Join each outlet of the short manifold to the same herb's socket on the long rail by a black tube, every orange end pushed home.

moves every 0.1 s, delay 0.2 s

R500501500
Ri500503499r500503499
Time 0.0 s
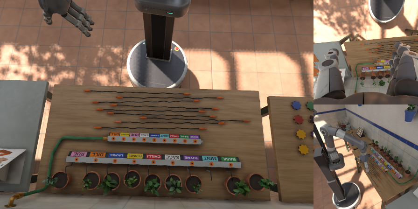C575 R407685386500600500599500483152t500408676i530590678m500590678r470590678e477586449

Ri500513494r500513494
Ri500520490r500520490
Ri500528483r500528483
Ri500522485r500522485
Ri500512491r500512491
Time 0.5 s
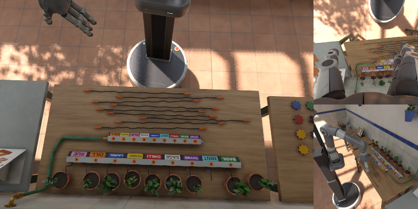C575 R407685386500600500599500483152t500408676i530605671m500590678r470605671e477586449

Ri500506495r500506495
Ri500503497r500503497
hold
Ri500503498r500503498 B505500504
Ri500504496r500504496 B518500515
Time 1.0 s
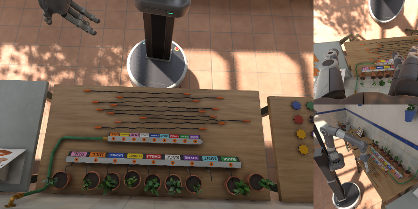C575 R407685386500600500599500483152t500407676i530622659m500590678r470622659e477586449

Ri500503497r500503497 B534501529
Ri500501499r500501499 B544501537
R501502495 B546502538
B539501533
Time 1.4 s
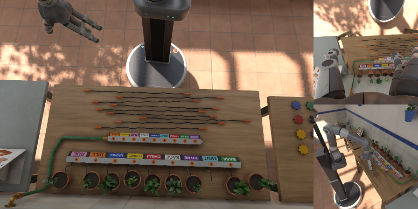C575 R411685371500600499599500489152t500407676i530625657m500590678r470625657e477586441

B525501521
hold
R499500505
hold
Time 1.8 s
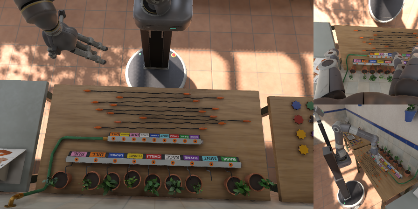C575 R419685347500600501600500498152t500407676i530625657m500590678r470625657e478586421

hold
hold
R500501499
hold
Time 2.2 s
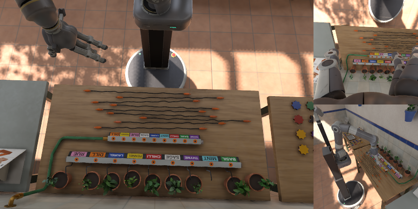C575 R418685349500600500600500498152t500407676i530625657m500590678r470625657e478586422

hold
hold
R500502500
R500506501e500505500
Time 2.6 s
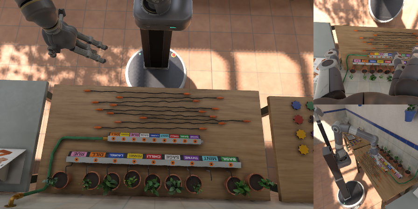C575 R418685349500600500600500498152t500407676i530625657m500590678r470625657e478586422

R500513500e500513500
R500520499e500519500
R500526500e499521499
R500527500e498521499
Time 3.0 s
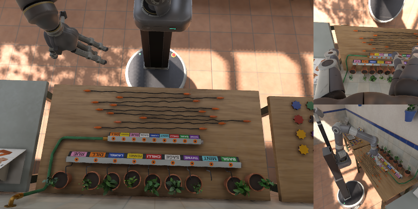C575 R418689349500600500600500497152t500407676i530625657m500590678r470625657e478588421

R500523500e499520500
R500519500e501519501
R501519500e501520500
R501520500e501520500
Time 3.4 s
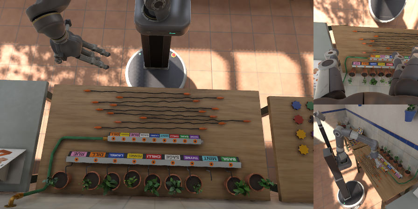C575 R418700349500600500600500497152t500407676i530625657m500590678r470625657e477597421

R500520500e500520500
R500520500e500520500
R500516500e502520501
R500509500e502514501
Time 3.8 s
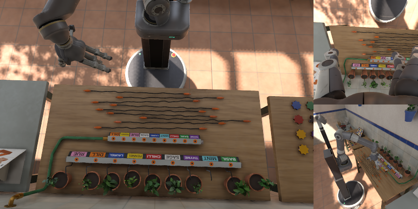C575 R418708349500600500600500498152t500407676i530625657m500590678r470625657e477606421

hold
hold
hold
hold
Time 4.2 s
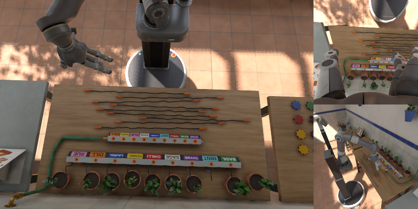C575 R418711349500600500600500498152t500407676i530625657m500590678r470625657e478612422

R501502500t500501500m500499500
R505503496t500509500m500491500
R510504491t500512500m500488500
R519506484500499501500t500511499m500489499
R527508477t500509499m500490499
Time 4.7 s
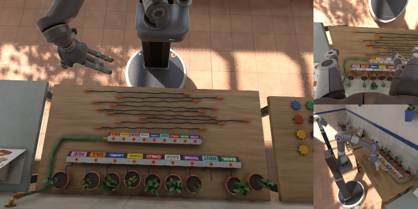C575 R419711348500600500600500497152t500410676i530625657m500587679r470625657e478612421

R535510471499499501500t500507500m500489500
R539511467499499501500t500507500m500488500
R540511465499499501500t500507500m500488500
R540511465499499501500t500507500m500488500
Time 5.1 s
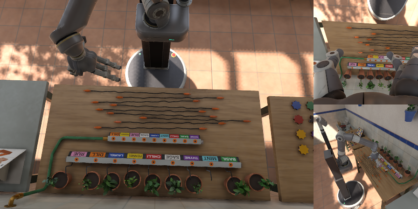C575 R430714339499600500600501499126t500423676i530625657m500572678r470625657e479612419

R540512466499499501500t500507500m500488500
R541512466499499501500t500508499m500488500
R541511465499499501500t500509499m500488498
R540511465499499501500t500509500m500488493
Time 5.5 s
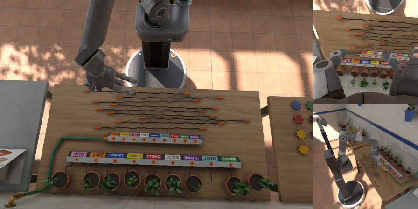C575 R448719324497600499600503500104t500430676i530625657m500557678r470625657e478614412

R539511466499499501500t500509500m500488487
R539512468498500501500t500510500m500487484
R537511472497502500500t500510500m500489489
R534511478496505498500t500510498m500490494e499508483
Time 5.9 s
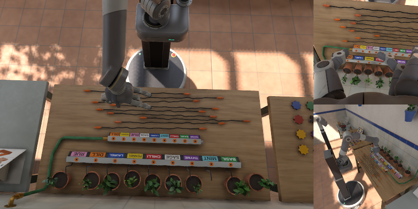C575 R466724309495600499600505501078t500440676i530625657m500541671r470625657e475618401

R530511485495509497500t500512491m500491499e499504491
R526510491494512495500t500512487m500495500e503500498
R525509495493514494500t500512484m500495500e505497503
R524509497493516494500t500511489
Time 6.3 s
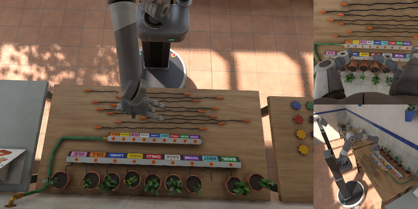C575 R482729298496600494600504492052t500452674i530625657m500528660r470625657e475621393

R523510498493516494500t500509494
R523510498493516493500t500507498
R523510498492516493500t500505500
R524510498492516494500t500506501
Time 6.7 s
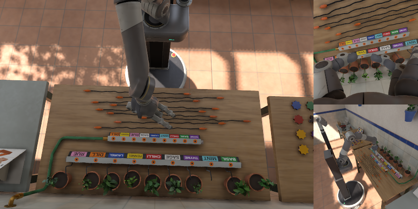C575 R493733297502599485595493469033t500467658i530625657m500523660r470625657e478620394

R524510497493516494500t500505499i500499501m500495498r500499501
R524510497493516494500t500503500i500501500m500499500r500501500
R524510498493516493500t500503498i500498502m500493497r500498502
R524510498493516493500t500508497i500494505m500487494r500494505
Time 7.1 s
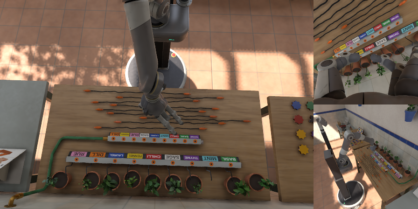C575 R504736295506596473583480448025t500474658i530624657m500522660r470624657e483618396

R524510498493516494500t500501501i500499500m500502501r500499500
R524510498493516494500t500499502i500504496m500507503r500504496
R521509498494514495500i500505496r500505496
R518508498495513496500i500505496r500505496
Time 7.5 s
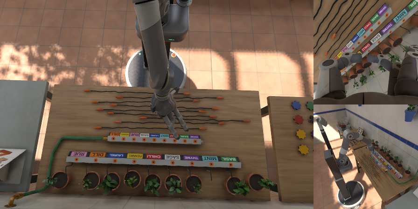C575 R514741294507592462565467432011t500479656i530618663m500513656r470618663e489617396

R517508498495512496500i500505496r500505496
R515507499495510496500
R513506499496508497500
R512506499497508497500
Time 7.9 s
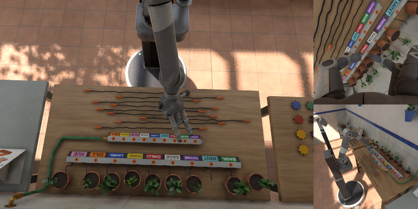C575 R523744293505588453547456423023t500476658i530623659m500522660r470623659e499616395

R512506499497508497500
R511505499497508498500e522502501
R510504499497507498500e523502501
R510504498497507497500e527503502
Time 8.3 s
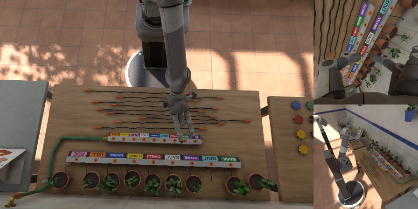C575 R529746292503585448535450421024t500475658i530625657m500522660r470625657e509617395

R511505498497507497500e530504503
R511506499497507498500e532505504
R510505499497507498500e534506506
R510504499497507498500e536508507
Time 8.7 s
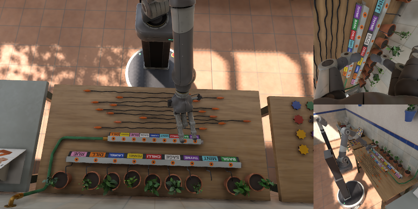C575 R534748292501583444524446419024t500475658i530625657m500522660r470625657e520618396

R511504499496507498500e536509508
R511505499496508498500e537512508
R515507498496510496500
R520507497495512495500
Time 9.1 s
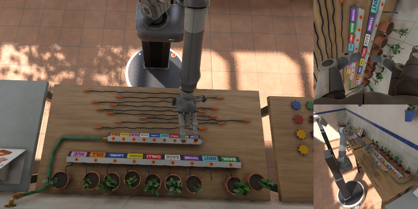C575 R538750291498581441514442420024t500475658i530625657m500522660r470625657e533621398

R520508497494513496500
R521509497494513496500
R521510498495509497500
R518511498496503500500
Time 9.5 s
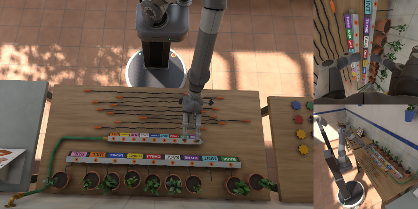C575 R545753290492577436496436423024t500475658i530625657m500522660r470625657e553629404

R515512499498496502500e521517505
R511513501501490505500e509510499
R509514500502484507500e505507495
R508513500503483507500e503505494
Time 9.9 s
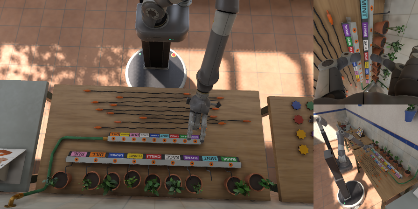C575 R553757290490573433490432427024t500475658i530625657m500522660r470625657e566638408

R508512501503483507500e502504494
R508512502503483507500e501504493
R507512501503483507500e501504493
R507512501503483507500
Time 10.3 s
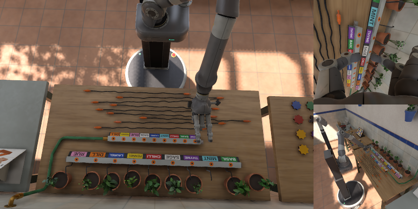C575 R558762290498575434516435426024t500475658i530625657m500522660r470625657e568641405

R508513501503483507500
R509512501503483507500
R508512500503484507500
R508512500503484507500
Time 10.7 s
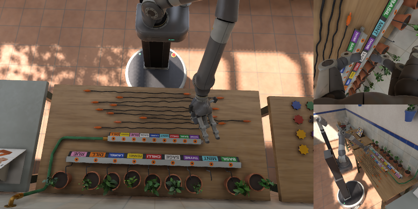C575 R561767290506578438543442431024t500475658i530625657m500522660r470625657e569643402

R507512501503483507500e501507491
R508512501503483507500e503508492
R508512501503483507500e502507491
R508512500503483507500e501507491
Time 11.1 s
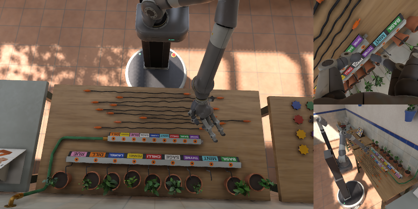C575 R565772291512582444565451443024t500475658i530625657m500522660r470625657e569646398

R508512500503484507500e502508492
R508512501503484507500e503509492
R509512500503483507500e503509492
R508512500503483507500e503511492
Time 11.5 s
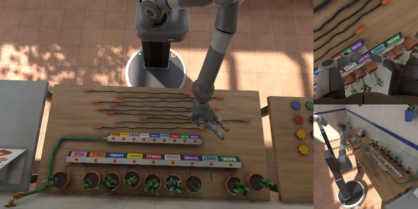C575 R569778291516586451583462460024t500475658i530625657m500522660r470625657e570649395

R508512500503483507500
R509512501503483507500
R509512501503484507500
R509512500503484507500
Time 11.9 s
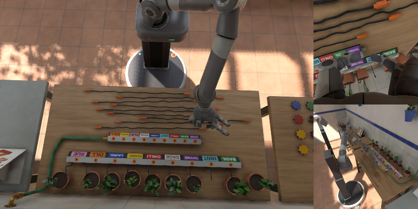C575 R573783291518589459595473482024t500475658i530625657m500522660r470625657e572654391

R508512500503484507500
R507510500502486506500
R506508501502489505500
R504506501501493503500
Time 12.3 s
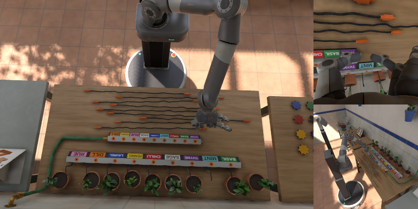C575 R577788292517593468599484506024t500475658i530625657m500522660r470625657e574659389

R502504500501496501500
hold
R500500500500500500500
hold
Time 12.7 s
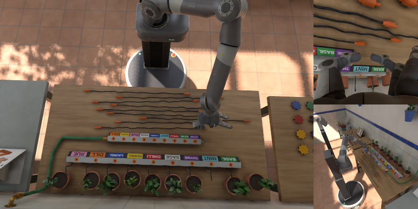C575 R578790292516595472598489518024t500475658i530625657m500522660r470625657e575662388

hold
R505509496
R509518493
R510524494499499500500
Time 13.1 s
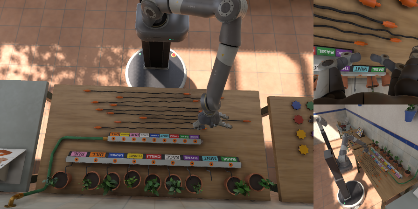C575 R579790292515595472598490518024t500475658i530625657m500522660r470625657e575662388

R508524496e506519495
R504519503
R502513510
R500506517
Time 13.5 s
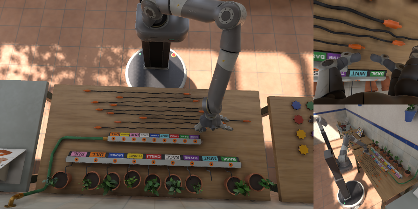C575 R582799290516595471598490519024t500475658i530625657m500522660r470625657e577670385

R500499520
R500489515500499500500
R499482508500497500500
R497484502499492499500
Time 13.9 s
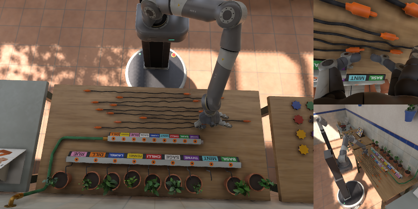C575 R583802296516594471598489519024t500475658i530625657m500522660r470625657e578669388

R497490500499487498500
R496496500498484497500
R496499500498483497500e489495488
R495500501498483497500e491498488
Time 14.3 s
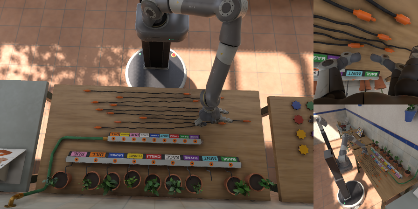C575 R582795298521594472594489531024t500475658i530625657m500522660r470625657e575662388

R495500501498483497500e490498487
R495500500498483497500e489499486
R495500500498482497500e490501486
R496500501498482497500
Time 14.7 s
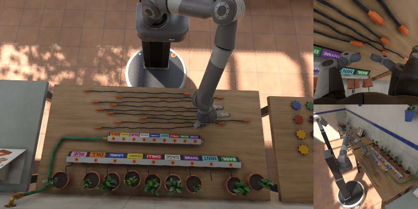C575 R581794299532592475583486555024t500475658i530625657m500522660r470625657e571660383

R496500501498483497500
R496500500498483497500
R495500500498483497500
R495500501498483497500
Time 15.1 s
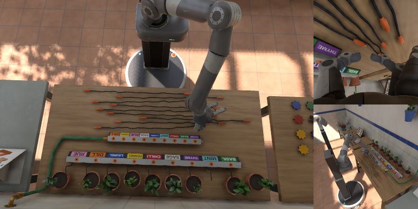C575 R579794299541589482564485575024t500475658i530625657m500522660r470625657e566661377

R495500500498483496500
R496500500498483496500
R496501500498483497500e492508488
R496500500497482497500e494509489
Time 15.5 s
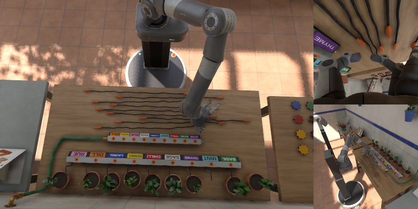C575 R577793299549587491541486590024t500475658i530625657m500523660r470625657e561662371

R496500500497482497500
R495500500498483497500
R496500500498483497500
R497500500498483497500
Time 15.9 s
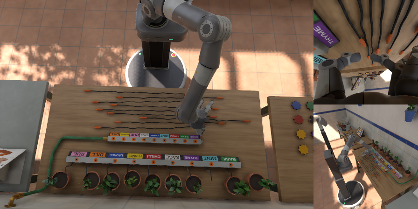C575 R576793300554584502514488598024t500475658i530625657m500523660r470625657e558665365

R497500500498484497500
R497500501498487498500
R498500501499491498500
R499501500500495499500
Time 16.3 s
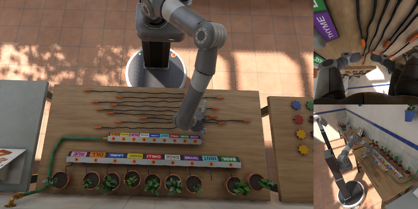C575 R574793300555582514488491599024t500475658i530625657m500523660r470625657e554669360

hold
hold
hold
R501500500500502500500
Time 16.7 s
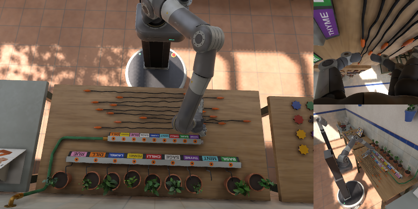C575 R573793300555581518479492597024t500475658i530625657m500523660r470625657e553670359

R501500500500505501500
R501500500501509502500
R501500501502512502500
R502500500502515502500
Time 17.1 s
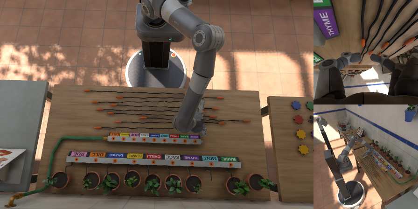C575 R574792300555582516482492598024t500475658i530625657m500523660r470625657e553670360

R502500500502518503500
R502499501502518504500
R502499501502518503500e511491515
R502500500503518503500
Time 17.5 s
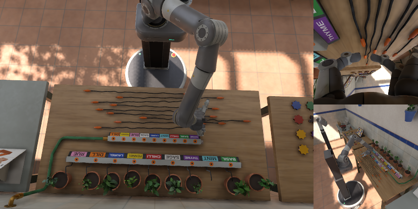C575 R574792300555583506505489599024t500475658i530625657m500522660r470625657e556666363

R502500500503518503500
R503499500502518503500
R502500501502518503500
R503499501502518503500
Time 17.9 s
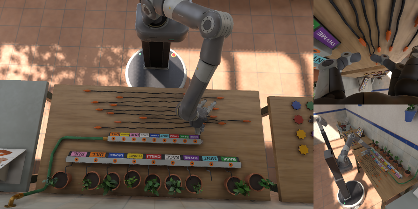C575 R575792300551586495533486593024t500475658i530625657m500523660r470625657e560662369

R503499500503518504500
R502500500503518504500e513497516
R502500500502518503500
R503500500502518503500
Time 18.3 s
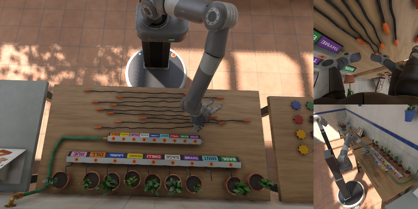C575 R576791300544589485559485580024t500475658i530625657m500522660r470625657e563658376

R503499499502518503500
R503499500502518504500
R503500500502518504500
R503500500503518503500e513503515
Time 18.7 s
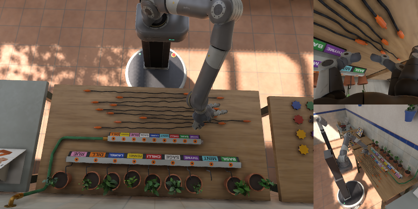C575 R577791299534591477579485560024t500475658i530625657m500522660r470625657e568657382

R503500499503518503500
R503500499502516503500
R502500500501513503500
R500500500501510502500
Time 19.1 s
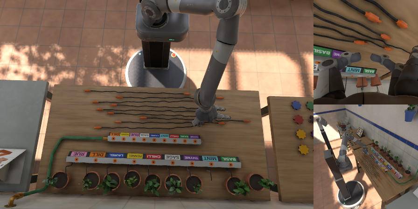C575 R578790299522594473593488534024t500475658i530625657m500522660r470625657e573658389

R501500500501506501500
hold
R500501500500501500500
R500501500
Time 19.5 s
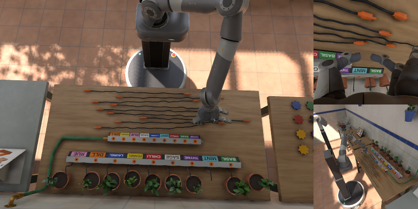C575 R579790299515595471598490519024t500475658i530625657m500523660r470625657e576659392

hold
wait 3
R500502500
hold
hold
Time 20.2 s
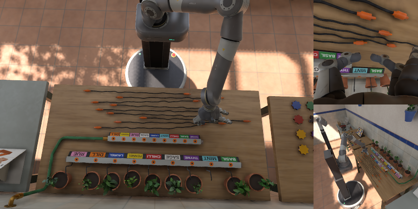C575 R579790299515595471598490518024t500475658i530625657m500523660r470625657e576660393

hold
R503509497
R507518494
R507524494
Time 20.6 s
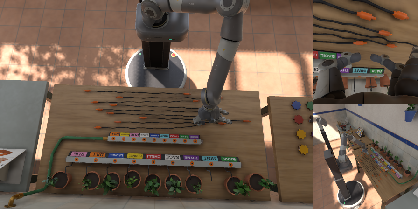C575 R579790299515595471598490518024t500475658i530625657m500523660r470625657e576660393

R506524497
R503519503
R501510507
R499496505500499499500
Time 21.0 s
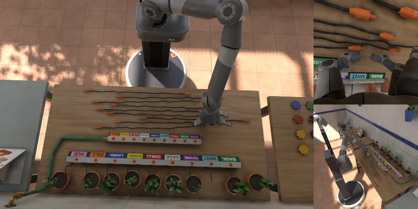C575 R582800297515595472598490519024t500475658i530625657m500523660r470625657e578667389

R499485501500498499500
R498484498499493499500
R498489499499488498500
R496495500498485497500e490492492
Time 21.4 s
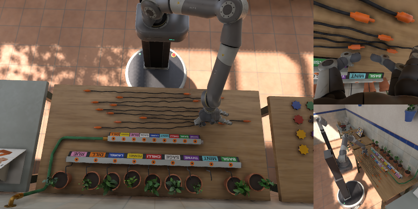C575 R582797298517594471597489521024t500475658i530625657m500523660r470625657e578665389

R495498500498483497500e490495490
R495500501498483497500
R496500501498483497500
R495500500497482497500
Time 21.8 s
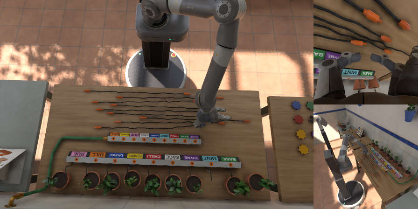C575 R581795298527593474589487544024t500475658i530625657m500523660r470625657e573661386

R496500501497482497500
R496500501498483497500
R495500500498483497500
R495500500498482497500
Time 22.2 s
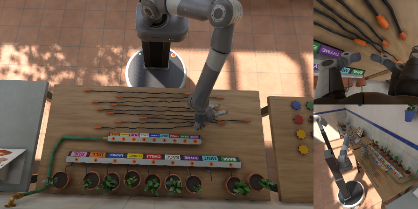C575 R579794299537590479573486567024t500475658i530625657m500523660r470625657e568660380

R496500500498482497500
R496500501498483497500e492506487
R496500501498483497500e492506488
R496500500498483497500e491506487
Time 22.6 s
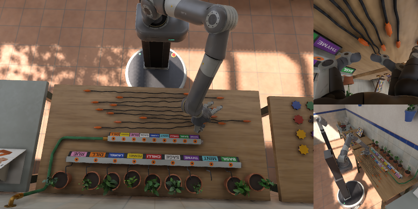C575 R577794299546588487551486584024t500475658i530625657m500523660r470625657e563661374

R495500500498483497500
R496500500498483497500
R496500501498482497500
R496500500498482497500
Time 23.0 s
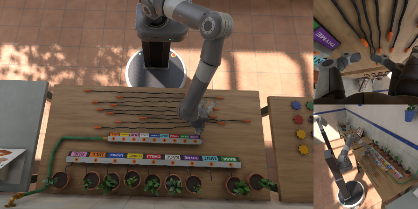C575 R576793299551586497527487596024t500475658i530625657m500523660r470625657e560663368

R496500500498483497500
R497500500498483496500
R497500500498483497500
R497501500498487498500
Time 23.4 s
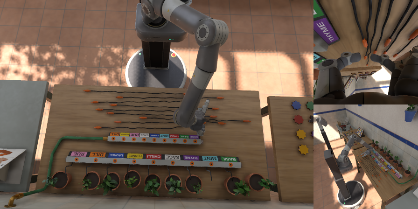C575 R574793300554583509499490599024t500475658i530625657m500523660r470625657e556666363

R498501500498491498500
R499500500499495499500
hold
hold
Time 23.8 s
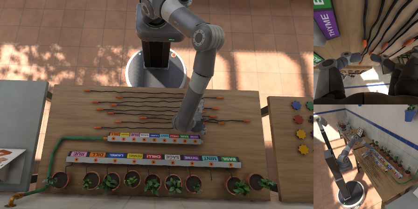C575 R573793300555582517481493598024t500475658i530625657m500523660r470625657e553669359

R500501500501503500500
R501501500501505500500
R501500501501508501500e506496507
R501499501501512502500
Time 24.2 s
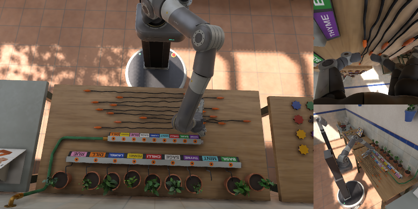C575 R573793300555582516483492598024t500475658i530625657m500523660r470625657e552669359

R502499501502515503500
R502500501503518503500
R502501501502518503500
R503500501502518503500
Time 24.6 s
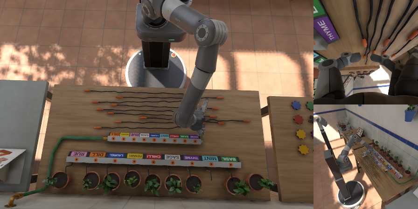C575 R574792300555583508503489599024t500475658i530625657m500523660r470625657e555667363

R502499501503518503500
R502499501502518503500
R502500501502518503500
R503500501502518503500e512494515
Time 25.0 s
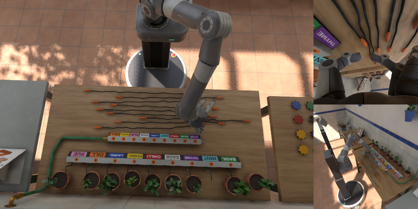C575 R575792300551586496531486594024t500475658i530625657m500522660r470625657e558662368

R503500500503518503500
R503500501503518503500
R502499501502518503500
R502499501502518503500
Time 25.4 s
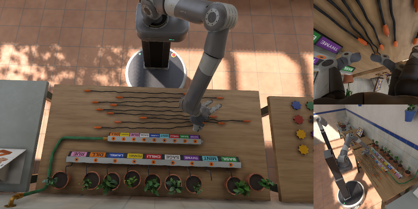C575 R576791300545588486556485581024t500475658i530625657m500523660r470625657e563659374

R503500500502518503500
R503500500503518504500e513499517
R503500501503518504500
R504500501502518503500
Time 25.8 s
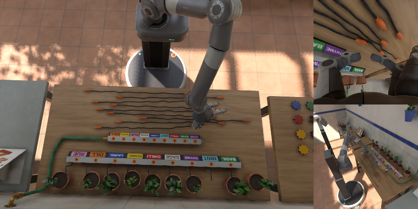C575 R577791300536591477578485561024t500475658i530625657m500523660r470625657e566656381

R503500500502518503500
R503500500502517503500
R503500500502515503500
R502500500502513502500
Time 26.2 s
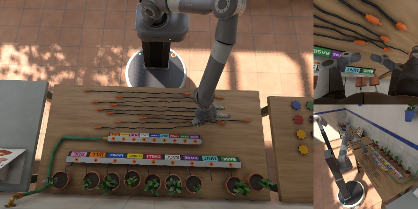C575 R578790300524593473592487537024t500475658i530625657m500523660r470625657e571656387

R501500500501510501500
R501500500501506501500
R501501500500503501500
hold
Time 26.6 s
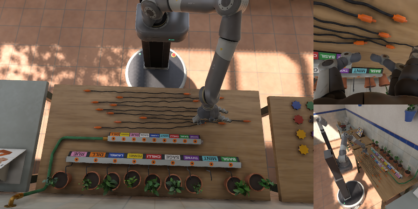C575 R578790300517594471597489520024t500475658i530625657m500523660r470625657e574657392

hold
hold
R503509497501499500500
R507518494
R508524494e507520492
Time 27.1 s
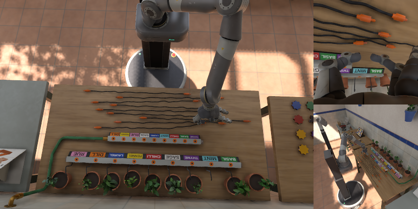C575 R579790300515594471598490518024t500475658i530625657m500523660r470625657e575658393

R507524498
R503519503500500500500
R500511505
R500499502
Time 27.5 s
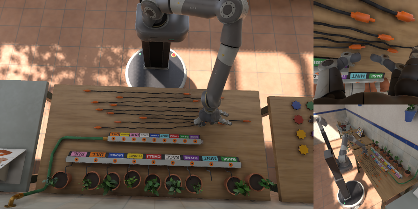C575 R582799298515595472598490519024t500475658i530625657m500523660r470625657e578666389

R500490498500499500500
R499485496499495499500
R498485497499490498500
R496490499498486498500
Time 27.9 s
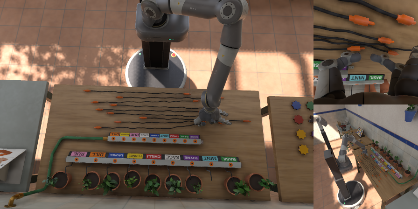C575 R582799299515595472598490519024t500476658i530625657m500523660r470625657e578666389

R495497500498484497500
R495500501498483497500
R495500500497482497500e490498488
R496500501497482497500e491500488
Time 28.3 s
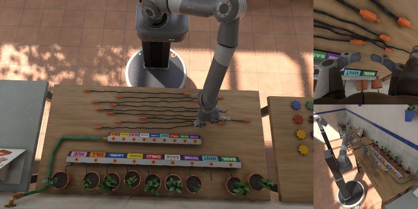C575 R581795298524593473592488538024t500476658i530625657m500523660r470625657e573660386

R496500501498483497500e490500487
R496500500498483497500e489500486
R495500500498482497500e489502486
R496500501498482496500e489503486
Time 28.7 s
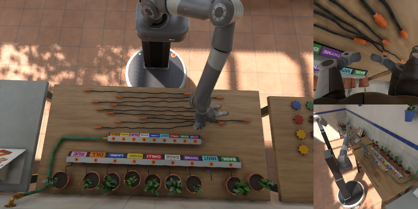C575 R579794299535591478577486562024t500476658i530625657m500523660r470625657e568659380

R496500501498483496500
R495500500498483497500
R495500500497483497500
R496500501497483497500
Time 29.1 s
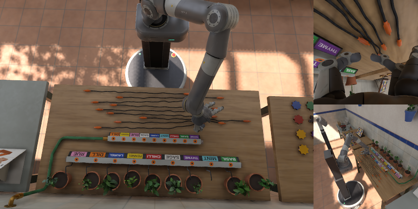C575 R578794299544588485557485581024t500476658i530625657m500523660r470625657e564660374

R496500501498482497500
R496500500498482497500
R496500500498483497500
R496500500498483497500
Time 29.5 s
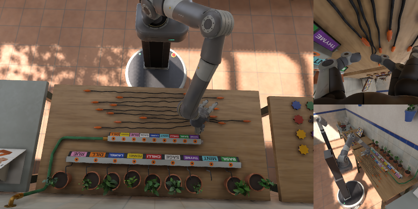C575 R576793300551586495532487594024t500476658i530625657m500523660r470625657e559662369

R496500500498483497500
R497500500498483497500e494509490
R497500501498483497500
R497500500498486498500
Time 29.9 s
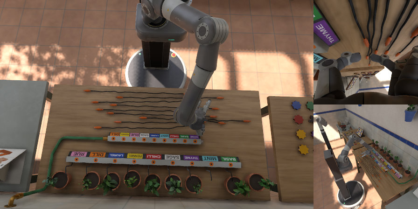C575 R574793300554584506506489599024t500476658i530625657m500523660r470625657e555665363

R497501500498491498500
R499501500499495499500
hold
hold
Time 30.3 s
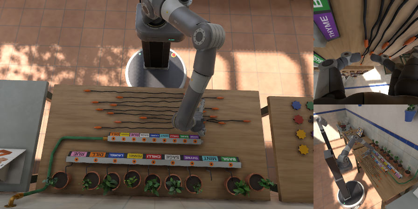C575 R573793300555582515484493598024t500476658i530625657m500523660r470625657e553668360

hold
R500500500500503500500
R501500500501505500500
R501500501501508501500
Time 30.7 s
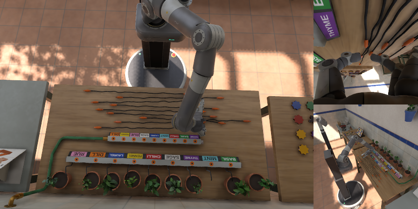C575 R573793300555582516483493598024t500476658i530625657m500523660r470625657e553669359

R501501501502512502500
R501500502502515503500
R502500502502517503500
R502499501502518503500
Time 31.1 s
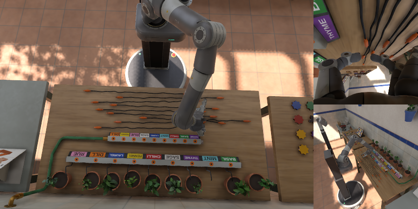C575 R574792300555583510495491599024t500476658i530625657m500523660r470625657e554667361

R502500501503518503500e511492514
R502499501503518503500
R503500502502517503500
R502500501502517503500
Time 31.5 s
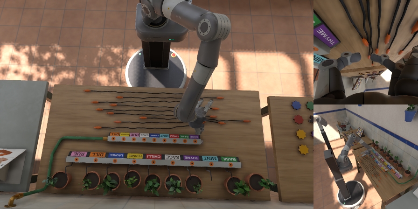C575 R574792300553585499523487597024t500476658i530625657m500523660r470625657e557662367

R502499501502518503500
R502499501502518503500
R503500501503518503500
R503500501503518503500e512496516
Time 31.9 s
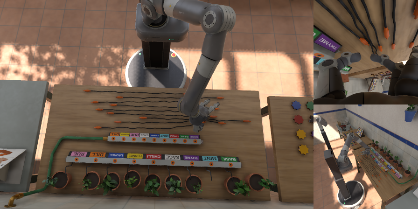C575 R575791301547587488549486586024t500476658i530625657m500523660r470625657e561658373

R503500501502517503500
R503500502502517503500
R502499501502518503500
R502499500502518503500
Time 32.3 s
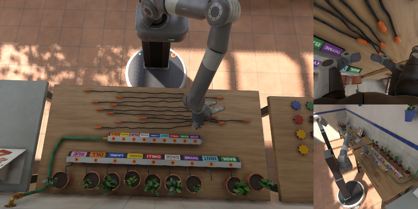C575 R576791301539590480571485569024t500476658i530625657m500523660r470625657e565656380

R503500501503517503500
R503500501503517503500
R503499500502518503500e513504516
R503499500502516503500
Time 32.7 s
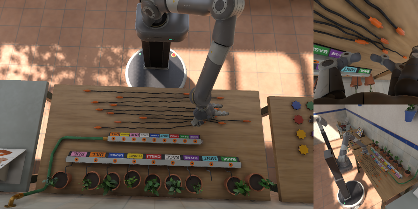C575 R577791301528592474587486546024t500476658i530625657m500523660r470625657e569655386

R503500501502513503500
R501501500501509502500
R500501500500506501500
hold
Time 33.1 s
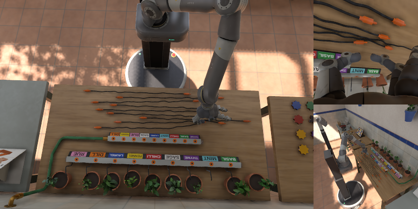C575 R578790301518594471597489524024t500476658i530625657m500523660r470625657e574656392

hold
hold
R504510497501500500500
R508519494
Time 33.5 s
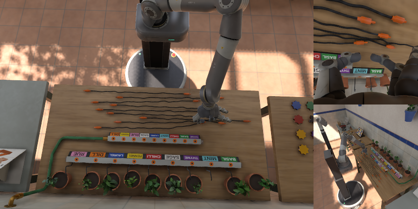C575 R578790301515594471598490518024t500476658i530625657m500523660r470625657e575657393

R508525494
R507525498
R503519504500499500500
R501511506
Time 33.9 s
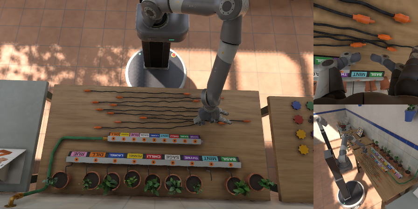C575 R581797299515595472598490518024t500476658i530625657m500523660r470625657e576663390

R499499501
R499489497500499499500
R499484495500495499500
R497486497499490498500
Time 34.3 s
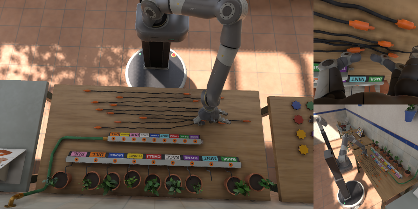C575 R582801300515595472598490519024t500476658i530625657m500523660r470625657e577665389

R496491499498486497500e489489493
R496497501498483497500
R496500501497482497500
R496500501497482497500
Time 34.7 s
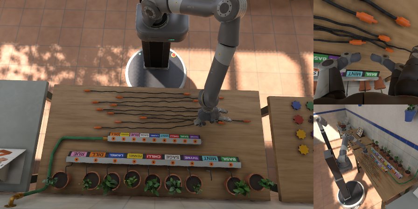C575 R581795299522594473594488532024t500476658i530625657m500523660r470625657e573660387

R495500501498482497500
R495500501498482497500
R496500500498482497500
R496500501498482497500
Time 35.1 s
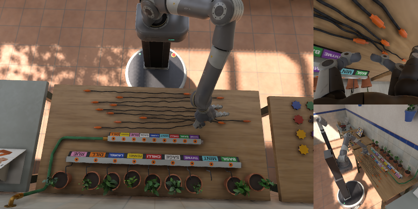C575 R579795300533592477581486557024t500476658i530625657m500523660r470625657e568658381

R495500501498483497500e491504487
R495500500498483497500e492505487
R496500500498482497500e491505486
R496500500497482496500e490505486
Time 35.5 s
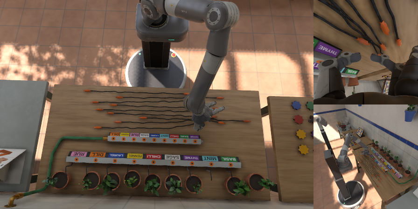C575 R578794300542589484561485578024t500476658i530625657m500523660r470625657e564659376

R495500500497482496500
R496500501498482497500
R496500501498483497500
R497500500498483497500
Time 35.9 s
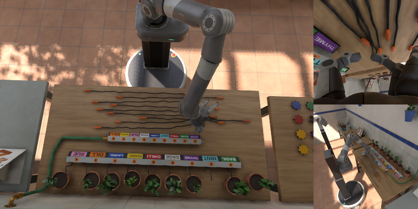C575 R576794300550586493537486592024t500476658i530625657m500523660r470625657e560661370

R496500500498482497500
R496500500498482497500
R496500500498483497500
R497500500498483497500
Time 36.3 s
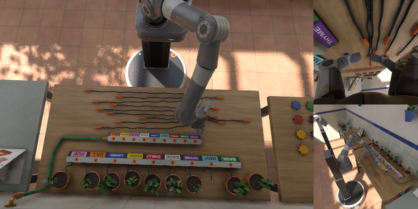C575 R575793301554584505510488599024t500476658i530625657m500523660r470625657e556664364

R497500500498486498500
R498501500498490498500
hold
hold
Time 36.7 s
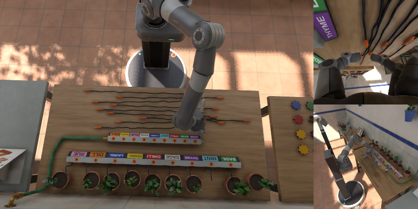C575 R573793301554582516484492598024t500476658i530625657m500523660r470625657e552668360

hold
hold
R501507501500498500500
R501515502500497500500
R501521501501497499500
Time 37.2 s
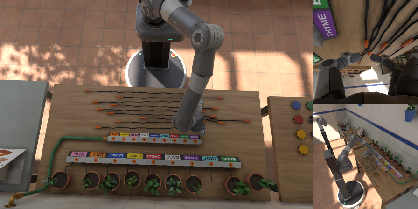C575 R573793301555582517480493598024t500476658i530625657m500523660r470625657e552668359

R500523501e502520493
R500519500500499500500e504515497
R501512500
R500506500
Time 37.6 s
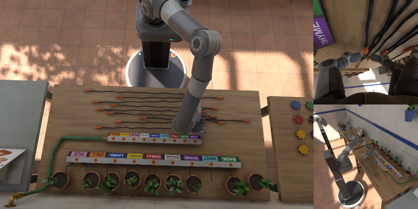C575 R573801302555581520476492597024t500476658i530625657m500523660r470625657e552675356

hold
hold
hold
R500502500
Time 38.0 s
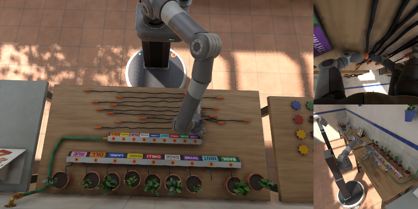C575 R573804302554582520476492597024t500476658i530625657m500523660r470625657e552678356

hold
Rt500499500
hold
Ri500499501
R500502500
hold
R500503500i500500499
R500504500
Rt500499501i500499500
Ri500498502
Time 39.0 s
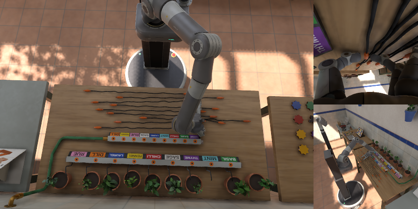C575 R573804302554582520475492597024t500476657i530625656m500523660r470625657e552678356

Ri500501499
Ri500501500
Rt500503501i500499502m500496500
Rt500504501i500498502m500495500
hold
Rt500504500m500495500
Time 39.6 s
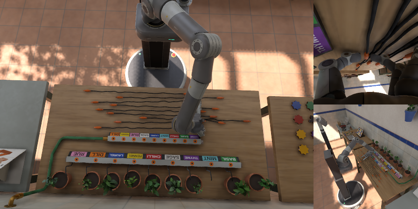C575 R573804302554582520475492597023t500476657i530627655m500523660r470625657e552678356

Rm500495500
Rt500503500m500499500
R500504500t500503500m500501500
Rt500503500m500501500
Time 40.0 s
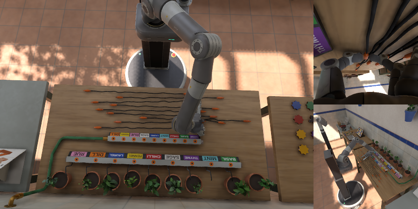C575 R573804302554582520475492597016t500480658i530626656m500519660r470625657e552678355

Rt500503500
Rt500503500
Rt500503500
Rt500503500
hold
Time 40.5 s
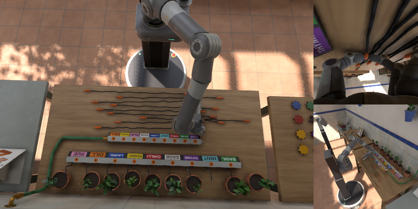C575 R573804302554582520476492597013t500484657i530626656m500520660r470625657e552678355

Rt500503501
Rt500501499i500497503m500495498r500498502
Ri500495505m500494498r500497503
R500503500t500501498i500493506m500493497r500496503
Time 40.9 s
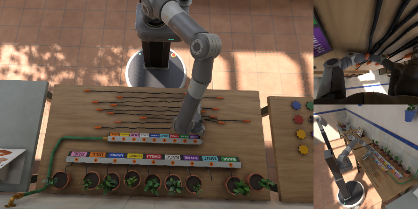C575 R573804302554582521476492597010t500486657i530626656m500520659r470625657e552678355

R500500500m500493498r500497503
R500495499t500503498i500495504m500493497r500498502
R500488498498500500500t500504498i500493506m500493497r500495504
R499482498497499502500t500505498i500493505m500493497r500497502
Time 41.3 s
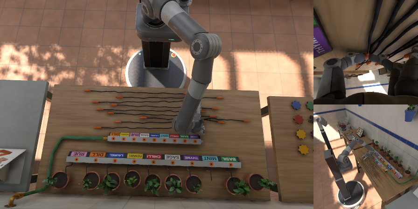C575 R573804302554582521475491597007t500486657i530623658m500517659r470621660e552678355

R499477496495497505500t500505497i500494505m500492496
R499474493494496508500t500506497i500494504m500491496r500501499
R498475491493495511500i500493505m500490495r500502499
R497476488491494512500t500507496m500489495r500501499
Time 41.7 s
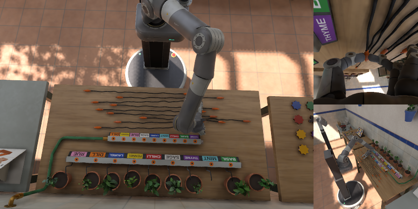C575 R573796301550584518474495596007t500486657i530615665m500516659r470613666e554671359

R498477487490493513500t500508496i500494504m500488495
R498479486490494514500t500508495m500488494
R498483483490494514500t500509495i500498501m500487493r500497502
R498488480490494514500t500510494m500486492
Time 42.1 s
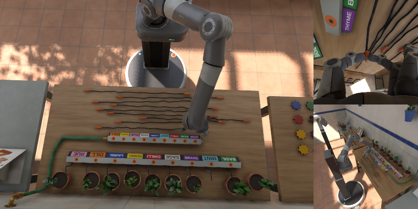C575 R571785296534594510466502594006t500486658i530608669m500516659r470613666e561665369

R498492477490493514500i500501499m500485492e521514514
R500495475490493513500i500502499m500484491
R500498475489494513500t500511494m500483491
R499498474489494514500t500511493m500482490
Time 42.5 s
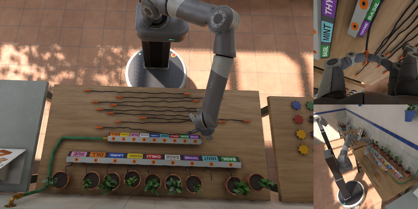C575 R570779286514599497456508589006t500487658i530606670m500516659r470611668e569667376

R499498474490494514500
R499499473489494514500t500513492i500499500m500481489r500499500
R498499473489493513500
R498498474489493513500t500514491i500498501m500479487r500498501
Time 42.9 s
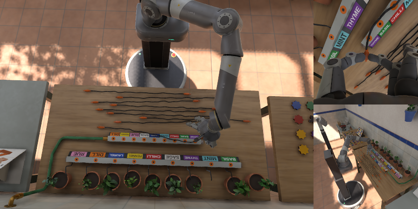C575 R570777275495598483445512583006t500487658i530608670m500516660r470611668e576675379

R498499475489494514500r500497502
R498501475489494514500
R497502475489494513500t500515490i500498501m500477486r500496502
R495504476490494513500
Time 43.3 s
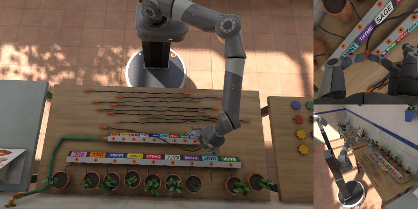C575 R569775263478591466435512575006t500487658i530606670m500516660r470608669e581686381

R493508478490493513500t500516489i500498501m500476485
R492512481489493514500r500499501
R493515486489494514500t500517488i500498501m500475484r500498501
R494516490489494513500
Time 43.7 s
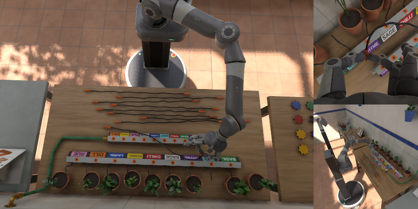C575 R567776252465580450425509566006t500487659i530604671m500516660r470604671e583700382

R495516494490494511500i500498501m500474483r500498501
R496514497492495510500
R498510498494496507500t500518487i500497502m500473482r500498501
R498507499496498504500i500496502m500474483r500496502
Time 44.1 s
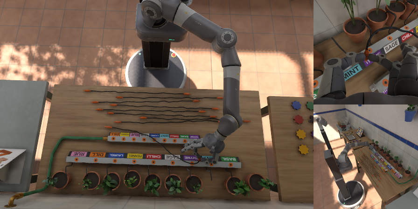C575 R564782246457563436418503558006t500487659i530603672m500516660r470602672e586716387

R498504500498499502500t500515489i500492504m500479487r500492504
R499503500t500511492i500492504m500484491r500492504
Ri500495502r500495502
R500501500
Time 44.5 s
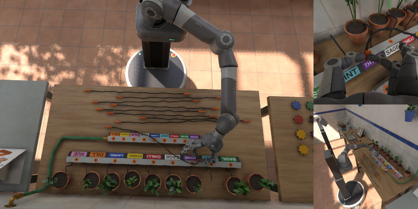C575 R563784246455556430416501554006t500487659i530598674m500516660r470598674e586724390

hold
hold
hold
hold
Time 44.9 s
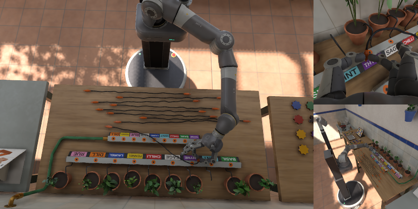C575 R563784245455556430416501554006t500486659i530593677m500516660r470593677e586724390

hold
hold
hold
hold
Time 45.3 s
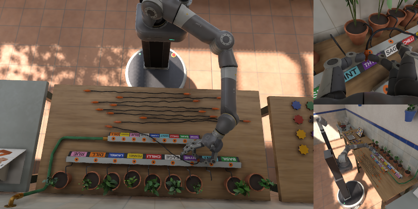C575 R564784245455556430416501554006t500486659i530593677m500516660r470593676e586724390

Re501493498
R499501500e501487496
Re501485496
Re500484494
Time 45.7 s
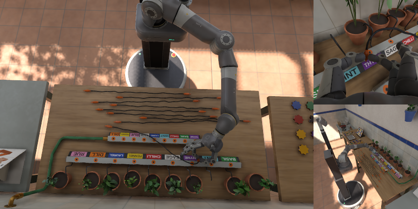C575 R564785245455556430416501554006t500486659i530593677m500516660r470593676e586723390

Re499483494
Re499484494
Re499487495
Re499488495
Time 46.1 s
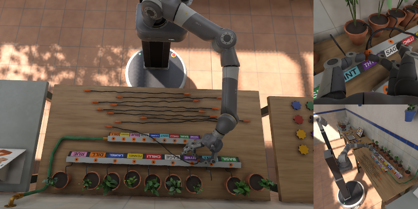C575 R563784245455556430416501554006t500486659i530593677m500516660r470593676e586716388

Re498486494
R499501500500500501500
R497501499498500501500
R494503498496499502500
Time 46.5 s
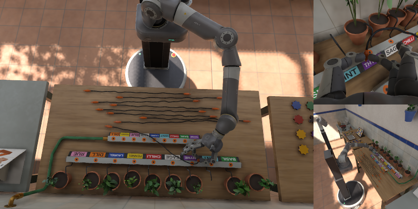C575 R563785245455556430416501554006t500486659i530593677m500516660r470593676e586710386

R493502496495498504500
R490503495494498505500
R490503495492498505500
R490503495492498505500i500501500m500485492r500501500
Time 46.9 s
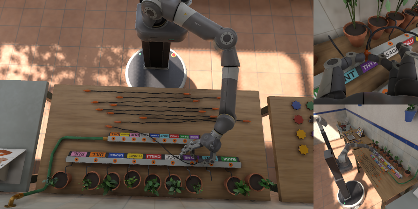C575 R561785244454551427415500553006t500486659i530593677m500516660r470593676e586715387

R492503496493498504500t500513491m500483491
R493503497495499503500t500511492m500485492
R496502499497499502500
hold
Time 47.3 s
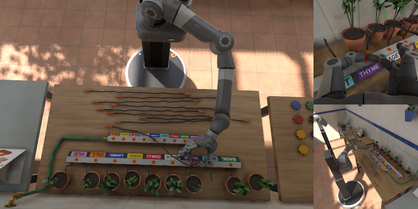C575 R557786242454539421414500551006t500487659i530594676m500516660r470594676e586726390

R499501500499500501500
hold
hold
hold
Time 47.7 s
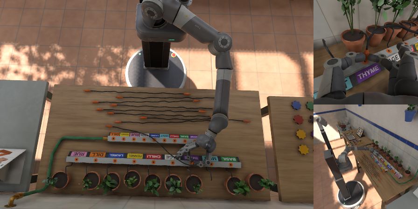C575 R556786241453536419413500550006t500487659i530594676m500516660r470594676e585730391

hold
hold
hold
hold
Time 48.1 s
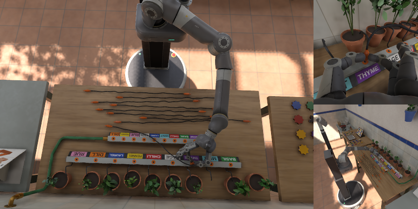C575 R556786241453536419413500550006t500487659i530594676m500516660r470594676e585730391

hold
hold
hold
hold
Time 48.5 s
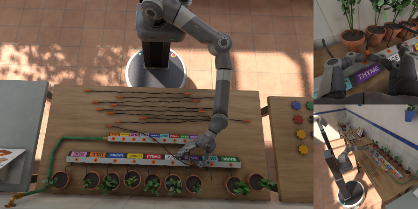C575 R556786241453536419413500550006t500487659i530594676m500516660r470594676e585730391

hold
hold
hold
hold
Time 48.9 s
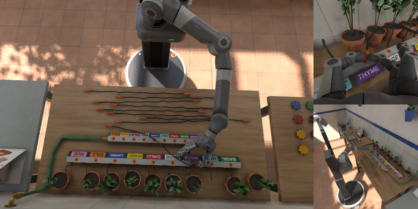C575 R556786241453536419413500550006t500487659i530594676m500516660r470594676e585730391

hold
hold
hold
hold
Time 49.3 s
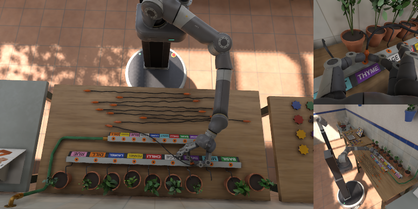C575 R556786241453536419413500550006t500487659i530594676m500516660r470594676e585730391

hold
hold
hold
Re500495498
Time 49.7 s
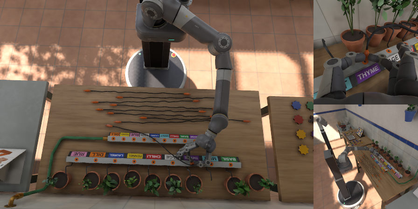C575 R556786241453536419413500550006t500487659i530594676m500516660r470594676e585730391

hold
Re501491497
hold
R500503498
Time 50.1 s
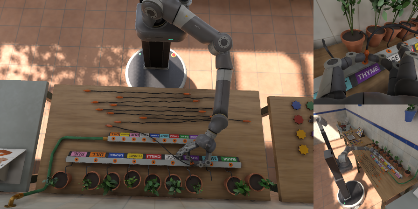C575 R556786241453536419413500550006t500487659i530594676m500516660r470594676e585729390

R500506496
R499507497
R500506499
R500504500
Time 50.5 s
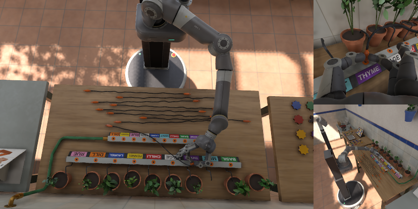C575 R556787240453536419413500550006t500487659i530594676m500516660r470594676e585728389

R499503500
R499503500
hold
R500502500
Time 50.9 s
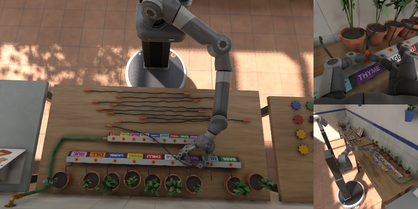C575 R556789240453536419413500550006t500487659i530594676m500516660r470594676e584729388

R500503500
Rt500512491m500483490
Rt500514490m500480488
Rt500516488m500476485
Rt500518486m500473482
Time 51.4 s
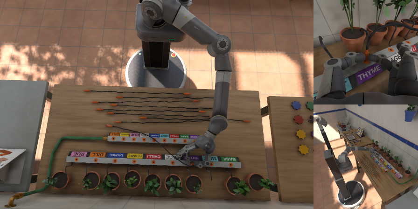C575 R556789240453535419413500550006t500487659i530594676m500516660r470594676e584730388

Rt500521484m500469478
R500503500t500522483m500468477
R500504500
hold
hold
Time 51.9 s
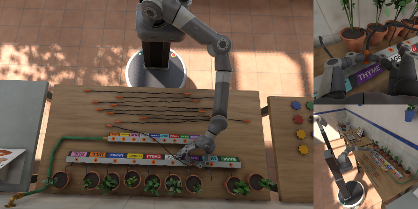C575 R556789240453536419413500550006t500487659i530594676m500516660r470594676e584730388

hold
R500503501
hold
R501503502
hold
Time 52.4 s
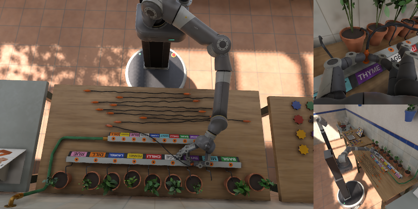C575 R556789240453535419413500550006t500487659i530594676m500516660r470594676e584730388

R501505502
R501507502e500497497
Re500496498
hold
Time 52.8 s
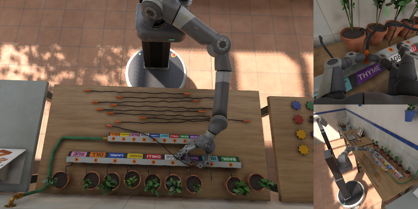C575 R556789240453535419413500550006t500487659i530594676m500515660r470594676e584730389

hold
hold
R501506503
hold
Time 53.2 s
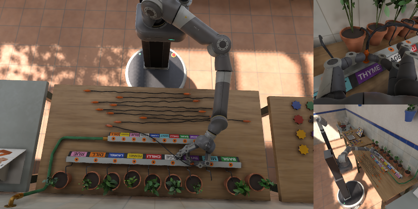C575 R556789240453535419413500550006t500487659i530594676m500515660r470594676e584729388

R501506503
hold
hold
hold
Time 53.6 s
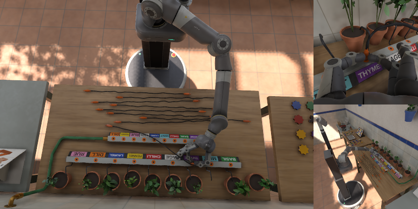C575 R556790241453535419413500550005t500487659i530594676m500515660r470594676e584729389

hold
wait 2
Rt500523481m500469478
hold
R500506501
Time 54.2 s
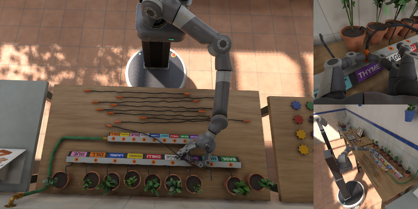C575 R557790241453535419413500550005t500487659i530594676m500515660r470594676e584729389

hold
hold
hold
hold
hold
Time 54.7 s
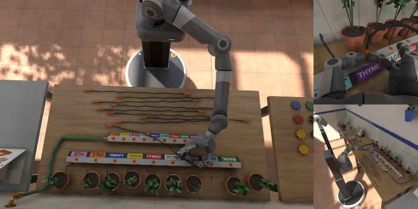C575 R557790241453535419413500550005t500487659i530594676m500515660r470594676e584729389

hold
hold
hold
hold
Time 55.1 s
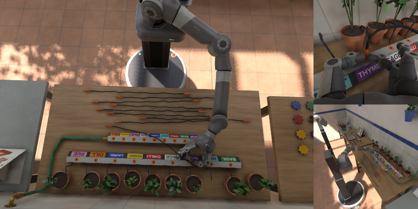C575 R557790241453535419413500550005t500487659i530594676m500515660r470594676e584729389

hold
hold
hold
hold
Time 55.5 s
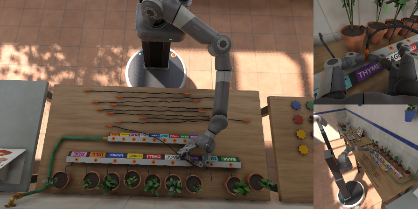C575 R557790241453535419413500550005t500487659i530594676m500515660r470594676e584729389

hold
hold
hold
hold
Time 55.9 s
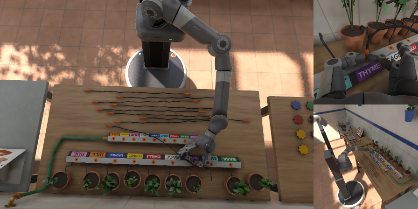C575 R557790241453535419413500550005t500487659i530594676m500515660r470594676e584729389

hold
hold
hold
R500503500t500513491m500483491
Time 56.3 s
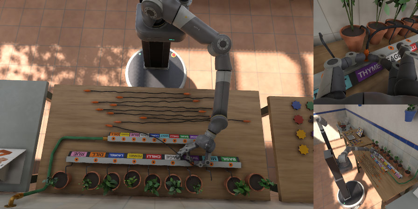C575 R557790241453535419413500550005t500487659i530594676m500515660r470594676e584729389

R500502500t500500499m500499500
R500501500t500498500m500501500
R499501500501500499500t500497500m500503500
R497500498504501498500t500496500m500504500
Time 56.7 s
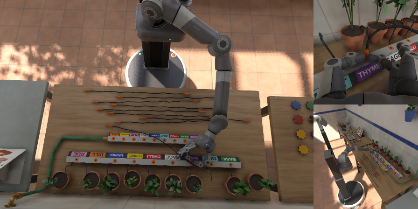C575 R557790241453536419413500550006t500486659i530594676m500515660r470594676e584729389

R495499496506501497500t500491500i500509496m500506500r500509496e498481489
R494498496507500496500t500493499i500517491m500503500r500519490e498478489
R495499497507499496500i500520488r500523486e498477490
R497499498504500497500i500519487r500519487
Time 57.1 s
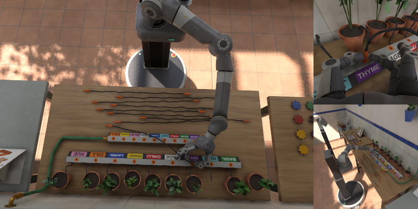C575 R555790240454542422414500551016t500480659i530599675m500520660r470599675e584724386

Ri500514489
Ri500509493r500507494
Ri500505496
Rr500503497
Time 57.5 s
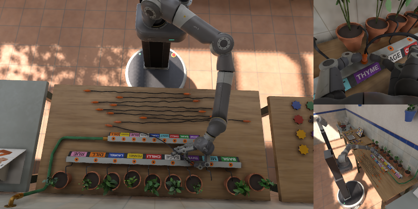C575 R554790240455547424414500551020t500477658i530621660m500520660r470621660e583718383

Ri500501499
hold
Rt500504500m500496500
Rt500505500m500495500
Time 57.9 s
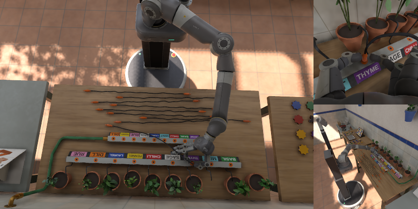C575 R554790240455547424414500551020t500477658i530624658m500520660r470624657e583718383

R499500499t500505500m500495500
Rt500501500m500495500
Rt500498500m500495500
Rt500506496i500500499m500488494r500497503
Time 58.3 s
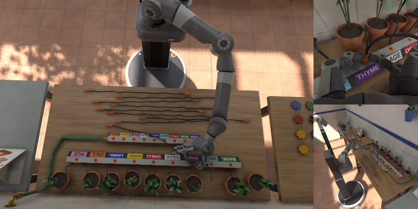C575 R554789239455547424414500551012t500481658i530623659m500516660r470624657e583718383

R500501500t500515490i500497503m500478484r500493506
Rt500522485i500493505m500470476r500493506
Rt500521487i500492506m500472478r500492506
Rt500521488i500492506m500470479r500492506e500503501
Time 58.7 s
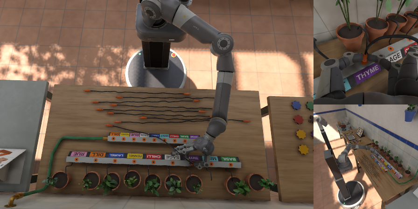C575 R554790239455547424414500551007t500482657i530620662m500512658r470620661e583718383

Ri500492505r500492506
Ri500492505r500492505e501505503
R499502500i500492505m500469478r500492505
R500504501i500492505r500492505
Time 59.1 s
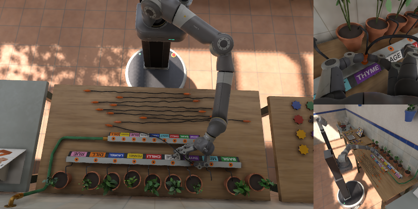C575 R554790239455547424414500551006t500483657i530609669m500513659r470611668e583719383

R500507500i500493504r500492505e499508502
R500510500e498512501
R500512500e498511501
R500514500i500498501e498511501
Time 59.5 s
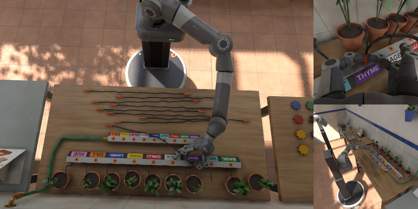C575 R554790239455547424414500551006t500484656i530600674m500513659r470602674e583722384

R500517500
R500519500
R500521500
R499520500
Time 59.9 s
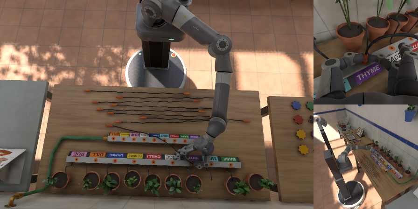C575 R555792239456547424414500551006t500484656i530599675m500513658r470600675e583724384

R499523500
hold
R499521500
R499513500
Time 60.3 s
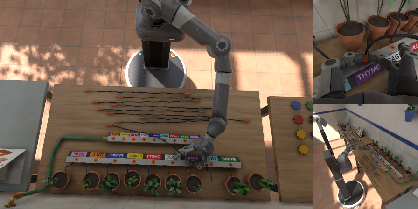C575 R555792239455547424414500550006t500484656i530598675m500513658r470600675e582725384

R499505500e501503504
R499503500e501504505
Re500505503
hold
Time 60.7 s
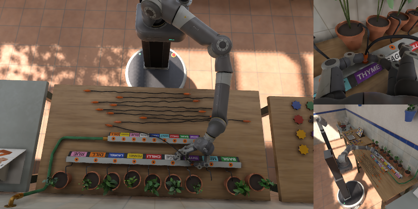C575 R555792239455548424414500551006t500484656i530598675m500513659r470600675e583725384

hold
Rt500515491i500499500m500475484
R499503500t500505498m500490496
Rt500499500i500501500m500500501e499504501
R499503500t500498500i500501500m500501500
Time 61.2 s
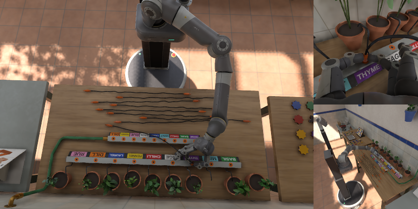C575 R555791239455547424414500551006t500483656i530597675m500513659r470600675e583726385

R501501502t500497500m500502500
R503499506t500497499m500503499
R507494513t500493501i500512492m500508500r500512493e509497514
R511489518t500495501i500519488r500515491e512493520
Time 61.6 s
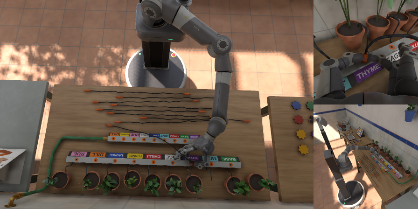C575 R555791240455547424414500551012t500480657i530599675m500515659r470600675e583726386

R514483521t500497501i500520487m500505501r500514491e514487523
R513477522i500515489r500509493
R510470522501500500500i500508493r500506495
R506465520502499500500i500505496r500505496
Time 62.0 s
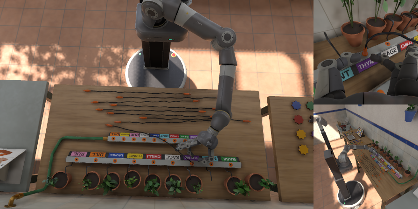C575 R560785248456547424414500550023t500475657i530618663m500522660r470614666e588723394

R499462518504499499500i500504496r500507495
R491461517505499499500r500505496e505455512
R480466517506499499500i500502498r500505496
R471476518507499498500r500505496
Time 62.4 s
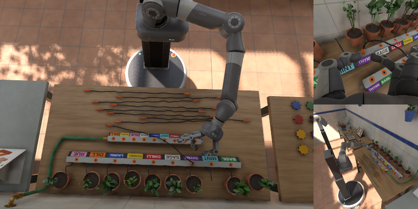C575 R561769257458551425413499549024t500475657i530623658m500522660r470619662e593707403

R462487517507498498500r500505496
R455496516507498498500
R452501516507498498500
R450502515507498498500
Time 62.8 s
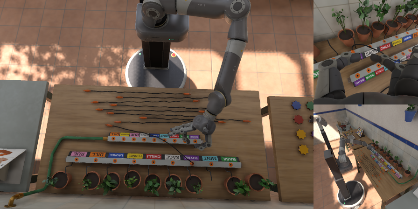C575 R547760265461559429411496546024t500475657i530625657m500522660r470624658e591684404

R450502515507498498500r500502498e464450476
R450502516508498498500
R450503516508498498500
R450504516507498498500r500503497
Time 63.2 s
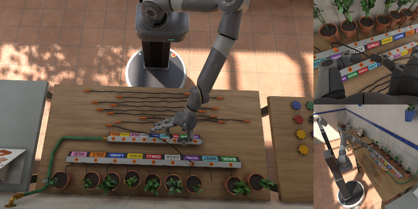C575 R525760271465567434409494542024t500475657i530625657m500522660r470623659e578660395

R451506515507498498500
R454508515507498498500
R456511514507498498500
R458512513507498498500
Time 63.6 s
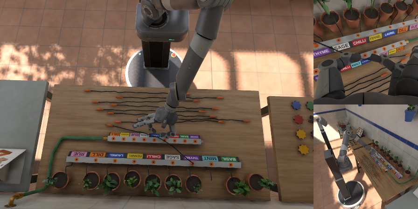C575 R503762278469574441408492538024t500475657i530625657m500522660r470622659e554641383

R459512513507498498500
R460513513506499498500
R460513513506499498500
R460514512506498498500
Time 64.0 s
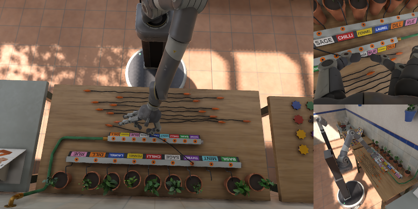C575 R485767284472581448407491535024t500475657i530625657m500522660r470622659e530633375

R459514512506498498500
R458514513506498498500
R459514514506498498500
R457515514507498498500
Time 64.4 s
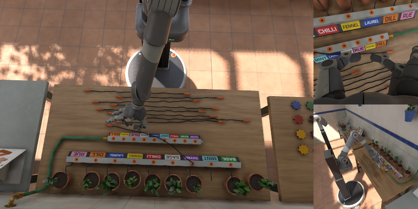C575 R467773289476586454406490531024t500475657i530625657m500522660r470622659e509632370

R455517514507498497500
R454519514507498497500
R454520515507498498500e464514495
R459520513506498498500e474516492
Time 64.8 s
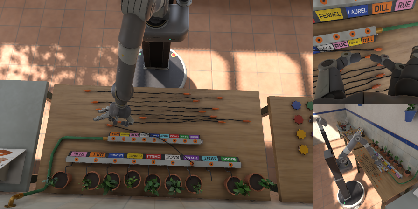C575 R448780295480591463404490527024t500475657i530625657m500522660r470622659e488634369

R466519511505498498500e481516491
R474516508504498499500
R483511506503499500500
R491506504
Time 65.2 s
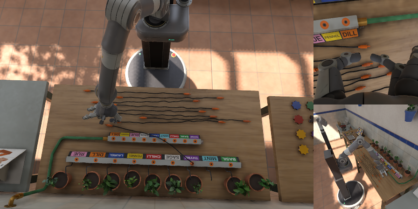C575 R431789301483594470403490523024t500475657i530625657m500522660r470622659e475641365

R497502501
R499501500
hold
hold
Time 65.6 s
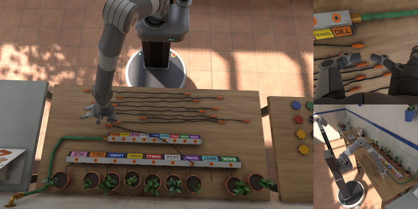C575 R427791302484595472403490522024t500475657i530625657m500522660r470622659e472643364

R498505494
R494511486
R492518480
R491522479
R493521487
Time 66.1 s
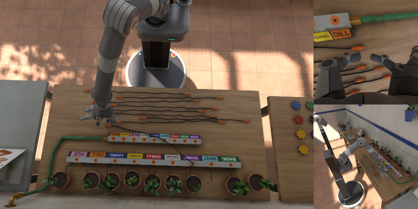C575 R426793299483595472403490522024t500475657i530625657m500522660r470622659e472646362

R497518500
R500512513
R501506521
R501499522
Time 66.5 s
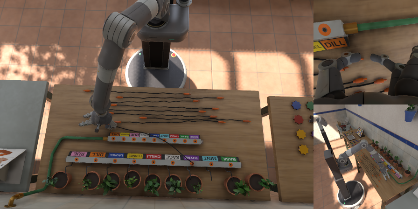C575 R423802293484595473403490522024t500475657i530625657m500522660r470622659e470655356

R501490519t500500501
R501485512500503500500
R502483504500508501500
R503488499499513502500
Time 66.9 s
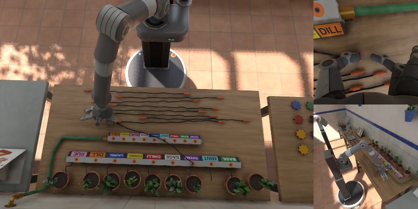C575 R423801302483595472403490522024t500475657i530625657m500522660r470622659e465650362

R505495499499516503500
R505500500499518503500
R504501500498519504500
R504501500498518504500
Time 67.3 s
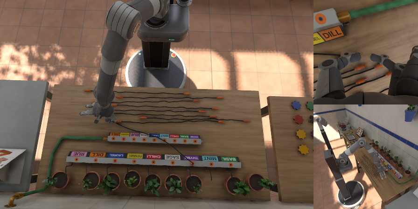C575 R424795303476594474409488539024t500475658i530625657m500522660r470622659e477647359

R504500500499518504500
R504500500499518504500
R505500499498518504500
R504500500498519503500
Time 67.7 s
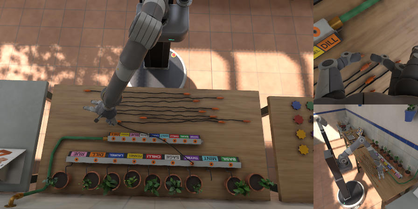C575 R426795304465592480425485564024t500475658i530625657m500522660r470622659e497652352

R504500500499518503500
R505501500499518504500
R504500499499518504500
R503500500498518504500
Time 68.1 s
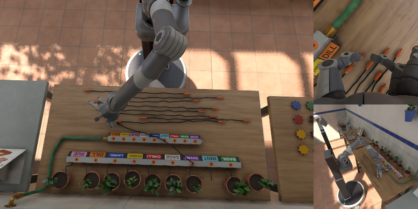C575 R428794304457590488446485583024t500475658i530625657m500522660r470622659e518663347

R503501500498519504500
R504501500499519503500
R504501500499518503500
R503501500498518503500
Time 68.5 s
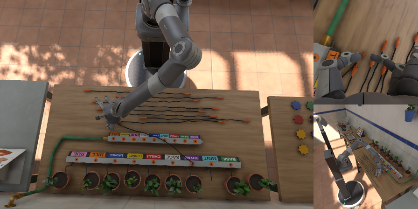C575 R429794304450587499473485595024t500475658i530625657m500522660r470622659e534678346

R503500500498518503500
R503500500498518503500
R503501500498518503500
R503501500498519503500
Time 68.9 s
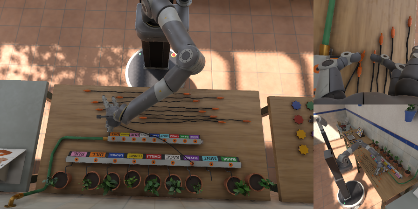C575 R431793304448585511501487599024t500475658i530625657m500522660r470622659e539689345

R503500499499519503500
R503500500499516503500
R501500500499512502500
R501501500499507501500
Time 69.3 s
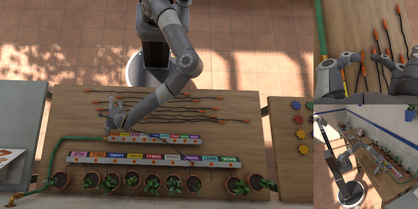C575 R433793304449583524529491595024t500475658i530625657m500522660r470622659e538696344

R500501500
hold
hold
R500502500
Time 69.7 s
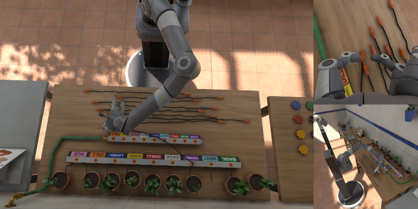C575 R433793304450582529541493591024t500475658i530625657m500522660r470622659e537698343

R501508497500498500500
R502513495500497501500
R502516497
R501516499500499500500
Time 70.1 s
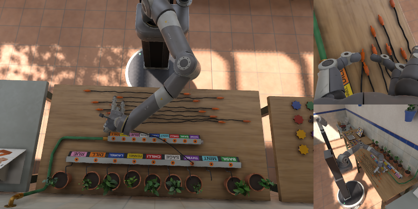C575 R433795304450582528539493592024t500475658i530625657m500522660r470622659e537699343

R501515502
R502513504
R502511504
R501509502
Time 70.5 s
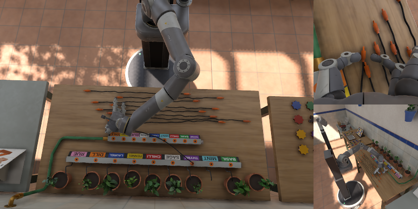C575 R434801304449582527538493592024t500475658i530625657m500522660r470622659e537703343

R500507501500500500500r500504496
Rr500503497
hold
R501503501r500503497
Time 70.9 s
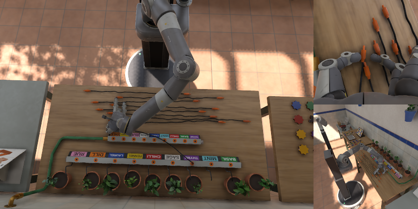C575 R434804304450582528537491592024t500475658i530625657m500522660r470624658e537705343

Rt500504500m500496500r500502498
Rt500505500m500495500
Rr500501499
Rt500504500m500495500
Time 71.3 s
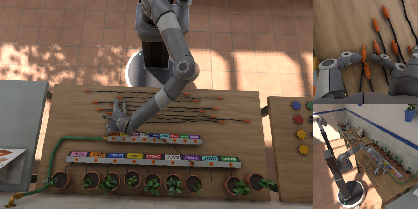C575 R434804304450582528537491592021t500477658i530625657m500521660r470624658e537705343

Rt500503500m500495500
Rt500503500m500495500
Rt500504500m500495500
Rt500499500m500495500
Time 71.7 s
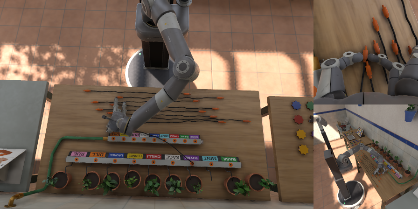C575 R434804304450582528537491592010t500481658i530625657m500515660r470623658e537705343

Rt500503498i500499501m500495497r500501499
Rt500504498i500496503m500494497r500499501
Rt500505497i500494505m500494496r500498502
R500499501i500494505m500493496r500497502
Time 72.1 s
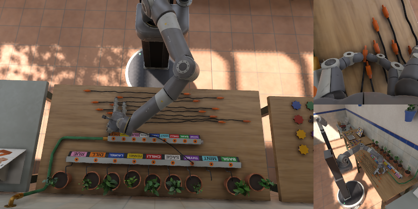C575 R434804304450582528537491592007t500482658i530624657m500512660r470623658e537705343

R501494500t500506497i500495504m500492496r500497503
R503485499497501500500i500496503m500491495
R506475498497501497500i500496503m500490495r500495504
R511466498495502494500t500507496i500496503m500489494
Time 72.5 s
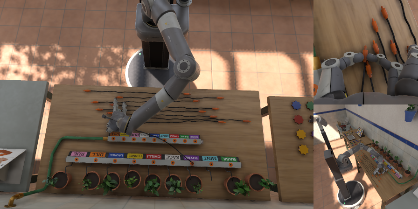C575 R435802305450582527538492592006t500482658i530617663m500512660r470621661e537704343

R517461496493503492500i500494504r500495504
R523460495492504490500t500508496i500493505m500488493r500494504
R528464495492504489500i500494504m500487493
R534472496492504488500t500509495m500486492r500496503
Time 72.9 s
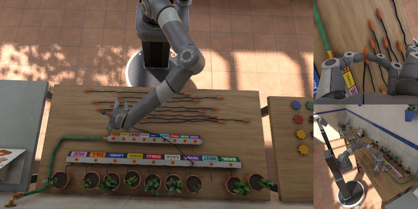C575 R441786303459589521540497592006t500483658i530612667m500512660r470616665e539689345

R540481496491504488500r500496503
R546490496491504487500t500510495m500485491r500497502
R549496497491504487500t500510494i500501500m500484490r500499500
R550498497491503488500t500511494m500483490
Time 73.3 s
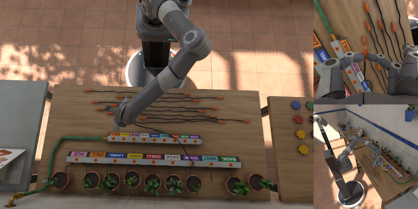C575 R458775301476597510545502589006t500483658i530607670m500512660r470610669e541669352

R551499497491503488500r500499500
R551499498491504487500t500512493i500501499m500482489
R550499497491504487500i500502498m500481488
R550499497491504487500i500501499m500480488
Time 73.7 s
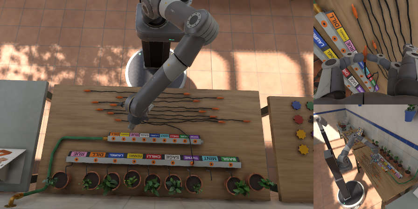C575 R481774300495600497551505586006t500483658i530609670m500512661r470608669e544656361

R552499497491503487500t500513492i500498501m500479487r500499501
R551499498491503487500i500497502
R550499498491504488500t500514492i500496502m500478486r500498501
R550499497491504488500t500514491m500478485r500498501e499487514
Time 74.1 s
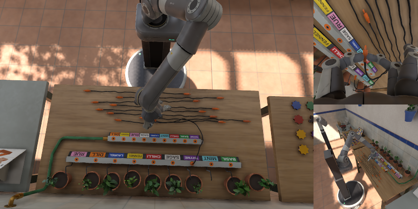C575 R504773298513598483556506582006t500483658i530609669m500512661r470607670e544646370

R550500497491503487500t500515491i500498501m500477484e499490511
R550501496491503487500i500499501m500476484r500499501e498492508
R548501494490504488500t500515490i500499501m500476483e499495505
R544504488490504488500e501502498
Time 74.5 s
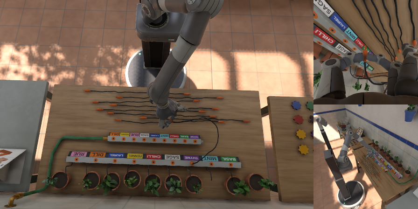C575 R527772297530590469562506578006t500483658i530605671m500512661r470605671e543640376

R540508481490503487500t500516490i500498501m500474482r500498501e503511489
R534512472490503487500e504520480
R529515467490504487500t500517489i500498501m500473481r500498501e503527475
R525519467490504487500e502532472
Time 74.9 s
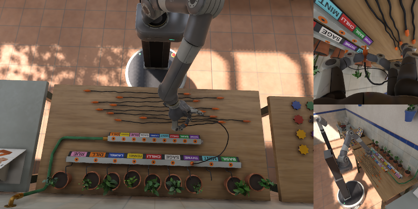C575 R547774291543578455568505573006t500483658i530604672m500512661r470604672e544640376

R520521470490503488500t500518488i500498501m500472479r500498501e500534472
R516520476491503489500e499532475
R512518483492503491500i500497501m500471478r500497501
R508513489494502493500t500519487
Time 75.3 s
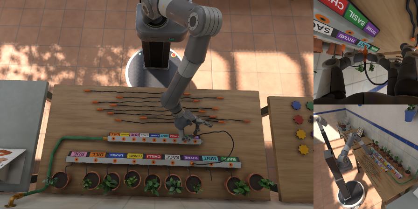C575 R558781277553563443573501569006t500483658i530602673m500512661r470602673e546653365

R503509493496501496500i500498501m500470477r500498501
R500506497498500498500i500498501r500498501
Rt500516490i500495503m500474482r500495503
Rt500513492i500492504m500479486r500492504
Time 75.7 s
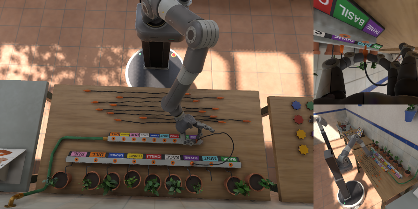C575 R561786272556554437575500567006t500483658i530599674m500512661r470600674e545662359

Rt500511494m500482489
R500501500i500497501r500497501
Ri500500499
R500504500i500502499r500502499
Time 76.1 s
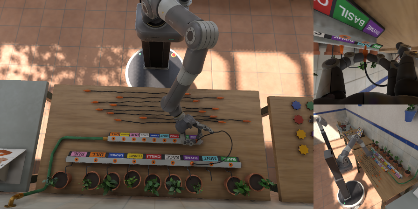C575 R561786272557553437574500567006t500483658i530592677m500512661r470592677e545663358

R500508499500499500500
R500508499
R500506500
R500504501
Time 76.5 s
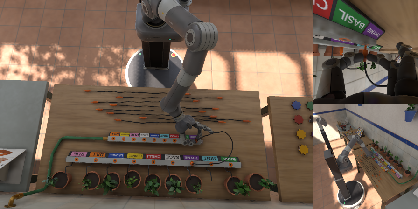C575 R561788272557553438574500568006t500483659i530594676m500512661r470593677e545664357

R500503500
R500503500t500512492m500481487
R500504500t500514491m500477485
Rt500516490m500474482
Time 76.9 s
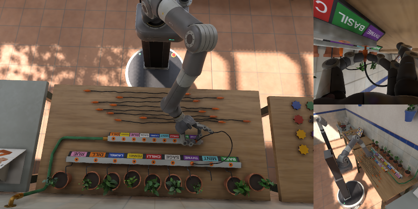C575 R561789272557553438574500568006t500483659i530594676m500512661r470594677e545665356

Rt500518488m500471479
R500504500t500520486m500469476
Rt500522485m500466473
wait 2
R500506501
R499508501
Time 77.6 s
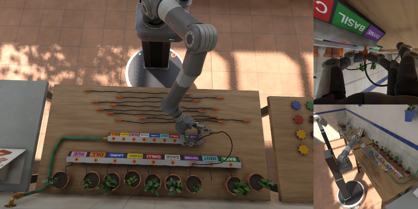C575 R561789272557553438574500568006t500483658i530594676m500512661r470594677e545666356

R500509501
R500510501
R500509501
R500511501
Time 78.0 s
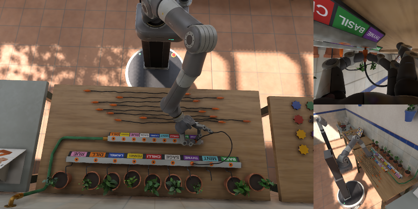C575 R561790272557553437574500568006t500483659i530594676m500512661r470594677e545666356

R500513501
R500512501
R500507501
R500503500
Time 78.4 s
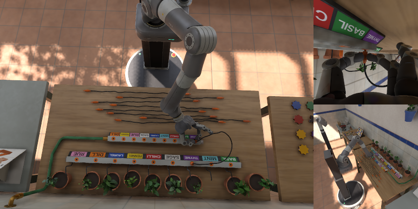C575 R561791272557553437574500568006t500483659i530594676m500512661r470594677e545668355

R500502500t500523483m500467474
hold
hold
hold
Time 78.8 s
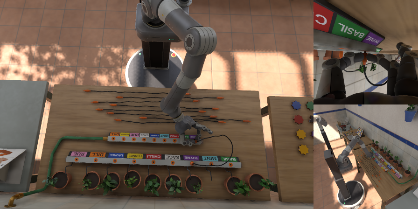C575 R561792272557553438574500568006t500483659i530594676m500512661r470594677e545668355

hold
hold
R500501500t500512492m500481489
R500500500t500500499m500499500
Rt500498500m500501500
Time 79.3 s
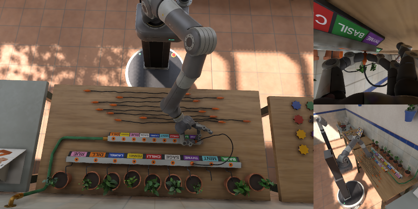C575 R561792272557553438574500568006t500483659i530594676m500512661r470594677e545668355

Rt500497500m500503500
R501499498t500496500m500505500
R503497496t500493500i500509496m500508500r500509496
R503496496t500496499i500517491r500517491
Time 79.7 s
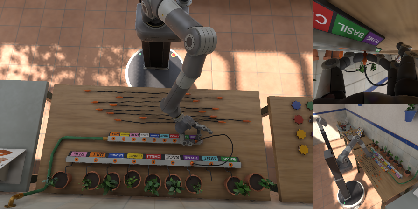C575 R561792273557553438574500568008t500482659i530594676m500512661r470594677e545668355

R503496497t500498499i500517491r500517491
R502498498i500516489r500516490
Rt500501500i500514490r500515489
Rt500501500i500511491m500500499r500512491
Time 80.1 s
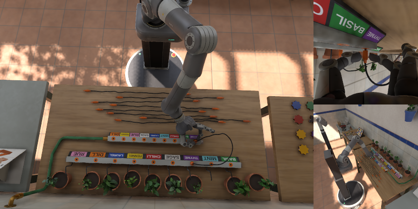C575 R563790271557553438574500568020t500477658i530608669m500520661r470608670e545667356

Ri500508494
Rt500505500i500504496m500495500r500504497
R500502500t500505500m500495500
Rm500495500
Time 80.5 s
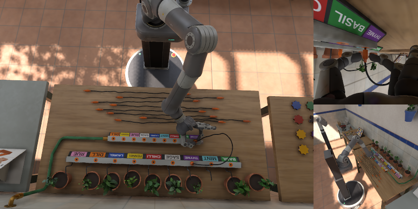C575 R563790271557553438574500568019t500477658i530623659m500520660r470623659e545667356

R500502500t500504500m500495500
Rt500502498i500504497m500494497
Rt500510493i500501499m500481488r500494505
R500502500t500517488i500497502m500471479r500493506
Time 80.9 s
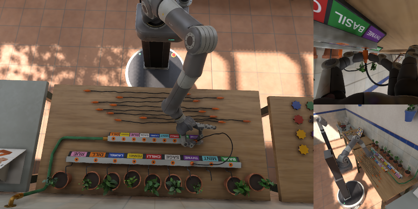C575 R563790271557553438574500568011t500482658i530620661m500516661r470624657e545667356

R500505500t500519487i500492506m500469477r500493506
R499508500t500520488i500492506m500469478r500492506
R498510500i500492506r500492506
R499513500i500492505r500492506
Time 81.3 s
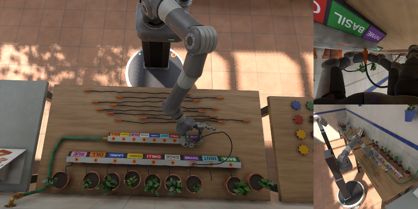C575 R563791271557553438574500568007t500483656i530618663m500513658r470618662e545667356

R499516500i500492505m500468478r500492505
R499519501i500492505r500492505
R498521501i500492505r500493504
R500520501i500492505r500493504
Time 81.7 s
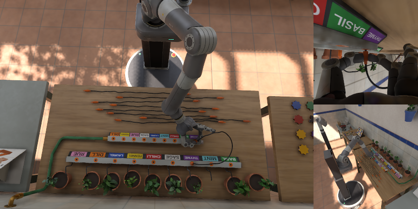C575 R563791270558552437574500568006t500484655i530608669m500514658r470609669e545669355

R499520501
R499518502
R499511502i500499500m500468480r500497501
R499504502
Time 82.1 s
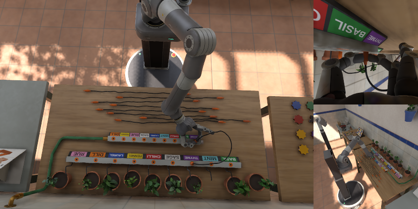C575 R563793270558552437573500568006t500484654i530599675m500514657r470601674e545670354

R500503501m500468479r500497501
Ri500498500m500468478r500497501
hold
Ri500497501r500498501
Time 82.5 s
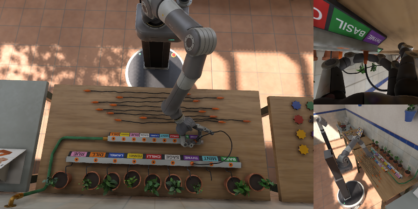C575 R563792270557553438574500568006t500484656i530598675m500514658r470597675e545669355

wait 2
Rt500514492m500475484
R500503500t500505498m500490496
Rt500499500i500501500m500499500
R500503500t500498500m500501500e504502501
R498501502t500497500m500502500
R496498505t500496500m500503500
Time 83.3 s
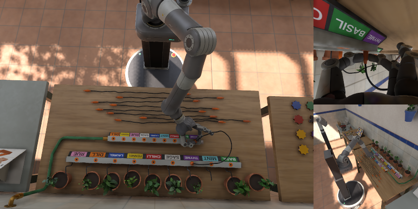C575 R562792271557553438574500568009t500482656i530595676m500515659r470595676e545669355

R492493510t500493501i500514492m500507500r500515492
R489488515500499500500t500495501i500517491r500517491
R488480519501497501500i500519488r500520487
R488474523501496502500t500499501i500515489r500516489
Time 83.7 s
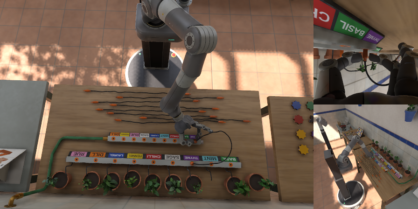C575 R560790274557553438574500568019t500477657i530602673m500520659r470602673e545667356

R491469527502494503500i500511491r500513490
R495466529503492503500i500509493
R504468529503491503500r500503497e499466527
R513473529503491504500r500504496
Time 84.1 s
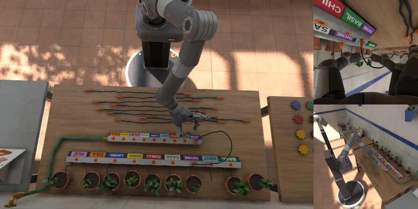C575 R555777285560557443568501573024t500475657i530621660m500523660r470622659e542654362

R526479528503491504500
R534484526503491504500
R540487525503491504500
R543489524503491504500
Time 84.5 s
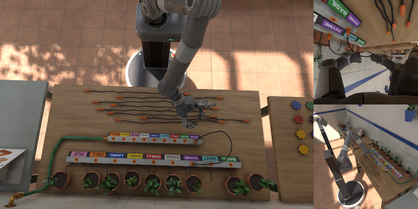C575 R563766298563562454558501581024t500475658i530625657m500523660r470621660e542640374

R544492522504491503500e512490524
R544497519504491503500
R544504512503492504500
R544511506503492504500
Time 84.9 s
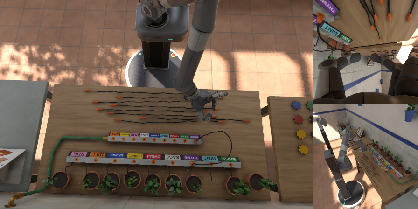C575 R582762308565568466547500588024t500475658i530625657m500523660r470621660e546634386

R544518500503491504500
R544523495502491504500
R544526493503491503500e525529489
R544526492503491503500
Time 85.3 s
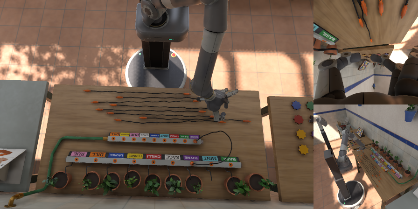C575 R601767311564573477535499594024t500475658i530625657m500523660r470621660e553638388

R544526493502492503500
R543527493502492503500
R543528493503492504500
R541528492503492504500
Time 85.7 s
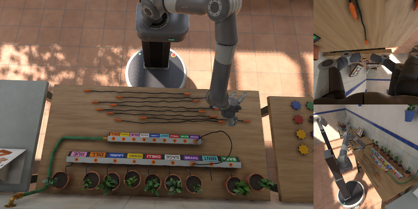C575 R621779308562577489522497597024t500475658i530625657m500523660r470621660e564651383

R536525493502493503500
R530521495501494502500
R522515497501496501500
R513510497500498500500
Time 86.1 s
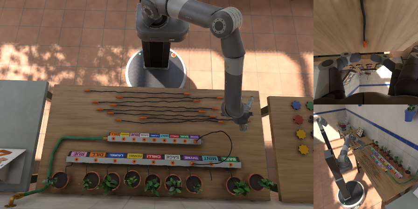C575 R638790306558581499510493599024t500475658i530625657m500523660r470621660e571669377

R505505499500499500500
R501501500
hold
hold
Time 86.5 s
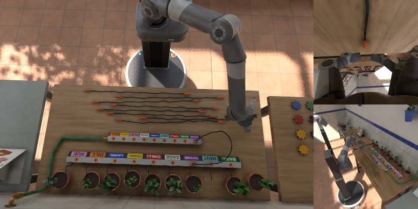C575 R643794305557582502507492599024t500475658i530625657m500523660r470621660e573677375

R500507500
R500515500500499500500e503512498
R500521500500498500500e503516498
R500523500499498499500
R499518500
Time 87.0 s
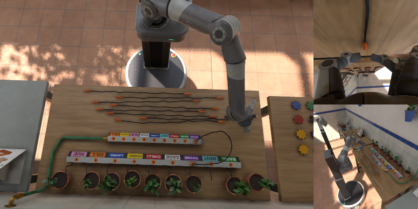C575 R643797305557582502507492599024t500475658i530625657m500523660r470621660e574679375

R499511500
R499505500i500502498
hold
Ri500502498
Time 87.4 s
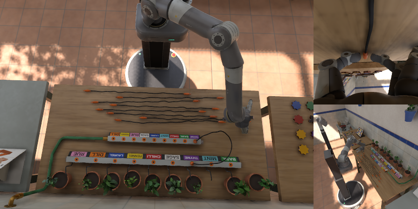C575 R643804305558581503505493600024t500475658i530625656m500523660r470621660e574685373

Ri500501499m500500501
Rt500504501i500499501m500496501r500503497
hold
Rt500504501m500495500
Rt500504500m500494500
Rm500495500
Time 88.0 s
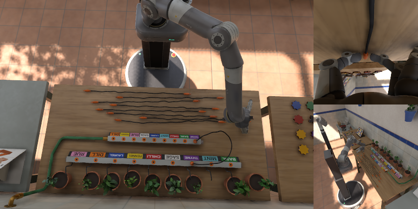C575 R643804305558581503505493600020t500477658i530626656m500520661r470621660e574685373

Rt500503500m500495500
Rt500503500m500494500
Rt500504500m500494500
Rt500502498i500498502m500494496
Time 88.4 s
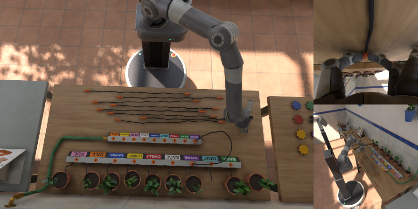C575 R643804305558581503505493600010t500481658i530626656m500515660r470620661e574685373

Rt500510493i500495504m500482487r500501499
Rt500518488i500492507m500472478r500497502
Rt500521486m500469475r500494505
Rt500522486m500467475r500493505
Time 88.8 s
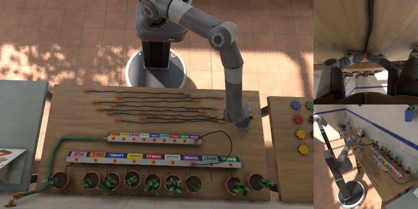C575 R643804305558581503505493600007t500482658i530626656m500512660r470620661e574685373

R500500500r500495503
R500495499i500493506r500496503
R499486498497499501500t500522485i500493506m500467474r500494504
R498478497496498503500i500492506r500493504
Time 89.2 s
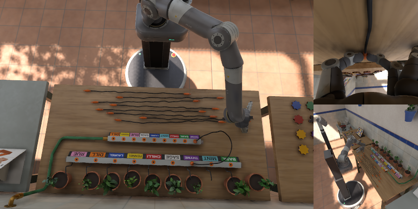C575 R643804305558581504505492600006t500482658i530624658m500512661r470611668e574685373

R498470497495495506500t500519487i500492506m500470477r500497502
R497464495494493508500t500516490i500492506m500474482r500494503
R496462493492492510500t500513492i500492505m500479486r500494503
R496462493491491511500t500515491i500492505m500476484r500497502
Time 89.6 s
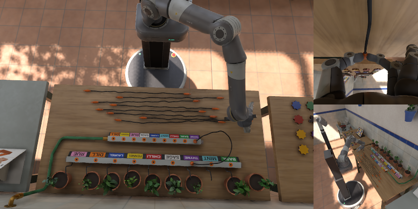C575 R643794304554584502501497600006t500483658i530614666m500512661r470604672e575678376

R496461493491490512500t500517489i500494504m500473481r500497501
R495461492491490513500t500519487i500493504m500471478r500499500
R494461492490490513500t500521486i500496502m500468475r500501499
R495462492490490512500t500522485i500499500m500467473r500498500
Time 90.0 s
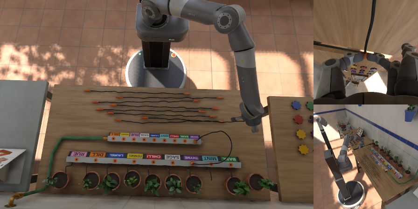C575 R640777301541591497487509599006t500482658i530605672m500512661r470601674e577670384

R495464491490490512500i500499500r500497501
R494468487490491512500i500497501
R493474482491491512500i500496502r500497501
R492481476491490512500i500496502
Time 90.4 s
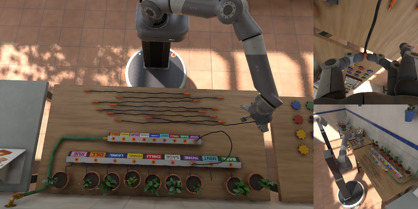C575 R638760297525596487469520593006t500483658i530601673m500512661r470597675e578666390

R490489469490490512500
R490494465490490512500
R490496464490490512500
R489497462490491512500
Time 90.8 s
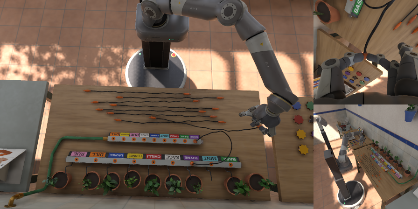C575 R634751286510596476452526584006t500483658i530597676m500512661r470594676e579670388

R489497463490491511500
R490498464490490511500
R490502467490490511500
R490508470490490511500
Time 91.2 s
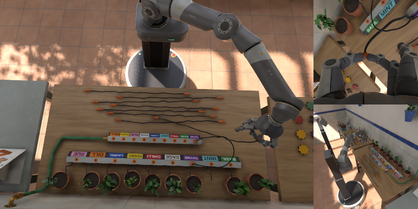C575 R629749269497593462435527571006t500483658i530596676m500512661r470594676e577681378

R490517477489490511500
R491525484489490511500
R491532491489490511500
R490538494490491512500
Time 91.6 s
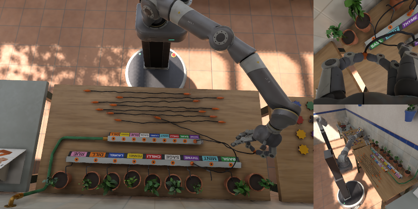C575 R624752256489585448421524556006t500483658i530596676m500512661r470594676e576691373

R489539496490491512500
R490539496489490511500t500523485i500498500m500465473
R491536496489490511500
R492534495490490511500
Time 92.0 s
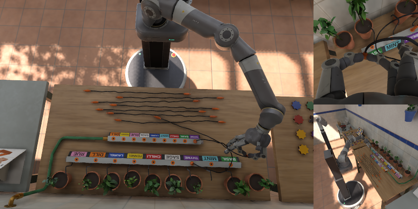C575 R620767252484574434410516540006t500483658i530596676m500512661r470594676e583700382

R494528494491491510500
R496522495492493509500t500524484m500464471
R498514497494495506500
R499509498497497503500t500523485m500465473
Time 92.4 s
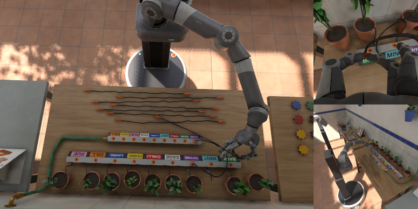C575 R617781249484560422403505524006t500483659i530594676m500512662r470594676e587714389

R500504499498499501500t500520487i500496502m500469477r500496502
Rt500517489i500493503m500473482r500492503
Rt500513492m500478486r500494503
R499500500500500500500i500499501m500479487r500499500
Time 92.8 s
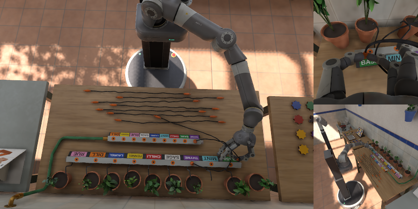C575 R617785248484555418402500519005t500483659i530594676m500512662r470594676e587720390

Ri500503499r500504499
hold
Ri500504498r500504498
hold
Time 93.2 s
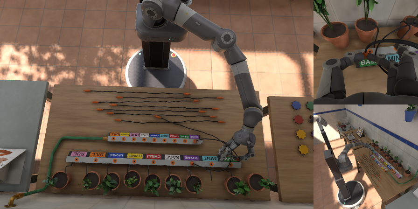C575 R617785248484554418402500519005t500483659i530590678m500512662r470590678e587720391

hold
hold
hold
hold
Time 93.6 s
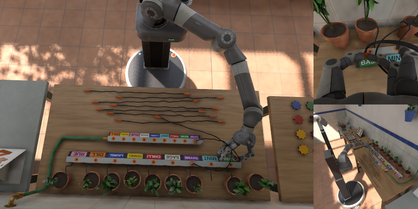C575 R617785248484554418402500519005t500483659i530594677m500512662r470593677e587720391

hold
hold
hold
hold
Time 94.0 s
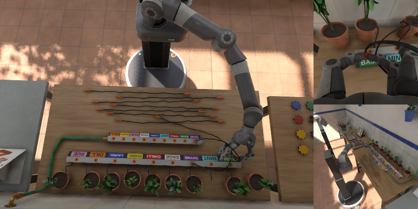C575 R617785248484554418402500519005t500483659i530594676m500512662r470593676e587720391

hold
hold
hold
hold
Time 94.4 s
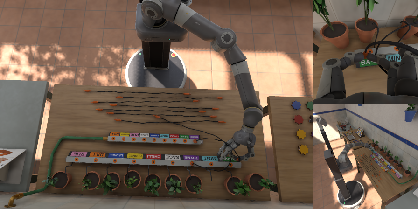C575 R617785248484554418402500519005t500483659i530594676m500512662r470593676e587720391

hold
hold
R494501494501500500500
R489502488
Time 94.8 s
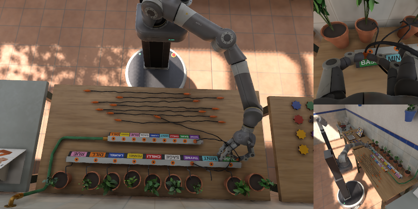C575 R617785248484554418402500519005t500483659i530594676m500512662r470593676e587720391

R485502484502500500500t500514491i500501500m500478485r500501500
R485503484t500513492m500479487
R490504489501500500500t500514491m500478485
R496507495t500513492m500479487
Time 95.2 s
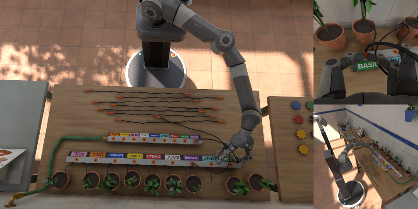C575 R613785243484556419402500519005t500483659i530594676m500512662r470594676e585720386

R500507499
R500507500
R499505500
R499503500
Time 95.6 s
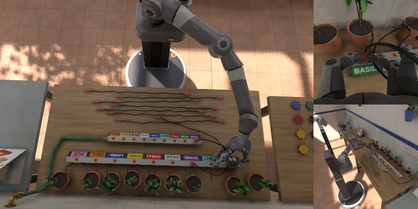C575 R610788240484556419402499519005t500483659i530595676m500512662r470595676e582721382

hold
R499503500
R499504500t500515491m500476484
Rt500517489m500473481
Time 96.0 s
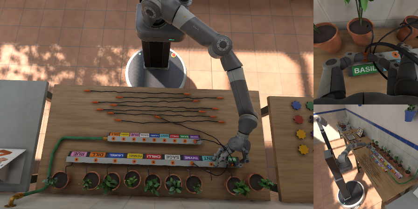C575 R610788240484556419402500519005t500483659i530595676m500512662r470595676e582722382

Rt500519487m500470478
Rt500521486m500467475
Rt500523484m500465472
Rt500524483m500463470
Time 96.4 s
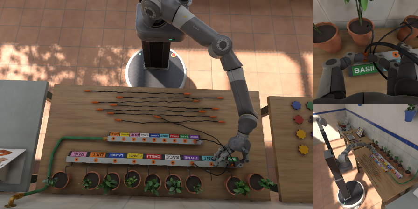C575 R610789240484556419402500519005t500483659i530595676m500512662r470595676e582722382

R499504500
R499505500
R499506500
R499507500
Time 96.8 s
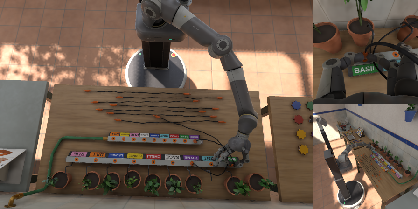C575 R610789240484556419402500519005t500483659i530595676m500512662r470595676e582722382

R499508500
R499509499
R499509499
hold
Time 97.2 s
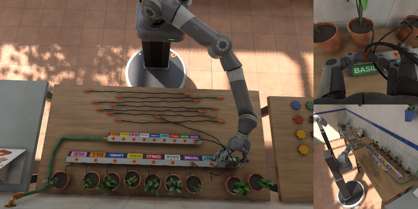C575 R610789240484556419402500519005t500483659i530595676m500512662r470595676e582722382

hold
R499504500t500522485i500502499m500466474r500503499
R499502500t500511492i500514492m500481486r500514493
Rt500499497i500520488m500501496r500521487
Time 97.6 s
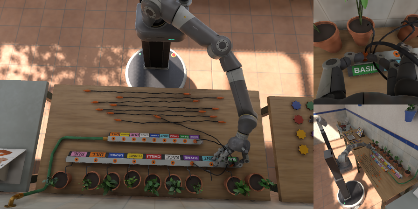C575 R610790240484556419402500519005t500483659i530595676m500512662r470595676e582723382

Rt500494499i500521487m500508498r500524484
R499502498t500494499i500519487m500510498
R499501496t500494500m500509500r500510492
R498501495t500498500m500503501r500505496
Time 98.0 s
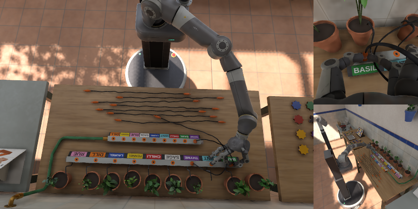C575 R610790240484556419402500519012t500481658i530616664m500516659r470618663e582723382

R498501495m500500501
Rr500501499
hold
hold
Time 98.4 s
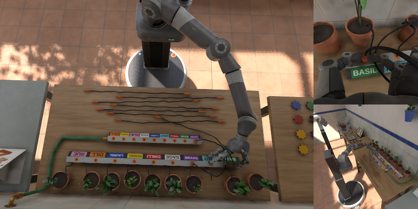C575 R609790238484556419402499520020t500477658i530624657m500521660r470625656e580723380

hold
hold
R500500501t500505500m500495500
hold
Rm500495500
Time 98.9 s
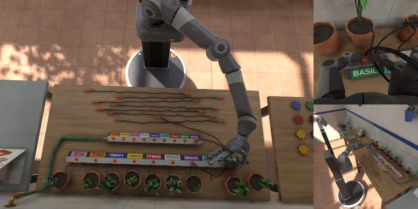C575 R609790238484556419402499519020t500477658i530624657m500520660r470624657e580723379

Rt500499500m500495500
Rt500499500m500499500
R500502500t500508496i500497503m500487493r500497503
R501505500t500517490i500493506m500475483r500493506
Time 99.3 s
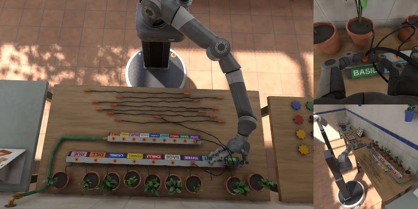C575 R610790238484556419402499519012t500480658i530624657m500515661r470624657e580723380

R501507499t500522486m500468475r500493506
R500509499t500521487i500492506m500469477r500492506
R500512499i500492506m500469478r500492506
R500514499i500492506m500469479r500492506
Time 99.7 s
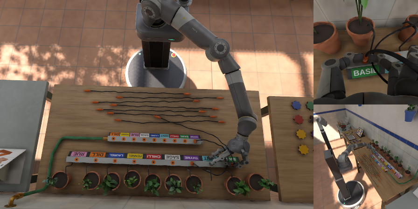C575 R610791238484556419402500519007t500483656i530618663m500513658r470618662e580724379

R500516500t500519489i500492505r500492505
R500519500i500492505r500492505
R500521500i500493504r500492505
R499524500i500492504m500469480r500492505
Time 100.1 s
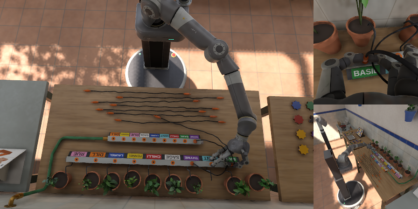C575 R610791238484556419402500519006t500484655i530608670m500513657r470609669e578725378

R499526500
Ri500494503
R499525500i500494503
R499516500
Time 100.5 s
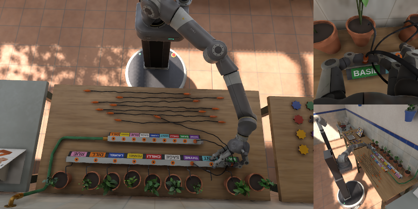C575 R610792238483556419402499520006t500484655i530600674m500513657r470608669e577726377

R499508500
R499507500
hold
hold
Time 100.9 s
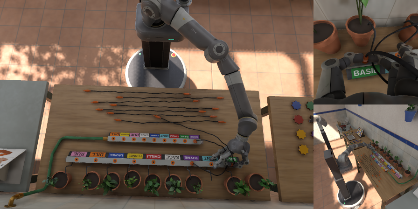C575 R610791238483557420402499520006t500484655i530595676m500513658r470607671e578725377

R499505499
R498504499t500513493i500508496m500477486r500500499
R498503499t500503499i500517491m500493497r500510493
Rt500495502i500521488m500505502r500511493
R499502499t500494502i500518488m500507502r500517487
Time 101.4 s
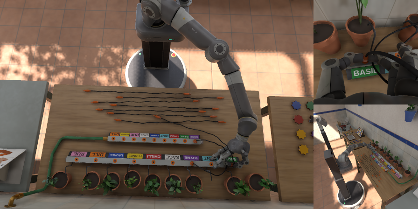C575 R610791238483557419402499520007t500483656i530596676m500513658r470606671e579725378

R499501499t500494502i500511491m500508502r500511491
R499500500i500508493m500505501
R499498501t500499500i500506494m500501500
Rr500504496
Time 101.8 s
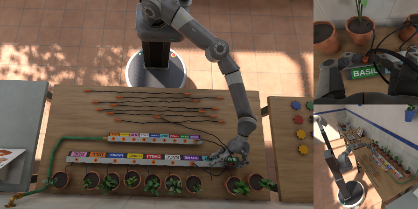C575 R610791237484557419402499520018t500478658i530618663m500519660r470621661e579724379

Rt500501500
hold
Ri500501500r500503497
hold
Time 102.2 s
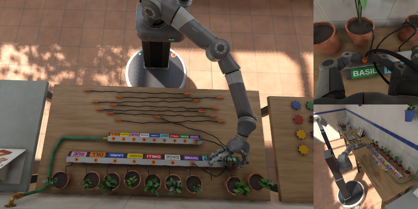C575 R609791238484556419402499519020t500477658i530624657m500521660r470622660e580724379

Rt500504500m500496500
R500500501t500505500m500495500
R500500503m500495500
R500500502t500499500m500495500
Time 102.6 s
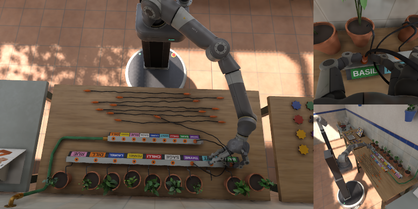C575 R609791238484556419402499519018t500478658i530625656m500520660r470621660e580724379

Rm500495500
Rt500503498m500494497r500503497
R500502500t500513493i500496503m500481488r500500499
R501504499t500521487i500493506m500471478r500497503
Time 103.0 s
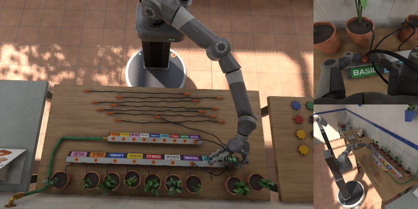C575 R610790238484556419402499519012t500479658i530625657m500514661r470621660e580724380

R501507499t500523486i500492506m500469476r500494505
R501510499t500521487i500492506m500469477r500494505
R501513499t500520488i500492506m500469478r500493505
R500516500i500492505m500469479r500494504
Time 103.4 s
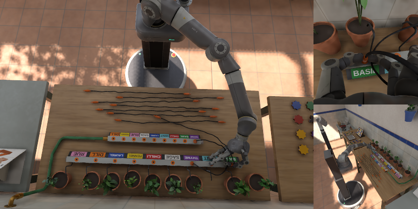C575 R610791238484556419402500520006t500483656i530619662m500512658r470617664e579724379

R500518500t500519489i500492505r500496503
R500521500i500492505r500495503
R500524500i500492505
R500527500i500492505r500497502
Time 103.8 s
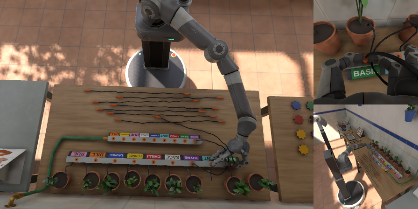C575 R610791238484556419402500519006t500484655i530609669m500513657r470610669e578725378

R500529500i500493504r500495503
R499529501
R499527501
R499518501
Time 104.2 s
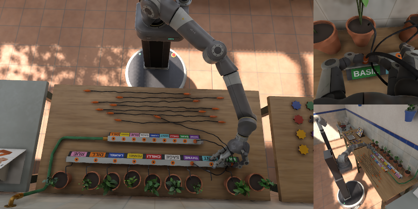C575 R610792237483556419402499519006t500484654i530600674m500513657r470611668e577726376

R499509501
R499507501i500499500r500493504
hold
hold
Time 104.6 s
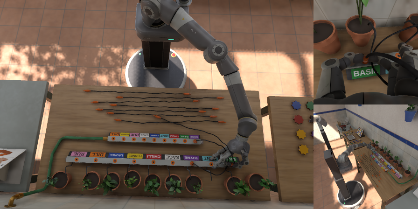C575 R610792237483557420402499520006t500484654i530598675m500513658r470609669e578725377

Ri500498501m500468478r500493504
R500508500m500469478r500494503
R499506500t500513494i500506497m500476485r500499500
R499504499t500502500i500517491m500493496r500506496
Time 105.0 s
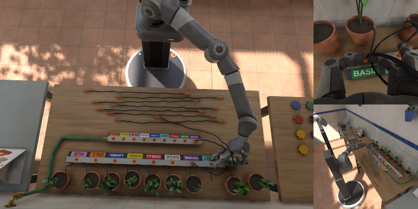C575 R610791238483557419402499520006t500484655i530596676m500513658r470607670e578725378

R499503499t500495503i500528482m500505501r500517487
Rt500494502i500521485m500507501
R499502499t500494502i500513489m500507501r500512491
R499500500t500495502i500505496
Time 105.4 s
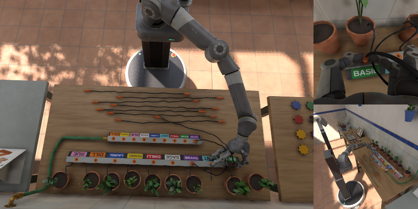C575 R610791238484557419402499519011t500482656i530617664m500516659r470617663e579725378

R499498501t500498501i500505496m500501500
R499498501
Rt500501500
hold
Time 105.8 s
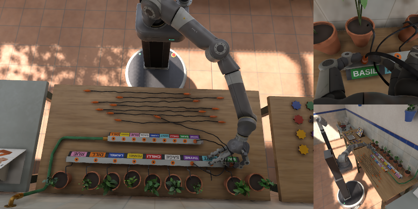C575 R609791238484556419402499519021t500477658i530624658m500521660r470625657e579725379

Ri500502498
hold
R500501501t500504500i500502498m500496500
R501500503t500505500m500495500
R501500504i500502498m500495500
R500500503t500499500m500495500
R499501501m500495500
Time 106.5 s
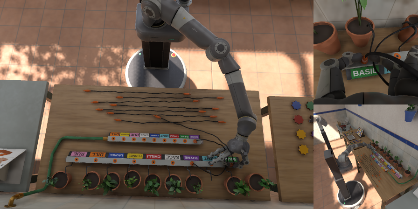C575 R610791238484556419402499519015t500480658i530623659m500518660r470625657e580724380

Rt500504497i500502498m500494497r500499501
R500502500t500514492i500499501m500482488r500496504
R501505499t500522487i500495504m500471479r500493506
R501507498t500522486i500492506m500469477r500491507
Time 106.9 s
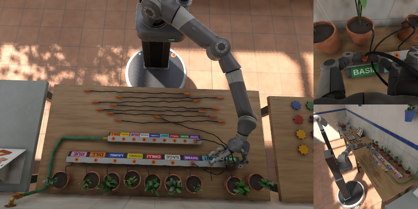C575 R610790239484556419402500519011t500479658i530622660m500514660r470625657e581724381

R500510498i500491507r500490508
R500513499t500520488i500492506r500493505
R500515499i500492505m500469479r500497502
R500518500t500519489i500495503r500498501
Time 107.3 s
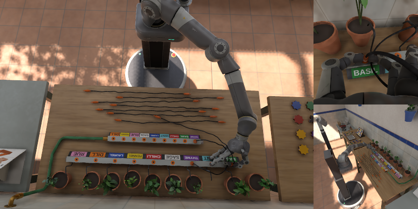C575 R610791238484556419402500519006t500484656i530614665m500513658r470612667e579725379

R499521500i500496503r500497502
R499524500i500494503r500495503
R499527500i500495503m500469480
R499529500i500501499
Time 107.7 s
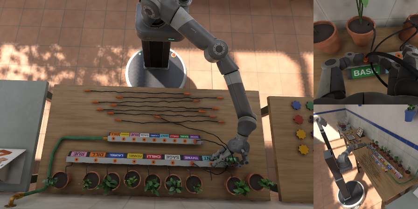C575 R610791238484556419402500519006t500484655i530607670m500513657r470609669e578726378

R499530500
R499527501
R499517501
R499508501r500494504
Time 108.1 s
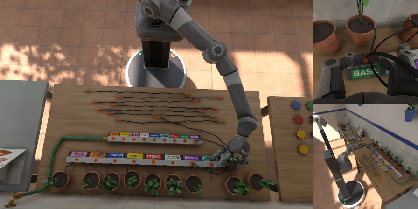C575 R610792238483556419402499519006t500484654i530601674m500514657r470610669e577727376

R499507501
hold
Rr500497502
hold
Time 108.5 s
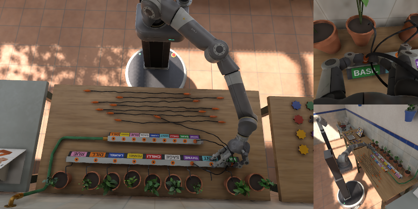C575 R610792238483557420402499520006t500484655i530603673m500513658r470608670e579725378

R500507500i500506496r500499500
R500505500t500513493i500510494m500477486r500502499
R499503500t500502499i500516488m500493496r500506496e502497501
Rt500495502i500512491m500505501r500513490
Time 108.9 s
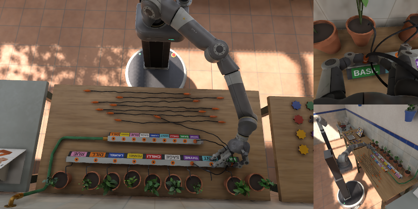C575 R610792238483557419402499520006t500484655i530604673m500514658r470608670e579725378

R500503500t500494503i500514489m500507502r500513489
R499501501t500494502m500507502r500509492
R498498501r500509492
R499496502t500498500i500502498m500501500r500507494
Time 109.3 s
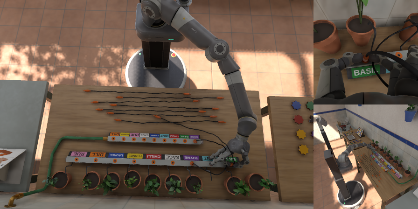C575 R610792238484557419402499519016t500480657i530621660m500518659r470617663e579724378

R499497502
Rt500501500m500499500r500505496
Ri500503498r500502498
hold
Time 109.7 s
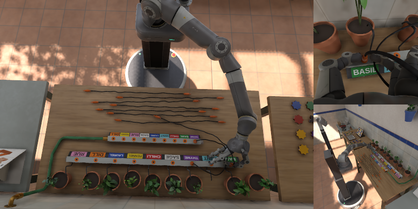C575 R610790239484556419402499519021t500477658i530623659m500521660r470623659e581723380

Ri500502498
Rt500504500m500496500
R500500501m500495500
Rt500499500m500495500
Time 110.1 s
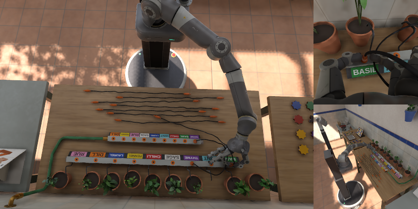C575 R610790239484556419402499519019t500478658i530625657m500520660r470624657e581723380

Rt500498500m500495500
Rm500495500
Rm500495500
R501502500t500509496i500496503m500488493r500497502
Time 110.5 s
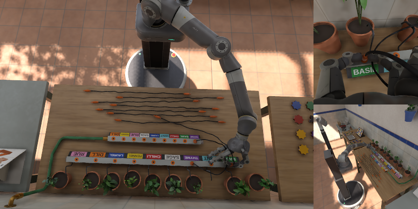C575 R610790239484556419402499519013t500478658i530625656m500514660r470624657e581723381

R501503499t500518491i500493506m500477484r500493506
R500503498t500524486i500493506m500469475r500493506
R500504497i500492506r500492506
R500506497i500492506m500469477r500492506
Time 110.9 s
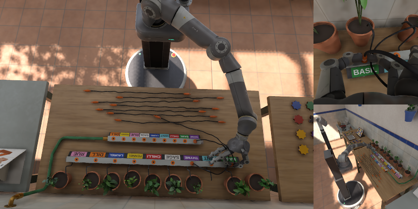C575 R610790239484556419402500519007t500481657i530621660m500511659r470620661e580723380

Rt500520488i500492506r500492506
Ri500492505r500492505
Ri500492505r500492505
Ri500492505r500492505
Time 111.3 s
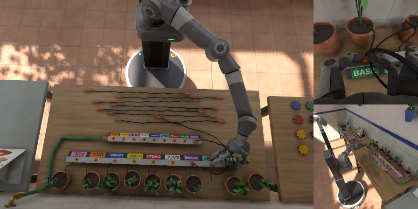C575 R610790238484556419402499519006t500482656i530611667m500512658r470611668e579724379

Ri500492505r500492505
R499506497503500499500i500492504r500493504
R499507496505500499500
R499508496506500499500r500496502
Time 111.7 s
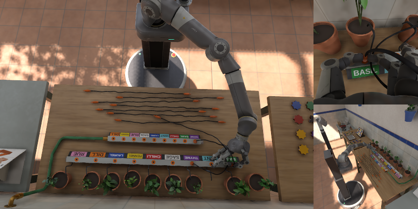C575 R610790238484557419402499519006t500482656i530602673m500512658r470604672e579723379

R500509496506500498500i500497501r500496502
hold
hold
Rr500495502
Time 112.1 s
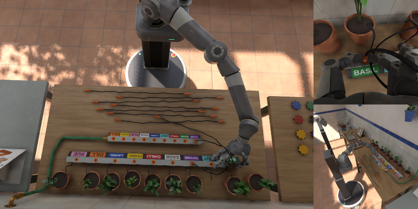C575 R610791237484564425402500520006t500483655i530596676m500512658r470603673e576721373

R500508497500499500500
hold
Rr500492504
R500509498
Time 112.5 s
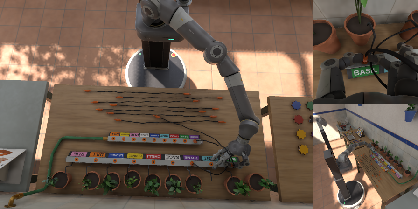C575 R610791237484564425402499520006t500483655i530595676m500512658r470603672e575720372

R500511498
R500514498
R500517498
R500520498
R499522497
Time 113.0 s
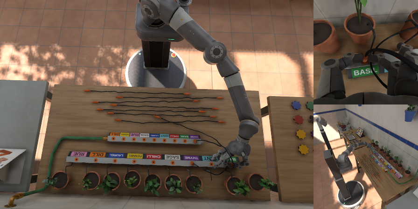C575 R610791237484564425402499520006t500483655i530595676m500512658r470602672e575721372

R499525497
R499528497
R498527497
R498527497
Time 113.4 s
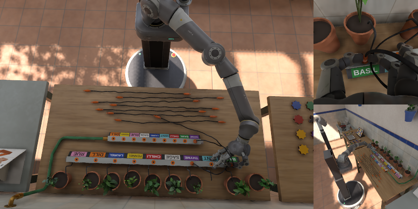C575 R610792237483564425402498520006t500483655i530595676m500512658r470603672e573723370

R498525497
R498516497
R498508497
R499506497
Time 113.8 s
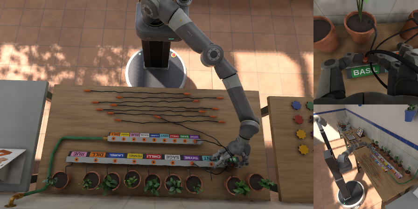C575 R610792237482564425402497520006t500483655i530595676m500512658r470603672e572723370

hold
hold
R499505496t500517491i500502499m500471481r500495503
R499504496t500508496i500513493m500485491r500505497
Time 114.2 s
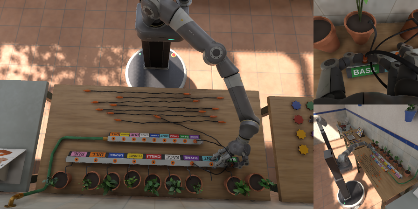C575 R610792238483564425402497520006t500483655i530595676m500512658r470603672e575722372

Rt500497501i500525484m500503500r500509494
R499504497t500493502i500521487m500510501r500520486
R500502499t500492503i500515490m500511502r500519486
R501498503t500493503i500508494m500510502
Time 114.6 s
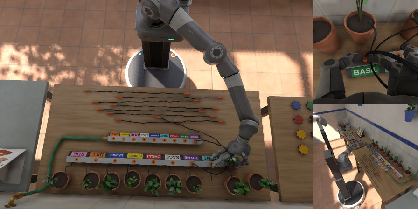C575 R610792237484564425402498520010t500481656i530612666m500514658r470609669e575721372

R504491509t500497501i500505495m500503501r500505496
R507487514i500503497
R509483517501501499500t500501500i500503498
R509479518501502498500t500501500m500499500
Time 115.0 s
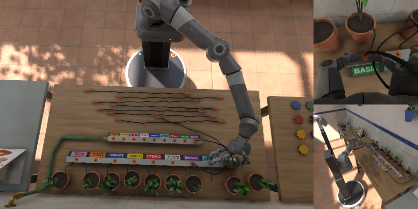C575 R611790239485564425402500519026t500474658i530623658m500524660r470625657e578719375

R509477517503504497500
R508477515505506496500
R506477512506509494500
R504478511507511492500
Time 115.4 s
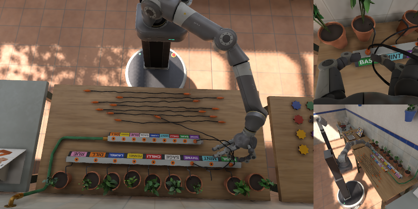C575 R615780247484567427403503523024t500475658i530625656m500523660r470625657e584710384

R503478509508511491500
R502479508508511491500
R502479509508512490500
R503479510509512490500
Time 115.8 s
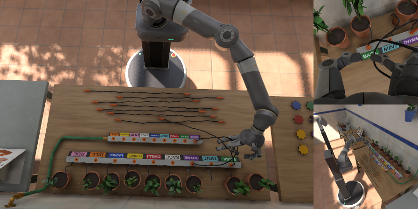C575 R617770252483576437409511539024t500475658i530625657m500523660r470625657e583701382

R502479509509512491500
R501480508508512491500
R502482507507510492500
R502485507506508493500
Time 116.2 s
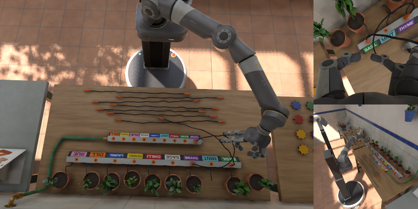C575 R618761257484585450420518557024t500475658i530625657m500523660r470625657e578694376

R500490504505506495500
R500495502503503497500
R499498500502501499500
R500500501501501499500
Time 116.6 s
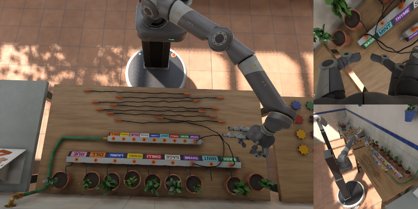C575 R619755259487590459428520567024t500475658i530625657m500523660r470625657e574690371

hold
hold
R500500500
hold
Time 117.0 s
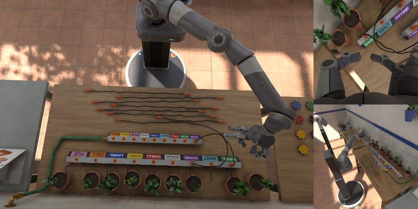C575 R619755260488591460429520568024t500475658i530625657m500523660r470625657e573690369

hold
hold
hold
hold
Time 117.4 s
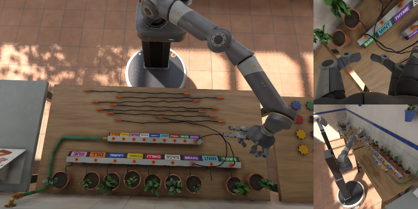C575 R619754260488591460429520568024t500475658i530625657m500523660r470625657e573690369

hold
hold
hold
hold
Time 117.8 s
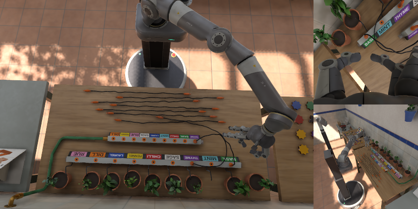C575 R619754260488591460429520568024t500475658i530625657m500523660r470625657e573690369

hold
R501498499499500499500
R502493498497500498500
R503486498494500497500
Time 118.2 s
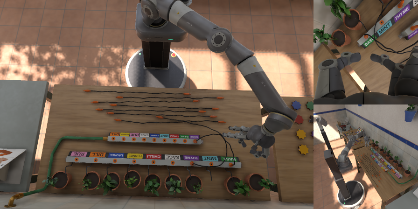C575 R619754259488591460429520568024t500475658i530625657m500523660r470625657e573690369

R504481497492500496500
R502477498492502495500
R496477499492503495500
R486481505494504497500e509474527
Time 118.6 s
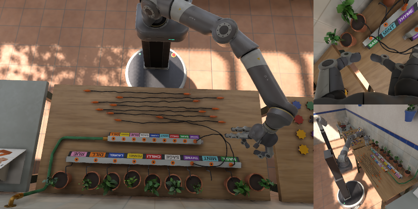C575 R620747258493587452431530566024t500475658i530625657m500523660r470625657e577684376

R476488511497506499500
R466495517500508501500
R458499521503509503500
R454501523505510504500
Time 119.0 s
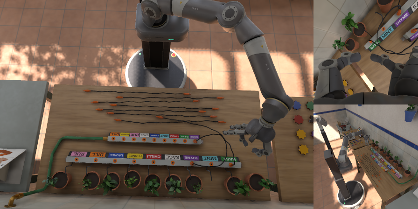C575 R613740261492584447438538568024t500475658i530625657m500523660r470625657e580673387

R452502524505510504500
R453503523505510504500
R454502523505511504500
R454502523505511504500
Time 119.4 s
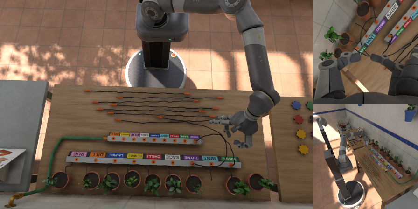C575 R592740271482587453446531579024t500475658i530625657m500523660r470625657e582665397

R453502523505510505500
R453502524506510505500
R453502523506511504500
R454504522505511504500
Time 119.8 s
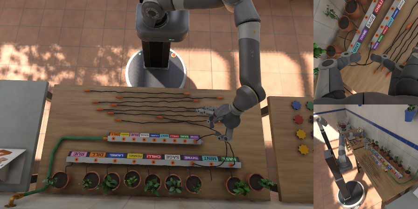C575 R571741281470588463458523588024t500475658i530625657m500523660r470625657e581661402

R455507521505510504500
R458513520505510504500
R462521518505510504500
R466531516505510504500
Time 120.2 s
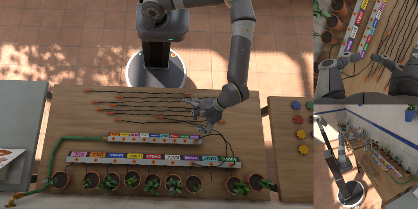C575 R551743291461588475471514595024t500475658i530625657m500523660r470625657e580658404

R469538514505510504500
R470542513505510504500
R471542513505510504500
R471543513505510504500
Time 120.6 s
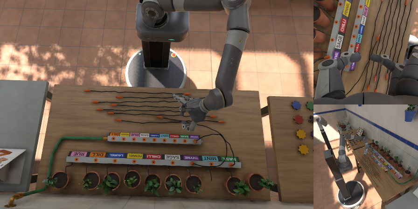C575 R536757298453587487485506599024t500475658i530625657m500523660r470625657e582664400

R471543513504510503500
R471542513504510503500
R471541513505510503500
R475537511504508503500
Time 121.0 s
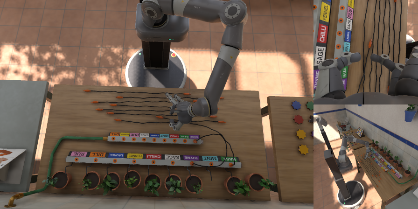C575 R522776304447585501501499600024t500475658i530625657m500523660r470625657e583675391

R479532509503507502500
R485523507502505501500
R490515504501503501500
R495507502
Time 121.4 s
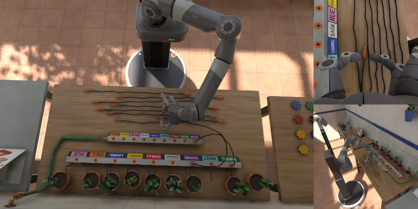C575 R512791309444582513513493599024t500475658i530625657m500523660r470625657e581687382

hold
hold
hold
R500508498
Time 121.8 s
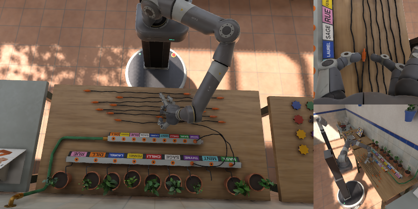C575 R510793309444582514515493599024t500475658i530625657m500523660r470625657e581690380

R500515496
R500522496501501500500
R500524497
R499519499500500500500
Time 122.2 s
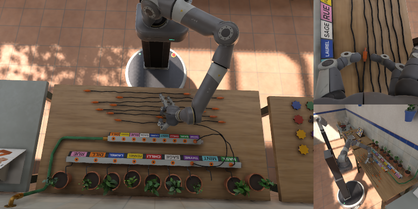C575 R510797308444582515515493599024t500475658i530625657m500523660r470625657e580692379

R500512500
R500506500
hold
hold
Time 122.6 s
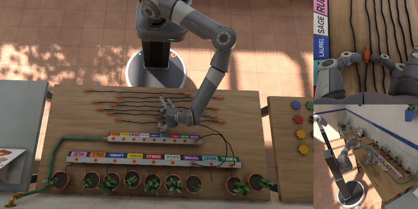C575 R510803308444581515515493599024t500476657i530625657m500523660r470625657e579697376

hold
Rt500499502
hold
Rt500498502
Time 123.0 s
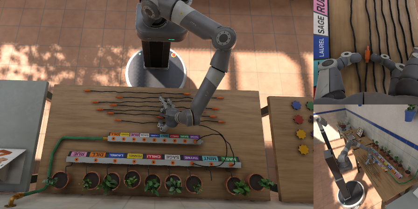C575 R510804307444582515515493599023t500476657i530625657m500523660r470625656e579697376

hold
R501505501t500498502
R501506501
Rr500499501
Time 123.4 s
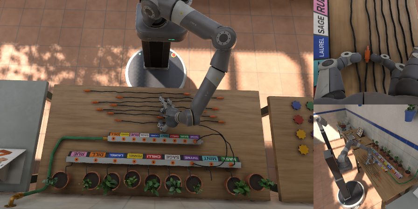C575 R510804308444582515515493599023t500476657i530625657m500523660r470625656e579697376

hold
Rt500497502
Rt500497503r500500499
hold
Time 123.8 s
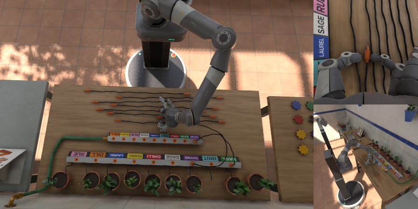C575 R510804308444582515515493599023t500476657i530625657m500523660r470625656e579697376

Rt500504501m500495500r500499501
Rr500499501
Rm500495500
Rt500498500m500495500
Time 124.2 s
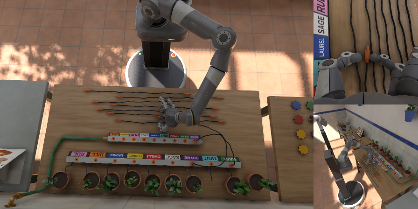C575 R510804307444582514515493599020t500477658i530625657m500520660r470626656e579697377

Rt500498500m500495500r500499501
Rt500499500m500499500
Rt500504500i500497502m500496498r500497503
R501506501i500496503m500496497r500495505
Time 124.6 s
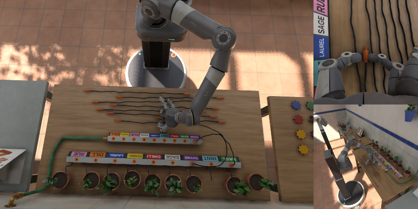C575 R510804307444582515516493599015t500477657i530625657m500515660r470626656e579697376

Rt500505499i500494505m500495497r500493506
Rt500505499i500495504m500495498
Rt500505499i500495504m500496499r500494505
Rt500505499i500496503m500496499r500493506
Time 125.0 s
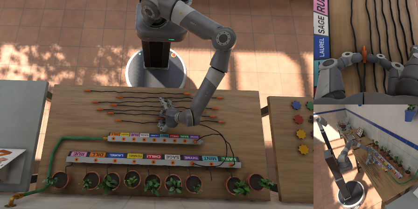C575 R510804307444582515516493598009t500479656i530620661m500511657r470625657e579697376

R501503502t500506499i500497503m500494498r500493506
R501499502t500507498i500497502m500493497
R505494500500499500500t500508497i500497502m500492496r500492506
R512490498501498500500t500508497m500490495
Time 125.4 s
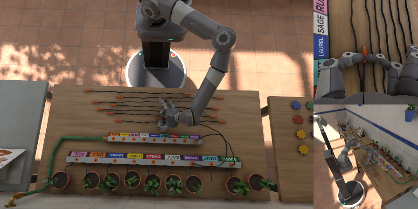C575 R510803308445582515515492598007t500480657i530616664m500511658r470622659e579697376

R521491496502497499500t500508496i500498501m500489494r500494504
R530495494504497497500t500509496i500497502m500488494r500494504
R534499494505497497500t500510495i500493504m500487493r500493505
R533501493504496497500i500493505m500486493r500493505
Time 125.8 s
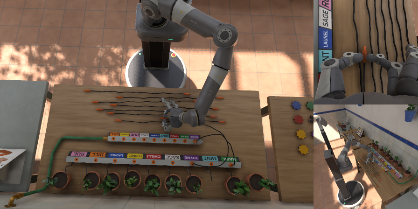C575 R517800307445582516512489599007t500481658i530612666m500511659r470614665e580694378

R528504495503496497500t500511495i500492505m500485492r500492505
R519507497502498498500t500511494i500493504m500484491r500492505
R510510498i500493504m500483490r500492504
R504509499i500493503r500493503
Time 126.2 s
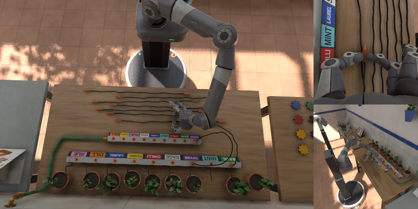C575 R531800304448583518506483598006t500482658i530604672m500511660r470605671e579694377

R500507500
Rt500512493i500496502m500481489r500495502
Rt500513492i500499501m500480487r500496502
R499503499500500500500t500514492i500501500m500479487r500498501
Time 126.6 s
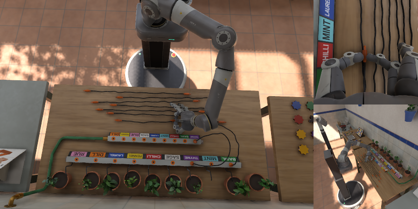C575 R533803304448583518506482598006t500482658i530596675m500512660r470599674e579696376

Ri500503499r500500501
Rt500515491i500504498m500478486r500501500
Rt500515491i500505497m500477485r500502499
Rt500516490i500504497m500476484r500503498
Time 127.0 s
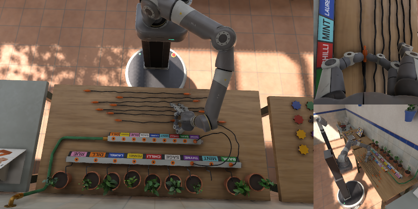C575 R533803304448583519506482598006t500482658i530598675m500512660r470600674e579696376

Ri500503498m500475483
hold
Rt500517489m500474482
hold
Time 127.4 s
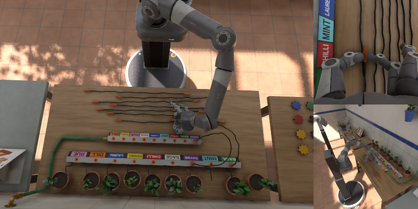C575 R533803304448583518506482598006t500483658i530602672m500512660r470603672e579696376

R500501500t500518489i500500501m500473481r500499501
hold
Rt500519488i500498501m500471480r500498501
hold
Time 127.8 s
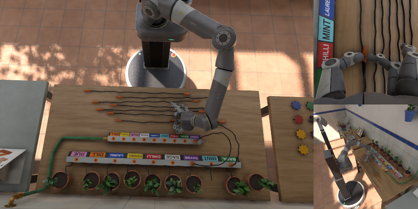C575 R533803304448583518506482598006t500483659i530603672m500512660r470603672e579696376

R500501500t500520487m500470479r500498501
Ri500499501m500469477r500498501
Rt500521486i500498501r500498501
Rt500522485m500468476r500498501
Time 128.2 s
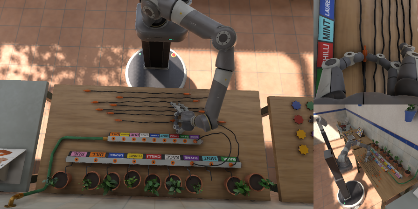C575 R533803304448583518506482598006t500483659i530601673m500512661r470601673e579696376

Ri500498501r500497501
Rt500518487i500503498m500473480r500502499
Rt500507494i500514492m500489491r500509495
Rt500495499i500520487m500506498r500515491
Rt500492500m500511499r500520487
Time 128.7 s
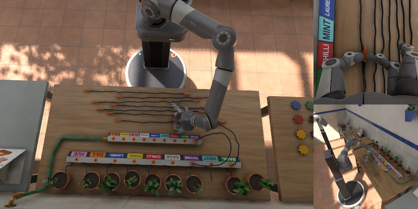C575 R533803304448583518506482598006t500483659i530600674m500512661r470601673e579696376

Rt500491500i500514489m500513500r500517487
Rt500494500m500508501
Rt500498500
Rm500500501r500503497
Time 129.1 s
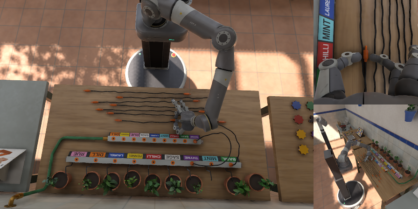C575 R533803304448583518506482598023t500476658i530621660m500522659r470621660e579696376

R499503500498500501500r500503497
R499506500495499503500r500503497
R499507501494499504500r500503497
R500507501493500504500r500506494
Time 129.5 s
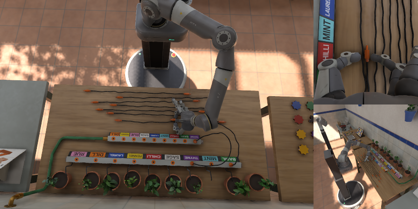C575 R532803304447583516506485599025t500475658i530624657m500523660r470619662e580696377

R500507501495500502500r500507494
R500507501497500501500r500505495
Rt500499500r500504496
Rt500499501r500499500
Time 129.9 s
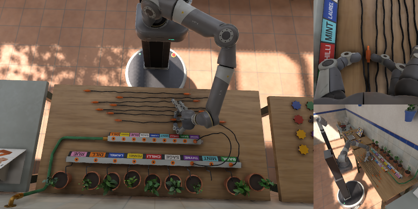C575 R532804304444582511505491599024t500476657i530624657m500523660r470623659e583698381

Rt500500501m500498500r500502497
Rt500504501m500495500r500502498
Rm500495500r500502499
Rm500495500
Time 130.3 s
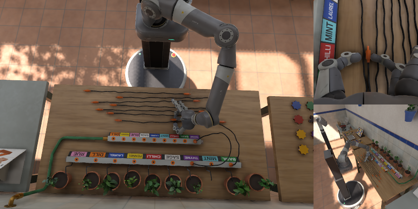C575 R532804304443582510505491599023t500476657i530624657m500522660r470623658e583698381

Rt500503501m500501500
hold
Rt500503501m500502500
Rt500503500
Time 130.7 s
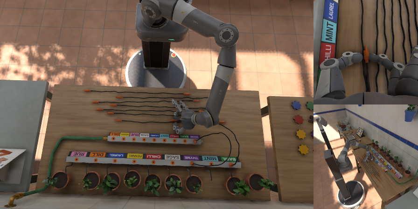C575 R532804303443582510505492600016t500480658i530624657m500519660r470626656e583699382

Rt500503500
Rt500503500
Rt500503501
hold
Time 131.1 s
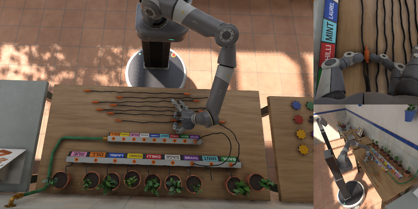C575 R532804303443582509505492600014t500483657i530624657m500520660r470626655e583699382

Rt500503501
hold
Rt500503500
Rt500503500
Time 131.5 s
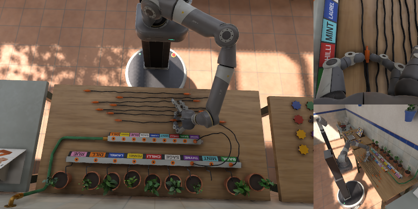C575 R532804303443582510505492600012t500485658i530624657m500520660r470626655e583699382

Rt500503500
hold
Rt500503500
hold
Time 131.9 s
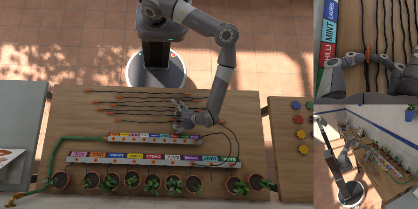C575 R532804303443582510505492600011t500487658i530624657m500521661r470626655e583699382

Rt500503500
Rt500503500
Rt500503500
Rt500499500m500498499
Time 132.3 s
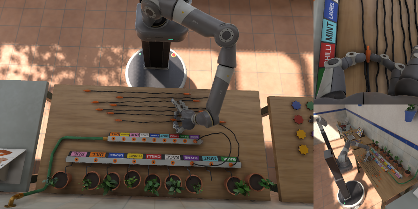C575 R532804303443582509505492600010t500488658i530624657m500522661r470626655e583699382

Rt500505496i500497503m500488494r500495504
Rt500512491i500493505m500476486r500493506
Rt500519486i500493506m500468478r500493506
Rt500520485i500492506m500469479r500493506
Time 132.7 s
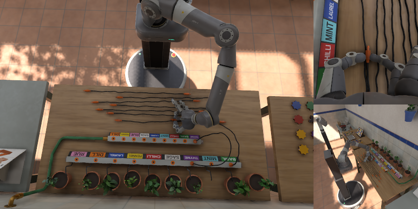C575 R532804304443582510505492600008t500488658i530623658m500519659r470626656e583699382

R500505501t500521485i500492506m500469480r500493506
R500503501i500492506r500493506
R500499501i500492505
R500493500497501499500t500521484i500492505m500469479r500493506
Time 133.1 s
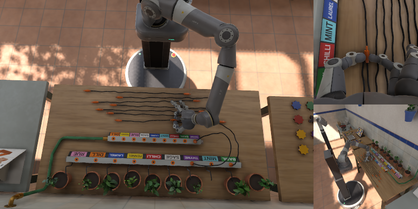C575 R532804304443582510505491599006t500488658i530613666m500517658r470625657e583698382

R501487499496502498500t500522484i500492505r500492506
R502482497496503495500t500520486i500492505m500471482r500492506
R503480495495504491500t500517488i500491504m500475485r500492506
R503481494493505489500t500513491i500491504m500479489r500492505
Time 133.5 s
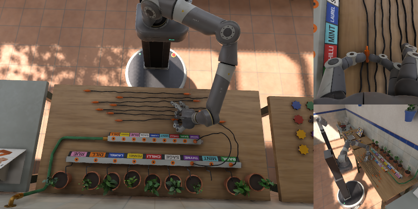C575 R533800304446584509507494600006t500489658i530604672m500518659r470617663e583695383

R504483493493506487500t500510493i500492503m500484492r500492505
R506484493493506485500i500494502r500492505
R506485492492507485500i500498501r500492505
R505486493492507485500i500501500r500492505
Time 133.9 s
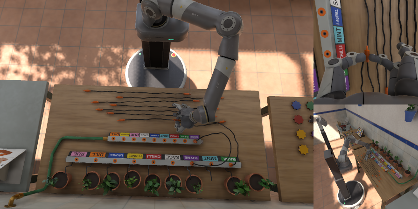C575 R535791301463593504515502599006t500488659i530593677m500518659r470607670e581682383

R505486492492506485500r500492504
R504488490492506485500t500512492m500483491
R503490489492507485500t500511493m500484492
R502493487492507485500t500512492i500501500m500482491r500498501
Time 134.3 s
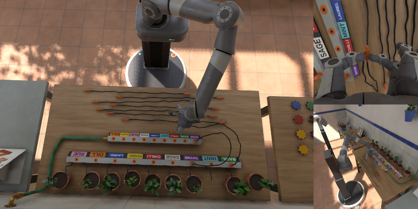C575 R538785297485599494526509596006t500488659i530594677m500518659r470598675e574668382

R501495485492506485500m500483491r500498501
R501497484492506485500t500514491m500480489
R501497483492506485500t500516489m500477487
R502497483492506484500t500518487m500473484
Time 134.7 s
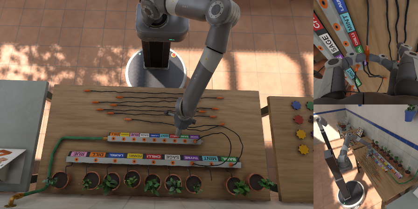C575 R540782290506598483538513591006t500488659i530595677m500518659r470595676e565657378

R501498483492507484500t500520485m500470481
R501499484492507485500t500522483m500468478
R502500486492506485500m500467477
R503503488492506485500
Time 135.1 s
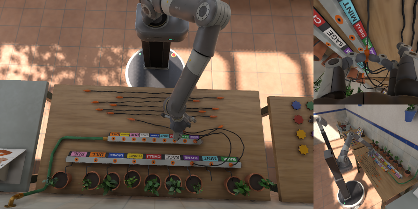C575 R541780282526592470551513585006t500488659i530595677m500517659r470594677e553651372

R504505490492506484500
R504508493492506484500
R504510495491506485500e486511484
R505511495491506485500e488515483
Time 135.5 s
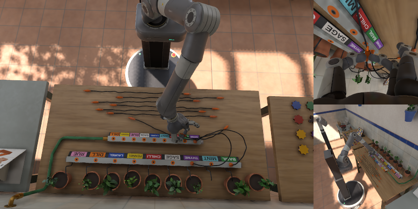C575 R543781277542580457561510578005t500489658i530595677m500517660r470594677e543650365

R506511495492506485500
R504510496493506486500
R503509497493505488500
R503507498495503491500
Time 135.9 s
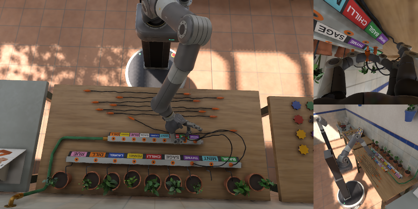C575 R545785274553563444571504571005t500490658i530595677m500517660r470594677e537656358

R502505498497502494500
R501503499498501496500t500519485i500499500m500469479r500499500
Rt500516488i500497501m500474483r500496501
Rt500513491i500495502m500479488r500494502
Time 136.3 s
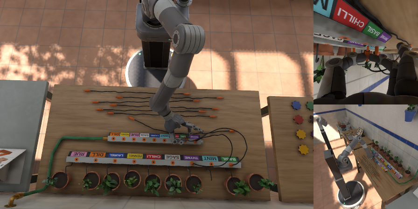C575 R546787273557553437574500567005t500490658i530595677m500517660r470594677e532661352

R501501501500500500500t500510493m500483491
Ri500499500r500500501
R500501500i500502499r500503499
hold
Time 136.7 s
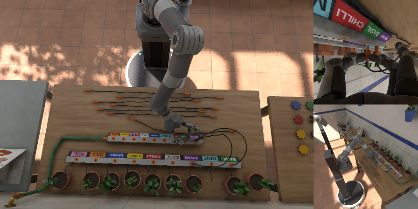C575 R546787273557552437574499567005t500489658i530590678m500517660r470589678e531662352

Ri500503499r500503498
hold
hold
hold
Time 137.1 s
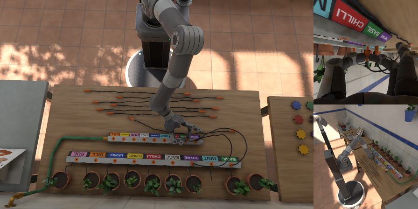C575 R546787273557552437574499567005t500489658i530593677m500517660r470592677e532662352

hold
hold
hold
hold
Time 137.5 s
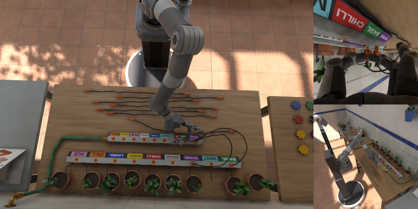C575 R546787273557552437574499567005t500489658i530594677m500517660r470594676e532662352

hold
hold
hold
hold
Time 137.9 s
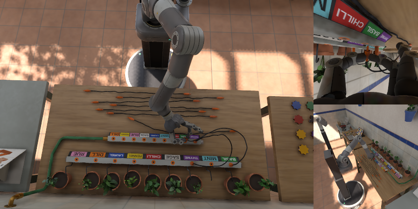C575 R546787273557552437574499567005t500489658i530594677m500517660r470594676e532662352

hold
hold
hold
hold
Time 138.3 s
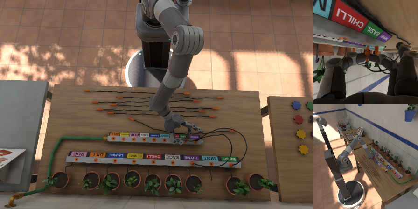C575 R546787273557552437574499567005t500489658i530594677m500517660r470594676e532662352

hold
hold
hold
R500501499499500499500
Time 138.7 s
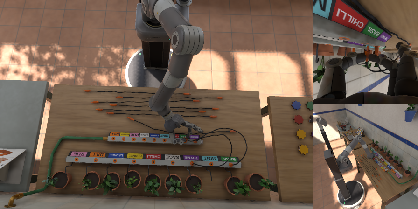C575 R546787273557552437574499567005t500489658i530594677m500517660r470594676e532662352

R501501498498500498500
R501502496496500497500
R501502495495499496500
R501502495494499495500
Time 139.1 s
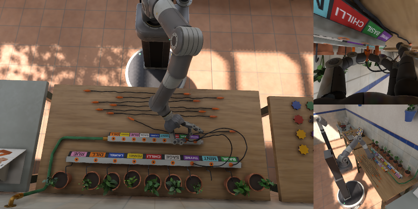C575 R547786272558549436574499567005t500489658i530594677m500517660r470594676e531663351

R501501495494500495500
R500502496496500496500
R500502497497500497500
R500501499498500499500
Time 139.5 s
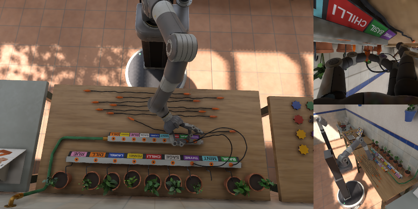C575 R547787270562540432574500567005t500489658i530594677m500517660r470594676e527667348

R500501500
hold
hold
hold
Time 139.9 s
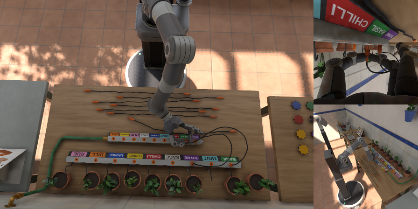C575 R547787269563537432574500568005t500489658i530594677m500517660r470594676e525669346

hold
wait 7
R500503501
R499505501500499500500
R499505501
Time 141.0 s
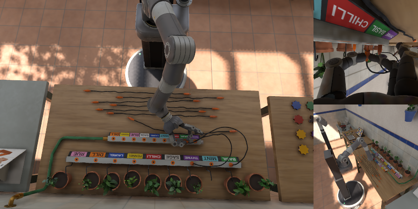C575 R547787269563537432574500568005t500489658i530594677m500517660r470594676e525669346

R499504500
R500504500
hold
R500503500
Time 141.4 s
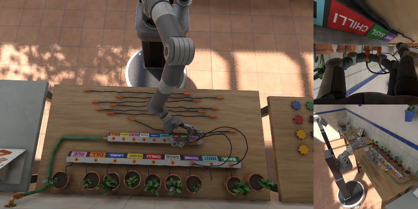C575 R547789270563537432573500568005t500489658i530594677m500517660r470594676e525671346

R499504501t500512492i500501499m500480488r500501500
Rt500514490m500477485
R499503501t500516489m500474483
Rt500518487m500471480
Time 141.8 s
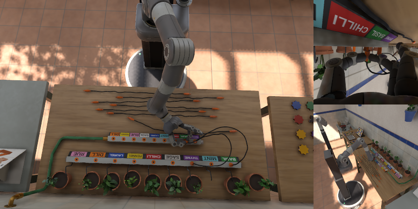C575 R547789270563537432573500568005t500489658i530594677m500517660r470594676e525671345

Rt500520485m500468477
Rt500521484m500467476
R498503502
R497503504
R496503505
R495504506
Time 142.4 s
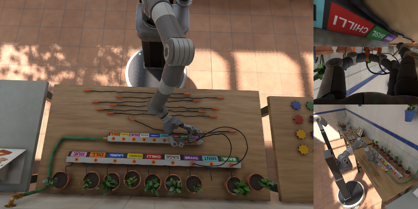C575 R547789270563537432573500568005t500490658i530594676m500517660r470595676e525672345

R494504507501500500500
R494504507
R494505506
hold
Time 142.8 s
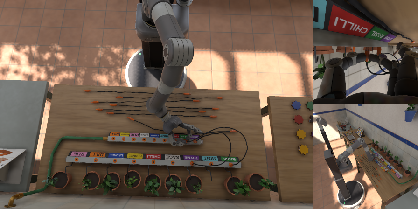C575 R547789270564536432573500568005t500489659i530594676m500517660r470595676e524671345

R496505504
hold
hold
hold
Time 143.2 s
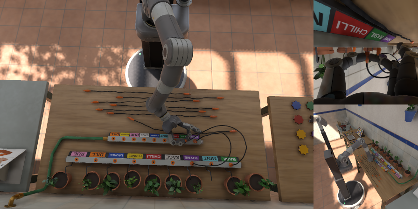C575 R546789271564537432573500568005t500489659i530594676m500517660r470595676e523672345

hold
R497504502
R498504501
R499504501
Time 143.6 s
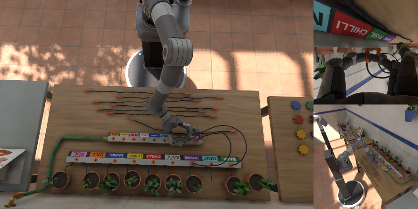C575 R546789271564537432573500568005t500489659i530594676m500517660r470595676e523672345

R499505501
hold
R499506501
R499507501
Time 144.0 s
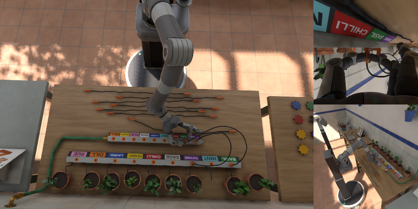C575 R546789271564537432573500568005t500489659i530594676m500517660r470595676e524672345

hold
R498505502
hold
hold
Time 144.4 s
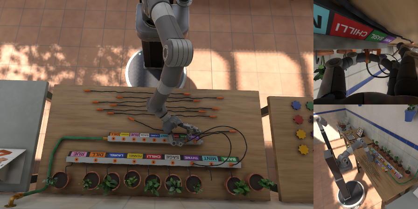C575 R546790271564537432573500568005t500489659i530594676m500517660r470595676e524672345

R498505502
R497506503
hold
R497506503
R497506503
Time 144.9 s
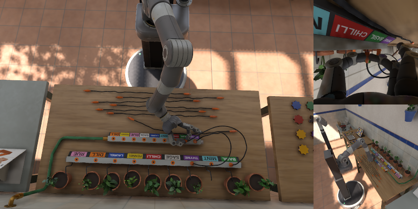C575 R546791271564537432573500568005t500489659i530594676m500517660r470595676e523673345

R497507503
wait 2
R497504502t500512492m500481489
R498501502t500500499m500499500
Rt500498500m500501500
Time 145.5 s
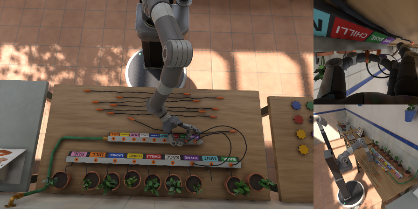C575 R546791271564536432573500568005t500489659i530594676m500517660r470595676e523673344

R499501501501500501500t500497500m500503500
R501500500504500504500t500496500m500504500
R504499500508500507500t500489500i500509496m500507500r500509496
R505498500510500509500t500491499i500519490m500504499r500519490e525482515
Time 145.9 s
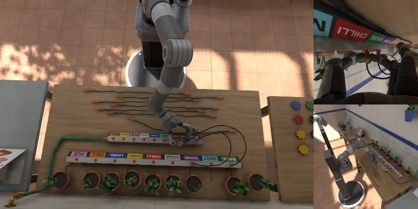C575 R546791271563538432573500568008t500487659i530594676m500519661r470595676e524672345

R504498500509500508500i500520489m500500499r500519489e524484515
R502499500506500505500i500516489m500496500r500515490e513491509
Ri500511491r500510492
Ri500505496m500498500r500510492
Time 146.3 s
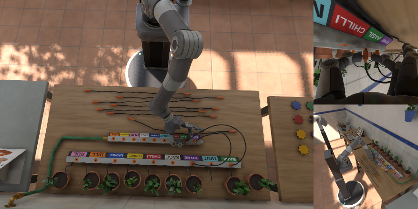C575 R547790272558553438573500569022t500478659i530611668m500524660r470611668e533665350

Ri500506495r500507494
hold
Rt500504500i500506494m500495500
R501501499t500505500r500502498
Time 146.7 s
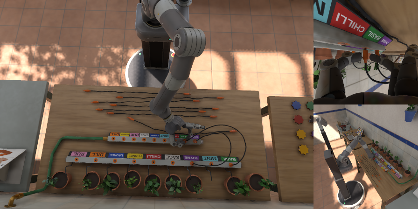C575 R547790272557555439573499568020t500478658i530619662m500520660r470623658e533665351

R502501499m500495500
R502501499t500504500m500495500
Rt500499500m500498500
Rt500506496i500503497m500488493r500501499
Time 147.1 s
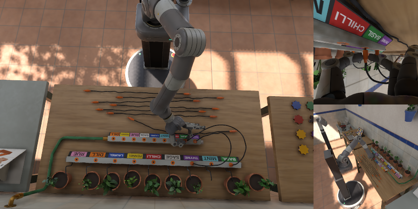C575 R548790271557555439573499568012t500481658i530619662m500516660r470622660e534665351

R500502500t500514490i500500499m500476483r500498502
R500505499t500521486i500496503m500468476r500494505
R499508499i500495504m500470478r500492506
R499510500t500520488i500496503m500469479r500491506
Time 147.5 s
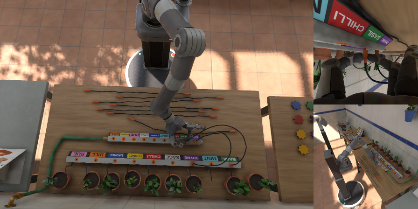C575 R548790271557555439573499568007t500482657i530618663m500513659r470621661e534665351

R499513500i500497502r500494504
R499515500r500498501
R499518501i500499501
R499521501
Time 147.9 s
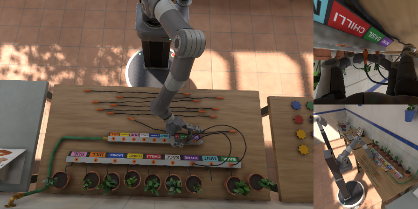C575 R548791271558555439573500569006t500484656i530609669m500513658r470607671e534666350

R499522500
R500520500
R500519501
R500512501
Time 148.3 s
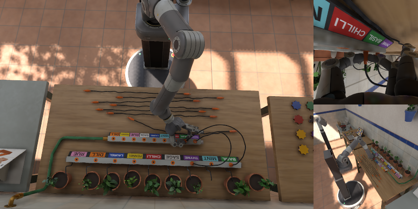C575 R548792271558554439573500569006t500484655i530608670m500513658r470603673e533668350

R500504501
R500503500
hold
hold
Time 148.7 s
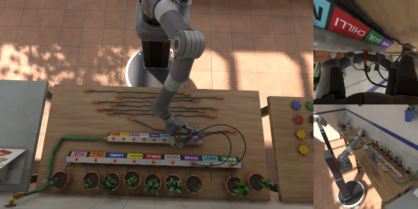C575 R548792271557555439573500568006t500484656i530608670m500513658r470603673e533667350

R500501500
hold
Rm500468477r500505497
hold
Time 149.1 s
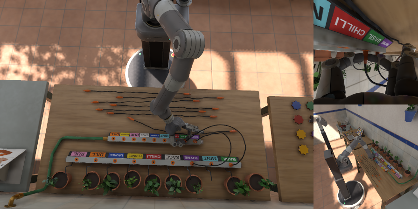C575 R548792271557555439573499568006t500484656i530608670m500513659r470603673e533666350

R500502499t500512493m500479488r500503498
R500503499t500502499m500495499r500498501
R501504499t500499500m500500501
R501504499t500497500m500502500r500497502
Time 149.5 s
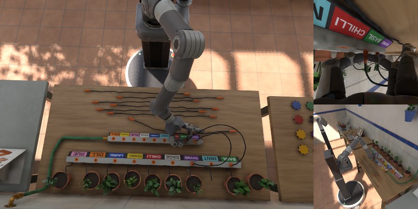C575 R547792271557555439573499568007t500483656i530608670m500513659r470606672e533666350

Rt500496500m500503500r500499501
Rt500494501i500503498m500506500r500503498
Rt500493501i500509493m500507500r500510493
Rt500496501i500512491r500512492
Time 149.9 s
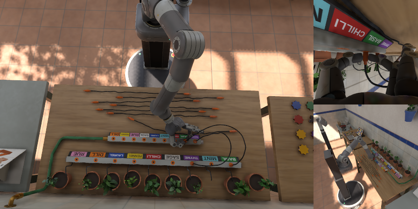C575 R548793271557555439573499568013t500480656i530608670m500517659r470604673e533667350

Rr500518487
Ri500507495
Ri500505496r500507494
Ri500505495r500505496
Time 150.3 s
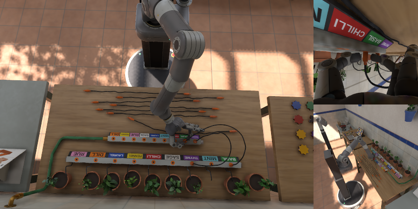C575 R548793271557555439573499568024t500475657i530618663m500523660r470615665e533667350

R499500501r500505496
R497498503i500503497r500505496
R494495507i500502498r500505495
R491491511500500501500r500503497
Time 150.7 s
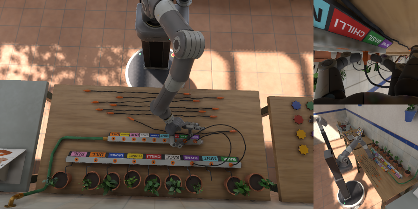C575 R548792271557555439573499568025t500475657i530623658m500523660r470621660e533667350

R488487516502500503500
R488482521504499505500
R490479524506497508500r500505496
R491477526509496511500
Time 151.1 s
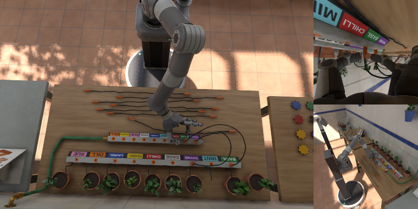C575 R543787277556558440573500568025t500475657i530624657m500523660r470621660e532661353

R491478526511496513500r500503497
R487482523511496514500e512472531
R481488518511495515500
R475495514512495515500
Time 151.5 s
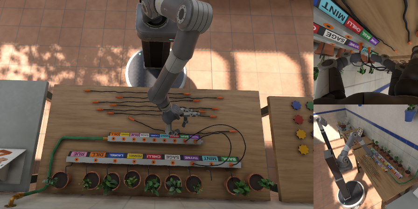C575 R538778288548573452569503573025t500475657i530624657m500523660r470625657e535646365

R469500510512496515500
R465503507512496515500
R464505506512496516500
R463506506512496516500e517515495
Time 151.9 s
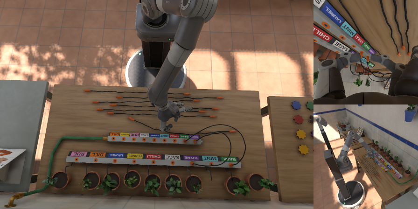C575 R526776295533589468562505578025t500475657i530624657m500523660r470625657e538640372

R463506506511496515500e518519493
R463506506511496515500
R463506506512495516500
R464506506512495516500
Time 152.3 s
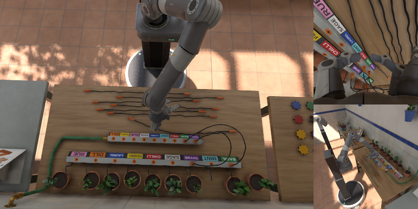C575 R510778298513598485556506583025t500475657i530624657m500523660r470625657e544645370

R464507506511496515500
R464508507511496515500
R464509507511496516500
R466512506511496516500
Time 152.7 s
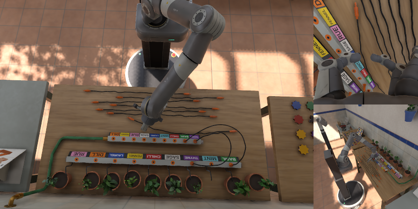C575 R493780301491600502549503587025t500475657i530624657m500523660r470625657e549655365

R468516505511496515500
R469520506511495515500
R471522506511495515500
R475520505509496513500
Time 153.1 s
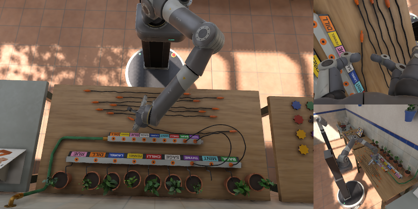C575 R478785304468593517543498590025t500475657i530624657m500523660r470625657e554670360

R480517504507497510500
R486512503505498507500
R492508502503499505500
R497504501
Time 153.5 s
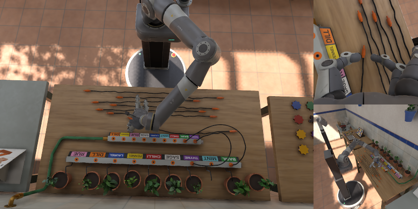C575 R467793306452584526538493592025t500475657i530624657m500523660r470625657e556688355

hold
hold
hold
R500507499
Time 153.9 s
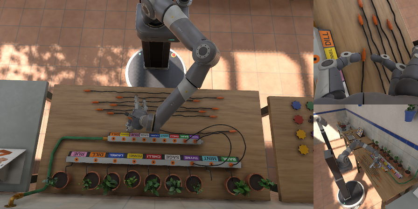C575 R466794306449582527538493592025t500475657i530624657m500523660r470625657e557692355

R500515499500501500500
R500521499500502500500
R500523499500502499500
R500518500
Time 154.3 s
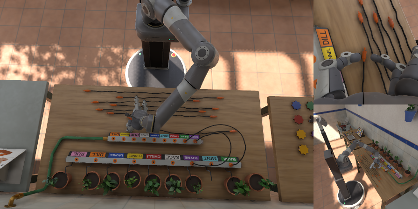C575 R466798306449581528539493592025t500475657i530624657m500523660r470625657e556694354

R499511500
R500505500
Rt500500501r500499501
hold
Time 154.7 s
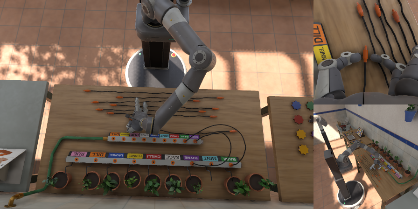C575 R465804306450582529540492591024t500476657i530624657m500523660r470626656e554698352

Rr500498502
Rt500503501m500496500
Rt500504501r500499501
Rm500496501
Rt500504500m500496500
Rm500495500
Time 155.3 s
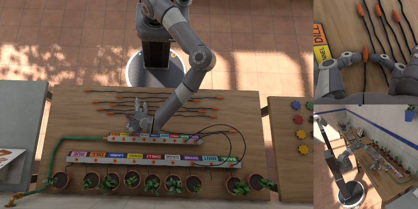C575 R465804305450582529540493591020t500477657i530624657m500520660r470626656e554698352

Rt500503500m500495500
Rt500503500m500495500
Rt500503500m500495500
Rt500503500m500499500
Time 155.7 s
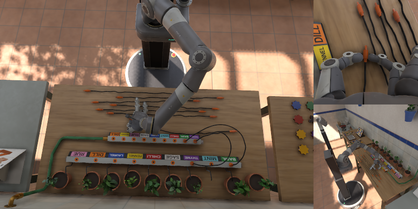C575 R466804305450582529540492591011t500481657i530624657m500515660r470626656e554698352

Rt500506496i500497503m500488493r500496504
Rt500513492i500495505m500477484r500493506
Rt500521486i500493506m500467474
Ri500492506m500467475r500492507
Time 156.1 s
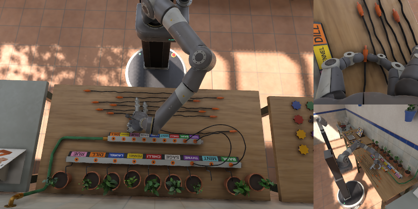C575 R466804305450582529540492591007t500483657i530624657m500513660r470626656e554698352

R500499500i500492506
R500495500t500522486i500492506m500466474
R505489500i500492505r500492506
R512484499i500492505r500492506
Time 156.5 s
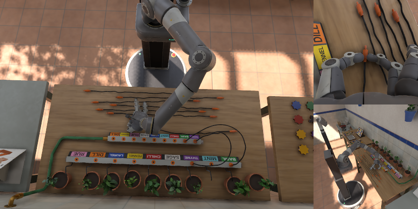C575 R466804306451582529540492591006t500483658i530615665m500513660r470623659e554698352

R522482499t500519487i500492505m500470477r500492506
R531483499t500515490i500492505m500474482r500492505
R541488499t500512492i500492505m500479486r500492505
R547492498t500511493i500492504m500480488r500492505
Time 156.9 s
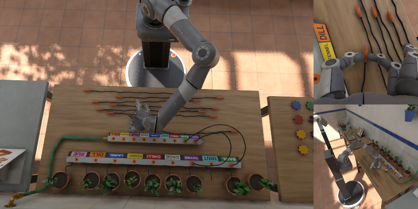C575 R471797305450582528540493591006t500483658i530606671m500513661r470613666e558693355

R546496497499501499500i500496502r500492505
R541496496497502496500t500513492i500499500m500477485r500493504
R533494495495502493500t500515490i500499500m500474482r500496502
R527493494493503490500t500513492m500477485
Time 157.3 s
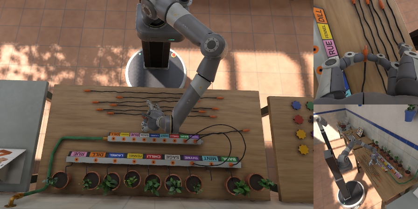C575 R491793305451583528540494591006t500483658i530597676m500513661r470603673e566689363

R522491493491504488500t500510494i500497501m500482489r500498501
R517490492490504486500t500511493m500481487
R515489492489504486500
R515489491489504486500r500499500
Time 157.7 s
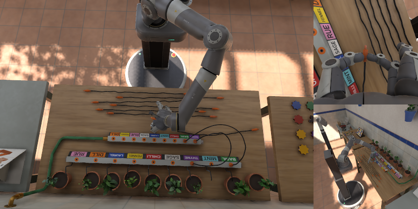C575 R504789302463591520544497590006t500483658i530595676m500513661r470599675e567680366

R516490491489504486500t500510494m500482489
R515491491489504486500t500511493m500481488
R514492489490504486500t500510494m500482489r500498501
R513494487490504486500r500497501
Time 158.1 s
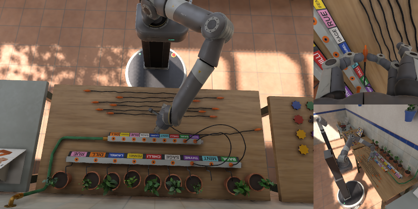C575 R511784298485599506549502587006t500483658i530594677m500513661r470597676e561666369

R512496485489504486500t500512492i500501500m500479486
R510496484489504486500t500515491m500476484r500499500
R510496483489503486500t500517489m500473480
R510498482489504486500t500519487m500470477
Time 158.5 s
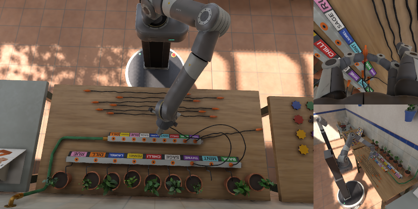C575 R518782292506599491555505583006t500483658i530594677m500513661r470594677e553655369

R510498482489504485500t500520486m500467475
R510498483489504485500t500521485m500466473
R509500484488504486500
R509503487489504486500
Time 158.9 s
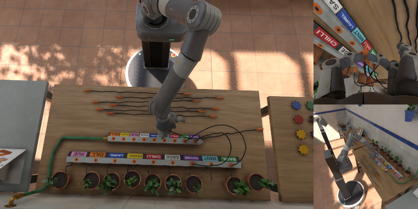C575 R523780284525593474561505579006t500483658i530595677m500513661r470595676e543650366

R508507490489504486500
R507510491489504486500
R506512493489503486500
R506512494488503486500
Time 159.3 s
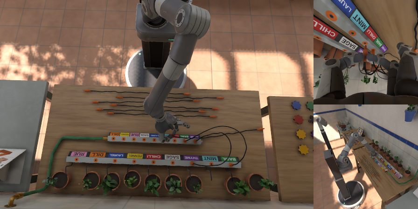C575 R528780278541580457568504574006t500483658i530595677m500512661r470595676e533649361

R505511495489503487500
R504510496492503489500
R503508497494502492500e491515489
R502505498496501495500t500520486i500499500m500468475r500499500
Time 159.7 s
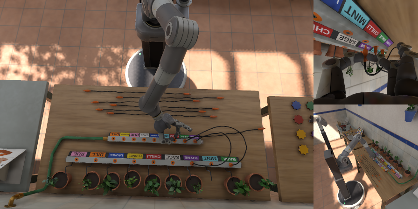C575 R530784274553563443572502569006t500483658i530595677m500512661r470595676e524656353

Rt500517488i500497501m500472479r500496502
R500501500499500499500t500514491i500495502m500476484r500492503
Rt500511493i500495502m500481488r500494502
Rt500510494i500498501m500482489r500499500
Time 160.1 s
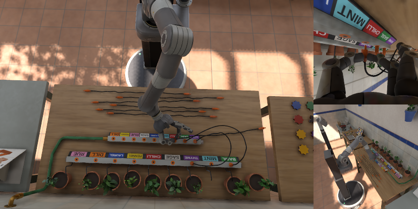C575 R531786273556555439574500568006t500483658i530594677m500512661r470593677e521660350

Ri500501499r500504499
hold
Ri500503498r500504499
hold
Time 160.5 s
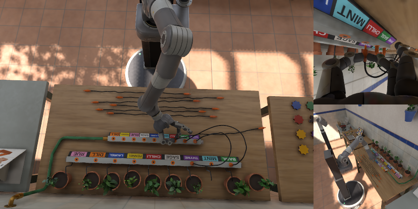C575 R531786273557555438574500568006t500483658i530590678m500512661r470590678e521660350

hold
hold
hold
hold
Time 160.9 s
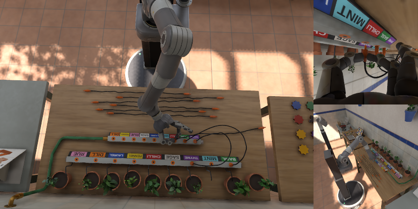C575 R531786273557555438574500568006t500483658i530593677m500512661r470594677e521660350

hold
hold
hold
hold
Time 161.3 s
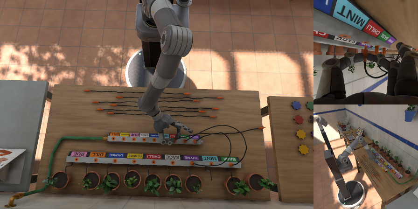C575 R531786273557555438574500568006t500483658i530593676m500512661r470594677e521660350

hold
hold
hold
hold
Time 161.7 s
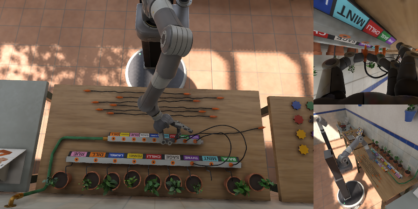C575 R531786273557555438574500568006t500483658i530593676m500512661r470594677e521660350

R500504500
R500507499501500501500
R500508499
R501506500
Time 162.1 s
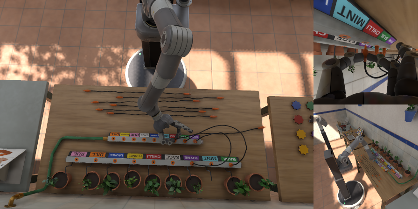C575 R531786273557555438574500568006t500483658i530593676m500512661r470594677e521661350

R500504500
hold
R500503500t500513492i500501500m500479486r500501499
Rt500515490m500476483
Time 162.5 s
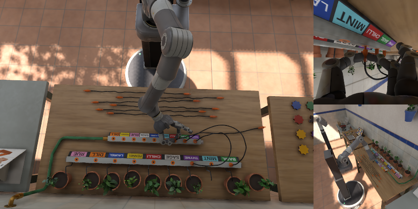C575 R531788273556556439574500568006t500483658i530593676m500512661r470594677e522662349

R500504500t500517489i500501500m500473480
Rt500519487m500470477
Rt500521486m500467475
Rt500521485m500466473
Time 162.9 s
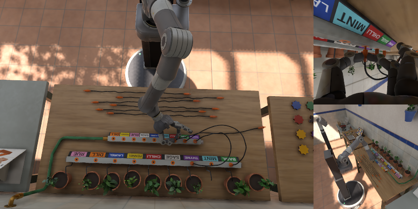C575 R531789273556555439574500568006t500483658i530594676m500512661r470594676e522662349

hold
hold
R500504500
R500506500
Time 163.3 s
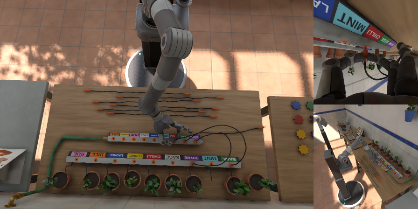C575 R531789273556555439574500568006t500483658i530595676m500512661r470594676e522662349

R500507500
R501507500
R500507501
hold
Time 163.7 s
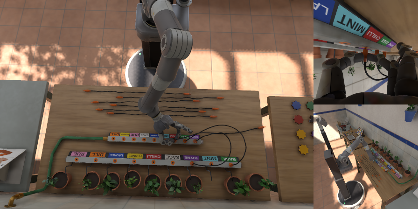C575 R531790273556555439574500568006t500483658i530595676m500512661r470594676e521663348

R501507500
hold
hold
R500504501t500517489m500473481
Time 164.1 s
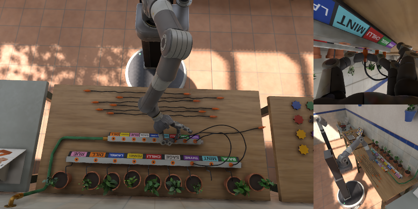C575 R531790273556555439574500568006t500483658i530595676m500513661r470594676e521664348

R500502501t500506497m500490495
R501501500t500499500m500501500
Rt500498500m500502500
R502502499t500496500m500504500
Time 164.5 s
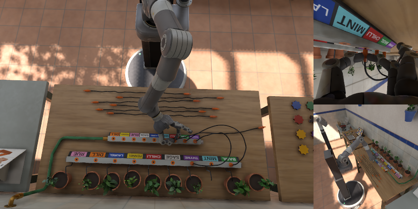C575 R531790273556556439574500568006t500483658i530595676m500512661r470594676e521663348

R502502497t500495500m500504500
R503501497t500493500i500514492m500507500r500514493
R503501497t500496499i500517491m500505499r500517491
Rt500499500i500517490m500503499r500517490
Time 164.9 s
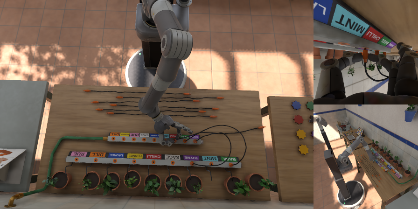C575 R532790272556556439574500568014t500479658i530595676m500516661r470595676e522663348

Rt500501500i500515490r500516489
Ri500513490r500514490
Ri500511492r500510492
Rt500505500m500496500r500506495
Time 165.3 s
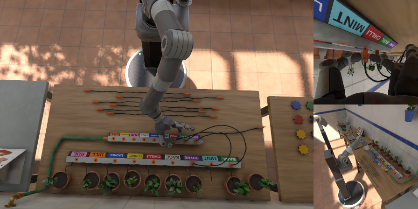C575 R533790271556556439574500568020t500477658i530616664m500520660r470617663e522664348

Rt500505500i500503497m500495500
R500502500t500505500i500501499m500495500r500501499
Rt500499500m500495500
Rm500498500
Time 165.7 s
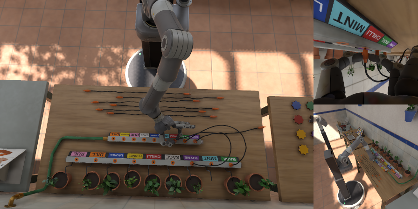C575 R533790271556556439574500568013t500480658i530624657m500517660r470625657e522664348

Rt500507496i500497503m500488493r500497502
Rt500516491i500493506m500477484r500493506
Rt500522486i500493506m500469476r500492506
Rt500520487i500492506m500470478r500492506
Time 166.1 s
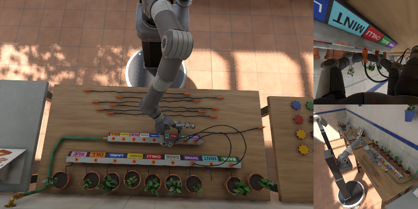C575 R533790272556556439574500568009t500481657i530624658m500513659r470622659e522664348

Rt500520487i500492506m500469478r500492506
Rt500520488i500492506r500492505
R500501501i500492505r500492505
Ri500492505r500492505
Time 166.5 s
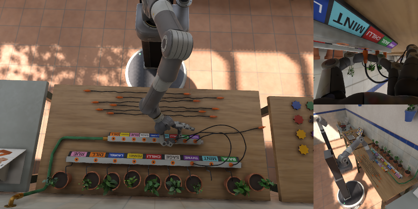C575 R533790271556556439574500568007t500483656i530614666m500513659r470613666e522664348

R500502500501500501500i500492505r500492505
R500504499i500492505r500492505
R500507499502500501500i500492504r500491504
R500510499502500502500
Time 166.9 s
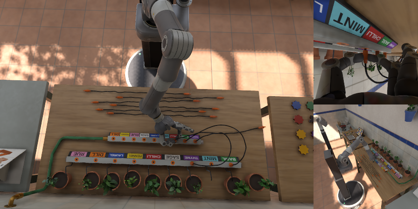C575 R533790271556556439574500568007t500483657i530605672m500513659r470603672e522664348

R500514499
R499517500i500496501r500498501
R499520500501500500500
R500520500
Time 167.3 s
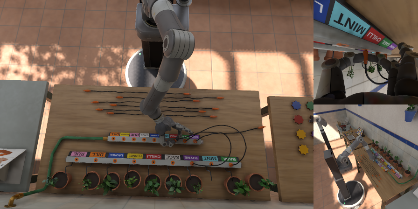C575 R533792271555558440573501568006t500484656i530597675m500513658r470595675e523664348

R500521501
R500519501
R500511501
R500504502
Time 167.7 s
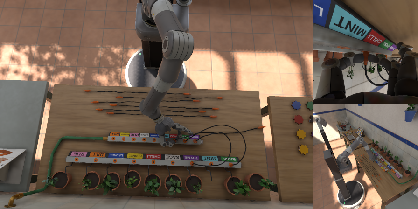C575 R533793271555558440573501568006t500484654i530594676m500514657r470594676e523666347

R500503501
hold
hold
R500501500
hold
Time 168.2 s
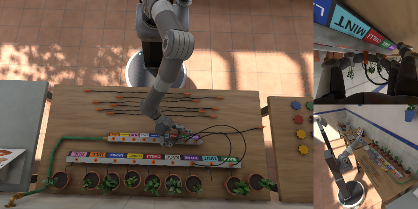C575 R533792271555559441573500568006t500484655i530594676m500514658r470594676e523665348

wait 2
Rt500512494m500479488
R501503500t500502499m500495499
R501504500t500499500m500500501
Rt500498500m500502500
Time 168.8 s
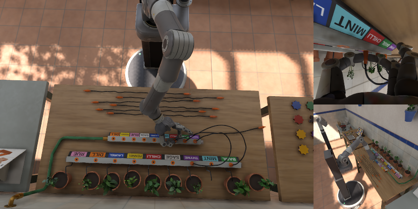C575 R533792271555558440573500568007t500484656i530594676m500514658r470594676e523664348

Rt500497500m500503500
Rt500494500i500506498m500506499r500506497
Rt500493501i500518491m500507500r500518491
Ri500520489m500505501r500520489
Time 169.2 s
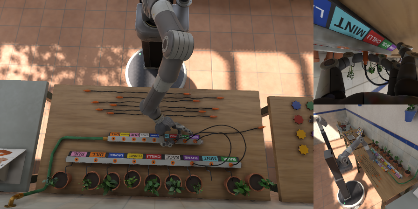C575 R533793271555559440573500568012t500481656i530594676m500516659r470594676e523665348

Rt500498501i500518489r500518488
Rt500500501i500514490r500512491
Ri500510492r500510492
hold
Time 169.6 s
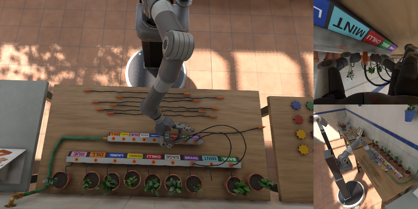C575 R533793271555558440573500568024t500475657i530614666m500522660r470614666e523665348

R499500501i500503497r500504497
R497498503
R494494506r500501499
R491489511i500504497
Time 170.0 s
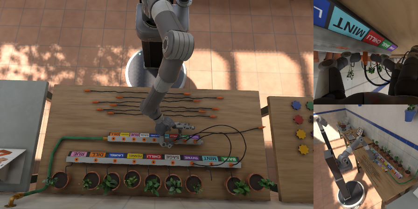C575 R533793271555558440573500568024t500475658i530623658m500522660r470624658e523665348

R489484517501499500500r500502498
R488476522501497501500i500503497
R489470526501495501500i500501499
R493467529501494502500
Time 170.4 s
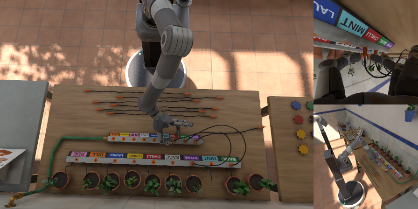C575 R529788276555559441573500568024t500475658i530624658m500522660r470623659e521659350

R500467530502493502500
R513471528502492502500e508471527
R524478524502493502500
R536485522502493502500
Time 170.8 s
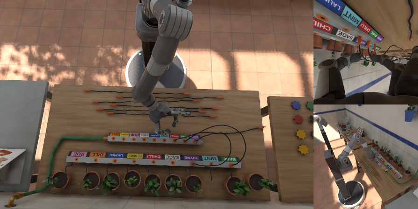C575 R526773288558561446567501574024t500475658i530625657m500522660r470623659e519645360

R544489520502492502500
R548491519502492502500
R549492518502492503500
R549493519502493503500e519489523
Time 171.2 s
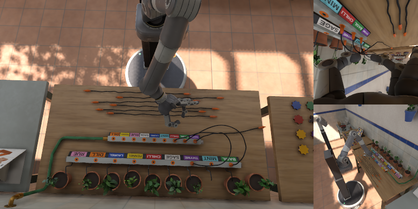C575 R540765299561564454559501581024t500475658i530625657m500522660r470623659e525635371

R550493518502493502500e518491522
R550494516502492502500e515494519
R549496511502493502500e515497515
R550499505502493502500e516501509
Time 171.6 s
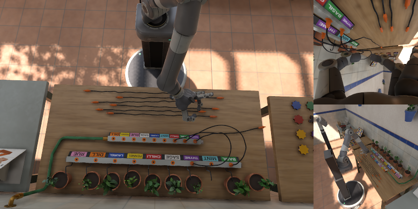C575 R562762308563568463549501587024t500475658i530625657m500522660r470623659e533630382

R551502499502492502500e518507503
R551505494502493502500
R551507490502493502500
R552507489502493502500
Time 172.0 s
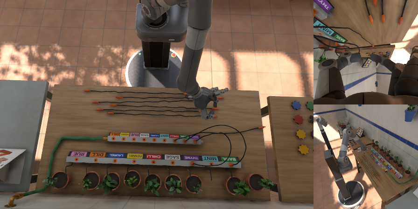C575 R585761311565571473539500592024t500475658i530625657m500522660r470623659e540631386

R551508488501493502500
R552508489501493502500e525523493
R552507489501493502500e526526493
R552507488501493502500
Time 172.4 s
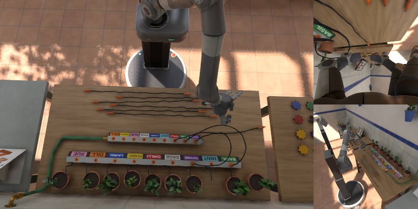C575 R608764307565574482529498596024t500475658i530625657m500522660r470623659e549639383

R551508488501493502500
R550510488502493502500
R548514489502493502500
R544520490501493502500
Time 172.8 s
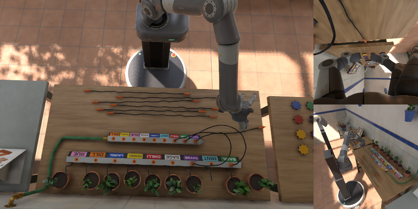C575 R631767302563577491518497598024t500475658i530625657m500522660r470623659e560651379

R539527491501494501500
R534534492501494501500
R530537492501494501500
R525535493501494501500
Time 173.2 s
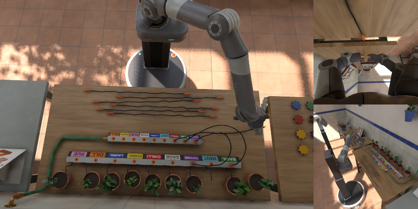C575 R651775298561580500507494600024t500475658i530625657m500522660r470623659e569671373

R520531494500495501500
R513522495500497500500
R509514498
R504506498500499499500
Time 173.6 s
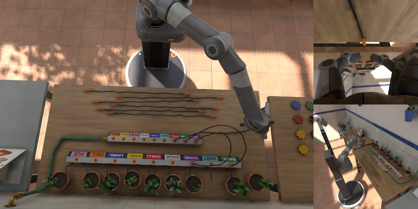C575 R663790296557582507498493600024t500475658i530625657m500522660r470623659e571697366

hold
R499501499
hold
R500502501
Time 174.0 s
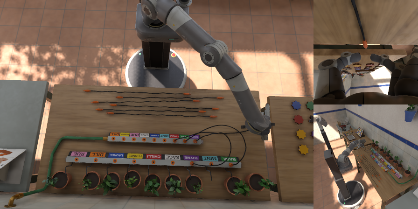C575 R665794295557581509496492600024t500475658i530625657m500522660r470623659e569706364

R500508501500501500500
R500515501
R501520501499501500500
R500522501
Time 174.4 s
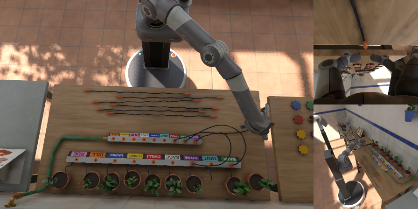C575 R665795295558581508497492600024t500475658i530625657m500522660r470623659e570706364

R500518501
R500511499
hold
hold
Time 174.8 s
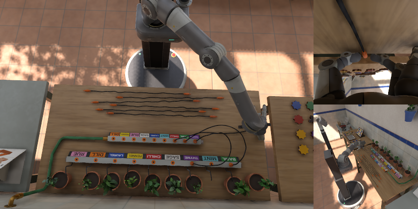C575 R665803296558581507498493600024t500475658i530625657m500522660r470623659e569712364

R500504500i500498502
R500505500
hold
R499505501t500499501
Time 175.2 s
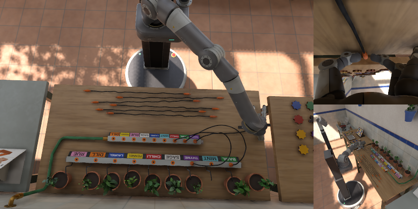C575 R665804295558581507498493600023t500476657i530626655m500522660r470623659e569714364

hold
hold
Rt500503501m500496500r500502498
Rt500504500m500495500
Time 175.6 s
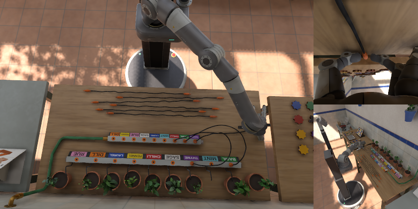C575 R665804296558581507498493600023t500476657i530626656m500522660r470623659e569714364

Rt500505500i500499501m500495500
Rm500495500
Rt500503500m500495500
Rt500503500m500495500
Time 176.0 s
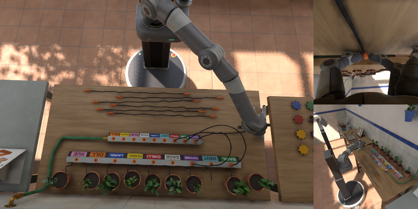C575 R665804295558581507498493600015t500479657i530626656m500518660r470622659e569714364

Rt500503500m500495500
Rt500499501m500499500
Rt500506496i500496503m500488492r500501499
Rt500514491i500493506m500476483r500497502
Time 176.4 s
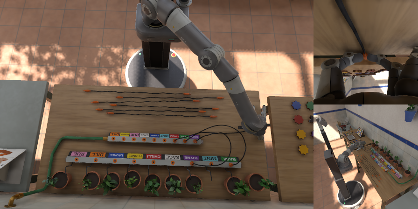C575 R665804295558581507498492600009t500481657i530626656m500513661r470622659e569714364

R500504500t500520487m500469476r500494505
R500501500i500493506r500492506
R500496500t500521487i500493506m500468476r500494504
R498487503498500500500i500493506r500496503
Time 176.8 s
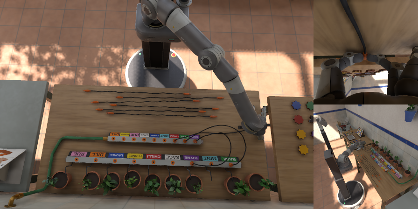C575 R665804296558581508498492600007t500482657i530625657m500512659r470615665e569714364

R495478508497499502500t500521486i500492506r500499501
R489470516497497504500i500492506m500467474
R483467521496496506500i500492506
R477467526496496508500i500492505
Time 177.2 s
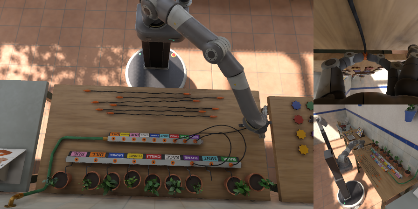C575 R663797298556582506497494600006t500483658i530616664m500512660r470608670e572703367

R473468529496496509500i500492505
R469471530495495510500i500492505
R465473528495494510500i500492505r500499500
R461475527495494510500i500492504
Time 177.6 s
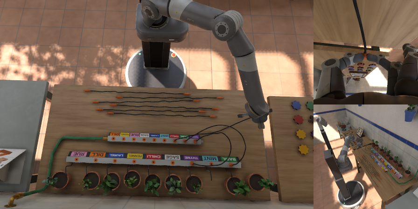C575 R653782310547588503491501600006t500483658i530607670m500512660r470608670e576676379

R459477526495495510500
R459478525496495510500r500495503
R459478524496495510500i500496501r500493504
R457479519496495510500
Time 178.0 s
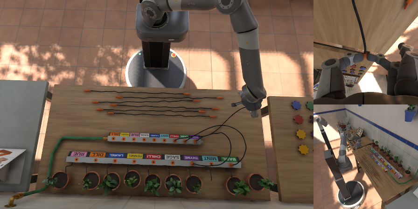C575 R635772322535594499483508598006t500483658i530598675m500512660r470607670e574655395

R455480514495495510500
R453483505495495511500
R452485497495495511500r500498501
R451485492495495510500
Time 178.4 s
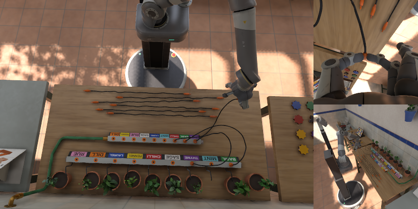C575 R616762329523597493474513596006t500483658i530594676m500512660r470600674e568641408

R450485490495495510500
R449486490495495510500
R449486489495496510500
R450486487495496510500
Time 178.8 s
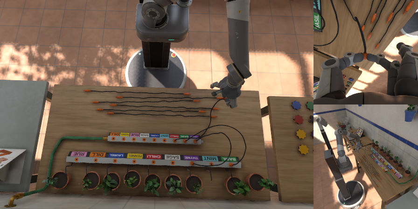C575 R594756326510599487464516592006t500483658i530594676m500512660r470599675e563634413

R451487486495495510500
R454489481495495510500
R457491475495496510500
R461493468494496510500
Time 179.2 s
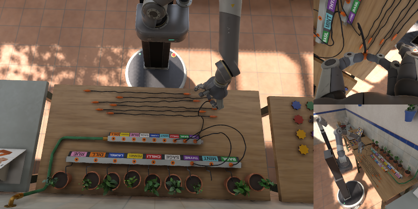C575 R572750320498598480455517588006t500483658i530594676m500512660r470599675e558630416

R464495462494495510500
R466496459495495509500
R467496457494495509500
R467497458494495509500
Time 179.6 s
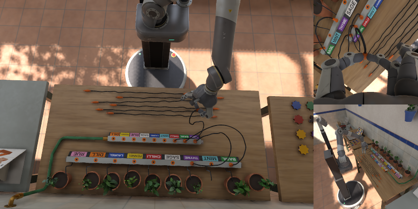C575 R555746305487595472446517583006t500483658i530594676m500512660r470599675e560632412

R467498459494496509500e511519478
R467499459494496509500e514523479
R467501459494495509500
R467504460494495509500
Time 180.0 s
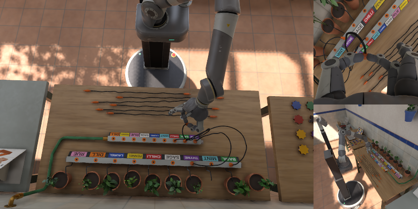C575 R540745286477590463438516577006t500483658i530594676m500512660r470599675e563638402

R466507460494495509500
R467511461494495509500e504526473
R468515463493495508500e504528473
R472522468493495508500
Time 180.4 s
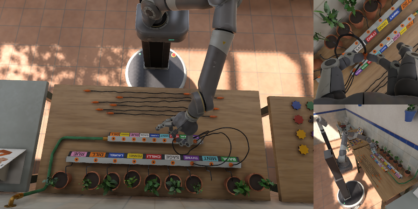C575 R526747268468583455431512571006t500483658i530594676m500512660r470599675e565648390

R477529473494495509500
R485539480494494509500
R490547485494494509500
R493549489494495509500
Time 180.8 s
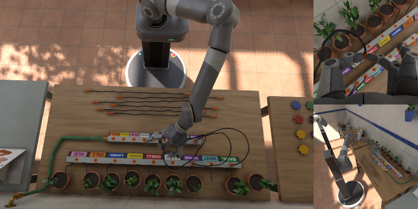C575 R514757254462574445424508565006t500483658i530594676m500512660r470599675e567660378

R495549491494495508500
R496543492494495507500
R496533493495496507500
R497523496496497505500
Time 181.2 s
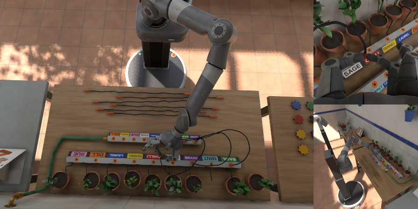C575 R511777249458565437418503558006t500483658i530594676m500512660r470599675e571679372

R499514497497498503500
R499507499t500519488i500499501m500470478r500498501
Rt500516490i500494503m500475482r500495502
Rt500512492i500493503m500479486r500494503
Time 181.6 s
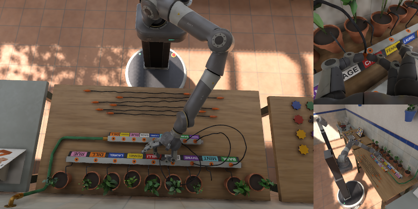C575 R509785247456558432416500554006t500483658i530594676m500512660r470599675e574692371

Rt500510494i500496502m500483489r500496502
Ri500501500
Ri500504499r500501499
hold
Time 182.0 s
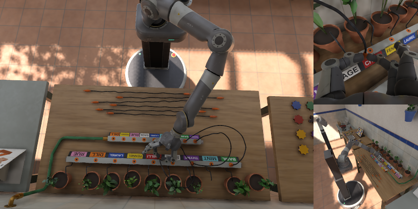C575 R509786247456558432416500554006t500482658i530589679m500512661r470593678e574693371

Ri500503498
hold
hold
hold
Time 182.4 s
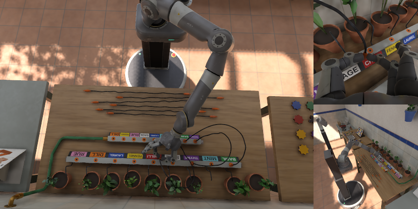C575 R509786247456558432416500554006t500482658i530592677m500512661r470594677e574693371

hold
hold
hold
R493501496
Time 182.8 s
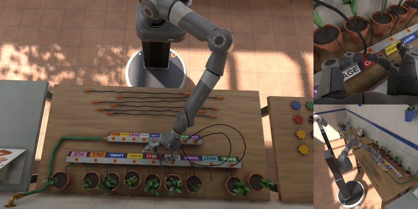C575 R509786247456558432416500554006t500482658i530594676m500512661r470595677e574693371

R486501492
R480501490
R480501490501500500500
R487503493
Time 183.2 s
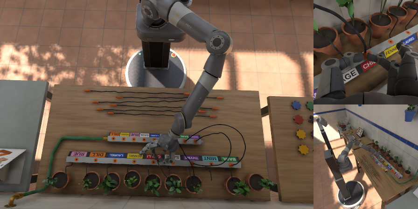C575 R505786245456558432416500555006t500482658i530594676m500512661r470595676e572692368

R494506497
R499507500
R500507501
R500505500
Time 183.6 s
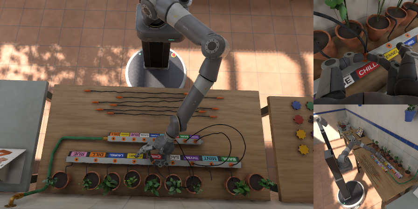C575 R500787242456559432416500555006t500482658i530594676m500512661r470595676e567692363

R500503500
R500504500t500512493i500501500m500480486
Rt500514492m500477484
R500504501t500516490m500474481
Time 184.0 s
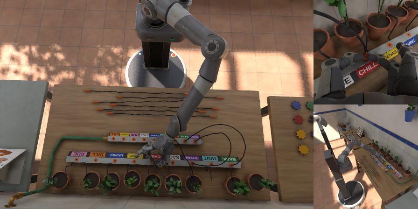C575 R500788242456559432416500555006t500482658i530594676m500512661r470595676e567693363

Rt500518488m500471478
Rt500520487m500468475
Rt500521486m500467473
hold
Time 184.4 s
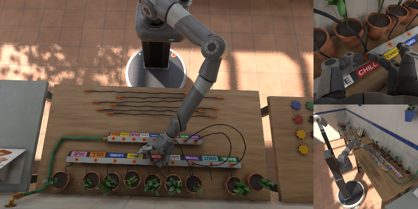C575 R500789242456559432416500555006t500482658i530595676m500512661r470595676e567693363

hold
R500504500
R500505500
R500507500
R500508500
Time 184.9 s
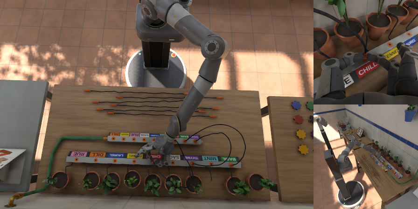C575 R500789242456559432416500555006t500483658i530595676m500512661r470595676e567694363

R501507500
R501508501
hold
hold
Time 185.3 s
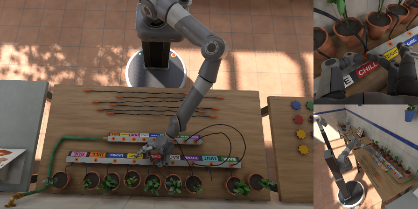C575 R500790242456559432416500555006t500483658i530595676m500512660r470595676e567695363

R499504500t500516490m500474481
R498502500t500506497m500490495
Rt500499500m500501500
R498502500t500498500m500502500
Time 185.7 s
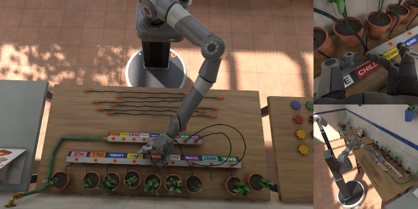C575 R500790242456559432416500555006t500483658i530595676m500512661r470595676e567694363

R497502498t500496500m500504500
R497502497t500495500m500505500
R497502496t500493500i500514492m500507500r500515492
R497501497i500520489r500517491
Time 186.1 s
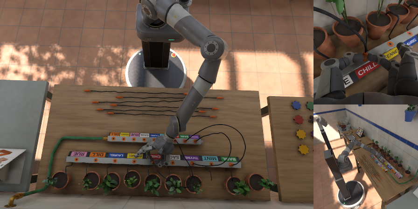C575 R500790242456559432416500555010t500481658i530595676m500514661r470595676e566694362

R499501498t500498500i500520488r500517490
Rt500502500i500517488r500515489
Ri500511491r500513490
Ri500508494r500510492
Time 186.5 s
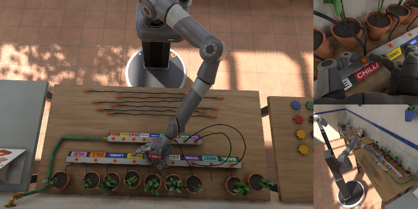C575 R499790241456559432416500555022t500475658i530612667m500520661r470610668e565695361

Rt500505500i500504496m500495499r500506495
Rt500505500m500494499
R501501500i500501499
Rt500498500m500495500
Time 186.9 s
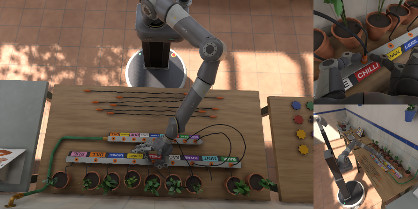C575 R499790241456559432416500555019t500478658i530624658m500520661r470623658e565695361

Rt500499500m500500501
Rt500507496i500496504m500488493r500497503
Rt500516491i500493506m500477484r500493506
R500502500t500521486i500493506m500469476
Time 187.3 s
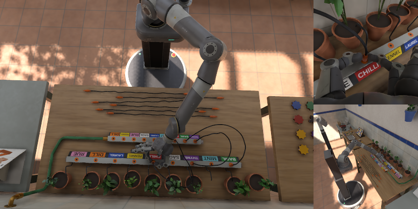C575 R499790241456559432416500555012t500479658i530625656m500515660r470624657e566695361

R500503500501500499500t500519488i500492506m500471479r500492506
R500506499502500498500t500520488i500492506m500470478r500492506
R500508499i500492506m500470479r500492506
R500511499i500492505r500492505
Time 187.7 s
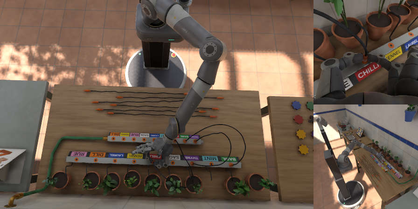C575 R499791240456559433416500555007t500482656i530618663m500512658r470617663e565695361

R501515500501500500500i500492505m500469479r500492505
R501517501t500519490i500492505r500493504
R500518500t500519489i500492505r500492504
R500520500i500492504
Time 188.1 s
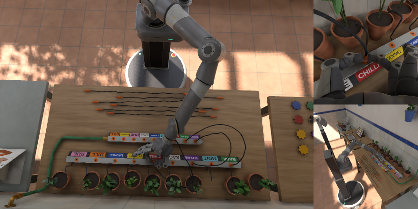C575 R499792240457561433416500555006t500483655i530608670m500513658r470607670e564695360

R500523501t500519490r500494503
R500523501m500469480r500494503
R500521501i500496501
R500513501
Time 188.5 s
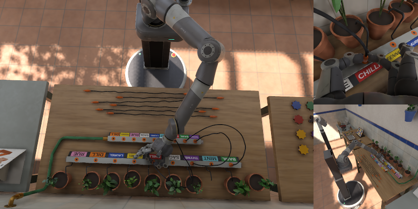C575 R499793240457560433416501554006t500483654i530598675m500513657r470599674e563696359

R500505502
R500504501
hold
R500504500
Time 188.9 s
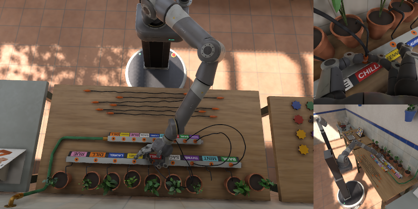C575 R499792240457561434416500555006t500483655i530594676m500513658r470595676e563694360

hold
Rt500515492m500475485
Rt500505498m500490496
R500503500t500499500m500499500
Rt500498500m500501500
R500503500t500497500m500502500
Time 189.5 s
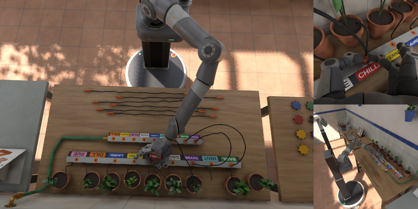C575 R499792240457561434416500555008t500482656i530594676m500513659r470595676e564695360

R501500502t500496500m500503500
R503496505t500494501i500514493m500507500r500514492
R506490510t500494502i500517491m500507501r500519489
R507483514500502500500t500497502i500521488m500505501r500520488
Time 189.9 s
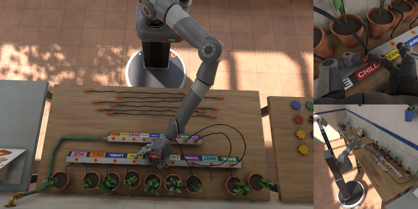C575 R500792241457561434416500555015t500479656i530594676m500516659r470595676e564694360

R506474517501504499500i500515490r500517488
R503466517501506498500i500512491r500512491
R498459516502508498500t500501500i500508493
R494453515503510498500i500506495r500504497
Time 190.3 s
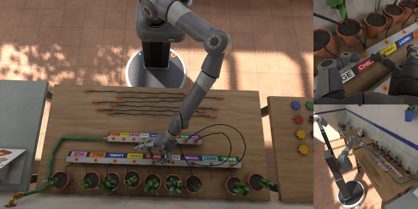C575 R502783247455562436418501558024t500475658i530617663m500522660r470619662e568688366

R492451516503511497500
R488453517502512497500
R482460520502512498500r500501499
R477468523503512498500r500502498
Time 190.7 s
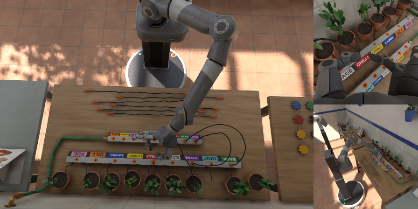C575 R500762255449566445427502569024t500475658i530624657m500522660r470623658e572677374

R470480527503512498500
R466492530503512498500
R464505531503512497500
R465516531503512497500
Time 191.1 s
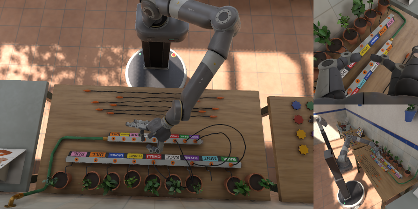C575 R488750266443570457441501580024t500475658i530625657m500522660r470623659e572670378

R466524530503512498500e492503489
R466528530503511498500e491506486
R466530530502511497500e490508484
R467531530502512497500e488508483
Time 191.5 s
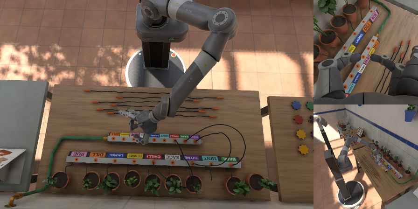C575 R473758279439574470456500590024t500475658i530625657m500522660r470623659e569669375

R467530529503512498500r500503497
R467530529503511498500
R467530529503511497500
R467530529502511497500
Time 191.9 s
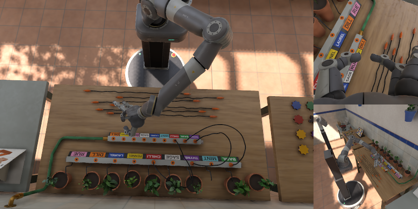C575 R458771293438577484472498596024t500475658i530625657m500522660r470623659e564673367

R467530529502511497500
R468531529503511497500
R471528526503510497500
R475523521502508498500
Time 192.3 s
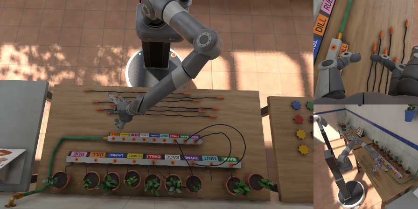C575 R443784306440580497489495599024t500475658i530625657m500522660r470622659e555678358

R483516515501506499500
R489511510500504499500
hold
R499502501
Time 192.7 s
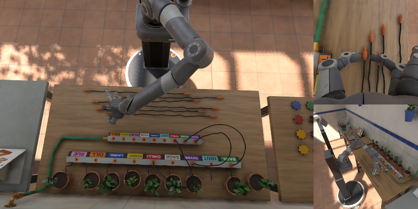C575 R433793314442581506500493600024t500475658i530625657m500522660r470622659e546683350

hold
R500501500
R500502500
R500507500
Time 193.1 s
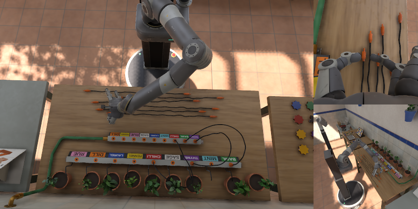C575 R432794315443582506501493600024t500475658i530625657m500522660r470622659e545683350

R500514499501500500500
R500521499
R500523499
R500518499500501500500
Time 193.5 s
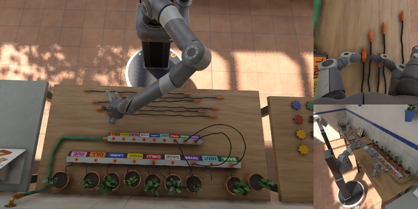C575 R432798315443582507501492600024t500475658i530625657m500522660r470622659e545686349

R500512501
hold
R501504499r500501499
Rr500501499
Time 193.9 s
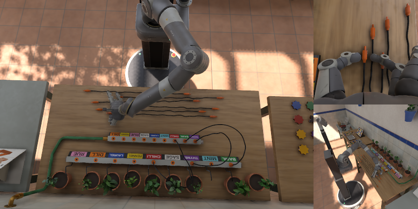C575 R432804315443582508501491600023t500476657i530625657m500522660r470626656e544691347

hold
Rt500499501r500501499
Rr500501499
hold
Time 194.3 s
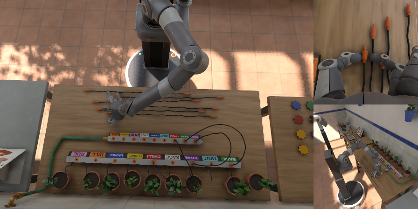C575 R432804315443582508501491600023t500476657i530625657m500522660r470626656e543691347

Rr500501498
Rm500501501
hold
Rt500498502r500499500
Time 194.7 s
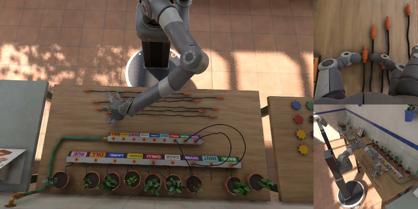C575 R432804315443582508502491600023t500476657i530625657m500522660r470627655e543691347

hold
Rr500499500
Rr500499500
Rr500499499
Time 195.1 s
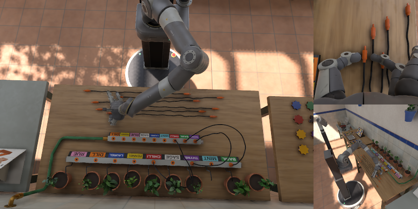C575 R432804315443582508502491600024t500475658i530625657m500523660r470625656e543691347

Rr500500498
Rt500504501m500494500r500499500
Rt500505500
hold
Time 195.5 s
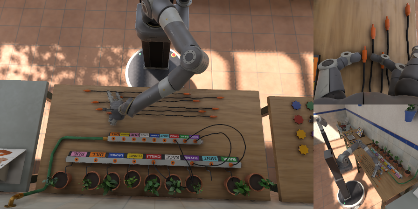C575 R432804315443582509502491600024t500475658i530625657m500523661r470625657e543691347

Rt500504499m500494499
Rt500503500m500494500
Rt500503500
Rt500503500m500495500
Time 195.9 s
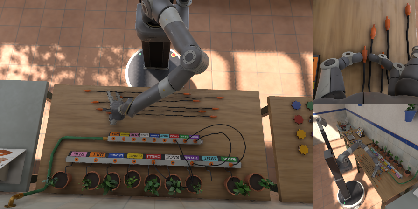C575 R433804315443582509501490600013t500480658i530625657m500516660r470625657e543691347

Rt500504500m500494500
Rt500501499m500497498
Rt500510494i500496504m500483490r500498502
Rt500512493i500493506m500480488r500495504
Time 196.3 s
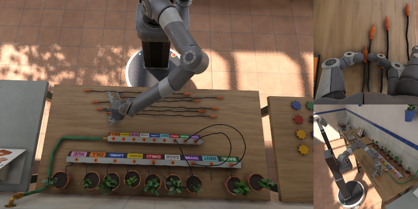C575 R433804315443582509502490599007t500483658i530625657m500513661r470624658e543691347

Rt500510494i500493506m500482490r500494505
R500503498t500511494i500494505m500482489r500493506
R500500498t500512493i500494505m500481488r500493506
R502495498m500480488
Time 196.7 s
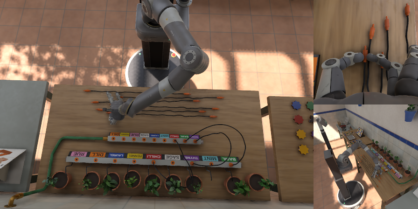C575 R433804315443582509502490599006t500483658i530618662m500512661r470623659e543691347

R507489499t500513492i500498502m500479487r500494505
R515485499
R526483499t500514492m500478486r500498501
R536484499t500513492i500499501m500479487r500496503
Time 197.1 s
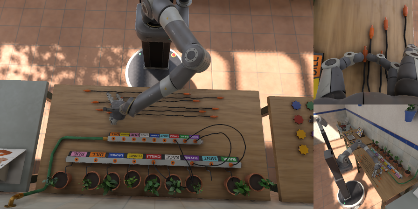C575 R435800314443582508502491600006t500483658i530614666m500512661r470616665e545689348

R545489498i500497502m500480487r500495503
R549494498t500515491i500497502m500476484r500493505e533497525
R551498498t500515490m500475483r500495503
R551500498t500516490i500498501m500474483r500496503
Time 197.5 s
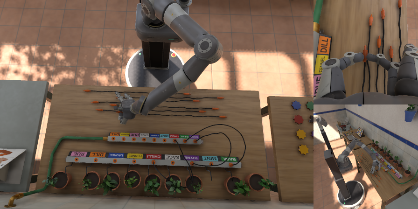C575 R452794314443582507502493600006t500483659i530611668m500512661r470611668e558685357

R547499497500501498500t500517489m500474482r500499500
R542498495498502496500m500473481
R534497492496503493500t500518488i500498501r500503498
R528495490495504490500i500497502
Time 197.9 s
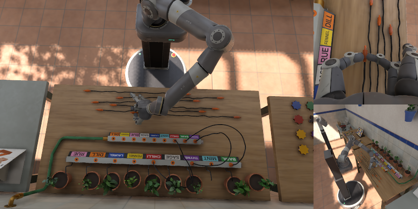C575 R474792313444583507503493600006t500483659i530608670m500512661r470606671e570685368

R521493488494506487500i500496502r500506496
R516491487493507485500t500517489i500495503m500474482r500501499
R514491486493507484500t500519488m500471479
R514491486493507484500t500520487i500496502m500470477r500498501
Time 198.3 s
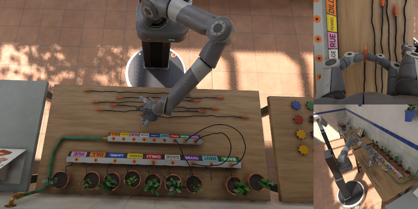C575 R486790309458591503510501600006t500483659i530604672m500512661r470609670e569676371

R514491486492507485500t500520486i500498501m500469476r500496502
R514491487492507485500
R515492487492506484500i500499500r500496502
R514493486492506484500t500521485m500467474r500496502
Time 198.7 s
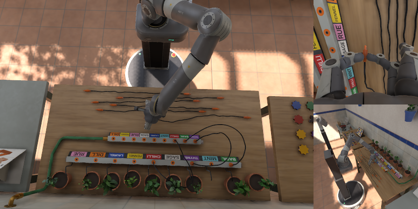C575 R493786303480598496522508597006t500483659i530600674m500512661r470605671e558661368

R512494485492507485500t500522485i500498501r500496502
R512495484493507485500i500497501m500466473r500496502
R512496482493507484500t500522484m500466472r500496502
R511497481492507484500
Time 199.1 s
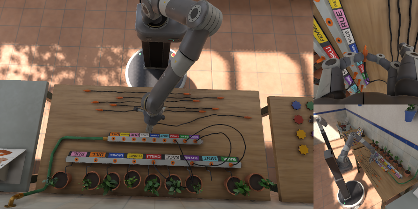C575 R500782296502599485534513593006t500483659i530599675m500512661r470601674e545651367

R510498482492507485500t500523484i500498501m500465472r500497501
R511498482492507485500
R511499482492506485500r500497501
R511500482492506484500
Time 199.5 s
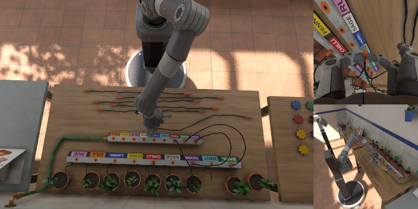C575 R506780288522594473547514587006t500483659i530596676m500512661r470597675e533647363

R511501484492507484500
R509504486492507485500
R508507489492507485500
R507510491492507484500
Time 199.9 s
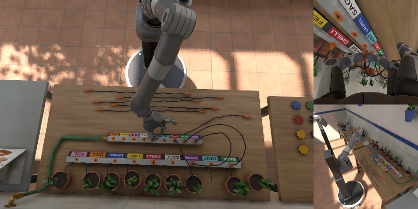C575 R511780279539583460559511580006t500483659i530595676m500512661r470595676e522646360

R507513493491507484500
R506513494492506485500
R505512495493506487500
R504510496494505489500
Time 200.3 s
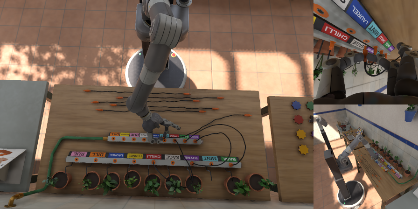C575 R515783275551567446569505572006t500483659i530595676m500512661r470595676e511651354

R503508498496503493500
R502506499497502496500t500521485i500499500m500467474r500499501
Rt500518488i500495502m500471479r500495502
R500502501500500499500t500514491i500493503m500476484r500492503
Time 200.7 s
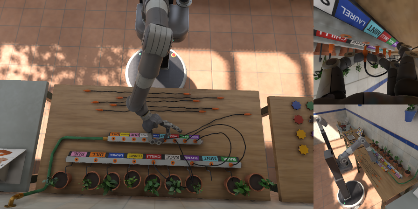C575 R516786273556555438574500567006t500483659i530595676m500512661r470595676e504658349

Rt500511493i500495502m500481488r500495502
Ri500499500r500500499
Ri500503499r500504499
Ri500505498r500504498
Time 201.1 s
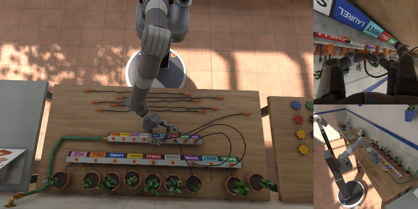C575 R516786273556554437574500567006t500483659i530588679m500512662r470589679e503659348

hold
hold
Ri500502499r500502499
hold
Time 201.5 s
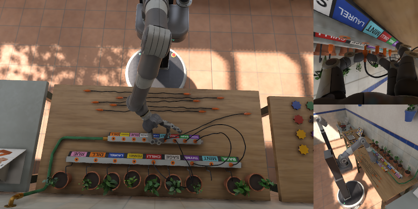C575 R516786273556554437574500567006t500483659i530593677m500512662r470592677e503659348

hold
hold
hold
hold
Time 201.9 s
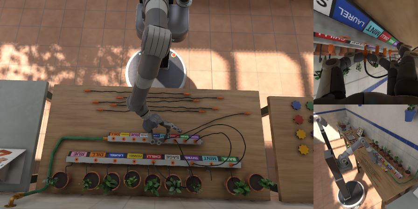C575 R516786273556554437574500567006t500483659i530594676m500512662r470594676e503659348

hold
hold
hold
hold
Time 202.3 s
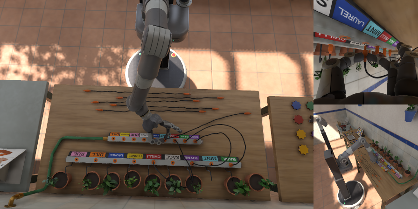C575 R516786273556554437574500567006t500483659i530594676m500512662r470594676e503659348

hold
hold
hold
R500503500500499500500
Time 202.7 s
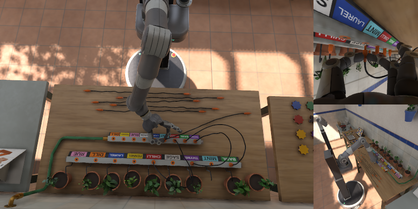C575 R516786273556554437574500567006t500483659i530594676m500512662r470594676e503659348

R499506501500498500500
R499506501
R500505501
hold
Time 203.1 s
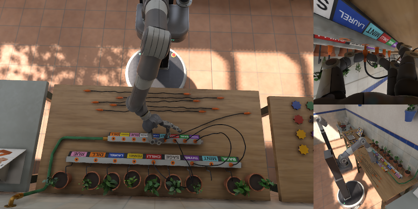C575 R516788273557554438573500568006t500483659i530594676m500512662r470594676e502660348

R500503500
hold
R500503500
Rt500513492m500477485r500501500
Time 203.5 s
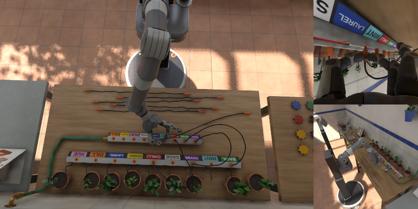C575 R516788273557554438573500568006t500483659i530594676m500512662r470594676e502661347

R500503500t500515490m500474481
Rt500518489m500471479
Rt500520487m500469476
Rt500521485m500466472
Rt500522484m500465470
R500504500m500465471
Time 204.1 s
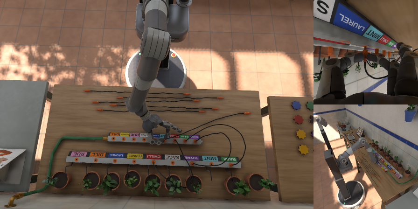C575 R516789273557554438573500568006t500483659i530594676m500512661r470595676e502661347

R500505500
R500506500
R500507500
R500508500
R501508500
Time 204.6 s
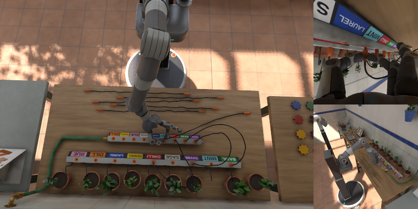C575 R516789273557554438573500568006t500483659i530594676m500512661r470595676e502662347

R500507500
hold
hold
R500504500t500517489m500472480
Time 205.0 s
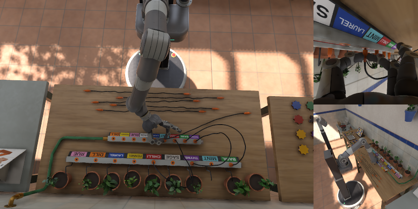C575 R516790273557554438573500568006t500483659i530594676m500512661r470595676e502663346

R500501500t500506496m500489494
R501500500t500499500m500501500
Rt500498500m500502500
R502501498t500496500m500504500
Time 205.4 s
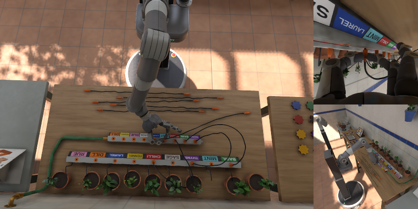C575 R516790273557554439573500568006t500483659i530594676m500512662r470595676e502662347

R503501497t500495500m500505500
R504501496t500494499i500514492m500508499r500514492
R503501496t500496499i500520489m500506499r500517491
R502501498t500499499i500520488m500503499r500517490
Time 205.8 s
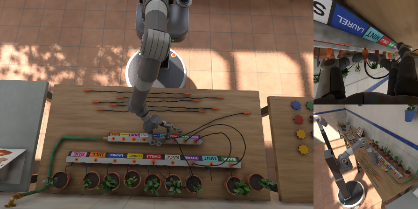C575 R517790273557554439573500568014t500479659i530594676m500516661r470595676e502662346

Ri500514491r500515490
Ri500512491r500513490
Ri500509493r500510492
Rr500506495
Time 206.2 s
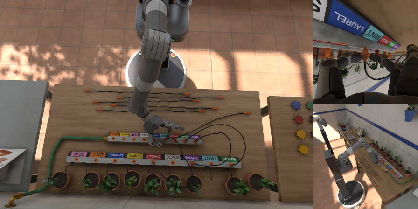C575 R518790272557554439573500568020t500477658i530617663m500520660r470616664e503662346

Rt500504501m500495500
Rt500505500i500501499
R500502499m500495500
Rt500501500m500495500
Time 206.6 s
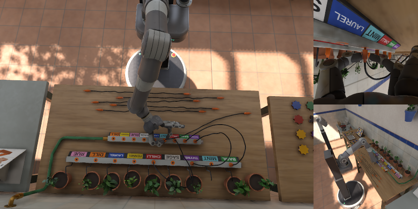C575 R518790272557554438573500568016t500479658i530624658m500518660r470624657e503662346

R500502500t500499500m500499500
Rt500506496i500497503m500487493r500497503
R500502500t500515490i500493506m500476483r500493506
R499505500t500521487i500493506m500469476r500493506
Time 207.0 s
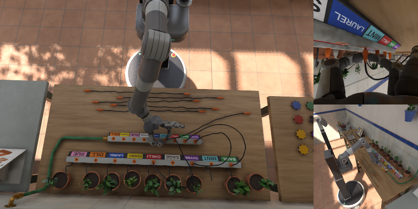C575 R518790272557554438573500568011t500480658i530624657m500515661r470625657e503663346

R498508500i500492506m500471478r500492506
R498510500t500520489i500492506m500469479r500492506
R499513500i500492506r500492506
R499516500t500518490i500492505r500492505
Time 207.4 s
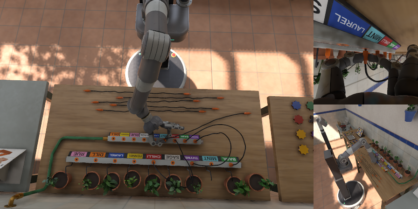C575 R518791271558554438573500568006t500483655i530616664m500513658r470616664e502664346

R499518501i500492505r500492505
R499517500i500493504m500469478r500492505e501513494
R499520501t500518490i500493504r500492504
hold
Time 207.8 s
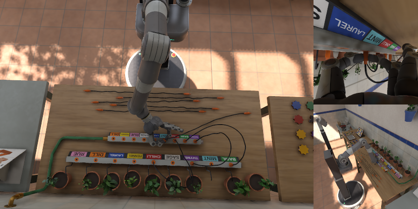C575 R518792271558553438573500568006t500484655i530606671m500513658r470606671e502665345

R499518502i500495503m500469480r500496502
R499511502i500496502r500495502
R499503502
R499503502
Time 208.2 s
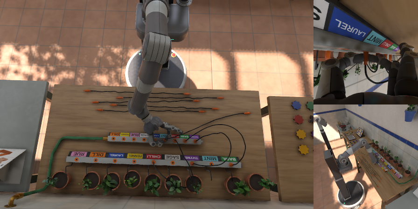C575 R518793271557554438573501568006t500484654i530600675m500513657r470599674e503666345

R500503501
Ri500499500m500468478
hold
R500501500i500498500
hold
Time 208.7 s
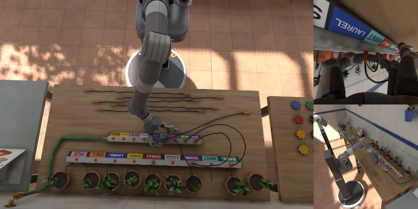C575 R518792271557554439573500568006t500484655i530597676m500513658r470595676e503665345

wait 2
Rt500516491m500472482
Rt500507497m500487494
Rt500499500m500499500
Rt500498500m500501500
Rt500497499m500502499
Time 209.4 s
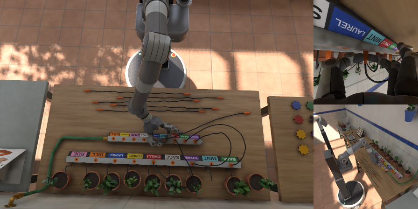C575 R518792271557554439573500568007t500483656i530595676m500514659r470595676e503665345

Rt500497499m500503499
Rt500494501i500512494m500507500r500512494
Rt500494502i500520489m500507501r500520489
Rt500496502m500505501r500520488
Ri500515490m500502501r500516489
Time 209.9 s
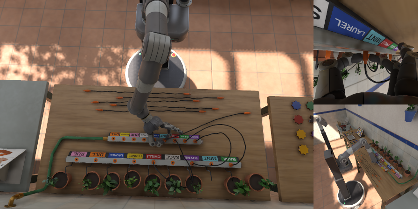C575 R518792271557554438573500568018t500478656i530601673m500520659r470601673e503665345

Rt500500501i500512491m500500501r500511491
Ri500509493r500508494
Ri500505495
R498500502i500502498
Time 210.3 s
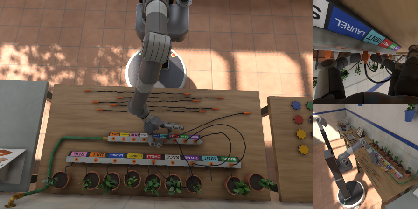C575 R518792271557554438573500568024t500475657i530621660m500523660r470621660e503665345

R495499505r500501499
R491494510
R489488515500499500500
R488479521500498501500
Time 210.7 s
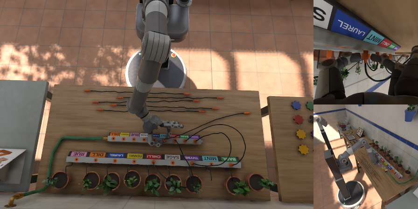C575 R516791273557554438573500568024t500475658i530624657m500522660r470624658e502664345

R488473525501496502500
R491468528502494502500
R496465530502493502500
R507468530502492502500
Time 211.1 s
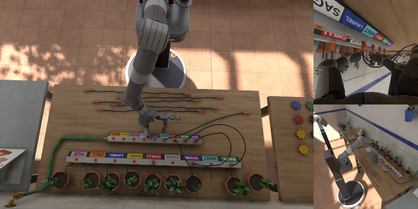C575 R511781282558556441571501571024t500475658i530624657m500522660r470624657e500655351

R518474529502492503500
R530482527502492503500
R540487525503491503500e524480521
R546491525503491503500e526483521
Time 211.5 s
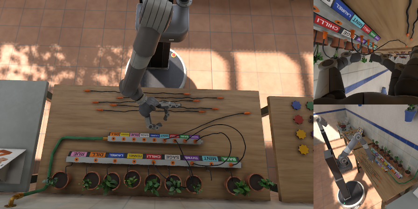C575 R515768296562560449563502578024t500475658i530624657m500522660r470624657e502640362

R548493524502492503500
R548493524502492503500
R547492524503492503500
R548494523503492503500
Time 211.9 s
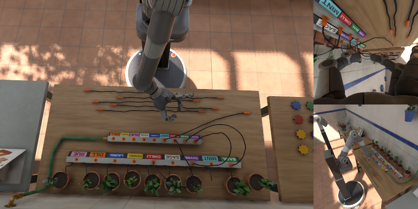C575 R535764307565564459552502585024t500475658i530624657m500522660r470624657e512632372

R549496520502492503500
R549500515502492503500
R549505510502492502500
R550511505502492502500e525508499
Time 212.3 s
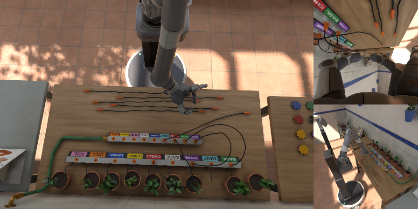C575 R556761317566569469542501591024t500475658i530624657m500522660r470624657e520626382

R551515500502492503500
R552517498502492503500
R551517497502493503500
R551517497502493503500
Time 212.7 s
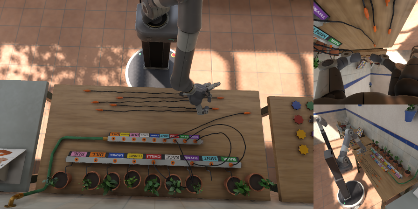C575 R579766319566572479530500595024t500475658i530624657m500522660r470624657e530629382

R552517498502492503500
R551517498502492503500
R551517497501493503500e529523495
R551518497501493502500e530526496
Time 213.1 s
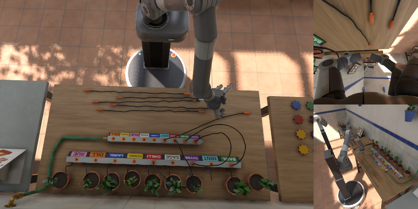C575 R602774319564576490518498598024t500475658i530624657m500522660r470624657e541637378

R551519498502493503500e529529495
R548521497502493503500e528532494
R546524497501493502500e528535494
R542525498501493502500
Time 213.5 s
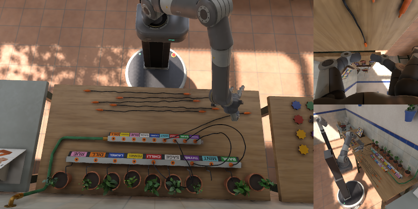C575 R625781318561579499507495600024t500475658i530624657m500522660r470624657e554649376

R535523498501494502500
R525518499501496501500
R516512499500498500500
R508506499500499500500
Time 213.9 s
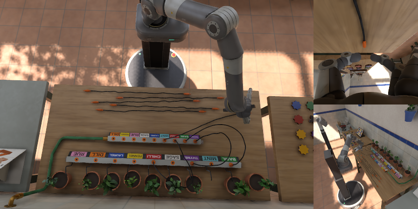C575 R642792318558581507497493600024t500475658i530624657m500522660r470624657e566665373

hold
hold
hold
hold
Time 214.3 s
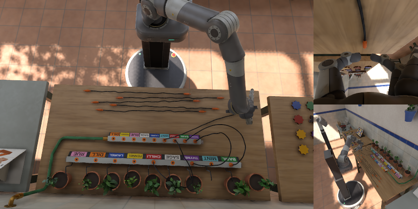C575 R645794318557582509496492600024t500475658i530624657m500522660r470624657e568670373

hold
R500507500500499500500
R500514501
R499521500500498500500
R499523500
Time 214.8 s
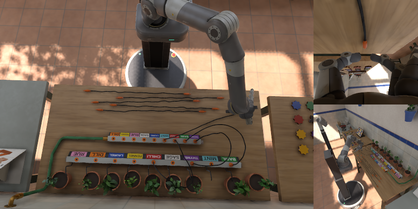C575 R645795318557582509495493600024t500475658i530624657m500522660r470624657e568671373

R500518500500499500500
R500511500
R500505500
hold
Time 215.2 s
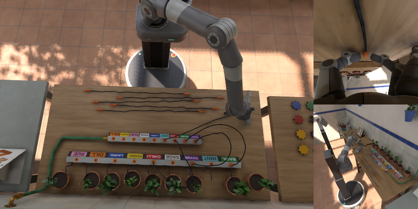C575 R645803318557582510493492599024t500475658i530624657m500522660r470624657e569677370

hold
Rt500504500m500495500
hold
Rm500495500
Rt500503501m500495500
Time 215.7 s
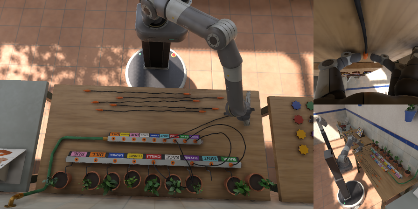C575 R645804317557582510493492599022t500476657i530625656m500522660r470624657e569678370

Rt500503501i500499501m500495500
Rm500495500
Rt500504500m500495500
Rt500504500i500499501m500499500
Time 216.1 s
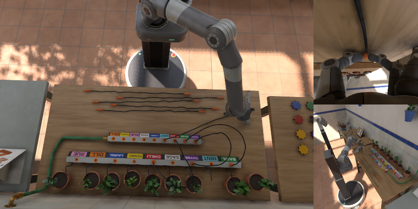C575 R645804317557582510493492599012t500480658i530625656m500515660r470624657e569678370

Rt500503498i500498502m500494496r500499501
Rt500510493i500493506m500481487r500494505
Rt500517488m500470478r500493506
Rt500520486i500493506m500468475r500492506
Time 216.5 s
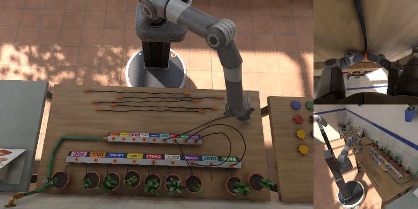C575 R645804317557582510493492599007t500483658i530626656m500513660r470624657e569678370

R499501500t500521486i500493506m500467475r500492506
R500498500i500493506r500492506
R499489500498499501500i500492506r500492505
R496479500497499502500t500522485i500492506m500467474r500492505
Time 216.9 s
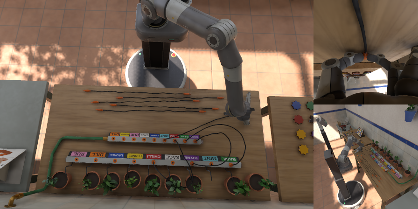C575 R645804318557582511493491599006t500483658i530623658m500512660r470615664e569678370

R492469500496498504500t500521486i500492506m500468476r500492505
R487461500495496507500t500517489i500492505m500472481r500492505
R483456500494494509500t500515491i500492505m500476484r500492505
R480453501493493511500t500517489i500492505m500473481r500492504
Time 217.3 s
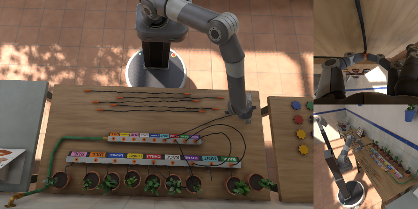C575 R643795318554584509491495599006t500483658i530614665m500512661r470606671e569670374

R477452500493493513500t500519488i500492505m500470478r500495502
R476452499493493513500t500521486i500492505m500468475r500498501
R474456498492493513500t500522485i500493504m500467473r500498501
R470459496492493513500
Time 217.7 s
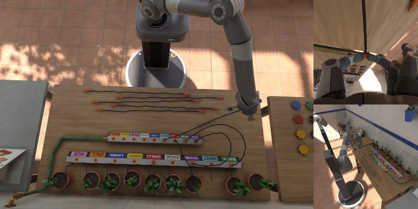C575 R634775317540592504482503598006t500483658i530604672m500512661r470596676e568655386

R466463494493493513500r500499500
R462467492493493513500
R461471487492493513500
R463475482492493514500
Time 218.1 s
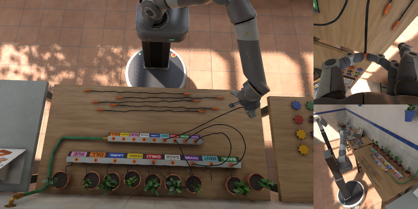C575 R621756316523597496470511595006t500483658i530598676m500512661r470595677e566644396

R466481475492493514500
R470488467492494513500
R474493460492494513500
R477497455492493513500
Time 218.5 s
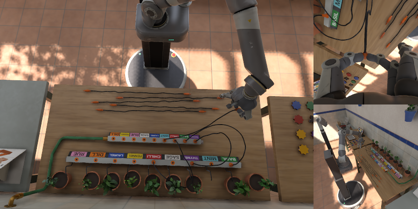C575 R605745307506599485458516589006t500483658i530598676m500512661r470595676e564640401

R478499453492493513500
R479500453492493512500
R482501452492493512500
R489504452491493512500
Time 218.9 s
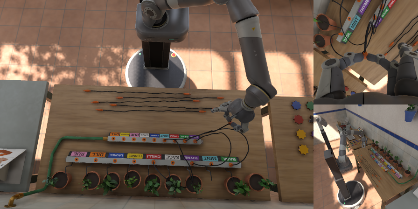C575 R594742288489596474446516582006t500483658i530597676m500512661r470595676e568648395

R497509453491493512500e515542481
R504515456491493512500
R508524461491493511500e513551482
R508532468491493511500e514554488
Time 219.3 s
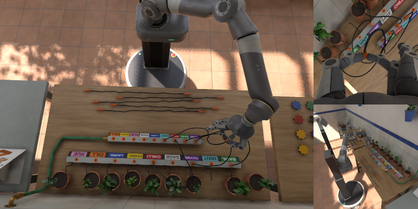C575 R589743266476589461434515574006t500483658i530597676m500512661r470595676e573663384

R508541477491493512500e515555497
R506549486491493512500e517555505
R503552491491492512500t500523484m500465472r500499500
R501551492491492512500
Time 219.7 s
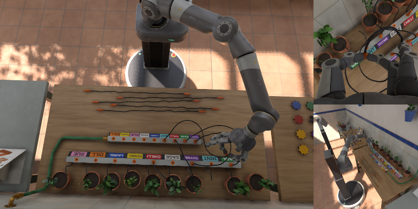C575 R592756252465578448425510565006t500483658i530597676m500512661r470595676e578686378

R499545493491493510500
R498538493492494509500e504546508
R498527495494495507500e502538505
R498518497496496505500e501522504
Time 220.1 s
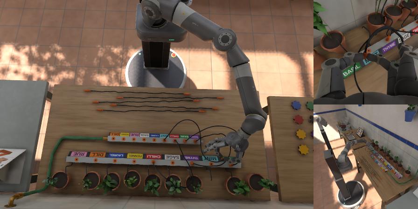C575 R592777248459564435417504556006t500483658i530597676m500512661r470594676e583708380

R499509498t500521486i500498500m500468476r500498501e500510502
Rt500518489i500496502m500473481r500494503
Rt500514492i500494502m500477486r500493503
Rt500512493m500480488r500497501
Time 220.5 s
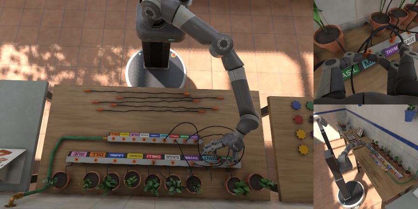C575 R591785246458557429414500551006t500483658i530597676m500512661r470594676e582719382

Ri500498500r500502499
hold
Ri500502499r500504498
hold
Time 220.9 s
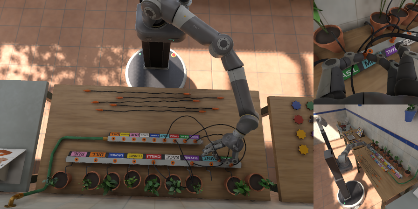C575 R591785246458557429414500551006t500483659i530591678m500512662r470589678e583719382

R500501500500500501500
Ri500502499r500502500
R499501500500500500500
hold
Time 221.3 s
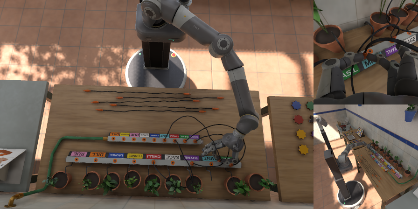C575 R592785246458557429414500551006t500483659i530592677m500512662r470593677e582719382

hold
hold
hold
hold
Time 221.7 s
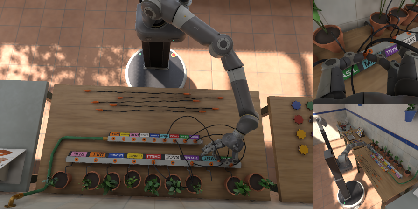C575 R591785246458556429414500551006t500483659i530594676m500512662r470594677e582719382

hold
R493501496
R486501492e498505496
R481501490
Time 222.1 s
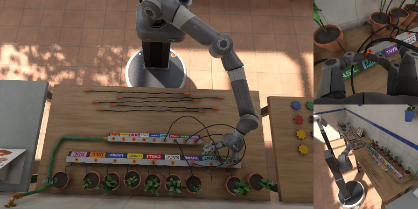C575 R591785246458557429414500551006t500483659i530594676m500512662r470594677e582719382

R481503490
R487504493500501500500
R494507497
R499507500
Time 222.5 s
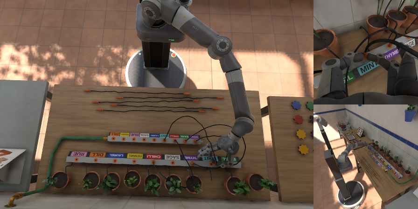C575 R584785242458557429414500551006t500483659i530594676m500512662r470594677e581721380

R500506501
R500504500
R500503500
R500503500
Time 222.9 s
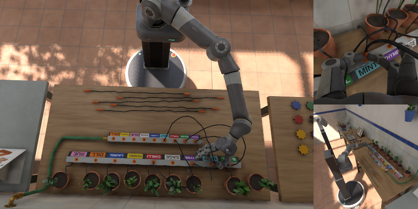C575 R583788241457556430415500552006t500483659i530594676m500512662r470594677e580722379

hold
R500503500
hold
Rt500514492m500479486
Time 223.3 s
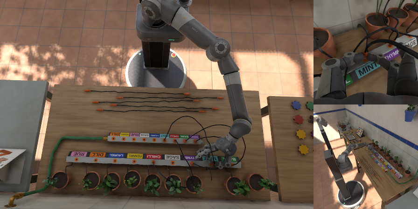C575 R583789241457556430415500552006t500483659i530594676m500512661r470594677e580723379

Rt500516491m500476484
Rt500518489m500473481
Rt500520487m500470478
Rt500523485m500466473
R499503500t500524483m500464471
hold
R499504500
hold
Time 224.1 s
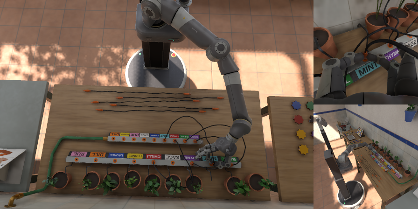C575 R583789241457556429415500552006t500483659i530594676m500512662r470594677e580723379

hold
R500504500
R500505500
R499507500
R499507500
R499507500
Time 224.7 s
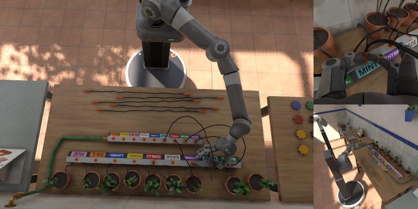C575 R583789241457556429415500552006t500483659i530594676m500512662r470594677e579723378

R499507500
hold
hold
R499506500500500500500
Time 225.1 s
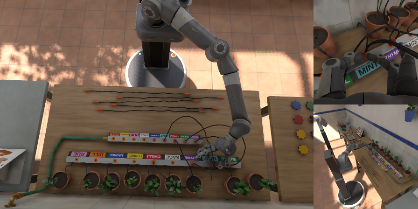C575 R583790241457556429415500552006t500483659i530594676m500512662r470594677e579724378

Ri500501500r500501499
R498504500t500517488i500508496m500473480r500508496
R498502499t500505495i500520489m500492492r500520489
Rt500496499i500523486m500506498r500522486
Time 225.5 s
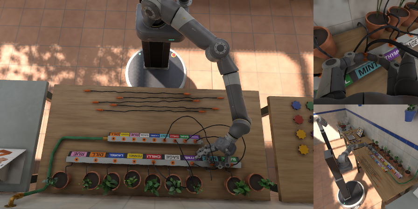C575 R583790241457556429414500552006t500483659i530594676m500512662r470594677e579724379

R498501499t500494500i500520487m500509499r500520486
R497501499t500494500i500513490m500510500r500514489
R497501497t500494500i500507494m500506500
R497501496t500498500m500501500
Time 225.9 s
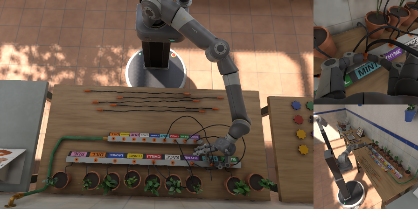C575 R583790241457556429415500552012t500481658i530617663m500516659r470616664e579724379

R497501496i500504496
Rt500501500
hold
hold
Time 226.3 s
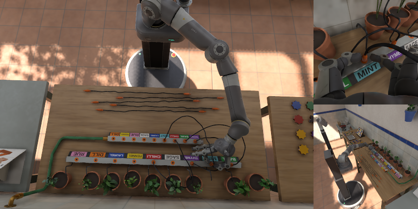C575 R581790239457556429415500552021t500476658i530621660m500521660r470624657e578724377

R501500500t500505500i500503497m500495500
R502500501
R502501501m500495500
Rt500499500m500495500
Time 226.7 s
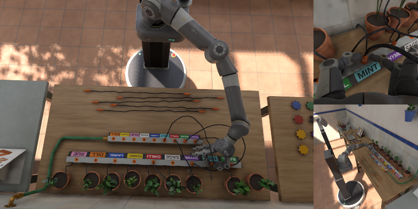C575 R582790239457556429415500552016t500479658i530621660m500518660r470625657e578724377

Rt500499500m500499500
Rt500508496i500502498m500487493r500497502
R500503499501500499500t500517491i500498501m500475484r500494505
R500504498503500499500t500522486i500495504m500468476r500493506
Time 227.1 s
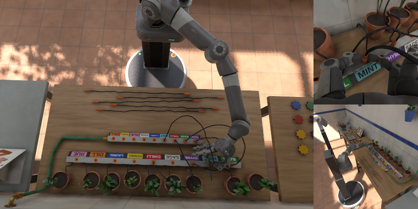C575 R582790239457556429415500552012t500480658i530621661m500515660r470624657e578724377

R500506498504500498500t500521487i500494505r500492506
R500509498503500498500i500495504r500492506
R500512499i500496503m500469478r500492506
R500515500m500469479r500492505
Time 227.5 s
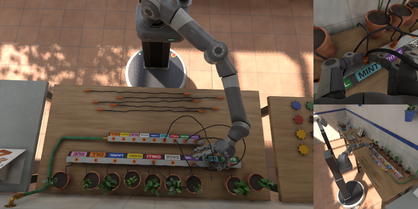C575 R582791239458560431415500552006t500483656i530613667m500513658r470616664e577723375

R499518500i500498502r500492505
R499520500r500492505
R500520500r500492505
R500523500i500497502r500492504
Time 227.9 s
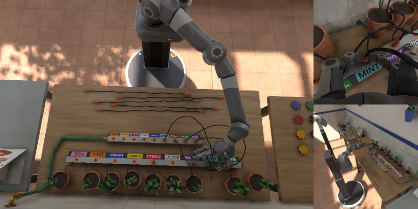C575 R582792238458560432414500552006t500484655i530608670m500513657r470606670e575724373

R500523501i500496503r500495502
R500521501
R500513501t500519490i500499500r500497501
R500505501i500502498
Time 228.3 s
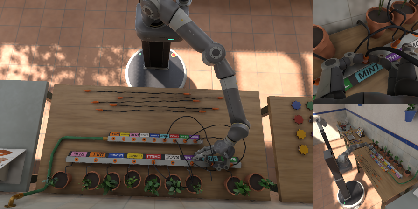C575 R582793238459560432414500552006t500484655i530606672m500513657r470598675e574724372

R500504501500500500500
R499504501i500497501
Ri500494503
Ri500493504
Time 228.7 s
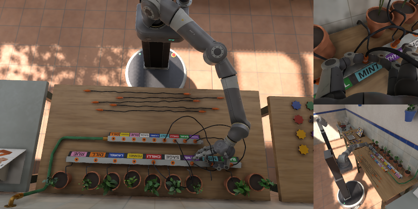C575 R582792238459561432414500552006t500484656i530606671m500513658r470595676e576723373

Ri500495503
R500504500t500513492i500504498m500477486r500507497
R500503500t500501499i500515491m500494497r500520489
Rt500493502i500520486m500507502r500522486
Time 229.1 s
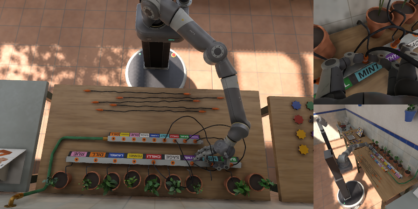C575 R582792238459561432414500552007t500484656i530599675m500513658r470595676e576723374

R500503501t500492502i500516489m500510502r500520486
R501501502t500492502i500513490m500510502r500513490
R503497504t500493501m500506501
R508492508m500501500r500503497
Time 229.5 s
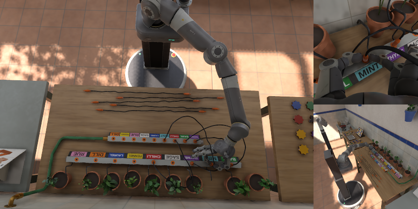C575 R582793239459561432414500552019t500478657i530619662m500520660r470620661e576723374

R513489510t500499500
R518485510t500501500
R522482508501501499500t500502500r500504496
R523479506502501497500r500505496
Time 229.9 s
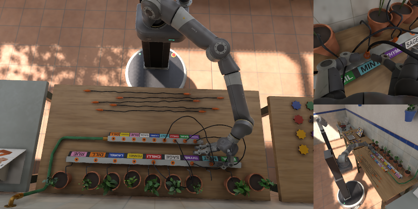C575 R587788242459561432414500551027t500473658i530623658m500523660r470622660e579721377

R521477504504502495500
R518475505506503491500t500501500r500503497
R514474506508504489500
R512472507509504487500
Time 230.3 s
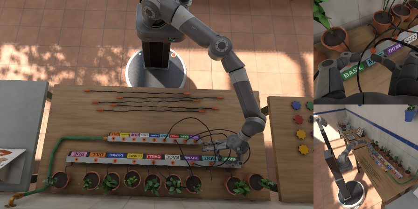C575 R596778245461566436416502554025t500475658i530623658m500523660r470625657e579715376

R510471507510505486500
R510471508510505486500
R509473508510505486500
R508477507509504487500
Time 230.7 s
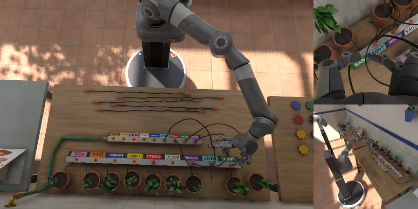C575 R602766248471580448421511560024t500475658i530623658m500523660r470625656e576701372

R506480505507503490500
R504486504505503493500
R503492503504502495500
R501497501
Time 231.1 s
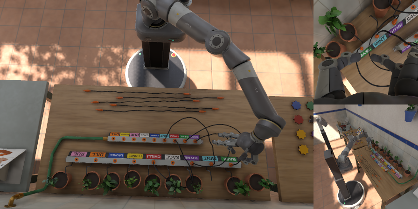C575 R606756252483590459427517566024t500475658i530623658m500523660r470625656e571691367

hold
hold
R499501500
hold
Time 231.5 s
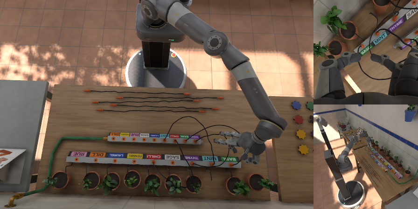C575 R607754252485591461428517567024t500475658i530623658m500523660r470625656e569690365

hold
hold
R501498499499500498500
R502493498497499497500
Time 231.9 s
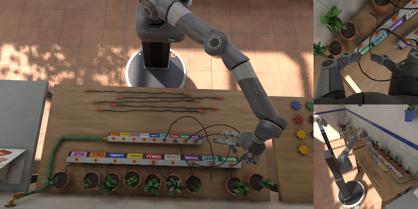C575 R606754252485591461428517567024t500475658i530623658m500523660r470625656e569690365

R504486498494499496500
R504482497492499494500
R500479497491499493500
R493479499491500494500
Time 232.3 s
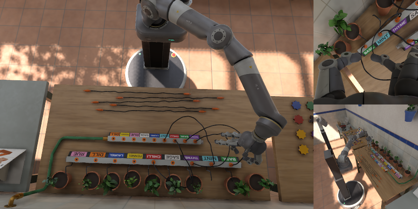C575 R608750251491589456429525565024t500476658i530623658m500523660r470625656e572685370

R483483505494502496500
R473489510497504499500e505474523
R462496514499505501500
R455500518502506502500
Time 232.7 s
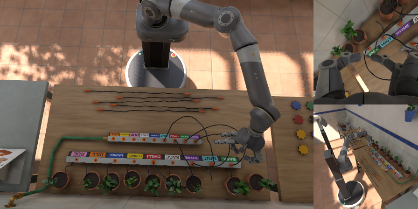C575 R603741252497585447432537563024t500476658i530623658m500523660r470625656e577674381

R452502519503507502500
R451502519503507503500
R451502519503507504500
R452501519504507503500
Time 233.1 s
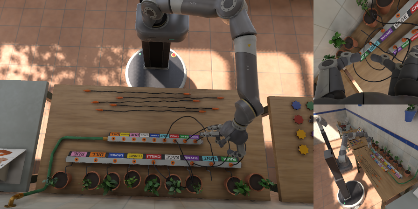C575 R583741259491585449437535569024t500476658i530623658m500523660r470625656e577664390

R451501519504507503500
R451502519503507503500
R452502519503507503500
R452501519503507503500
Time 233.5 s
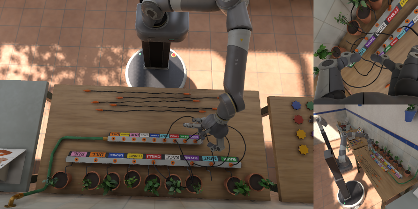C575 R561741267482587454443529577024t500476658i530623658m500523660r470625656e576657394

R451502518504507503500
R451502518504507503500
R452502519503507503500
R452501519503507503500
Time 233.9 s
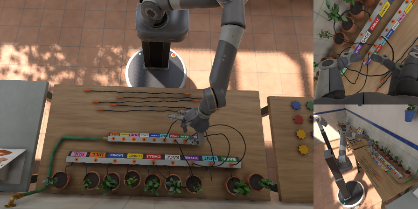C575 R539742276475588460450523584024t500476658i530623658m500523660r470625656e573653396

R452502519503507503500
R451503518503507503500
R452505518503506503500
R453508518503506503500
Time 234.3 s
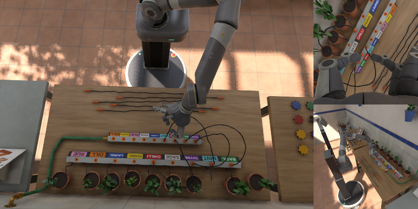C575 R517742284467588467458518589024t500476658i530623658m500523660r470625656e571650396

R454513517503507503500
R455518516503507503500
R456522516503507503500
R457524516503507502500
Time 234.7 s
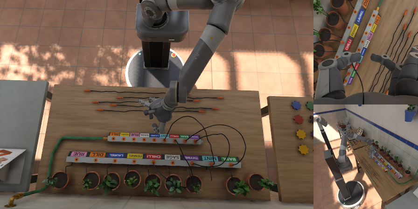C575 R496746291461588474466513593024t500476658i530623658m500523660r470625656e568650391

R457525516503507502500
R457525516503506503500
R456525516503506503500
R457524516503507503500
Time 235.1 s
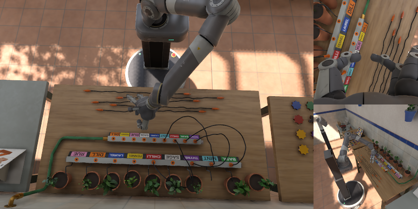C575 R477757298456588482476507597024t500476658i530623658m500523660r470625656e564654381

R456524515502507503500
R457525516502506502500
R456524516503506502500e477513474
R457524516503506503500e477517474
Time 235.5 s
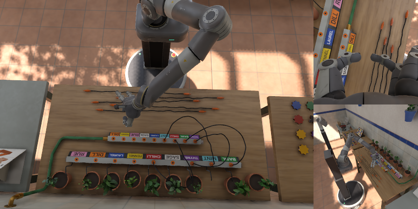C575 R457768305451586491486503599024t500476658i530623658m500523660r470625656e559660369

R457525515503506503500
R458526515502507503500
R458528516502507502500
R459527515502506502500
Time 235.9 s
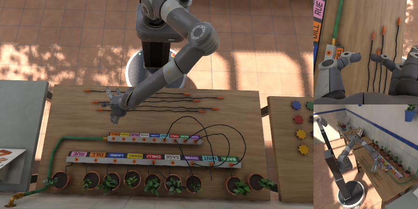C575 R437778312447585500495497600024t500476658i530623658m500523660r470625656e548668357

R464525513502505502500
R471522510502504502500
R480517507501503502500
R488511505501502501500
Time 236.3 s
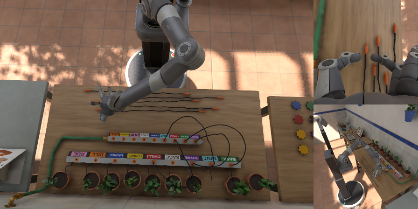C575 R420790318445583508505494600024t500476658i530623658m500523660r470625656e537679347

R495505502500501501500
hold
hold
hold
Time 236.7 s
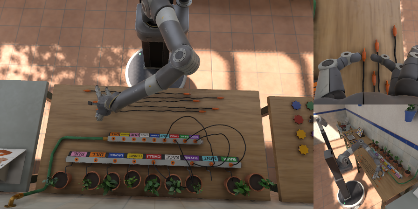C575 R416794320444582510507493599024t500476658i530623658m500523660r470625656e533685344

R499507500500501500500
R500515500
R500522500501501500500
R500523499501502500500
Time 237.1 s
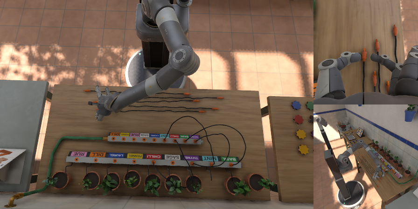C575 R415795320444582510508493599024t500476658i530623658m500523660r470625656e533686343

R500519500
R500512500
Rr500499501
R501504501
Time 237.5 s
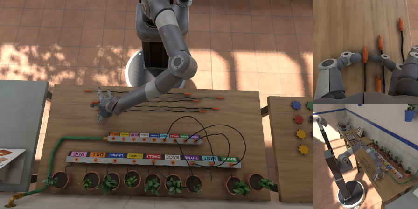C575 R415803319444582513510492599024t500476658i530623658m500523660r470626655e531693342

Rr500498502
Rt500499500r500497503
Rt500503500m500496500r500498502
Rt500504500m500495500
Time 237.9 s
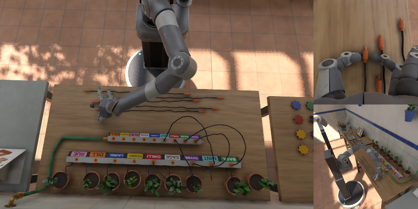C575 R415804319444582513510491599024t500476657i530623658m500523660r470626655e531694341

Rm500495500
Rt500504500m500495500
Rm500495500r500499501
Rt500503500m500495500
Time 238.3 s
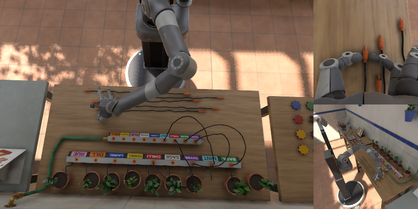C575 R416804319444582514510490599016t500479657i530623658m500518660r470626656e531694341

Rt500503500m500495500
Rt500504500m500495500
Rt500499500m500499500
Rt500508496i500499500m500487492r500496503
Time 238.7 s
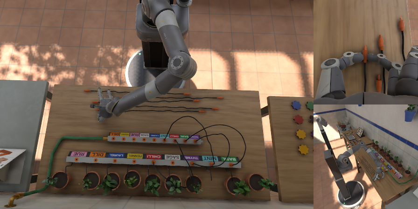C575 R415804319444582513510491599008t500482658i530623658m500513660r470627655e531694341

Rt500516490i500496503m500474482r500493506
Rt500522486i500493506m500467474
Ri500493505r500493506
R500500500t500522485i500495504m500467474r500493506
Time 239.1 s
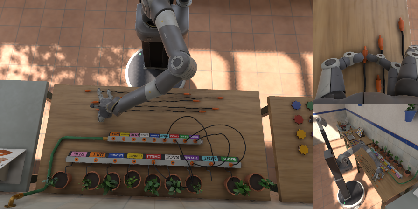C575 R416804320444582514510490599006t500482658i530617663m500512660r470626655e531694341

R501495500t500523485i500495503m500466474
R506489499i500493504r500493506
R513485498i500495503r500492506
R523484499t500522485i500493504m500467474r500492506
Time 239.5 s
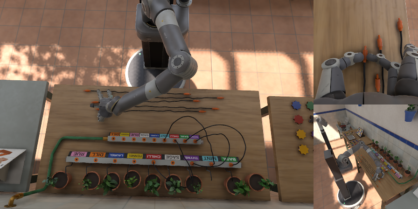C575 R416802320444582513510491599006t500483659i530610669m500512661r470622659e532693342

R533484499t500519488i500492505m500471479r500492506
R543488498t500516490i500492505m500475483r500492505
R549493499t500515490i500494503m500476484r500492505
R551497499t500517489i500498501m500473481r500492505
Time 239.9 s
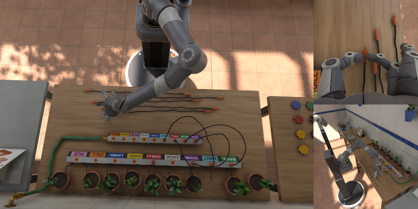C575 R428795319444582512510493599006t500483659i530602674m500512661r470612666e541688347

R551499498500500500500t500519487i500501499m500470478r500492505
R549500497500501499500t500521485i500500499m500468475r500492505
R547499496499501498500t500523484m500465472r500491504
R540497494498502495500i500498501
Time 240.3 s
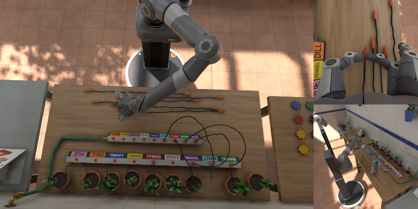C575 R451793319444582511510493599006t500483659i530598675m500512661r470603672e558687357

R533496491496503492500t500522485i500496502m500467474r500495502
R524494488494505489500i500497501m500466473
R519492486493506487500t500523484m500465472
R516491485493506485500
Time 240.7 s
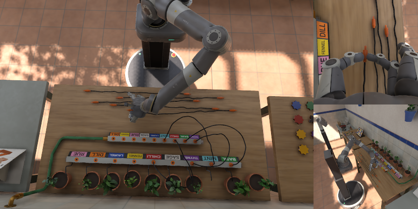C575 R468791316451587509513497599006t500483659i530595676m500512661r470595676e566682365

R514491484492506485500t500521485m500467475
R514491484491507485500t500523484m500465472
R515490485492507485500t500522485i500499500m500466474
R515491485492506485500m500466473
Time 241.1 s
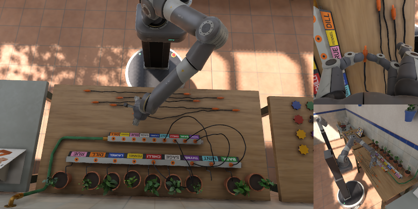C575 R476787309471596502523505597006t500483659i530594676m500512661r470594676e557668364

R514492484491506484500t500523483i500501500m500465471
R513493483491506484500i500501500
R512494482492506485500
R511496481492506485500
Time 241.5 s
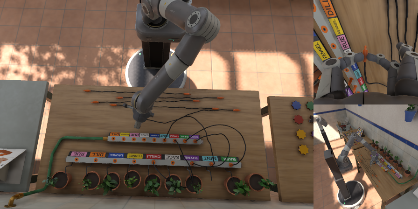C575 R483783302494599492535510593006t500483659i530594676m500512662r470594676e544655363

R511498479491507485500
R510498479491507485500
R510498480491506485500
R510499480491506485500
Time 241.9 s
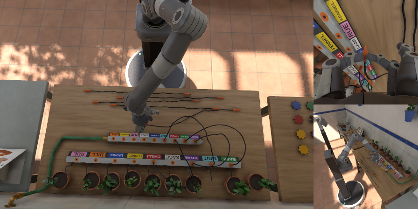C575 R489781293514597479546512588006t500483659i530594676m500512662r470594676e531649361

R510499480491506485500
R510500481491506485500
R510502483491506485500
R509506486492507485500
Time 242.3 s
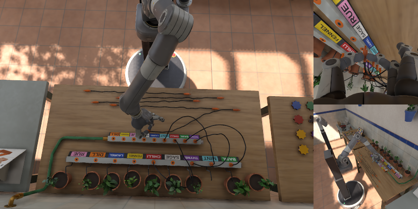C575 R494780283532588465557511581006t500483659i530594676m500512662r470594676e519647358

R508509489492507484500
R507512491491506485500
R506514493491506485500
R506513494492506487500
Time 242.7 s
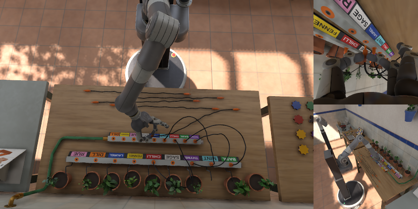C575 R498781277547574451567507574006t500483659i530594676m500512662r470594676e508650354

R505511496493505489500
R504508498495503492500t500522484m500466473
R502506499497502495500
R501504499t500519487i500498501m500470477r500498501
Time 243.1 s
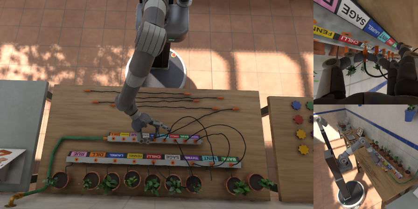C575 R501785274554558439574501567006t500483659i530594676m500512662r470594676e497657349

Rt500516489i500494503m500474482r500494503
Rt500513492m500479486
Rt500512493i500498501m500481488r500498501
Ri500502499r500502499
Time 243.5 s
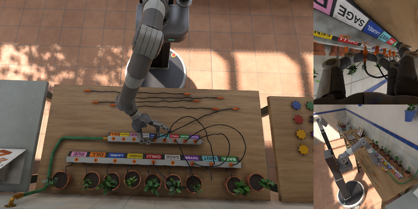C575 R501786274555556438575500566006t500483659i530591678m500512662r470591678e495660348

Ri500504498r500504498
hold
hold
hold
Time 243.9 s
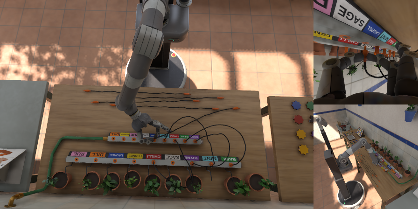C575 R501786274555556438575500566006t500483659i530592677m500512662r470592678e495660348

hold
Ri500501499r500501499
hold
hold
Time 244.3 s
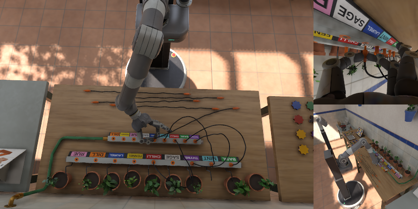C575 R501786274555556438575500566006t500483659i530593677m500512662r470593677e495660348

hold
hold
hold
hold
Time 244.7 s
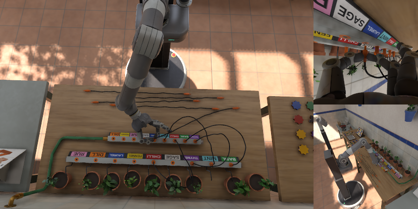C575 R501786274555556438575500566006t500483659i530594676m500512662r470594676e495660348

hold
R499504500500499499500
R499507500500498499500
R499507500
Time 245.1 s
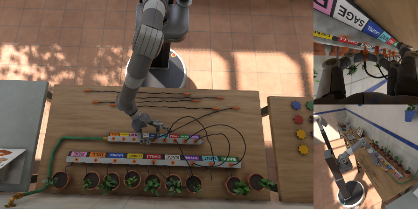C575 R501786274555556438575500567006t500483659i530594676m500512662r470594676e495660348

R500506501
hold
R500503500
hold
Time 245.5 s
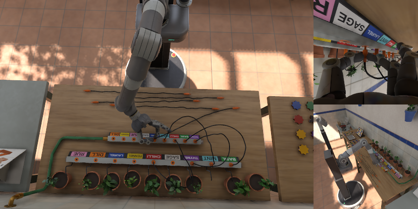C575 R501789274557555439573500568006t500483659i530594676m500512662r470594676e494662347

R500503500t500513492m500479486r500501500
Rt500515490m500476483
R500503500t500517489m500473481
Rt500519487m500470477
Rt500521485m500467474
Rt500523484m500465471
hold
R500504500
R500505500
R500506500
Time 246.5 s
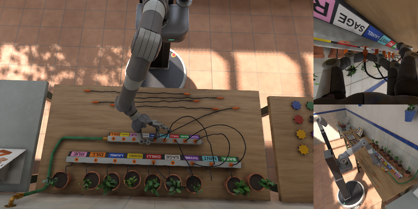C575 R501789274557555439574500568006t500483659i530594676m500512662r470595676e494662347

R500507500
R500508501
R500507500
R500508500
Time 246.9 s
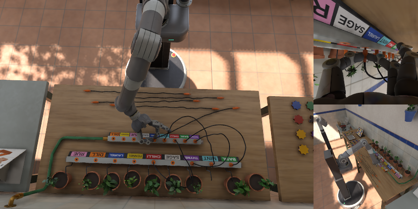C575 R501790274557555439573500568006t500483659i530594676m500512661r470595676e493663346

hold
hold
R501504501t500518488m500472479
R501501501t500506496m500489494
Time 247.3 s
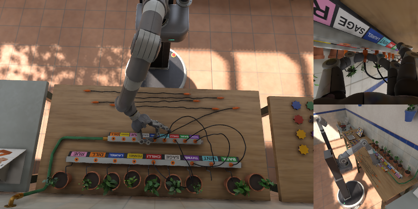C575 R501790274557555439573500568006t500483659i530594676m500512661r470595676e493664346

R501500500t500499500m500501500
Rt500498500m500502500
R502500498t500496500m500504500
R503501497t500495500m500504500
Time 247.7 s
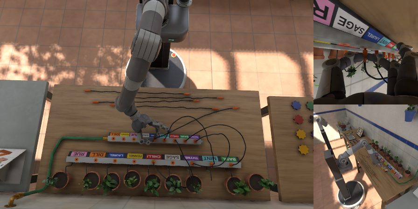C575 R501790274556555439574500568007t500483659i530594676m500512662r470595676e493663346

R503501496t500493499i500514493m500508499r500514493
R503501496t500496499i500520489m500506499r500520489
Rt500499499m500503499r500520488
Ri500517488r500516489
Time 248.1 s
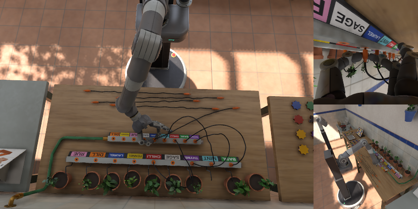C575 R502790272557555439574500568018t500477659i530601673m500519661r470602673e494663346

Ri500511492r500511491
Rt500501500i500509493r500507494
Rt500505500i500505496m500495499r500504496
R500502500m500494499
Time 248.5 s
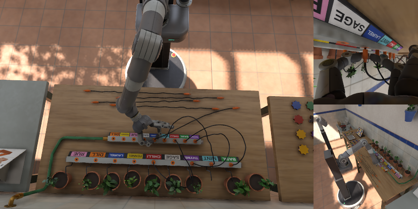C575 R503790272557555439574500568020t500477658i530621660m500520661r470621660e494663346

R500503501t500505500
Rt500504500i500501499m500495500
Rt500499500m500499500
Rt500506496i500497503m500487493r500497503
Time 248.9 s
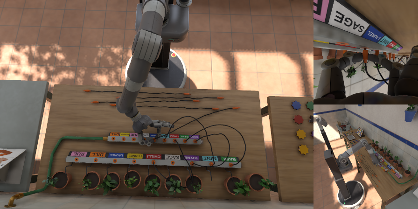C575 R503790272557555439574500568011t500481658i530624657m500516660r470624657e494664346

Rt500514490i500493506m500476483r500494505
R500503499t500520486m500469476r500493506
R500504498501499501500i500492506m500471478r500492506
R500507499502500502500t500520488i500492506m500469479r500492506
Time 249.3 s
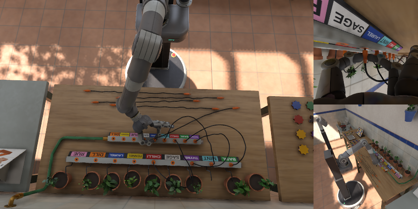C575 R503790272557555439574500568007t500482656i530620661m500513658r470621660e494664346

R500510499502500502500i500492506r500492506
R500514499t500519489i500492505r500492505
R500517500i500492505r500492505
R499520501i500492505r500492505
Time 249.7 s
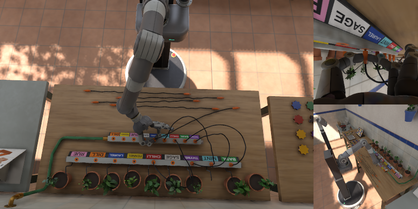C575 R503791272556557440573501569006t500483656i530611668m500513658r470611667e496664346

R500521500i500492505r500492505
R500521500i500493504r500492504
R500519500
R500511501r500495502
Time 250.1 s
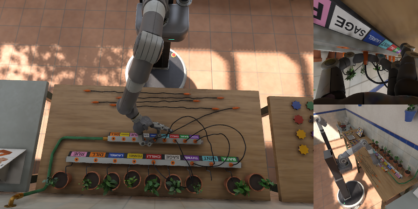C575 R503793271556557440573501569007t500484655i530602674m500513657r470602673e495666345

R500504501
R501503500
R501503500
hold
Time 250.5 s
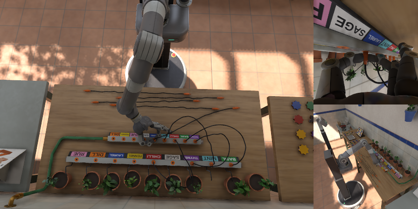C575 R503792272555558441573500568006t500483655i530599675m500513658r470596675e495665345

hold
R500501500
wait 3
R500502499t500512494m500479488
R501503499t500502499m500495499
Rt500499500m500500501
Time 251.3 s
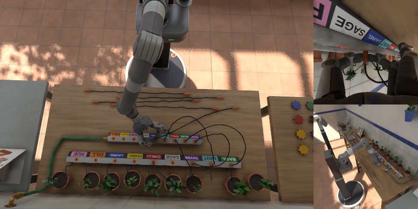C575 R503792272556558441573500568006t500483656i530599675m500513659r470596676e495664345

Rt500498500m500502500
Rt500497500m500503500
Rt500494501i500505497m500506500r500505497
Rt500493501i500515491m500508500r500515492
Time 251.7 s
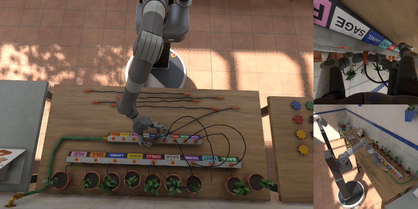C575 R503793272556558440573500568011t500481656i530599675m500515659r470596676e495665345

Ri500520487m500506500r500520488
Rt500498501r500519488
Ri500512491m500500501r500513490
Ri500507494r500509493
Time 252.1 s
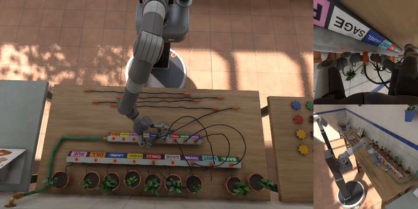C575 R503793272556558441573500568024t500475657i530614665m500522659r470612667e495665345

Ri500505495r500506495
R499500501i500503497
R497498503
R495495506
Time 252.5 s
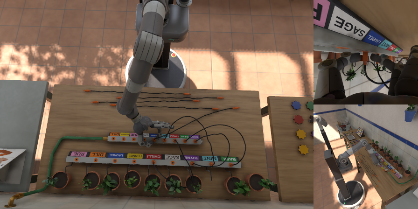C575 R503793272556558440573500568024t500475658i530623658m500522660r470623658e495665345

R491491511
R489485516501499500500
R488478521501497501500
R489472525501496501500
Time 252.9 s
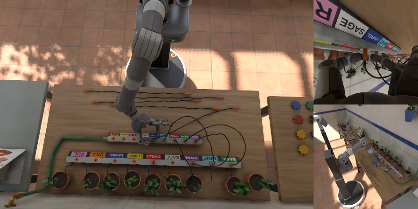C575 R500789275556558441573500568024t500475658i530624657m500522660r470624657e494662347

R492468528501494501500
R497467530502493502500
R506471530502492502500
R518476530502492502500
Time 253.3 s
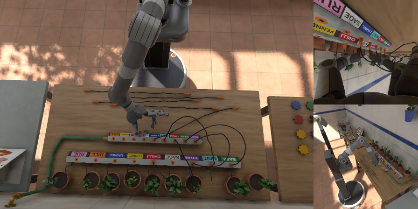C575 R496776287558560445568501573024t500475658i530624657m500522660r470624657e493650354

R528483529502492503500
R536489529502491503500e523481519
R541492528502491502500
R543493528502492502500
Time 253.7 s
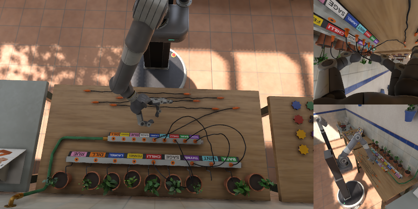C575 R504766300561564453559502580024t500475658i530624657m500522660r470624657e498638364

R543493529502492502500
R543494529503492502500
R542494527503492502500
R543495526502492503500
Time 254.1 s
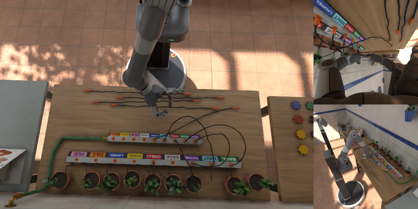C575 R523763313564567463549501587024t500475658i530624657m500522660r470624657e507630374

R544497523502492503500
R545501519502492502500
R546506511502492502500e521501504
R546511505502492502500
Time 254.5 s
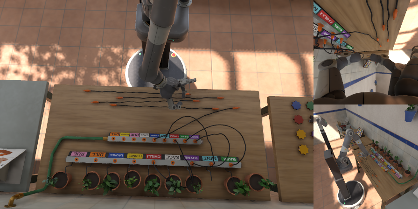C575 R542761325565571472539500592024t500475658i530624657m500522660r470624657e514624384

R548515501502492503500
R549516498502492503500
R549517498502492502500
R549517498501492502500
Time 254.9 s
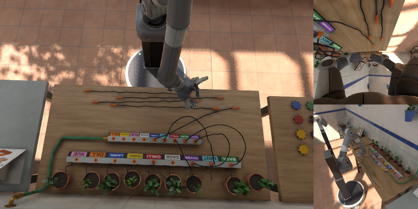C575 R563766327565574483527499596024t500475658i530624657m500522660r470624657e523626384

R549517498501493502500
R549516497501493502500e528518494
R549516497501492502500e529519494
R548517498502493503500
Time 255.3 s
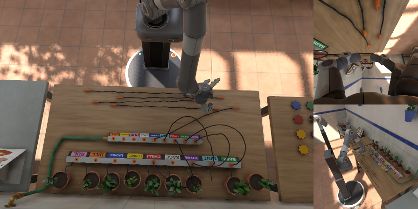C575 R585773327564577492516497599024t500475658i530624657m500522660r470624657e534632379

R548518498502493503500
R547520497501493502500
R545523497501493502500
R542525498501493502500
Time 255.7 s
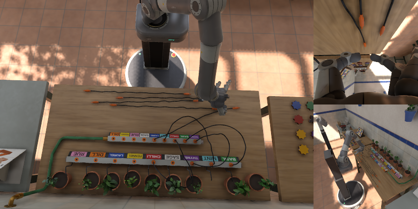C575 R607781326561580502504495600024t500475658i530624657m500522660r470624657e547642377

R536523499501494502500
R528519499501495501500
R519513499500497500500
R511508500500498500500
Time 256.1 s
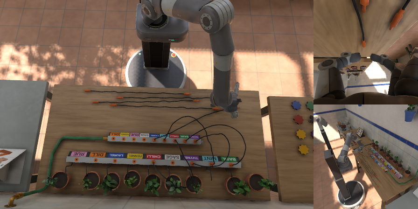C575 R624791326557581510494492599024t500475658i530624657m500522660r470624657e558655373

R504504500
hold
hold
hold
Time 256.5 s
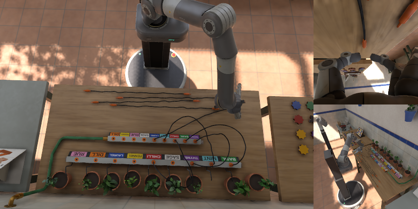C575 R629794326556582512491492599024t500475658i530624657m500522660r470624657e561660372

hold
R500507499
R500514499499499500500
R499521500499498500500
R499523500
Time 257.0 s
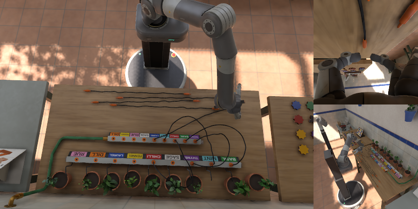C575 R628795326557582512491492599024t500475658i530624657m500522660r470624657e561661372

R499518500500499500500
R500511500
R500506500
hold
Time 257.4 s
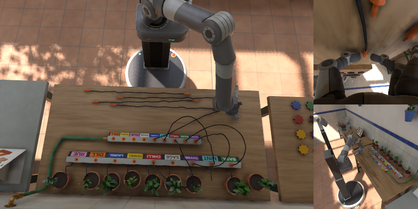C575 R628803325556582513488493599024t500475658i530624657m500522660r470624657e562667369

hold
R499503501t500504501m500495500
hold
Rt500504501m500495500
Rt500504500m500495500
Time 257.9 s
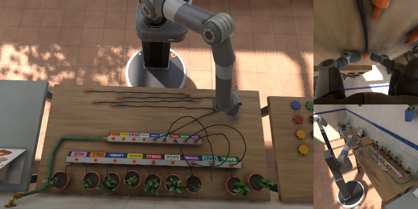C575 R628804325556582513488492599022t500476657i530625656m500521660r470624657e563668369

Rm500495500
Rt500503500m500495500
Rt500504500m500495500
Rt500504500m500499499
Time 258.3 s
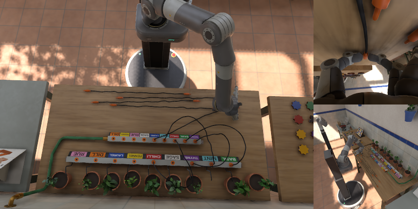C575 R628804325556582513489492599012t500480658i530625656m500515660r470624657e563668369

Rt500503498i500498502m500493496r500499501
Rt500510493i500494505m500480487r500494505
Rt500517488i500493506m500470477r500493506
Rt500520487i500493506m500468475r500492506
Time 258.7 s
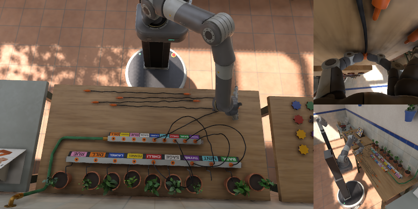C575 R628804325556582513489492599007t500482658i530625656m500513660r470624657e563668369

R500501500t500521486i500493506m500467475r500492506
R500497500t500522486i500493506r500492506
R498490500498500500500i500492506r500492505
R494482501498499501500t500522485i500492506m500467474r500492505e500483511
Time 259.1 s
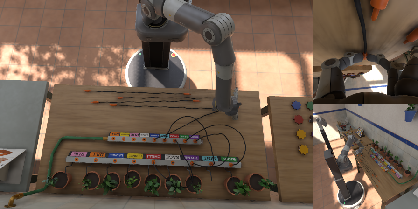C575 R628804326556582513488492599006t500482658i530623658m500512660r470615664e563668369

R486475502497498503500t500520486i500492506m500468475r500492505
R479469503497498504500t500517489i500492505m500472480r500492505
R471466504496497506500t500514491i500492505m500476484r500492505
R465466505495496508500t500517489i500492505m500473481r500493503
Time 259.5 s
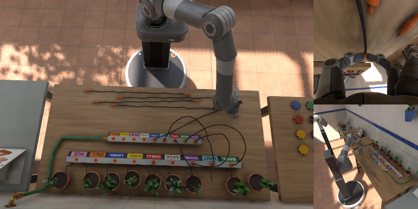C575 R625796326554583512487494599006t500482658i530614665m500512661r470606671e562661373

R462466505495495508500t500519488i500492505m500470478r500496502
R461466505495495508500t500521486i500492505m500468475
R461466505495495509500t500521485i500491504m500466473r500497501
R461467506496496509500r500498501
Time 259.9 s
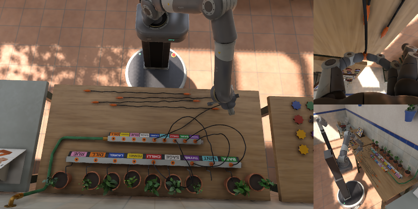C575 R610781328545589508482500598006t500482658i530604671m500512661r470597676e557645383

R459469505496496509500i500495502
R457473502495495510500
R455478500495495510500
R453482499495495509500
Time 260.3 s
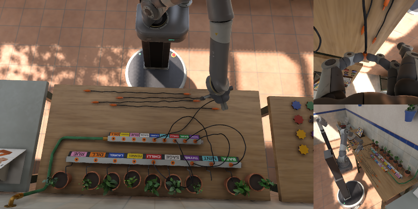C575 R593766330534594503476506597006t500482658i530595676m500512661r470595676e550632395

R451484498495496509500
R449485498495496509500
R450486498495496509500
R450486497495496510500
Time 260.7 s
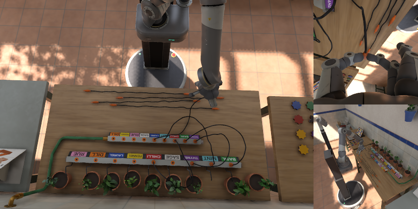C575 R572757329522598497468510594006t500482658i530594676m500512661r470595677e542624403

R450487496495495510500
R450487494495495509500
R452488490495496509500
R456490483494496509500e499499503
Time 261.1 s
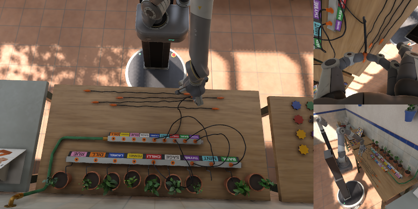C575 R550751327510599490460513591006t500482658i530594676m500512661r470595677e534618409

R460494475494496510500e513506497
R463496467495496510500e523512489
R464497462495496509500e524515483
R465497461494496509500e518514480
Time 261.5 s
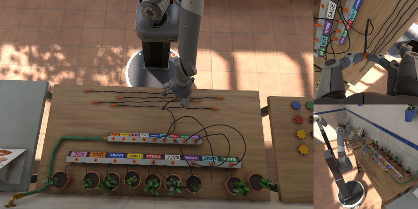C575 R530746320499598482452515587006t500482658i530594676m500512661r470595677e532617410

R466497461494496509500e513513478
R466497461494496509500e515516477
R466498460494496509500e513517476
R466498461494495509500e506515475
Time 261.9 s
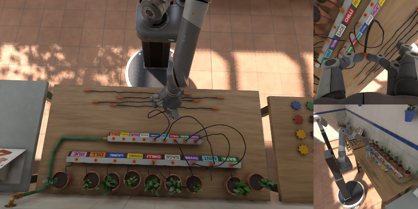C575 R515744303488596474445515582006t500482658i530594676m500512661r470595677e540623401

R464499462493495508500
R463501464493496508500
R461503466494496508500
R460506468494495509500
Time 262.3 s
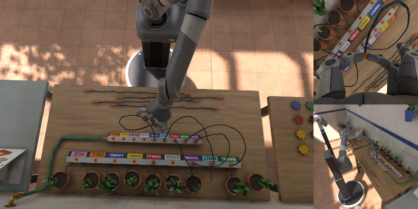C575 R499743285478591465437514577006t500482658i530594676m500512661r470595677e543630390

R458507469493496509500
R458507470493496508500e489515474
R459509471494495508500
R461513473494495508500
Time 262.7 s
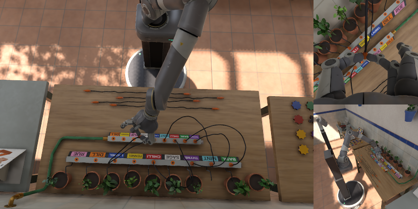C575 R482745271470585456431512571006t500482658i530594676m500512661r470595677e539636378

R466519476494496508500
R472527480494496508500
R480537484493495509500
R486546488493495509500
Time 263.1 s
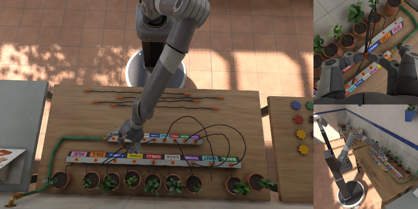C575 R465750258464577448425509566006t500482658i530594676m500512661r470595677e531643366

R490549491494496508500
R492549491494496508500
R494543492494495507500e478528478
R495536493494496506500e483526482
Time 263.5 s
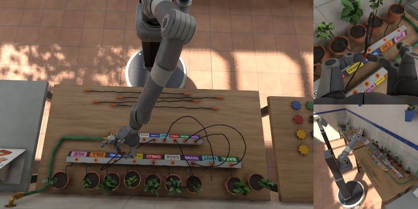C575 R457768252458567439420504560006t500482658i530594676m500512661r470595677e521652355

R496526495495497505500
R499517496497498503500
R500508497498499502500m500468475r500499500
Rt500517488i500496502m500472480r500497501
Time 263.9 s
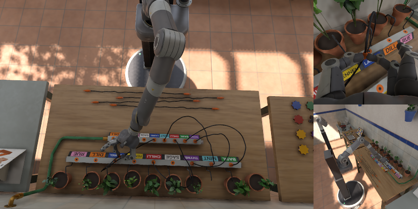C575 R454783249455558432417501555006t500482658i530594676m500512661r470595677e515664347

R500502500t500514491i500492503m500477485r500495502
Rt500511493i500494502m500482489r500495502
Ri500499500m500483489r500498501
Ri500504499r500501499
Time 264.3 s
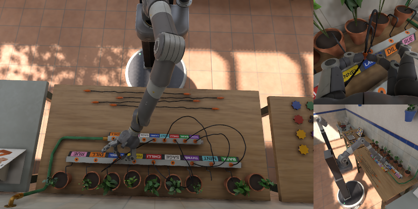C575 R454785248455556430416500554006t500482658i530591678m500512661r470593677e515666346

R496501499
R489501495i500504499r500503498
R483502492
R481503490
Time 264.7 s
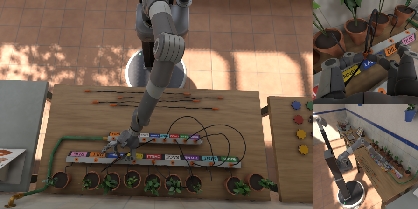C575 R454785248455556430416500554006t500482658i530592678m500512661r470591678e514666346

R484505492
R491506495499500500500
R497507498
R500506500
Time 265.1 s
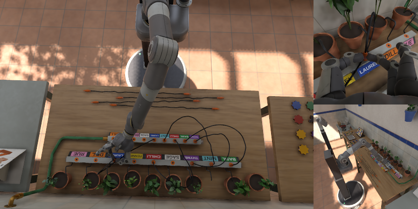C575 R446786244455556431416500554006t500482658i530594677m500512661r470593676e509669344

R500505501
R499504501
R500503500
R500503500
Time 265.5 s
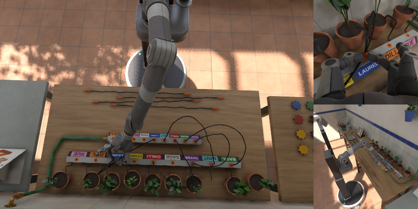C575 R445788244455555430416500554006t500482658i530594677m500512661r470593676e508671343

R500503500i500501499m500481488r500501500
R500504500t500514491m500478486
Rt500516490m500475483
Rt500518488m500472480
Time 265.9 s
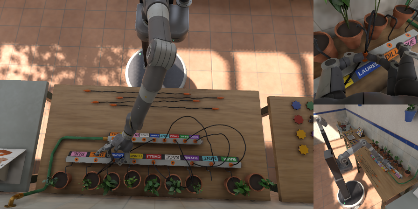C575 R445789243455555430416500554006t500482658i530594677m500512661r470594676e508672343

Rt500520486m500469477
Rt500522485m500467474
hold
R500504501
R500506501
R500507501
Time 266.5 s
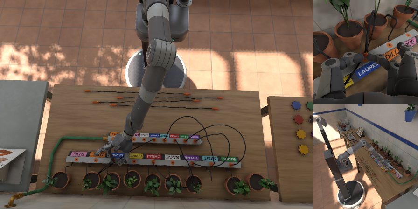C575 R445789243455555430416501554006t500483658i530594676m500512661r470594676e508672342

R500508501
R500509501
R500510501
hold
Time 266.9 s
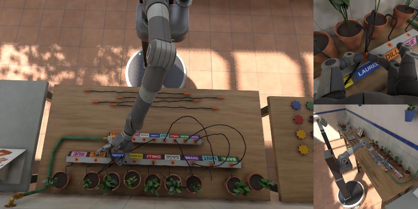C575 R445789243455555430416501554006t500483658i530594676m500512661r470594676e508672342

R500506500
hold
hold
hold
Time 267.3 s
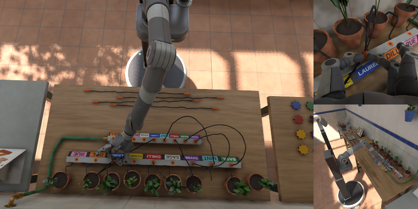C575 R445791243455555430416501554006t500483658i530594676m500512661r470594676e508673342

R500498500
R500492500
R500487500t500521485i500499500m500468476
R500485501m500468475
R500493501t500518487i500498501m500472480r500498501
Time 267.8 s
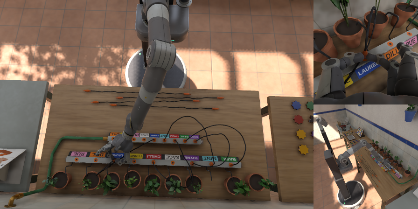C575 R445790243455556430416500554006t500483659i530594676m500511661r470594676e508672342

Rt500515489i500494503m500476484r500494503
Rt500512491m500481488
Rt500511493i500498501m500483490r500498501
Ri500503499r500502499
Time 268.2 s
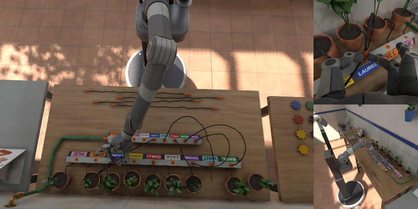C575 R445785244455556430416500554006t500483659i530592677m500511661r470592677e508669344

R501505501497500503500
R502510502494500505500i500504498r500503498
R502511501495500504500t500512492m500482488r500503499
R500508500t500511493i500502499m500483490
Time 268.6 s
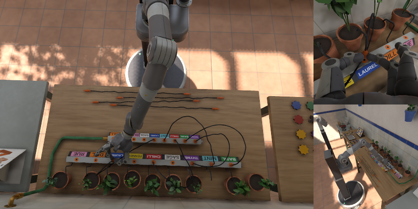C575 R445786244454553429416500554006t500483659i530591678m500511661r470591678e509670343

R500505500
R500504501
R500503500
R500503500t500512493m500481488
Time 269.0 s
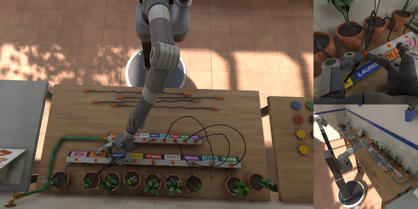C575 R446789244452549427416500555006t500483658i530594677m500511661r470594677e511675342

hold
R500503500t500513493m500479487
Rt500515491i500501500m500476484r500500499
Rt500517489m500473481
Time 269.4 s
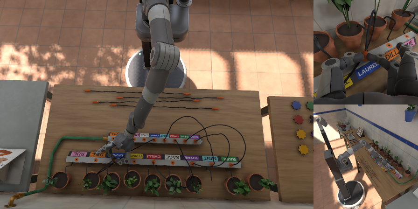C575 R446789244452549427416500555006t500483658i530594676m500511661r470594677e511675341

Rt500520488m500470478
Rt500522486m500467475r500501500
Rt500524484m500465472
R500504500t500524483m500464471
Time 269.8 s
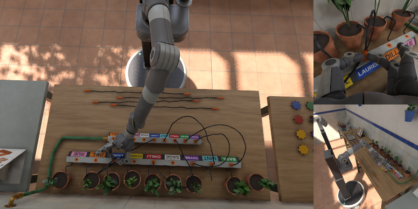C575 R446789244452548427416500555006t500482659i530595676m500511661r470594676e511676341

hold
R500504501
hold
hold
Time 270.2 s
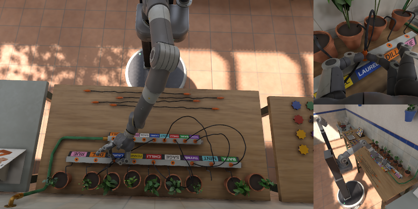C575 R446790244452548427416500555005t500483659i530595676m500511661r470595676e511676341

R500506500
R500507500
R500508501
R500508501
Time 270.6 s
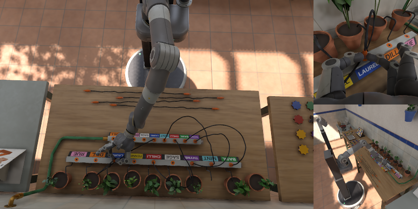C575 R446790244452548427416500555005t500483659i530595676m500511661r470595676e511676341

R500509501
R500510501
R500508500
hold
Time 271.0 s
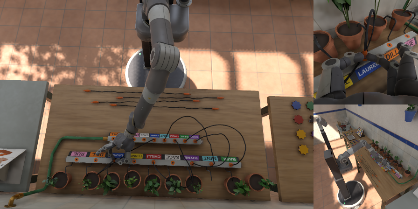C575 R446790244452548427416500555005t500482660i530595676m500511661r470595676e511677341

hold
R499505501t500522485i500502499m500467475r500503499
R498503501t500512492i500514492m500482487r500514492
Rt500500497i500522487m500502496r500517491
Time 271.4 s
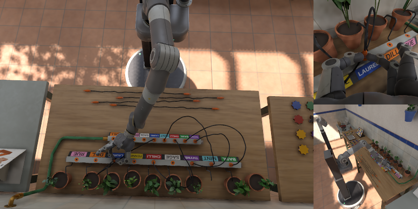C575 R446791244452548426416500555005t500483660i530595676m500511661r470595676e511677341

R498503500t500495499i500518489m500509499r500520487
R497502498t500495499i500516489m500511499r500517488
R496499496t500495500i500511491r500512491
R497499495t500498500m500503501r500508494
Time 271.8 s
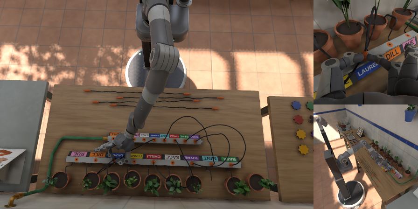C575 R445791244452549427416500554008t500482658i530614666m500513659r470612667e511677341

R497499495
R498500497
R499501499m500499500
hold
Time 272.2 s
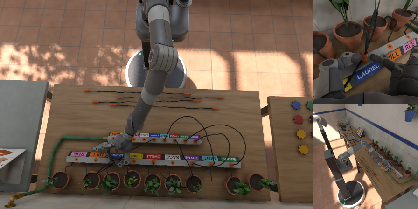C575 R444790242452549427416499554020t500477658i530624657m500521660r470623658e510677341

hold
R501500501t500505500m500495500
R502500501
Rt500505500m500495500
Rt500499500m500495500
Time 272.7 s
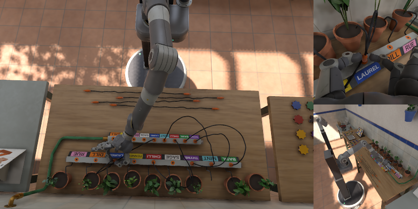C575 R444790242452549427416500554016t500479658i530625657m500518660r470625657e510677341

Rt500502498i500499501m500494497r500499501
Rt500511493i500494505m500481488r500494505
R500502499501500499500t500519488i500493506m500472479r500493506
R500503498503500498500t500521486i500492506m500470477r500492506
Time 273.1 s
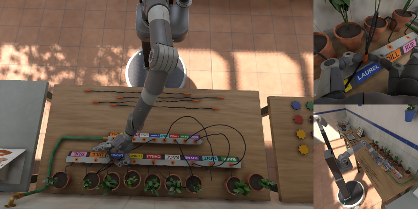C575 R444790242452549427416499555010t500481658i530624657m500514660r470624657e510677341

R500505498504500497500t500521487i500492506m500469478r500492506
R501508498503500498500t500520488i500492506r500492506
R501511499502500499500t500519489i500492505r500492505
R501515500i500492505r500492505
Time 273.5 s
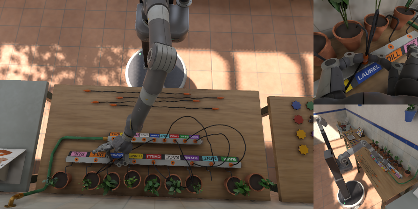C575 R444791241453553429416500555006t500484655i530615665m500513658r470615665e508676341

R501518501i500492505r500492505
R501520501i500492505r500492505
R502523501i500492505r500492505
R502526502i500493503r500492504
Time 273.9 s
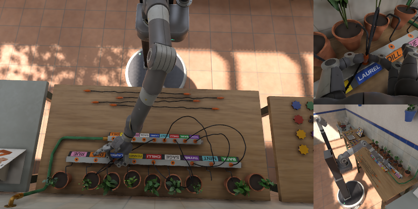C575 R444791241454553429416500555006t500484654i530605671m500514658r470605671e508677341

R502526502
R502524502
R502516502i500498501r500498501
R502507502
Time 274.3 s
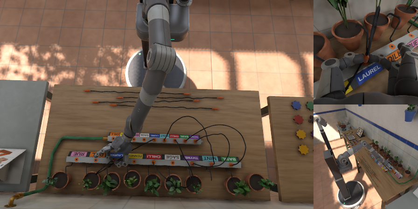C575 R444792240454553429416501555006t500485653i530597675m500514657r470596676e508678340

R502506502
hold
hold
hold
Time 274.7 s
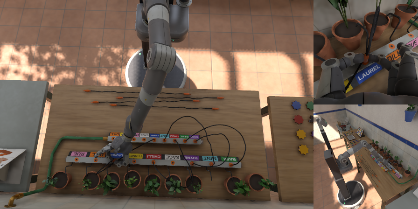C575 R444791241454554430416500555006t500484655i530595676m500514659r470595676e508677341

R500505500t500509495m500482490
R499503500t500500501m500499500
R499503500t500498500m500501500
R499503500t500497500m500501500
R500502501t500497500m500502500
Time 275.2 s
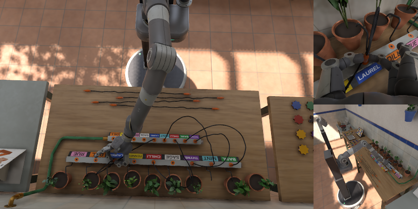C575 R444791241454554430416500555008t500484655i530595676m500515659r470595676e508676341

R500500501
R501498502t500498500
R501497502
hold
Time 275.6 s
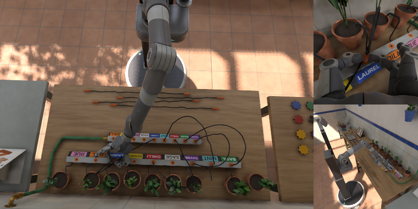C575 R444791241454554430416499555013t500480655i530595676m500517660r470595676e508676341

Rt500500501i500513493m500502500r500513493
Rt500499502i500517491r500517491
Rt500499502i500517490r500520487
Rt500503502i500520486m500496500r500520485
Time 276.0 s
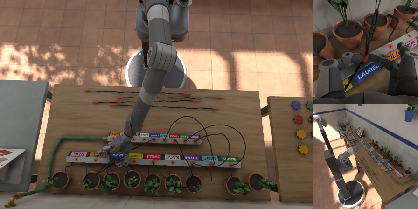C575 R444790242454554430416500555015t500479655i530597675m500518660r470597675e508675341

Rt500505501r500514489
Rt500505501
Rt500499500m500495500
Rt500502498i500501499m500494497r500499501
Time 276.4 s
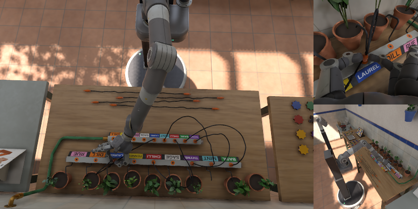C575 R444790242454554430416500555013t500481657i530622660m500517660r470622659e508675341

R499501500t500511493i500498501m500481488r500494505
Rt500519488i500495505m500472479r500493506
Rt500520487i500492506m500470478r500492506
Rt500521488i500493505m500470479r500492506
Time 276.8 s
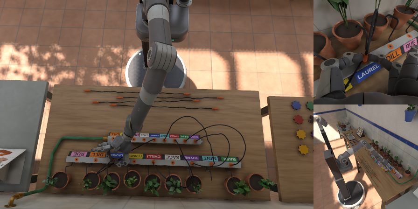C575 R444790242454554430416500555009t500482657i530621660m500514659r470623658e508675341

Rt500520488i500492506r500492506
Ri500492505r500492505
Ri500492505r500492505
R500502501i500496503m500469478r500492505
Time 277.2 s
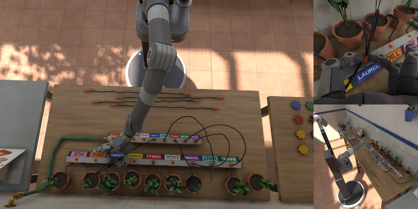C575 R444790241454554430416500555006t500484656i530612667m500513658r470613666e508675341

R501504500i500495503r500492505
R501507500i500497502r500492505
R501510500i500502499r500494503
R501514500
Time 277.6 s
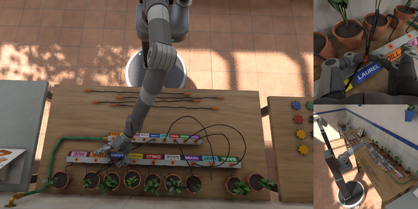C575 R444791241454554430416500555006t500484656i530606671m500513658r470604672e508676341

R502516500
R502519501t500519489r500498501
R502521501
R502524502
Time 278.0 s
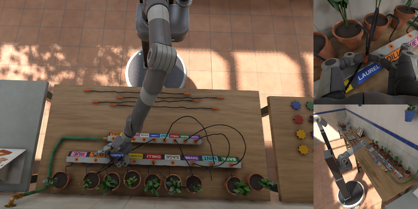C575 R444791241453553429416500555006t500484655i530605672m500514658r470597675e508677341

R502527502
R502529502
R502529502
R501520503
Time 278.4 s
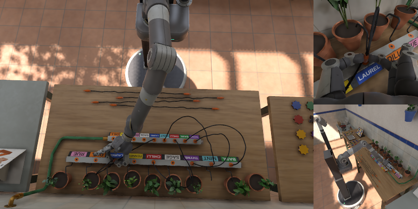C575 R444792241453552429416501555006t500484654i530606672m500514657r470596676e508678340

R501511503
R501502503
R501500502
hold
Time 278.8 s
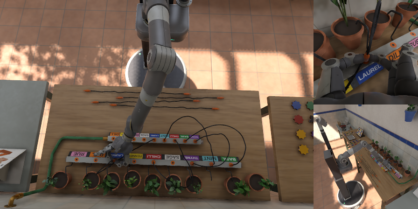C575 R444793241454554429416500555006t500485654i530606671m500514658r470596676e508678340

hold
Rt500516491i500504497m500470479r500502499
R500501501t500507497i500510493m500483489r500513492
Rt500497502i500517487m500499498r500517490
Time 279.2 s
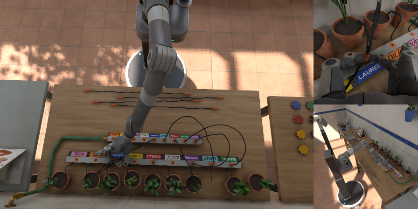C575 R444793241454554430416500555006t500485655i530606671m500515659r470596676e509678341

Rt500493503m500506500r500522485
Rt500493503i500509493m500506500r500516489
Rt500493503i500505495m500506501r500512491
Rt500497501m500502500r500507495
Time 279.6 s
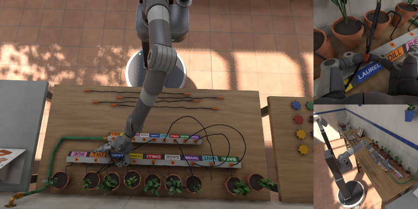C575 R444793241454554430416500555013t500481657i530621660m500518659r470615664e509677341

Rt500499500
Rt500501500m500499500
Rt500501500r500501499
R500499500
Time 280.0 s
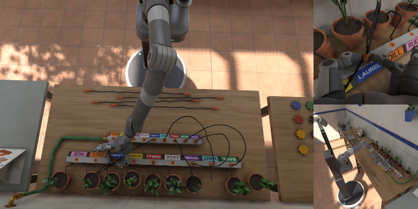C575 R444793241454554430416500555021t500477658i530624657m500521660r470624658e509677341

R500496501
R499494502
R499494502
R499496501
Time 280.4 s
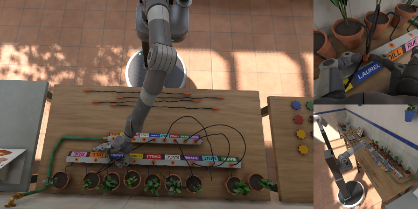C575 R444792242454554430416499555020t500478658i530625657m500520660r470623658e509677341

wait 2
R500501500
hold
Rt500505500m500495500
hold
Rm500495500
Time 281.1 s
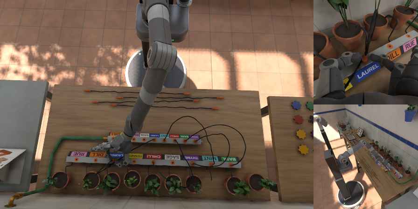C575 R444790242454554430416500555020t500478658i530625657m500520660r470623658e508675342

Rt500499500m500495500
Rt500499500m500499500
Rt500507496i500497503m500488493r500499500
R500501500t500516490i500494505m500477484r500496503
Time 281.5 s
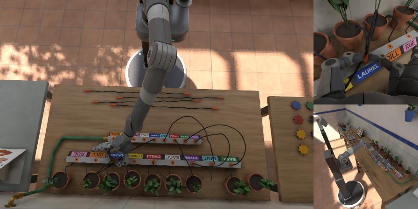C575 R444790242454554430416500555011t500481658i530625657m500516660r470623658e509675342

Rt500522486i500493506m500469477r500493506
Rt500520487i500492506r500493505
Rt500521487i500492506m500470478r500495504
Ri500492506m500470479r500495503
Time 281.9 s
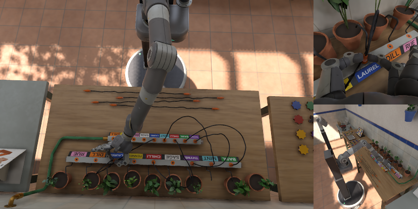C575 R444790242454554430416500555007t500483657i530620661m500513658r470616665e508675342

Ri500492505r500494504
R500499501i500492505
R500496501i500492505m500469478r500494504
R499494500i500492505
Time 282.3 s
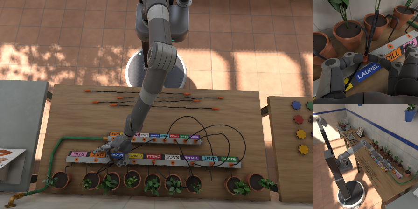C575 R444790242454554430416500555007t500483657i530611668m500513658r470609669e508675341

R499493500i500492504
R500495501i500493504r500499500
R501501501
R501503500i500496502
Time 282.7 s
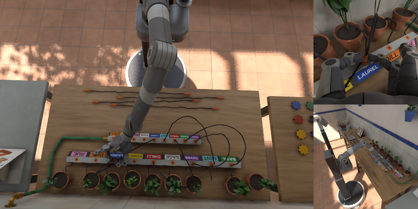C575 R444788242454554430416500555007t500483657i530601673m500513659r470604673e508673342

Rr500497501
Rr500495502
hold
Rr500495502
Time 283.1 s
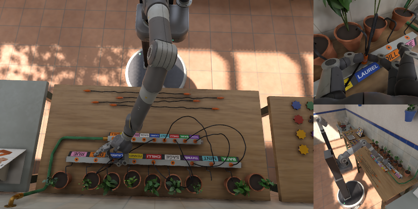C575 R444788242454554430416500555007t500483657i530595676m500513659r470602673e509673342

R500501498
R499502495
R499502494
R498501493
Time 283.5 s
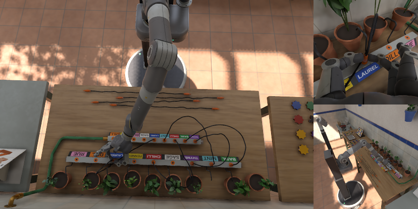C575 R444788242454554430416500555007t500483657i530595677m500513659r470596675e509673342

R498501493
R498501494
R499501495
hold
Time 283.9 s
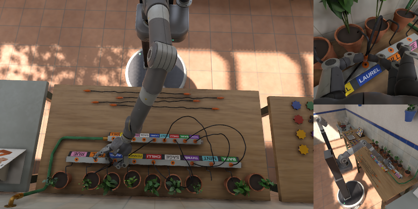C575 R443788239454554430416500555007t500483657i530595677m500513659r470596676e508675341

R501500502
R502499507
R502499510
R502500510
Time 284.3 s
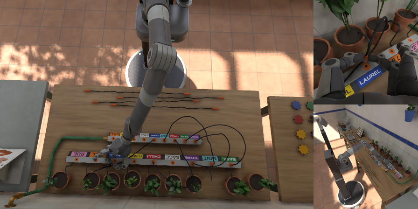C575 R443788238454554430416499555007t500483657i530595677m500513659r470596676e508676341

R501501508
hold
R500501501
hold
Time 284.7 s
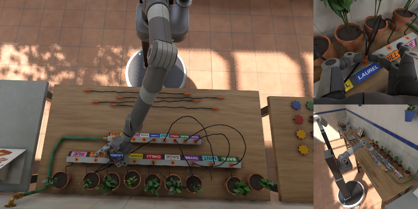C575 R444787242454554430416500555007t500483657i530595677m500513659r470596676e509673342

hold
R500503500
R500505500
R499506500
R499505499
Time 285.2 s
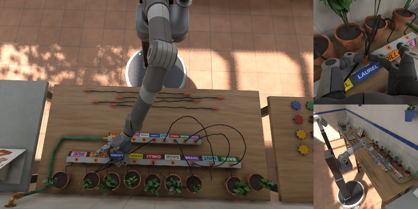C575 R444788242454554430416500555007t500483657i530595677m500513659r470596676e509673342

R500505500
R500506501
R500507501
R500507501
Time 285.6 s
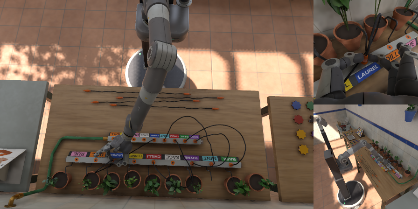C575 R444789242454554429416500555006t500484657i530595677m500513659r470596676e508674342

hold
R500507501
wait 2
R500507500
R500508500
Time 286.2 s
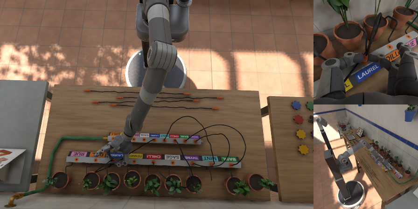C575 R444789242454554429416500555006t500484656i530595677m500513659r470596676e508675342

R500509499
hold
R500510500
hold
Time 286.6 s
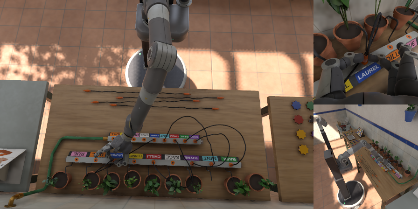C575 R444790241454554430416500555006t500484656i530595677m500513658r470596676e508675341

hold
R500508500502500501500
R501509499503500503500
R501509499503500504500
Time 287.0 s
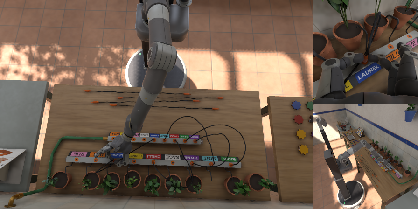C575 R444790241454554430416500555006t500484656i530595677m500513658r470596676e508675341

R500509500503500504500
R500509500
hold
hold
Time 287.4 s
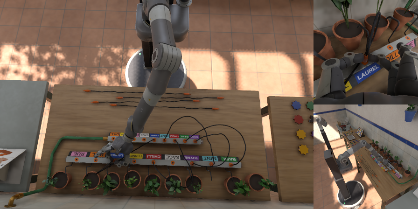C575 R444790241451554431416494554006t500484656i530595677m500513658r470596676e513678341

R499511500
R499514500
R499517500
R499519500
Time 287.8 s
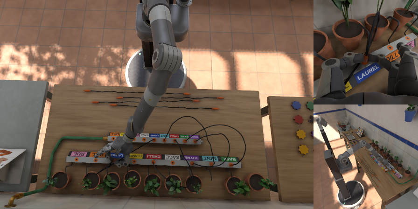C575 R444790241451554431416493555006t500484656i530595677m500513658r470596676e513678341

R500521501
R500523501
R500525502
R499523501t500518491m500469481r500499501
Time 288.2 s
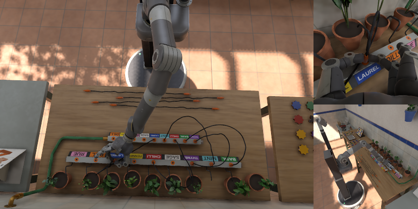C575 R444792241451554431417494555006t500484655i530595677m500514657r470596676e513679341

R499524501
R499522501
R499514501
R499505501
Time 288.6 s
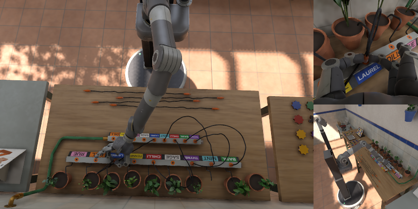C575 R444792240451553431417494555006t500485654i530595677m500514656r470595676e513681340

R499504501501500501500
hold
hold
R498504500t500516491i500503498m500471482r500503498
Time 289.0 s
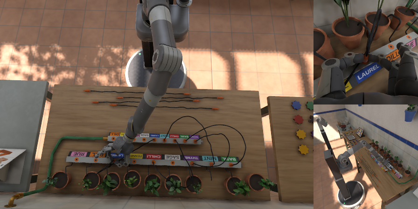C575 R444792241451554432416493555006t500484655i530595677m500514658r470595677e514679341

R498503500t500507496i500514492m500485492r500514492
Rt500495501i500524485m500502500r500517491
R499502500t500492502i500521487m500509502r500522486
R501501502t500491502i500514490m500510502r500518487
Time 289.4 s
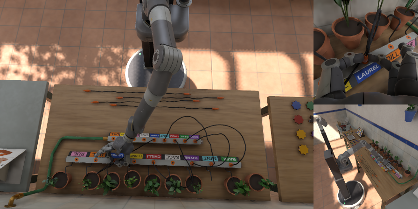C575 R444792241451554432417493555007t500483656i530602672m500514658r470602673e514679341

R503497505t500492502i500509493m500509502
R507490510500501500500t500497501i500506495m500503501r500507494
R509485514
R509476516501504499500t500501500m500499500
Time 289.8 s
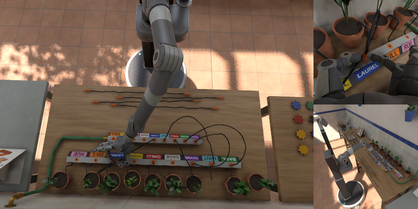C575 R445790243451554432417493555026t500474658i530622659m500523660r470623659e514678341

R507468517501507498500i500501499
R505462516502509497500
R501459515502510497500
R499462513502510497500
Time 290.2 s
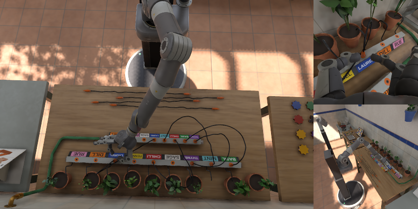C575 R449778250447556436421494561025t500475658i530624657m500523660r470625657e521667346

R499468511502509497500
R500471510502509497500
R499470515502510497500e554533513
R499468524502511497500e541521516
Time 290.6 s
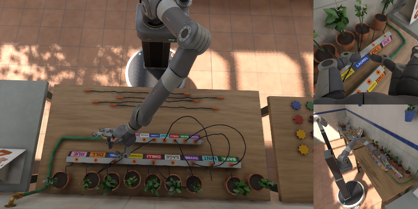C575 R448763256442561446429496571025t500475658i530624657m500523660r470625657e538663354

R494474536502513496500
R493485543502514496500
R493499545503514496500
R493511544503513496500
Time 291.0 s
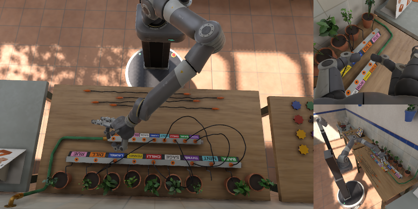C575 R447750269438566457442498582025t500475658i530624657m500523660r470625657e556671361

R492522542503513496500
R492531540503514496500
R494536539503514496500
R494537538503513496500
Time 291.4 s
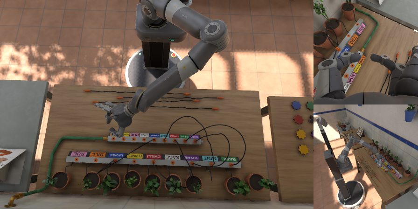C575 R443756288435571473459498591025t500475658i530624657m500523660r470625657e561674364

R493537538503513496500
R493537538503513495500
R493537538503513495500
R494537539503513495500
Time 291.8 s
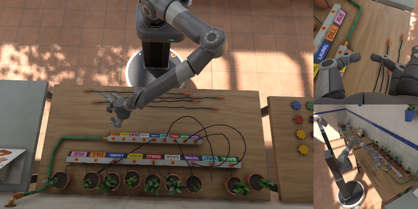C575 R440772305436576489479497598025t500475658i530624657m500523660r470625657e562682362

R494535536502512496500
R495530531502510496500
R496523524502508497500
R497516517502506498500
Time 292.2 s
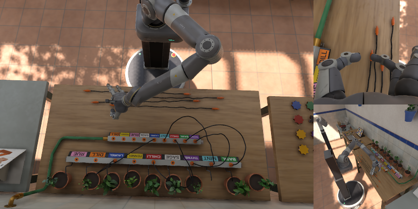C575 R437788322440580503497494600025t500475658i530624657m500523660r470625657e559687358

R498510509
R499504503500501499500
hold
hold
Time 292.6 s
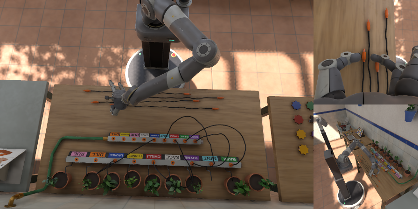C575 R436794328442581509504492600025t500475658i530624657m500523660r470625657e556690355

hold
R501508499
R502515498
R501521498
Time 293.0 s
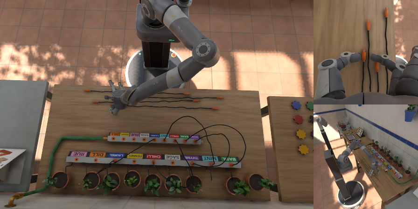C575 R436794328443581509504493600025t500475658i530624657m500523660r470625657e556690355

R501524499
R501519500
R500511500
R500505500
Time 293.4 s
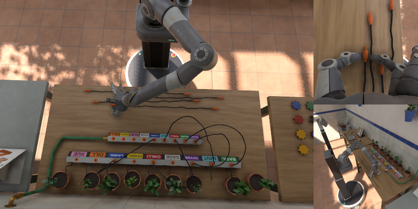C575 R437803327443581509504492600025t500475658i530624657m500523660r470625657e555695353

R500504500500499499500
hold
Rt500500501m500499501r500499501
hold
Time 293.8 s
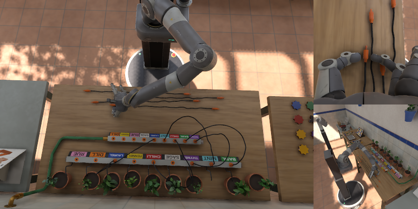C575 R437804327443582509504492600025t500475657i530624657m500523659r470625656e554696353

hold
hold
Rt500504501m500496501
Rm500495500
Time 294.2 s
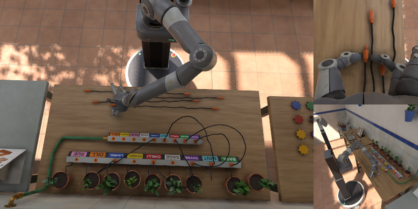C575 R437804327443582508504492600025t500475658i530624657m500523660r470625656e554696353

Rt500504500m500500501
Rt500504500m500501500
Rm500501500
Rt500503500
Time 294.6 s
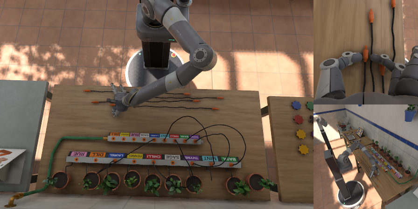C575 R437804328443582509504492600020t500479658i530624657m500522660r470625657e554696353

Rt500503500
Rt500503500
hold
Rt500503500
hold
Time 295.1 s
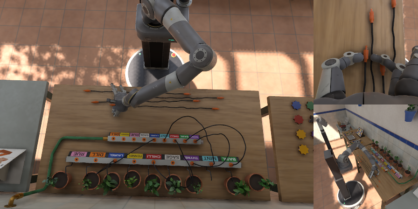C575 R437804327443582509503492600017t500482658i530624657m500523659r470625656e554696353

hold
Rt500502500
Rt500502500
Rt500502500
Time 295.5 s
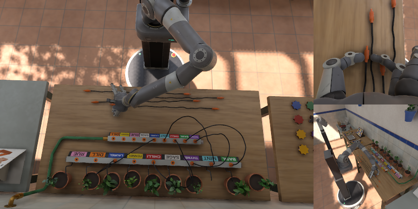C575 R437804328443582509504492600015t500485658i530624657m500523659r470625656e554696353

Rt500502500
Rt500502500
Rt500502500m500501501
Rt500502500
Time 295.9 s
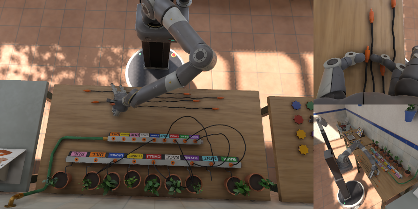C575 R437804328443582509504492600013t500487658i530624657m500523659r470625656e554696353

Rt500502500
Rt500502500
Rt500502500
Rt500502500
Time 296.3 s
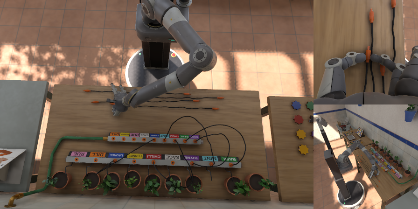C575 R437804328443582509503492600011t500489658i530624657m500523659r470625656e554696352

Rt500502500
Rt500503500
Rt500498500m500500501
Rt500505496i500497503m500487495r500496504
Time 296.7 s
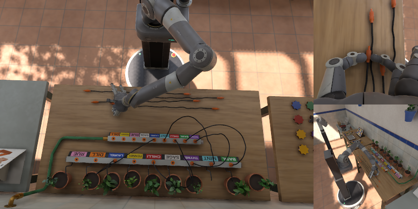C575 R437804328443582509503492600009t500491658i530624657m500523659r470625656e554696352

Rt500513490i500494505m500475487r500493506
Rt500519485i500493506m500468479r500493506
R500499499i500492506r500493506
R501495499i500492506m500468479r500493506
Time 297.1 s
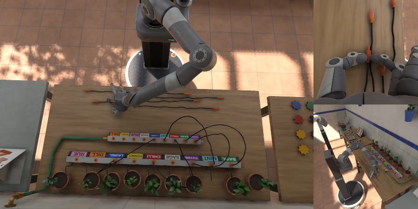C575 R437804328443582509504491600007t500491657i530622659m500521659r470624657e554696352

R502489497497501499500i500492506r500492506
R505485496497502497500t500520485i500492505r500492506
R509483493496503494500t500517487i500492505m500472483r500492506
R513482489495504491500t500514490i500492505m500476487r500492505
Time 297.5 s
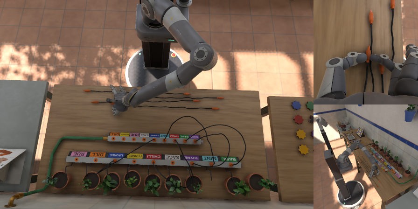C575 R437801327444582508504493600007t500491658i530613666m500521659r470618663e554693353

R516484485494506488500t500511492i500492505m500481490r500492505
R518487483493506485500t500510493i500492504m500483491r500492505
R519488483492506485500t500512491i500492504m500480489r500492505
R519488484492507485500t500514490m500477487r500492504
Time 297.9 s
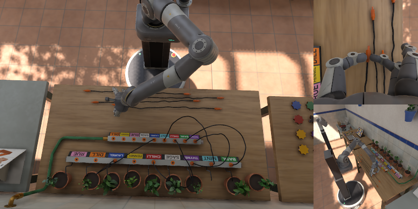C575 R443794323456589505510499600006t500491658i530603672m500521659r470607670e550680354

R520488484493507485500t500516488i500495502m500474484r500496502
R520488483493507485500t500518486i500497501m500471481r500497501
R519489482492506484500t500520484i500499500m500468478r500497501
R519489482492506484500
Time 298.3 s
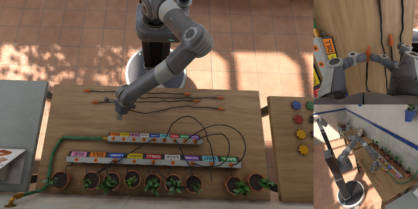C575 R452788315477597498521507598006t500491658i530595676m500521659r470599675e540665355

R518491481492507485500m500467478r500497501
R518493480492507485500
R517495479492506485500
R515497477492506485500
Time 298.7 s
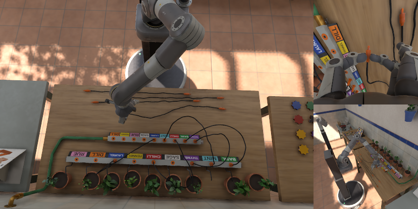C575 R462783307499599488533512594006t500491658i530594676m500521659r470595676e529654356

R515498476492507484500e473496496
R515498476492507484500e474499495
R515499476492506485500
R515499476492506485500
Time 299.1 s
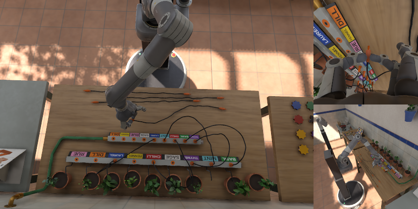C575 R470781297519595476545513588006t500491658i530594676m500521660r470594676e518650356

R515499476492507485500
R514501478492507485500
R514504480491506485500
R513507483491506484500
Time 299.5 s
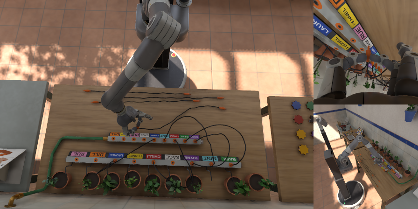C575 R477779286536585463557511581006t500491658i530594676m500521660r470594676e508651354

R511511486492507484500
R509514489492507485500
R507514492493506487500
R506513494494505489500
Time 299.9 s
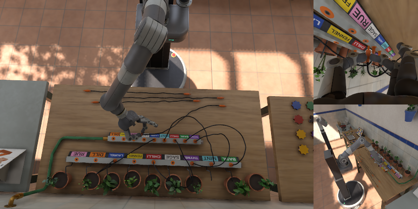C575 R483781278550570449567506574006t500491658i530594676m500521660r470594676e496655351

R504510496496503492500
R503507498497502495500
Rt500518487i500498501m500471481r500498501
Rt500515489i500494503m500475485r500494503
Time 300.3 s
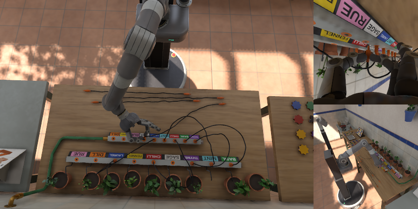C575 R486785274556557440573500569006t500491658i530594676m500520660r470594676e487662348

R500501500t500512492i500492503m500480489r500492503
Rt500510494i500497501m500484492r500497501
Ri500502499r500502499
hold
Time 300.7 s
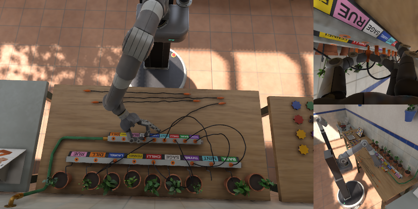C575 R486786274557555438573500568006t500491658i530590678m500520660r470590679e486663347

Rt500510493i500504498r500504498
hold
hold
hold
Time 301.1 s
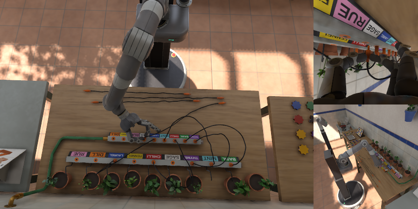C575 R486786274557555439573500568006t500491658i530591677m500520660r470591678e486663347

Ri500502500r500502500
hold
hold
hold
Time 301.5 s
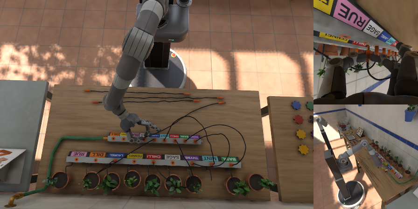C575 R486786274557555439573500568006t500491658i530593676m500520660r470593677e486663347

hold
hold
hold
hold
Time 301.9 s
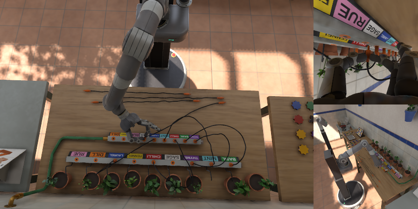C575 R486786274557555439573500568006t500491658i530595677m500520660r470595677e486663347

hold
hold
hold
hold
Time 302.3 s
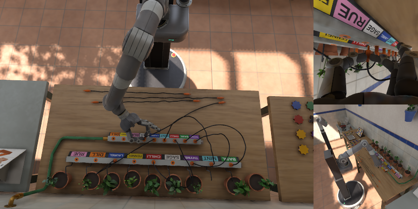C575 R486786274557555439573500568006t500491658i530595677m500520660r470595677e486663347

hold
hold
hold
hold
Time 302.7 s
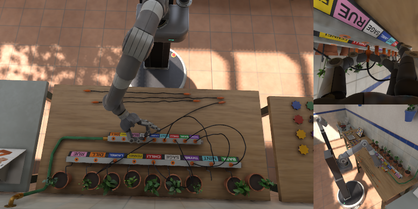C575 R486786274557555439573500568006t500491658i530595677m500520660r470595677e486663347

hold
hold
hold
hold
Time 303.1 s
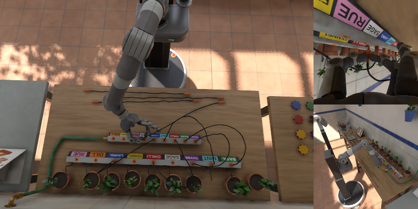C575 R486786274557555439573500568006t500491658i530595677m500520660r470595677e486663347

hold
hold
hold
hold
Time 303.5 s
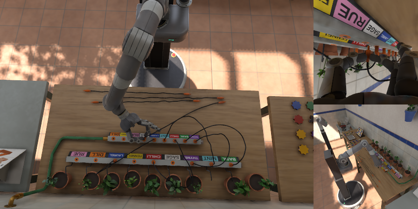C575 R486786274557555439573500568006t500491658i530595677m500520660r470595677e486663347

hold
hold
R497502497
R494504495
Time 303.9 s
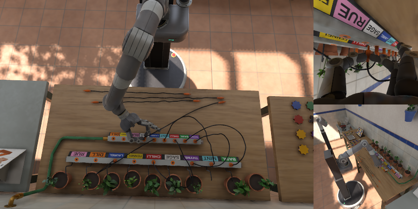C575 R486786274557555439573500568006t500491658i530595677m500520660r470595677e486663347

R495507496
R498508499
R500505500
R500503500
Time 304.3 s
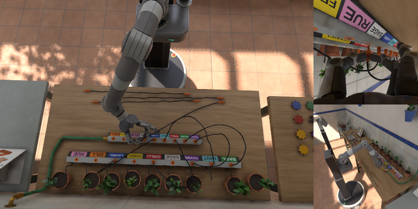C575 R485787272557555439573500568006t500491658i530595677m500520660r470595677e485665347

hold
R500503500
Rt500512492m500480489
R500503500t500514490m500477486
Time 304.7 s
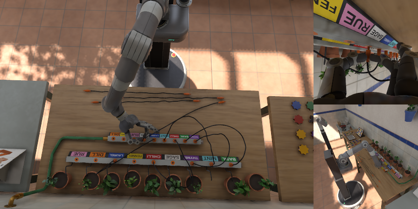C575 R485788272557555439573500568006t500491658i530595677m500520660r470595677e484666346

Rt500516488m500474484
Rt500518486m500471481
Rt500520485m500468479
Rt500520484m500467477
R500504500t500521484
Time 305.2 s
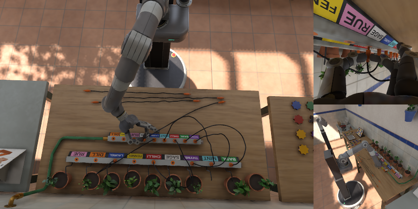C575 R485789272557555438573500568006t500491658i530595677m500521660r470595677e484666346

R500505500
R500506500
R500507500
R501508501
R501509501
R501508500
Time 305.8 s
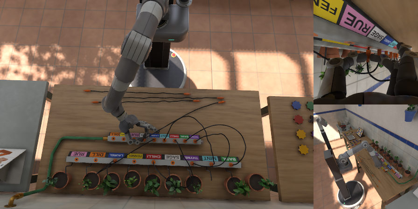C575 R484789272557554438573500568006t500491658i530595677m500521660r470595677e484667346

hold
hold
R501504501t500511492m500481490
R501502501t500499500m500499500
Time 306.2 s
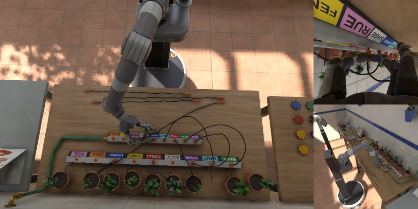C575 R484790272557554438573500568006t500491658i530595677m500521660r470595677e484667346

R501501500t500498500m500501500
Rt500497500m500503500
R503501500t500496500m500505500
R506502500t500491500i500509496m500505500r500509496
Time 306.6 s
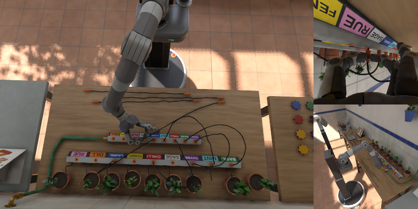C575 R485790272557555439573500568008t500490658i530595677m500521660r470595677e484667346

R508501500t500489500i500517491m500502500r500517491
R507501500t500490500i500517490m500498500r500521487
R504501500t500493499i500514490m500495500r500517488
Rt500497499i500512491r500513489
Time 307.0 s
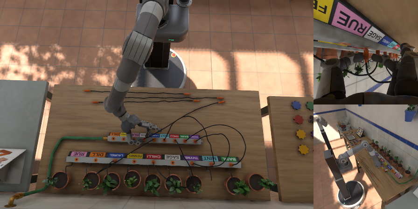C575 R487790272557555439573500568021t500481658i530606671m500525660r470606671e485667346

Ri500512491r500509493
Rt500501500r500506495
Rt500504500i500505496m500496500
Rm500495500r500501499
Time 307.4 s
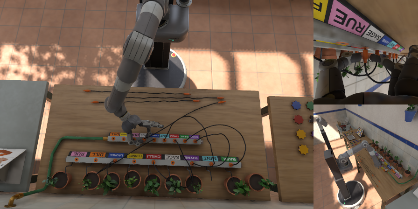C575 R488790272557555439573500568020t500477657i530622660m500521660r470623659e486666346

R500502501t500504500
Rt500503500m500495500
Rt500498500m500495500
Rt500499500m500499500
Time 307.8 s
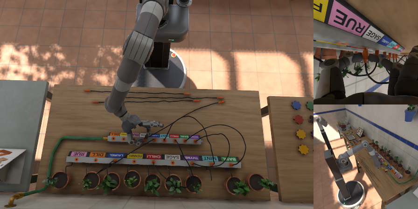C575 R488790272557555439573500568012t500481657i530624657m500516660r470624657e486666346

Rt500507496i500498501m500488493r500497503
Rt500516491i500495504m500477484r500493506
Rt500521487i500492507m500470477
Ri500493506r500492506
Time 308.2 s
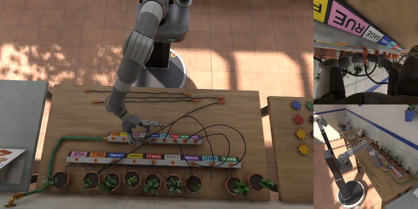C575 R488790273557555439573500568009t500481657i530622660m500513659r470624658e486666346

Rt500521488i500494504m500470479r500492506
Ri500495504r500492506
R500501500i500497502r500492505
R500502500m500469478r500492505
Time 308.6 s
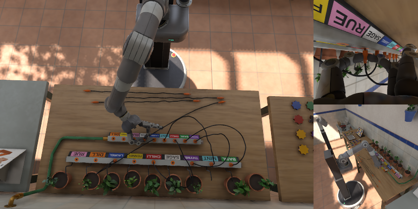C575 R488790272557555438573500568006t500483656i530610669m500513659r470614666e486667346

R500504499r500492505
R501507499501500501500i500498501r500492505
R501510499e506507496
R500514499i500497502
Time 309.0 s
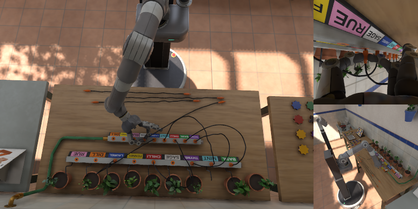C575 R488790272557555439573500568006t500484656i530608670m500513659r470604672e486667346

R500518499i500496502
R500521500
R500523500
Ri500497501
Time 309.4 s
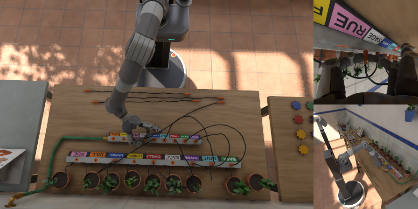C575 R488792272556555439573501568006t500484655i530604672m500513658r470600675e487668345

R501519501t500518490i500496502
R501511501
R501504501i500496502
R501503500
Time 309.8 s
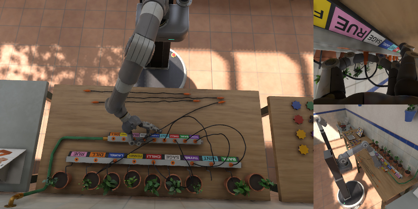C575 R488793272556555439573501568006t500484655i530600674m500514658r470600675e487669344

hold
hold
R501503499t500510495m500482491
Rt500500499i500501500m500499500
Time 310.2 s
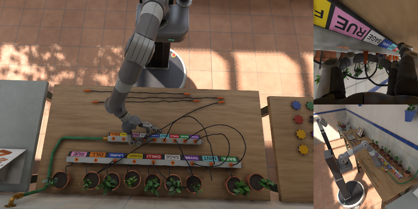C575 R488792272556556439573500568006t500484656i530597676m500513658r470600675e487668345

Rt500498500m500501500
R501503499t500497500m500502500
R499501501t500497500m500502500
R497497504t500494501i500507496m500506500r500507496
R493491510t500493502i500514492m500507501r500514491
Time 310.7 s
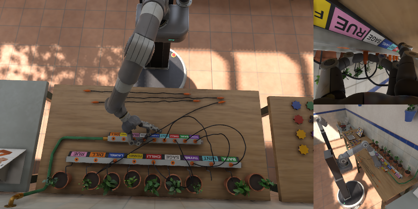C575 R488792272556556439573500568011t500481656i530598675m500516659r470600675e487668345

R489486515501499500500t500496502i500515491m500505501r500519487
R488480520501498501500i500513491r500517488
R488474523501496501500r500512491
R490469527501494501500i500505496r500507494
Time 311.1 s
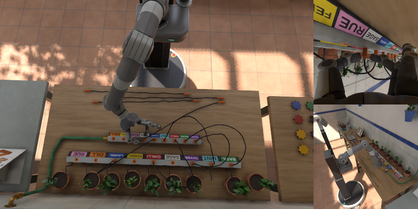C575 R485789276557556440573500568023t500475657i530611669m500522660r470612667e486664347

R494467529501493502500i500505496
R502469531502492502500
R512475532502491502500i500505496r500503497
R522482533502491502500i500505496e517478515
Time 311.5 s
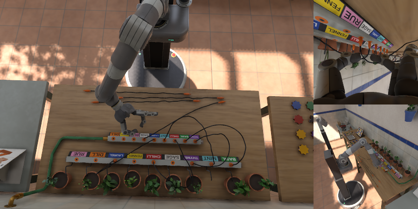C575 R480775288559558444568501573024t500475658i530615665m500522660r470622659e485652354

R530487533502491502500i500505496r500504496
R536491533502491502500i500505495
R538494533502491502500i500504496r500504496
R538494533502491502500i500504496
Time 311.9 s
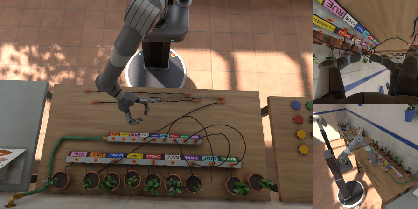C575 R489766303564562454558501581024t500475658i530620661m500522660r470622660e492641362

R538494533502491502500i500503497
R539494534502491502500
R539494533502491502500
R539495531502491502500i500503497e520486520
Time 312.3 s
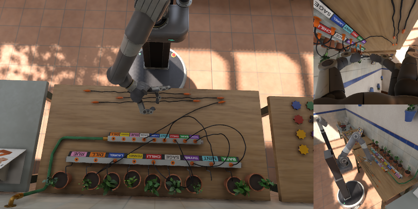C575 R505763318567565464547501588024t500475658i530620661m500522660r470622660e500632370

R539498528502491502500i500503497
R542502521503491502500i500506494
R544507514503491502500
R546512507502491502500
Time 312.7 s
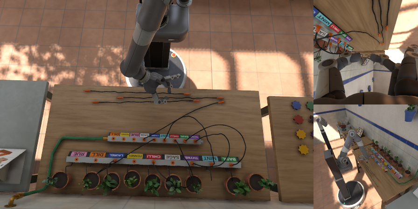C575 R523761332568568474535501594024t500475658i530618663m500522660r470622660e509626380

R548516501502492502500
R548517498502492502500
R548517497501492502500e528512493
R548518497501492502500
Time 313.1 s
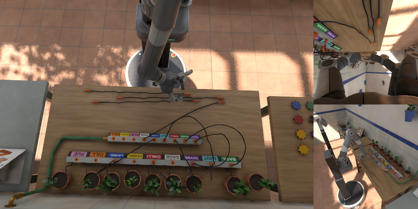C575 R543765337569571485523498597024t500475658i530619662m500522660r470622660e518626381

R549518498501492502500
R549518498501492502500
R549518498502492502500
R548519497502492502500
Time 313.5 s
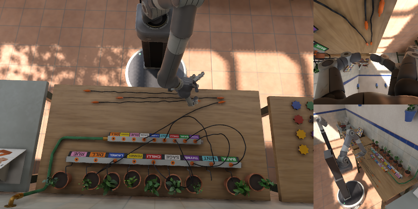C575 R565773336567574496510496599024t500475658i530619662m500522660r470622660e530632378

R547520497501492502500e529520495
R545522498501492502500
R544524498501492502500
R538524498501493502500
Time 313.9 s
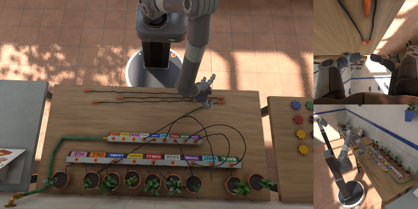C575 R586781335565576506497494600024t500475658i530619662m500522660r470622660e542640375

R530521498501495502500
R521515499500496501500
R513509499
R506505500
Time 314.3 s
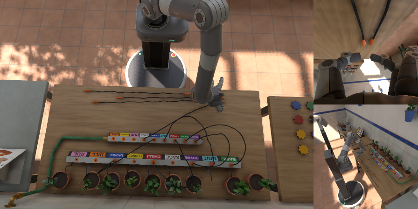C575 R603791335561578515486491599024t500475658i530619662m500522660r470622660e552651372

R501502500500500500500
hold
hold
hold
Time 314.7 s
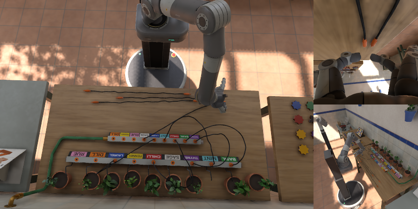C575 R607794335560578516484491598024t500475658i530619662m500522660r470622660e554654371

hold
R500508500500499500500
R499515500
R498521500500498500500
R498523501500498500500
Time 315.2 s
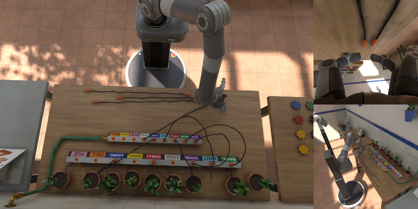C575 R607795335560578517484491598024t500475658i530619662m500522660r470622660e554655371

R499518501
R500511500
R500508501499500500500m500503502
hold
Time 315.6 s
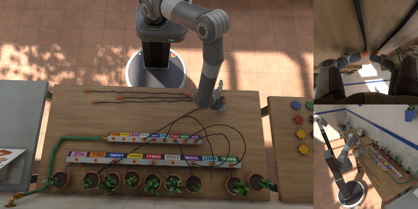C575 R606803335560578518482491598022t500475658i530619662m500520658r470622660e556661367

Rm500504504
Rm500504505
R499506501m500505506
R499502500
R500499499m500506506
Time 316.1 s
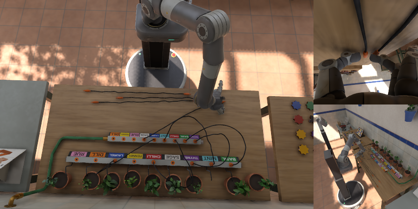C575 R606803335560578519481491598022t500475658i530619662m500520657r470622660e556662367

R501499497
R501500495
R501501493m500502501
R501501493m500500499
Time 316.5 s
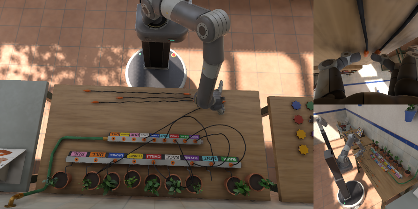C575 R606802334560578518481491598026t500475658i530619662m500524663r470622660e556661367

R501502493m500498497e503504499
R501503494m500497497
R501504495
R500504496i500506495
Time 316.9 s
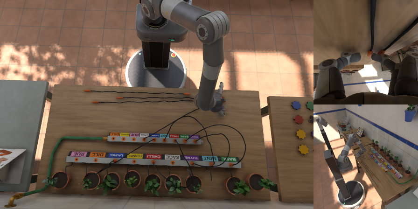C575 R607802331560578518481492598027t500475658i530619662m500525662r470622660e556662366

R500504497i500505495m500499499
R500505498i500505495
R500505499
Ri500499501m500499500
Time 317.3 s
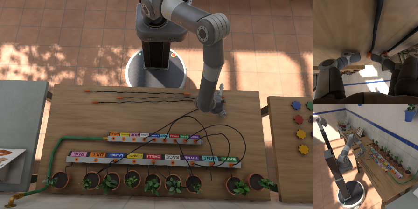C575 R607803330560578518482492598025t500475658i530623659m500523660r470622660e556664365

Ri500499501
Ri500499500
Ri500500499
Ri500500499
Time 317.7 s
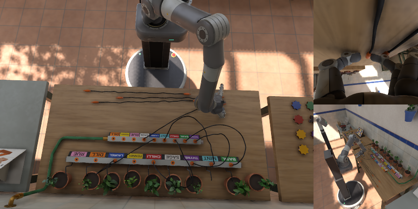C575 R608804329560578518482491598024t500476658i530623658m500523660r470622660e556664365

Rt500503500i500503497r500503497
Rt500504500i500502498
Rt500504500
Rt500504500i500501499
hold
Rt500503500
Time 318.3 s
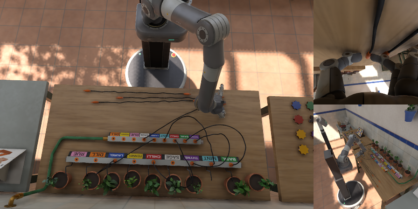C575 R607804329560578518482491598021t500479657i530624658m500522660r470621660e556664365

Rt500499500m500496499r500503497
Rt500506496i500498502m500486493r500501499
Rt500513492i500495505m500475485r500498502
Rt500520488i500491507m500469480r500495504
Ri500490508m500474484r500493505
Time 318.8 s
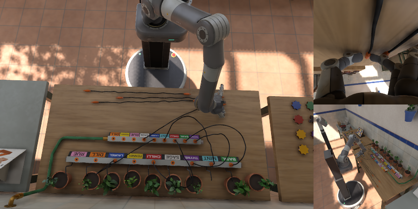C575 R607804329560578518482491598014t500481657i530624658m500518658r470620661e556665365

Rt500520488i500493506m500473484r500493505
R500502499t500521486i500492506m500473483r500492505
R500499499t500522486m500472482r500492505
R500495499t500522485i500492506r500492505
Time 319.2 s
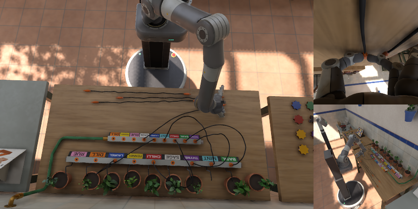C575 R607804330560578518482491598007t500483657i530623659m500513656r470613667e556664365

R498485498498498501500i500492506m500471480r500492504
R495476499497498502500i500492506r500494503
R490467500496497505500i500492505m500470479r500495502
R486460500495496507500t500518487i500492505m500474483r500494503
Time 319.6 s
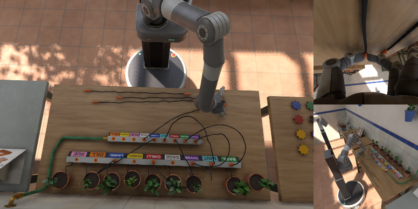C575 R607801329559579518481492598006t500484658i530616664m500514658r470603672e556662367

R483456498494496509500t500517488i500492505m500476484r500494503
R480454498494495511500t500519486i500492505m500473481
R479454498493494512500t500521484i500492505m500470478
R477455497493495512500i500492504r500499500e497472538
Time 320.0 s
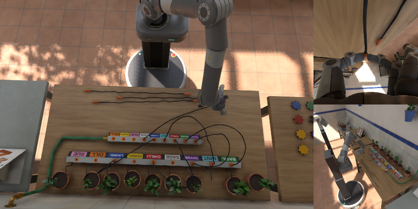C575 R601784328550585514477497597006t500484658i530607670m500514658r470596676e554647378

R475458493493495512500t500523484m500469478
R473462489493494512500
R469467483493494512500i500497501
R466471479493495512500
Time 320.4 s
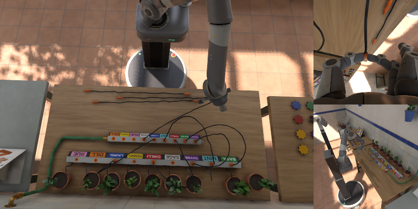C575 R590764327535594508469504595006t500484658i530597675m500514658r470594677e551634393

R466474476493495512500
R466477474493495512500
R468481470493495512500
R471485465492495512500
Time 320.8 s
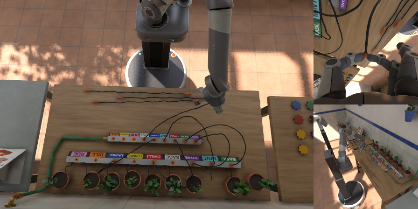C575 R576750318518598499460508591006t500485659i530595676m500514659r470594677e549629400

R474491460492495512500
R477496456492495512500
R478498454492495512500
R480499454492495512500
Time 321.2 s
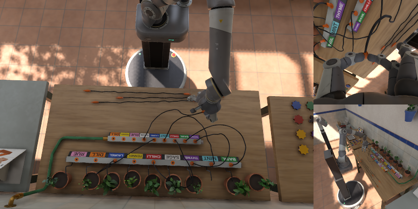C575 R563743302502599489452511587006t500485659i530594676m500514659r470594676e551631398

R479499454492495512500
R479501454492495511500
R478505454492495511500
R478509456491494511500
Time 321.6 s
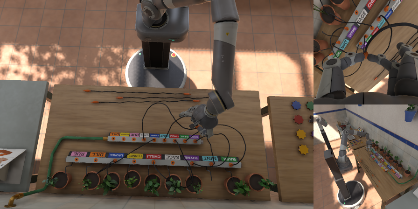C575 R553742282486596478443511582006t500485659i530594676m500514659r470594676e557640390

R479515459491494511500e516532483
R482521463491495512500e521539485
R487530470491495512500e521540489
R491539477492494511500e524545494
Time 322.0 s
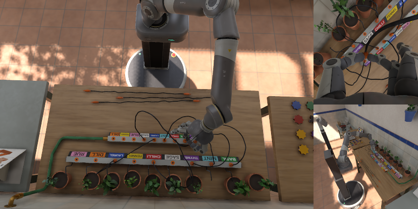C575 R544745262473590465435510575006t500485659i530594676m500514659r470594676e562653380

R494545485492494511500e529552499
R498550489491495511500e528554503
R499550492491495512500
R498547493492494511500
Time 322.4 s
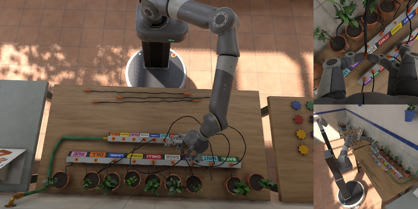C575 R539760251462580453428506569006t500485659i530594676m500514659r470594676e572672377

R497540493493495510500
R497531494493496508500e513551508
R498522497495497506500t500523483m500467476e509538508
R498516499497498503500e505524506
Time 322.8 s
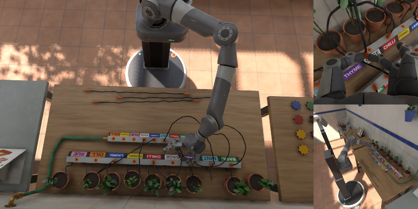C575 R538779247454567442422501563006t500485659i530594676m500514659r470594677e580695378

R498510500497499501500e503514503
hold
hold
hold
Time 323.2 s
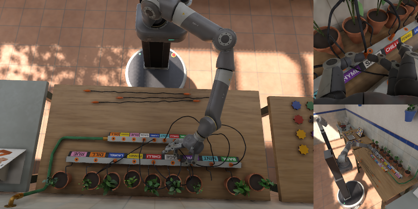C575 R537784245452562437420498560006t500485659i530594676m500514659r470594676e582706380

R492505498
R485506495498501498500
R480507492
R480507492498501499500
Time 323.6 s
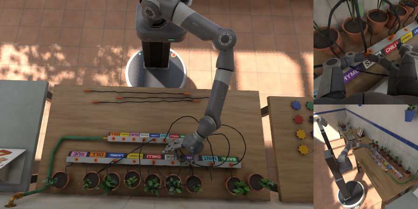C575 R536784245452561437420498560006t500485659i530594676m500514659r470594676e582706379

R487508496
R495509499
R499508500t500522485m500470479
R499507500t500524483m500467476
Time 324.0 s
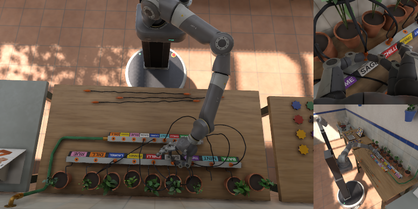C575 R529787242452561437421500561006t500485659i530594676m500514659r470594676e579707375

R499506500
hold
R499507500
hold
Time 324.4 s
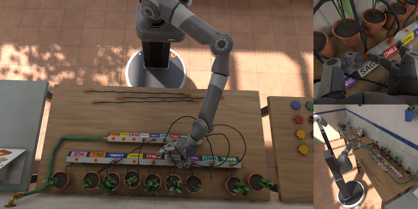C575 R529788242452561437421501561006t500485660i530594676m500514660r470594676e579708375

R500507501
hold
hold
R499508501
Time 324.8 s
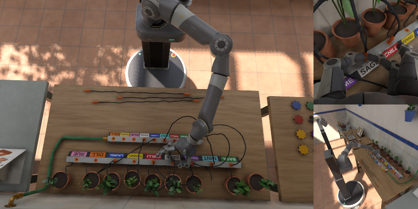C575 R529789242452561437421501561006t500485660i530594676m500514660r470594676e579709375

R499509501
R499509501
R499510501
R499511501
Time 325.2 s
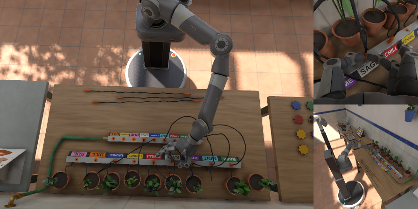C575 R529789242452561437421501561006t500485660i530594676m500514660r470594676e579709375

R499510500
hold
hold
Rt500525481m500467476
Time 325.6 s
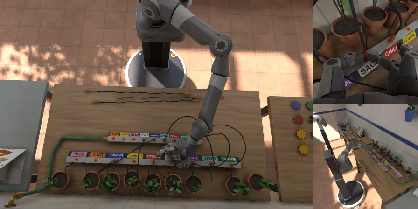C575 R529790242452561437421501561005t500484661i530594676m500513659r470594676e579710375

R499503501
R499497501
R499491501
R499486500t500526479
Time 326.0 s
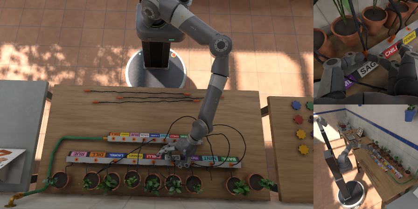C575 R529790242452561437421501561005t500484661i530594676m500512659r470594676e579709375

R499488501t500526481m500469477
Rt500523484i500496502m500473482r500497501
R500500500t500519486i500492503m500477486r500493503
Rt500516489i500494503m500482490r500494502
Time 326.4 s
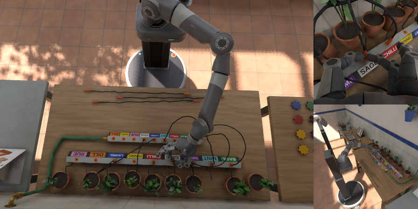C575 R528786242452561437421501561005t500484661i530594676m500512659r470594676e579706375

Rt500515489i500499500m500483490r500499501
Ri500503499r500503499
Ri500504498r500504498
R501503500
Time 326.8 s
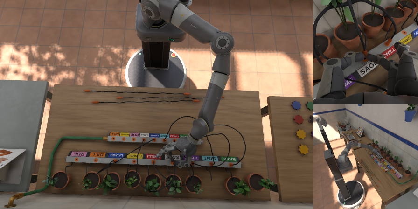C575 R528785242452561437421501561005t500484661i530589679m500512660r470588679e579706376

R501507501i500503499r500503499
R500510501
R500511501
R500510500t500516489m500481489
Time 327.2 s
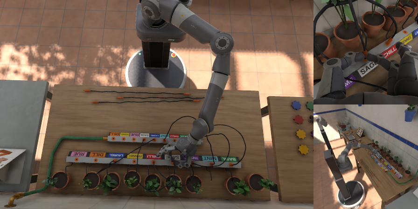C575 R529787242452561437421501561005t500484661i530592677m500512660r470593677e579707376

R500508500t500519487i500501500m500478486
R500508501t500521485m500475483
Rt500523483m500472480
R499508501499500501500t500525481m500469477
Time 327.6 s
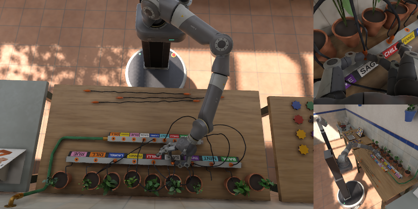C575 R529789242452561437421501561005t500484661i530594677m500512660r470595676e579709375

R499509501t500527479m500467474
R499509501500500500500m500467475
hold
hold
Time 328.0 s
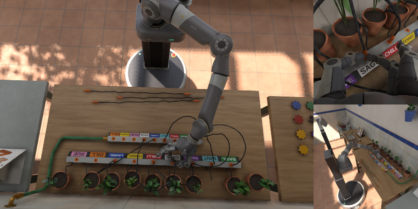C575 R529789242452560436420500560004t500484662i530595677m500512660r470595676e579710376

hold
R499505502
R499501502
R499497502
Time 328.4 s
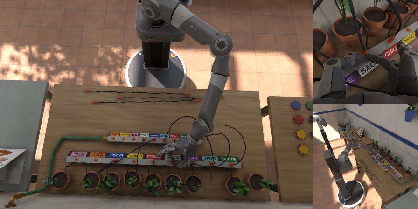C575 R529790242452561436420500560004t500484662i530595677m500512659r470595676e579710375

R499495502
R499496501
hold
hold
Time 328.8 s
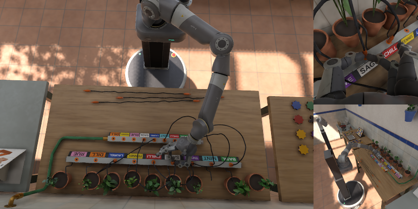C575 R529788242452561437420500560004t500484662i530595677m500512659r470594677e579708376

hold
R500504500
R499507500
R499508500
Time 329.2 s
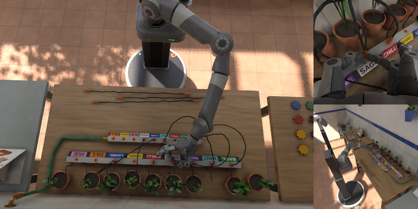C575 R529788242452561436420500560004t500484662i530595677m500512659r470594677e579708376

R500507500
R499507501
R499508501
hold
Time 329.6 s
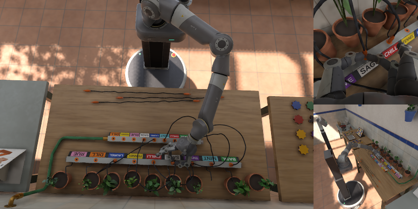C575 R529789242452560436420500560004t500484662i530595677m500512659r470594677e579709376

R499509501
hold
hold
R498508502
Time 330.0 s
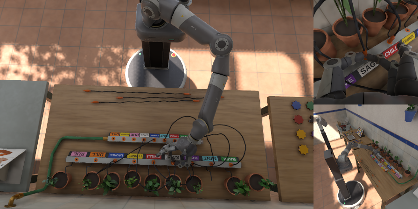C575 R529789242452560436420500560004t500484662i530595677m500512659r470594677e579710376

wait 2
R498504502
R498500502
R498496502
R498493502
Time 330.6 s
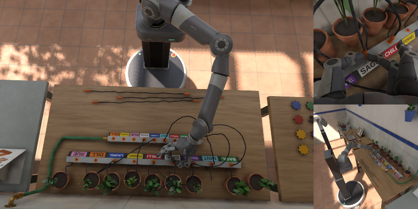C575 R529789242452561436420500560004t500484662i530595677m500512660r470594677e579709375

hold
hold
hold
hold
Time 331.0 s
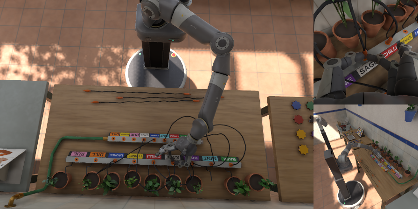C575 R529787243452561437420500560004t500484662i530595677m500512659r470594677e579708376

R501503500502500498500
R501506500504500497500
R500507499503500498500
R500507500
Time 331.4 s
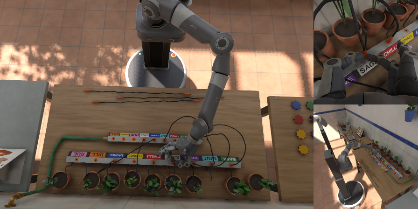C575 R529788243453563438420500560004t500484662i530595677m500512659r470594677e579707375

R500506501
R500507501
R500508501
hold
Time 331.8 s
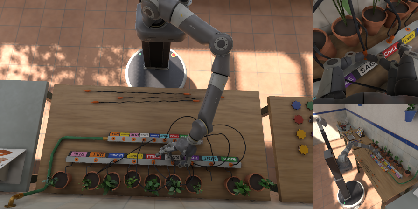C575 R529789242454564439420500560004t500484662i530595677m500512659r470594677e578705374

R500509501
hold
hold
R500506501
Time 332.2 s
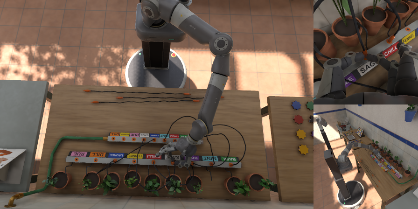C575 R529789242454564438420500560004t500484662i530595677m500512659r470594677e578705374

R499502501
R499498501
R500495501
hold
hold
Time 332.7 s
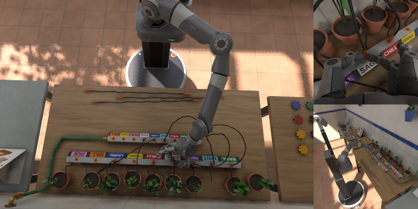C575 R529788242454564439420500560004t500484662i530595677m500512659r470594677e578705374

hold
hold
R499504500
R498507500
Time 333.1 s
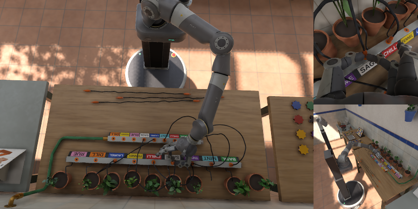C575 R529787243454564439420500560004t500484662i530595677m500512659r470594677e578704374

R499508500
R500506500
R500507501
R500507500500500500500
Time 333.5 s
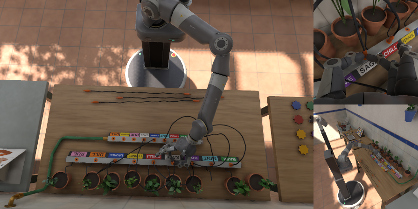C575 R529789242454564439420500560004t500484662i530595677m500512659r470594677e578705374

R500508500
hold
R499509501
hold
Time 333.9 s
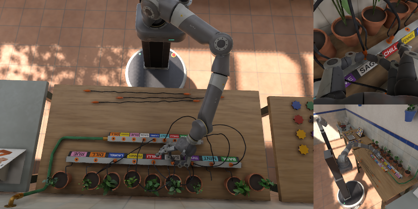C575 R529789242454564438420500560004t500484662i530595677m500512659r470594677e578706374

hold
R499506500
R499502501
R499498501
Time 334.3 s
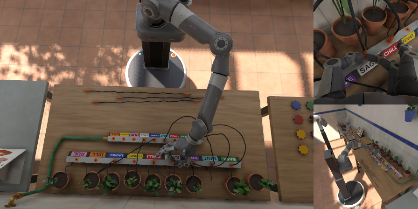C575 R529789242454564438420500560004t500484662i530595677m500512659r470594677e578706374

R500496500
R500496500
hold
R500500500
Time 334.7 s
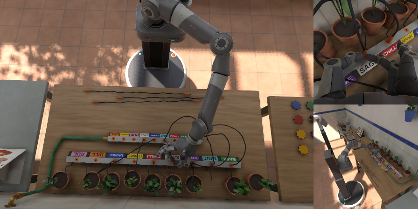C575 R529787243454564439420500560004t500484662i530595677m500512659r470594677e578704374

hold
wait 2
R501503498
R501505497
R501506497
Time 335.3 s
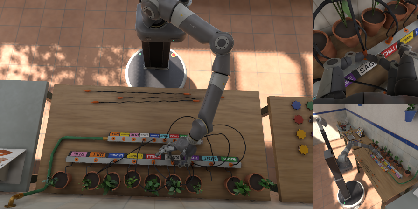C575 R529787243454564439420500560004t500484662i530595677m500512659r470594677e578704374

R500506498e498503498
R500505500e499501499
R500504500e501501499
R500504500e500502500
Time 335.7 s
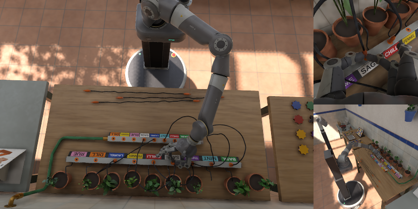C575 R529789241454564439420500560004t500484662i530595677m500512659r470594677e577706373

Re500502500
R500505500
hold
hold
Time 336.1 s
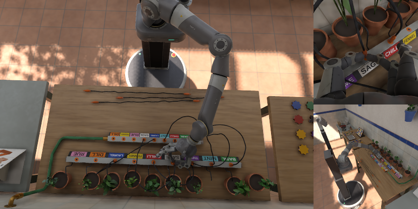C575 R529789241454564439420500560004t500484662i530595677m500512659r470594677e577706373

hold
R499505501
R498505502
R498506502
R497506502
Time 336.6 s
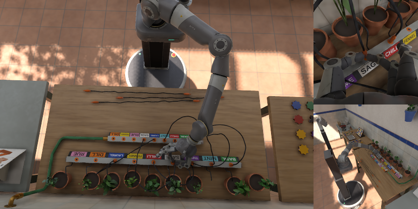C575 R529789241454564439420500560004t500484662i530595677m500512659r470594677e577706373

hold
R497506503
hold
hold
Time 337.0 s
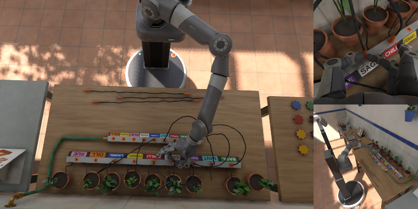C575 R529789242454564438420501560004t500484662i530595677m500511659r470594677e577706373

R497506502499500499500
R497506503497500497500
R497506503497501495500
R497506502497501495500
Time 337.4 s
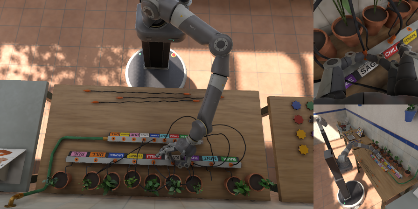C575 R529790242455563437420502560004t500484662i530595677m500511659r470594677e578706373

hold
hold
R498506501500500500500
hold
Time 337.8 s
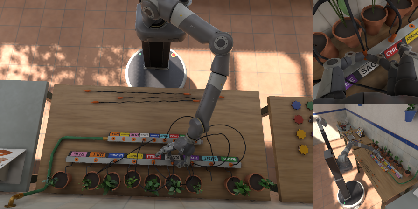C575 R529789242458563435421509560004t500484662i530595677m500511659r470594677e577703373

hold
R499507501
hold
R499508501
hold
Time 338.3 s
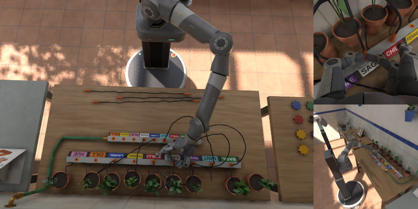C575 R529790242458563435421509560004t500484662i530595677m500512659r470594677e577703373

R499509501
hold
hold
hold
R499508501
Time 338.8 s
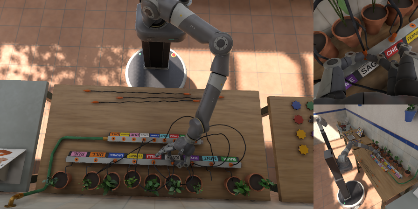C575 R529790242458564435421509560004t500484662i530595677m500512659r470594677e577703373

hold
hold
R499509501
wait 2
R499505501t500526480i500500499m500468477r500501499
R499502501t500520485i500508496m500476484r500508496
Rt500505493i500520488m500493495r500519489
Rt500494498i500522486m500507501r500522487
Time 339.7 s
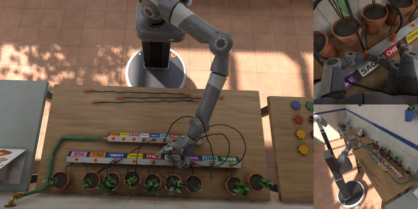C575 R529790242458564435421509560004t500484662i530595677m500512659r470594677e577703373

R497502499500498502500t500493498i500520486m500509501r500518488
R496501497502496505500t500493498m500511502r500518486
R495501497502495506500t500496498i500508494m500505501r500516486
R496501497501495505500r500513488
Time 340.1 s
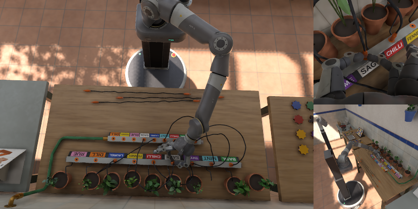C575 R528790242458564435420508559012t500481659i530616663m500516659r470615664e577703373

R497501498501497503500t500500499m500499500r500504496
Rt500501500r500497503
Rr500495505
Rt500501501r500496504
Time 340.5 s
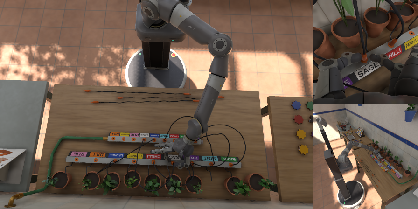C575 R527790240458562434416500554020t500477657i530625657m500521660r470631651e576703372

R500501500t500500501m500496500r500498502
R500501499m500495500
R500501498m500495500
R500501498m500495500
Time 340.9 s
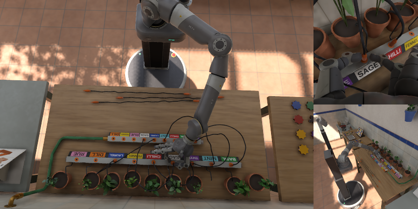C575 R527790240458562434416500554019t500477658i530625657m500520660r470625657e576703372

Rm500495500
R500501500m500495500
R500502500t500502499m500499499
R501504500t500510495i500498502m500488492r500498502
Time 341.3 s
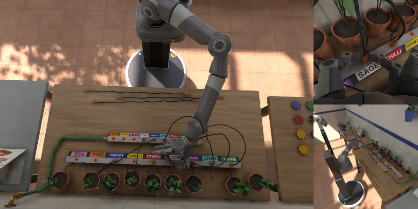C575 R527790240458562434416500554013t500477659i530625657m500514660r470625657e576704372

R501507501t500517490i500495505m500477483r500494505
R501509501t500522487i500491507m500469477r500491508
R501511500t500520488i500492507r500492507
R501513500i500492506r500492506
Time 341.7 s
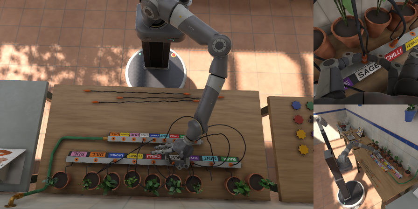C575 R527791240458562434416500554008t500480657i530623659m500511658r470623659e576705372

R501515501t500518490i500492506r500492506
R501517501t500519490i500492505r500494504
R501520501i500492505
R501522501i500493504
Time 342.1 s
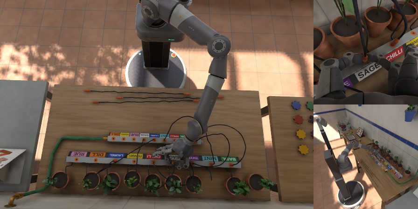C575 R527792240458562434416500554006t500482655i530612667m500512657r470610669e576706371

R501520501i500493504r500497502
R501521501i500494503r500495503
R501519501
R501511502i500496502r500498501
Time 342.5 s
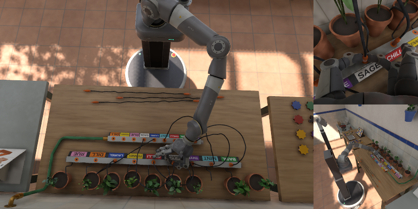C575 R527793239458562434416501554006t500482655i530603672m500512657r470608670e576707371

R501503502i500496502r500498501
R501502501
R501502501
Ri500498500m500468478r500498501
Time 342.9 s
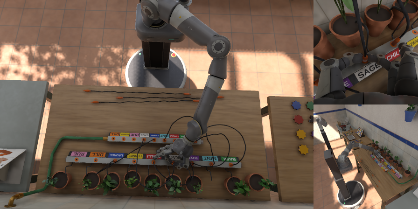C575 R527793240458563434416500554006t500482655i530598675m500512658r470603673e576706371

hold
R500501500
hold
Rt500520488r500498501
hold
Rt500520489r500499500
Rt500516492i500505498m500474483r500504497
Rt500505497i500518490m500491494r500514491
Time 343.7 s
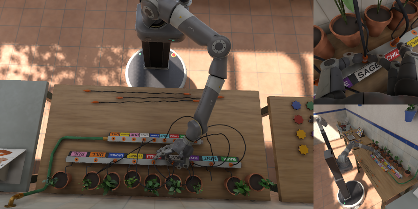C575 R527793240458562434416500554006t500482656i530595676m500512658r470599675e576706371

Rt500495502i500527483m500507501r500516490
Rt500493502i500521486m500511501r500517489
Rt500493502i500514489m500512502r500518486
Rm500508501r500516486
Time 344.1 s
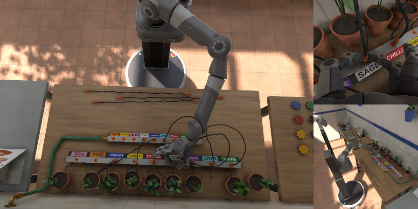C575 R527793240458562434416500554012t500480656i530615664m500515659r470612667e576706371

Rt500498500m500502500r500511489
Rm500499500r500507493
hold
Rr500503497
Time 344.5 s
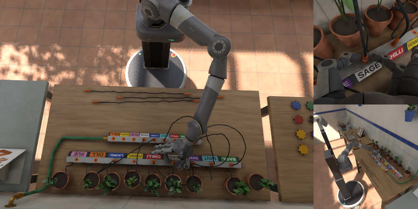C575 R527793239458562434416500554026t500475658i530624657m500524660r470629653e576706371

R502499503r500499500
R504497506t500501500r500498502
R506491510r500497503
R507485515500501500500r500498502
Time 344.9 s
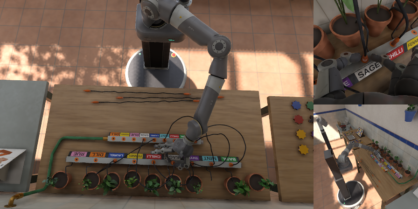C575 R527792240458562434416500554025t500475658i530624657m500523660r470629652e576706372

R505476519500503499500r500497502
R501467520501504499500r500498502
R495459518502506499500r500499501
R489454517502508499500r500502498
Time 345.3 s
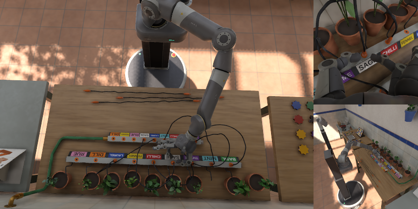C575 R529784246457563435417501556024t500475657i530624657m500523660r470623658e580700377

R487453516502509499500r500501499
R484455515502509499500
R479461517502509498500
R473468521502509498500
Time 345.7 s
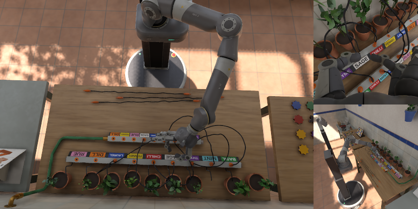C575 R525764254452565441424501564024t500475658i530624657m500523660r470625657e582686383

R466478524502509499500e493475505
R461488527502508499500e492477503
R457493528502508498500e493483501
R456495529502509498500e492484499
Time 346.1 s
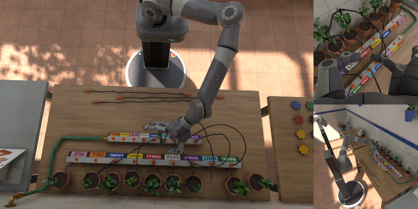C575 R512751263447568450432501574024t500475658i530624657m500523660r470625656e579674386

R456496530502509499500
R456497530502509499500
R456498530502509498500
R457500529502508498500
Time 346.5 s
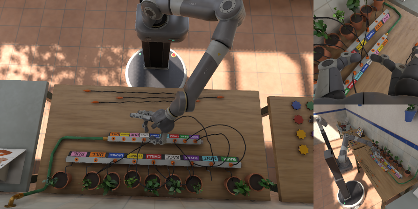C575 R492749276443571459442501582024t500475658i530624657m500523660r470625656e576665386

R457505528502508498500
R458511528502509498500
R460518527502509499500
R461523526502508499500
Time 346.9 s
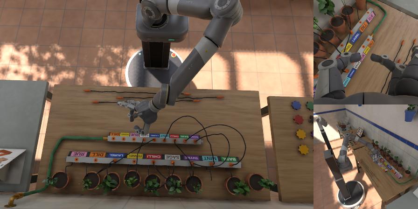C575 R472750289441574468453501588024t500475658i530624657m500523660r470625656e570659383

R461526527502508498500
R461527526502509498500
R461527526502509498500
R462526526502508498500e470500476
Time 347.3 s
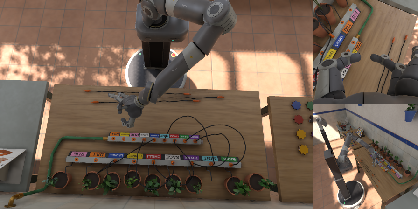C575 R455760301439576478465499594024t500475658i530624657m500523660r470625656e562658375

R461526527502508498500e467500476
R461526527502508498500e466503475
R462527526502508498500
R462527525502508498500
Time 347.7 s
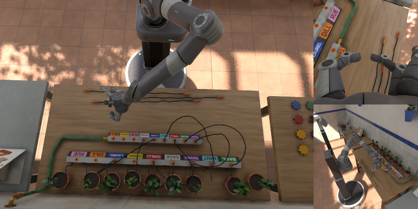C575 R437771313439578488477497597024t500475658i530624657m500523660r470625656e550660364

R461528525502508498500
R462528525501508498500
R467527523501508498500
R472524519501506499500
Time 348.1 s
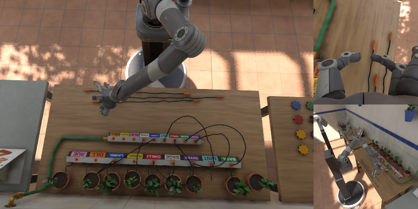C575 R420784324440580498489494599024t500475658i530624657m500523660r470625656e534663352

R480518514501504499500
R487512509501503499500
R493506505
hold
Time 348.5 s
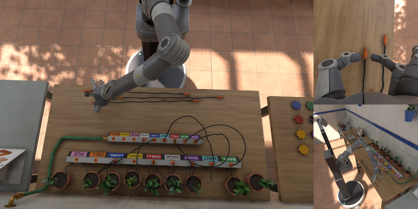C575 R409793331442581504498493600024t500475658i530624657m500523660r470625656e519668346

hold
R500507500
R500515499
R500521499
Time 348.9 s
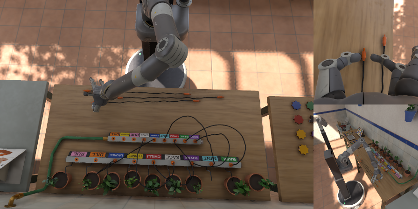C575 R408794332442581505498493600024t500475658i530624657m500523660r470625656e517670345

R500522499500499500500
R500518500
R500511500
R501506500
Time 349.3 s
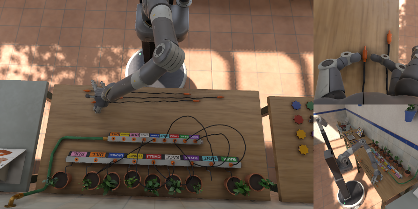C575 R407803332442581505498492600024t500475658i530624657m500523660r470625656e515675342

hold
hold
Rt500504501m500495500
hold
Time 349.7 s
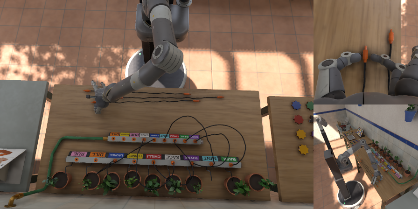C575 R407804332442581505498493600024t500476657i530624657m500523660r470625656e514676342

Rm500495500
Rt500503501m500495500
Rt500503500m500495500
Rt500503500m500495500
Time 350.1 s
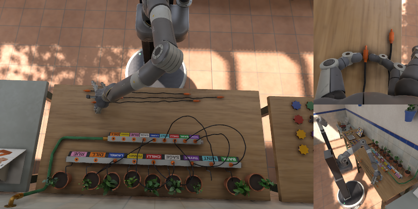C575 R408804332442582504498493600016t500479657i530624657m500518660r470625656e514676342

Rt500504500m500495500
Rm500499500
Rt500502499i500499501m500494497r500499501
Rt500510494i500497503m500481488r500495504
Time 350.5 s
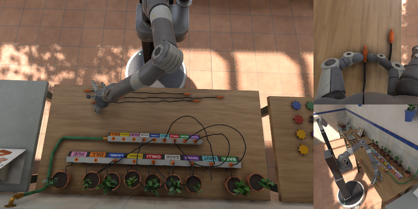C575 R408804332442582504498493600008t500482657i530624657m500513660r470625656e514676342

Rt500517489i500494505m500471478r500493506
Rt500519487i500492506m500469475r500492506
R500500501t500521487i500492506m500467475r500492506
R500497500i500492506r500492506
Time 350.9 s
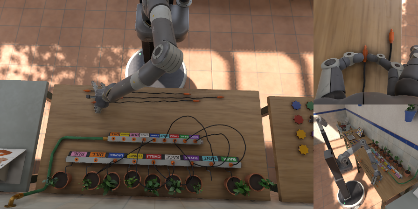C575 R408804332442582505498493600007t500482657i530620660m500512660r470622659e514676342

R502490499t500521486i500492505r500492506
R508484499i500492505m500467474r500492506
R518482499t500520487i500492505m500468476r500492505
R528482499t500517489i500492505m500472480r500492505
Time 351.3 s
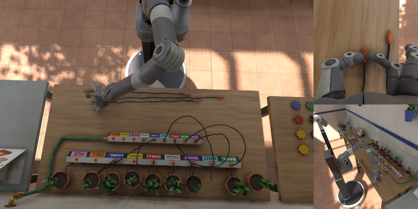C575 R408801332442582505498492600006t500483658i530610667m500512661r470614665e515674342

R536485498500501499500t500514492i500492505m500477485r500492505
R542490496499501498500t500511494i500491504m500481488r500492505e536492515
R541493493498502496500t500513492i500492504m500478485r500492504
R535494490497504493500t500515490i500493503m500475482r500491504
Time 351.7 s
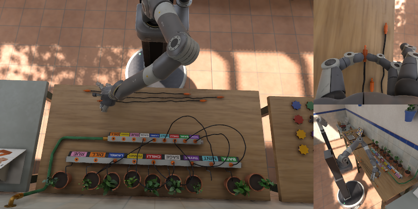C575 R422793331443582504498493600006t500483658i530601673m500512661r470605671e528670347

R527494486496505490500t500517488m500472479r500493504
R521493483494506487500t500519487i500499501m500470476
R517491481493507485500t500521485m500467473
R516491480493507484500
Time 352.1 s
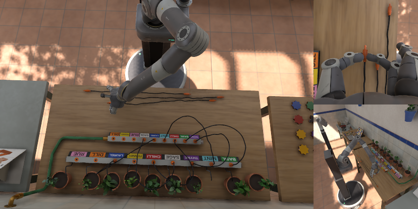C575 R437790327454588503503499600006t500483658i530594676m500512661r470596675e536663353

R516491479493507484500t500523485m500465473
R516490479492507484500
R516491479492507484500
R514491479492507484500
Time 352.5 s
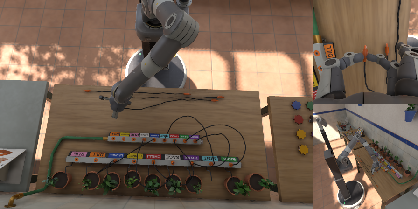C575 R445786318475597497515507599006t500483658i530594676m500512661r470595677e525652356

R513493478492507484500
R513494477492507484500
R512495476493507484500
R510497475493507484500
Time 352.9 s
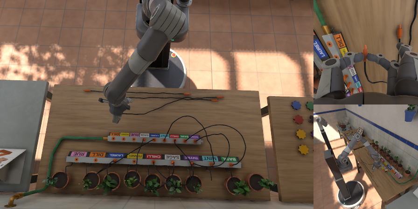C575 R453782308497599487528513595006t500483659i530594676m500512662r470595677e512644359

R509498474492507484500
R509498474491508484500
R509498475492508485500
R509499475492507485500
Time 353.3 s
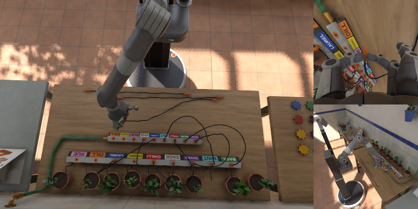C575 R459780297518595476542514590006t500483659i530594676m500512662r470595677e500644359

R509500475492507484500m500465471
R509500476492507484500
R509502477491507484500
R509505480491507484500
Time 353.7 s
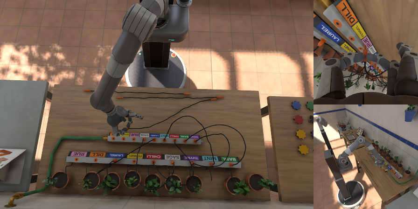C575 R464779286536586464555512583006t500483659i530594676m500512662r470595677e488646358

R508509485492508484500
R507512488492508485500
R507513491492507486500
R506513493493506487500
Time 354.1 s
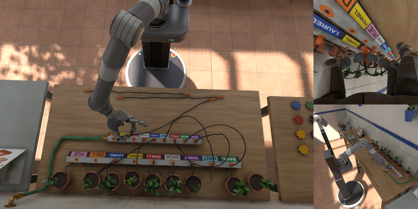C575 R468781278549571450566507575006t500483659i530594676m500512662r470595677e477652356

R504511495495505490500
R502508496496503493500t500521486m500466473r500499500
R501504498497502496500t500519487i500499500m500469476
R500503500t500516490i500495502m500473481r500496502
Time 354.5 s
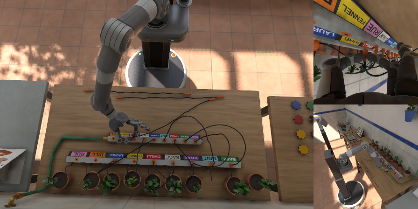C575 R471785274556558440573501569006t500483659i530594676m500512662r470595677e467660355

Rt500513492i500494502m500478485r500494502
Rt500511493i500498501m500481487r500497501
Ri500501500r500501499
Ri500503499r500504498
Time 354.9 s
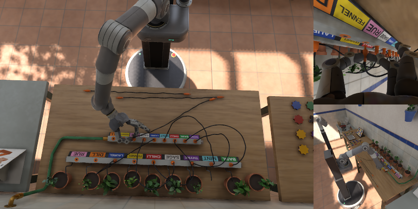C575 R471786274556555438574501568006t500483659i530590678m500512662r470590678e464663354

hold
Ri500502499r500503499
hold
hold
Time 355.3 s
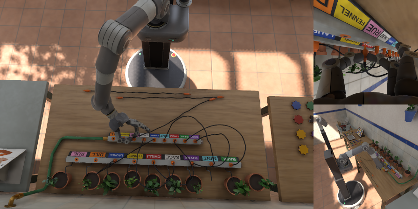C575 R471786274556555438574501568006t500483659i530592677m500512662r470593677e464663354

hold
hold
hold
hold
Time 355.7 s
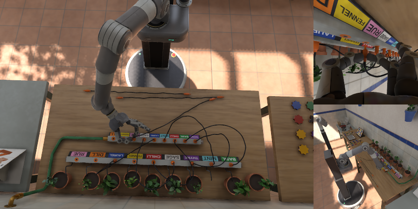C575 R471786274556555438574501568006t500483659i530593677m500512662r470594676e464663354

hold
hold
R500503500501500500500
R500506500
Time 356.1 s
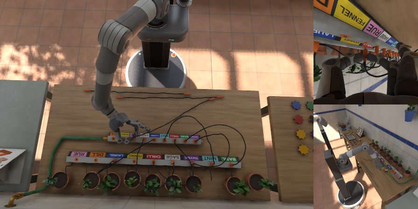C575 R471786274556555438574501568006t500483659i530593677m500512662r470594676e464662354

R500507500
R500505500
R500503500
R500503500
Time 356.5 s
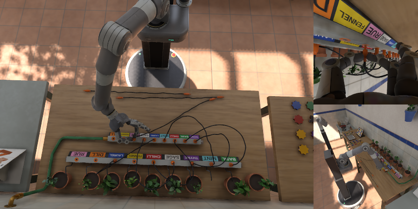C575 R471788274556556439574500568006t500483659i530593677m500512662r470594676e464664354

hold
R500503500
Rt500513492i500501499m500478484
Rt500515490m500474481
R500503500t500517489m500472479
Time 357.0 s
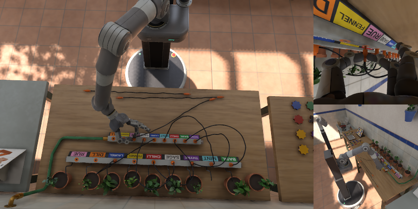C575 R471788274556556439574500568006t500483658i530593677m500512661r470594676e464664354

Rt500519487i500501500m500469475
Rt500521485m500466472
Rt500522485m500465471
hold
R500504500
R500506500
R500507500
R500508500
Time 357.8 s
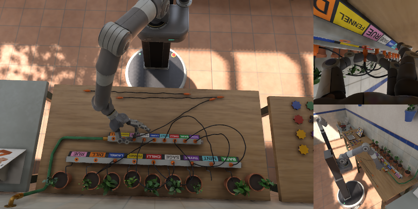C575 R471789274556555439573500568006t500483659i530595676m500512661r470594676e464665353

R500509500
R500507500
R500507501
hold
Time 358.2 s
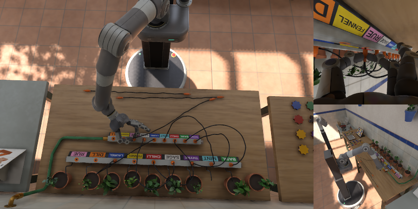C575 R471790274556555439573500568006t500483659i530595676m500512661r470594676e464666353

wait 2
R500504500t500512493m500480487
R500501500t500501500m500499500
R500500500t500498500m500501500
R500500500500499500500t500497500m500503500
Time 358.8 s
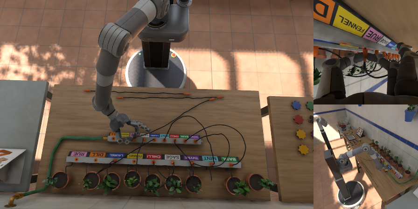C575 R471790274556555439574500568006t500483659i530595676m500512661r470594676e464665353

R502501498t500496500m500504500
R503502497t500493499i500509496m500509499r500509496
R503502496t500497499i500519490m500507499r500517491
R503501497i500522486m500504499r500517490
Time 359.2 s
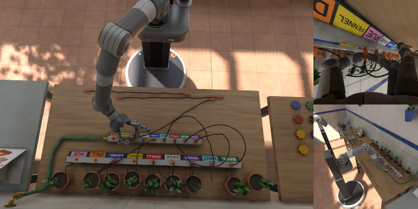C575 R472789274557556439573500568011t500480659i530595676m500515662r470594676e464665353

R502501498i500518487r500516489
Ri500512491r500515489
Ri500508494
Rr500507494
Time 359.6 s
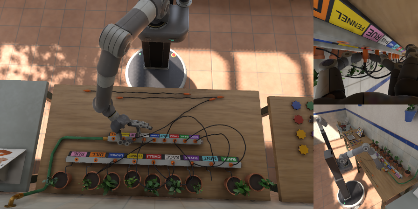C575 R473790273557556439573500568020t500477658i530616664m500521661r470612666e464666353

Rt500504500i500502498m500495499r500503497
R500502501t500505500m500494499
R500503501
Rt500504500m500495500
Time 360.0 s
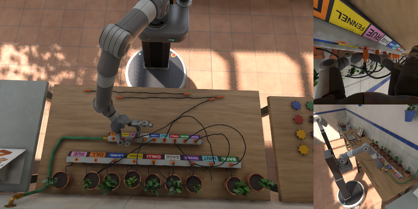C575 R473790272557556439573500568019t500478658i530624658m500520661r470623658e464666353

Rt500498500m500500501
Rt500506496i500501499m500488493r500497503
R501502500t500514491i500497502m500476484r500494505
R500505500t500520487i500494505m500469476r500493506
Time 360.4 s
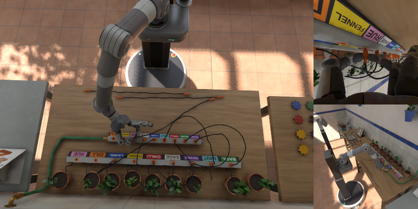C575 R473790273557556439573500568011t500481658i530622660m500515661r470624657e464666353

R499508500i500493506m500471479r500492506
R499510500t500520488i500494504m500470479r500492506
R499513500i500495503r500492506
R499516500i500496503r500492505
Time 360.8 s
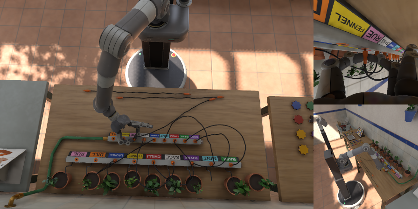C575 R473791272557555439573500569007t500483656i530614666m500513658r470618663e464667352

R499518500t500519489i500493504m500469479r500492505
R499521501r500492505
R500520501i500497502r500492505
Ri500496502r500492504
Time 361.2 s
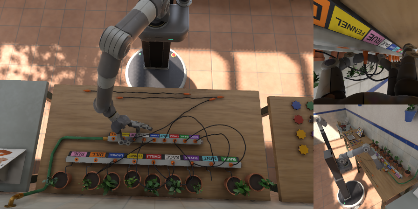C575 R473792272557555439573501569007t500484655i530608670m500513657r470608669e464669351

R500518501
R500511501i500498501r500495502
R500504501i500498501r500496502
R500503501
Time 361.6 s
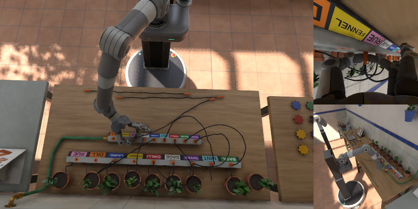C575 R473793272557555439573501569007t500484655i530601674m500513657r470598675e464669351

hold
hold
R500503500t500510495m500483491
Rt500500499i500501500m500499500r500501500
Rt500498500m500501500
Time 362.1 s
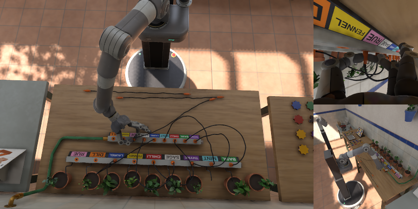C575 R473792272557556439573500568006t500483656i530600675m500513658r470594677e464668352

R500502500t500497500m500502500
R498500502t500497500i500499500m500502500
R495497505t500494501i500506496m500506500r500508496
R492492510t500494501i500515490m500507501r500516491
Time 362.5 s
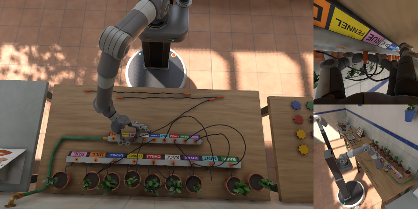C575 R473792273557556439573500568012t500480656i530601674m500515659r470596676e464668352

R489487514500499500500t500497501i500518487r500521487
R488479520501497501500t500499501i500514490r500519487
R488473525501495501500i500511492r500512490
R491468528501493501500t500500501i500507494r500508493
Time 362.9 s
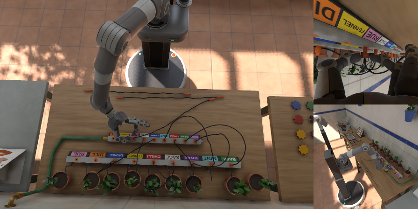C575 R468787278557556440572500569023t500475657i530615665m500522659r470613667e462664354

R495467530501491502500r500504496
R503470532502490503500i500503497r500503497
R512475534502490503500
R523482534501490503500i500505496
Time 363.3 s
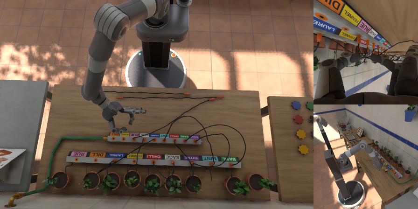C575 R465773290561559447565501576024t500475658i530620661m500522660r470619662e463652362

R530488535502490503500i500505496r500507494
R536492535502489502500i500503497
R538494536502489502500i500501499r500508493
R538494536502489503500r500503497
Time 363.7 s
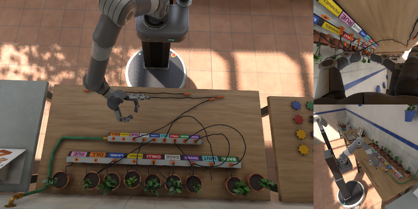C575 R476765306565563457553503585024t500475658i530624657m500522660r470620661e470640369

R538494536502489503500i500503497
R538494536502490503500i500503498
R538494535502490503500
R538495533502489503500i500501499
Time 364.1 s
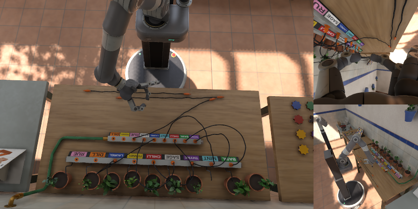C575 R492762323568567469539503592024t500475658i530623659m500522660r470625657e479631376

R539497531502489502500
R541501524502490502500
R544506517502490503500
R547511508502490503500
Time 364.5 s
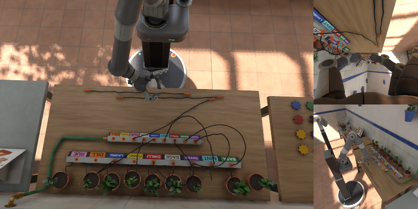C575 R509760337569570481525502597024t500475658i530625657m500522660r470625657e488624384

R548515502502490503500
R549518499502490503500
R549518498502490503500
R550518498502490503500
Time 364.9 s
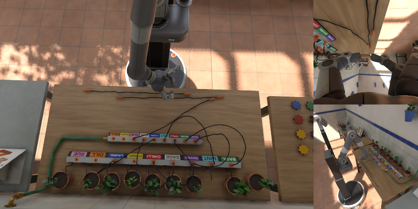C575 R530765341567574493509501600024t500475658i530625657m500522660r470625657e496623383

R550518497501491503500e528512485
R549518497501491503500e530513486
R549518497501491503500
R549519497501491503500
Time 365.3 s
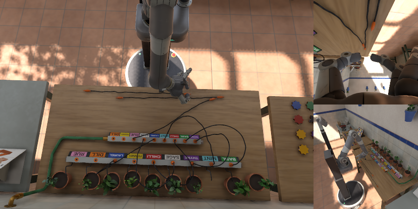C575 R552773341564577505494498600024t500475658i530625657m500522660r470625657e507628376

R548520498501490503500
R547523498501490502500
R544525498501491502500
R539524498501492503500
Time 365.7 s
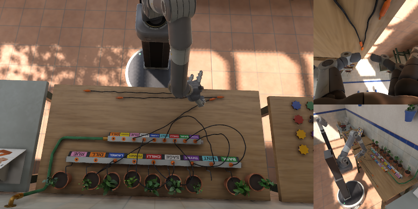C575 R574782340558579516479495598024t500475658i530625657m500522660r470625657e521636369

R532521498500494502500
R522516499500496501500
R513510499500497501500
R506505499
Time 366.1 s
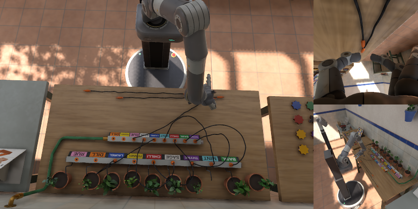C575 R590792340553581524468492595024t500475658i530625657m500522660r470625657e533647364

hold
hold
hold
R501507499
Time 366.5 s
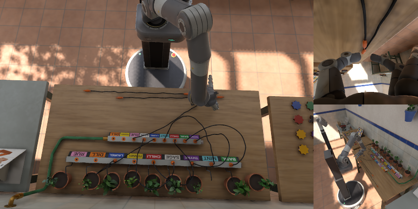C575 R592794339552581525467492594024t500475658i530625657m500522660r470625657e536650363

R501514498
R501521498
R501523499499500500500
R500518500
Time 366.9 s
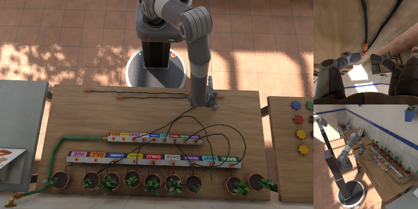C575 R592797339552581525467492594024t500475658i530625657m500522660r470625657e537652361

R500511500
R499506500
Rm500500501
hold
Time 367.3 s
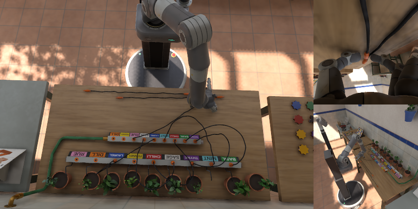C575 R593804339552582525466493594024t500476658i530625657m500523659r470625657e538658358

hold
hold
hold
R500500499
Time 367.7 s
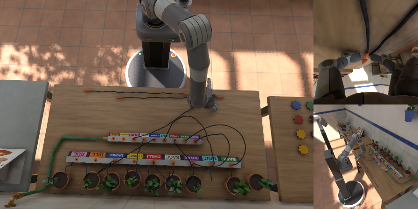C575 R593804339552582525467493594024t500475658i530625657m500522659r470625657e538658358

R500498499
R501498497m500500501
R501500496
R501503497
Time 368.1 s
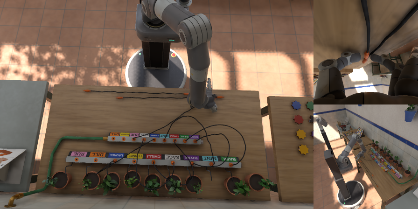C575 R593803338552582525467493594024t500475658i530625657m500523660r470625657e538657358

R500505499m500500499
R500504500
hold
hold
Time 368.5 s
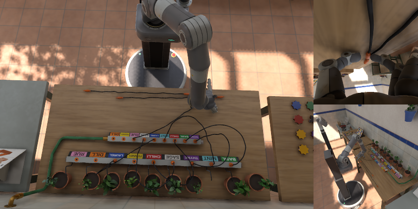C575 R593804338552582525466493594024t500475658i530625657m500523660r470625657e538658358

hold
hold
hold
Rt500499501m500499501
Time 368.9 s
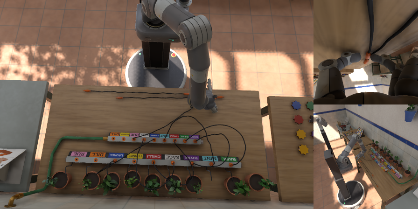C575 R593804337552582525467493594024t500476657i530625657m500523660r470625657e538658358

hold
hold
hold
hold
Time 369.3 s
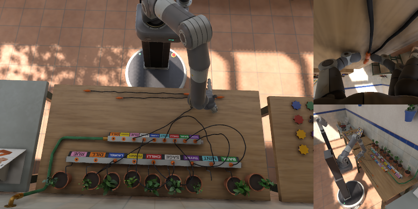C575 R593804337552582525467493594024t500475658i530625657m500523660r470625657e538658358

hold
Rt500504500m500495500
hold
Rt500505500m500499500
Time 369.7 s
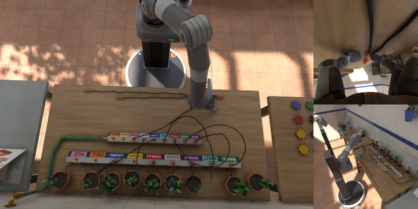C575 R593804338552582525466493594024t500475658i530625657m500523660r470625657e538658358

Rt500504500
Rt500503500m500501500
Rt500503500
Rt500503500
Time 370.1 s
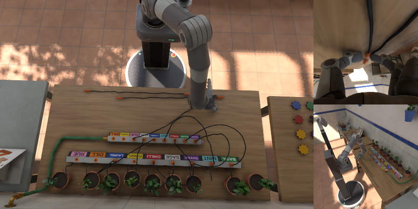C575 R593804338552582525467493594018t500480658i530625657m500522660r470625657e538658358

Rt500503500
Rt500503500
Rt500503500
Rt500503500
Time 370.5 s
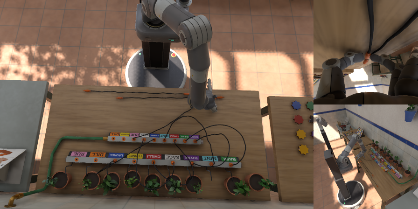C575 R593804337552582525466493594016t500483658i530625657m500522660r470625657e538658358

Rt500503500
hold
Rt500503500
hold
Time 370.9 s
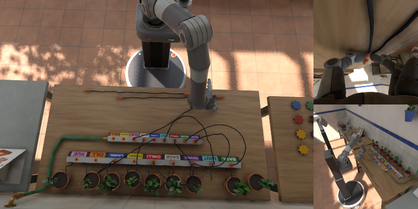C575 R593804338552582525467493594012t500487658i530625657m500522660r470625657e538658358

Rt500503500
Rt500503500
hold
Rt500500499m500497499
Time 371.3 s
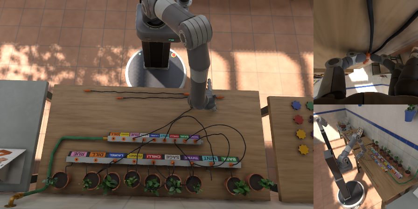C575 R593804338552582525467493594010t500489658i530625657m500522660r470625657e538658358

Rt500501498i500497502m500494498r500497503
R499501500i500496503m500493498r500494505
R499497500t500502498i500495505m500493498r500494505
R498491500t500503498i500495504m500493497
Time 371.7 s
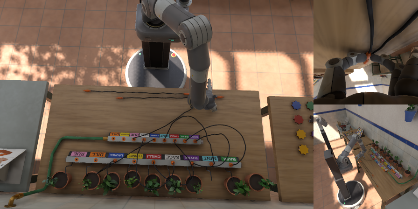C575 R593804338552582525466493594008t500490657i530623659m500521659r470624658e538658358

R494483500499499501500i500494504m500493497r500496503
R487477500498499503500t500504497i500495503m500492496r500495504
R479471500497498504500t500505497i500495504m500491496r500493505
R472468499496497505500t500506497i500496503r500493505
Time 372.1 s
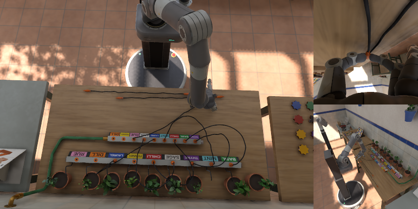C575 R591798337551583524466494594007t500489657i530616664m500519659r470617663e538654360

R464467499495497506500t500506496i500495504m500490495r500494504
R460467499495497507500t500507496i500495504m500489495r500495503
R459467499495497508500i500496502m500488494
R460467499495497508500t500508495i500498501r500499500
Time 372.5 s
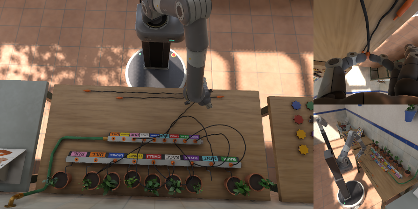C575 R577784337544588519463498593007t500489658i530611668m500519659r470610668e534640370

R460467499495496508500m500487494r500501499
R459468498494496508500t500509494i500502499m500486493
R458471496494497508500m500485493
R457474493495497508500t500510493m500484492
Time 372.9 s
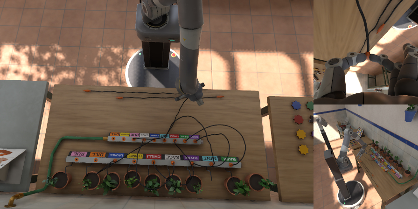C575 R559769336533593513459502591006t500489658i530608669m500519659r470608669e528627384

R456479489495496508500
R454483486495496508500t500511493i500499501m500483491r500500501
R452485484494497508500
R452487483494497508500t500512492i500498501m500481490r500498501
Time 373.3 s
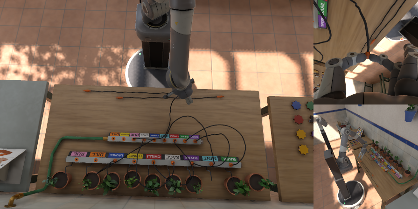C575 R540758332523597506454505589006t500489658i530610668m500519659r470609669e521620395

R452487483494497508500
R452487482494497508500t500513491m500480489
R452487483494497508500i500498501m500479488r500499501
R452488483494497509500
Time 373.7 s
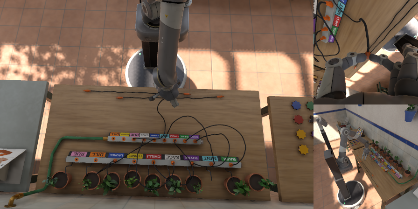C575 R519751324512599498449508586006t500490658i530607670m500519659r470607670e516617399

R453488482494497508500t500514490i500498501m500478487r500498501
R454489479494497508500
R455492476494497508500t500515489i500498501m500477486r500498501e504504491
R457495473494497508500e513508485
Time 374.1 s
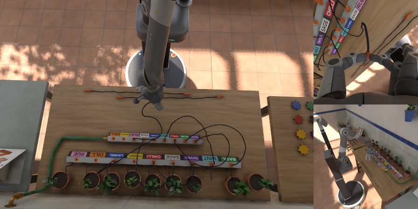C575 R498745316501599489444510582006t500490658i530606671m500519659r470605671e513616400

R460497470494497508500t500516489i500498501m500475485r500498501e517511479
R461498467494497508500e512513476
R460499466493497508500t500517488i500497502m500474484r500498501e509515475
R460499465493497508500e505515475
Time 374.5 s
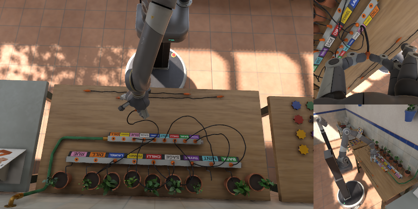C575 R479743303491598480439510578006t500490658i530604671m500519659r470603672e516619393

R461499465493497508500t500518487m500473483r500498501
R461500465493498508500
R460500466493497507500t500518486i500498501m500472482r500497502
R460501467493497507500
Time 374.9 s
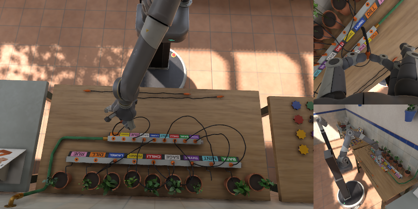C575 R461742287481594471434510575006t500490658i530601673m500519659r470602673e518626382

R458503470493497508500t500519485i500497501m500470481r500498501
R456505473493497508500
R454506477493497507500t500520484i500498501m500469480r500498501
R453507479493497507500
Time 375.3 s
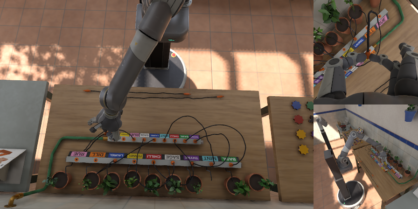C575 R443742273473588461429509570006t500490659i530599674m500519659r470599674e512632372

R452508480493497507500t500521483i500498501m500468478r500498501
R453510481493497507500
R456513482493497508500i500498501r500498501
R460518483493497508500
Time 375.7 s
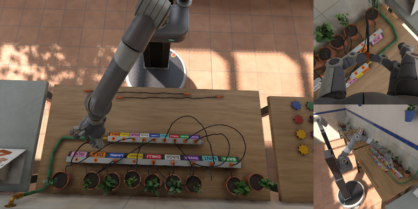C575 R422744263466581452425508566006t500490659i530597675m500519660r470597675e500638364

R468527485493497507500
R477537488493497507500
R485546490493497507500
R491550491493497507500
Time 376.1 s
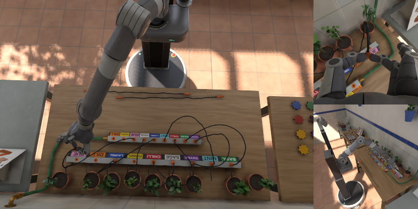C575 R405754256460572444422505562006t500490659i530596676m500519660r470596676e483645360

R494549491493496507500
R496544491493496507500
R497537492493497506500e464537500
R499530493494498504500e460535508
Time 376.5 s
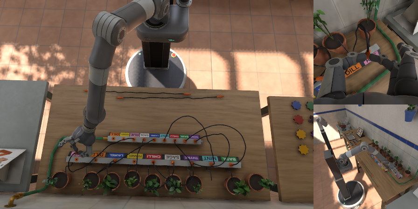C575 R401774252456563436418501557006t500490659i530596676m500519660r470596676e460658360

R499520495496498503500e457531516
R497509498497499502500e465523517
R499503499e481512511
hold
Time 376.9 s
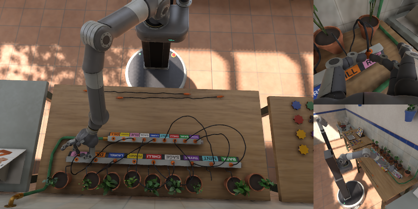C575 R399785249454556431416499555006t500490659i530596676m500519660r470596676e444672362

Rt500519484i500497501m500471481r500497501
Rt500516487i500493503m500475485r500494502
Rt500513490i500492503m500480489r500492503
Rt500511492i500495502m500485492r500495502
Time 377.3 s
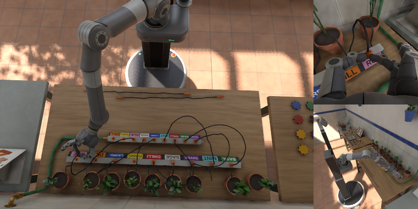C575 R399785249454555430416500555006t500490659i530594676m500519660r470594676e440675364

Ri500501500r500501500
R501501500i500504499r500503499
Ri500504498r500504498
hold
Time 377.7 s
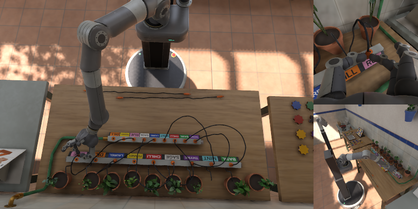C575 R399785249454555430416500555006t500490658i530590678m500519660r470590678e440675365

R500501500
R499501500
R495502496i500502500r500502500
R488503492499500500500
R484504489
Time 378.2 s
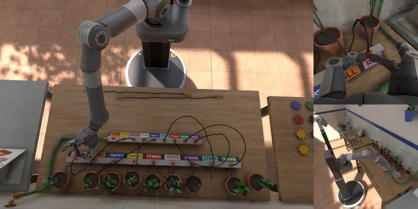C575 R399785249454555430416500555006t500490658i530593677m500519660r470593677e440675364

R483503489499500501500
R490505492499500501500e495514499
R496506496m500484492e493512502
R499507500e493510502
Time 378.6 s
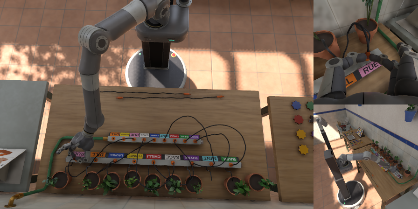C575 R393786244454553429416500555006t500490658i530595677m500519660r470595677e439680363

R500506500e493508504
R500505500e494507504
R500504500e495505504
hold
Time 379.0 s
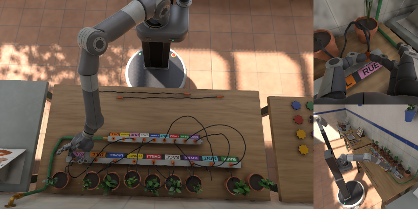C575 R392789244453553429416500555006t500490658i530595677m500519660r470595677e436684364

R500504501t500512491m500481490
Rt500515489m500478487
R500505501t500517487m500475484
Rt500519486m500471482e497504502
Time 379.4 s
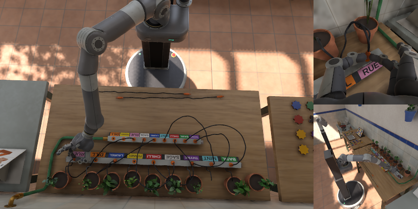C575 R392789244453553429416500555006t500490658i530595677m500519660r470595677e435686365

Rt500520484m500469479
R500504501t500521483m500467478
R500504501500500500500
hold
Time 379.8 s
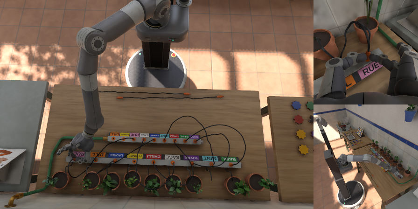C575 R392789244454553429416500555006t500490658i530595677m500519660r470595677e434686365

hold
R500505501
R500507501e495507503
R500508501e494509503
R500508501e493509505
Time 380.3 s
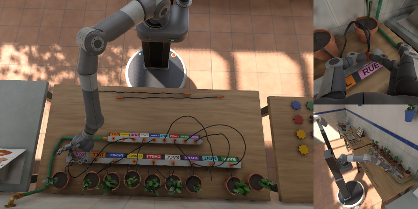C575 R392789244453552429416500555006t500490658i530595677m500519660r470595677e434687365

R500510501e492511506
R500510501e492512506
Re494509504
hold
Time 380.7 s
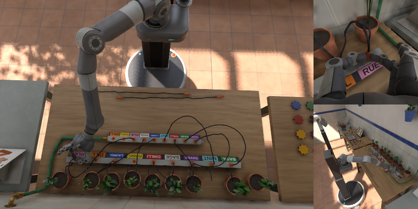C575 R392790244453552429416500555006t500490658i530595677m500519660r470595677e431690367

hold
hold
R499506501t500511492m500482490
R498504500t500501500m500499500e504497497
Rt500498500m500501500
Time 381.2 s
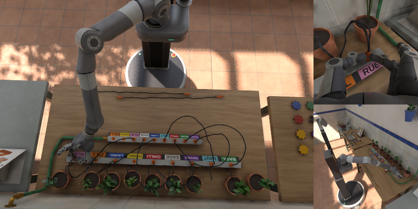C575 R392790244453552429416500555006t500490658i530595677m500519660r470595677e430691369

R498503500t500497500m500503500
R496501499t500495500m500505500
R494499498t500489500i500509496m500505500r500508496e504497497
R493500498t500488500i500517491m500501500r500517491
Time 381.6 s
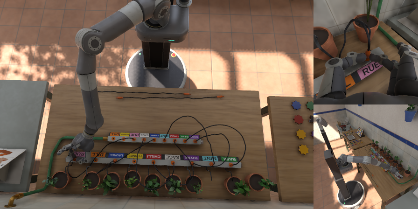C575 R392791244454553429416500555008t500489658i530595677m500520660r470595677e431691368

R494500497t500489500i500517490m500497500r500522486
R496501499t500495500i500512492r500519486
Rt500500499i500510493r500512491
Ri500510492r500509493
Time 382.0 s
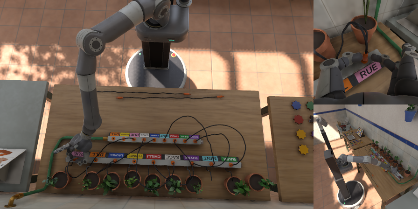C575 R389791243453553429416500555022t500477658i530609670m500523660r470610669e432691367

Rt500502500i500510492
Rt500504500i500507494m500496500r500502498
R501500500t500504500m500495500
R501500499t500504500m500495500
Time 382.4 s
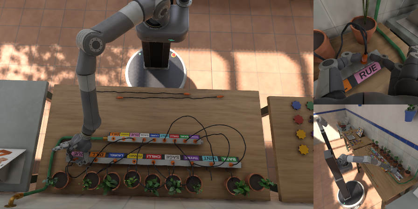C575 R389791243453553429416500555020t500477658i530621660m500520660r470624658e432691367

Rt500499500m500495500
R500501500m500495500
Rt500503498m500494497
Rt500512493i500497503m500483488r500499500
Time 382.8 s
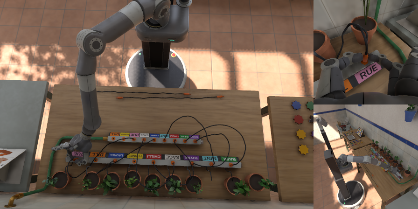C575 R389790242454553429416500555012t500480658i530624657m500515660r470622660e432691366

R502504500t500520488i500493506m500473479r500496503
R502507500t500521487i500491507m500471478r500493505
R502509500i500492506m500470479r500494504
R502511500t500519489i500492506r500496503
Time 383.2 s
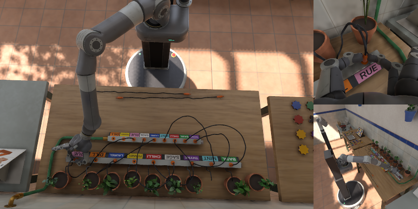C575 R389791242453553429416500555007t500482656i530622660m500512658r470617664e432691366

R502514500t500519490i500492505
R502516500i500492505r500501499e497512501
R502519500i500492505m500469479e492519505
R502521501i500492505e488525508
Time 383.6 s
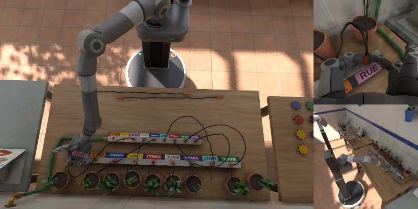C575 R389791242453552429416500555006t500483655i530611668m500513658r470608671e432692366

R501521501i500492505e490522509
R500521501e495518503
R500521501501500499500e497515502
R501519501e498512500
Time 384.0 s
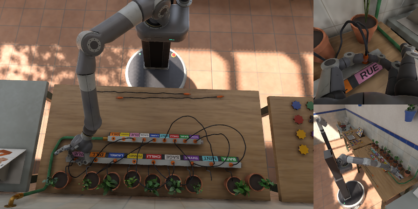C575 R389793242453552429416500555006t500483655i530601674m500513658r470603673e429697369

R502512501e501502498
R502505501e505492495
R502503500e504494497
Re501500499
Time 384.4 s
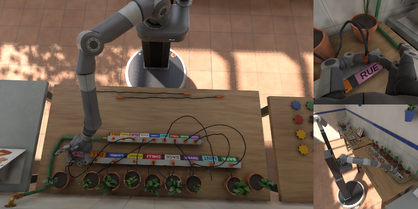C575 R389792242453553429417500555006t500483655i530599675m500513658r470603673e429696369

hold
hold
R500501500
hold
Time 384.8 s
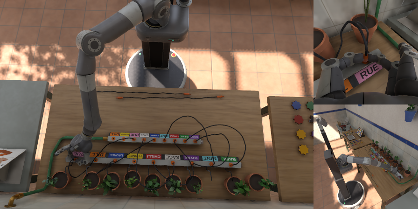C575 R389792242453553429417500555006t500483656i530599675m500513658r470603673e430694368

hold
hold
Rt500516490m500472481r500505497
R501502500t500507497m500487494r500502499
R501504500t500499500m500499500r500499500e502500498
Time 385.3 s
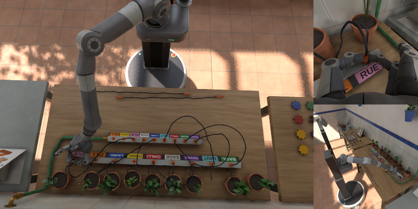C575 R389792242453553429416500555006t500483656i530599675m500513659r470603673e430694368

Rt500498500m500501500r500498501e503500496
R501504499t500497500m500502500
Rt500496500m500503500
Rt500493501i500511494m500507500r500509494
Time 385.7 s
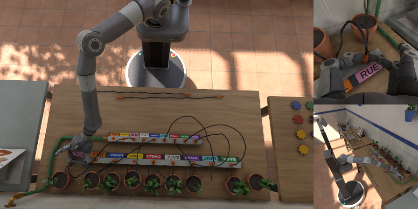C575 R390793242453553429416500555011t500481656i530599675m500515660r470603673e430694367

Rt500495501i500518488m500507500r500514490
Rt500497501i500517488m500505500r500513491
Rt500499501i500509493m500502500r500512490
Ri500507494r500509492
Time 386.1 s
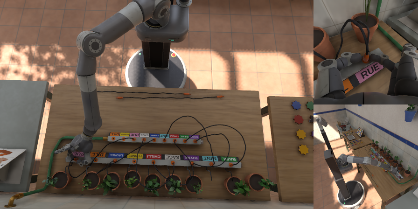C575 R390793242454553429416500555023t500476657i530611668m500522660r470612667e430694367

Rr500507494
Ri500507495
R502499502
R504497505e501490502
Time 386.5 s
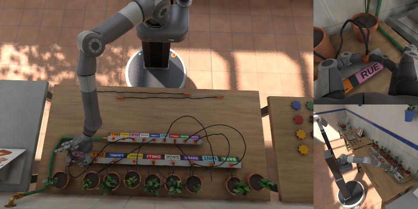C575 R390793242454553429416500555025t500475658i530613666m500523660r470624658e430694367

R506493510500499500500i500505496e499485504
R509489514500499499500i500505496
R509483516502499495500i500505496
R508478515503498492500i500505495
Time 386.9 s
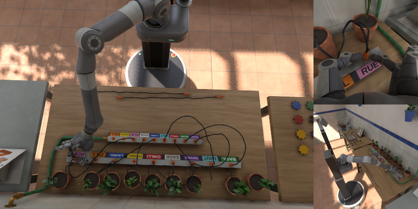C575 R392790245454553429416500554025t500475658i530619663m500523660r470625657e430690368

R506475513505496489500
R504475511506495486500
R503475507506495485500
R502478505506496486500
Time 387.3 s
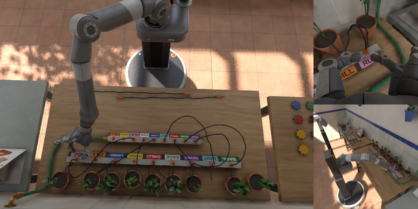C575 R395781252464562430415509552025t500475658i530623658m500523660r470625657e430676374

R502478504505496488500
R501474504504496487500
R501473506505496486500
R501473507507495485500
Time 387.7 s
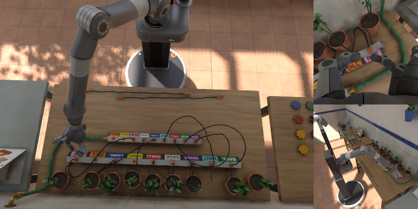C575 R396771254482573434415522547025t500475658i530624657m500523660r470625657e443661369

R502473507507495484500
R504474511507497486500
R507477518507499489500
R514480524506503493500
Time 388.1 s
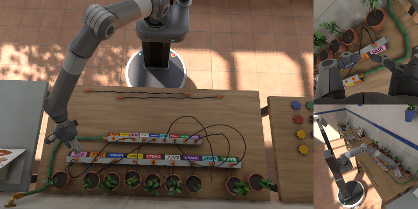C575 R397758257503580440419537545025t500475658i530624657m500523660r470625657e451657366

R519484531506507497500
R525490537506510501500
R527497541506513505500e539459518
R528507542507515507500e541466515
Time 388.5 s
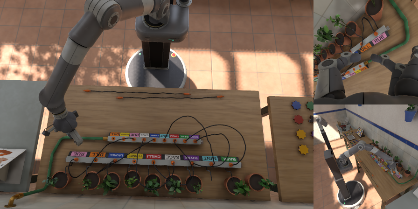C575 R404750270506584447426540554025t500475658i530624657m500523660r470625657e456647371

R527516541507515507500e541475508
R526524539506515507500
R526529538507515507500
R525531536507514507500
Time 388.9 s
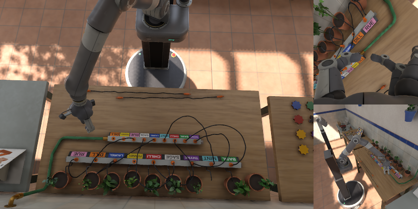C575 R415753288487588455437528573025t500475658i530624657m500523660r470625657e473632378

R524529534506513507500
R522529534506513507500
R521528533506513507500
R522528532506513507500
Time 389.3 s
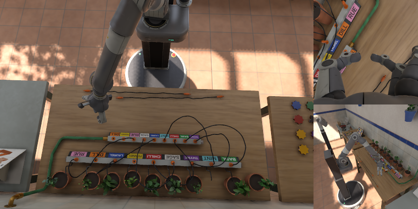C575 R425766304470589466452516586025t500475658i530624657m500523660r470625657e489630375

R523529533506513507500
R522529534506514507500
R522530535506514507500
R523531535506514507500
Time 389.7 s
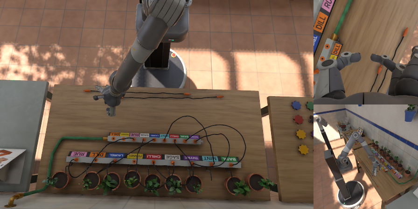C575 R434777320456588481469505595025t500475658i530624657m500523660r470625657e511637366

R522530533505513507500
R519526529505512507500
R512519521504509505500
R508513513503505503500
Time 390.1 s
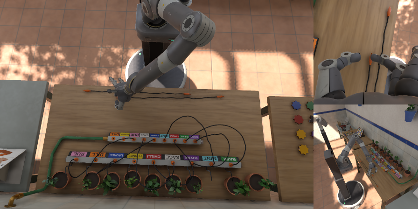C575 R443790335446584497490496599025t500475658i530624657m500523660r470625657e540656360

R503507507502503501500
R501503503
hold
hold
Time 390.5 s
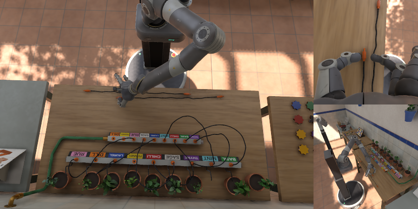C575 R446794340442581504498493600025t500475658i530624657m500523660r470625657e555671360

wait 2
R500508499
R500515499
R499521499
R499522500500499500500
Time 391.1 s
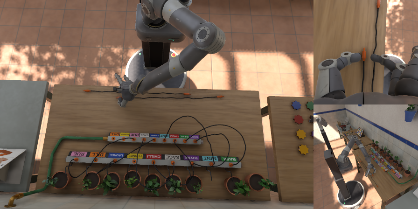C575 R446795340442582505498493600025t500475658i530624657m500523660r470625657e554671360

R500518500500499499500
R500511500
R500505500
hold
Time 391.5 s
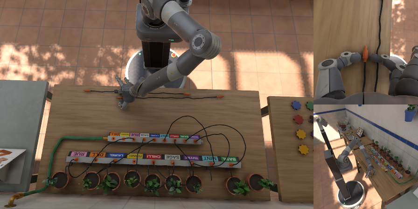C575 R446803340442582504497492600025t500475658i530624657m500523660r470625657e551676356

Rt500499501
hold
Rt500503501m500496500
Rt500504501
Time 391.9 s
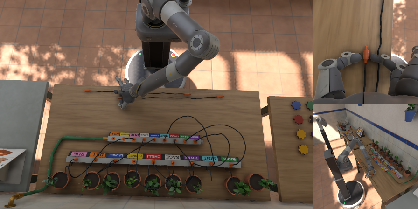C575 R446804340443582504497493600024t500476657i530624657m500523660r470625657e550675355

Rm500496500
Rt500503501m500495501
R500503502t500503501
Rm500495500
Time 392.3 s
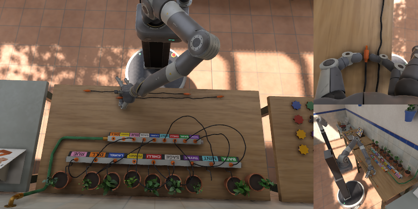C575 R446804339443582504497493600017t500479657i530624657m500519660r470625657e550675355

Rt500503501m500494500
Rt500503500
Rt500504501m500499500
Rt500503498i500499501m500493496
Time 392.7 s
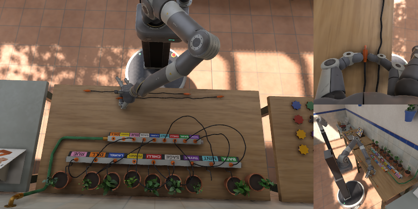C575 R446804339443582504497493600009t500481658i530624657m500514661r470625657e550675355

Rt500510494i500496504m500480487r500496503
Rt500517488i500493506m500470477r500493506
Rt500520487i500492506m500468475r500493506
R500499501t500521487i500492506m500467475r500492506
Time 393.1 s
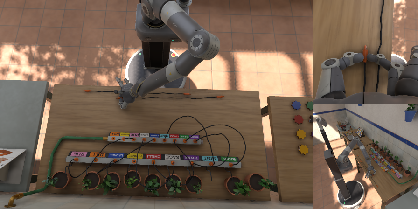C575 R446804339443582504497493600007t500482657i530623659m500512660r470622659e550675355

R500495501i500492506r500492506
R500488498499501499500t500520487i500492505m500468476r500492506
R500484495498502497500t500517489i500492505m500472480r500492505
R501482489497503493500t500514492i500492505m500477485r500492505
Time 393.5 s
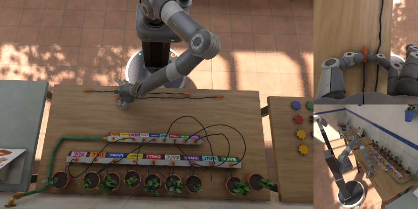C575 R446802340443582504497493600006t500483658i530613666m500512661r470613666e551675356

R502481485496504490500t500511494i500492505m500482489r500492505
R502482480495506488500i500492505m500481488r500492505
R502485478494507486500t500510494i500491504m500483489r500494503e462467502
R502486476493507485500t500512493i500493503m500480487r500498501e457467502
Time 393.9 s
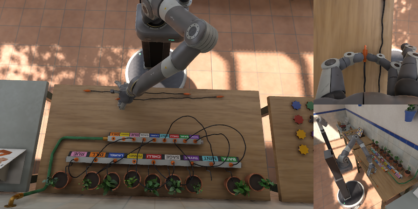C575 R447794334453588502502498600006t500482658i530603672m500512661r470604672e545664358

R502486476493507485500t500514491i500495502m500477484e460472503
R503486476492507485500t500517490m500474481r500499500e462477504
R503487476492507484500t500519488m500471478r500499500
R501488476493507484500t500520486m500468475r500499500
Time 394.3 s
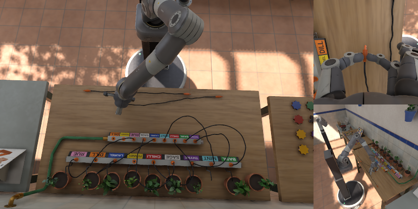C575 R449787324474596497514507599006t500482658i530595676m500512661r470600674e529651358

R501491475493507485500t500521485m500467473r500497501
R501494474493507485500
R500495474492507484500r500497501
R499497473492507484500
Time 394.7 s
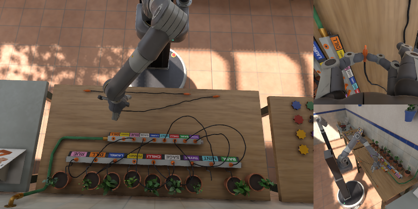C575 R450782312495599489527512596006t500483658i530594676m500512661r470597675e514645359

R499498473492507484500
R500499473492507484500
R500499473492507485500
R499499473493507485500
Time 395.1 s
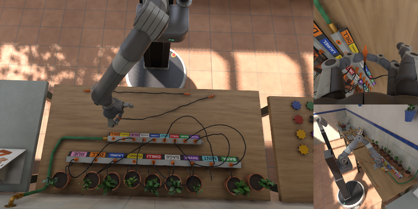C575 R451780300517596477540514590006t500483658i530594676m500512661r470595676e498645358

R500500473493508484500
R501502474492508484500
R501502475492507485500
R503505479492507485500
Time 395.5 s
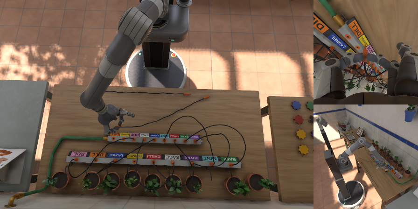C575 R451779288534587465553512584006t500483658i530594676m500512661r470595676e484649356

R505508482492507484500
R506512487492507484500
R506514490492507485500
R507514492493507487500
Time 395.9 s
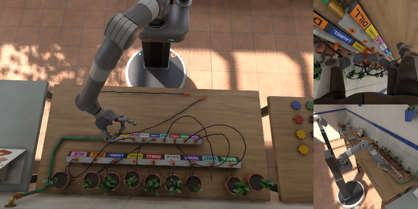C575 R453780279549573452564508576006t500483658i530594676m500512661r470595676e471656355

R507512494494506489500
R505509496496504491500t500520486m500468475r500499500
R503506498497502494500t500518488i500499501m500471478r500498501
R502503499t500515490i500495502m500475483r500495502
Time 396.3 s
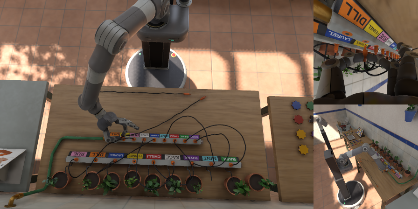C575 R456785275556559441572501570006t500483658i530594676m500512661r470595676e461664355

R501502500t500512493i500494502m500480487r500494502
R500502500500501500500t500510494i500497501m500483489r500497501
Ri500501500r500501500
Ri500503499r500504499
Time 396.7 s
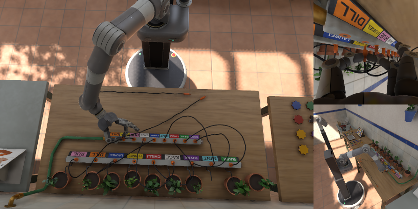C575 R456786274557555439573500569006t500483658i530590678m500512661r470589678e458667355

hold
Ri500502499r500502499
hold
hold
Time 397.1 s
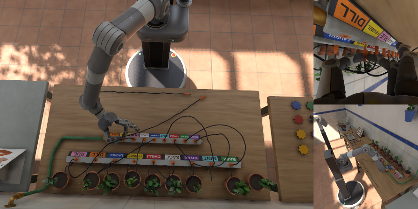C575 R456786274557555439573500568006t500483658i530592677m500512661r470593677e458667355

hold
hold
hold
hold
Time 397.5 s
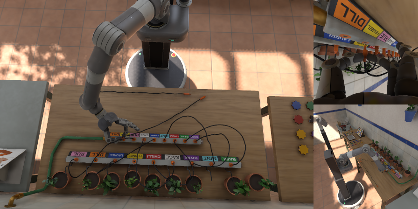C575 R456786274557555439573500568006t500483658i530593677m500512661r470593677e458667355

hold
hold
hold
hold
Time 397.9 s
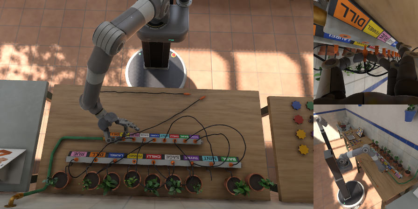C575 R456786274557555439573500568006t500483658i530593677m500512661r470593677e458667355

R501504500501500500500
R501507499
R501507499
R501505500
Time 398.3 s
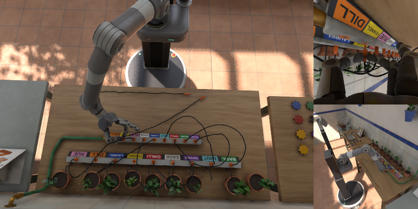C575 R457787274557556439573500568006t500483658i530593677m500512661r470593677e458667355

R500503500500500501500
R500503500
hold
R500503500
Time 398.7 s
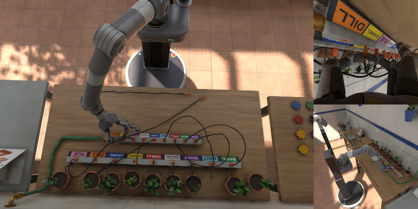C575 R457788274556556440573500568006t500483658i530593677m500512661r470593677e458668355

Rt500512493i500501499m500480487r500501500
R500503500t500514491m500476484
Rt500516489m500473481
Rt500518488i500501500m500471478
Rt500520486m500468475
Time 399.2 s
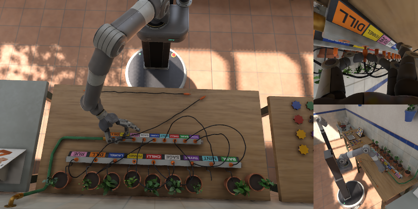C575 R457789274556556439573500568006t500483658i530594676m500512661r470595676e458668354

Rt500521485m500467473
hold
R500504500
R500505500
R500506500
R500507500
R500507500
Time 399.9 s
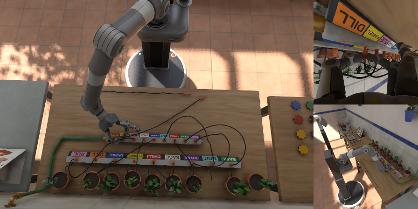C575 R457789274556556439573500568006t500483658i530595676m500512661r470595677e458669354

R500507501
hold
hold
hold
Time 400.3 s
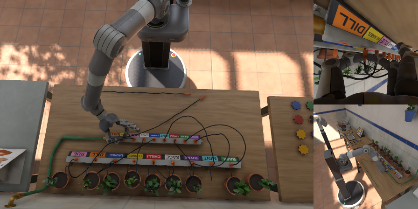C575 R457790274556556439573501568006t500483658i530595676m500512661r470595677e458670354

R501504500t500511493m500481488
R501502500t500501500m500499500
R500501500t500498500m500501500
Rt500497500m500503500
R501501499t500496500m500504500
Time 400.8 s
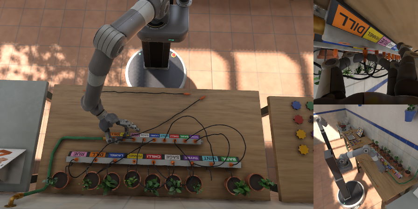C575 R457790274556556439573500568007t500482658i530595676m500512661r470595677e458669354

R503501497t500493500i500509496m500508500r500509496
R503502497t500496500i500517491m500506500r500517491
R503502497t500499500i500517490m500504499r500523486
Ri500516489m500501499r500519487
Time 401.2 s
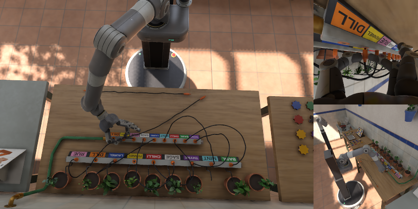C575 R457790273556556440573500568018t500477658i530599674m500518661r470599675e458669354

Ri500514489r500511492
Ri500511491r500506494
Ri500507494r500504496
Ri500504497r500504496
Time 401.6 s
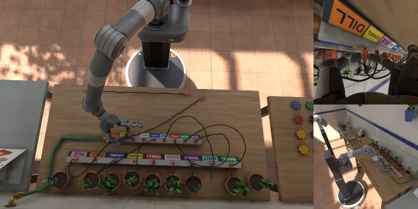C575 R458790273556556440573500568020t500477658i530619661m500520660r470620661e459670354

hold
hold
R499500500
hold
hold
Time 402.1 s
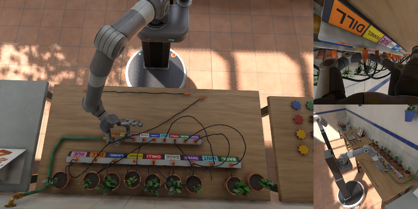C575 R458790273556556440573500568020t500477658i530625657m500520660r470624657e459670354

hold
R501502500t500505500m500495500
R501503500
Rt500505500m500495500
Rt500499500m500495500
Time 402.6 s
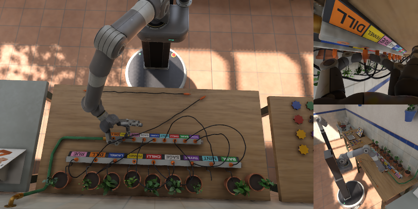C575 R458790273556556440573500568016t500479658i530625657m500518660r470624657e459670354

Rt500499500m500499500
R500502500t500507495i500496503m500487492r500497503
R500505499t500516490i500493506m500476483r500494505
R499508499t500521486i500493506m500469476r500493506
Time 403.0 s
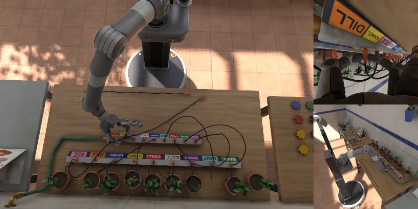C575 R458790273556556440573500568012t500480658i530625657m500515660r470624657e459670354

R499510500t500519488i500492506m500471479r500492506
R499512500t500519489i500492506m500470480r500492506
R499515500t500518490i500492506m500470481r500492506
R499516501i500492505m500470480r500492505
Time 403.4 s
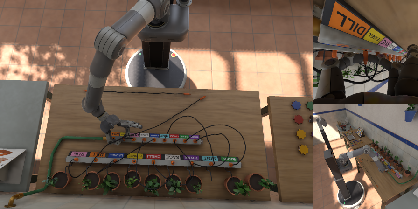C575 R458792272556556439573501568007t500483655i530616664m500513657r470616664e458671353

R499516502t500518490i500492505r500492505
R499519501i500492505r500492505
R499519502i500492505r500492505
R499517502i500493504r500492504
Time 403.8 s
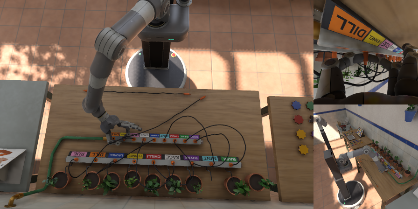C575 R458793272556556439573501568007t500484654i530606671m500514657r470606670e458673353

R499510502
R499503502501500499500r500496502
R499502502i500498500r500496502
hold
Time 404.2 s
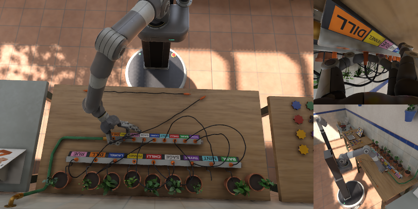C575 R458793272556557440573501568006t500484654i530599675m500514657r470598675e459672352

Ri500498501
hold
R500501500
hold
hold
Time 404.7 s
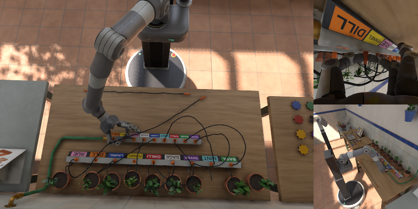C575 R458793272556557440573500568007t500484655i530596676m500513658r470595677e458672353

hold
Rt500516491i500499500m500473483
Rt500507497m500487494
Rt500499500i500501500m500499500
Rt500498500i500501500m500501500
Rt500497499m500502499
Rt500497499m500503499
Rt500494501i500512493m500506501r500513493
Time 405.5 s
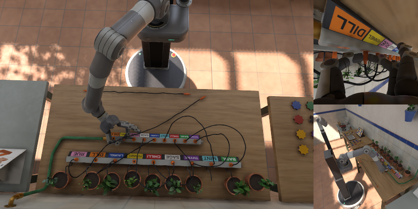C575 R458792272556557440573500568012t500481656i530596676m500516658r470594677e458672353

Rt500494502i500520488m500507502r500517491
Rt500497502i500520487m500505502r500517490
Ri500515489m500502501r500516489
Rt500500501i500510492r500514489
Ri500507494
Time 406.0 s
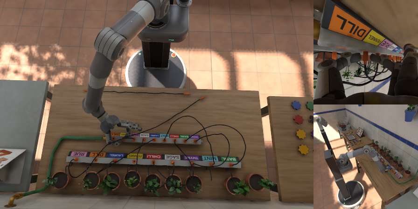C575 R458793272556557440573500568023t500476657i530613666m500522659r470610669e458672353

Ri500505496r500506495
R498500502
R495498506
R492494510
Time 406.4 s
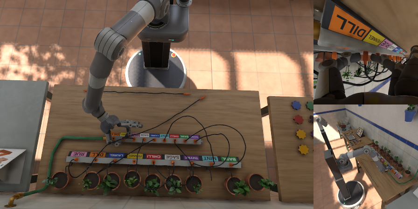C575 R458793272556557440573500568024t500475658i530623658m500522660r470623658e458672353

R489488514500499500500
R488480519500497501500
R488474524501495501500
R490468528501492501500
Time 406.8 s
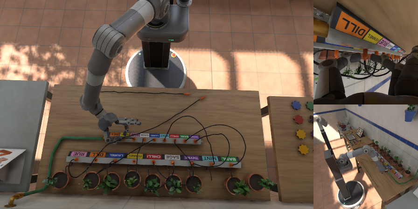C575 R454789276557557440573500569024t500475658i530625657m500522660r470624657e457669355

R494466530501489502500
R501468532501488502500
R510474534501488502500
R520481535502487502500
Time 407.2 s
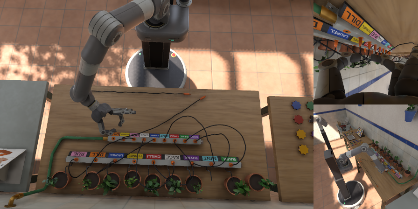C575 R450776288561559447565501576024t500475658i530625657m500522660r470624657e457658362

R529487536502487502500
R534492536501487502500
R537494536501487503500
R537494537502487503500
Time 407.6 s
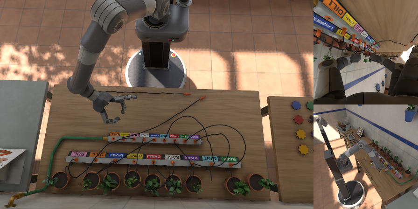C575 R458766304567562459550502586024t500475658i530625657m500522660r470624657e462646367

R538494537502487502500
R538494537502487502500
R537495536502487502500
R538495535502488502500
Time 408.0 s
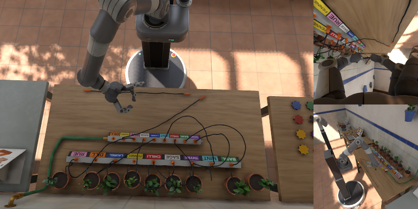C575 R474763321571565473534503594024t500475658i530625657m500522660r470624657e471637372

R539496534502488502500
R540500528501487503500
R542504520501487503500
R546509511502488502500
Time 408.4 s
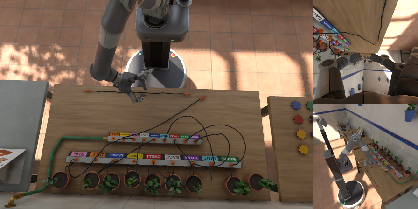C575 R490761337572568487517502599024t500475658i530625657m500522660r470624657e481629378

R548514505502488502500
R550517500502487503500
R550518497501488503500
R550519497501489502500
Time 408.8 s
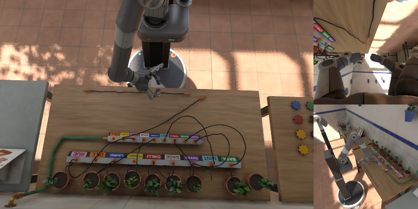C575 R510764344570571501498500600024t500475658i530625657m500522660r470624657e490627378

R550519498501488502500
R550518497501488503500e531512486
R550518497501489503500e532513487
R550519498501489503500e531515487
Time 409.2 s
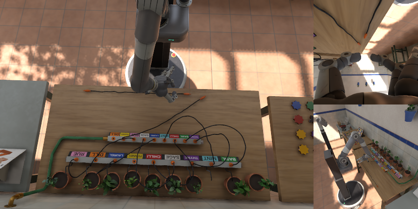C575 R532772343566574516479498598024t500475658i530625657m500522660r470624657e501632371

R549520498501489502500e530517487
R548522497500489502500
R546524497500489502500
R541524498500490502500
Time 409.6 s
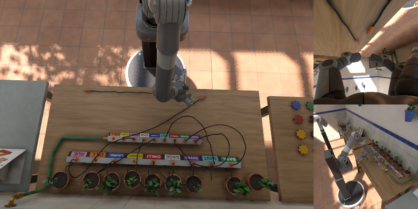C575 R554780343559576529462494592024t500475658i530625657m500522660r470624657e515639365

R534523498500491502500
R525517498500494502500
R516511499500496501500
R507506500
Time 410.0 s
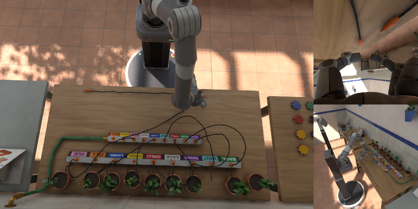C575 R572791342551577538448492585024t500475658i530625657m500522660r470624657e528649359

R501503500
hold
R500500500
hold
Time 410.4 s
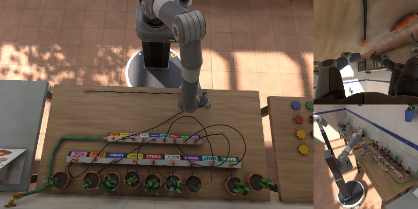C575 R577794342548578540445492583024t500475658i530625657m500522660r470624657e532653358

hold
R499507500
R499515500
R499521499500501500500
R499523499
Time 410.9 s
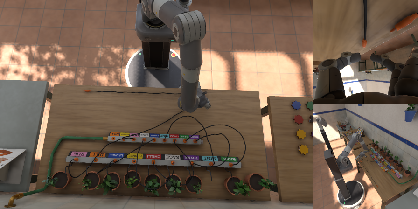C575 R577795342548578540445492583024t500475658i530625657m500522660r470624657e532653358

R499518499500501500500
R500512500
hold
hold
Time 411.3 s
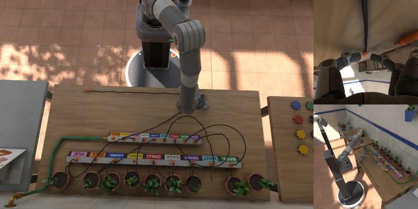C575 R576803341549578540446491583024t500475658i530625657m500522660r470624657e532660354

Rt500503501m500496500
Rt500504501m500495500
hold
Rt500503500m500495500
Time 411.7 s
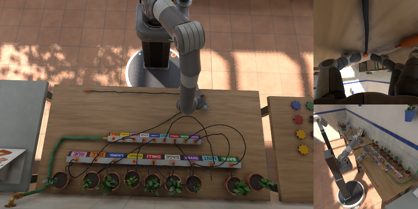C575 R577804341549578539446492584022t500476657i530625657m500522660r470624657e532660354

Rt500503500m500495500
Rm500495500
Rt500503501m500495500
Rt500503501m500495500
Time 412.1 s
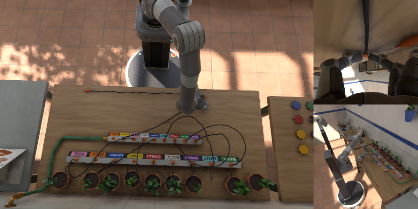C575 R577804341549578539446492584013t500480657i530625657m500516660r470624657e533660354

Rt500499501m500499500
Rt500506496i500498502m500488492r500497503
R500503501t500514491i500494505m500476483r500493506
Rt500520487i500492507m500469476r500493506
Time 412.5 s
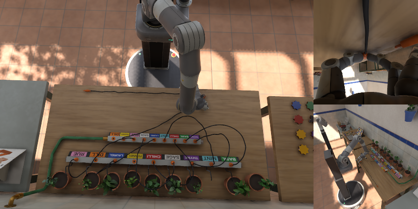C575 R576804341549578539446492584008t500482658i530625657m500513661r470624657e532660354

Ri500492506r500492506
R500498501t500522486i500492506m500467475r500492506
R499493501500500501500i500492506r500492506
R496483500499500501500t500521487i500492505m500469477r500492505
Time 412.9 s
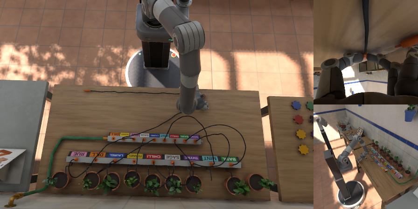C575 R577804341549578539446492584007t500482657i530618663m500512660r470617663e533660354

R492475500498499502500t500517489i500492505m500473480r500492505
R486466498496498504500t500514492i500492505m500477485r500492505
R481460498494498506500t500511494i500492505m500482489r500492505
R476456499492497507500t500511493i500492504m500481488r500492504
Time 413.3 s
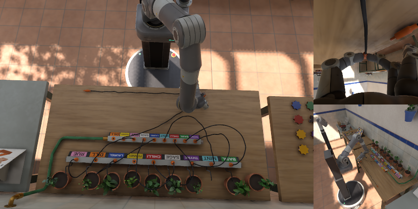C575 R575797341548579538446493584006t500483658i530607670m500512661r470607670e532654358

R473455498491496508500t500513491i500496502m500478485r500497502
R471455497491496509500t500516490m500475483r500499500
R470457496492496509500t500518489i500498500m500472480r500499500
R468461492492496509500t500520487i500498500m500470477r500500499
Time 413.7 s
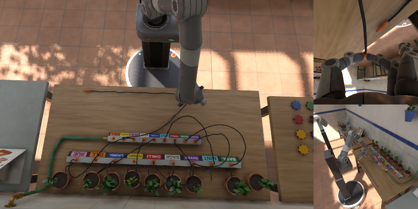C575 R564778340538588529443497582006t500482658i530598675m500512661r470599675e530635374

R466466487491496509500t500521485i500498501m500467474r500498500
R463472483491496509500i500498501r500497501
R460477479491497509500
R458480475491497509500r500498501
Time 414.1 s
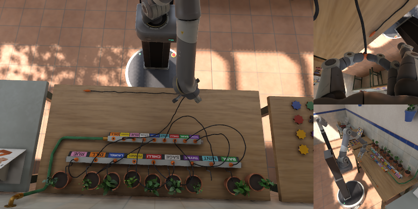C575 R550760336525595518439501579006t500483658i530597675m500512661r470598675e524623390

R457481473491496509500
R457482473491496509500
R458483473491497509500
R459486470490497509500
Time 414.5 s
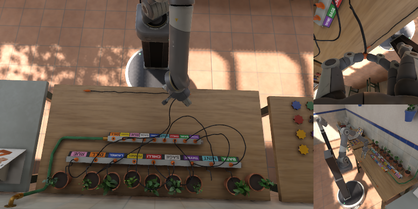C575 R532750325513599506434504575006t500483658i530595676m500512661r470595676e520618397

R461489466490497509500
R463493463490497510500e510505492
R466496460490497509500e521510487
R468498459490497509500e526514483
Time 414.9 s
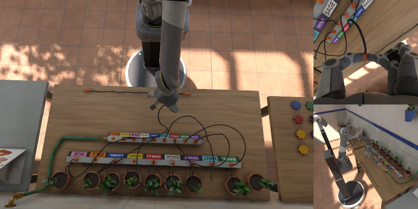C575 R514744312501600492430506571006t500483658i530595676m500512661r470595676e517618398

R467498458490496510500e526517481
R466498457490496509500e526519479
R466499457490497509500e523521476
R467502457489497509500e514520475
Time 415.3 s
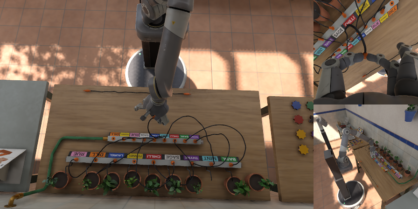C575 R499742294489597478426507566006t500483658i530595676m500512661r470595676e527623391

R468505457489497509500e504518475
R468508458490497509500
R470513459490496509500
R476521464489496509500
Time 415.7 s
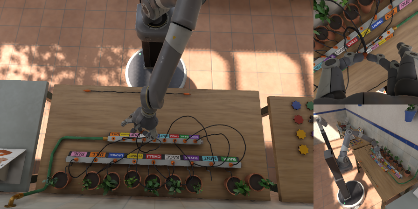C575 R485742275479591464422507562006t500483658i530595676m500512661r470595676e533631380

R482529471489497509500
R491539480489497509500
R499547487489496509500
R502551492490496509500
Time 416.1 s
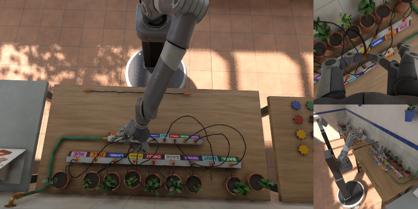C575 R474750259471581450418505557006t500483658i530595676m500512661r470595676e530640369

R502551494490497509500
R502545495491497507500t500523485m500465473
R501536496492497506500
R500525498494498504500
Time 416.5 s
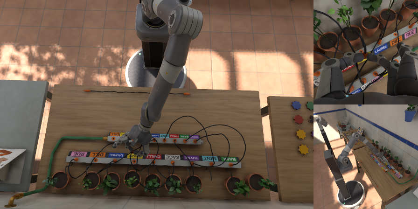C575 R474770254464569437414502552006t500483658i530595676m500512661r470595676e527650359

R499519499496499502500
R498512500t500524484m500464471
hold
R499505502499500499500
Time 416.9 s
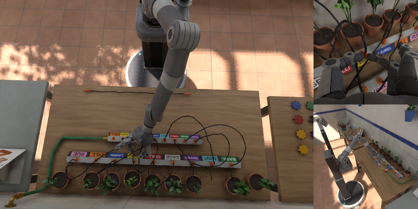C575 R474779252461561431413500549006t500483659i530595676m500512662r470592677e527658353

hold
hold
hold
R498508493
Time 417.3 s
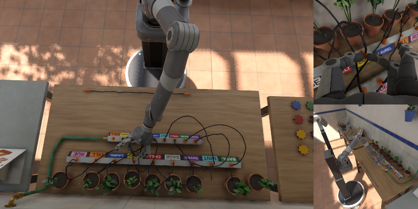C575 R474780252461560430413500549005t500483659i530595676m500512662r470592677e526659352

R496512485500500499500
R496515480501500498500
R496516479
R497513486500500499500t500523484i500499500m500465472r500499501
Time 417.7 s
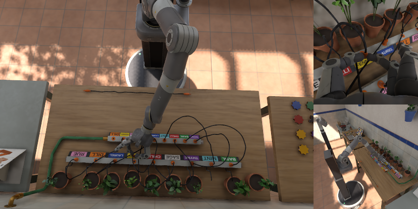C575 R474782249461560430413500549005t500483659i530595676m500512662r470595676e526661351

R499511493t500520487i500498501m500469477r500497501
R500509497t500521486m500467475r500498501
R500509498t500523484m500465472
R500508499t500524483i500501500m500463470
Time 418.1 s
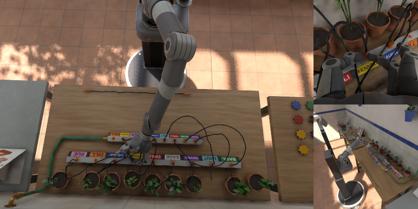C575 R473787243462562432413500549005t500483659i530594677m500512662r470595676e525668347

hold
R500507500i500501499r500499500
R500508499
hold
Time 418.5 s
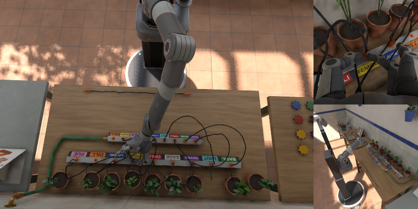C575 R473788243462562431413500549005t500483659i530594677m500512662r470595676e525668347

R500508500
hold
hold
R499508500
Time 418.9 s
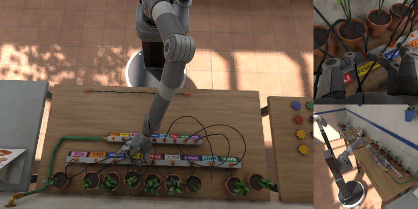C575 R473788243462562431413501549005t500483659i530594676m500512662r470595676e525669347

R499509500
R499510500
R499510500
R499511500
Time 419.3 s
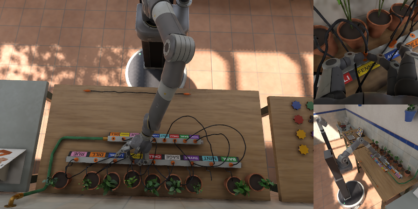C575 R473789243462562431413501549005t500483659i530594676m500512662r470595676e524669346

hold
hold
R499507500m500464470r500500501
R499505501t500517488i500508496m500472479r500507497
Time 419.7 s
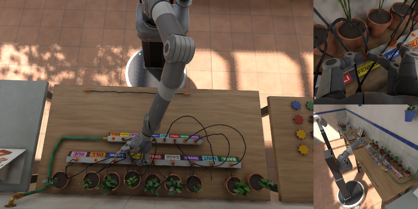C575 R473789243462562431413501549005t500483659i530594676m500512662r470595675e524670346

Rt500505495i500517491m500492491r500516491
R499505500t500495499i500523486m500506497r500524484
R498505499t500494499m500509498r500521486
R498505497t500494500i500514490m500510500r500518485
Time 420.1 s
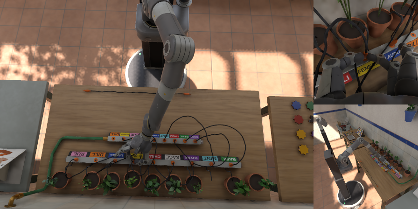C575 R473789243462562431413501549006t500483659i530602673m500512662r470603672e524669346

R498506496t500495500i500509493m500506501r500512490
R498506495t500496500i500506495m500501500r500506494
Rm500499500
Ri500503497r500501499
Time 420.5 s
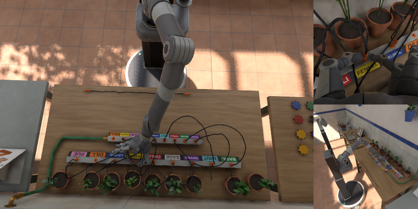C575 R472790242462562432413500549020t500478657i530623659m500521660r470626655e524671346

Rt500498501r500498501
Rr500497503
R499503499t500503501i500502498m500496500r500496504
Rt500505501r500496504
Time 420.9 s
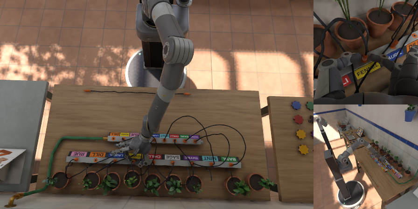C575 R472791241462562431413500549021t500476657i530622659m500520660r470629652e524671345

Rm500496500
R500503498t500504501i500503497m500495501
Rt500498500m500496500
R499503499t500499500m500499500
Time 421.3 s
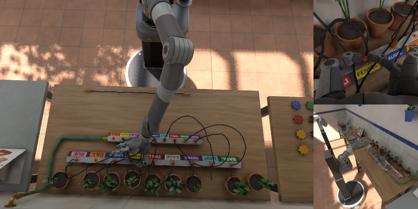C575 R472790241462562431413500549013t500480657i530621660m500516660r470626656e523671345

Rt500508496i500502498m500487492r500496504
R500505498500500499500t500517491i500498501m500475483r500493506
R500506498501500499500t500522487i500495504m500468476r500493506
R500508498502501499500i500493505r500492506
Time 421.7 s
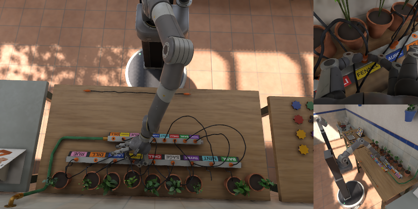C575 R472791241462562431413501549008t500482657i530620661m500513659r470624657e524671345

R500511498503501499500i500495504r500492506
R500514499502500499500i500497502m500469478r500492506
R500517499r500492505
R500519500i500500499r500492505
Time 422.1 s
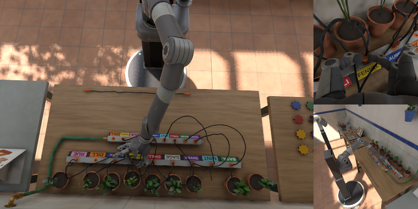C575 R472791240463565434413501549006t500483656i530609670m500513658r470615665e523672345

R500523500i500501499r500492505
R500526501r500492505
R500528501t500519490m500469480r500492505
R500529502r500491504
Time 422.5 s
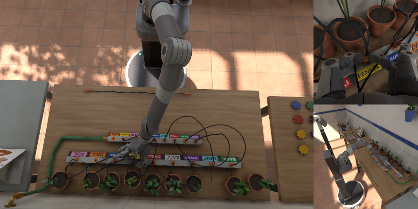C575 R472792240464565433413502549006t500484654i530604673m500513657r470606671e522673344

R500526502
R500518502
R499505501r500497501
R499504501
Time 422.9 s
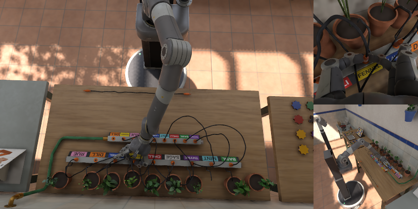C575 R472793240464565433413501549006t500484654i530603673m500514657r470597675e522674344

hold
hold
R499504500t500517491i500503498m500471482r500502499
Rt500507497i500508494m500485492r500512494
Rt500496501i500515489m500502500r500522487
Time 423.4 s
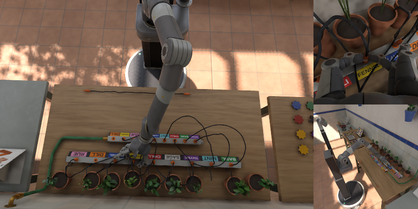C575 R472793240464565434413501548006t500484655i530603673m500513658r470595675e522673345

R499503500t500492503i500516488m500509502
R500501501t500491503i500513490m500510502r500518488
R501498505t500492503m500509502r500515488
R504492510t500494502i500508494m500504501r500514488
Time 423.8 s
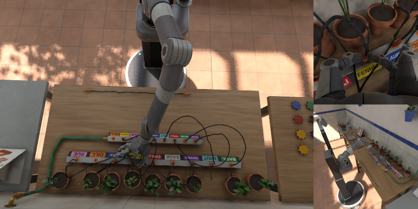C575 R472793241464565434413501549012t500481656i530610669m500516658r470613666e522672345

R504485514t500496501m500501500r500509491
R503475517i500506496m500499500r500509491
R501466518t500501500i500505496r500506494
R497459515t500502500i500506494r500502497
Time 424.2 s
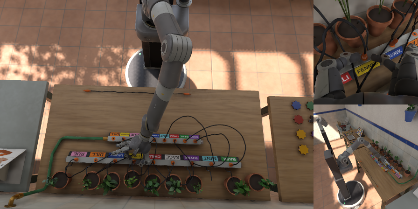C575 R472789244464565433412501548027t500473658i530617664m500524660r470627655e522667347

R492455513r500500499
R490453512r500496504e495464525
R490452512t500501500r500497503e494465526
R491457511r500497503e500472525
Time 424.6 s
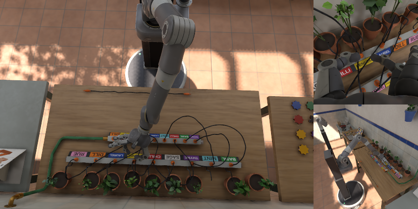C575 R471771250464565433413501549026t500474658i530623659m500523660r470628653e522652356

R493465510
R495476507
R497485504
R498493501
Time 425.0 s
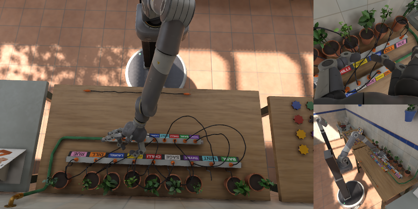C575 R468752255464565434413501549025t500475658i530624657m500523660r470625656e520638367

hold
hold
hold
R501499499500501500500
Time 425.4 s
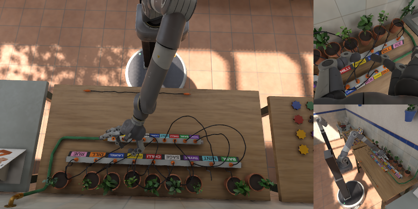C575 R467747256464565434413501549025t500475658i530624657m500523660r470625656e521636369

R503496498501503500500
R504495500502506499500
R503491504501507499500
R496490512501509499500
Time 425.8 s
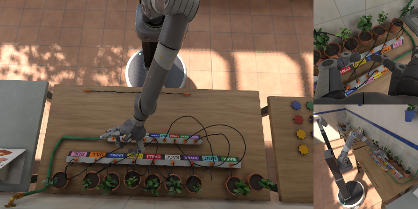C575 R467747256462566435414501551025t500475658i530624657m500523660r470625656e525638369

R486493521502511498500
R477497529502511498500
R469501536502511499500
R465503540502511499500
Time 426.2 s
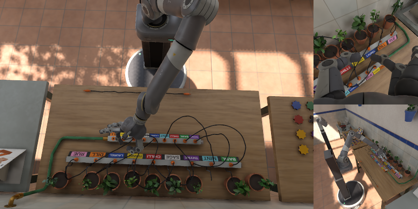C575 R465743261456569442421502562025t500475658i530624657m500523660r470625656e541643372

R466505540502511498500
R468507540502511498500
R468510539503512499500
R469516538503512499500
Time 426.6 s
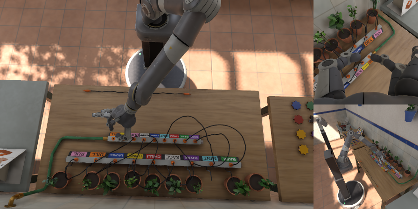C575 R451743278449571452433502574025t500475658i530624657m500523660r470625656e541641374

R471520536502511498500
R471524537502511498500
R471527537503511498500
R473529535503511498500
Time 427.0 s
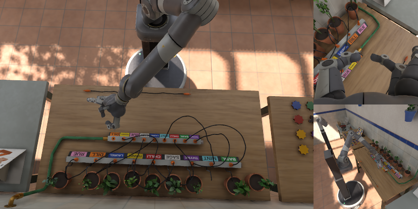C575 R437749295444574463446501584025t500475658i530624657m500523660r470625656e538641372

R473528535502511499500
R473527536502511498500
R473527536502511498500
R472528535503511498500
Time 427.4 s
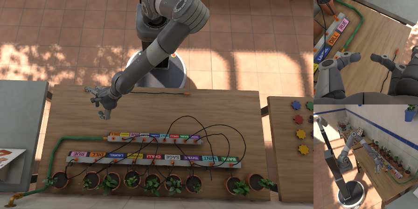C575 R424761311440576475461499592025t500475658i530624657m500523660r470625656e531644365

R472528535503511498500
R473528535502511498500
R473528536502511498500
R473528535502511498500
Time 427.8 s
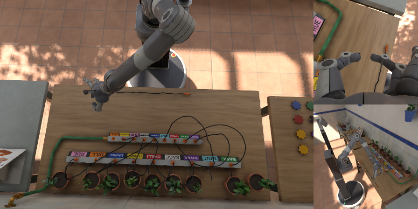C575 R412773327440579489477497597025t500475658i530624657m500523660r470625656e519649357

R474529534502511498500
R477526530502509498500
R481522525502508499500
R487516518501506499500
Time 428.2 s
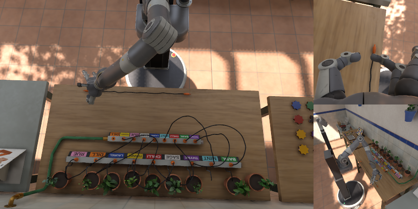C575 R399786342441581501494495600025t500475658i530624657m500523660r470625656e504655351

R492511511501504499500
R495505506
R499502501
hold
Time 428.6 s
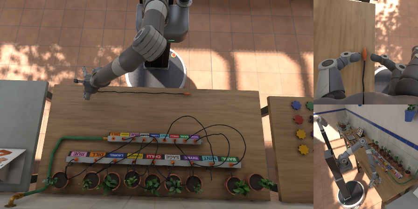C575 R393793351443582508504493600025t500475658i530624657m500523660r470625656e497662347

hold
R500508500
R500515500500499501500
R500521500499498501500
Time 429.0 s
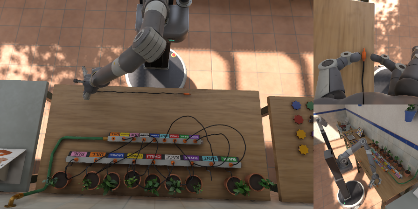C575 R393793351443582509504492600025t500475658i530624657m500523660r470625656e496662347

R500523500
R500519500
R501512498
R501505499
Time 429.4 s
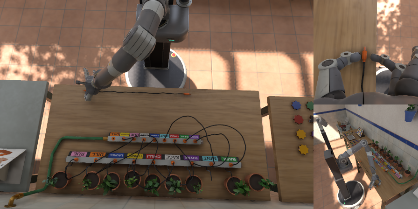C575 R392801352442581507502493600025t500475658i530624657m500523660r470625656e486662348

hold
hold
Rt500504500m500495500
hold
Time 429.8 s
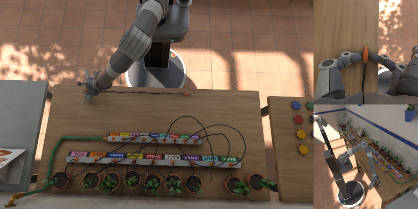C575 R392804351442581507502494600024t500476658i530624657m500523660r470625656e483663348

R500503501m500495500
R500503501t500503500m500495500
Rt500503501m500495500
Rm500495500
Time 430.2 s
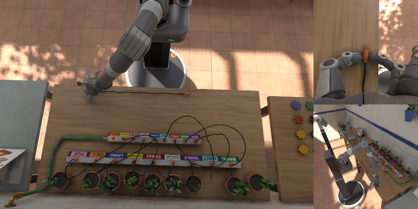C575 R392804351442581506502494600017t500479657i530624657m500518660r470625656e483663348

Rt500503501m500495500
Rt500504500m500495500
Rt500503499i500499501m500494497r500499501
Rt500510494i500497503m500482488r500496504
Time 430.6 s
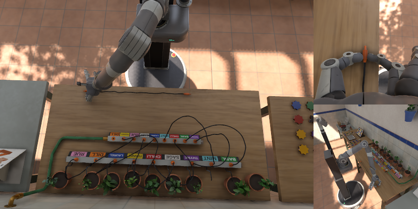C575 R393804351442581506502494600009t500481658i530624657m500513660r470625656e483663348

Rt500518488i500494505m500472478r500493506
Rt500520487i500492506m500469475r500493506
R500500502t500522486i500492506m500467474r500492506
R500497502i500492506r500492506
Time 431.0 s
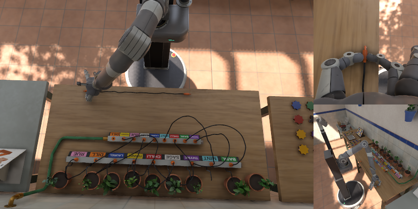C575 R392804351442581506502494600007t500482657i530622659m500512660r470622660e483663348

R503490500t500520487i500492505m500468476r500492506
R509483499t500517489i500492505m500472480r500492505
R518480499t500514491i500492505m500476484r500492505
R528481498500500499500t500511494i500492505m500481489r500492505
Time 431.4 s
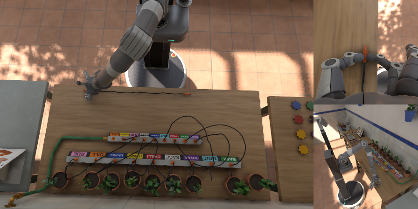C575 R393802351442581507502493600006t500483658i530612666m500512660r470612667e485662348

R533485494499501497500t500512493i500492505m500479487r500492505
R534489489498502495500t500514491i500492504m500476484r500491504
R529492483496504492500t500517489i500493504m500473480r500495503e541504500
R522492478495506488500t500519488i500494503m500470478r500496502e521500502
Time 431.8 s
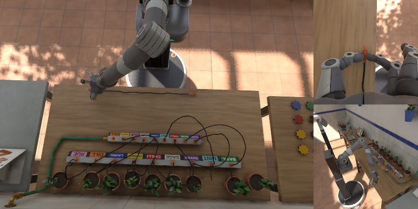C575 R404793350444583506502494600006t500482658i530602672m500512661r470603673e502658349

R517491475494506486500t500521486m500468475r500496501e503493505
R514490473493506485500t500522485m500466473r500499500e491487507
R513490472492507484500r500499500
R512490472492507484500
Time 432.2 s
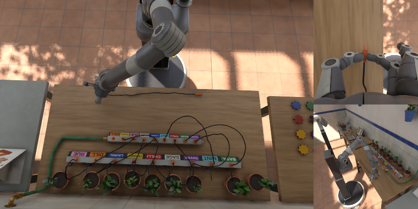C575 R416789341458591503509501600006t500483658i530595676m500512661r470596676e513657351

R512491472492507484500
R512491471492507483500
R511492470492507483500
R508494470491507484500
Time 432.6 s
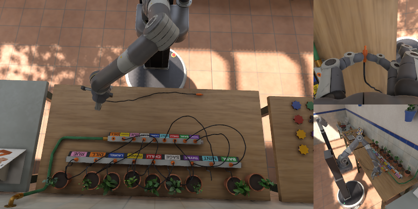C575 R422785328481598496521509597006t500483658i530595676m500512661r470595676e506651354

R507496469491506484500
R506498468491506484500
R505499467491507484500
R505499467491507483500
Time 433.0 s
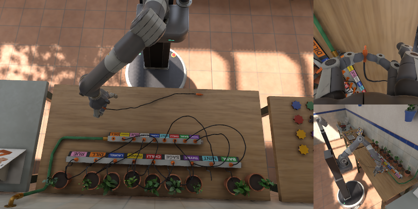C575 R428781315504599485534513593006t500483658i530594676m500512661r470595676e494649355

R505498468491507483500
R505498468491507484500
R505499468491507484500
R506500468491507484500
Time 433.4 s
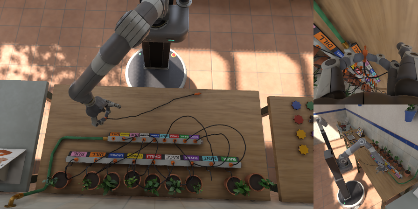C575 R432780300525593472547514587006t500483658i530594676m500512661r470595676e480652355

R505501469491507484500
R506503472491507484500
R506506477491508484500
R507511482491508484500
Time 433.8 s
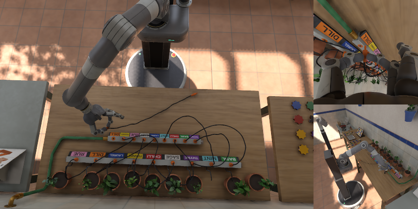C575 R435780286542581459559511580006t500483658i530594676m500512661r470595676e468658356

R507513486492507485500
R506513489492506487500
R505511493494505490500
R503508496496504493500
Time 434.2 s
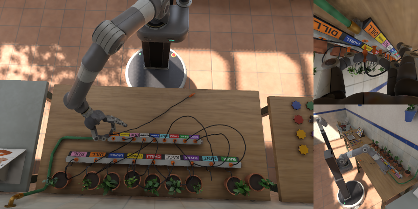C575 R440783277554564445569504573006t500483658i530594676m500512661r470595676e457667356

R502505498497502496500t500520486m500468474r500499500
Rt500517488i500496502m500472479r500496502
Rt500514491i500492503m500476484r500492503
Rt500511493i500494502m500481488r500494502
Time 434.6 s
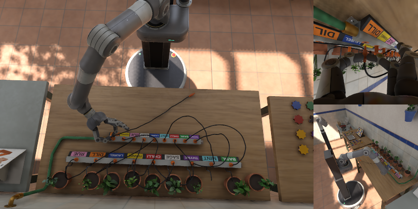C575 R441786275557554439573501569006t500483658i530594676m500512661r470594676e451673357

Rt500510494i500499500m500482489r500499500
R500501500500500499500i500504499r500504499
hold
Ri500504499r500504499
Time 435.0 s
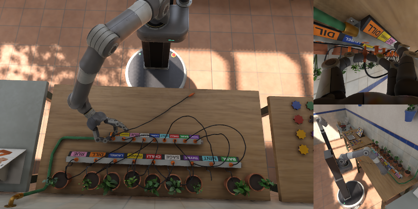C575 R441786275557554438573501569006t500483658i530588679m500512661r470588678e451673357

hold
hold
hold
hold
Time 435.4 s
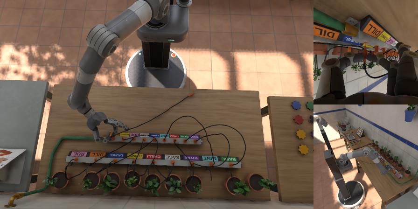C575 R441786275558553438573500569006t500482658i530593677m500512661r470594677e450673357

hold
hold
hold
hold
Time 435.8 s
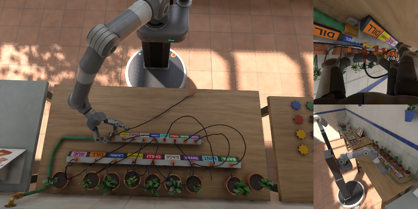C575 R441786275558553438573500569006t500482658i530594677m500512661r470594677e450673357

hold
hold
R500504499501501500500
R500507498
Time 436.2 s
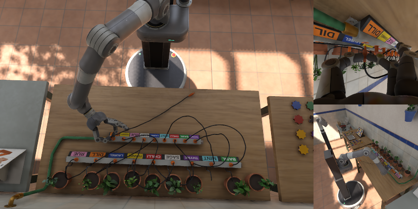C575 R441786275558553438573500569006t500482658i530594677m500512661r470594677e450673357

R501507499
R501506500
R500504500
hold
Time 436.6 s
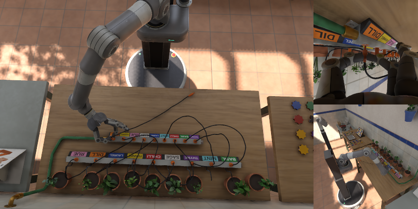C575 R441788274557554438573500568006t500482658i530594677m500512661r470594677e450674357

R500503500i500501499r500501499
Rt500512493m500479486
R500504500t500515491m500476483
Rt500517489m500473480
Rt500519488m500470477
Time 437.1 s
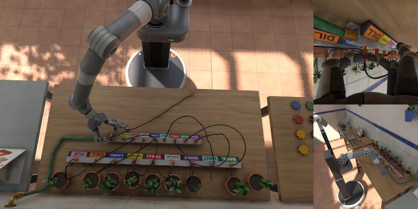C575 R441789274557554438573500568006t500482658i530594677m500512661r470594676e450675356

Rt500520486m500467474
Rt500521485m500466472
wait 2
R500505500
R500506500
R500507500
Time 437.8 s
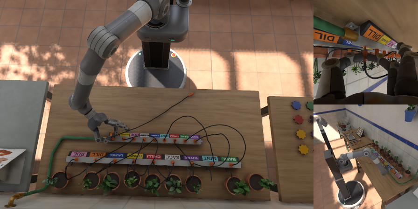C575 R441789274557554438573500568006t500483658i530595676m500512661r470595676e450675356

R501508500
R501509500
R500507500
R500507500
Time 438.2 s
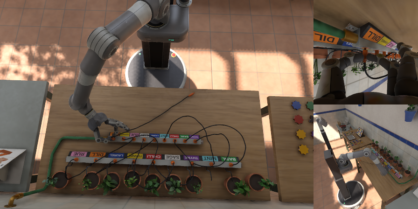C575 R441790274557554438573500568006t500483658i530595676m500512661r470595676e450676356

hold
hold
hold
R500504500t500511493m500481488
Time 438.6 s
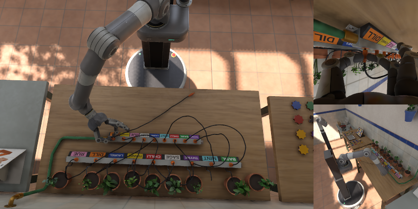C575 R441790275557554438573500568006t500483658i530595676m500512661r470595676e450676356

R500502500t500500501m500499500
R500501499t500498500m500501500
Rt500497500m500503500
R502501498t500496500m500504500
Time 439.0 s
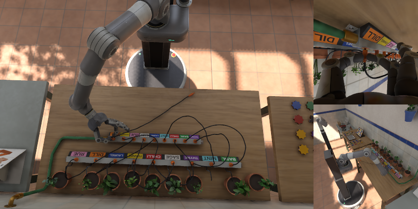C575 R441790275557554438573500568006t500482659i530595676m500512661r470595676e450676356

R503501497t500494499i500509496m500508499r500509496
R503501497t500497499i500517491r500517491
R503501497i500517490m500504499r500517490
Ri500516489r500516489
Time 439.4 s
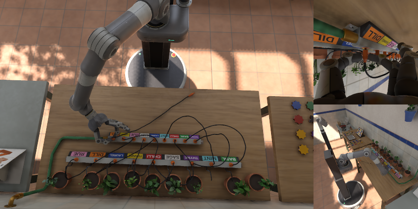C575 R442790274557554438573500568017t500478658i530599674m500518661r470599674e450676356

Ri500514489r500514489
Ri500511492r500511492
Rt500501501i500507494r500507495
Rt500504501i500504497m500496500r500504497
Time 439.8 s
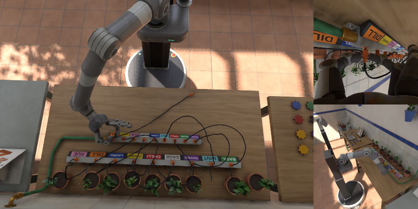C575 R443790273557554438573500568020t500477657i530619661m500520660r470619661e451676356

Rt500505500m500495500r500501499
R500501501t500505500i500502498m500495500
Rt500504500m500495500
Rt500499500m500499500
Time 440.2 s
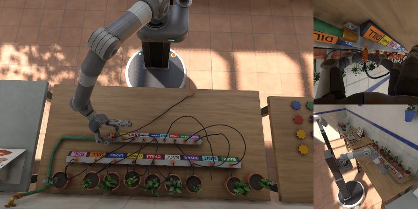C575 R443790273557554438573500568013t500480658i530624658m500517660r470624657e451676356

Rt500506496i500497502m500487493r500497503
Rt500514490i500493506m500476483r500493506
Rt500520486i500492506m500468476r500493506
R500501500i500492506m500470478r500492506
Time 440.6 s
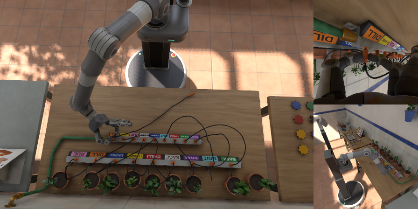C575 R443790273557554438573500568009t500482657i530622659m500514659r470624658e451676356

Rt500520488i500492506m500469479r500492506
Ri500492505r500492506
R500501500i500492505r500492505
R500502500i500492505m500469478r500492505
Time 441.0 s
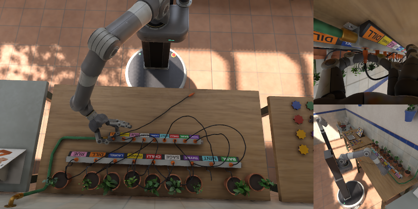C575 R443790273557554438573500568007t500483656i530613666m500513659r470614666e451676356

R500505500i500492505r500493504
R500508500i500492505r500492504
R500511500i500491504
R500514499r500494503
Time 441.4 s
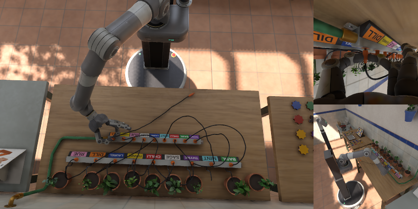C575 R443790273557554438573500568006t500483656i530603672m500513659r470605672e450677356

R500516500i500495502m500469478r500494503
R500518500
R500518500
R500520501
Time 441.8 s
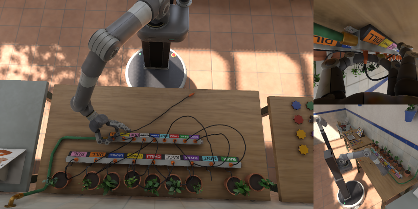C575 R443792273557554438573501568006t500484655i530595676m500513658r470597675e450678355

R500521501
R500519501
R500511502
R500504502
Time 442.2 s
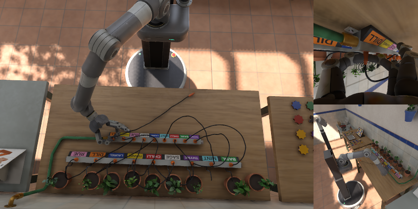C575 R443793272557554438573501568006t500484654i530594676m500514657r470595676e450679355

R501503501
R501503501500500499500
hold
hold
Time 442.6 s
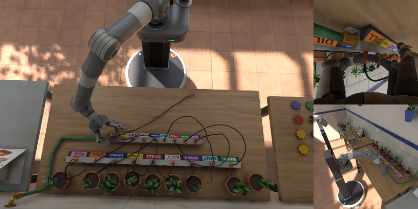C575 R443792273557554438573500568006t500484655i530594676m500513658r470595676e450678355

R500501500500500500500
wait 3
Rt500512493m500479488
Rt500502499m500495499
Rt500499500m500500501
Rt500498500m500502500
Rt500497499m500503499
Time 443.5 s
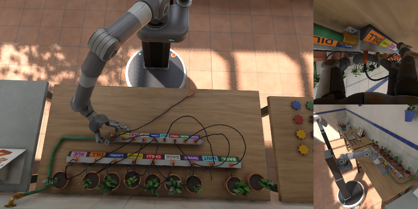C575 R442792273557554438573500568008t500483656i530594676m500514659r470595676e450678355

Rt500494500i500506497m500506499r500505497
Rt500493501i500518491m500507500r500517491
Rt500495502i500520489m500505501r500517491
Rt500498501i500518488r500516490
Rt500500501i500512491r500512491
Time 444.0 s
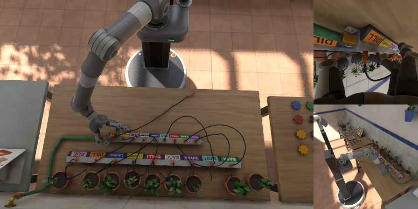C575 R443792273557554438573500568020t500477656i530601673m500520659r470601673e450678355

Ri500510492r500510492
Rr500509493
R499501501i500504497
R498500503
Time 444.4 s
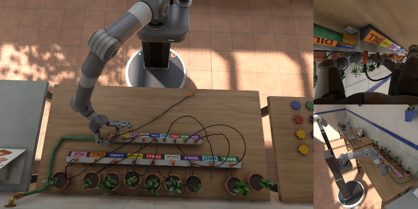C575 R443792273557554438573500568024t500475657i530621661m500522660r470619662e450678355

R495497507i500501499r500501499
R491491512r500502498
R488485517500498500500i500502498
R487478522500496501500
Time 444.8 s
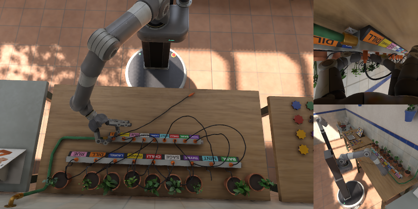C575 R442791274557554438573500568024t500475658i530623658m500522660r470623659e450677356

R489471526501493502500r500503497
R492467530501491502500
R497467532501490503500i500503497
R505471534501488503500
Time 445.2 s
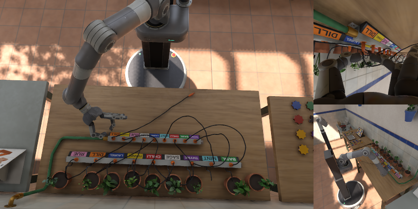C575 R436781284560555442569501572024t500475658i530623659m500522660r470623659e448669361

R515477535502487503500
R524485536502488503500
R530490537501488503500
R534493538501488503500
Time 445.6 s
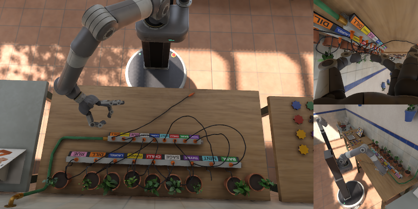C575 R438769299565559453557502582024t500475658i530622659m500522660r470623659e451656366

R535494539502488503500
R536495539502487503500
R536495539502487503500
R536494538502487503500
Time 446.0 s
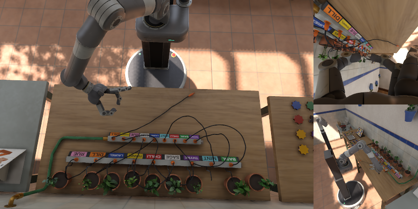C575 R452765316569563465542504591024t500475658i530622659m500522660r470623659e460645370

R536494538502487503500
R536495538502488503500
R537497535502488503500
R540501528502488503500
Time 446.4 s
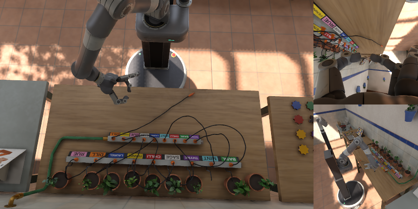C575 R467762334571568479525504597024t500475658i530622659m500522660r470623659e470635374

R543506519502488503500
R546511510502488504500
R547515504502488504500
R549517500502488503500
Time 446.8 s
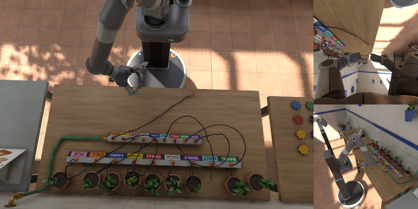C575 R484762347570571492508503600024t500475658i530622659m500522660r470623659e481629379

R550519498501488503500
R550519497501488504500
R550519497501489504500e531507488
R550519497501489503500
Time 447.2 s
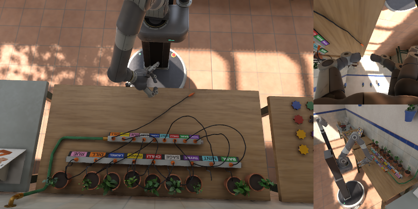C575 R506769348566575507489501599024t500475658i530622659m500522660r470623659e491629375

R550519497501489503500
R550520498501489503500
R549521498501489503500
R547524497501489504500
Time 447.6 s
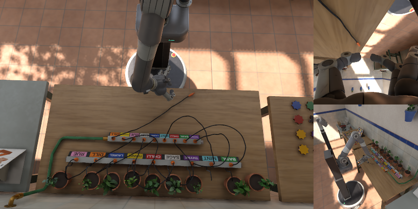C575 R528777347560578520472498596024t500475658i530622659m500522660r470623659e505633370

R543525497500490504500
R538524499500491503500
R530520499500493502500
R520514499500495501500
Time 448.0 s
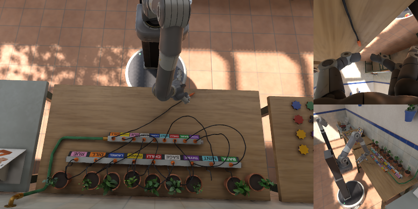C575 R549787347551581530456494590024t500475658i530622659m500522660r470623659e519641364

R512509499500497500500
hold
hold
hold
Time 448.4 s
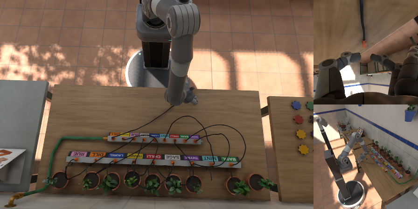C575 R559794347546581535448492585024t500475658i530622659m500522660r470623659e526647361

hold
R500507500500500501500
R500514500500499501500
R499520500
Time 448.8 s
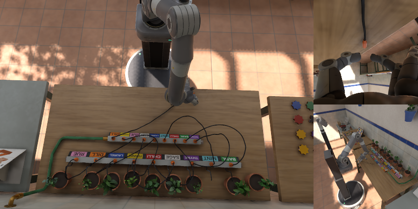C575 R559794347546581535448493585024t500475658i530622659m500522660r470623659e526647361

R499523499499499500500
R499518499
R500511500
R500505501
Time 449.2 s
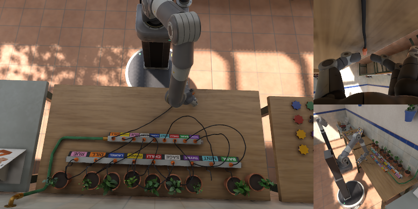C575 R559802346545582535447493585024t500475658i530622659m500522660r470623659e527653357

hold
hold
Rt500504501i500502498m500496501r500502498
hold
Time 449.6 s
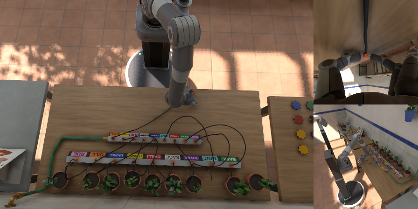C575 R559804346545582535447494584023t500476657i530622659m500522660r470623659e528655356

Rt500504501m500495500
Rt500503501i500503497m500495500
Rt500503501m500495500
Rt500503500m500495500
Rt500503500m500495500
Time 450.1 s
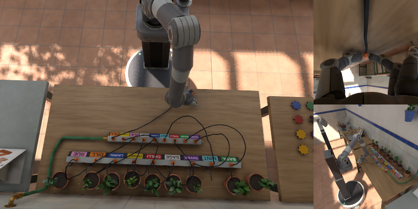C575 R559804346545582535447494584015t500479657i530621660m500517660r470622660e528654356

Rt500504500m500495500
Rt500502499i500503497m500494497
Rt500510494i500500499m500482488r500499500
R500503501t500518488i500497503m500471477r500496503
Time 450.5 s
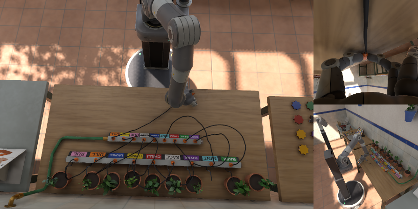C575 R559804346545582535447494584008t500482658i530621660m500513661r470621660e528654356

Rt500520487i500494505m500469475r500493505
R499500501t500521487i500494505m500467475r500494504
R499496501i500493505r500496502
R498489501500500501500i500494504m500468476r500499501
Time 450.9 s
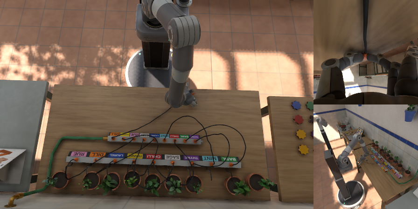C575 R559804346545582535447494584006t500482657i530617664m500512660r470613666e528655356

R494480500499500502500t500517489i500494504m500472480r500499500
R487472499498499503500t500514491i500492505m500477484r500499501
R480465498496498504500t500511494i500492505m500482489
R474461498494498506500t500511493i500496503m500481488r500503498
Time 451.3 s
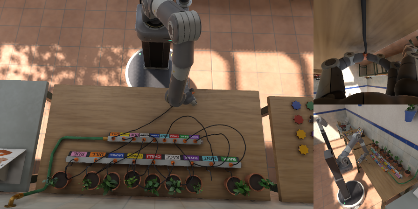C575 R557799346544583534447493585006t500483658i530609670m500512661r470605672e527650359

R470459498493497507500t500514492m500478485
R467460498493497508500t500516490i500501499m500475482r500503498
R466460497493497509500t500518489i500504498m500472480r500501499
R466461495493497509500t500520487i500503498m500469476
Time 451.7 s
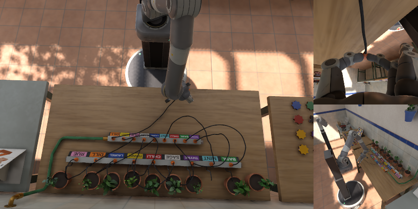C575 R546782345536589528445497583006t500482658i530603674m500512661r470605672e525634373

R465464492493497508500t500522485i500500499m500467473r500498501
R463469487493497508500i500499500r500497502
R461474481493498509500i500498501r500496502
R461478476493498509500i500495503r500498501
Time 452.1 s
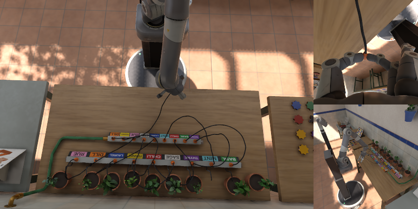C575 R531765343525595518442500582006t500483658i530604672m500512661r470605672e519621391

R460481473492497509500
R458484471492497509500i500497501r500498501
R458484470492498508500
R458484470492498508500i500499500
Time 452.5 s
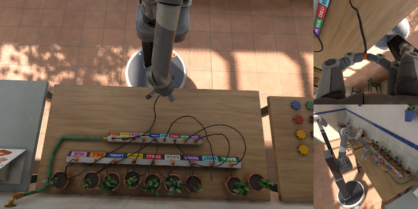C575 R514754333512599507439502579006t500483658i530600674m500512661r470602673e515617398

R459485469492497509500i500497501r500498501
R461487468492497509500
R462490466492498509500i500496501e510507488
R464493463492498509500e520512482
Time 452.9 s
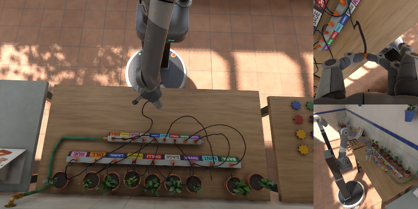C575 R495747319501600496436504576006t500483658i530598675m500512661r470600674e513617398

R466496461492498509500e522515477
R466498459492498509500e520517474
R466499458491497509500e515518473
R467499457491497508500
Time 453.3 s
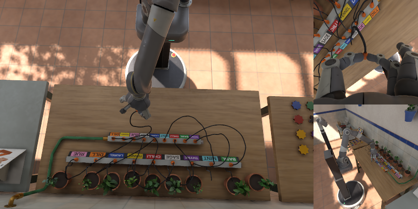C575 R479743303489598484433504574006t500483658i530594676m500512661r470599675e519622390

R467499458491498508500
R465501460491498509500
R464503462491497509500
R462506465491497508500
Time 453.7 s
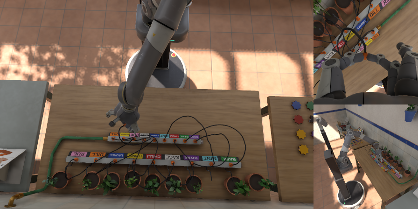C575 R464741284479594472429505570006t500483658i530594676m500512661r470599675e522629378

R458508469491498508500
R456511472491498508500
R458514474491497508500
R463520477491497508500
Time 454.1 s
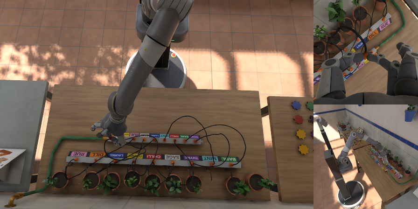C575 R447743268469586460426504567006t500483658i530594676m500512661r470599675e517636368

R470528480491498508500
R480538483491498508500
R489547487491498509500
R494552490491497509500
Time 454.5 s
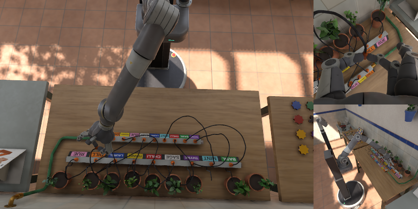C575 R431751257461577449423503564006t500483658i530594676m500512661r470599675e506643360

R497552491491497508500
R498546492492498507500
R500539493493498506500
R500530495494498505500
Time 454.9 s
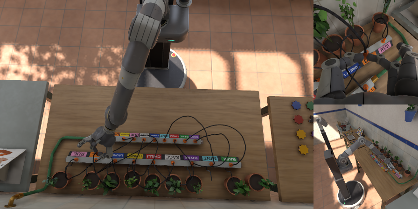C575 R426771252454564439420501560006t500483658i530594676m500512661r470599675e491654352

R499520498495499503500t500523485m500465473r500499500
R499511499t500522486i500500501m500467475
Rt500519488i500497502m500471479r500496501
Rt500516490i500493503m500475483r500493503
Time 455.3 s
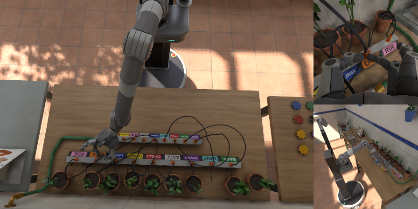C575 R426783249451555432419500558006t500483658i530594676m500512661r470599675e486665347

Rt500512493m500479488r500493503
Ri500499500m500480488
R497502499500499501500i500503499r500499500
R490504496i500505498r500502499
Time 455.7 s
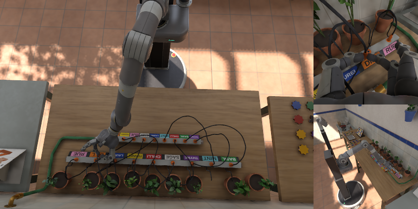C575 R426784249451555432419500558006t500483659i530589679m500512661r470593677e485666346

R485506493
R486507493499500500500
R492507494
R498505494
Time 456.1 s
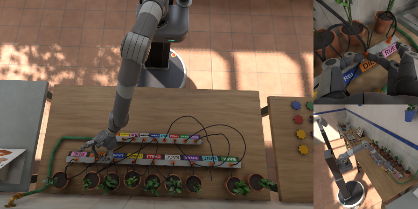C575 R422785247451554432418500558006t500483659i530592677m500512662r470592677e483668346

R502503493i500501500r500502499
R505502492
R505501493
R504501495
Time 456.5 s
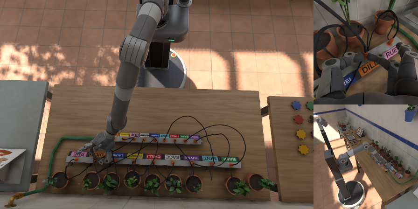C575 R420787244452554431418500558006t500483659i530593677m500512662r470593677e482671345

R500500498e496500501
R494500502e492499502
R491499504t500514491m500477485
R490499504i500499500r500499500
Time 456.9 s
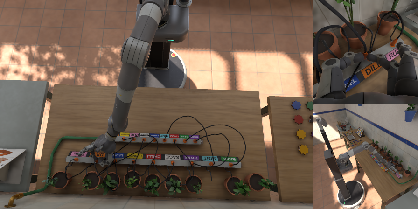C575 R422787242452554431418500558006t500483659i530594677m500512662r470594676e482672344

R493499503t500512493m500480488
R497500502
Ri500501500r500501500
R500501500
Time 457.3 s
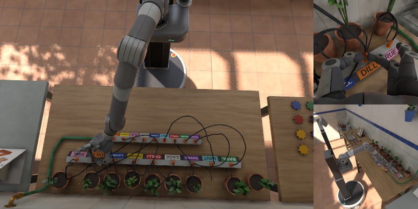C575 R418787244451554431418500558006t500483659i530593677m500512662r470593676e479671345

hold
R499502500
R499504500
R499505499
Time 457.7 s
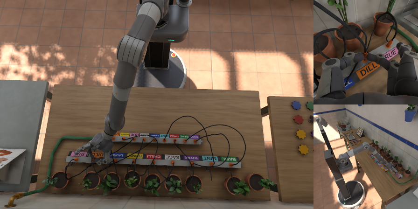C575 R418787244451554431418500558006t500483659i530594677m500512662r470595676e479671345

R500505499
R500504500
R500503501
R500504501
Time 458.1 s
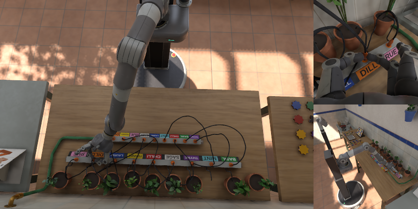C575 R418788244451554431418500558006t500483659i530594677m500512662r470595676e479673345

R500504500t500514491m500477485
Rt500517490m500474482
R500504500500499501500t500519488m500471479
Rt500521486i500500499m500468476
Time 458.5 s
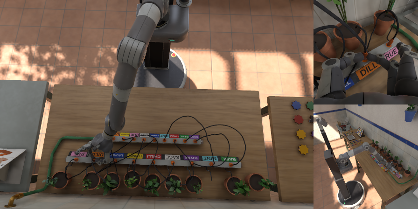C575 R418788244451554431418500558006t500483659i530594677m500512662r470595676e479673345

R500504500500500500500t500522485m500466473
Rt500523484m500464471
Ri500501500
hold
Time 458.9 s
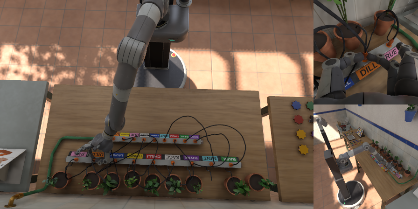C575 R418788244451554431418500557006t500483659i530594676m500512662r470595676e479673345

R500505500
R500506500
R499507500
R499507500
R500508500
R500509500
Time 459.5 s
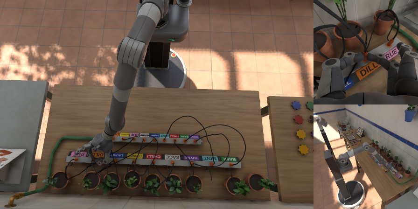C575 R418789244452554431418500557006t500483659i530595676m500512661r470595676e479673344

R500509501
hold
R500506501
hold
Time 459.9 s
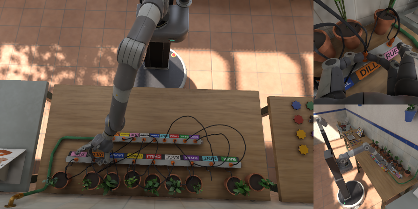C575 R418790244452554431418500558006t500483659i530595676m500512661r470595676e479674344

hold
R499504500t500513493m500480488
R499503500t500501500m500499500
R498502500t500498500m500501500
Rt500497500m500503500
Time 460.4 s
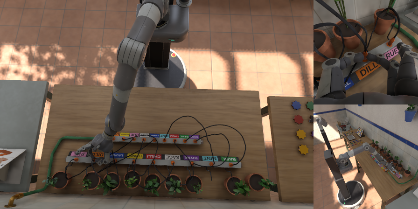C575 R418790244452554431418500558006t500483659i530595676m500512662r470595676e479674344

R498503499t500496500m500504500
R498503497t500492500i500509496m500510500r500509496
R497502497t500493499i500519490m500507499r500519490
R497501497t500496499i500522486r500519489
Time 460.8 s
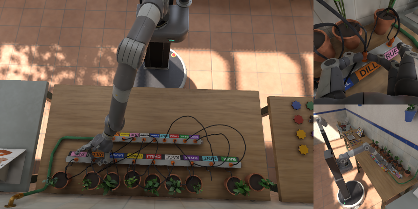C575 R417790243452554431418500557011t500480659i530595676m500514662r470595676e479674344

Rt500501499i500518487m500501499r500515490
Rm500500499r500511492
Rt500503500i500508494r500510492
Ri500505496
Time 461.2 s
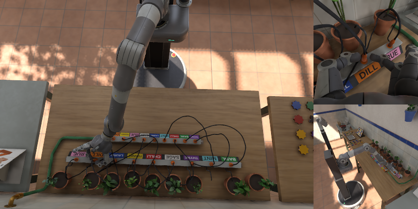C575 R416790242452554431418500557023t500475658i530616664m500521661r470614666e478675344

Rt500504500i500503497m500496500r500504496
R501502500t500505500m500495500
R501502499t500499500m500495500
Rt500498500m500495500
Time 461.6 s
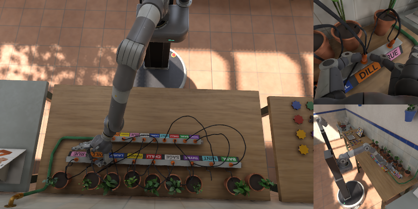C575 R416790242452554431418500557019t500478658i530624658m500520660r470623658e478675344

R500501500m500495500
Rm500495500
R501502500t500501500m500499500
R501504500t500509496i500497503m500488493r500502498
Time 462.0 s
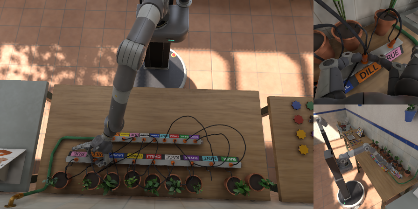C575 R417790242452554431418500557013t500478658i530624657m500514660r470621660e478676344

R501507500t500517491i500495504m500477484r500499501
R501509500t500522486i500493506m500469475r500495504
R501511500t500520488i500492506m500470478r500493505
R501513500t500520489i500492506m500469478r500492506
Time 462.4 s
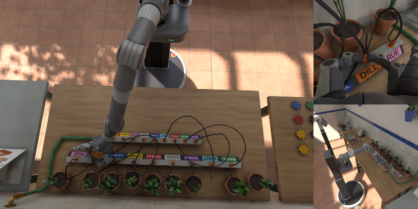C575 R417791242451554431418500557008t500480657i530622659m500511659r470620662e478676343

R501515501i500492506m500469479r500492506
R501518501t500520489i500492505r500492505
R501520501i500492505r500495503
R501521501i500492505
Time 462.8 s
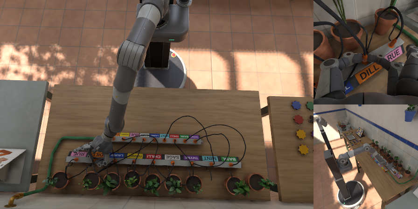C575 R417792241451553431418500557006t500482656i530613666m500511658r470612668e478678343

R502521501i500492505r500496502
R502522501i500492504r500495503
R502520502i500492504
R502512502i500494503r500496502
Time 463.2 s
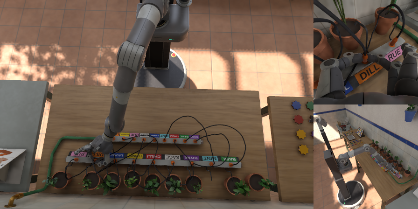C575 R416793241451553430418501557006t500482655i530603672m500512657r470605671e478679343

R502504501
R502502501
Rm500468478r500498501
hold
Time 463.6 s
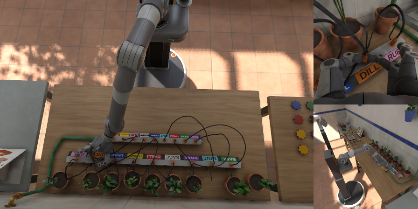C575 R417793242452554431418500557006t500482655i530596676m500512658r470600675e478678343

R501503500
R500501500
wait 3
Rt500520488m500468476r500499500
R501502500t500516491i500505497m500474482r500504497
R501503500t500505497i500517491m500491494r500515491
Rt500495501i500524485m500507500r500517490
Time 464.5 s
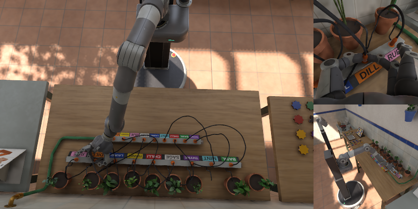C575 R417793242452554431418500557006t500482656i530595676m500512659r470598676e478678343

Rt500493502i500520487m500511501r500516489
Rt500493502i500515489m500512501r500515488
Rt500493502m500508501
Rt500494503m500502501
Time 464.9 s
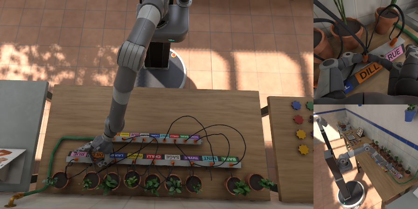C575 R417793242452554431418500557014t500479656i530616664m500517659r470613666e479678343

Rt500495503
Rt500495503i500501499
Rm500499500
R502502502
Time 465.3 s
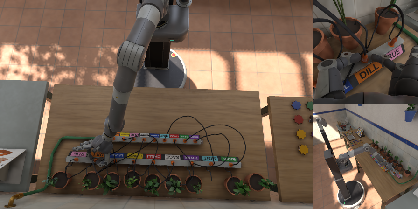C575 R417793242452554431418500557025t500475657i530624657m500523660r470624657e478678343

R503499505t500497502
R505494510
R506489515t500499501e494481509
R504479518t500502499e485472516
R501470519t500503499e484465521
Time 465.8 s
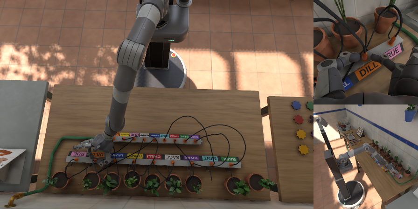C575 R418791244452554431418500557028t500472659i530625657m500523660r470624657e479675344

R499462517e489463523
R496457515t500502499
R494455516
R495453519
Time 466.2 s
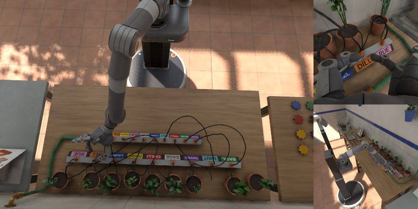C575 R419779252451553431418500557026t500474659i530625657m500523660r470624657e473661352

R497455523
R499459527e501464533
R502466532e494466537
R504473537e489470540
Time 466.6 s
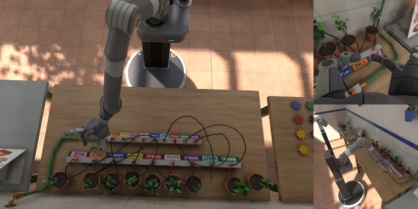C575 R417758261452553431418500557025t500475658i530625657m500523660r470624657e475644364

R505483537e484478538
R505492533e480486534
R505496530e477491533
R505497529e476493532
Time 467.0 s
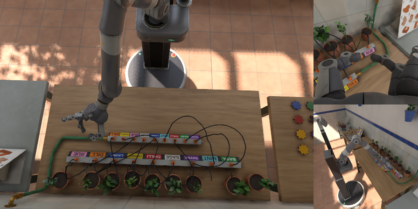C575 R418746276451553431418500557025t500475658i530625657m500523660r470624657e470631381

R505497528499500500500e475496531
R505498526e474499531
R504499525e473502532
R504499525e473504533
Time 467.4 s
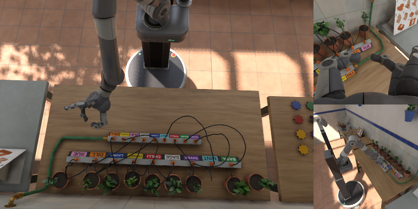C575 R421744289451553431418500558025t500475658i530625657m500523660r470624657e460627395

R505499526e472506535
R505498525e471509535
R504499520e475510531
R502500515e481510524
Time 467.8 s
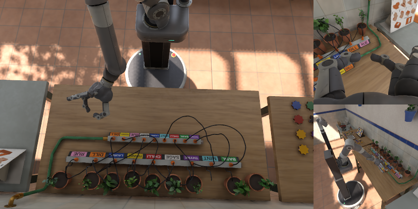C575 R423743301451553431418500558025t500475658i530625657m500523660r470624657e449628409

R501500507e489506513
R501501502e495503504
hold
hold
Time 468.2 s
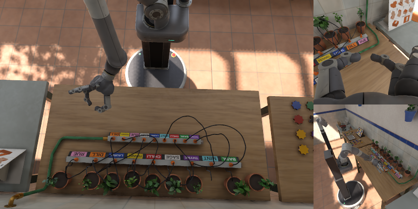C575 R424742308451553431418500558025t500475658i530625657m500523660r470624657e441632419

hold
hold
hold
hold
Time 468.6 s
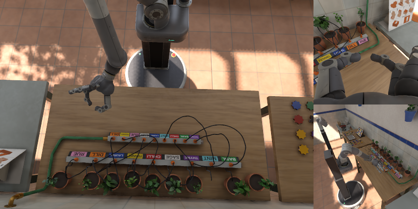C575 R424742308451553431418500557025t500475658i530625657m500523660r470624657e440632419

hold
hold
hold
hold
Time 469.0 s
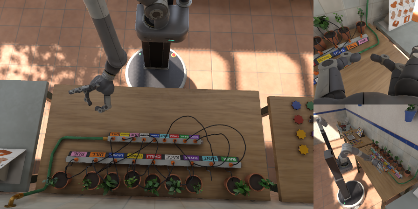C575 R424742308451553431418500557025t500475658i530625657m500523660r470624657e440632419

done
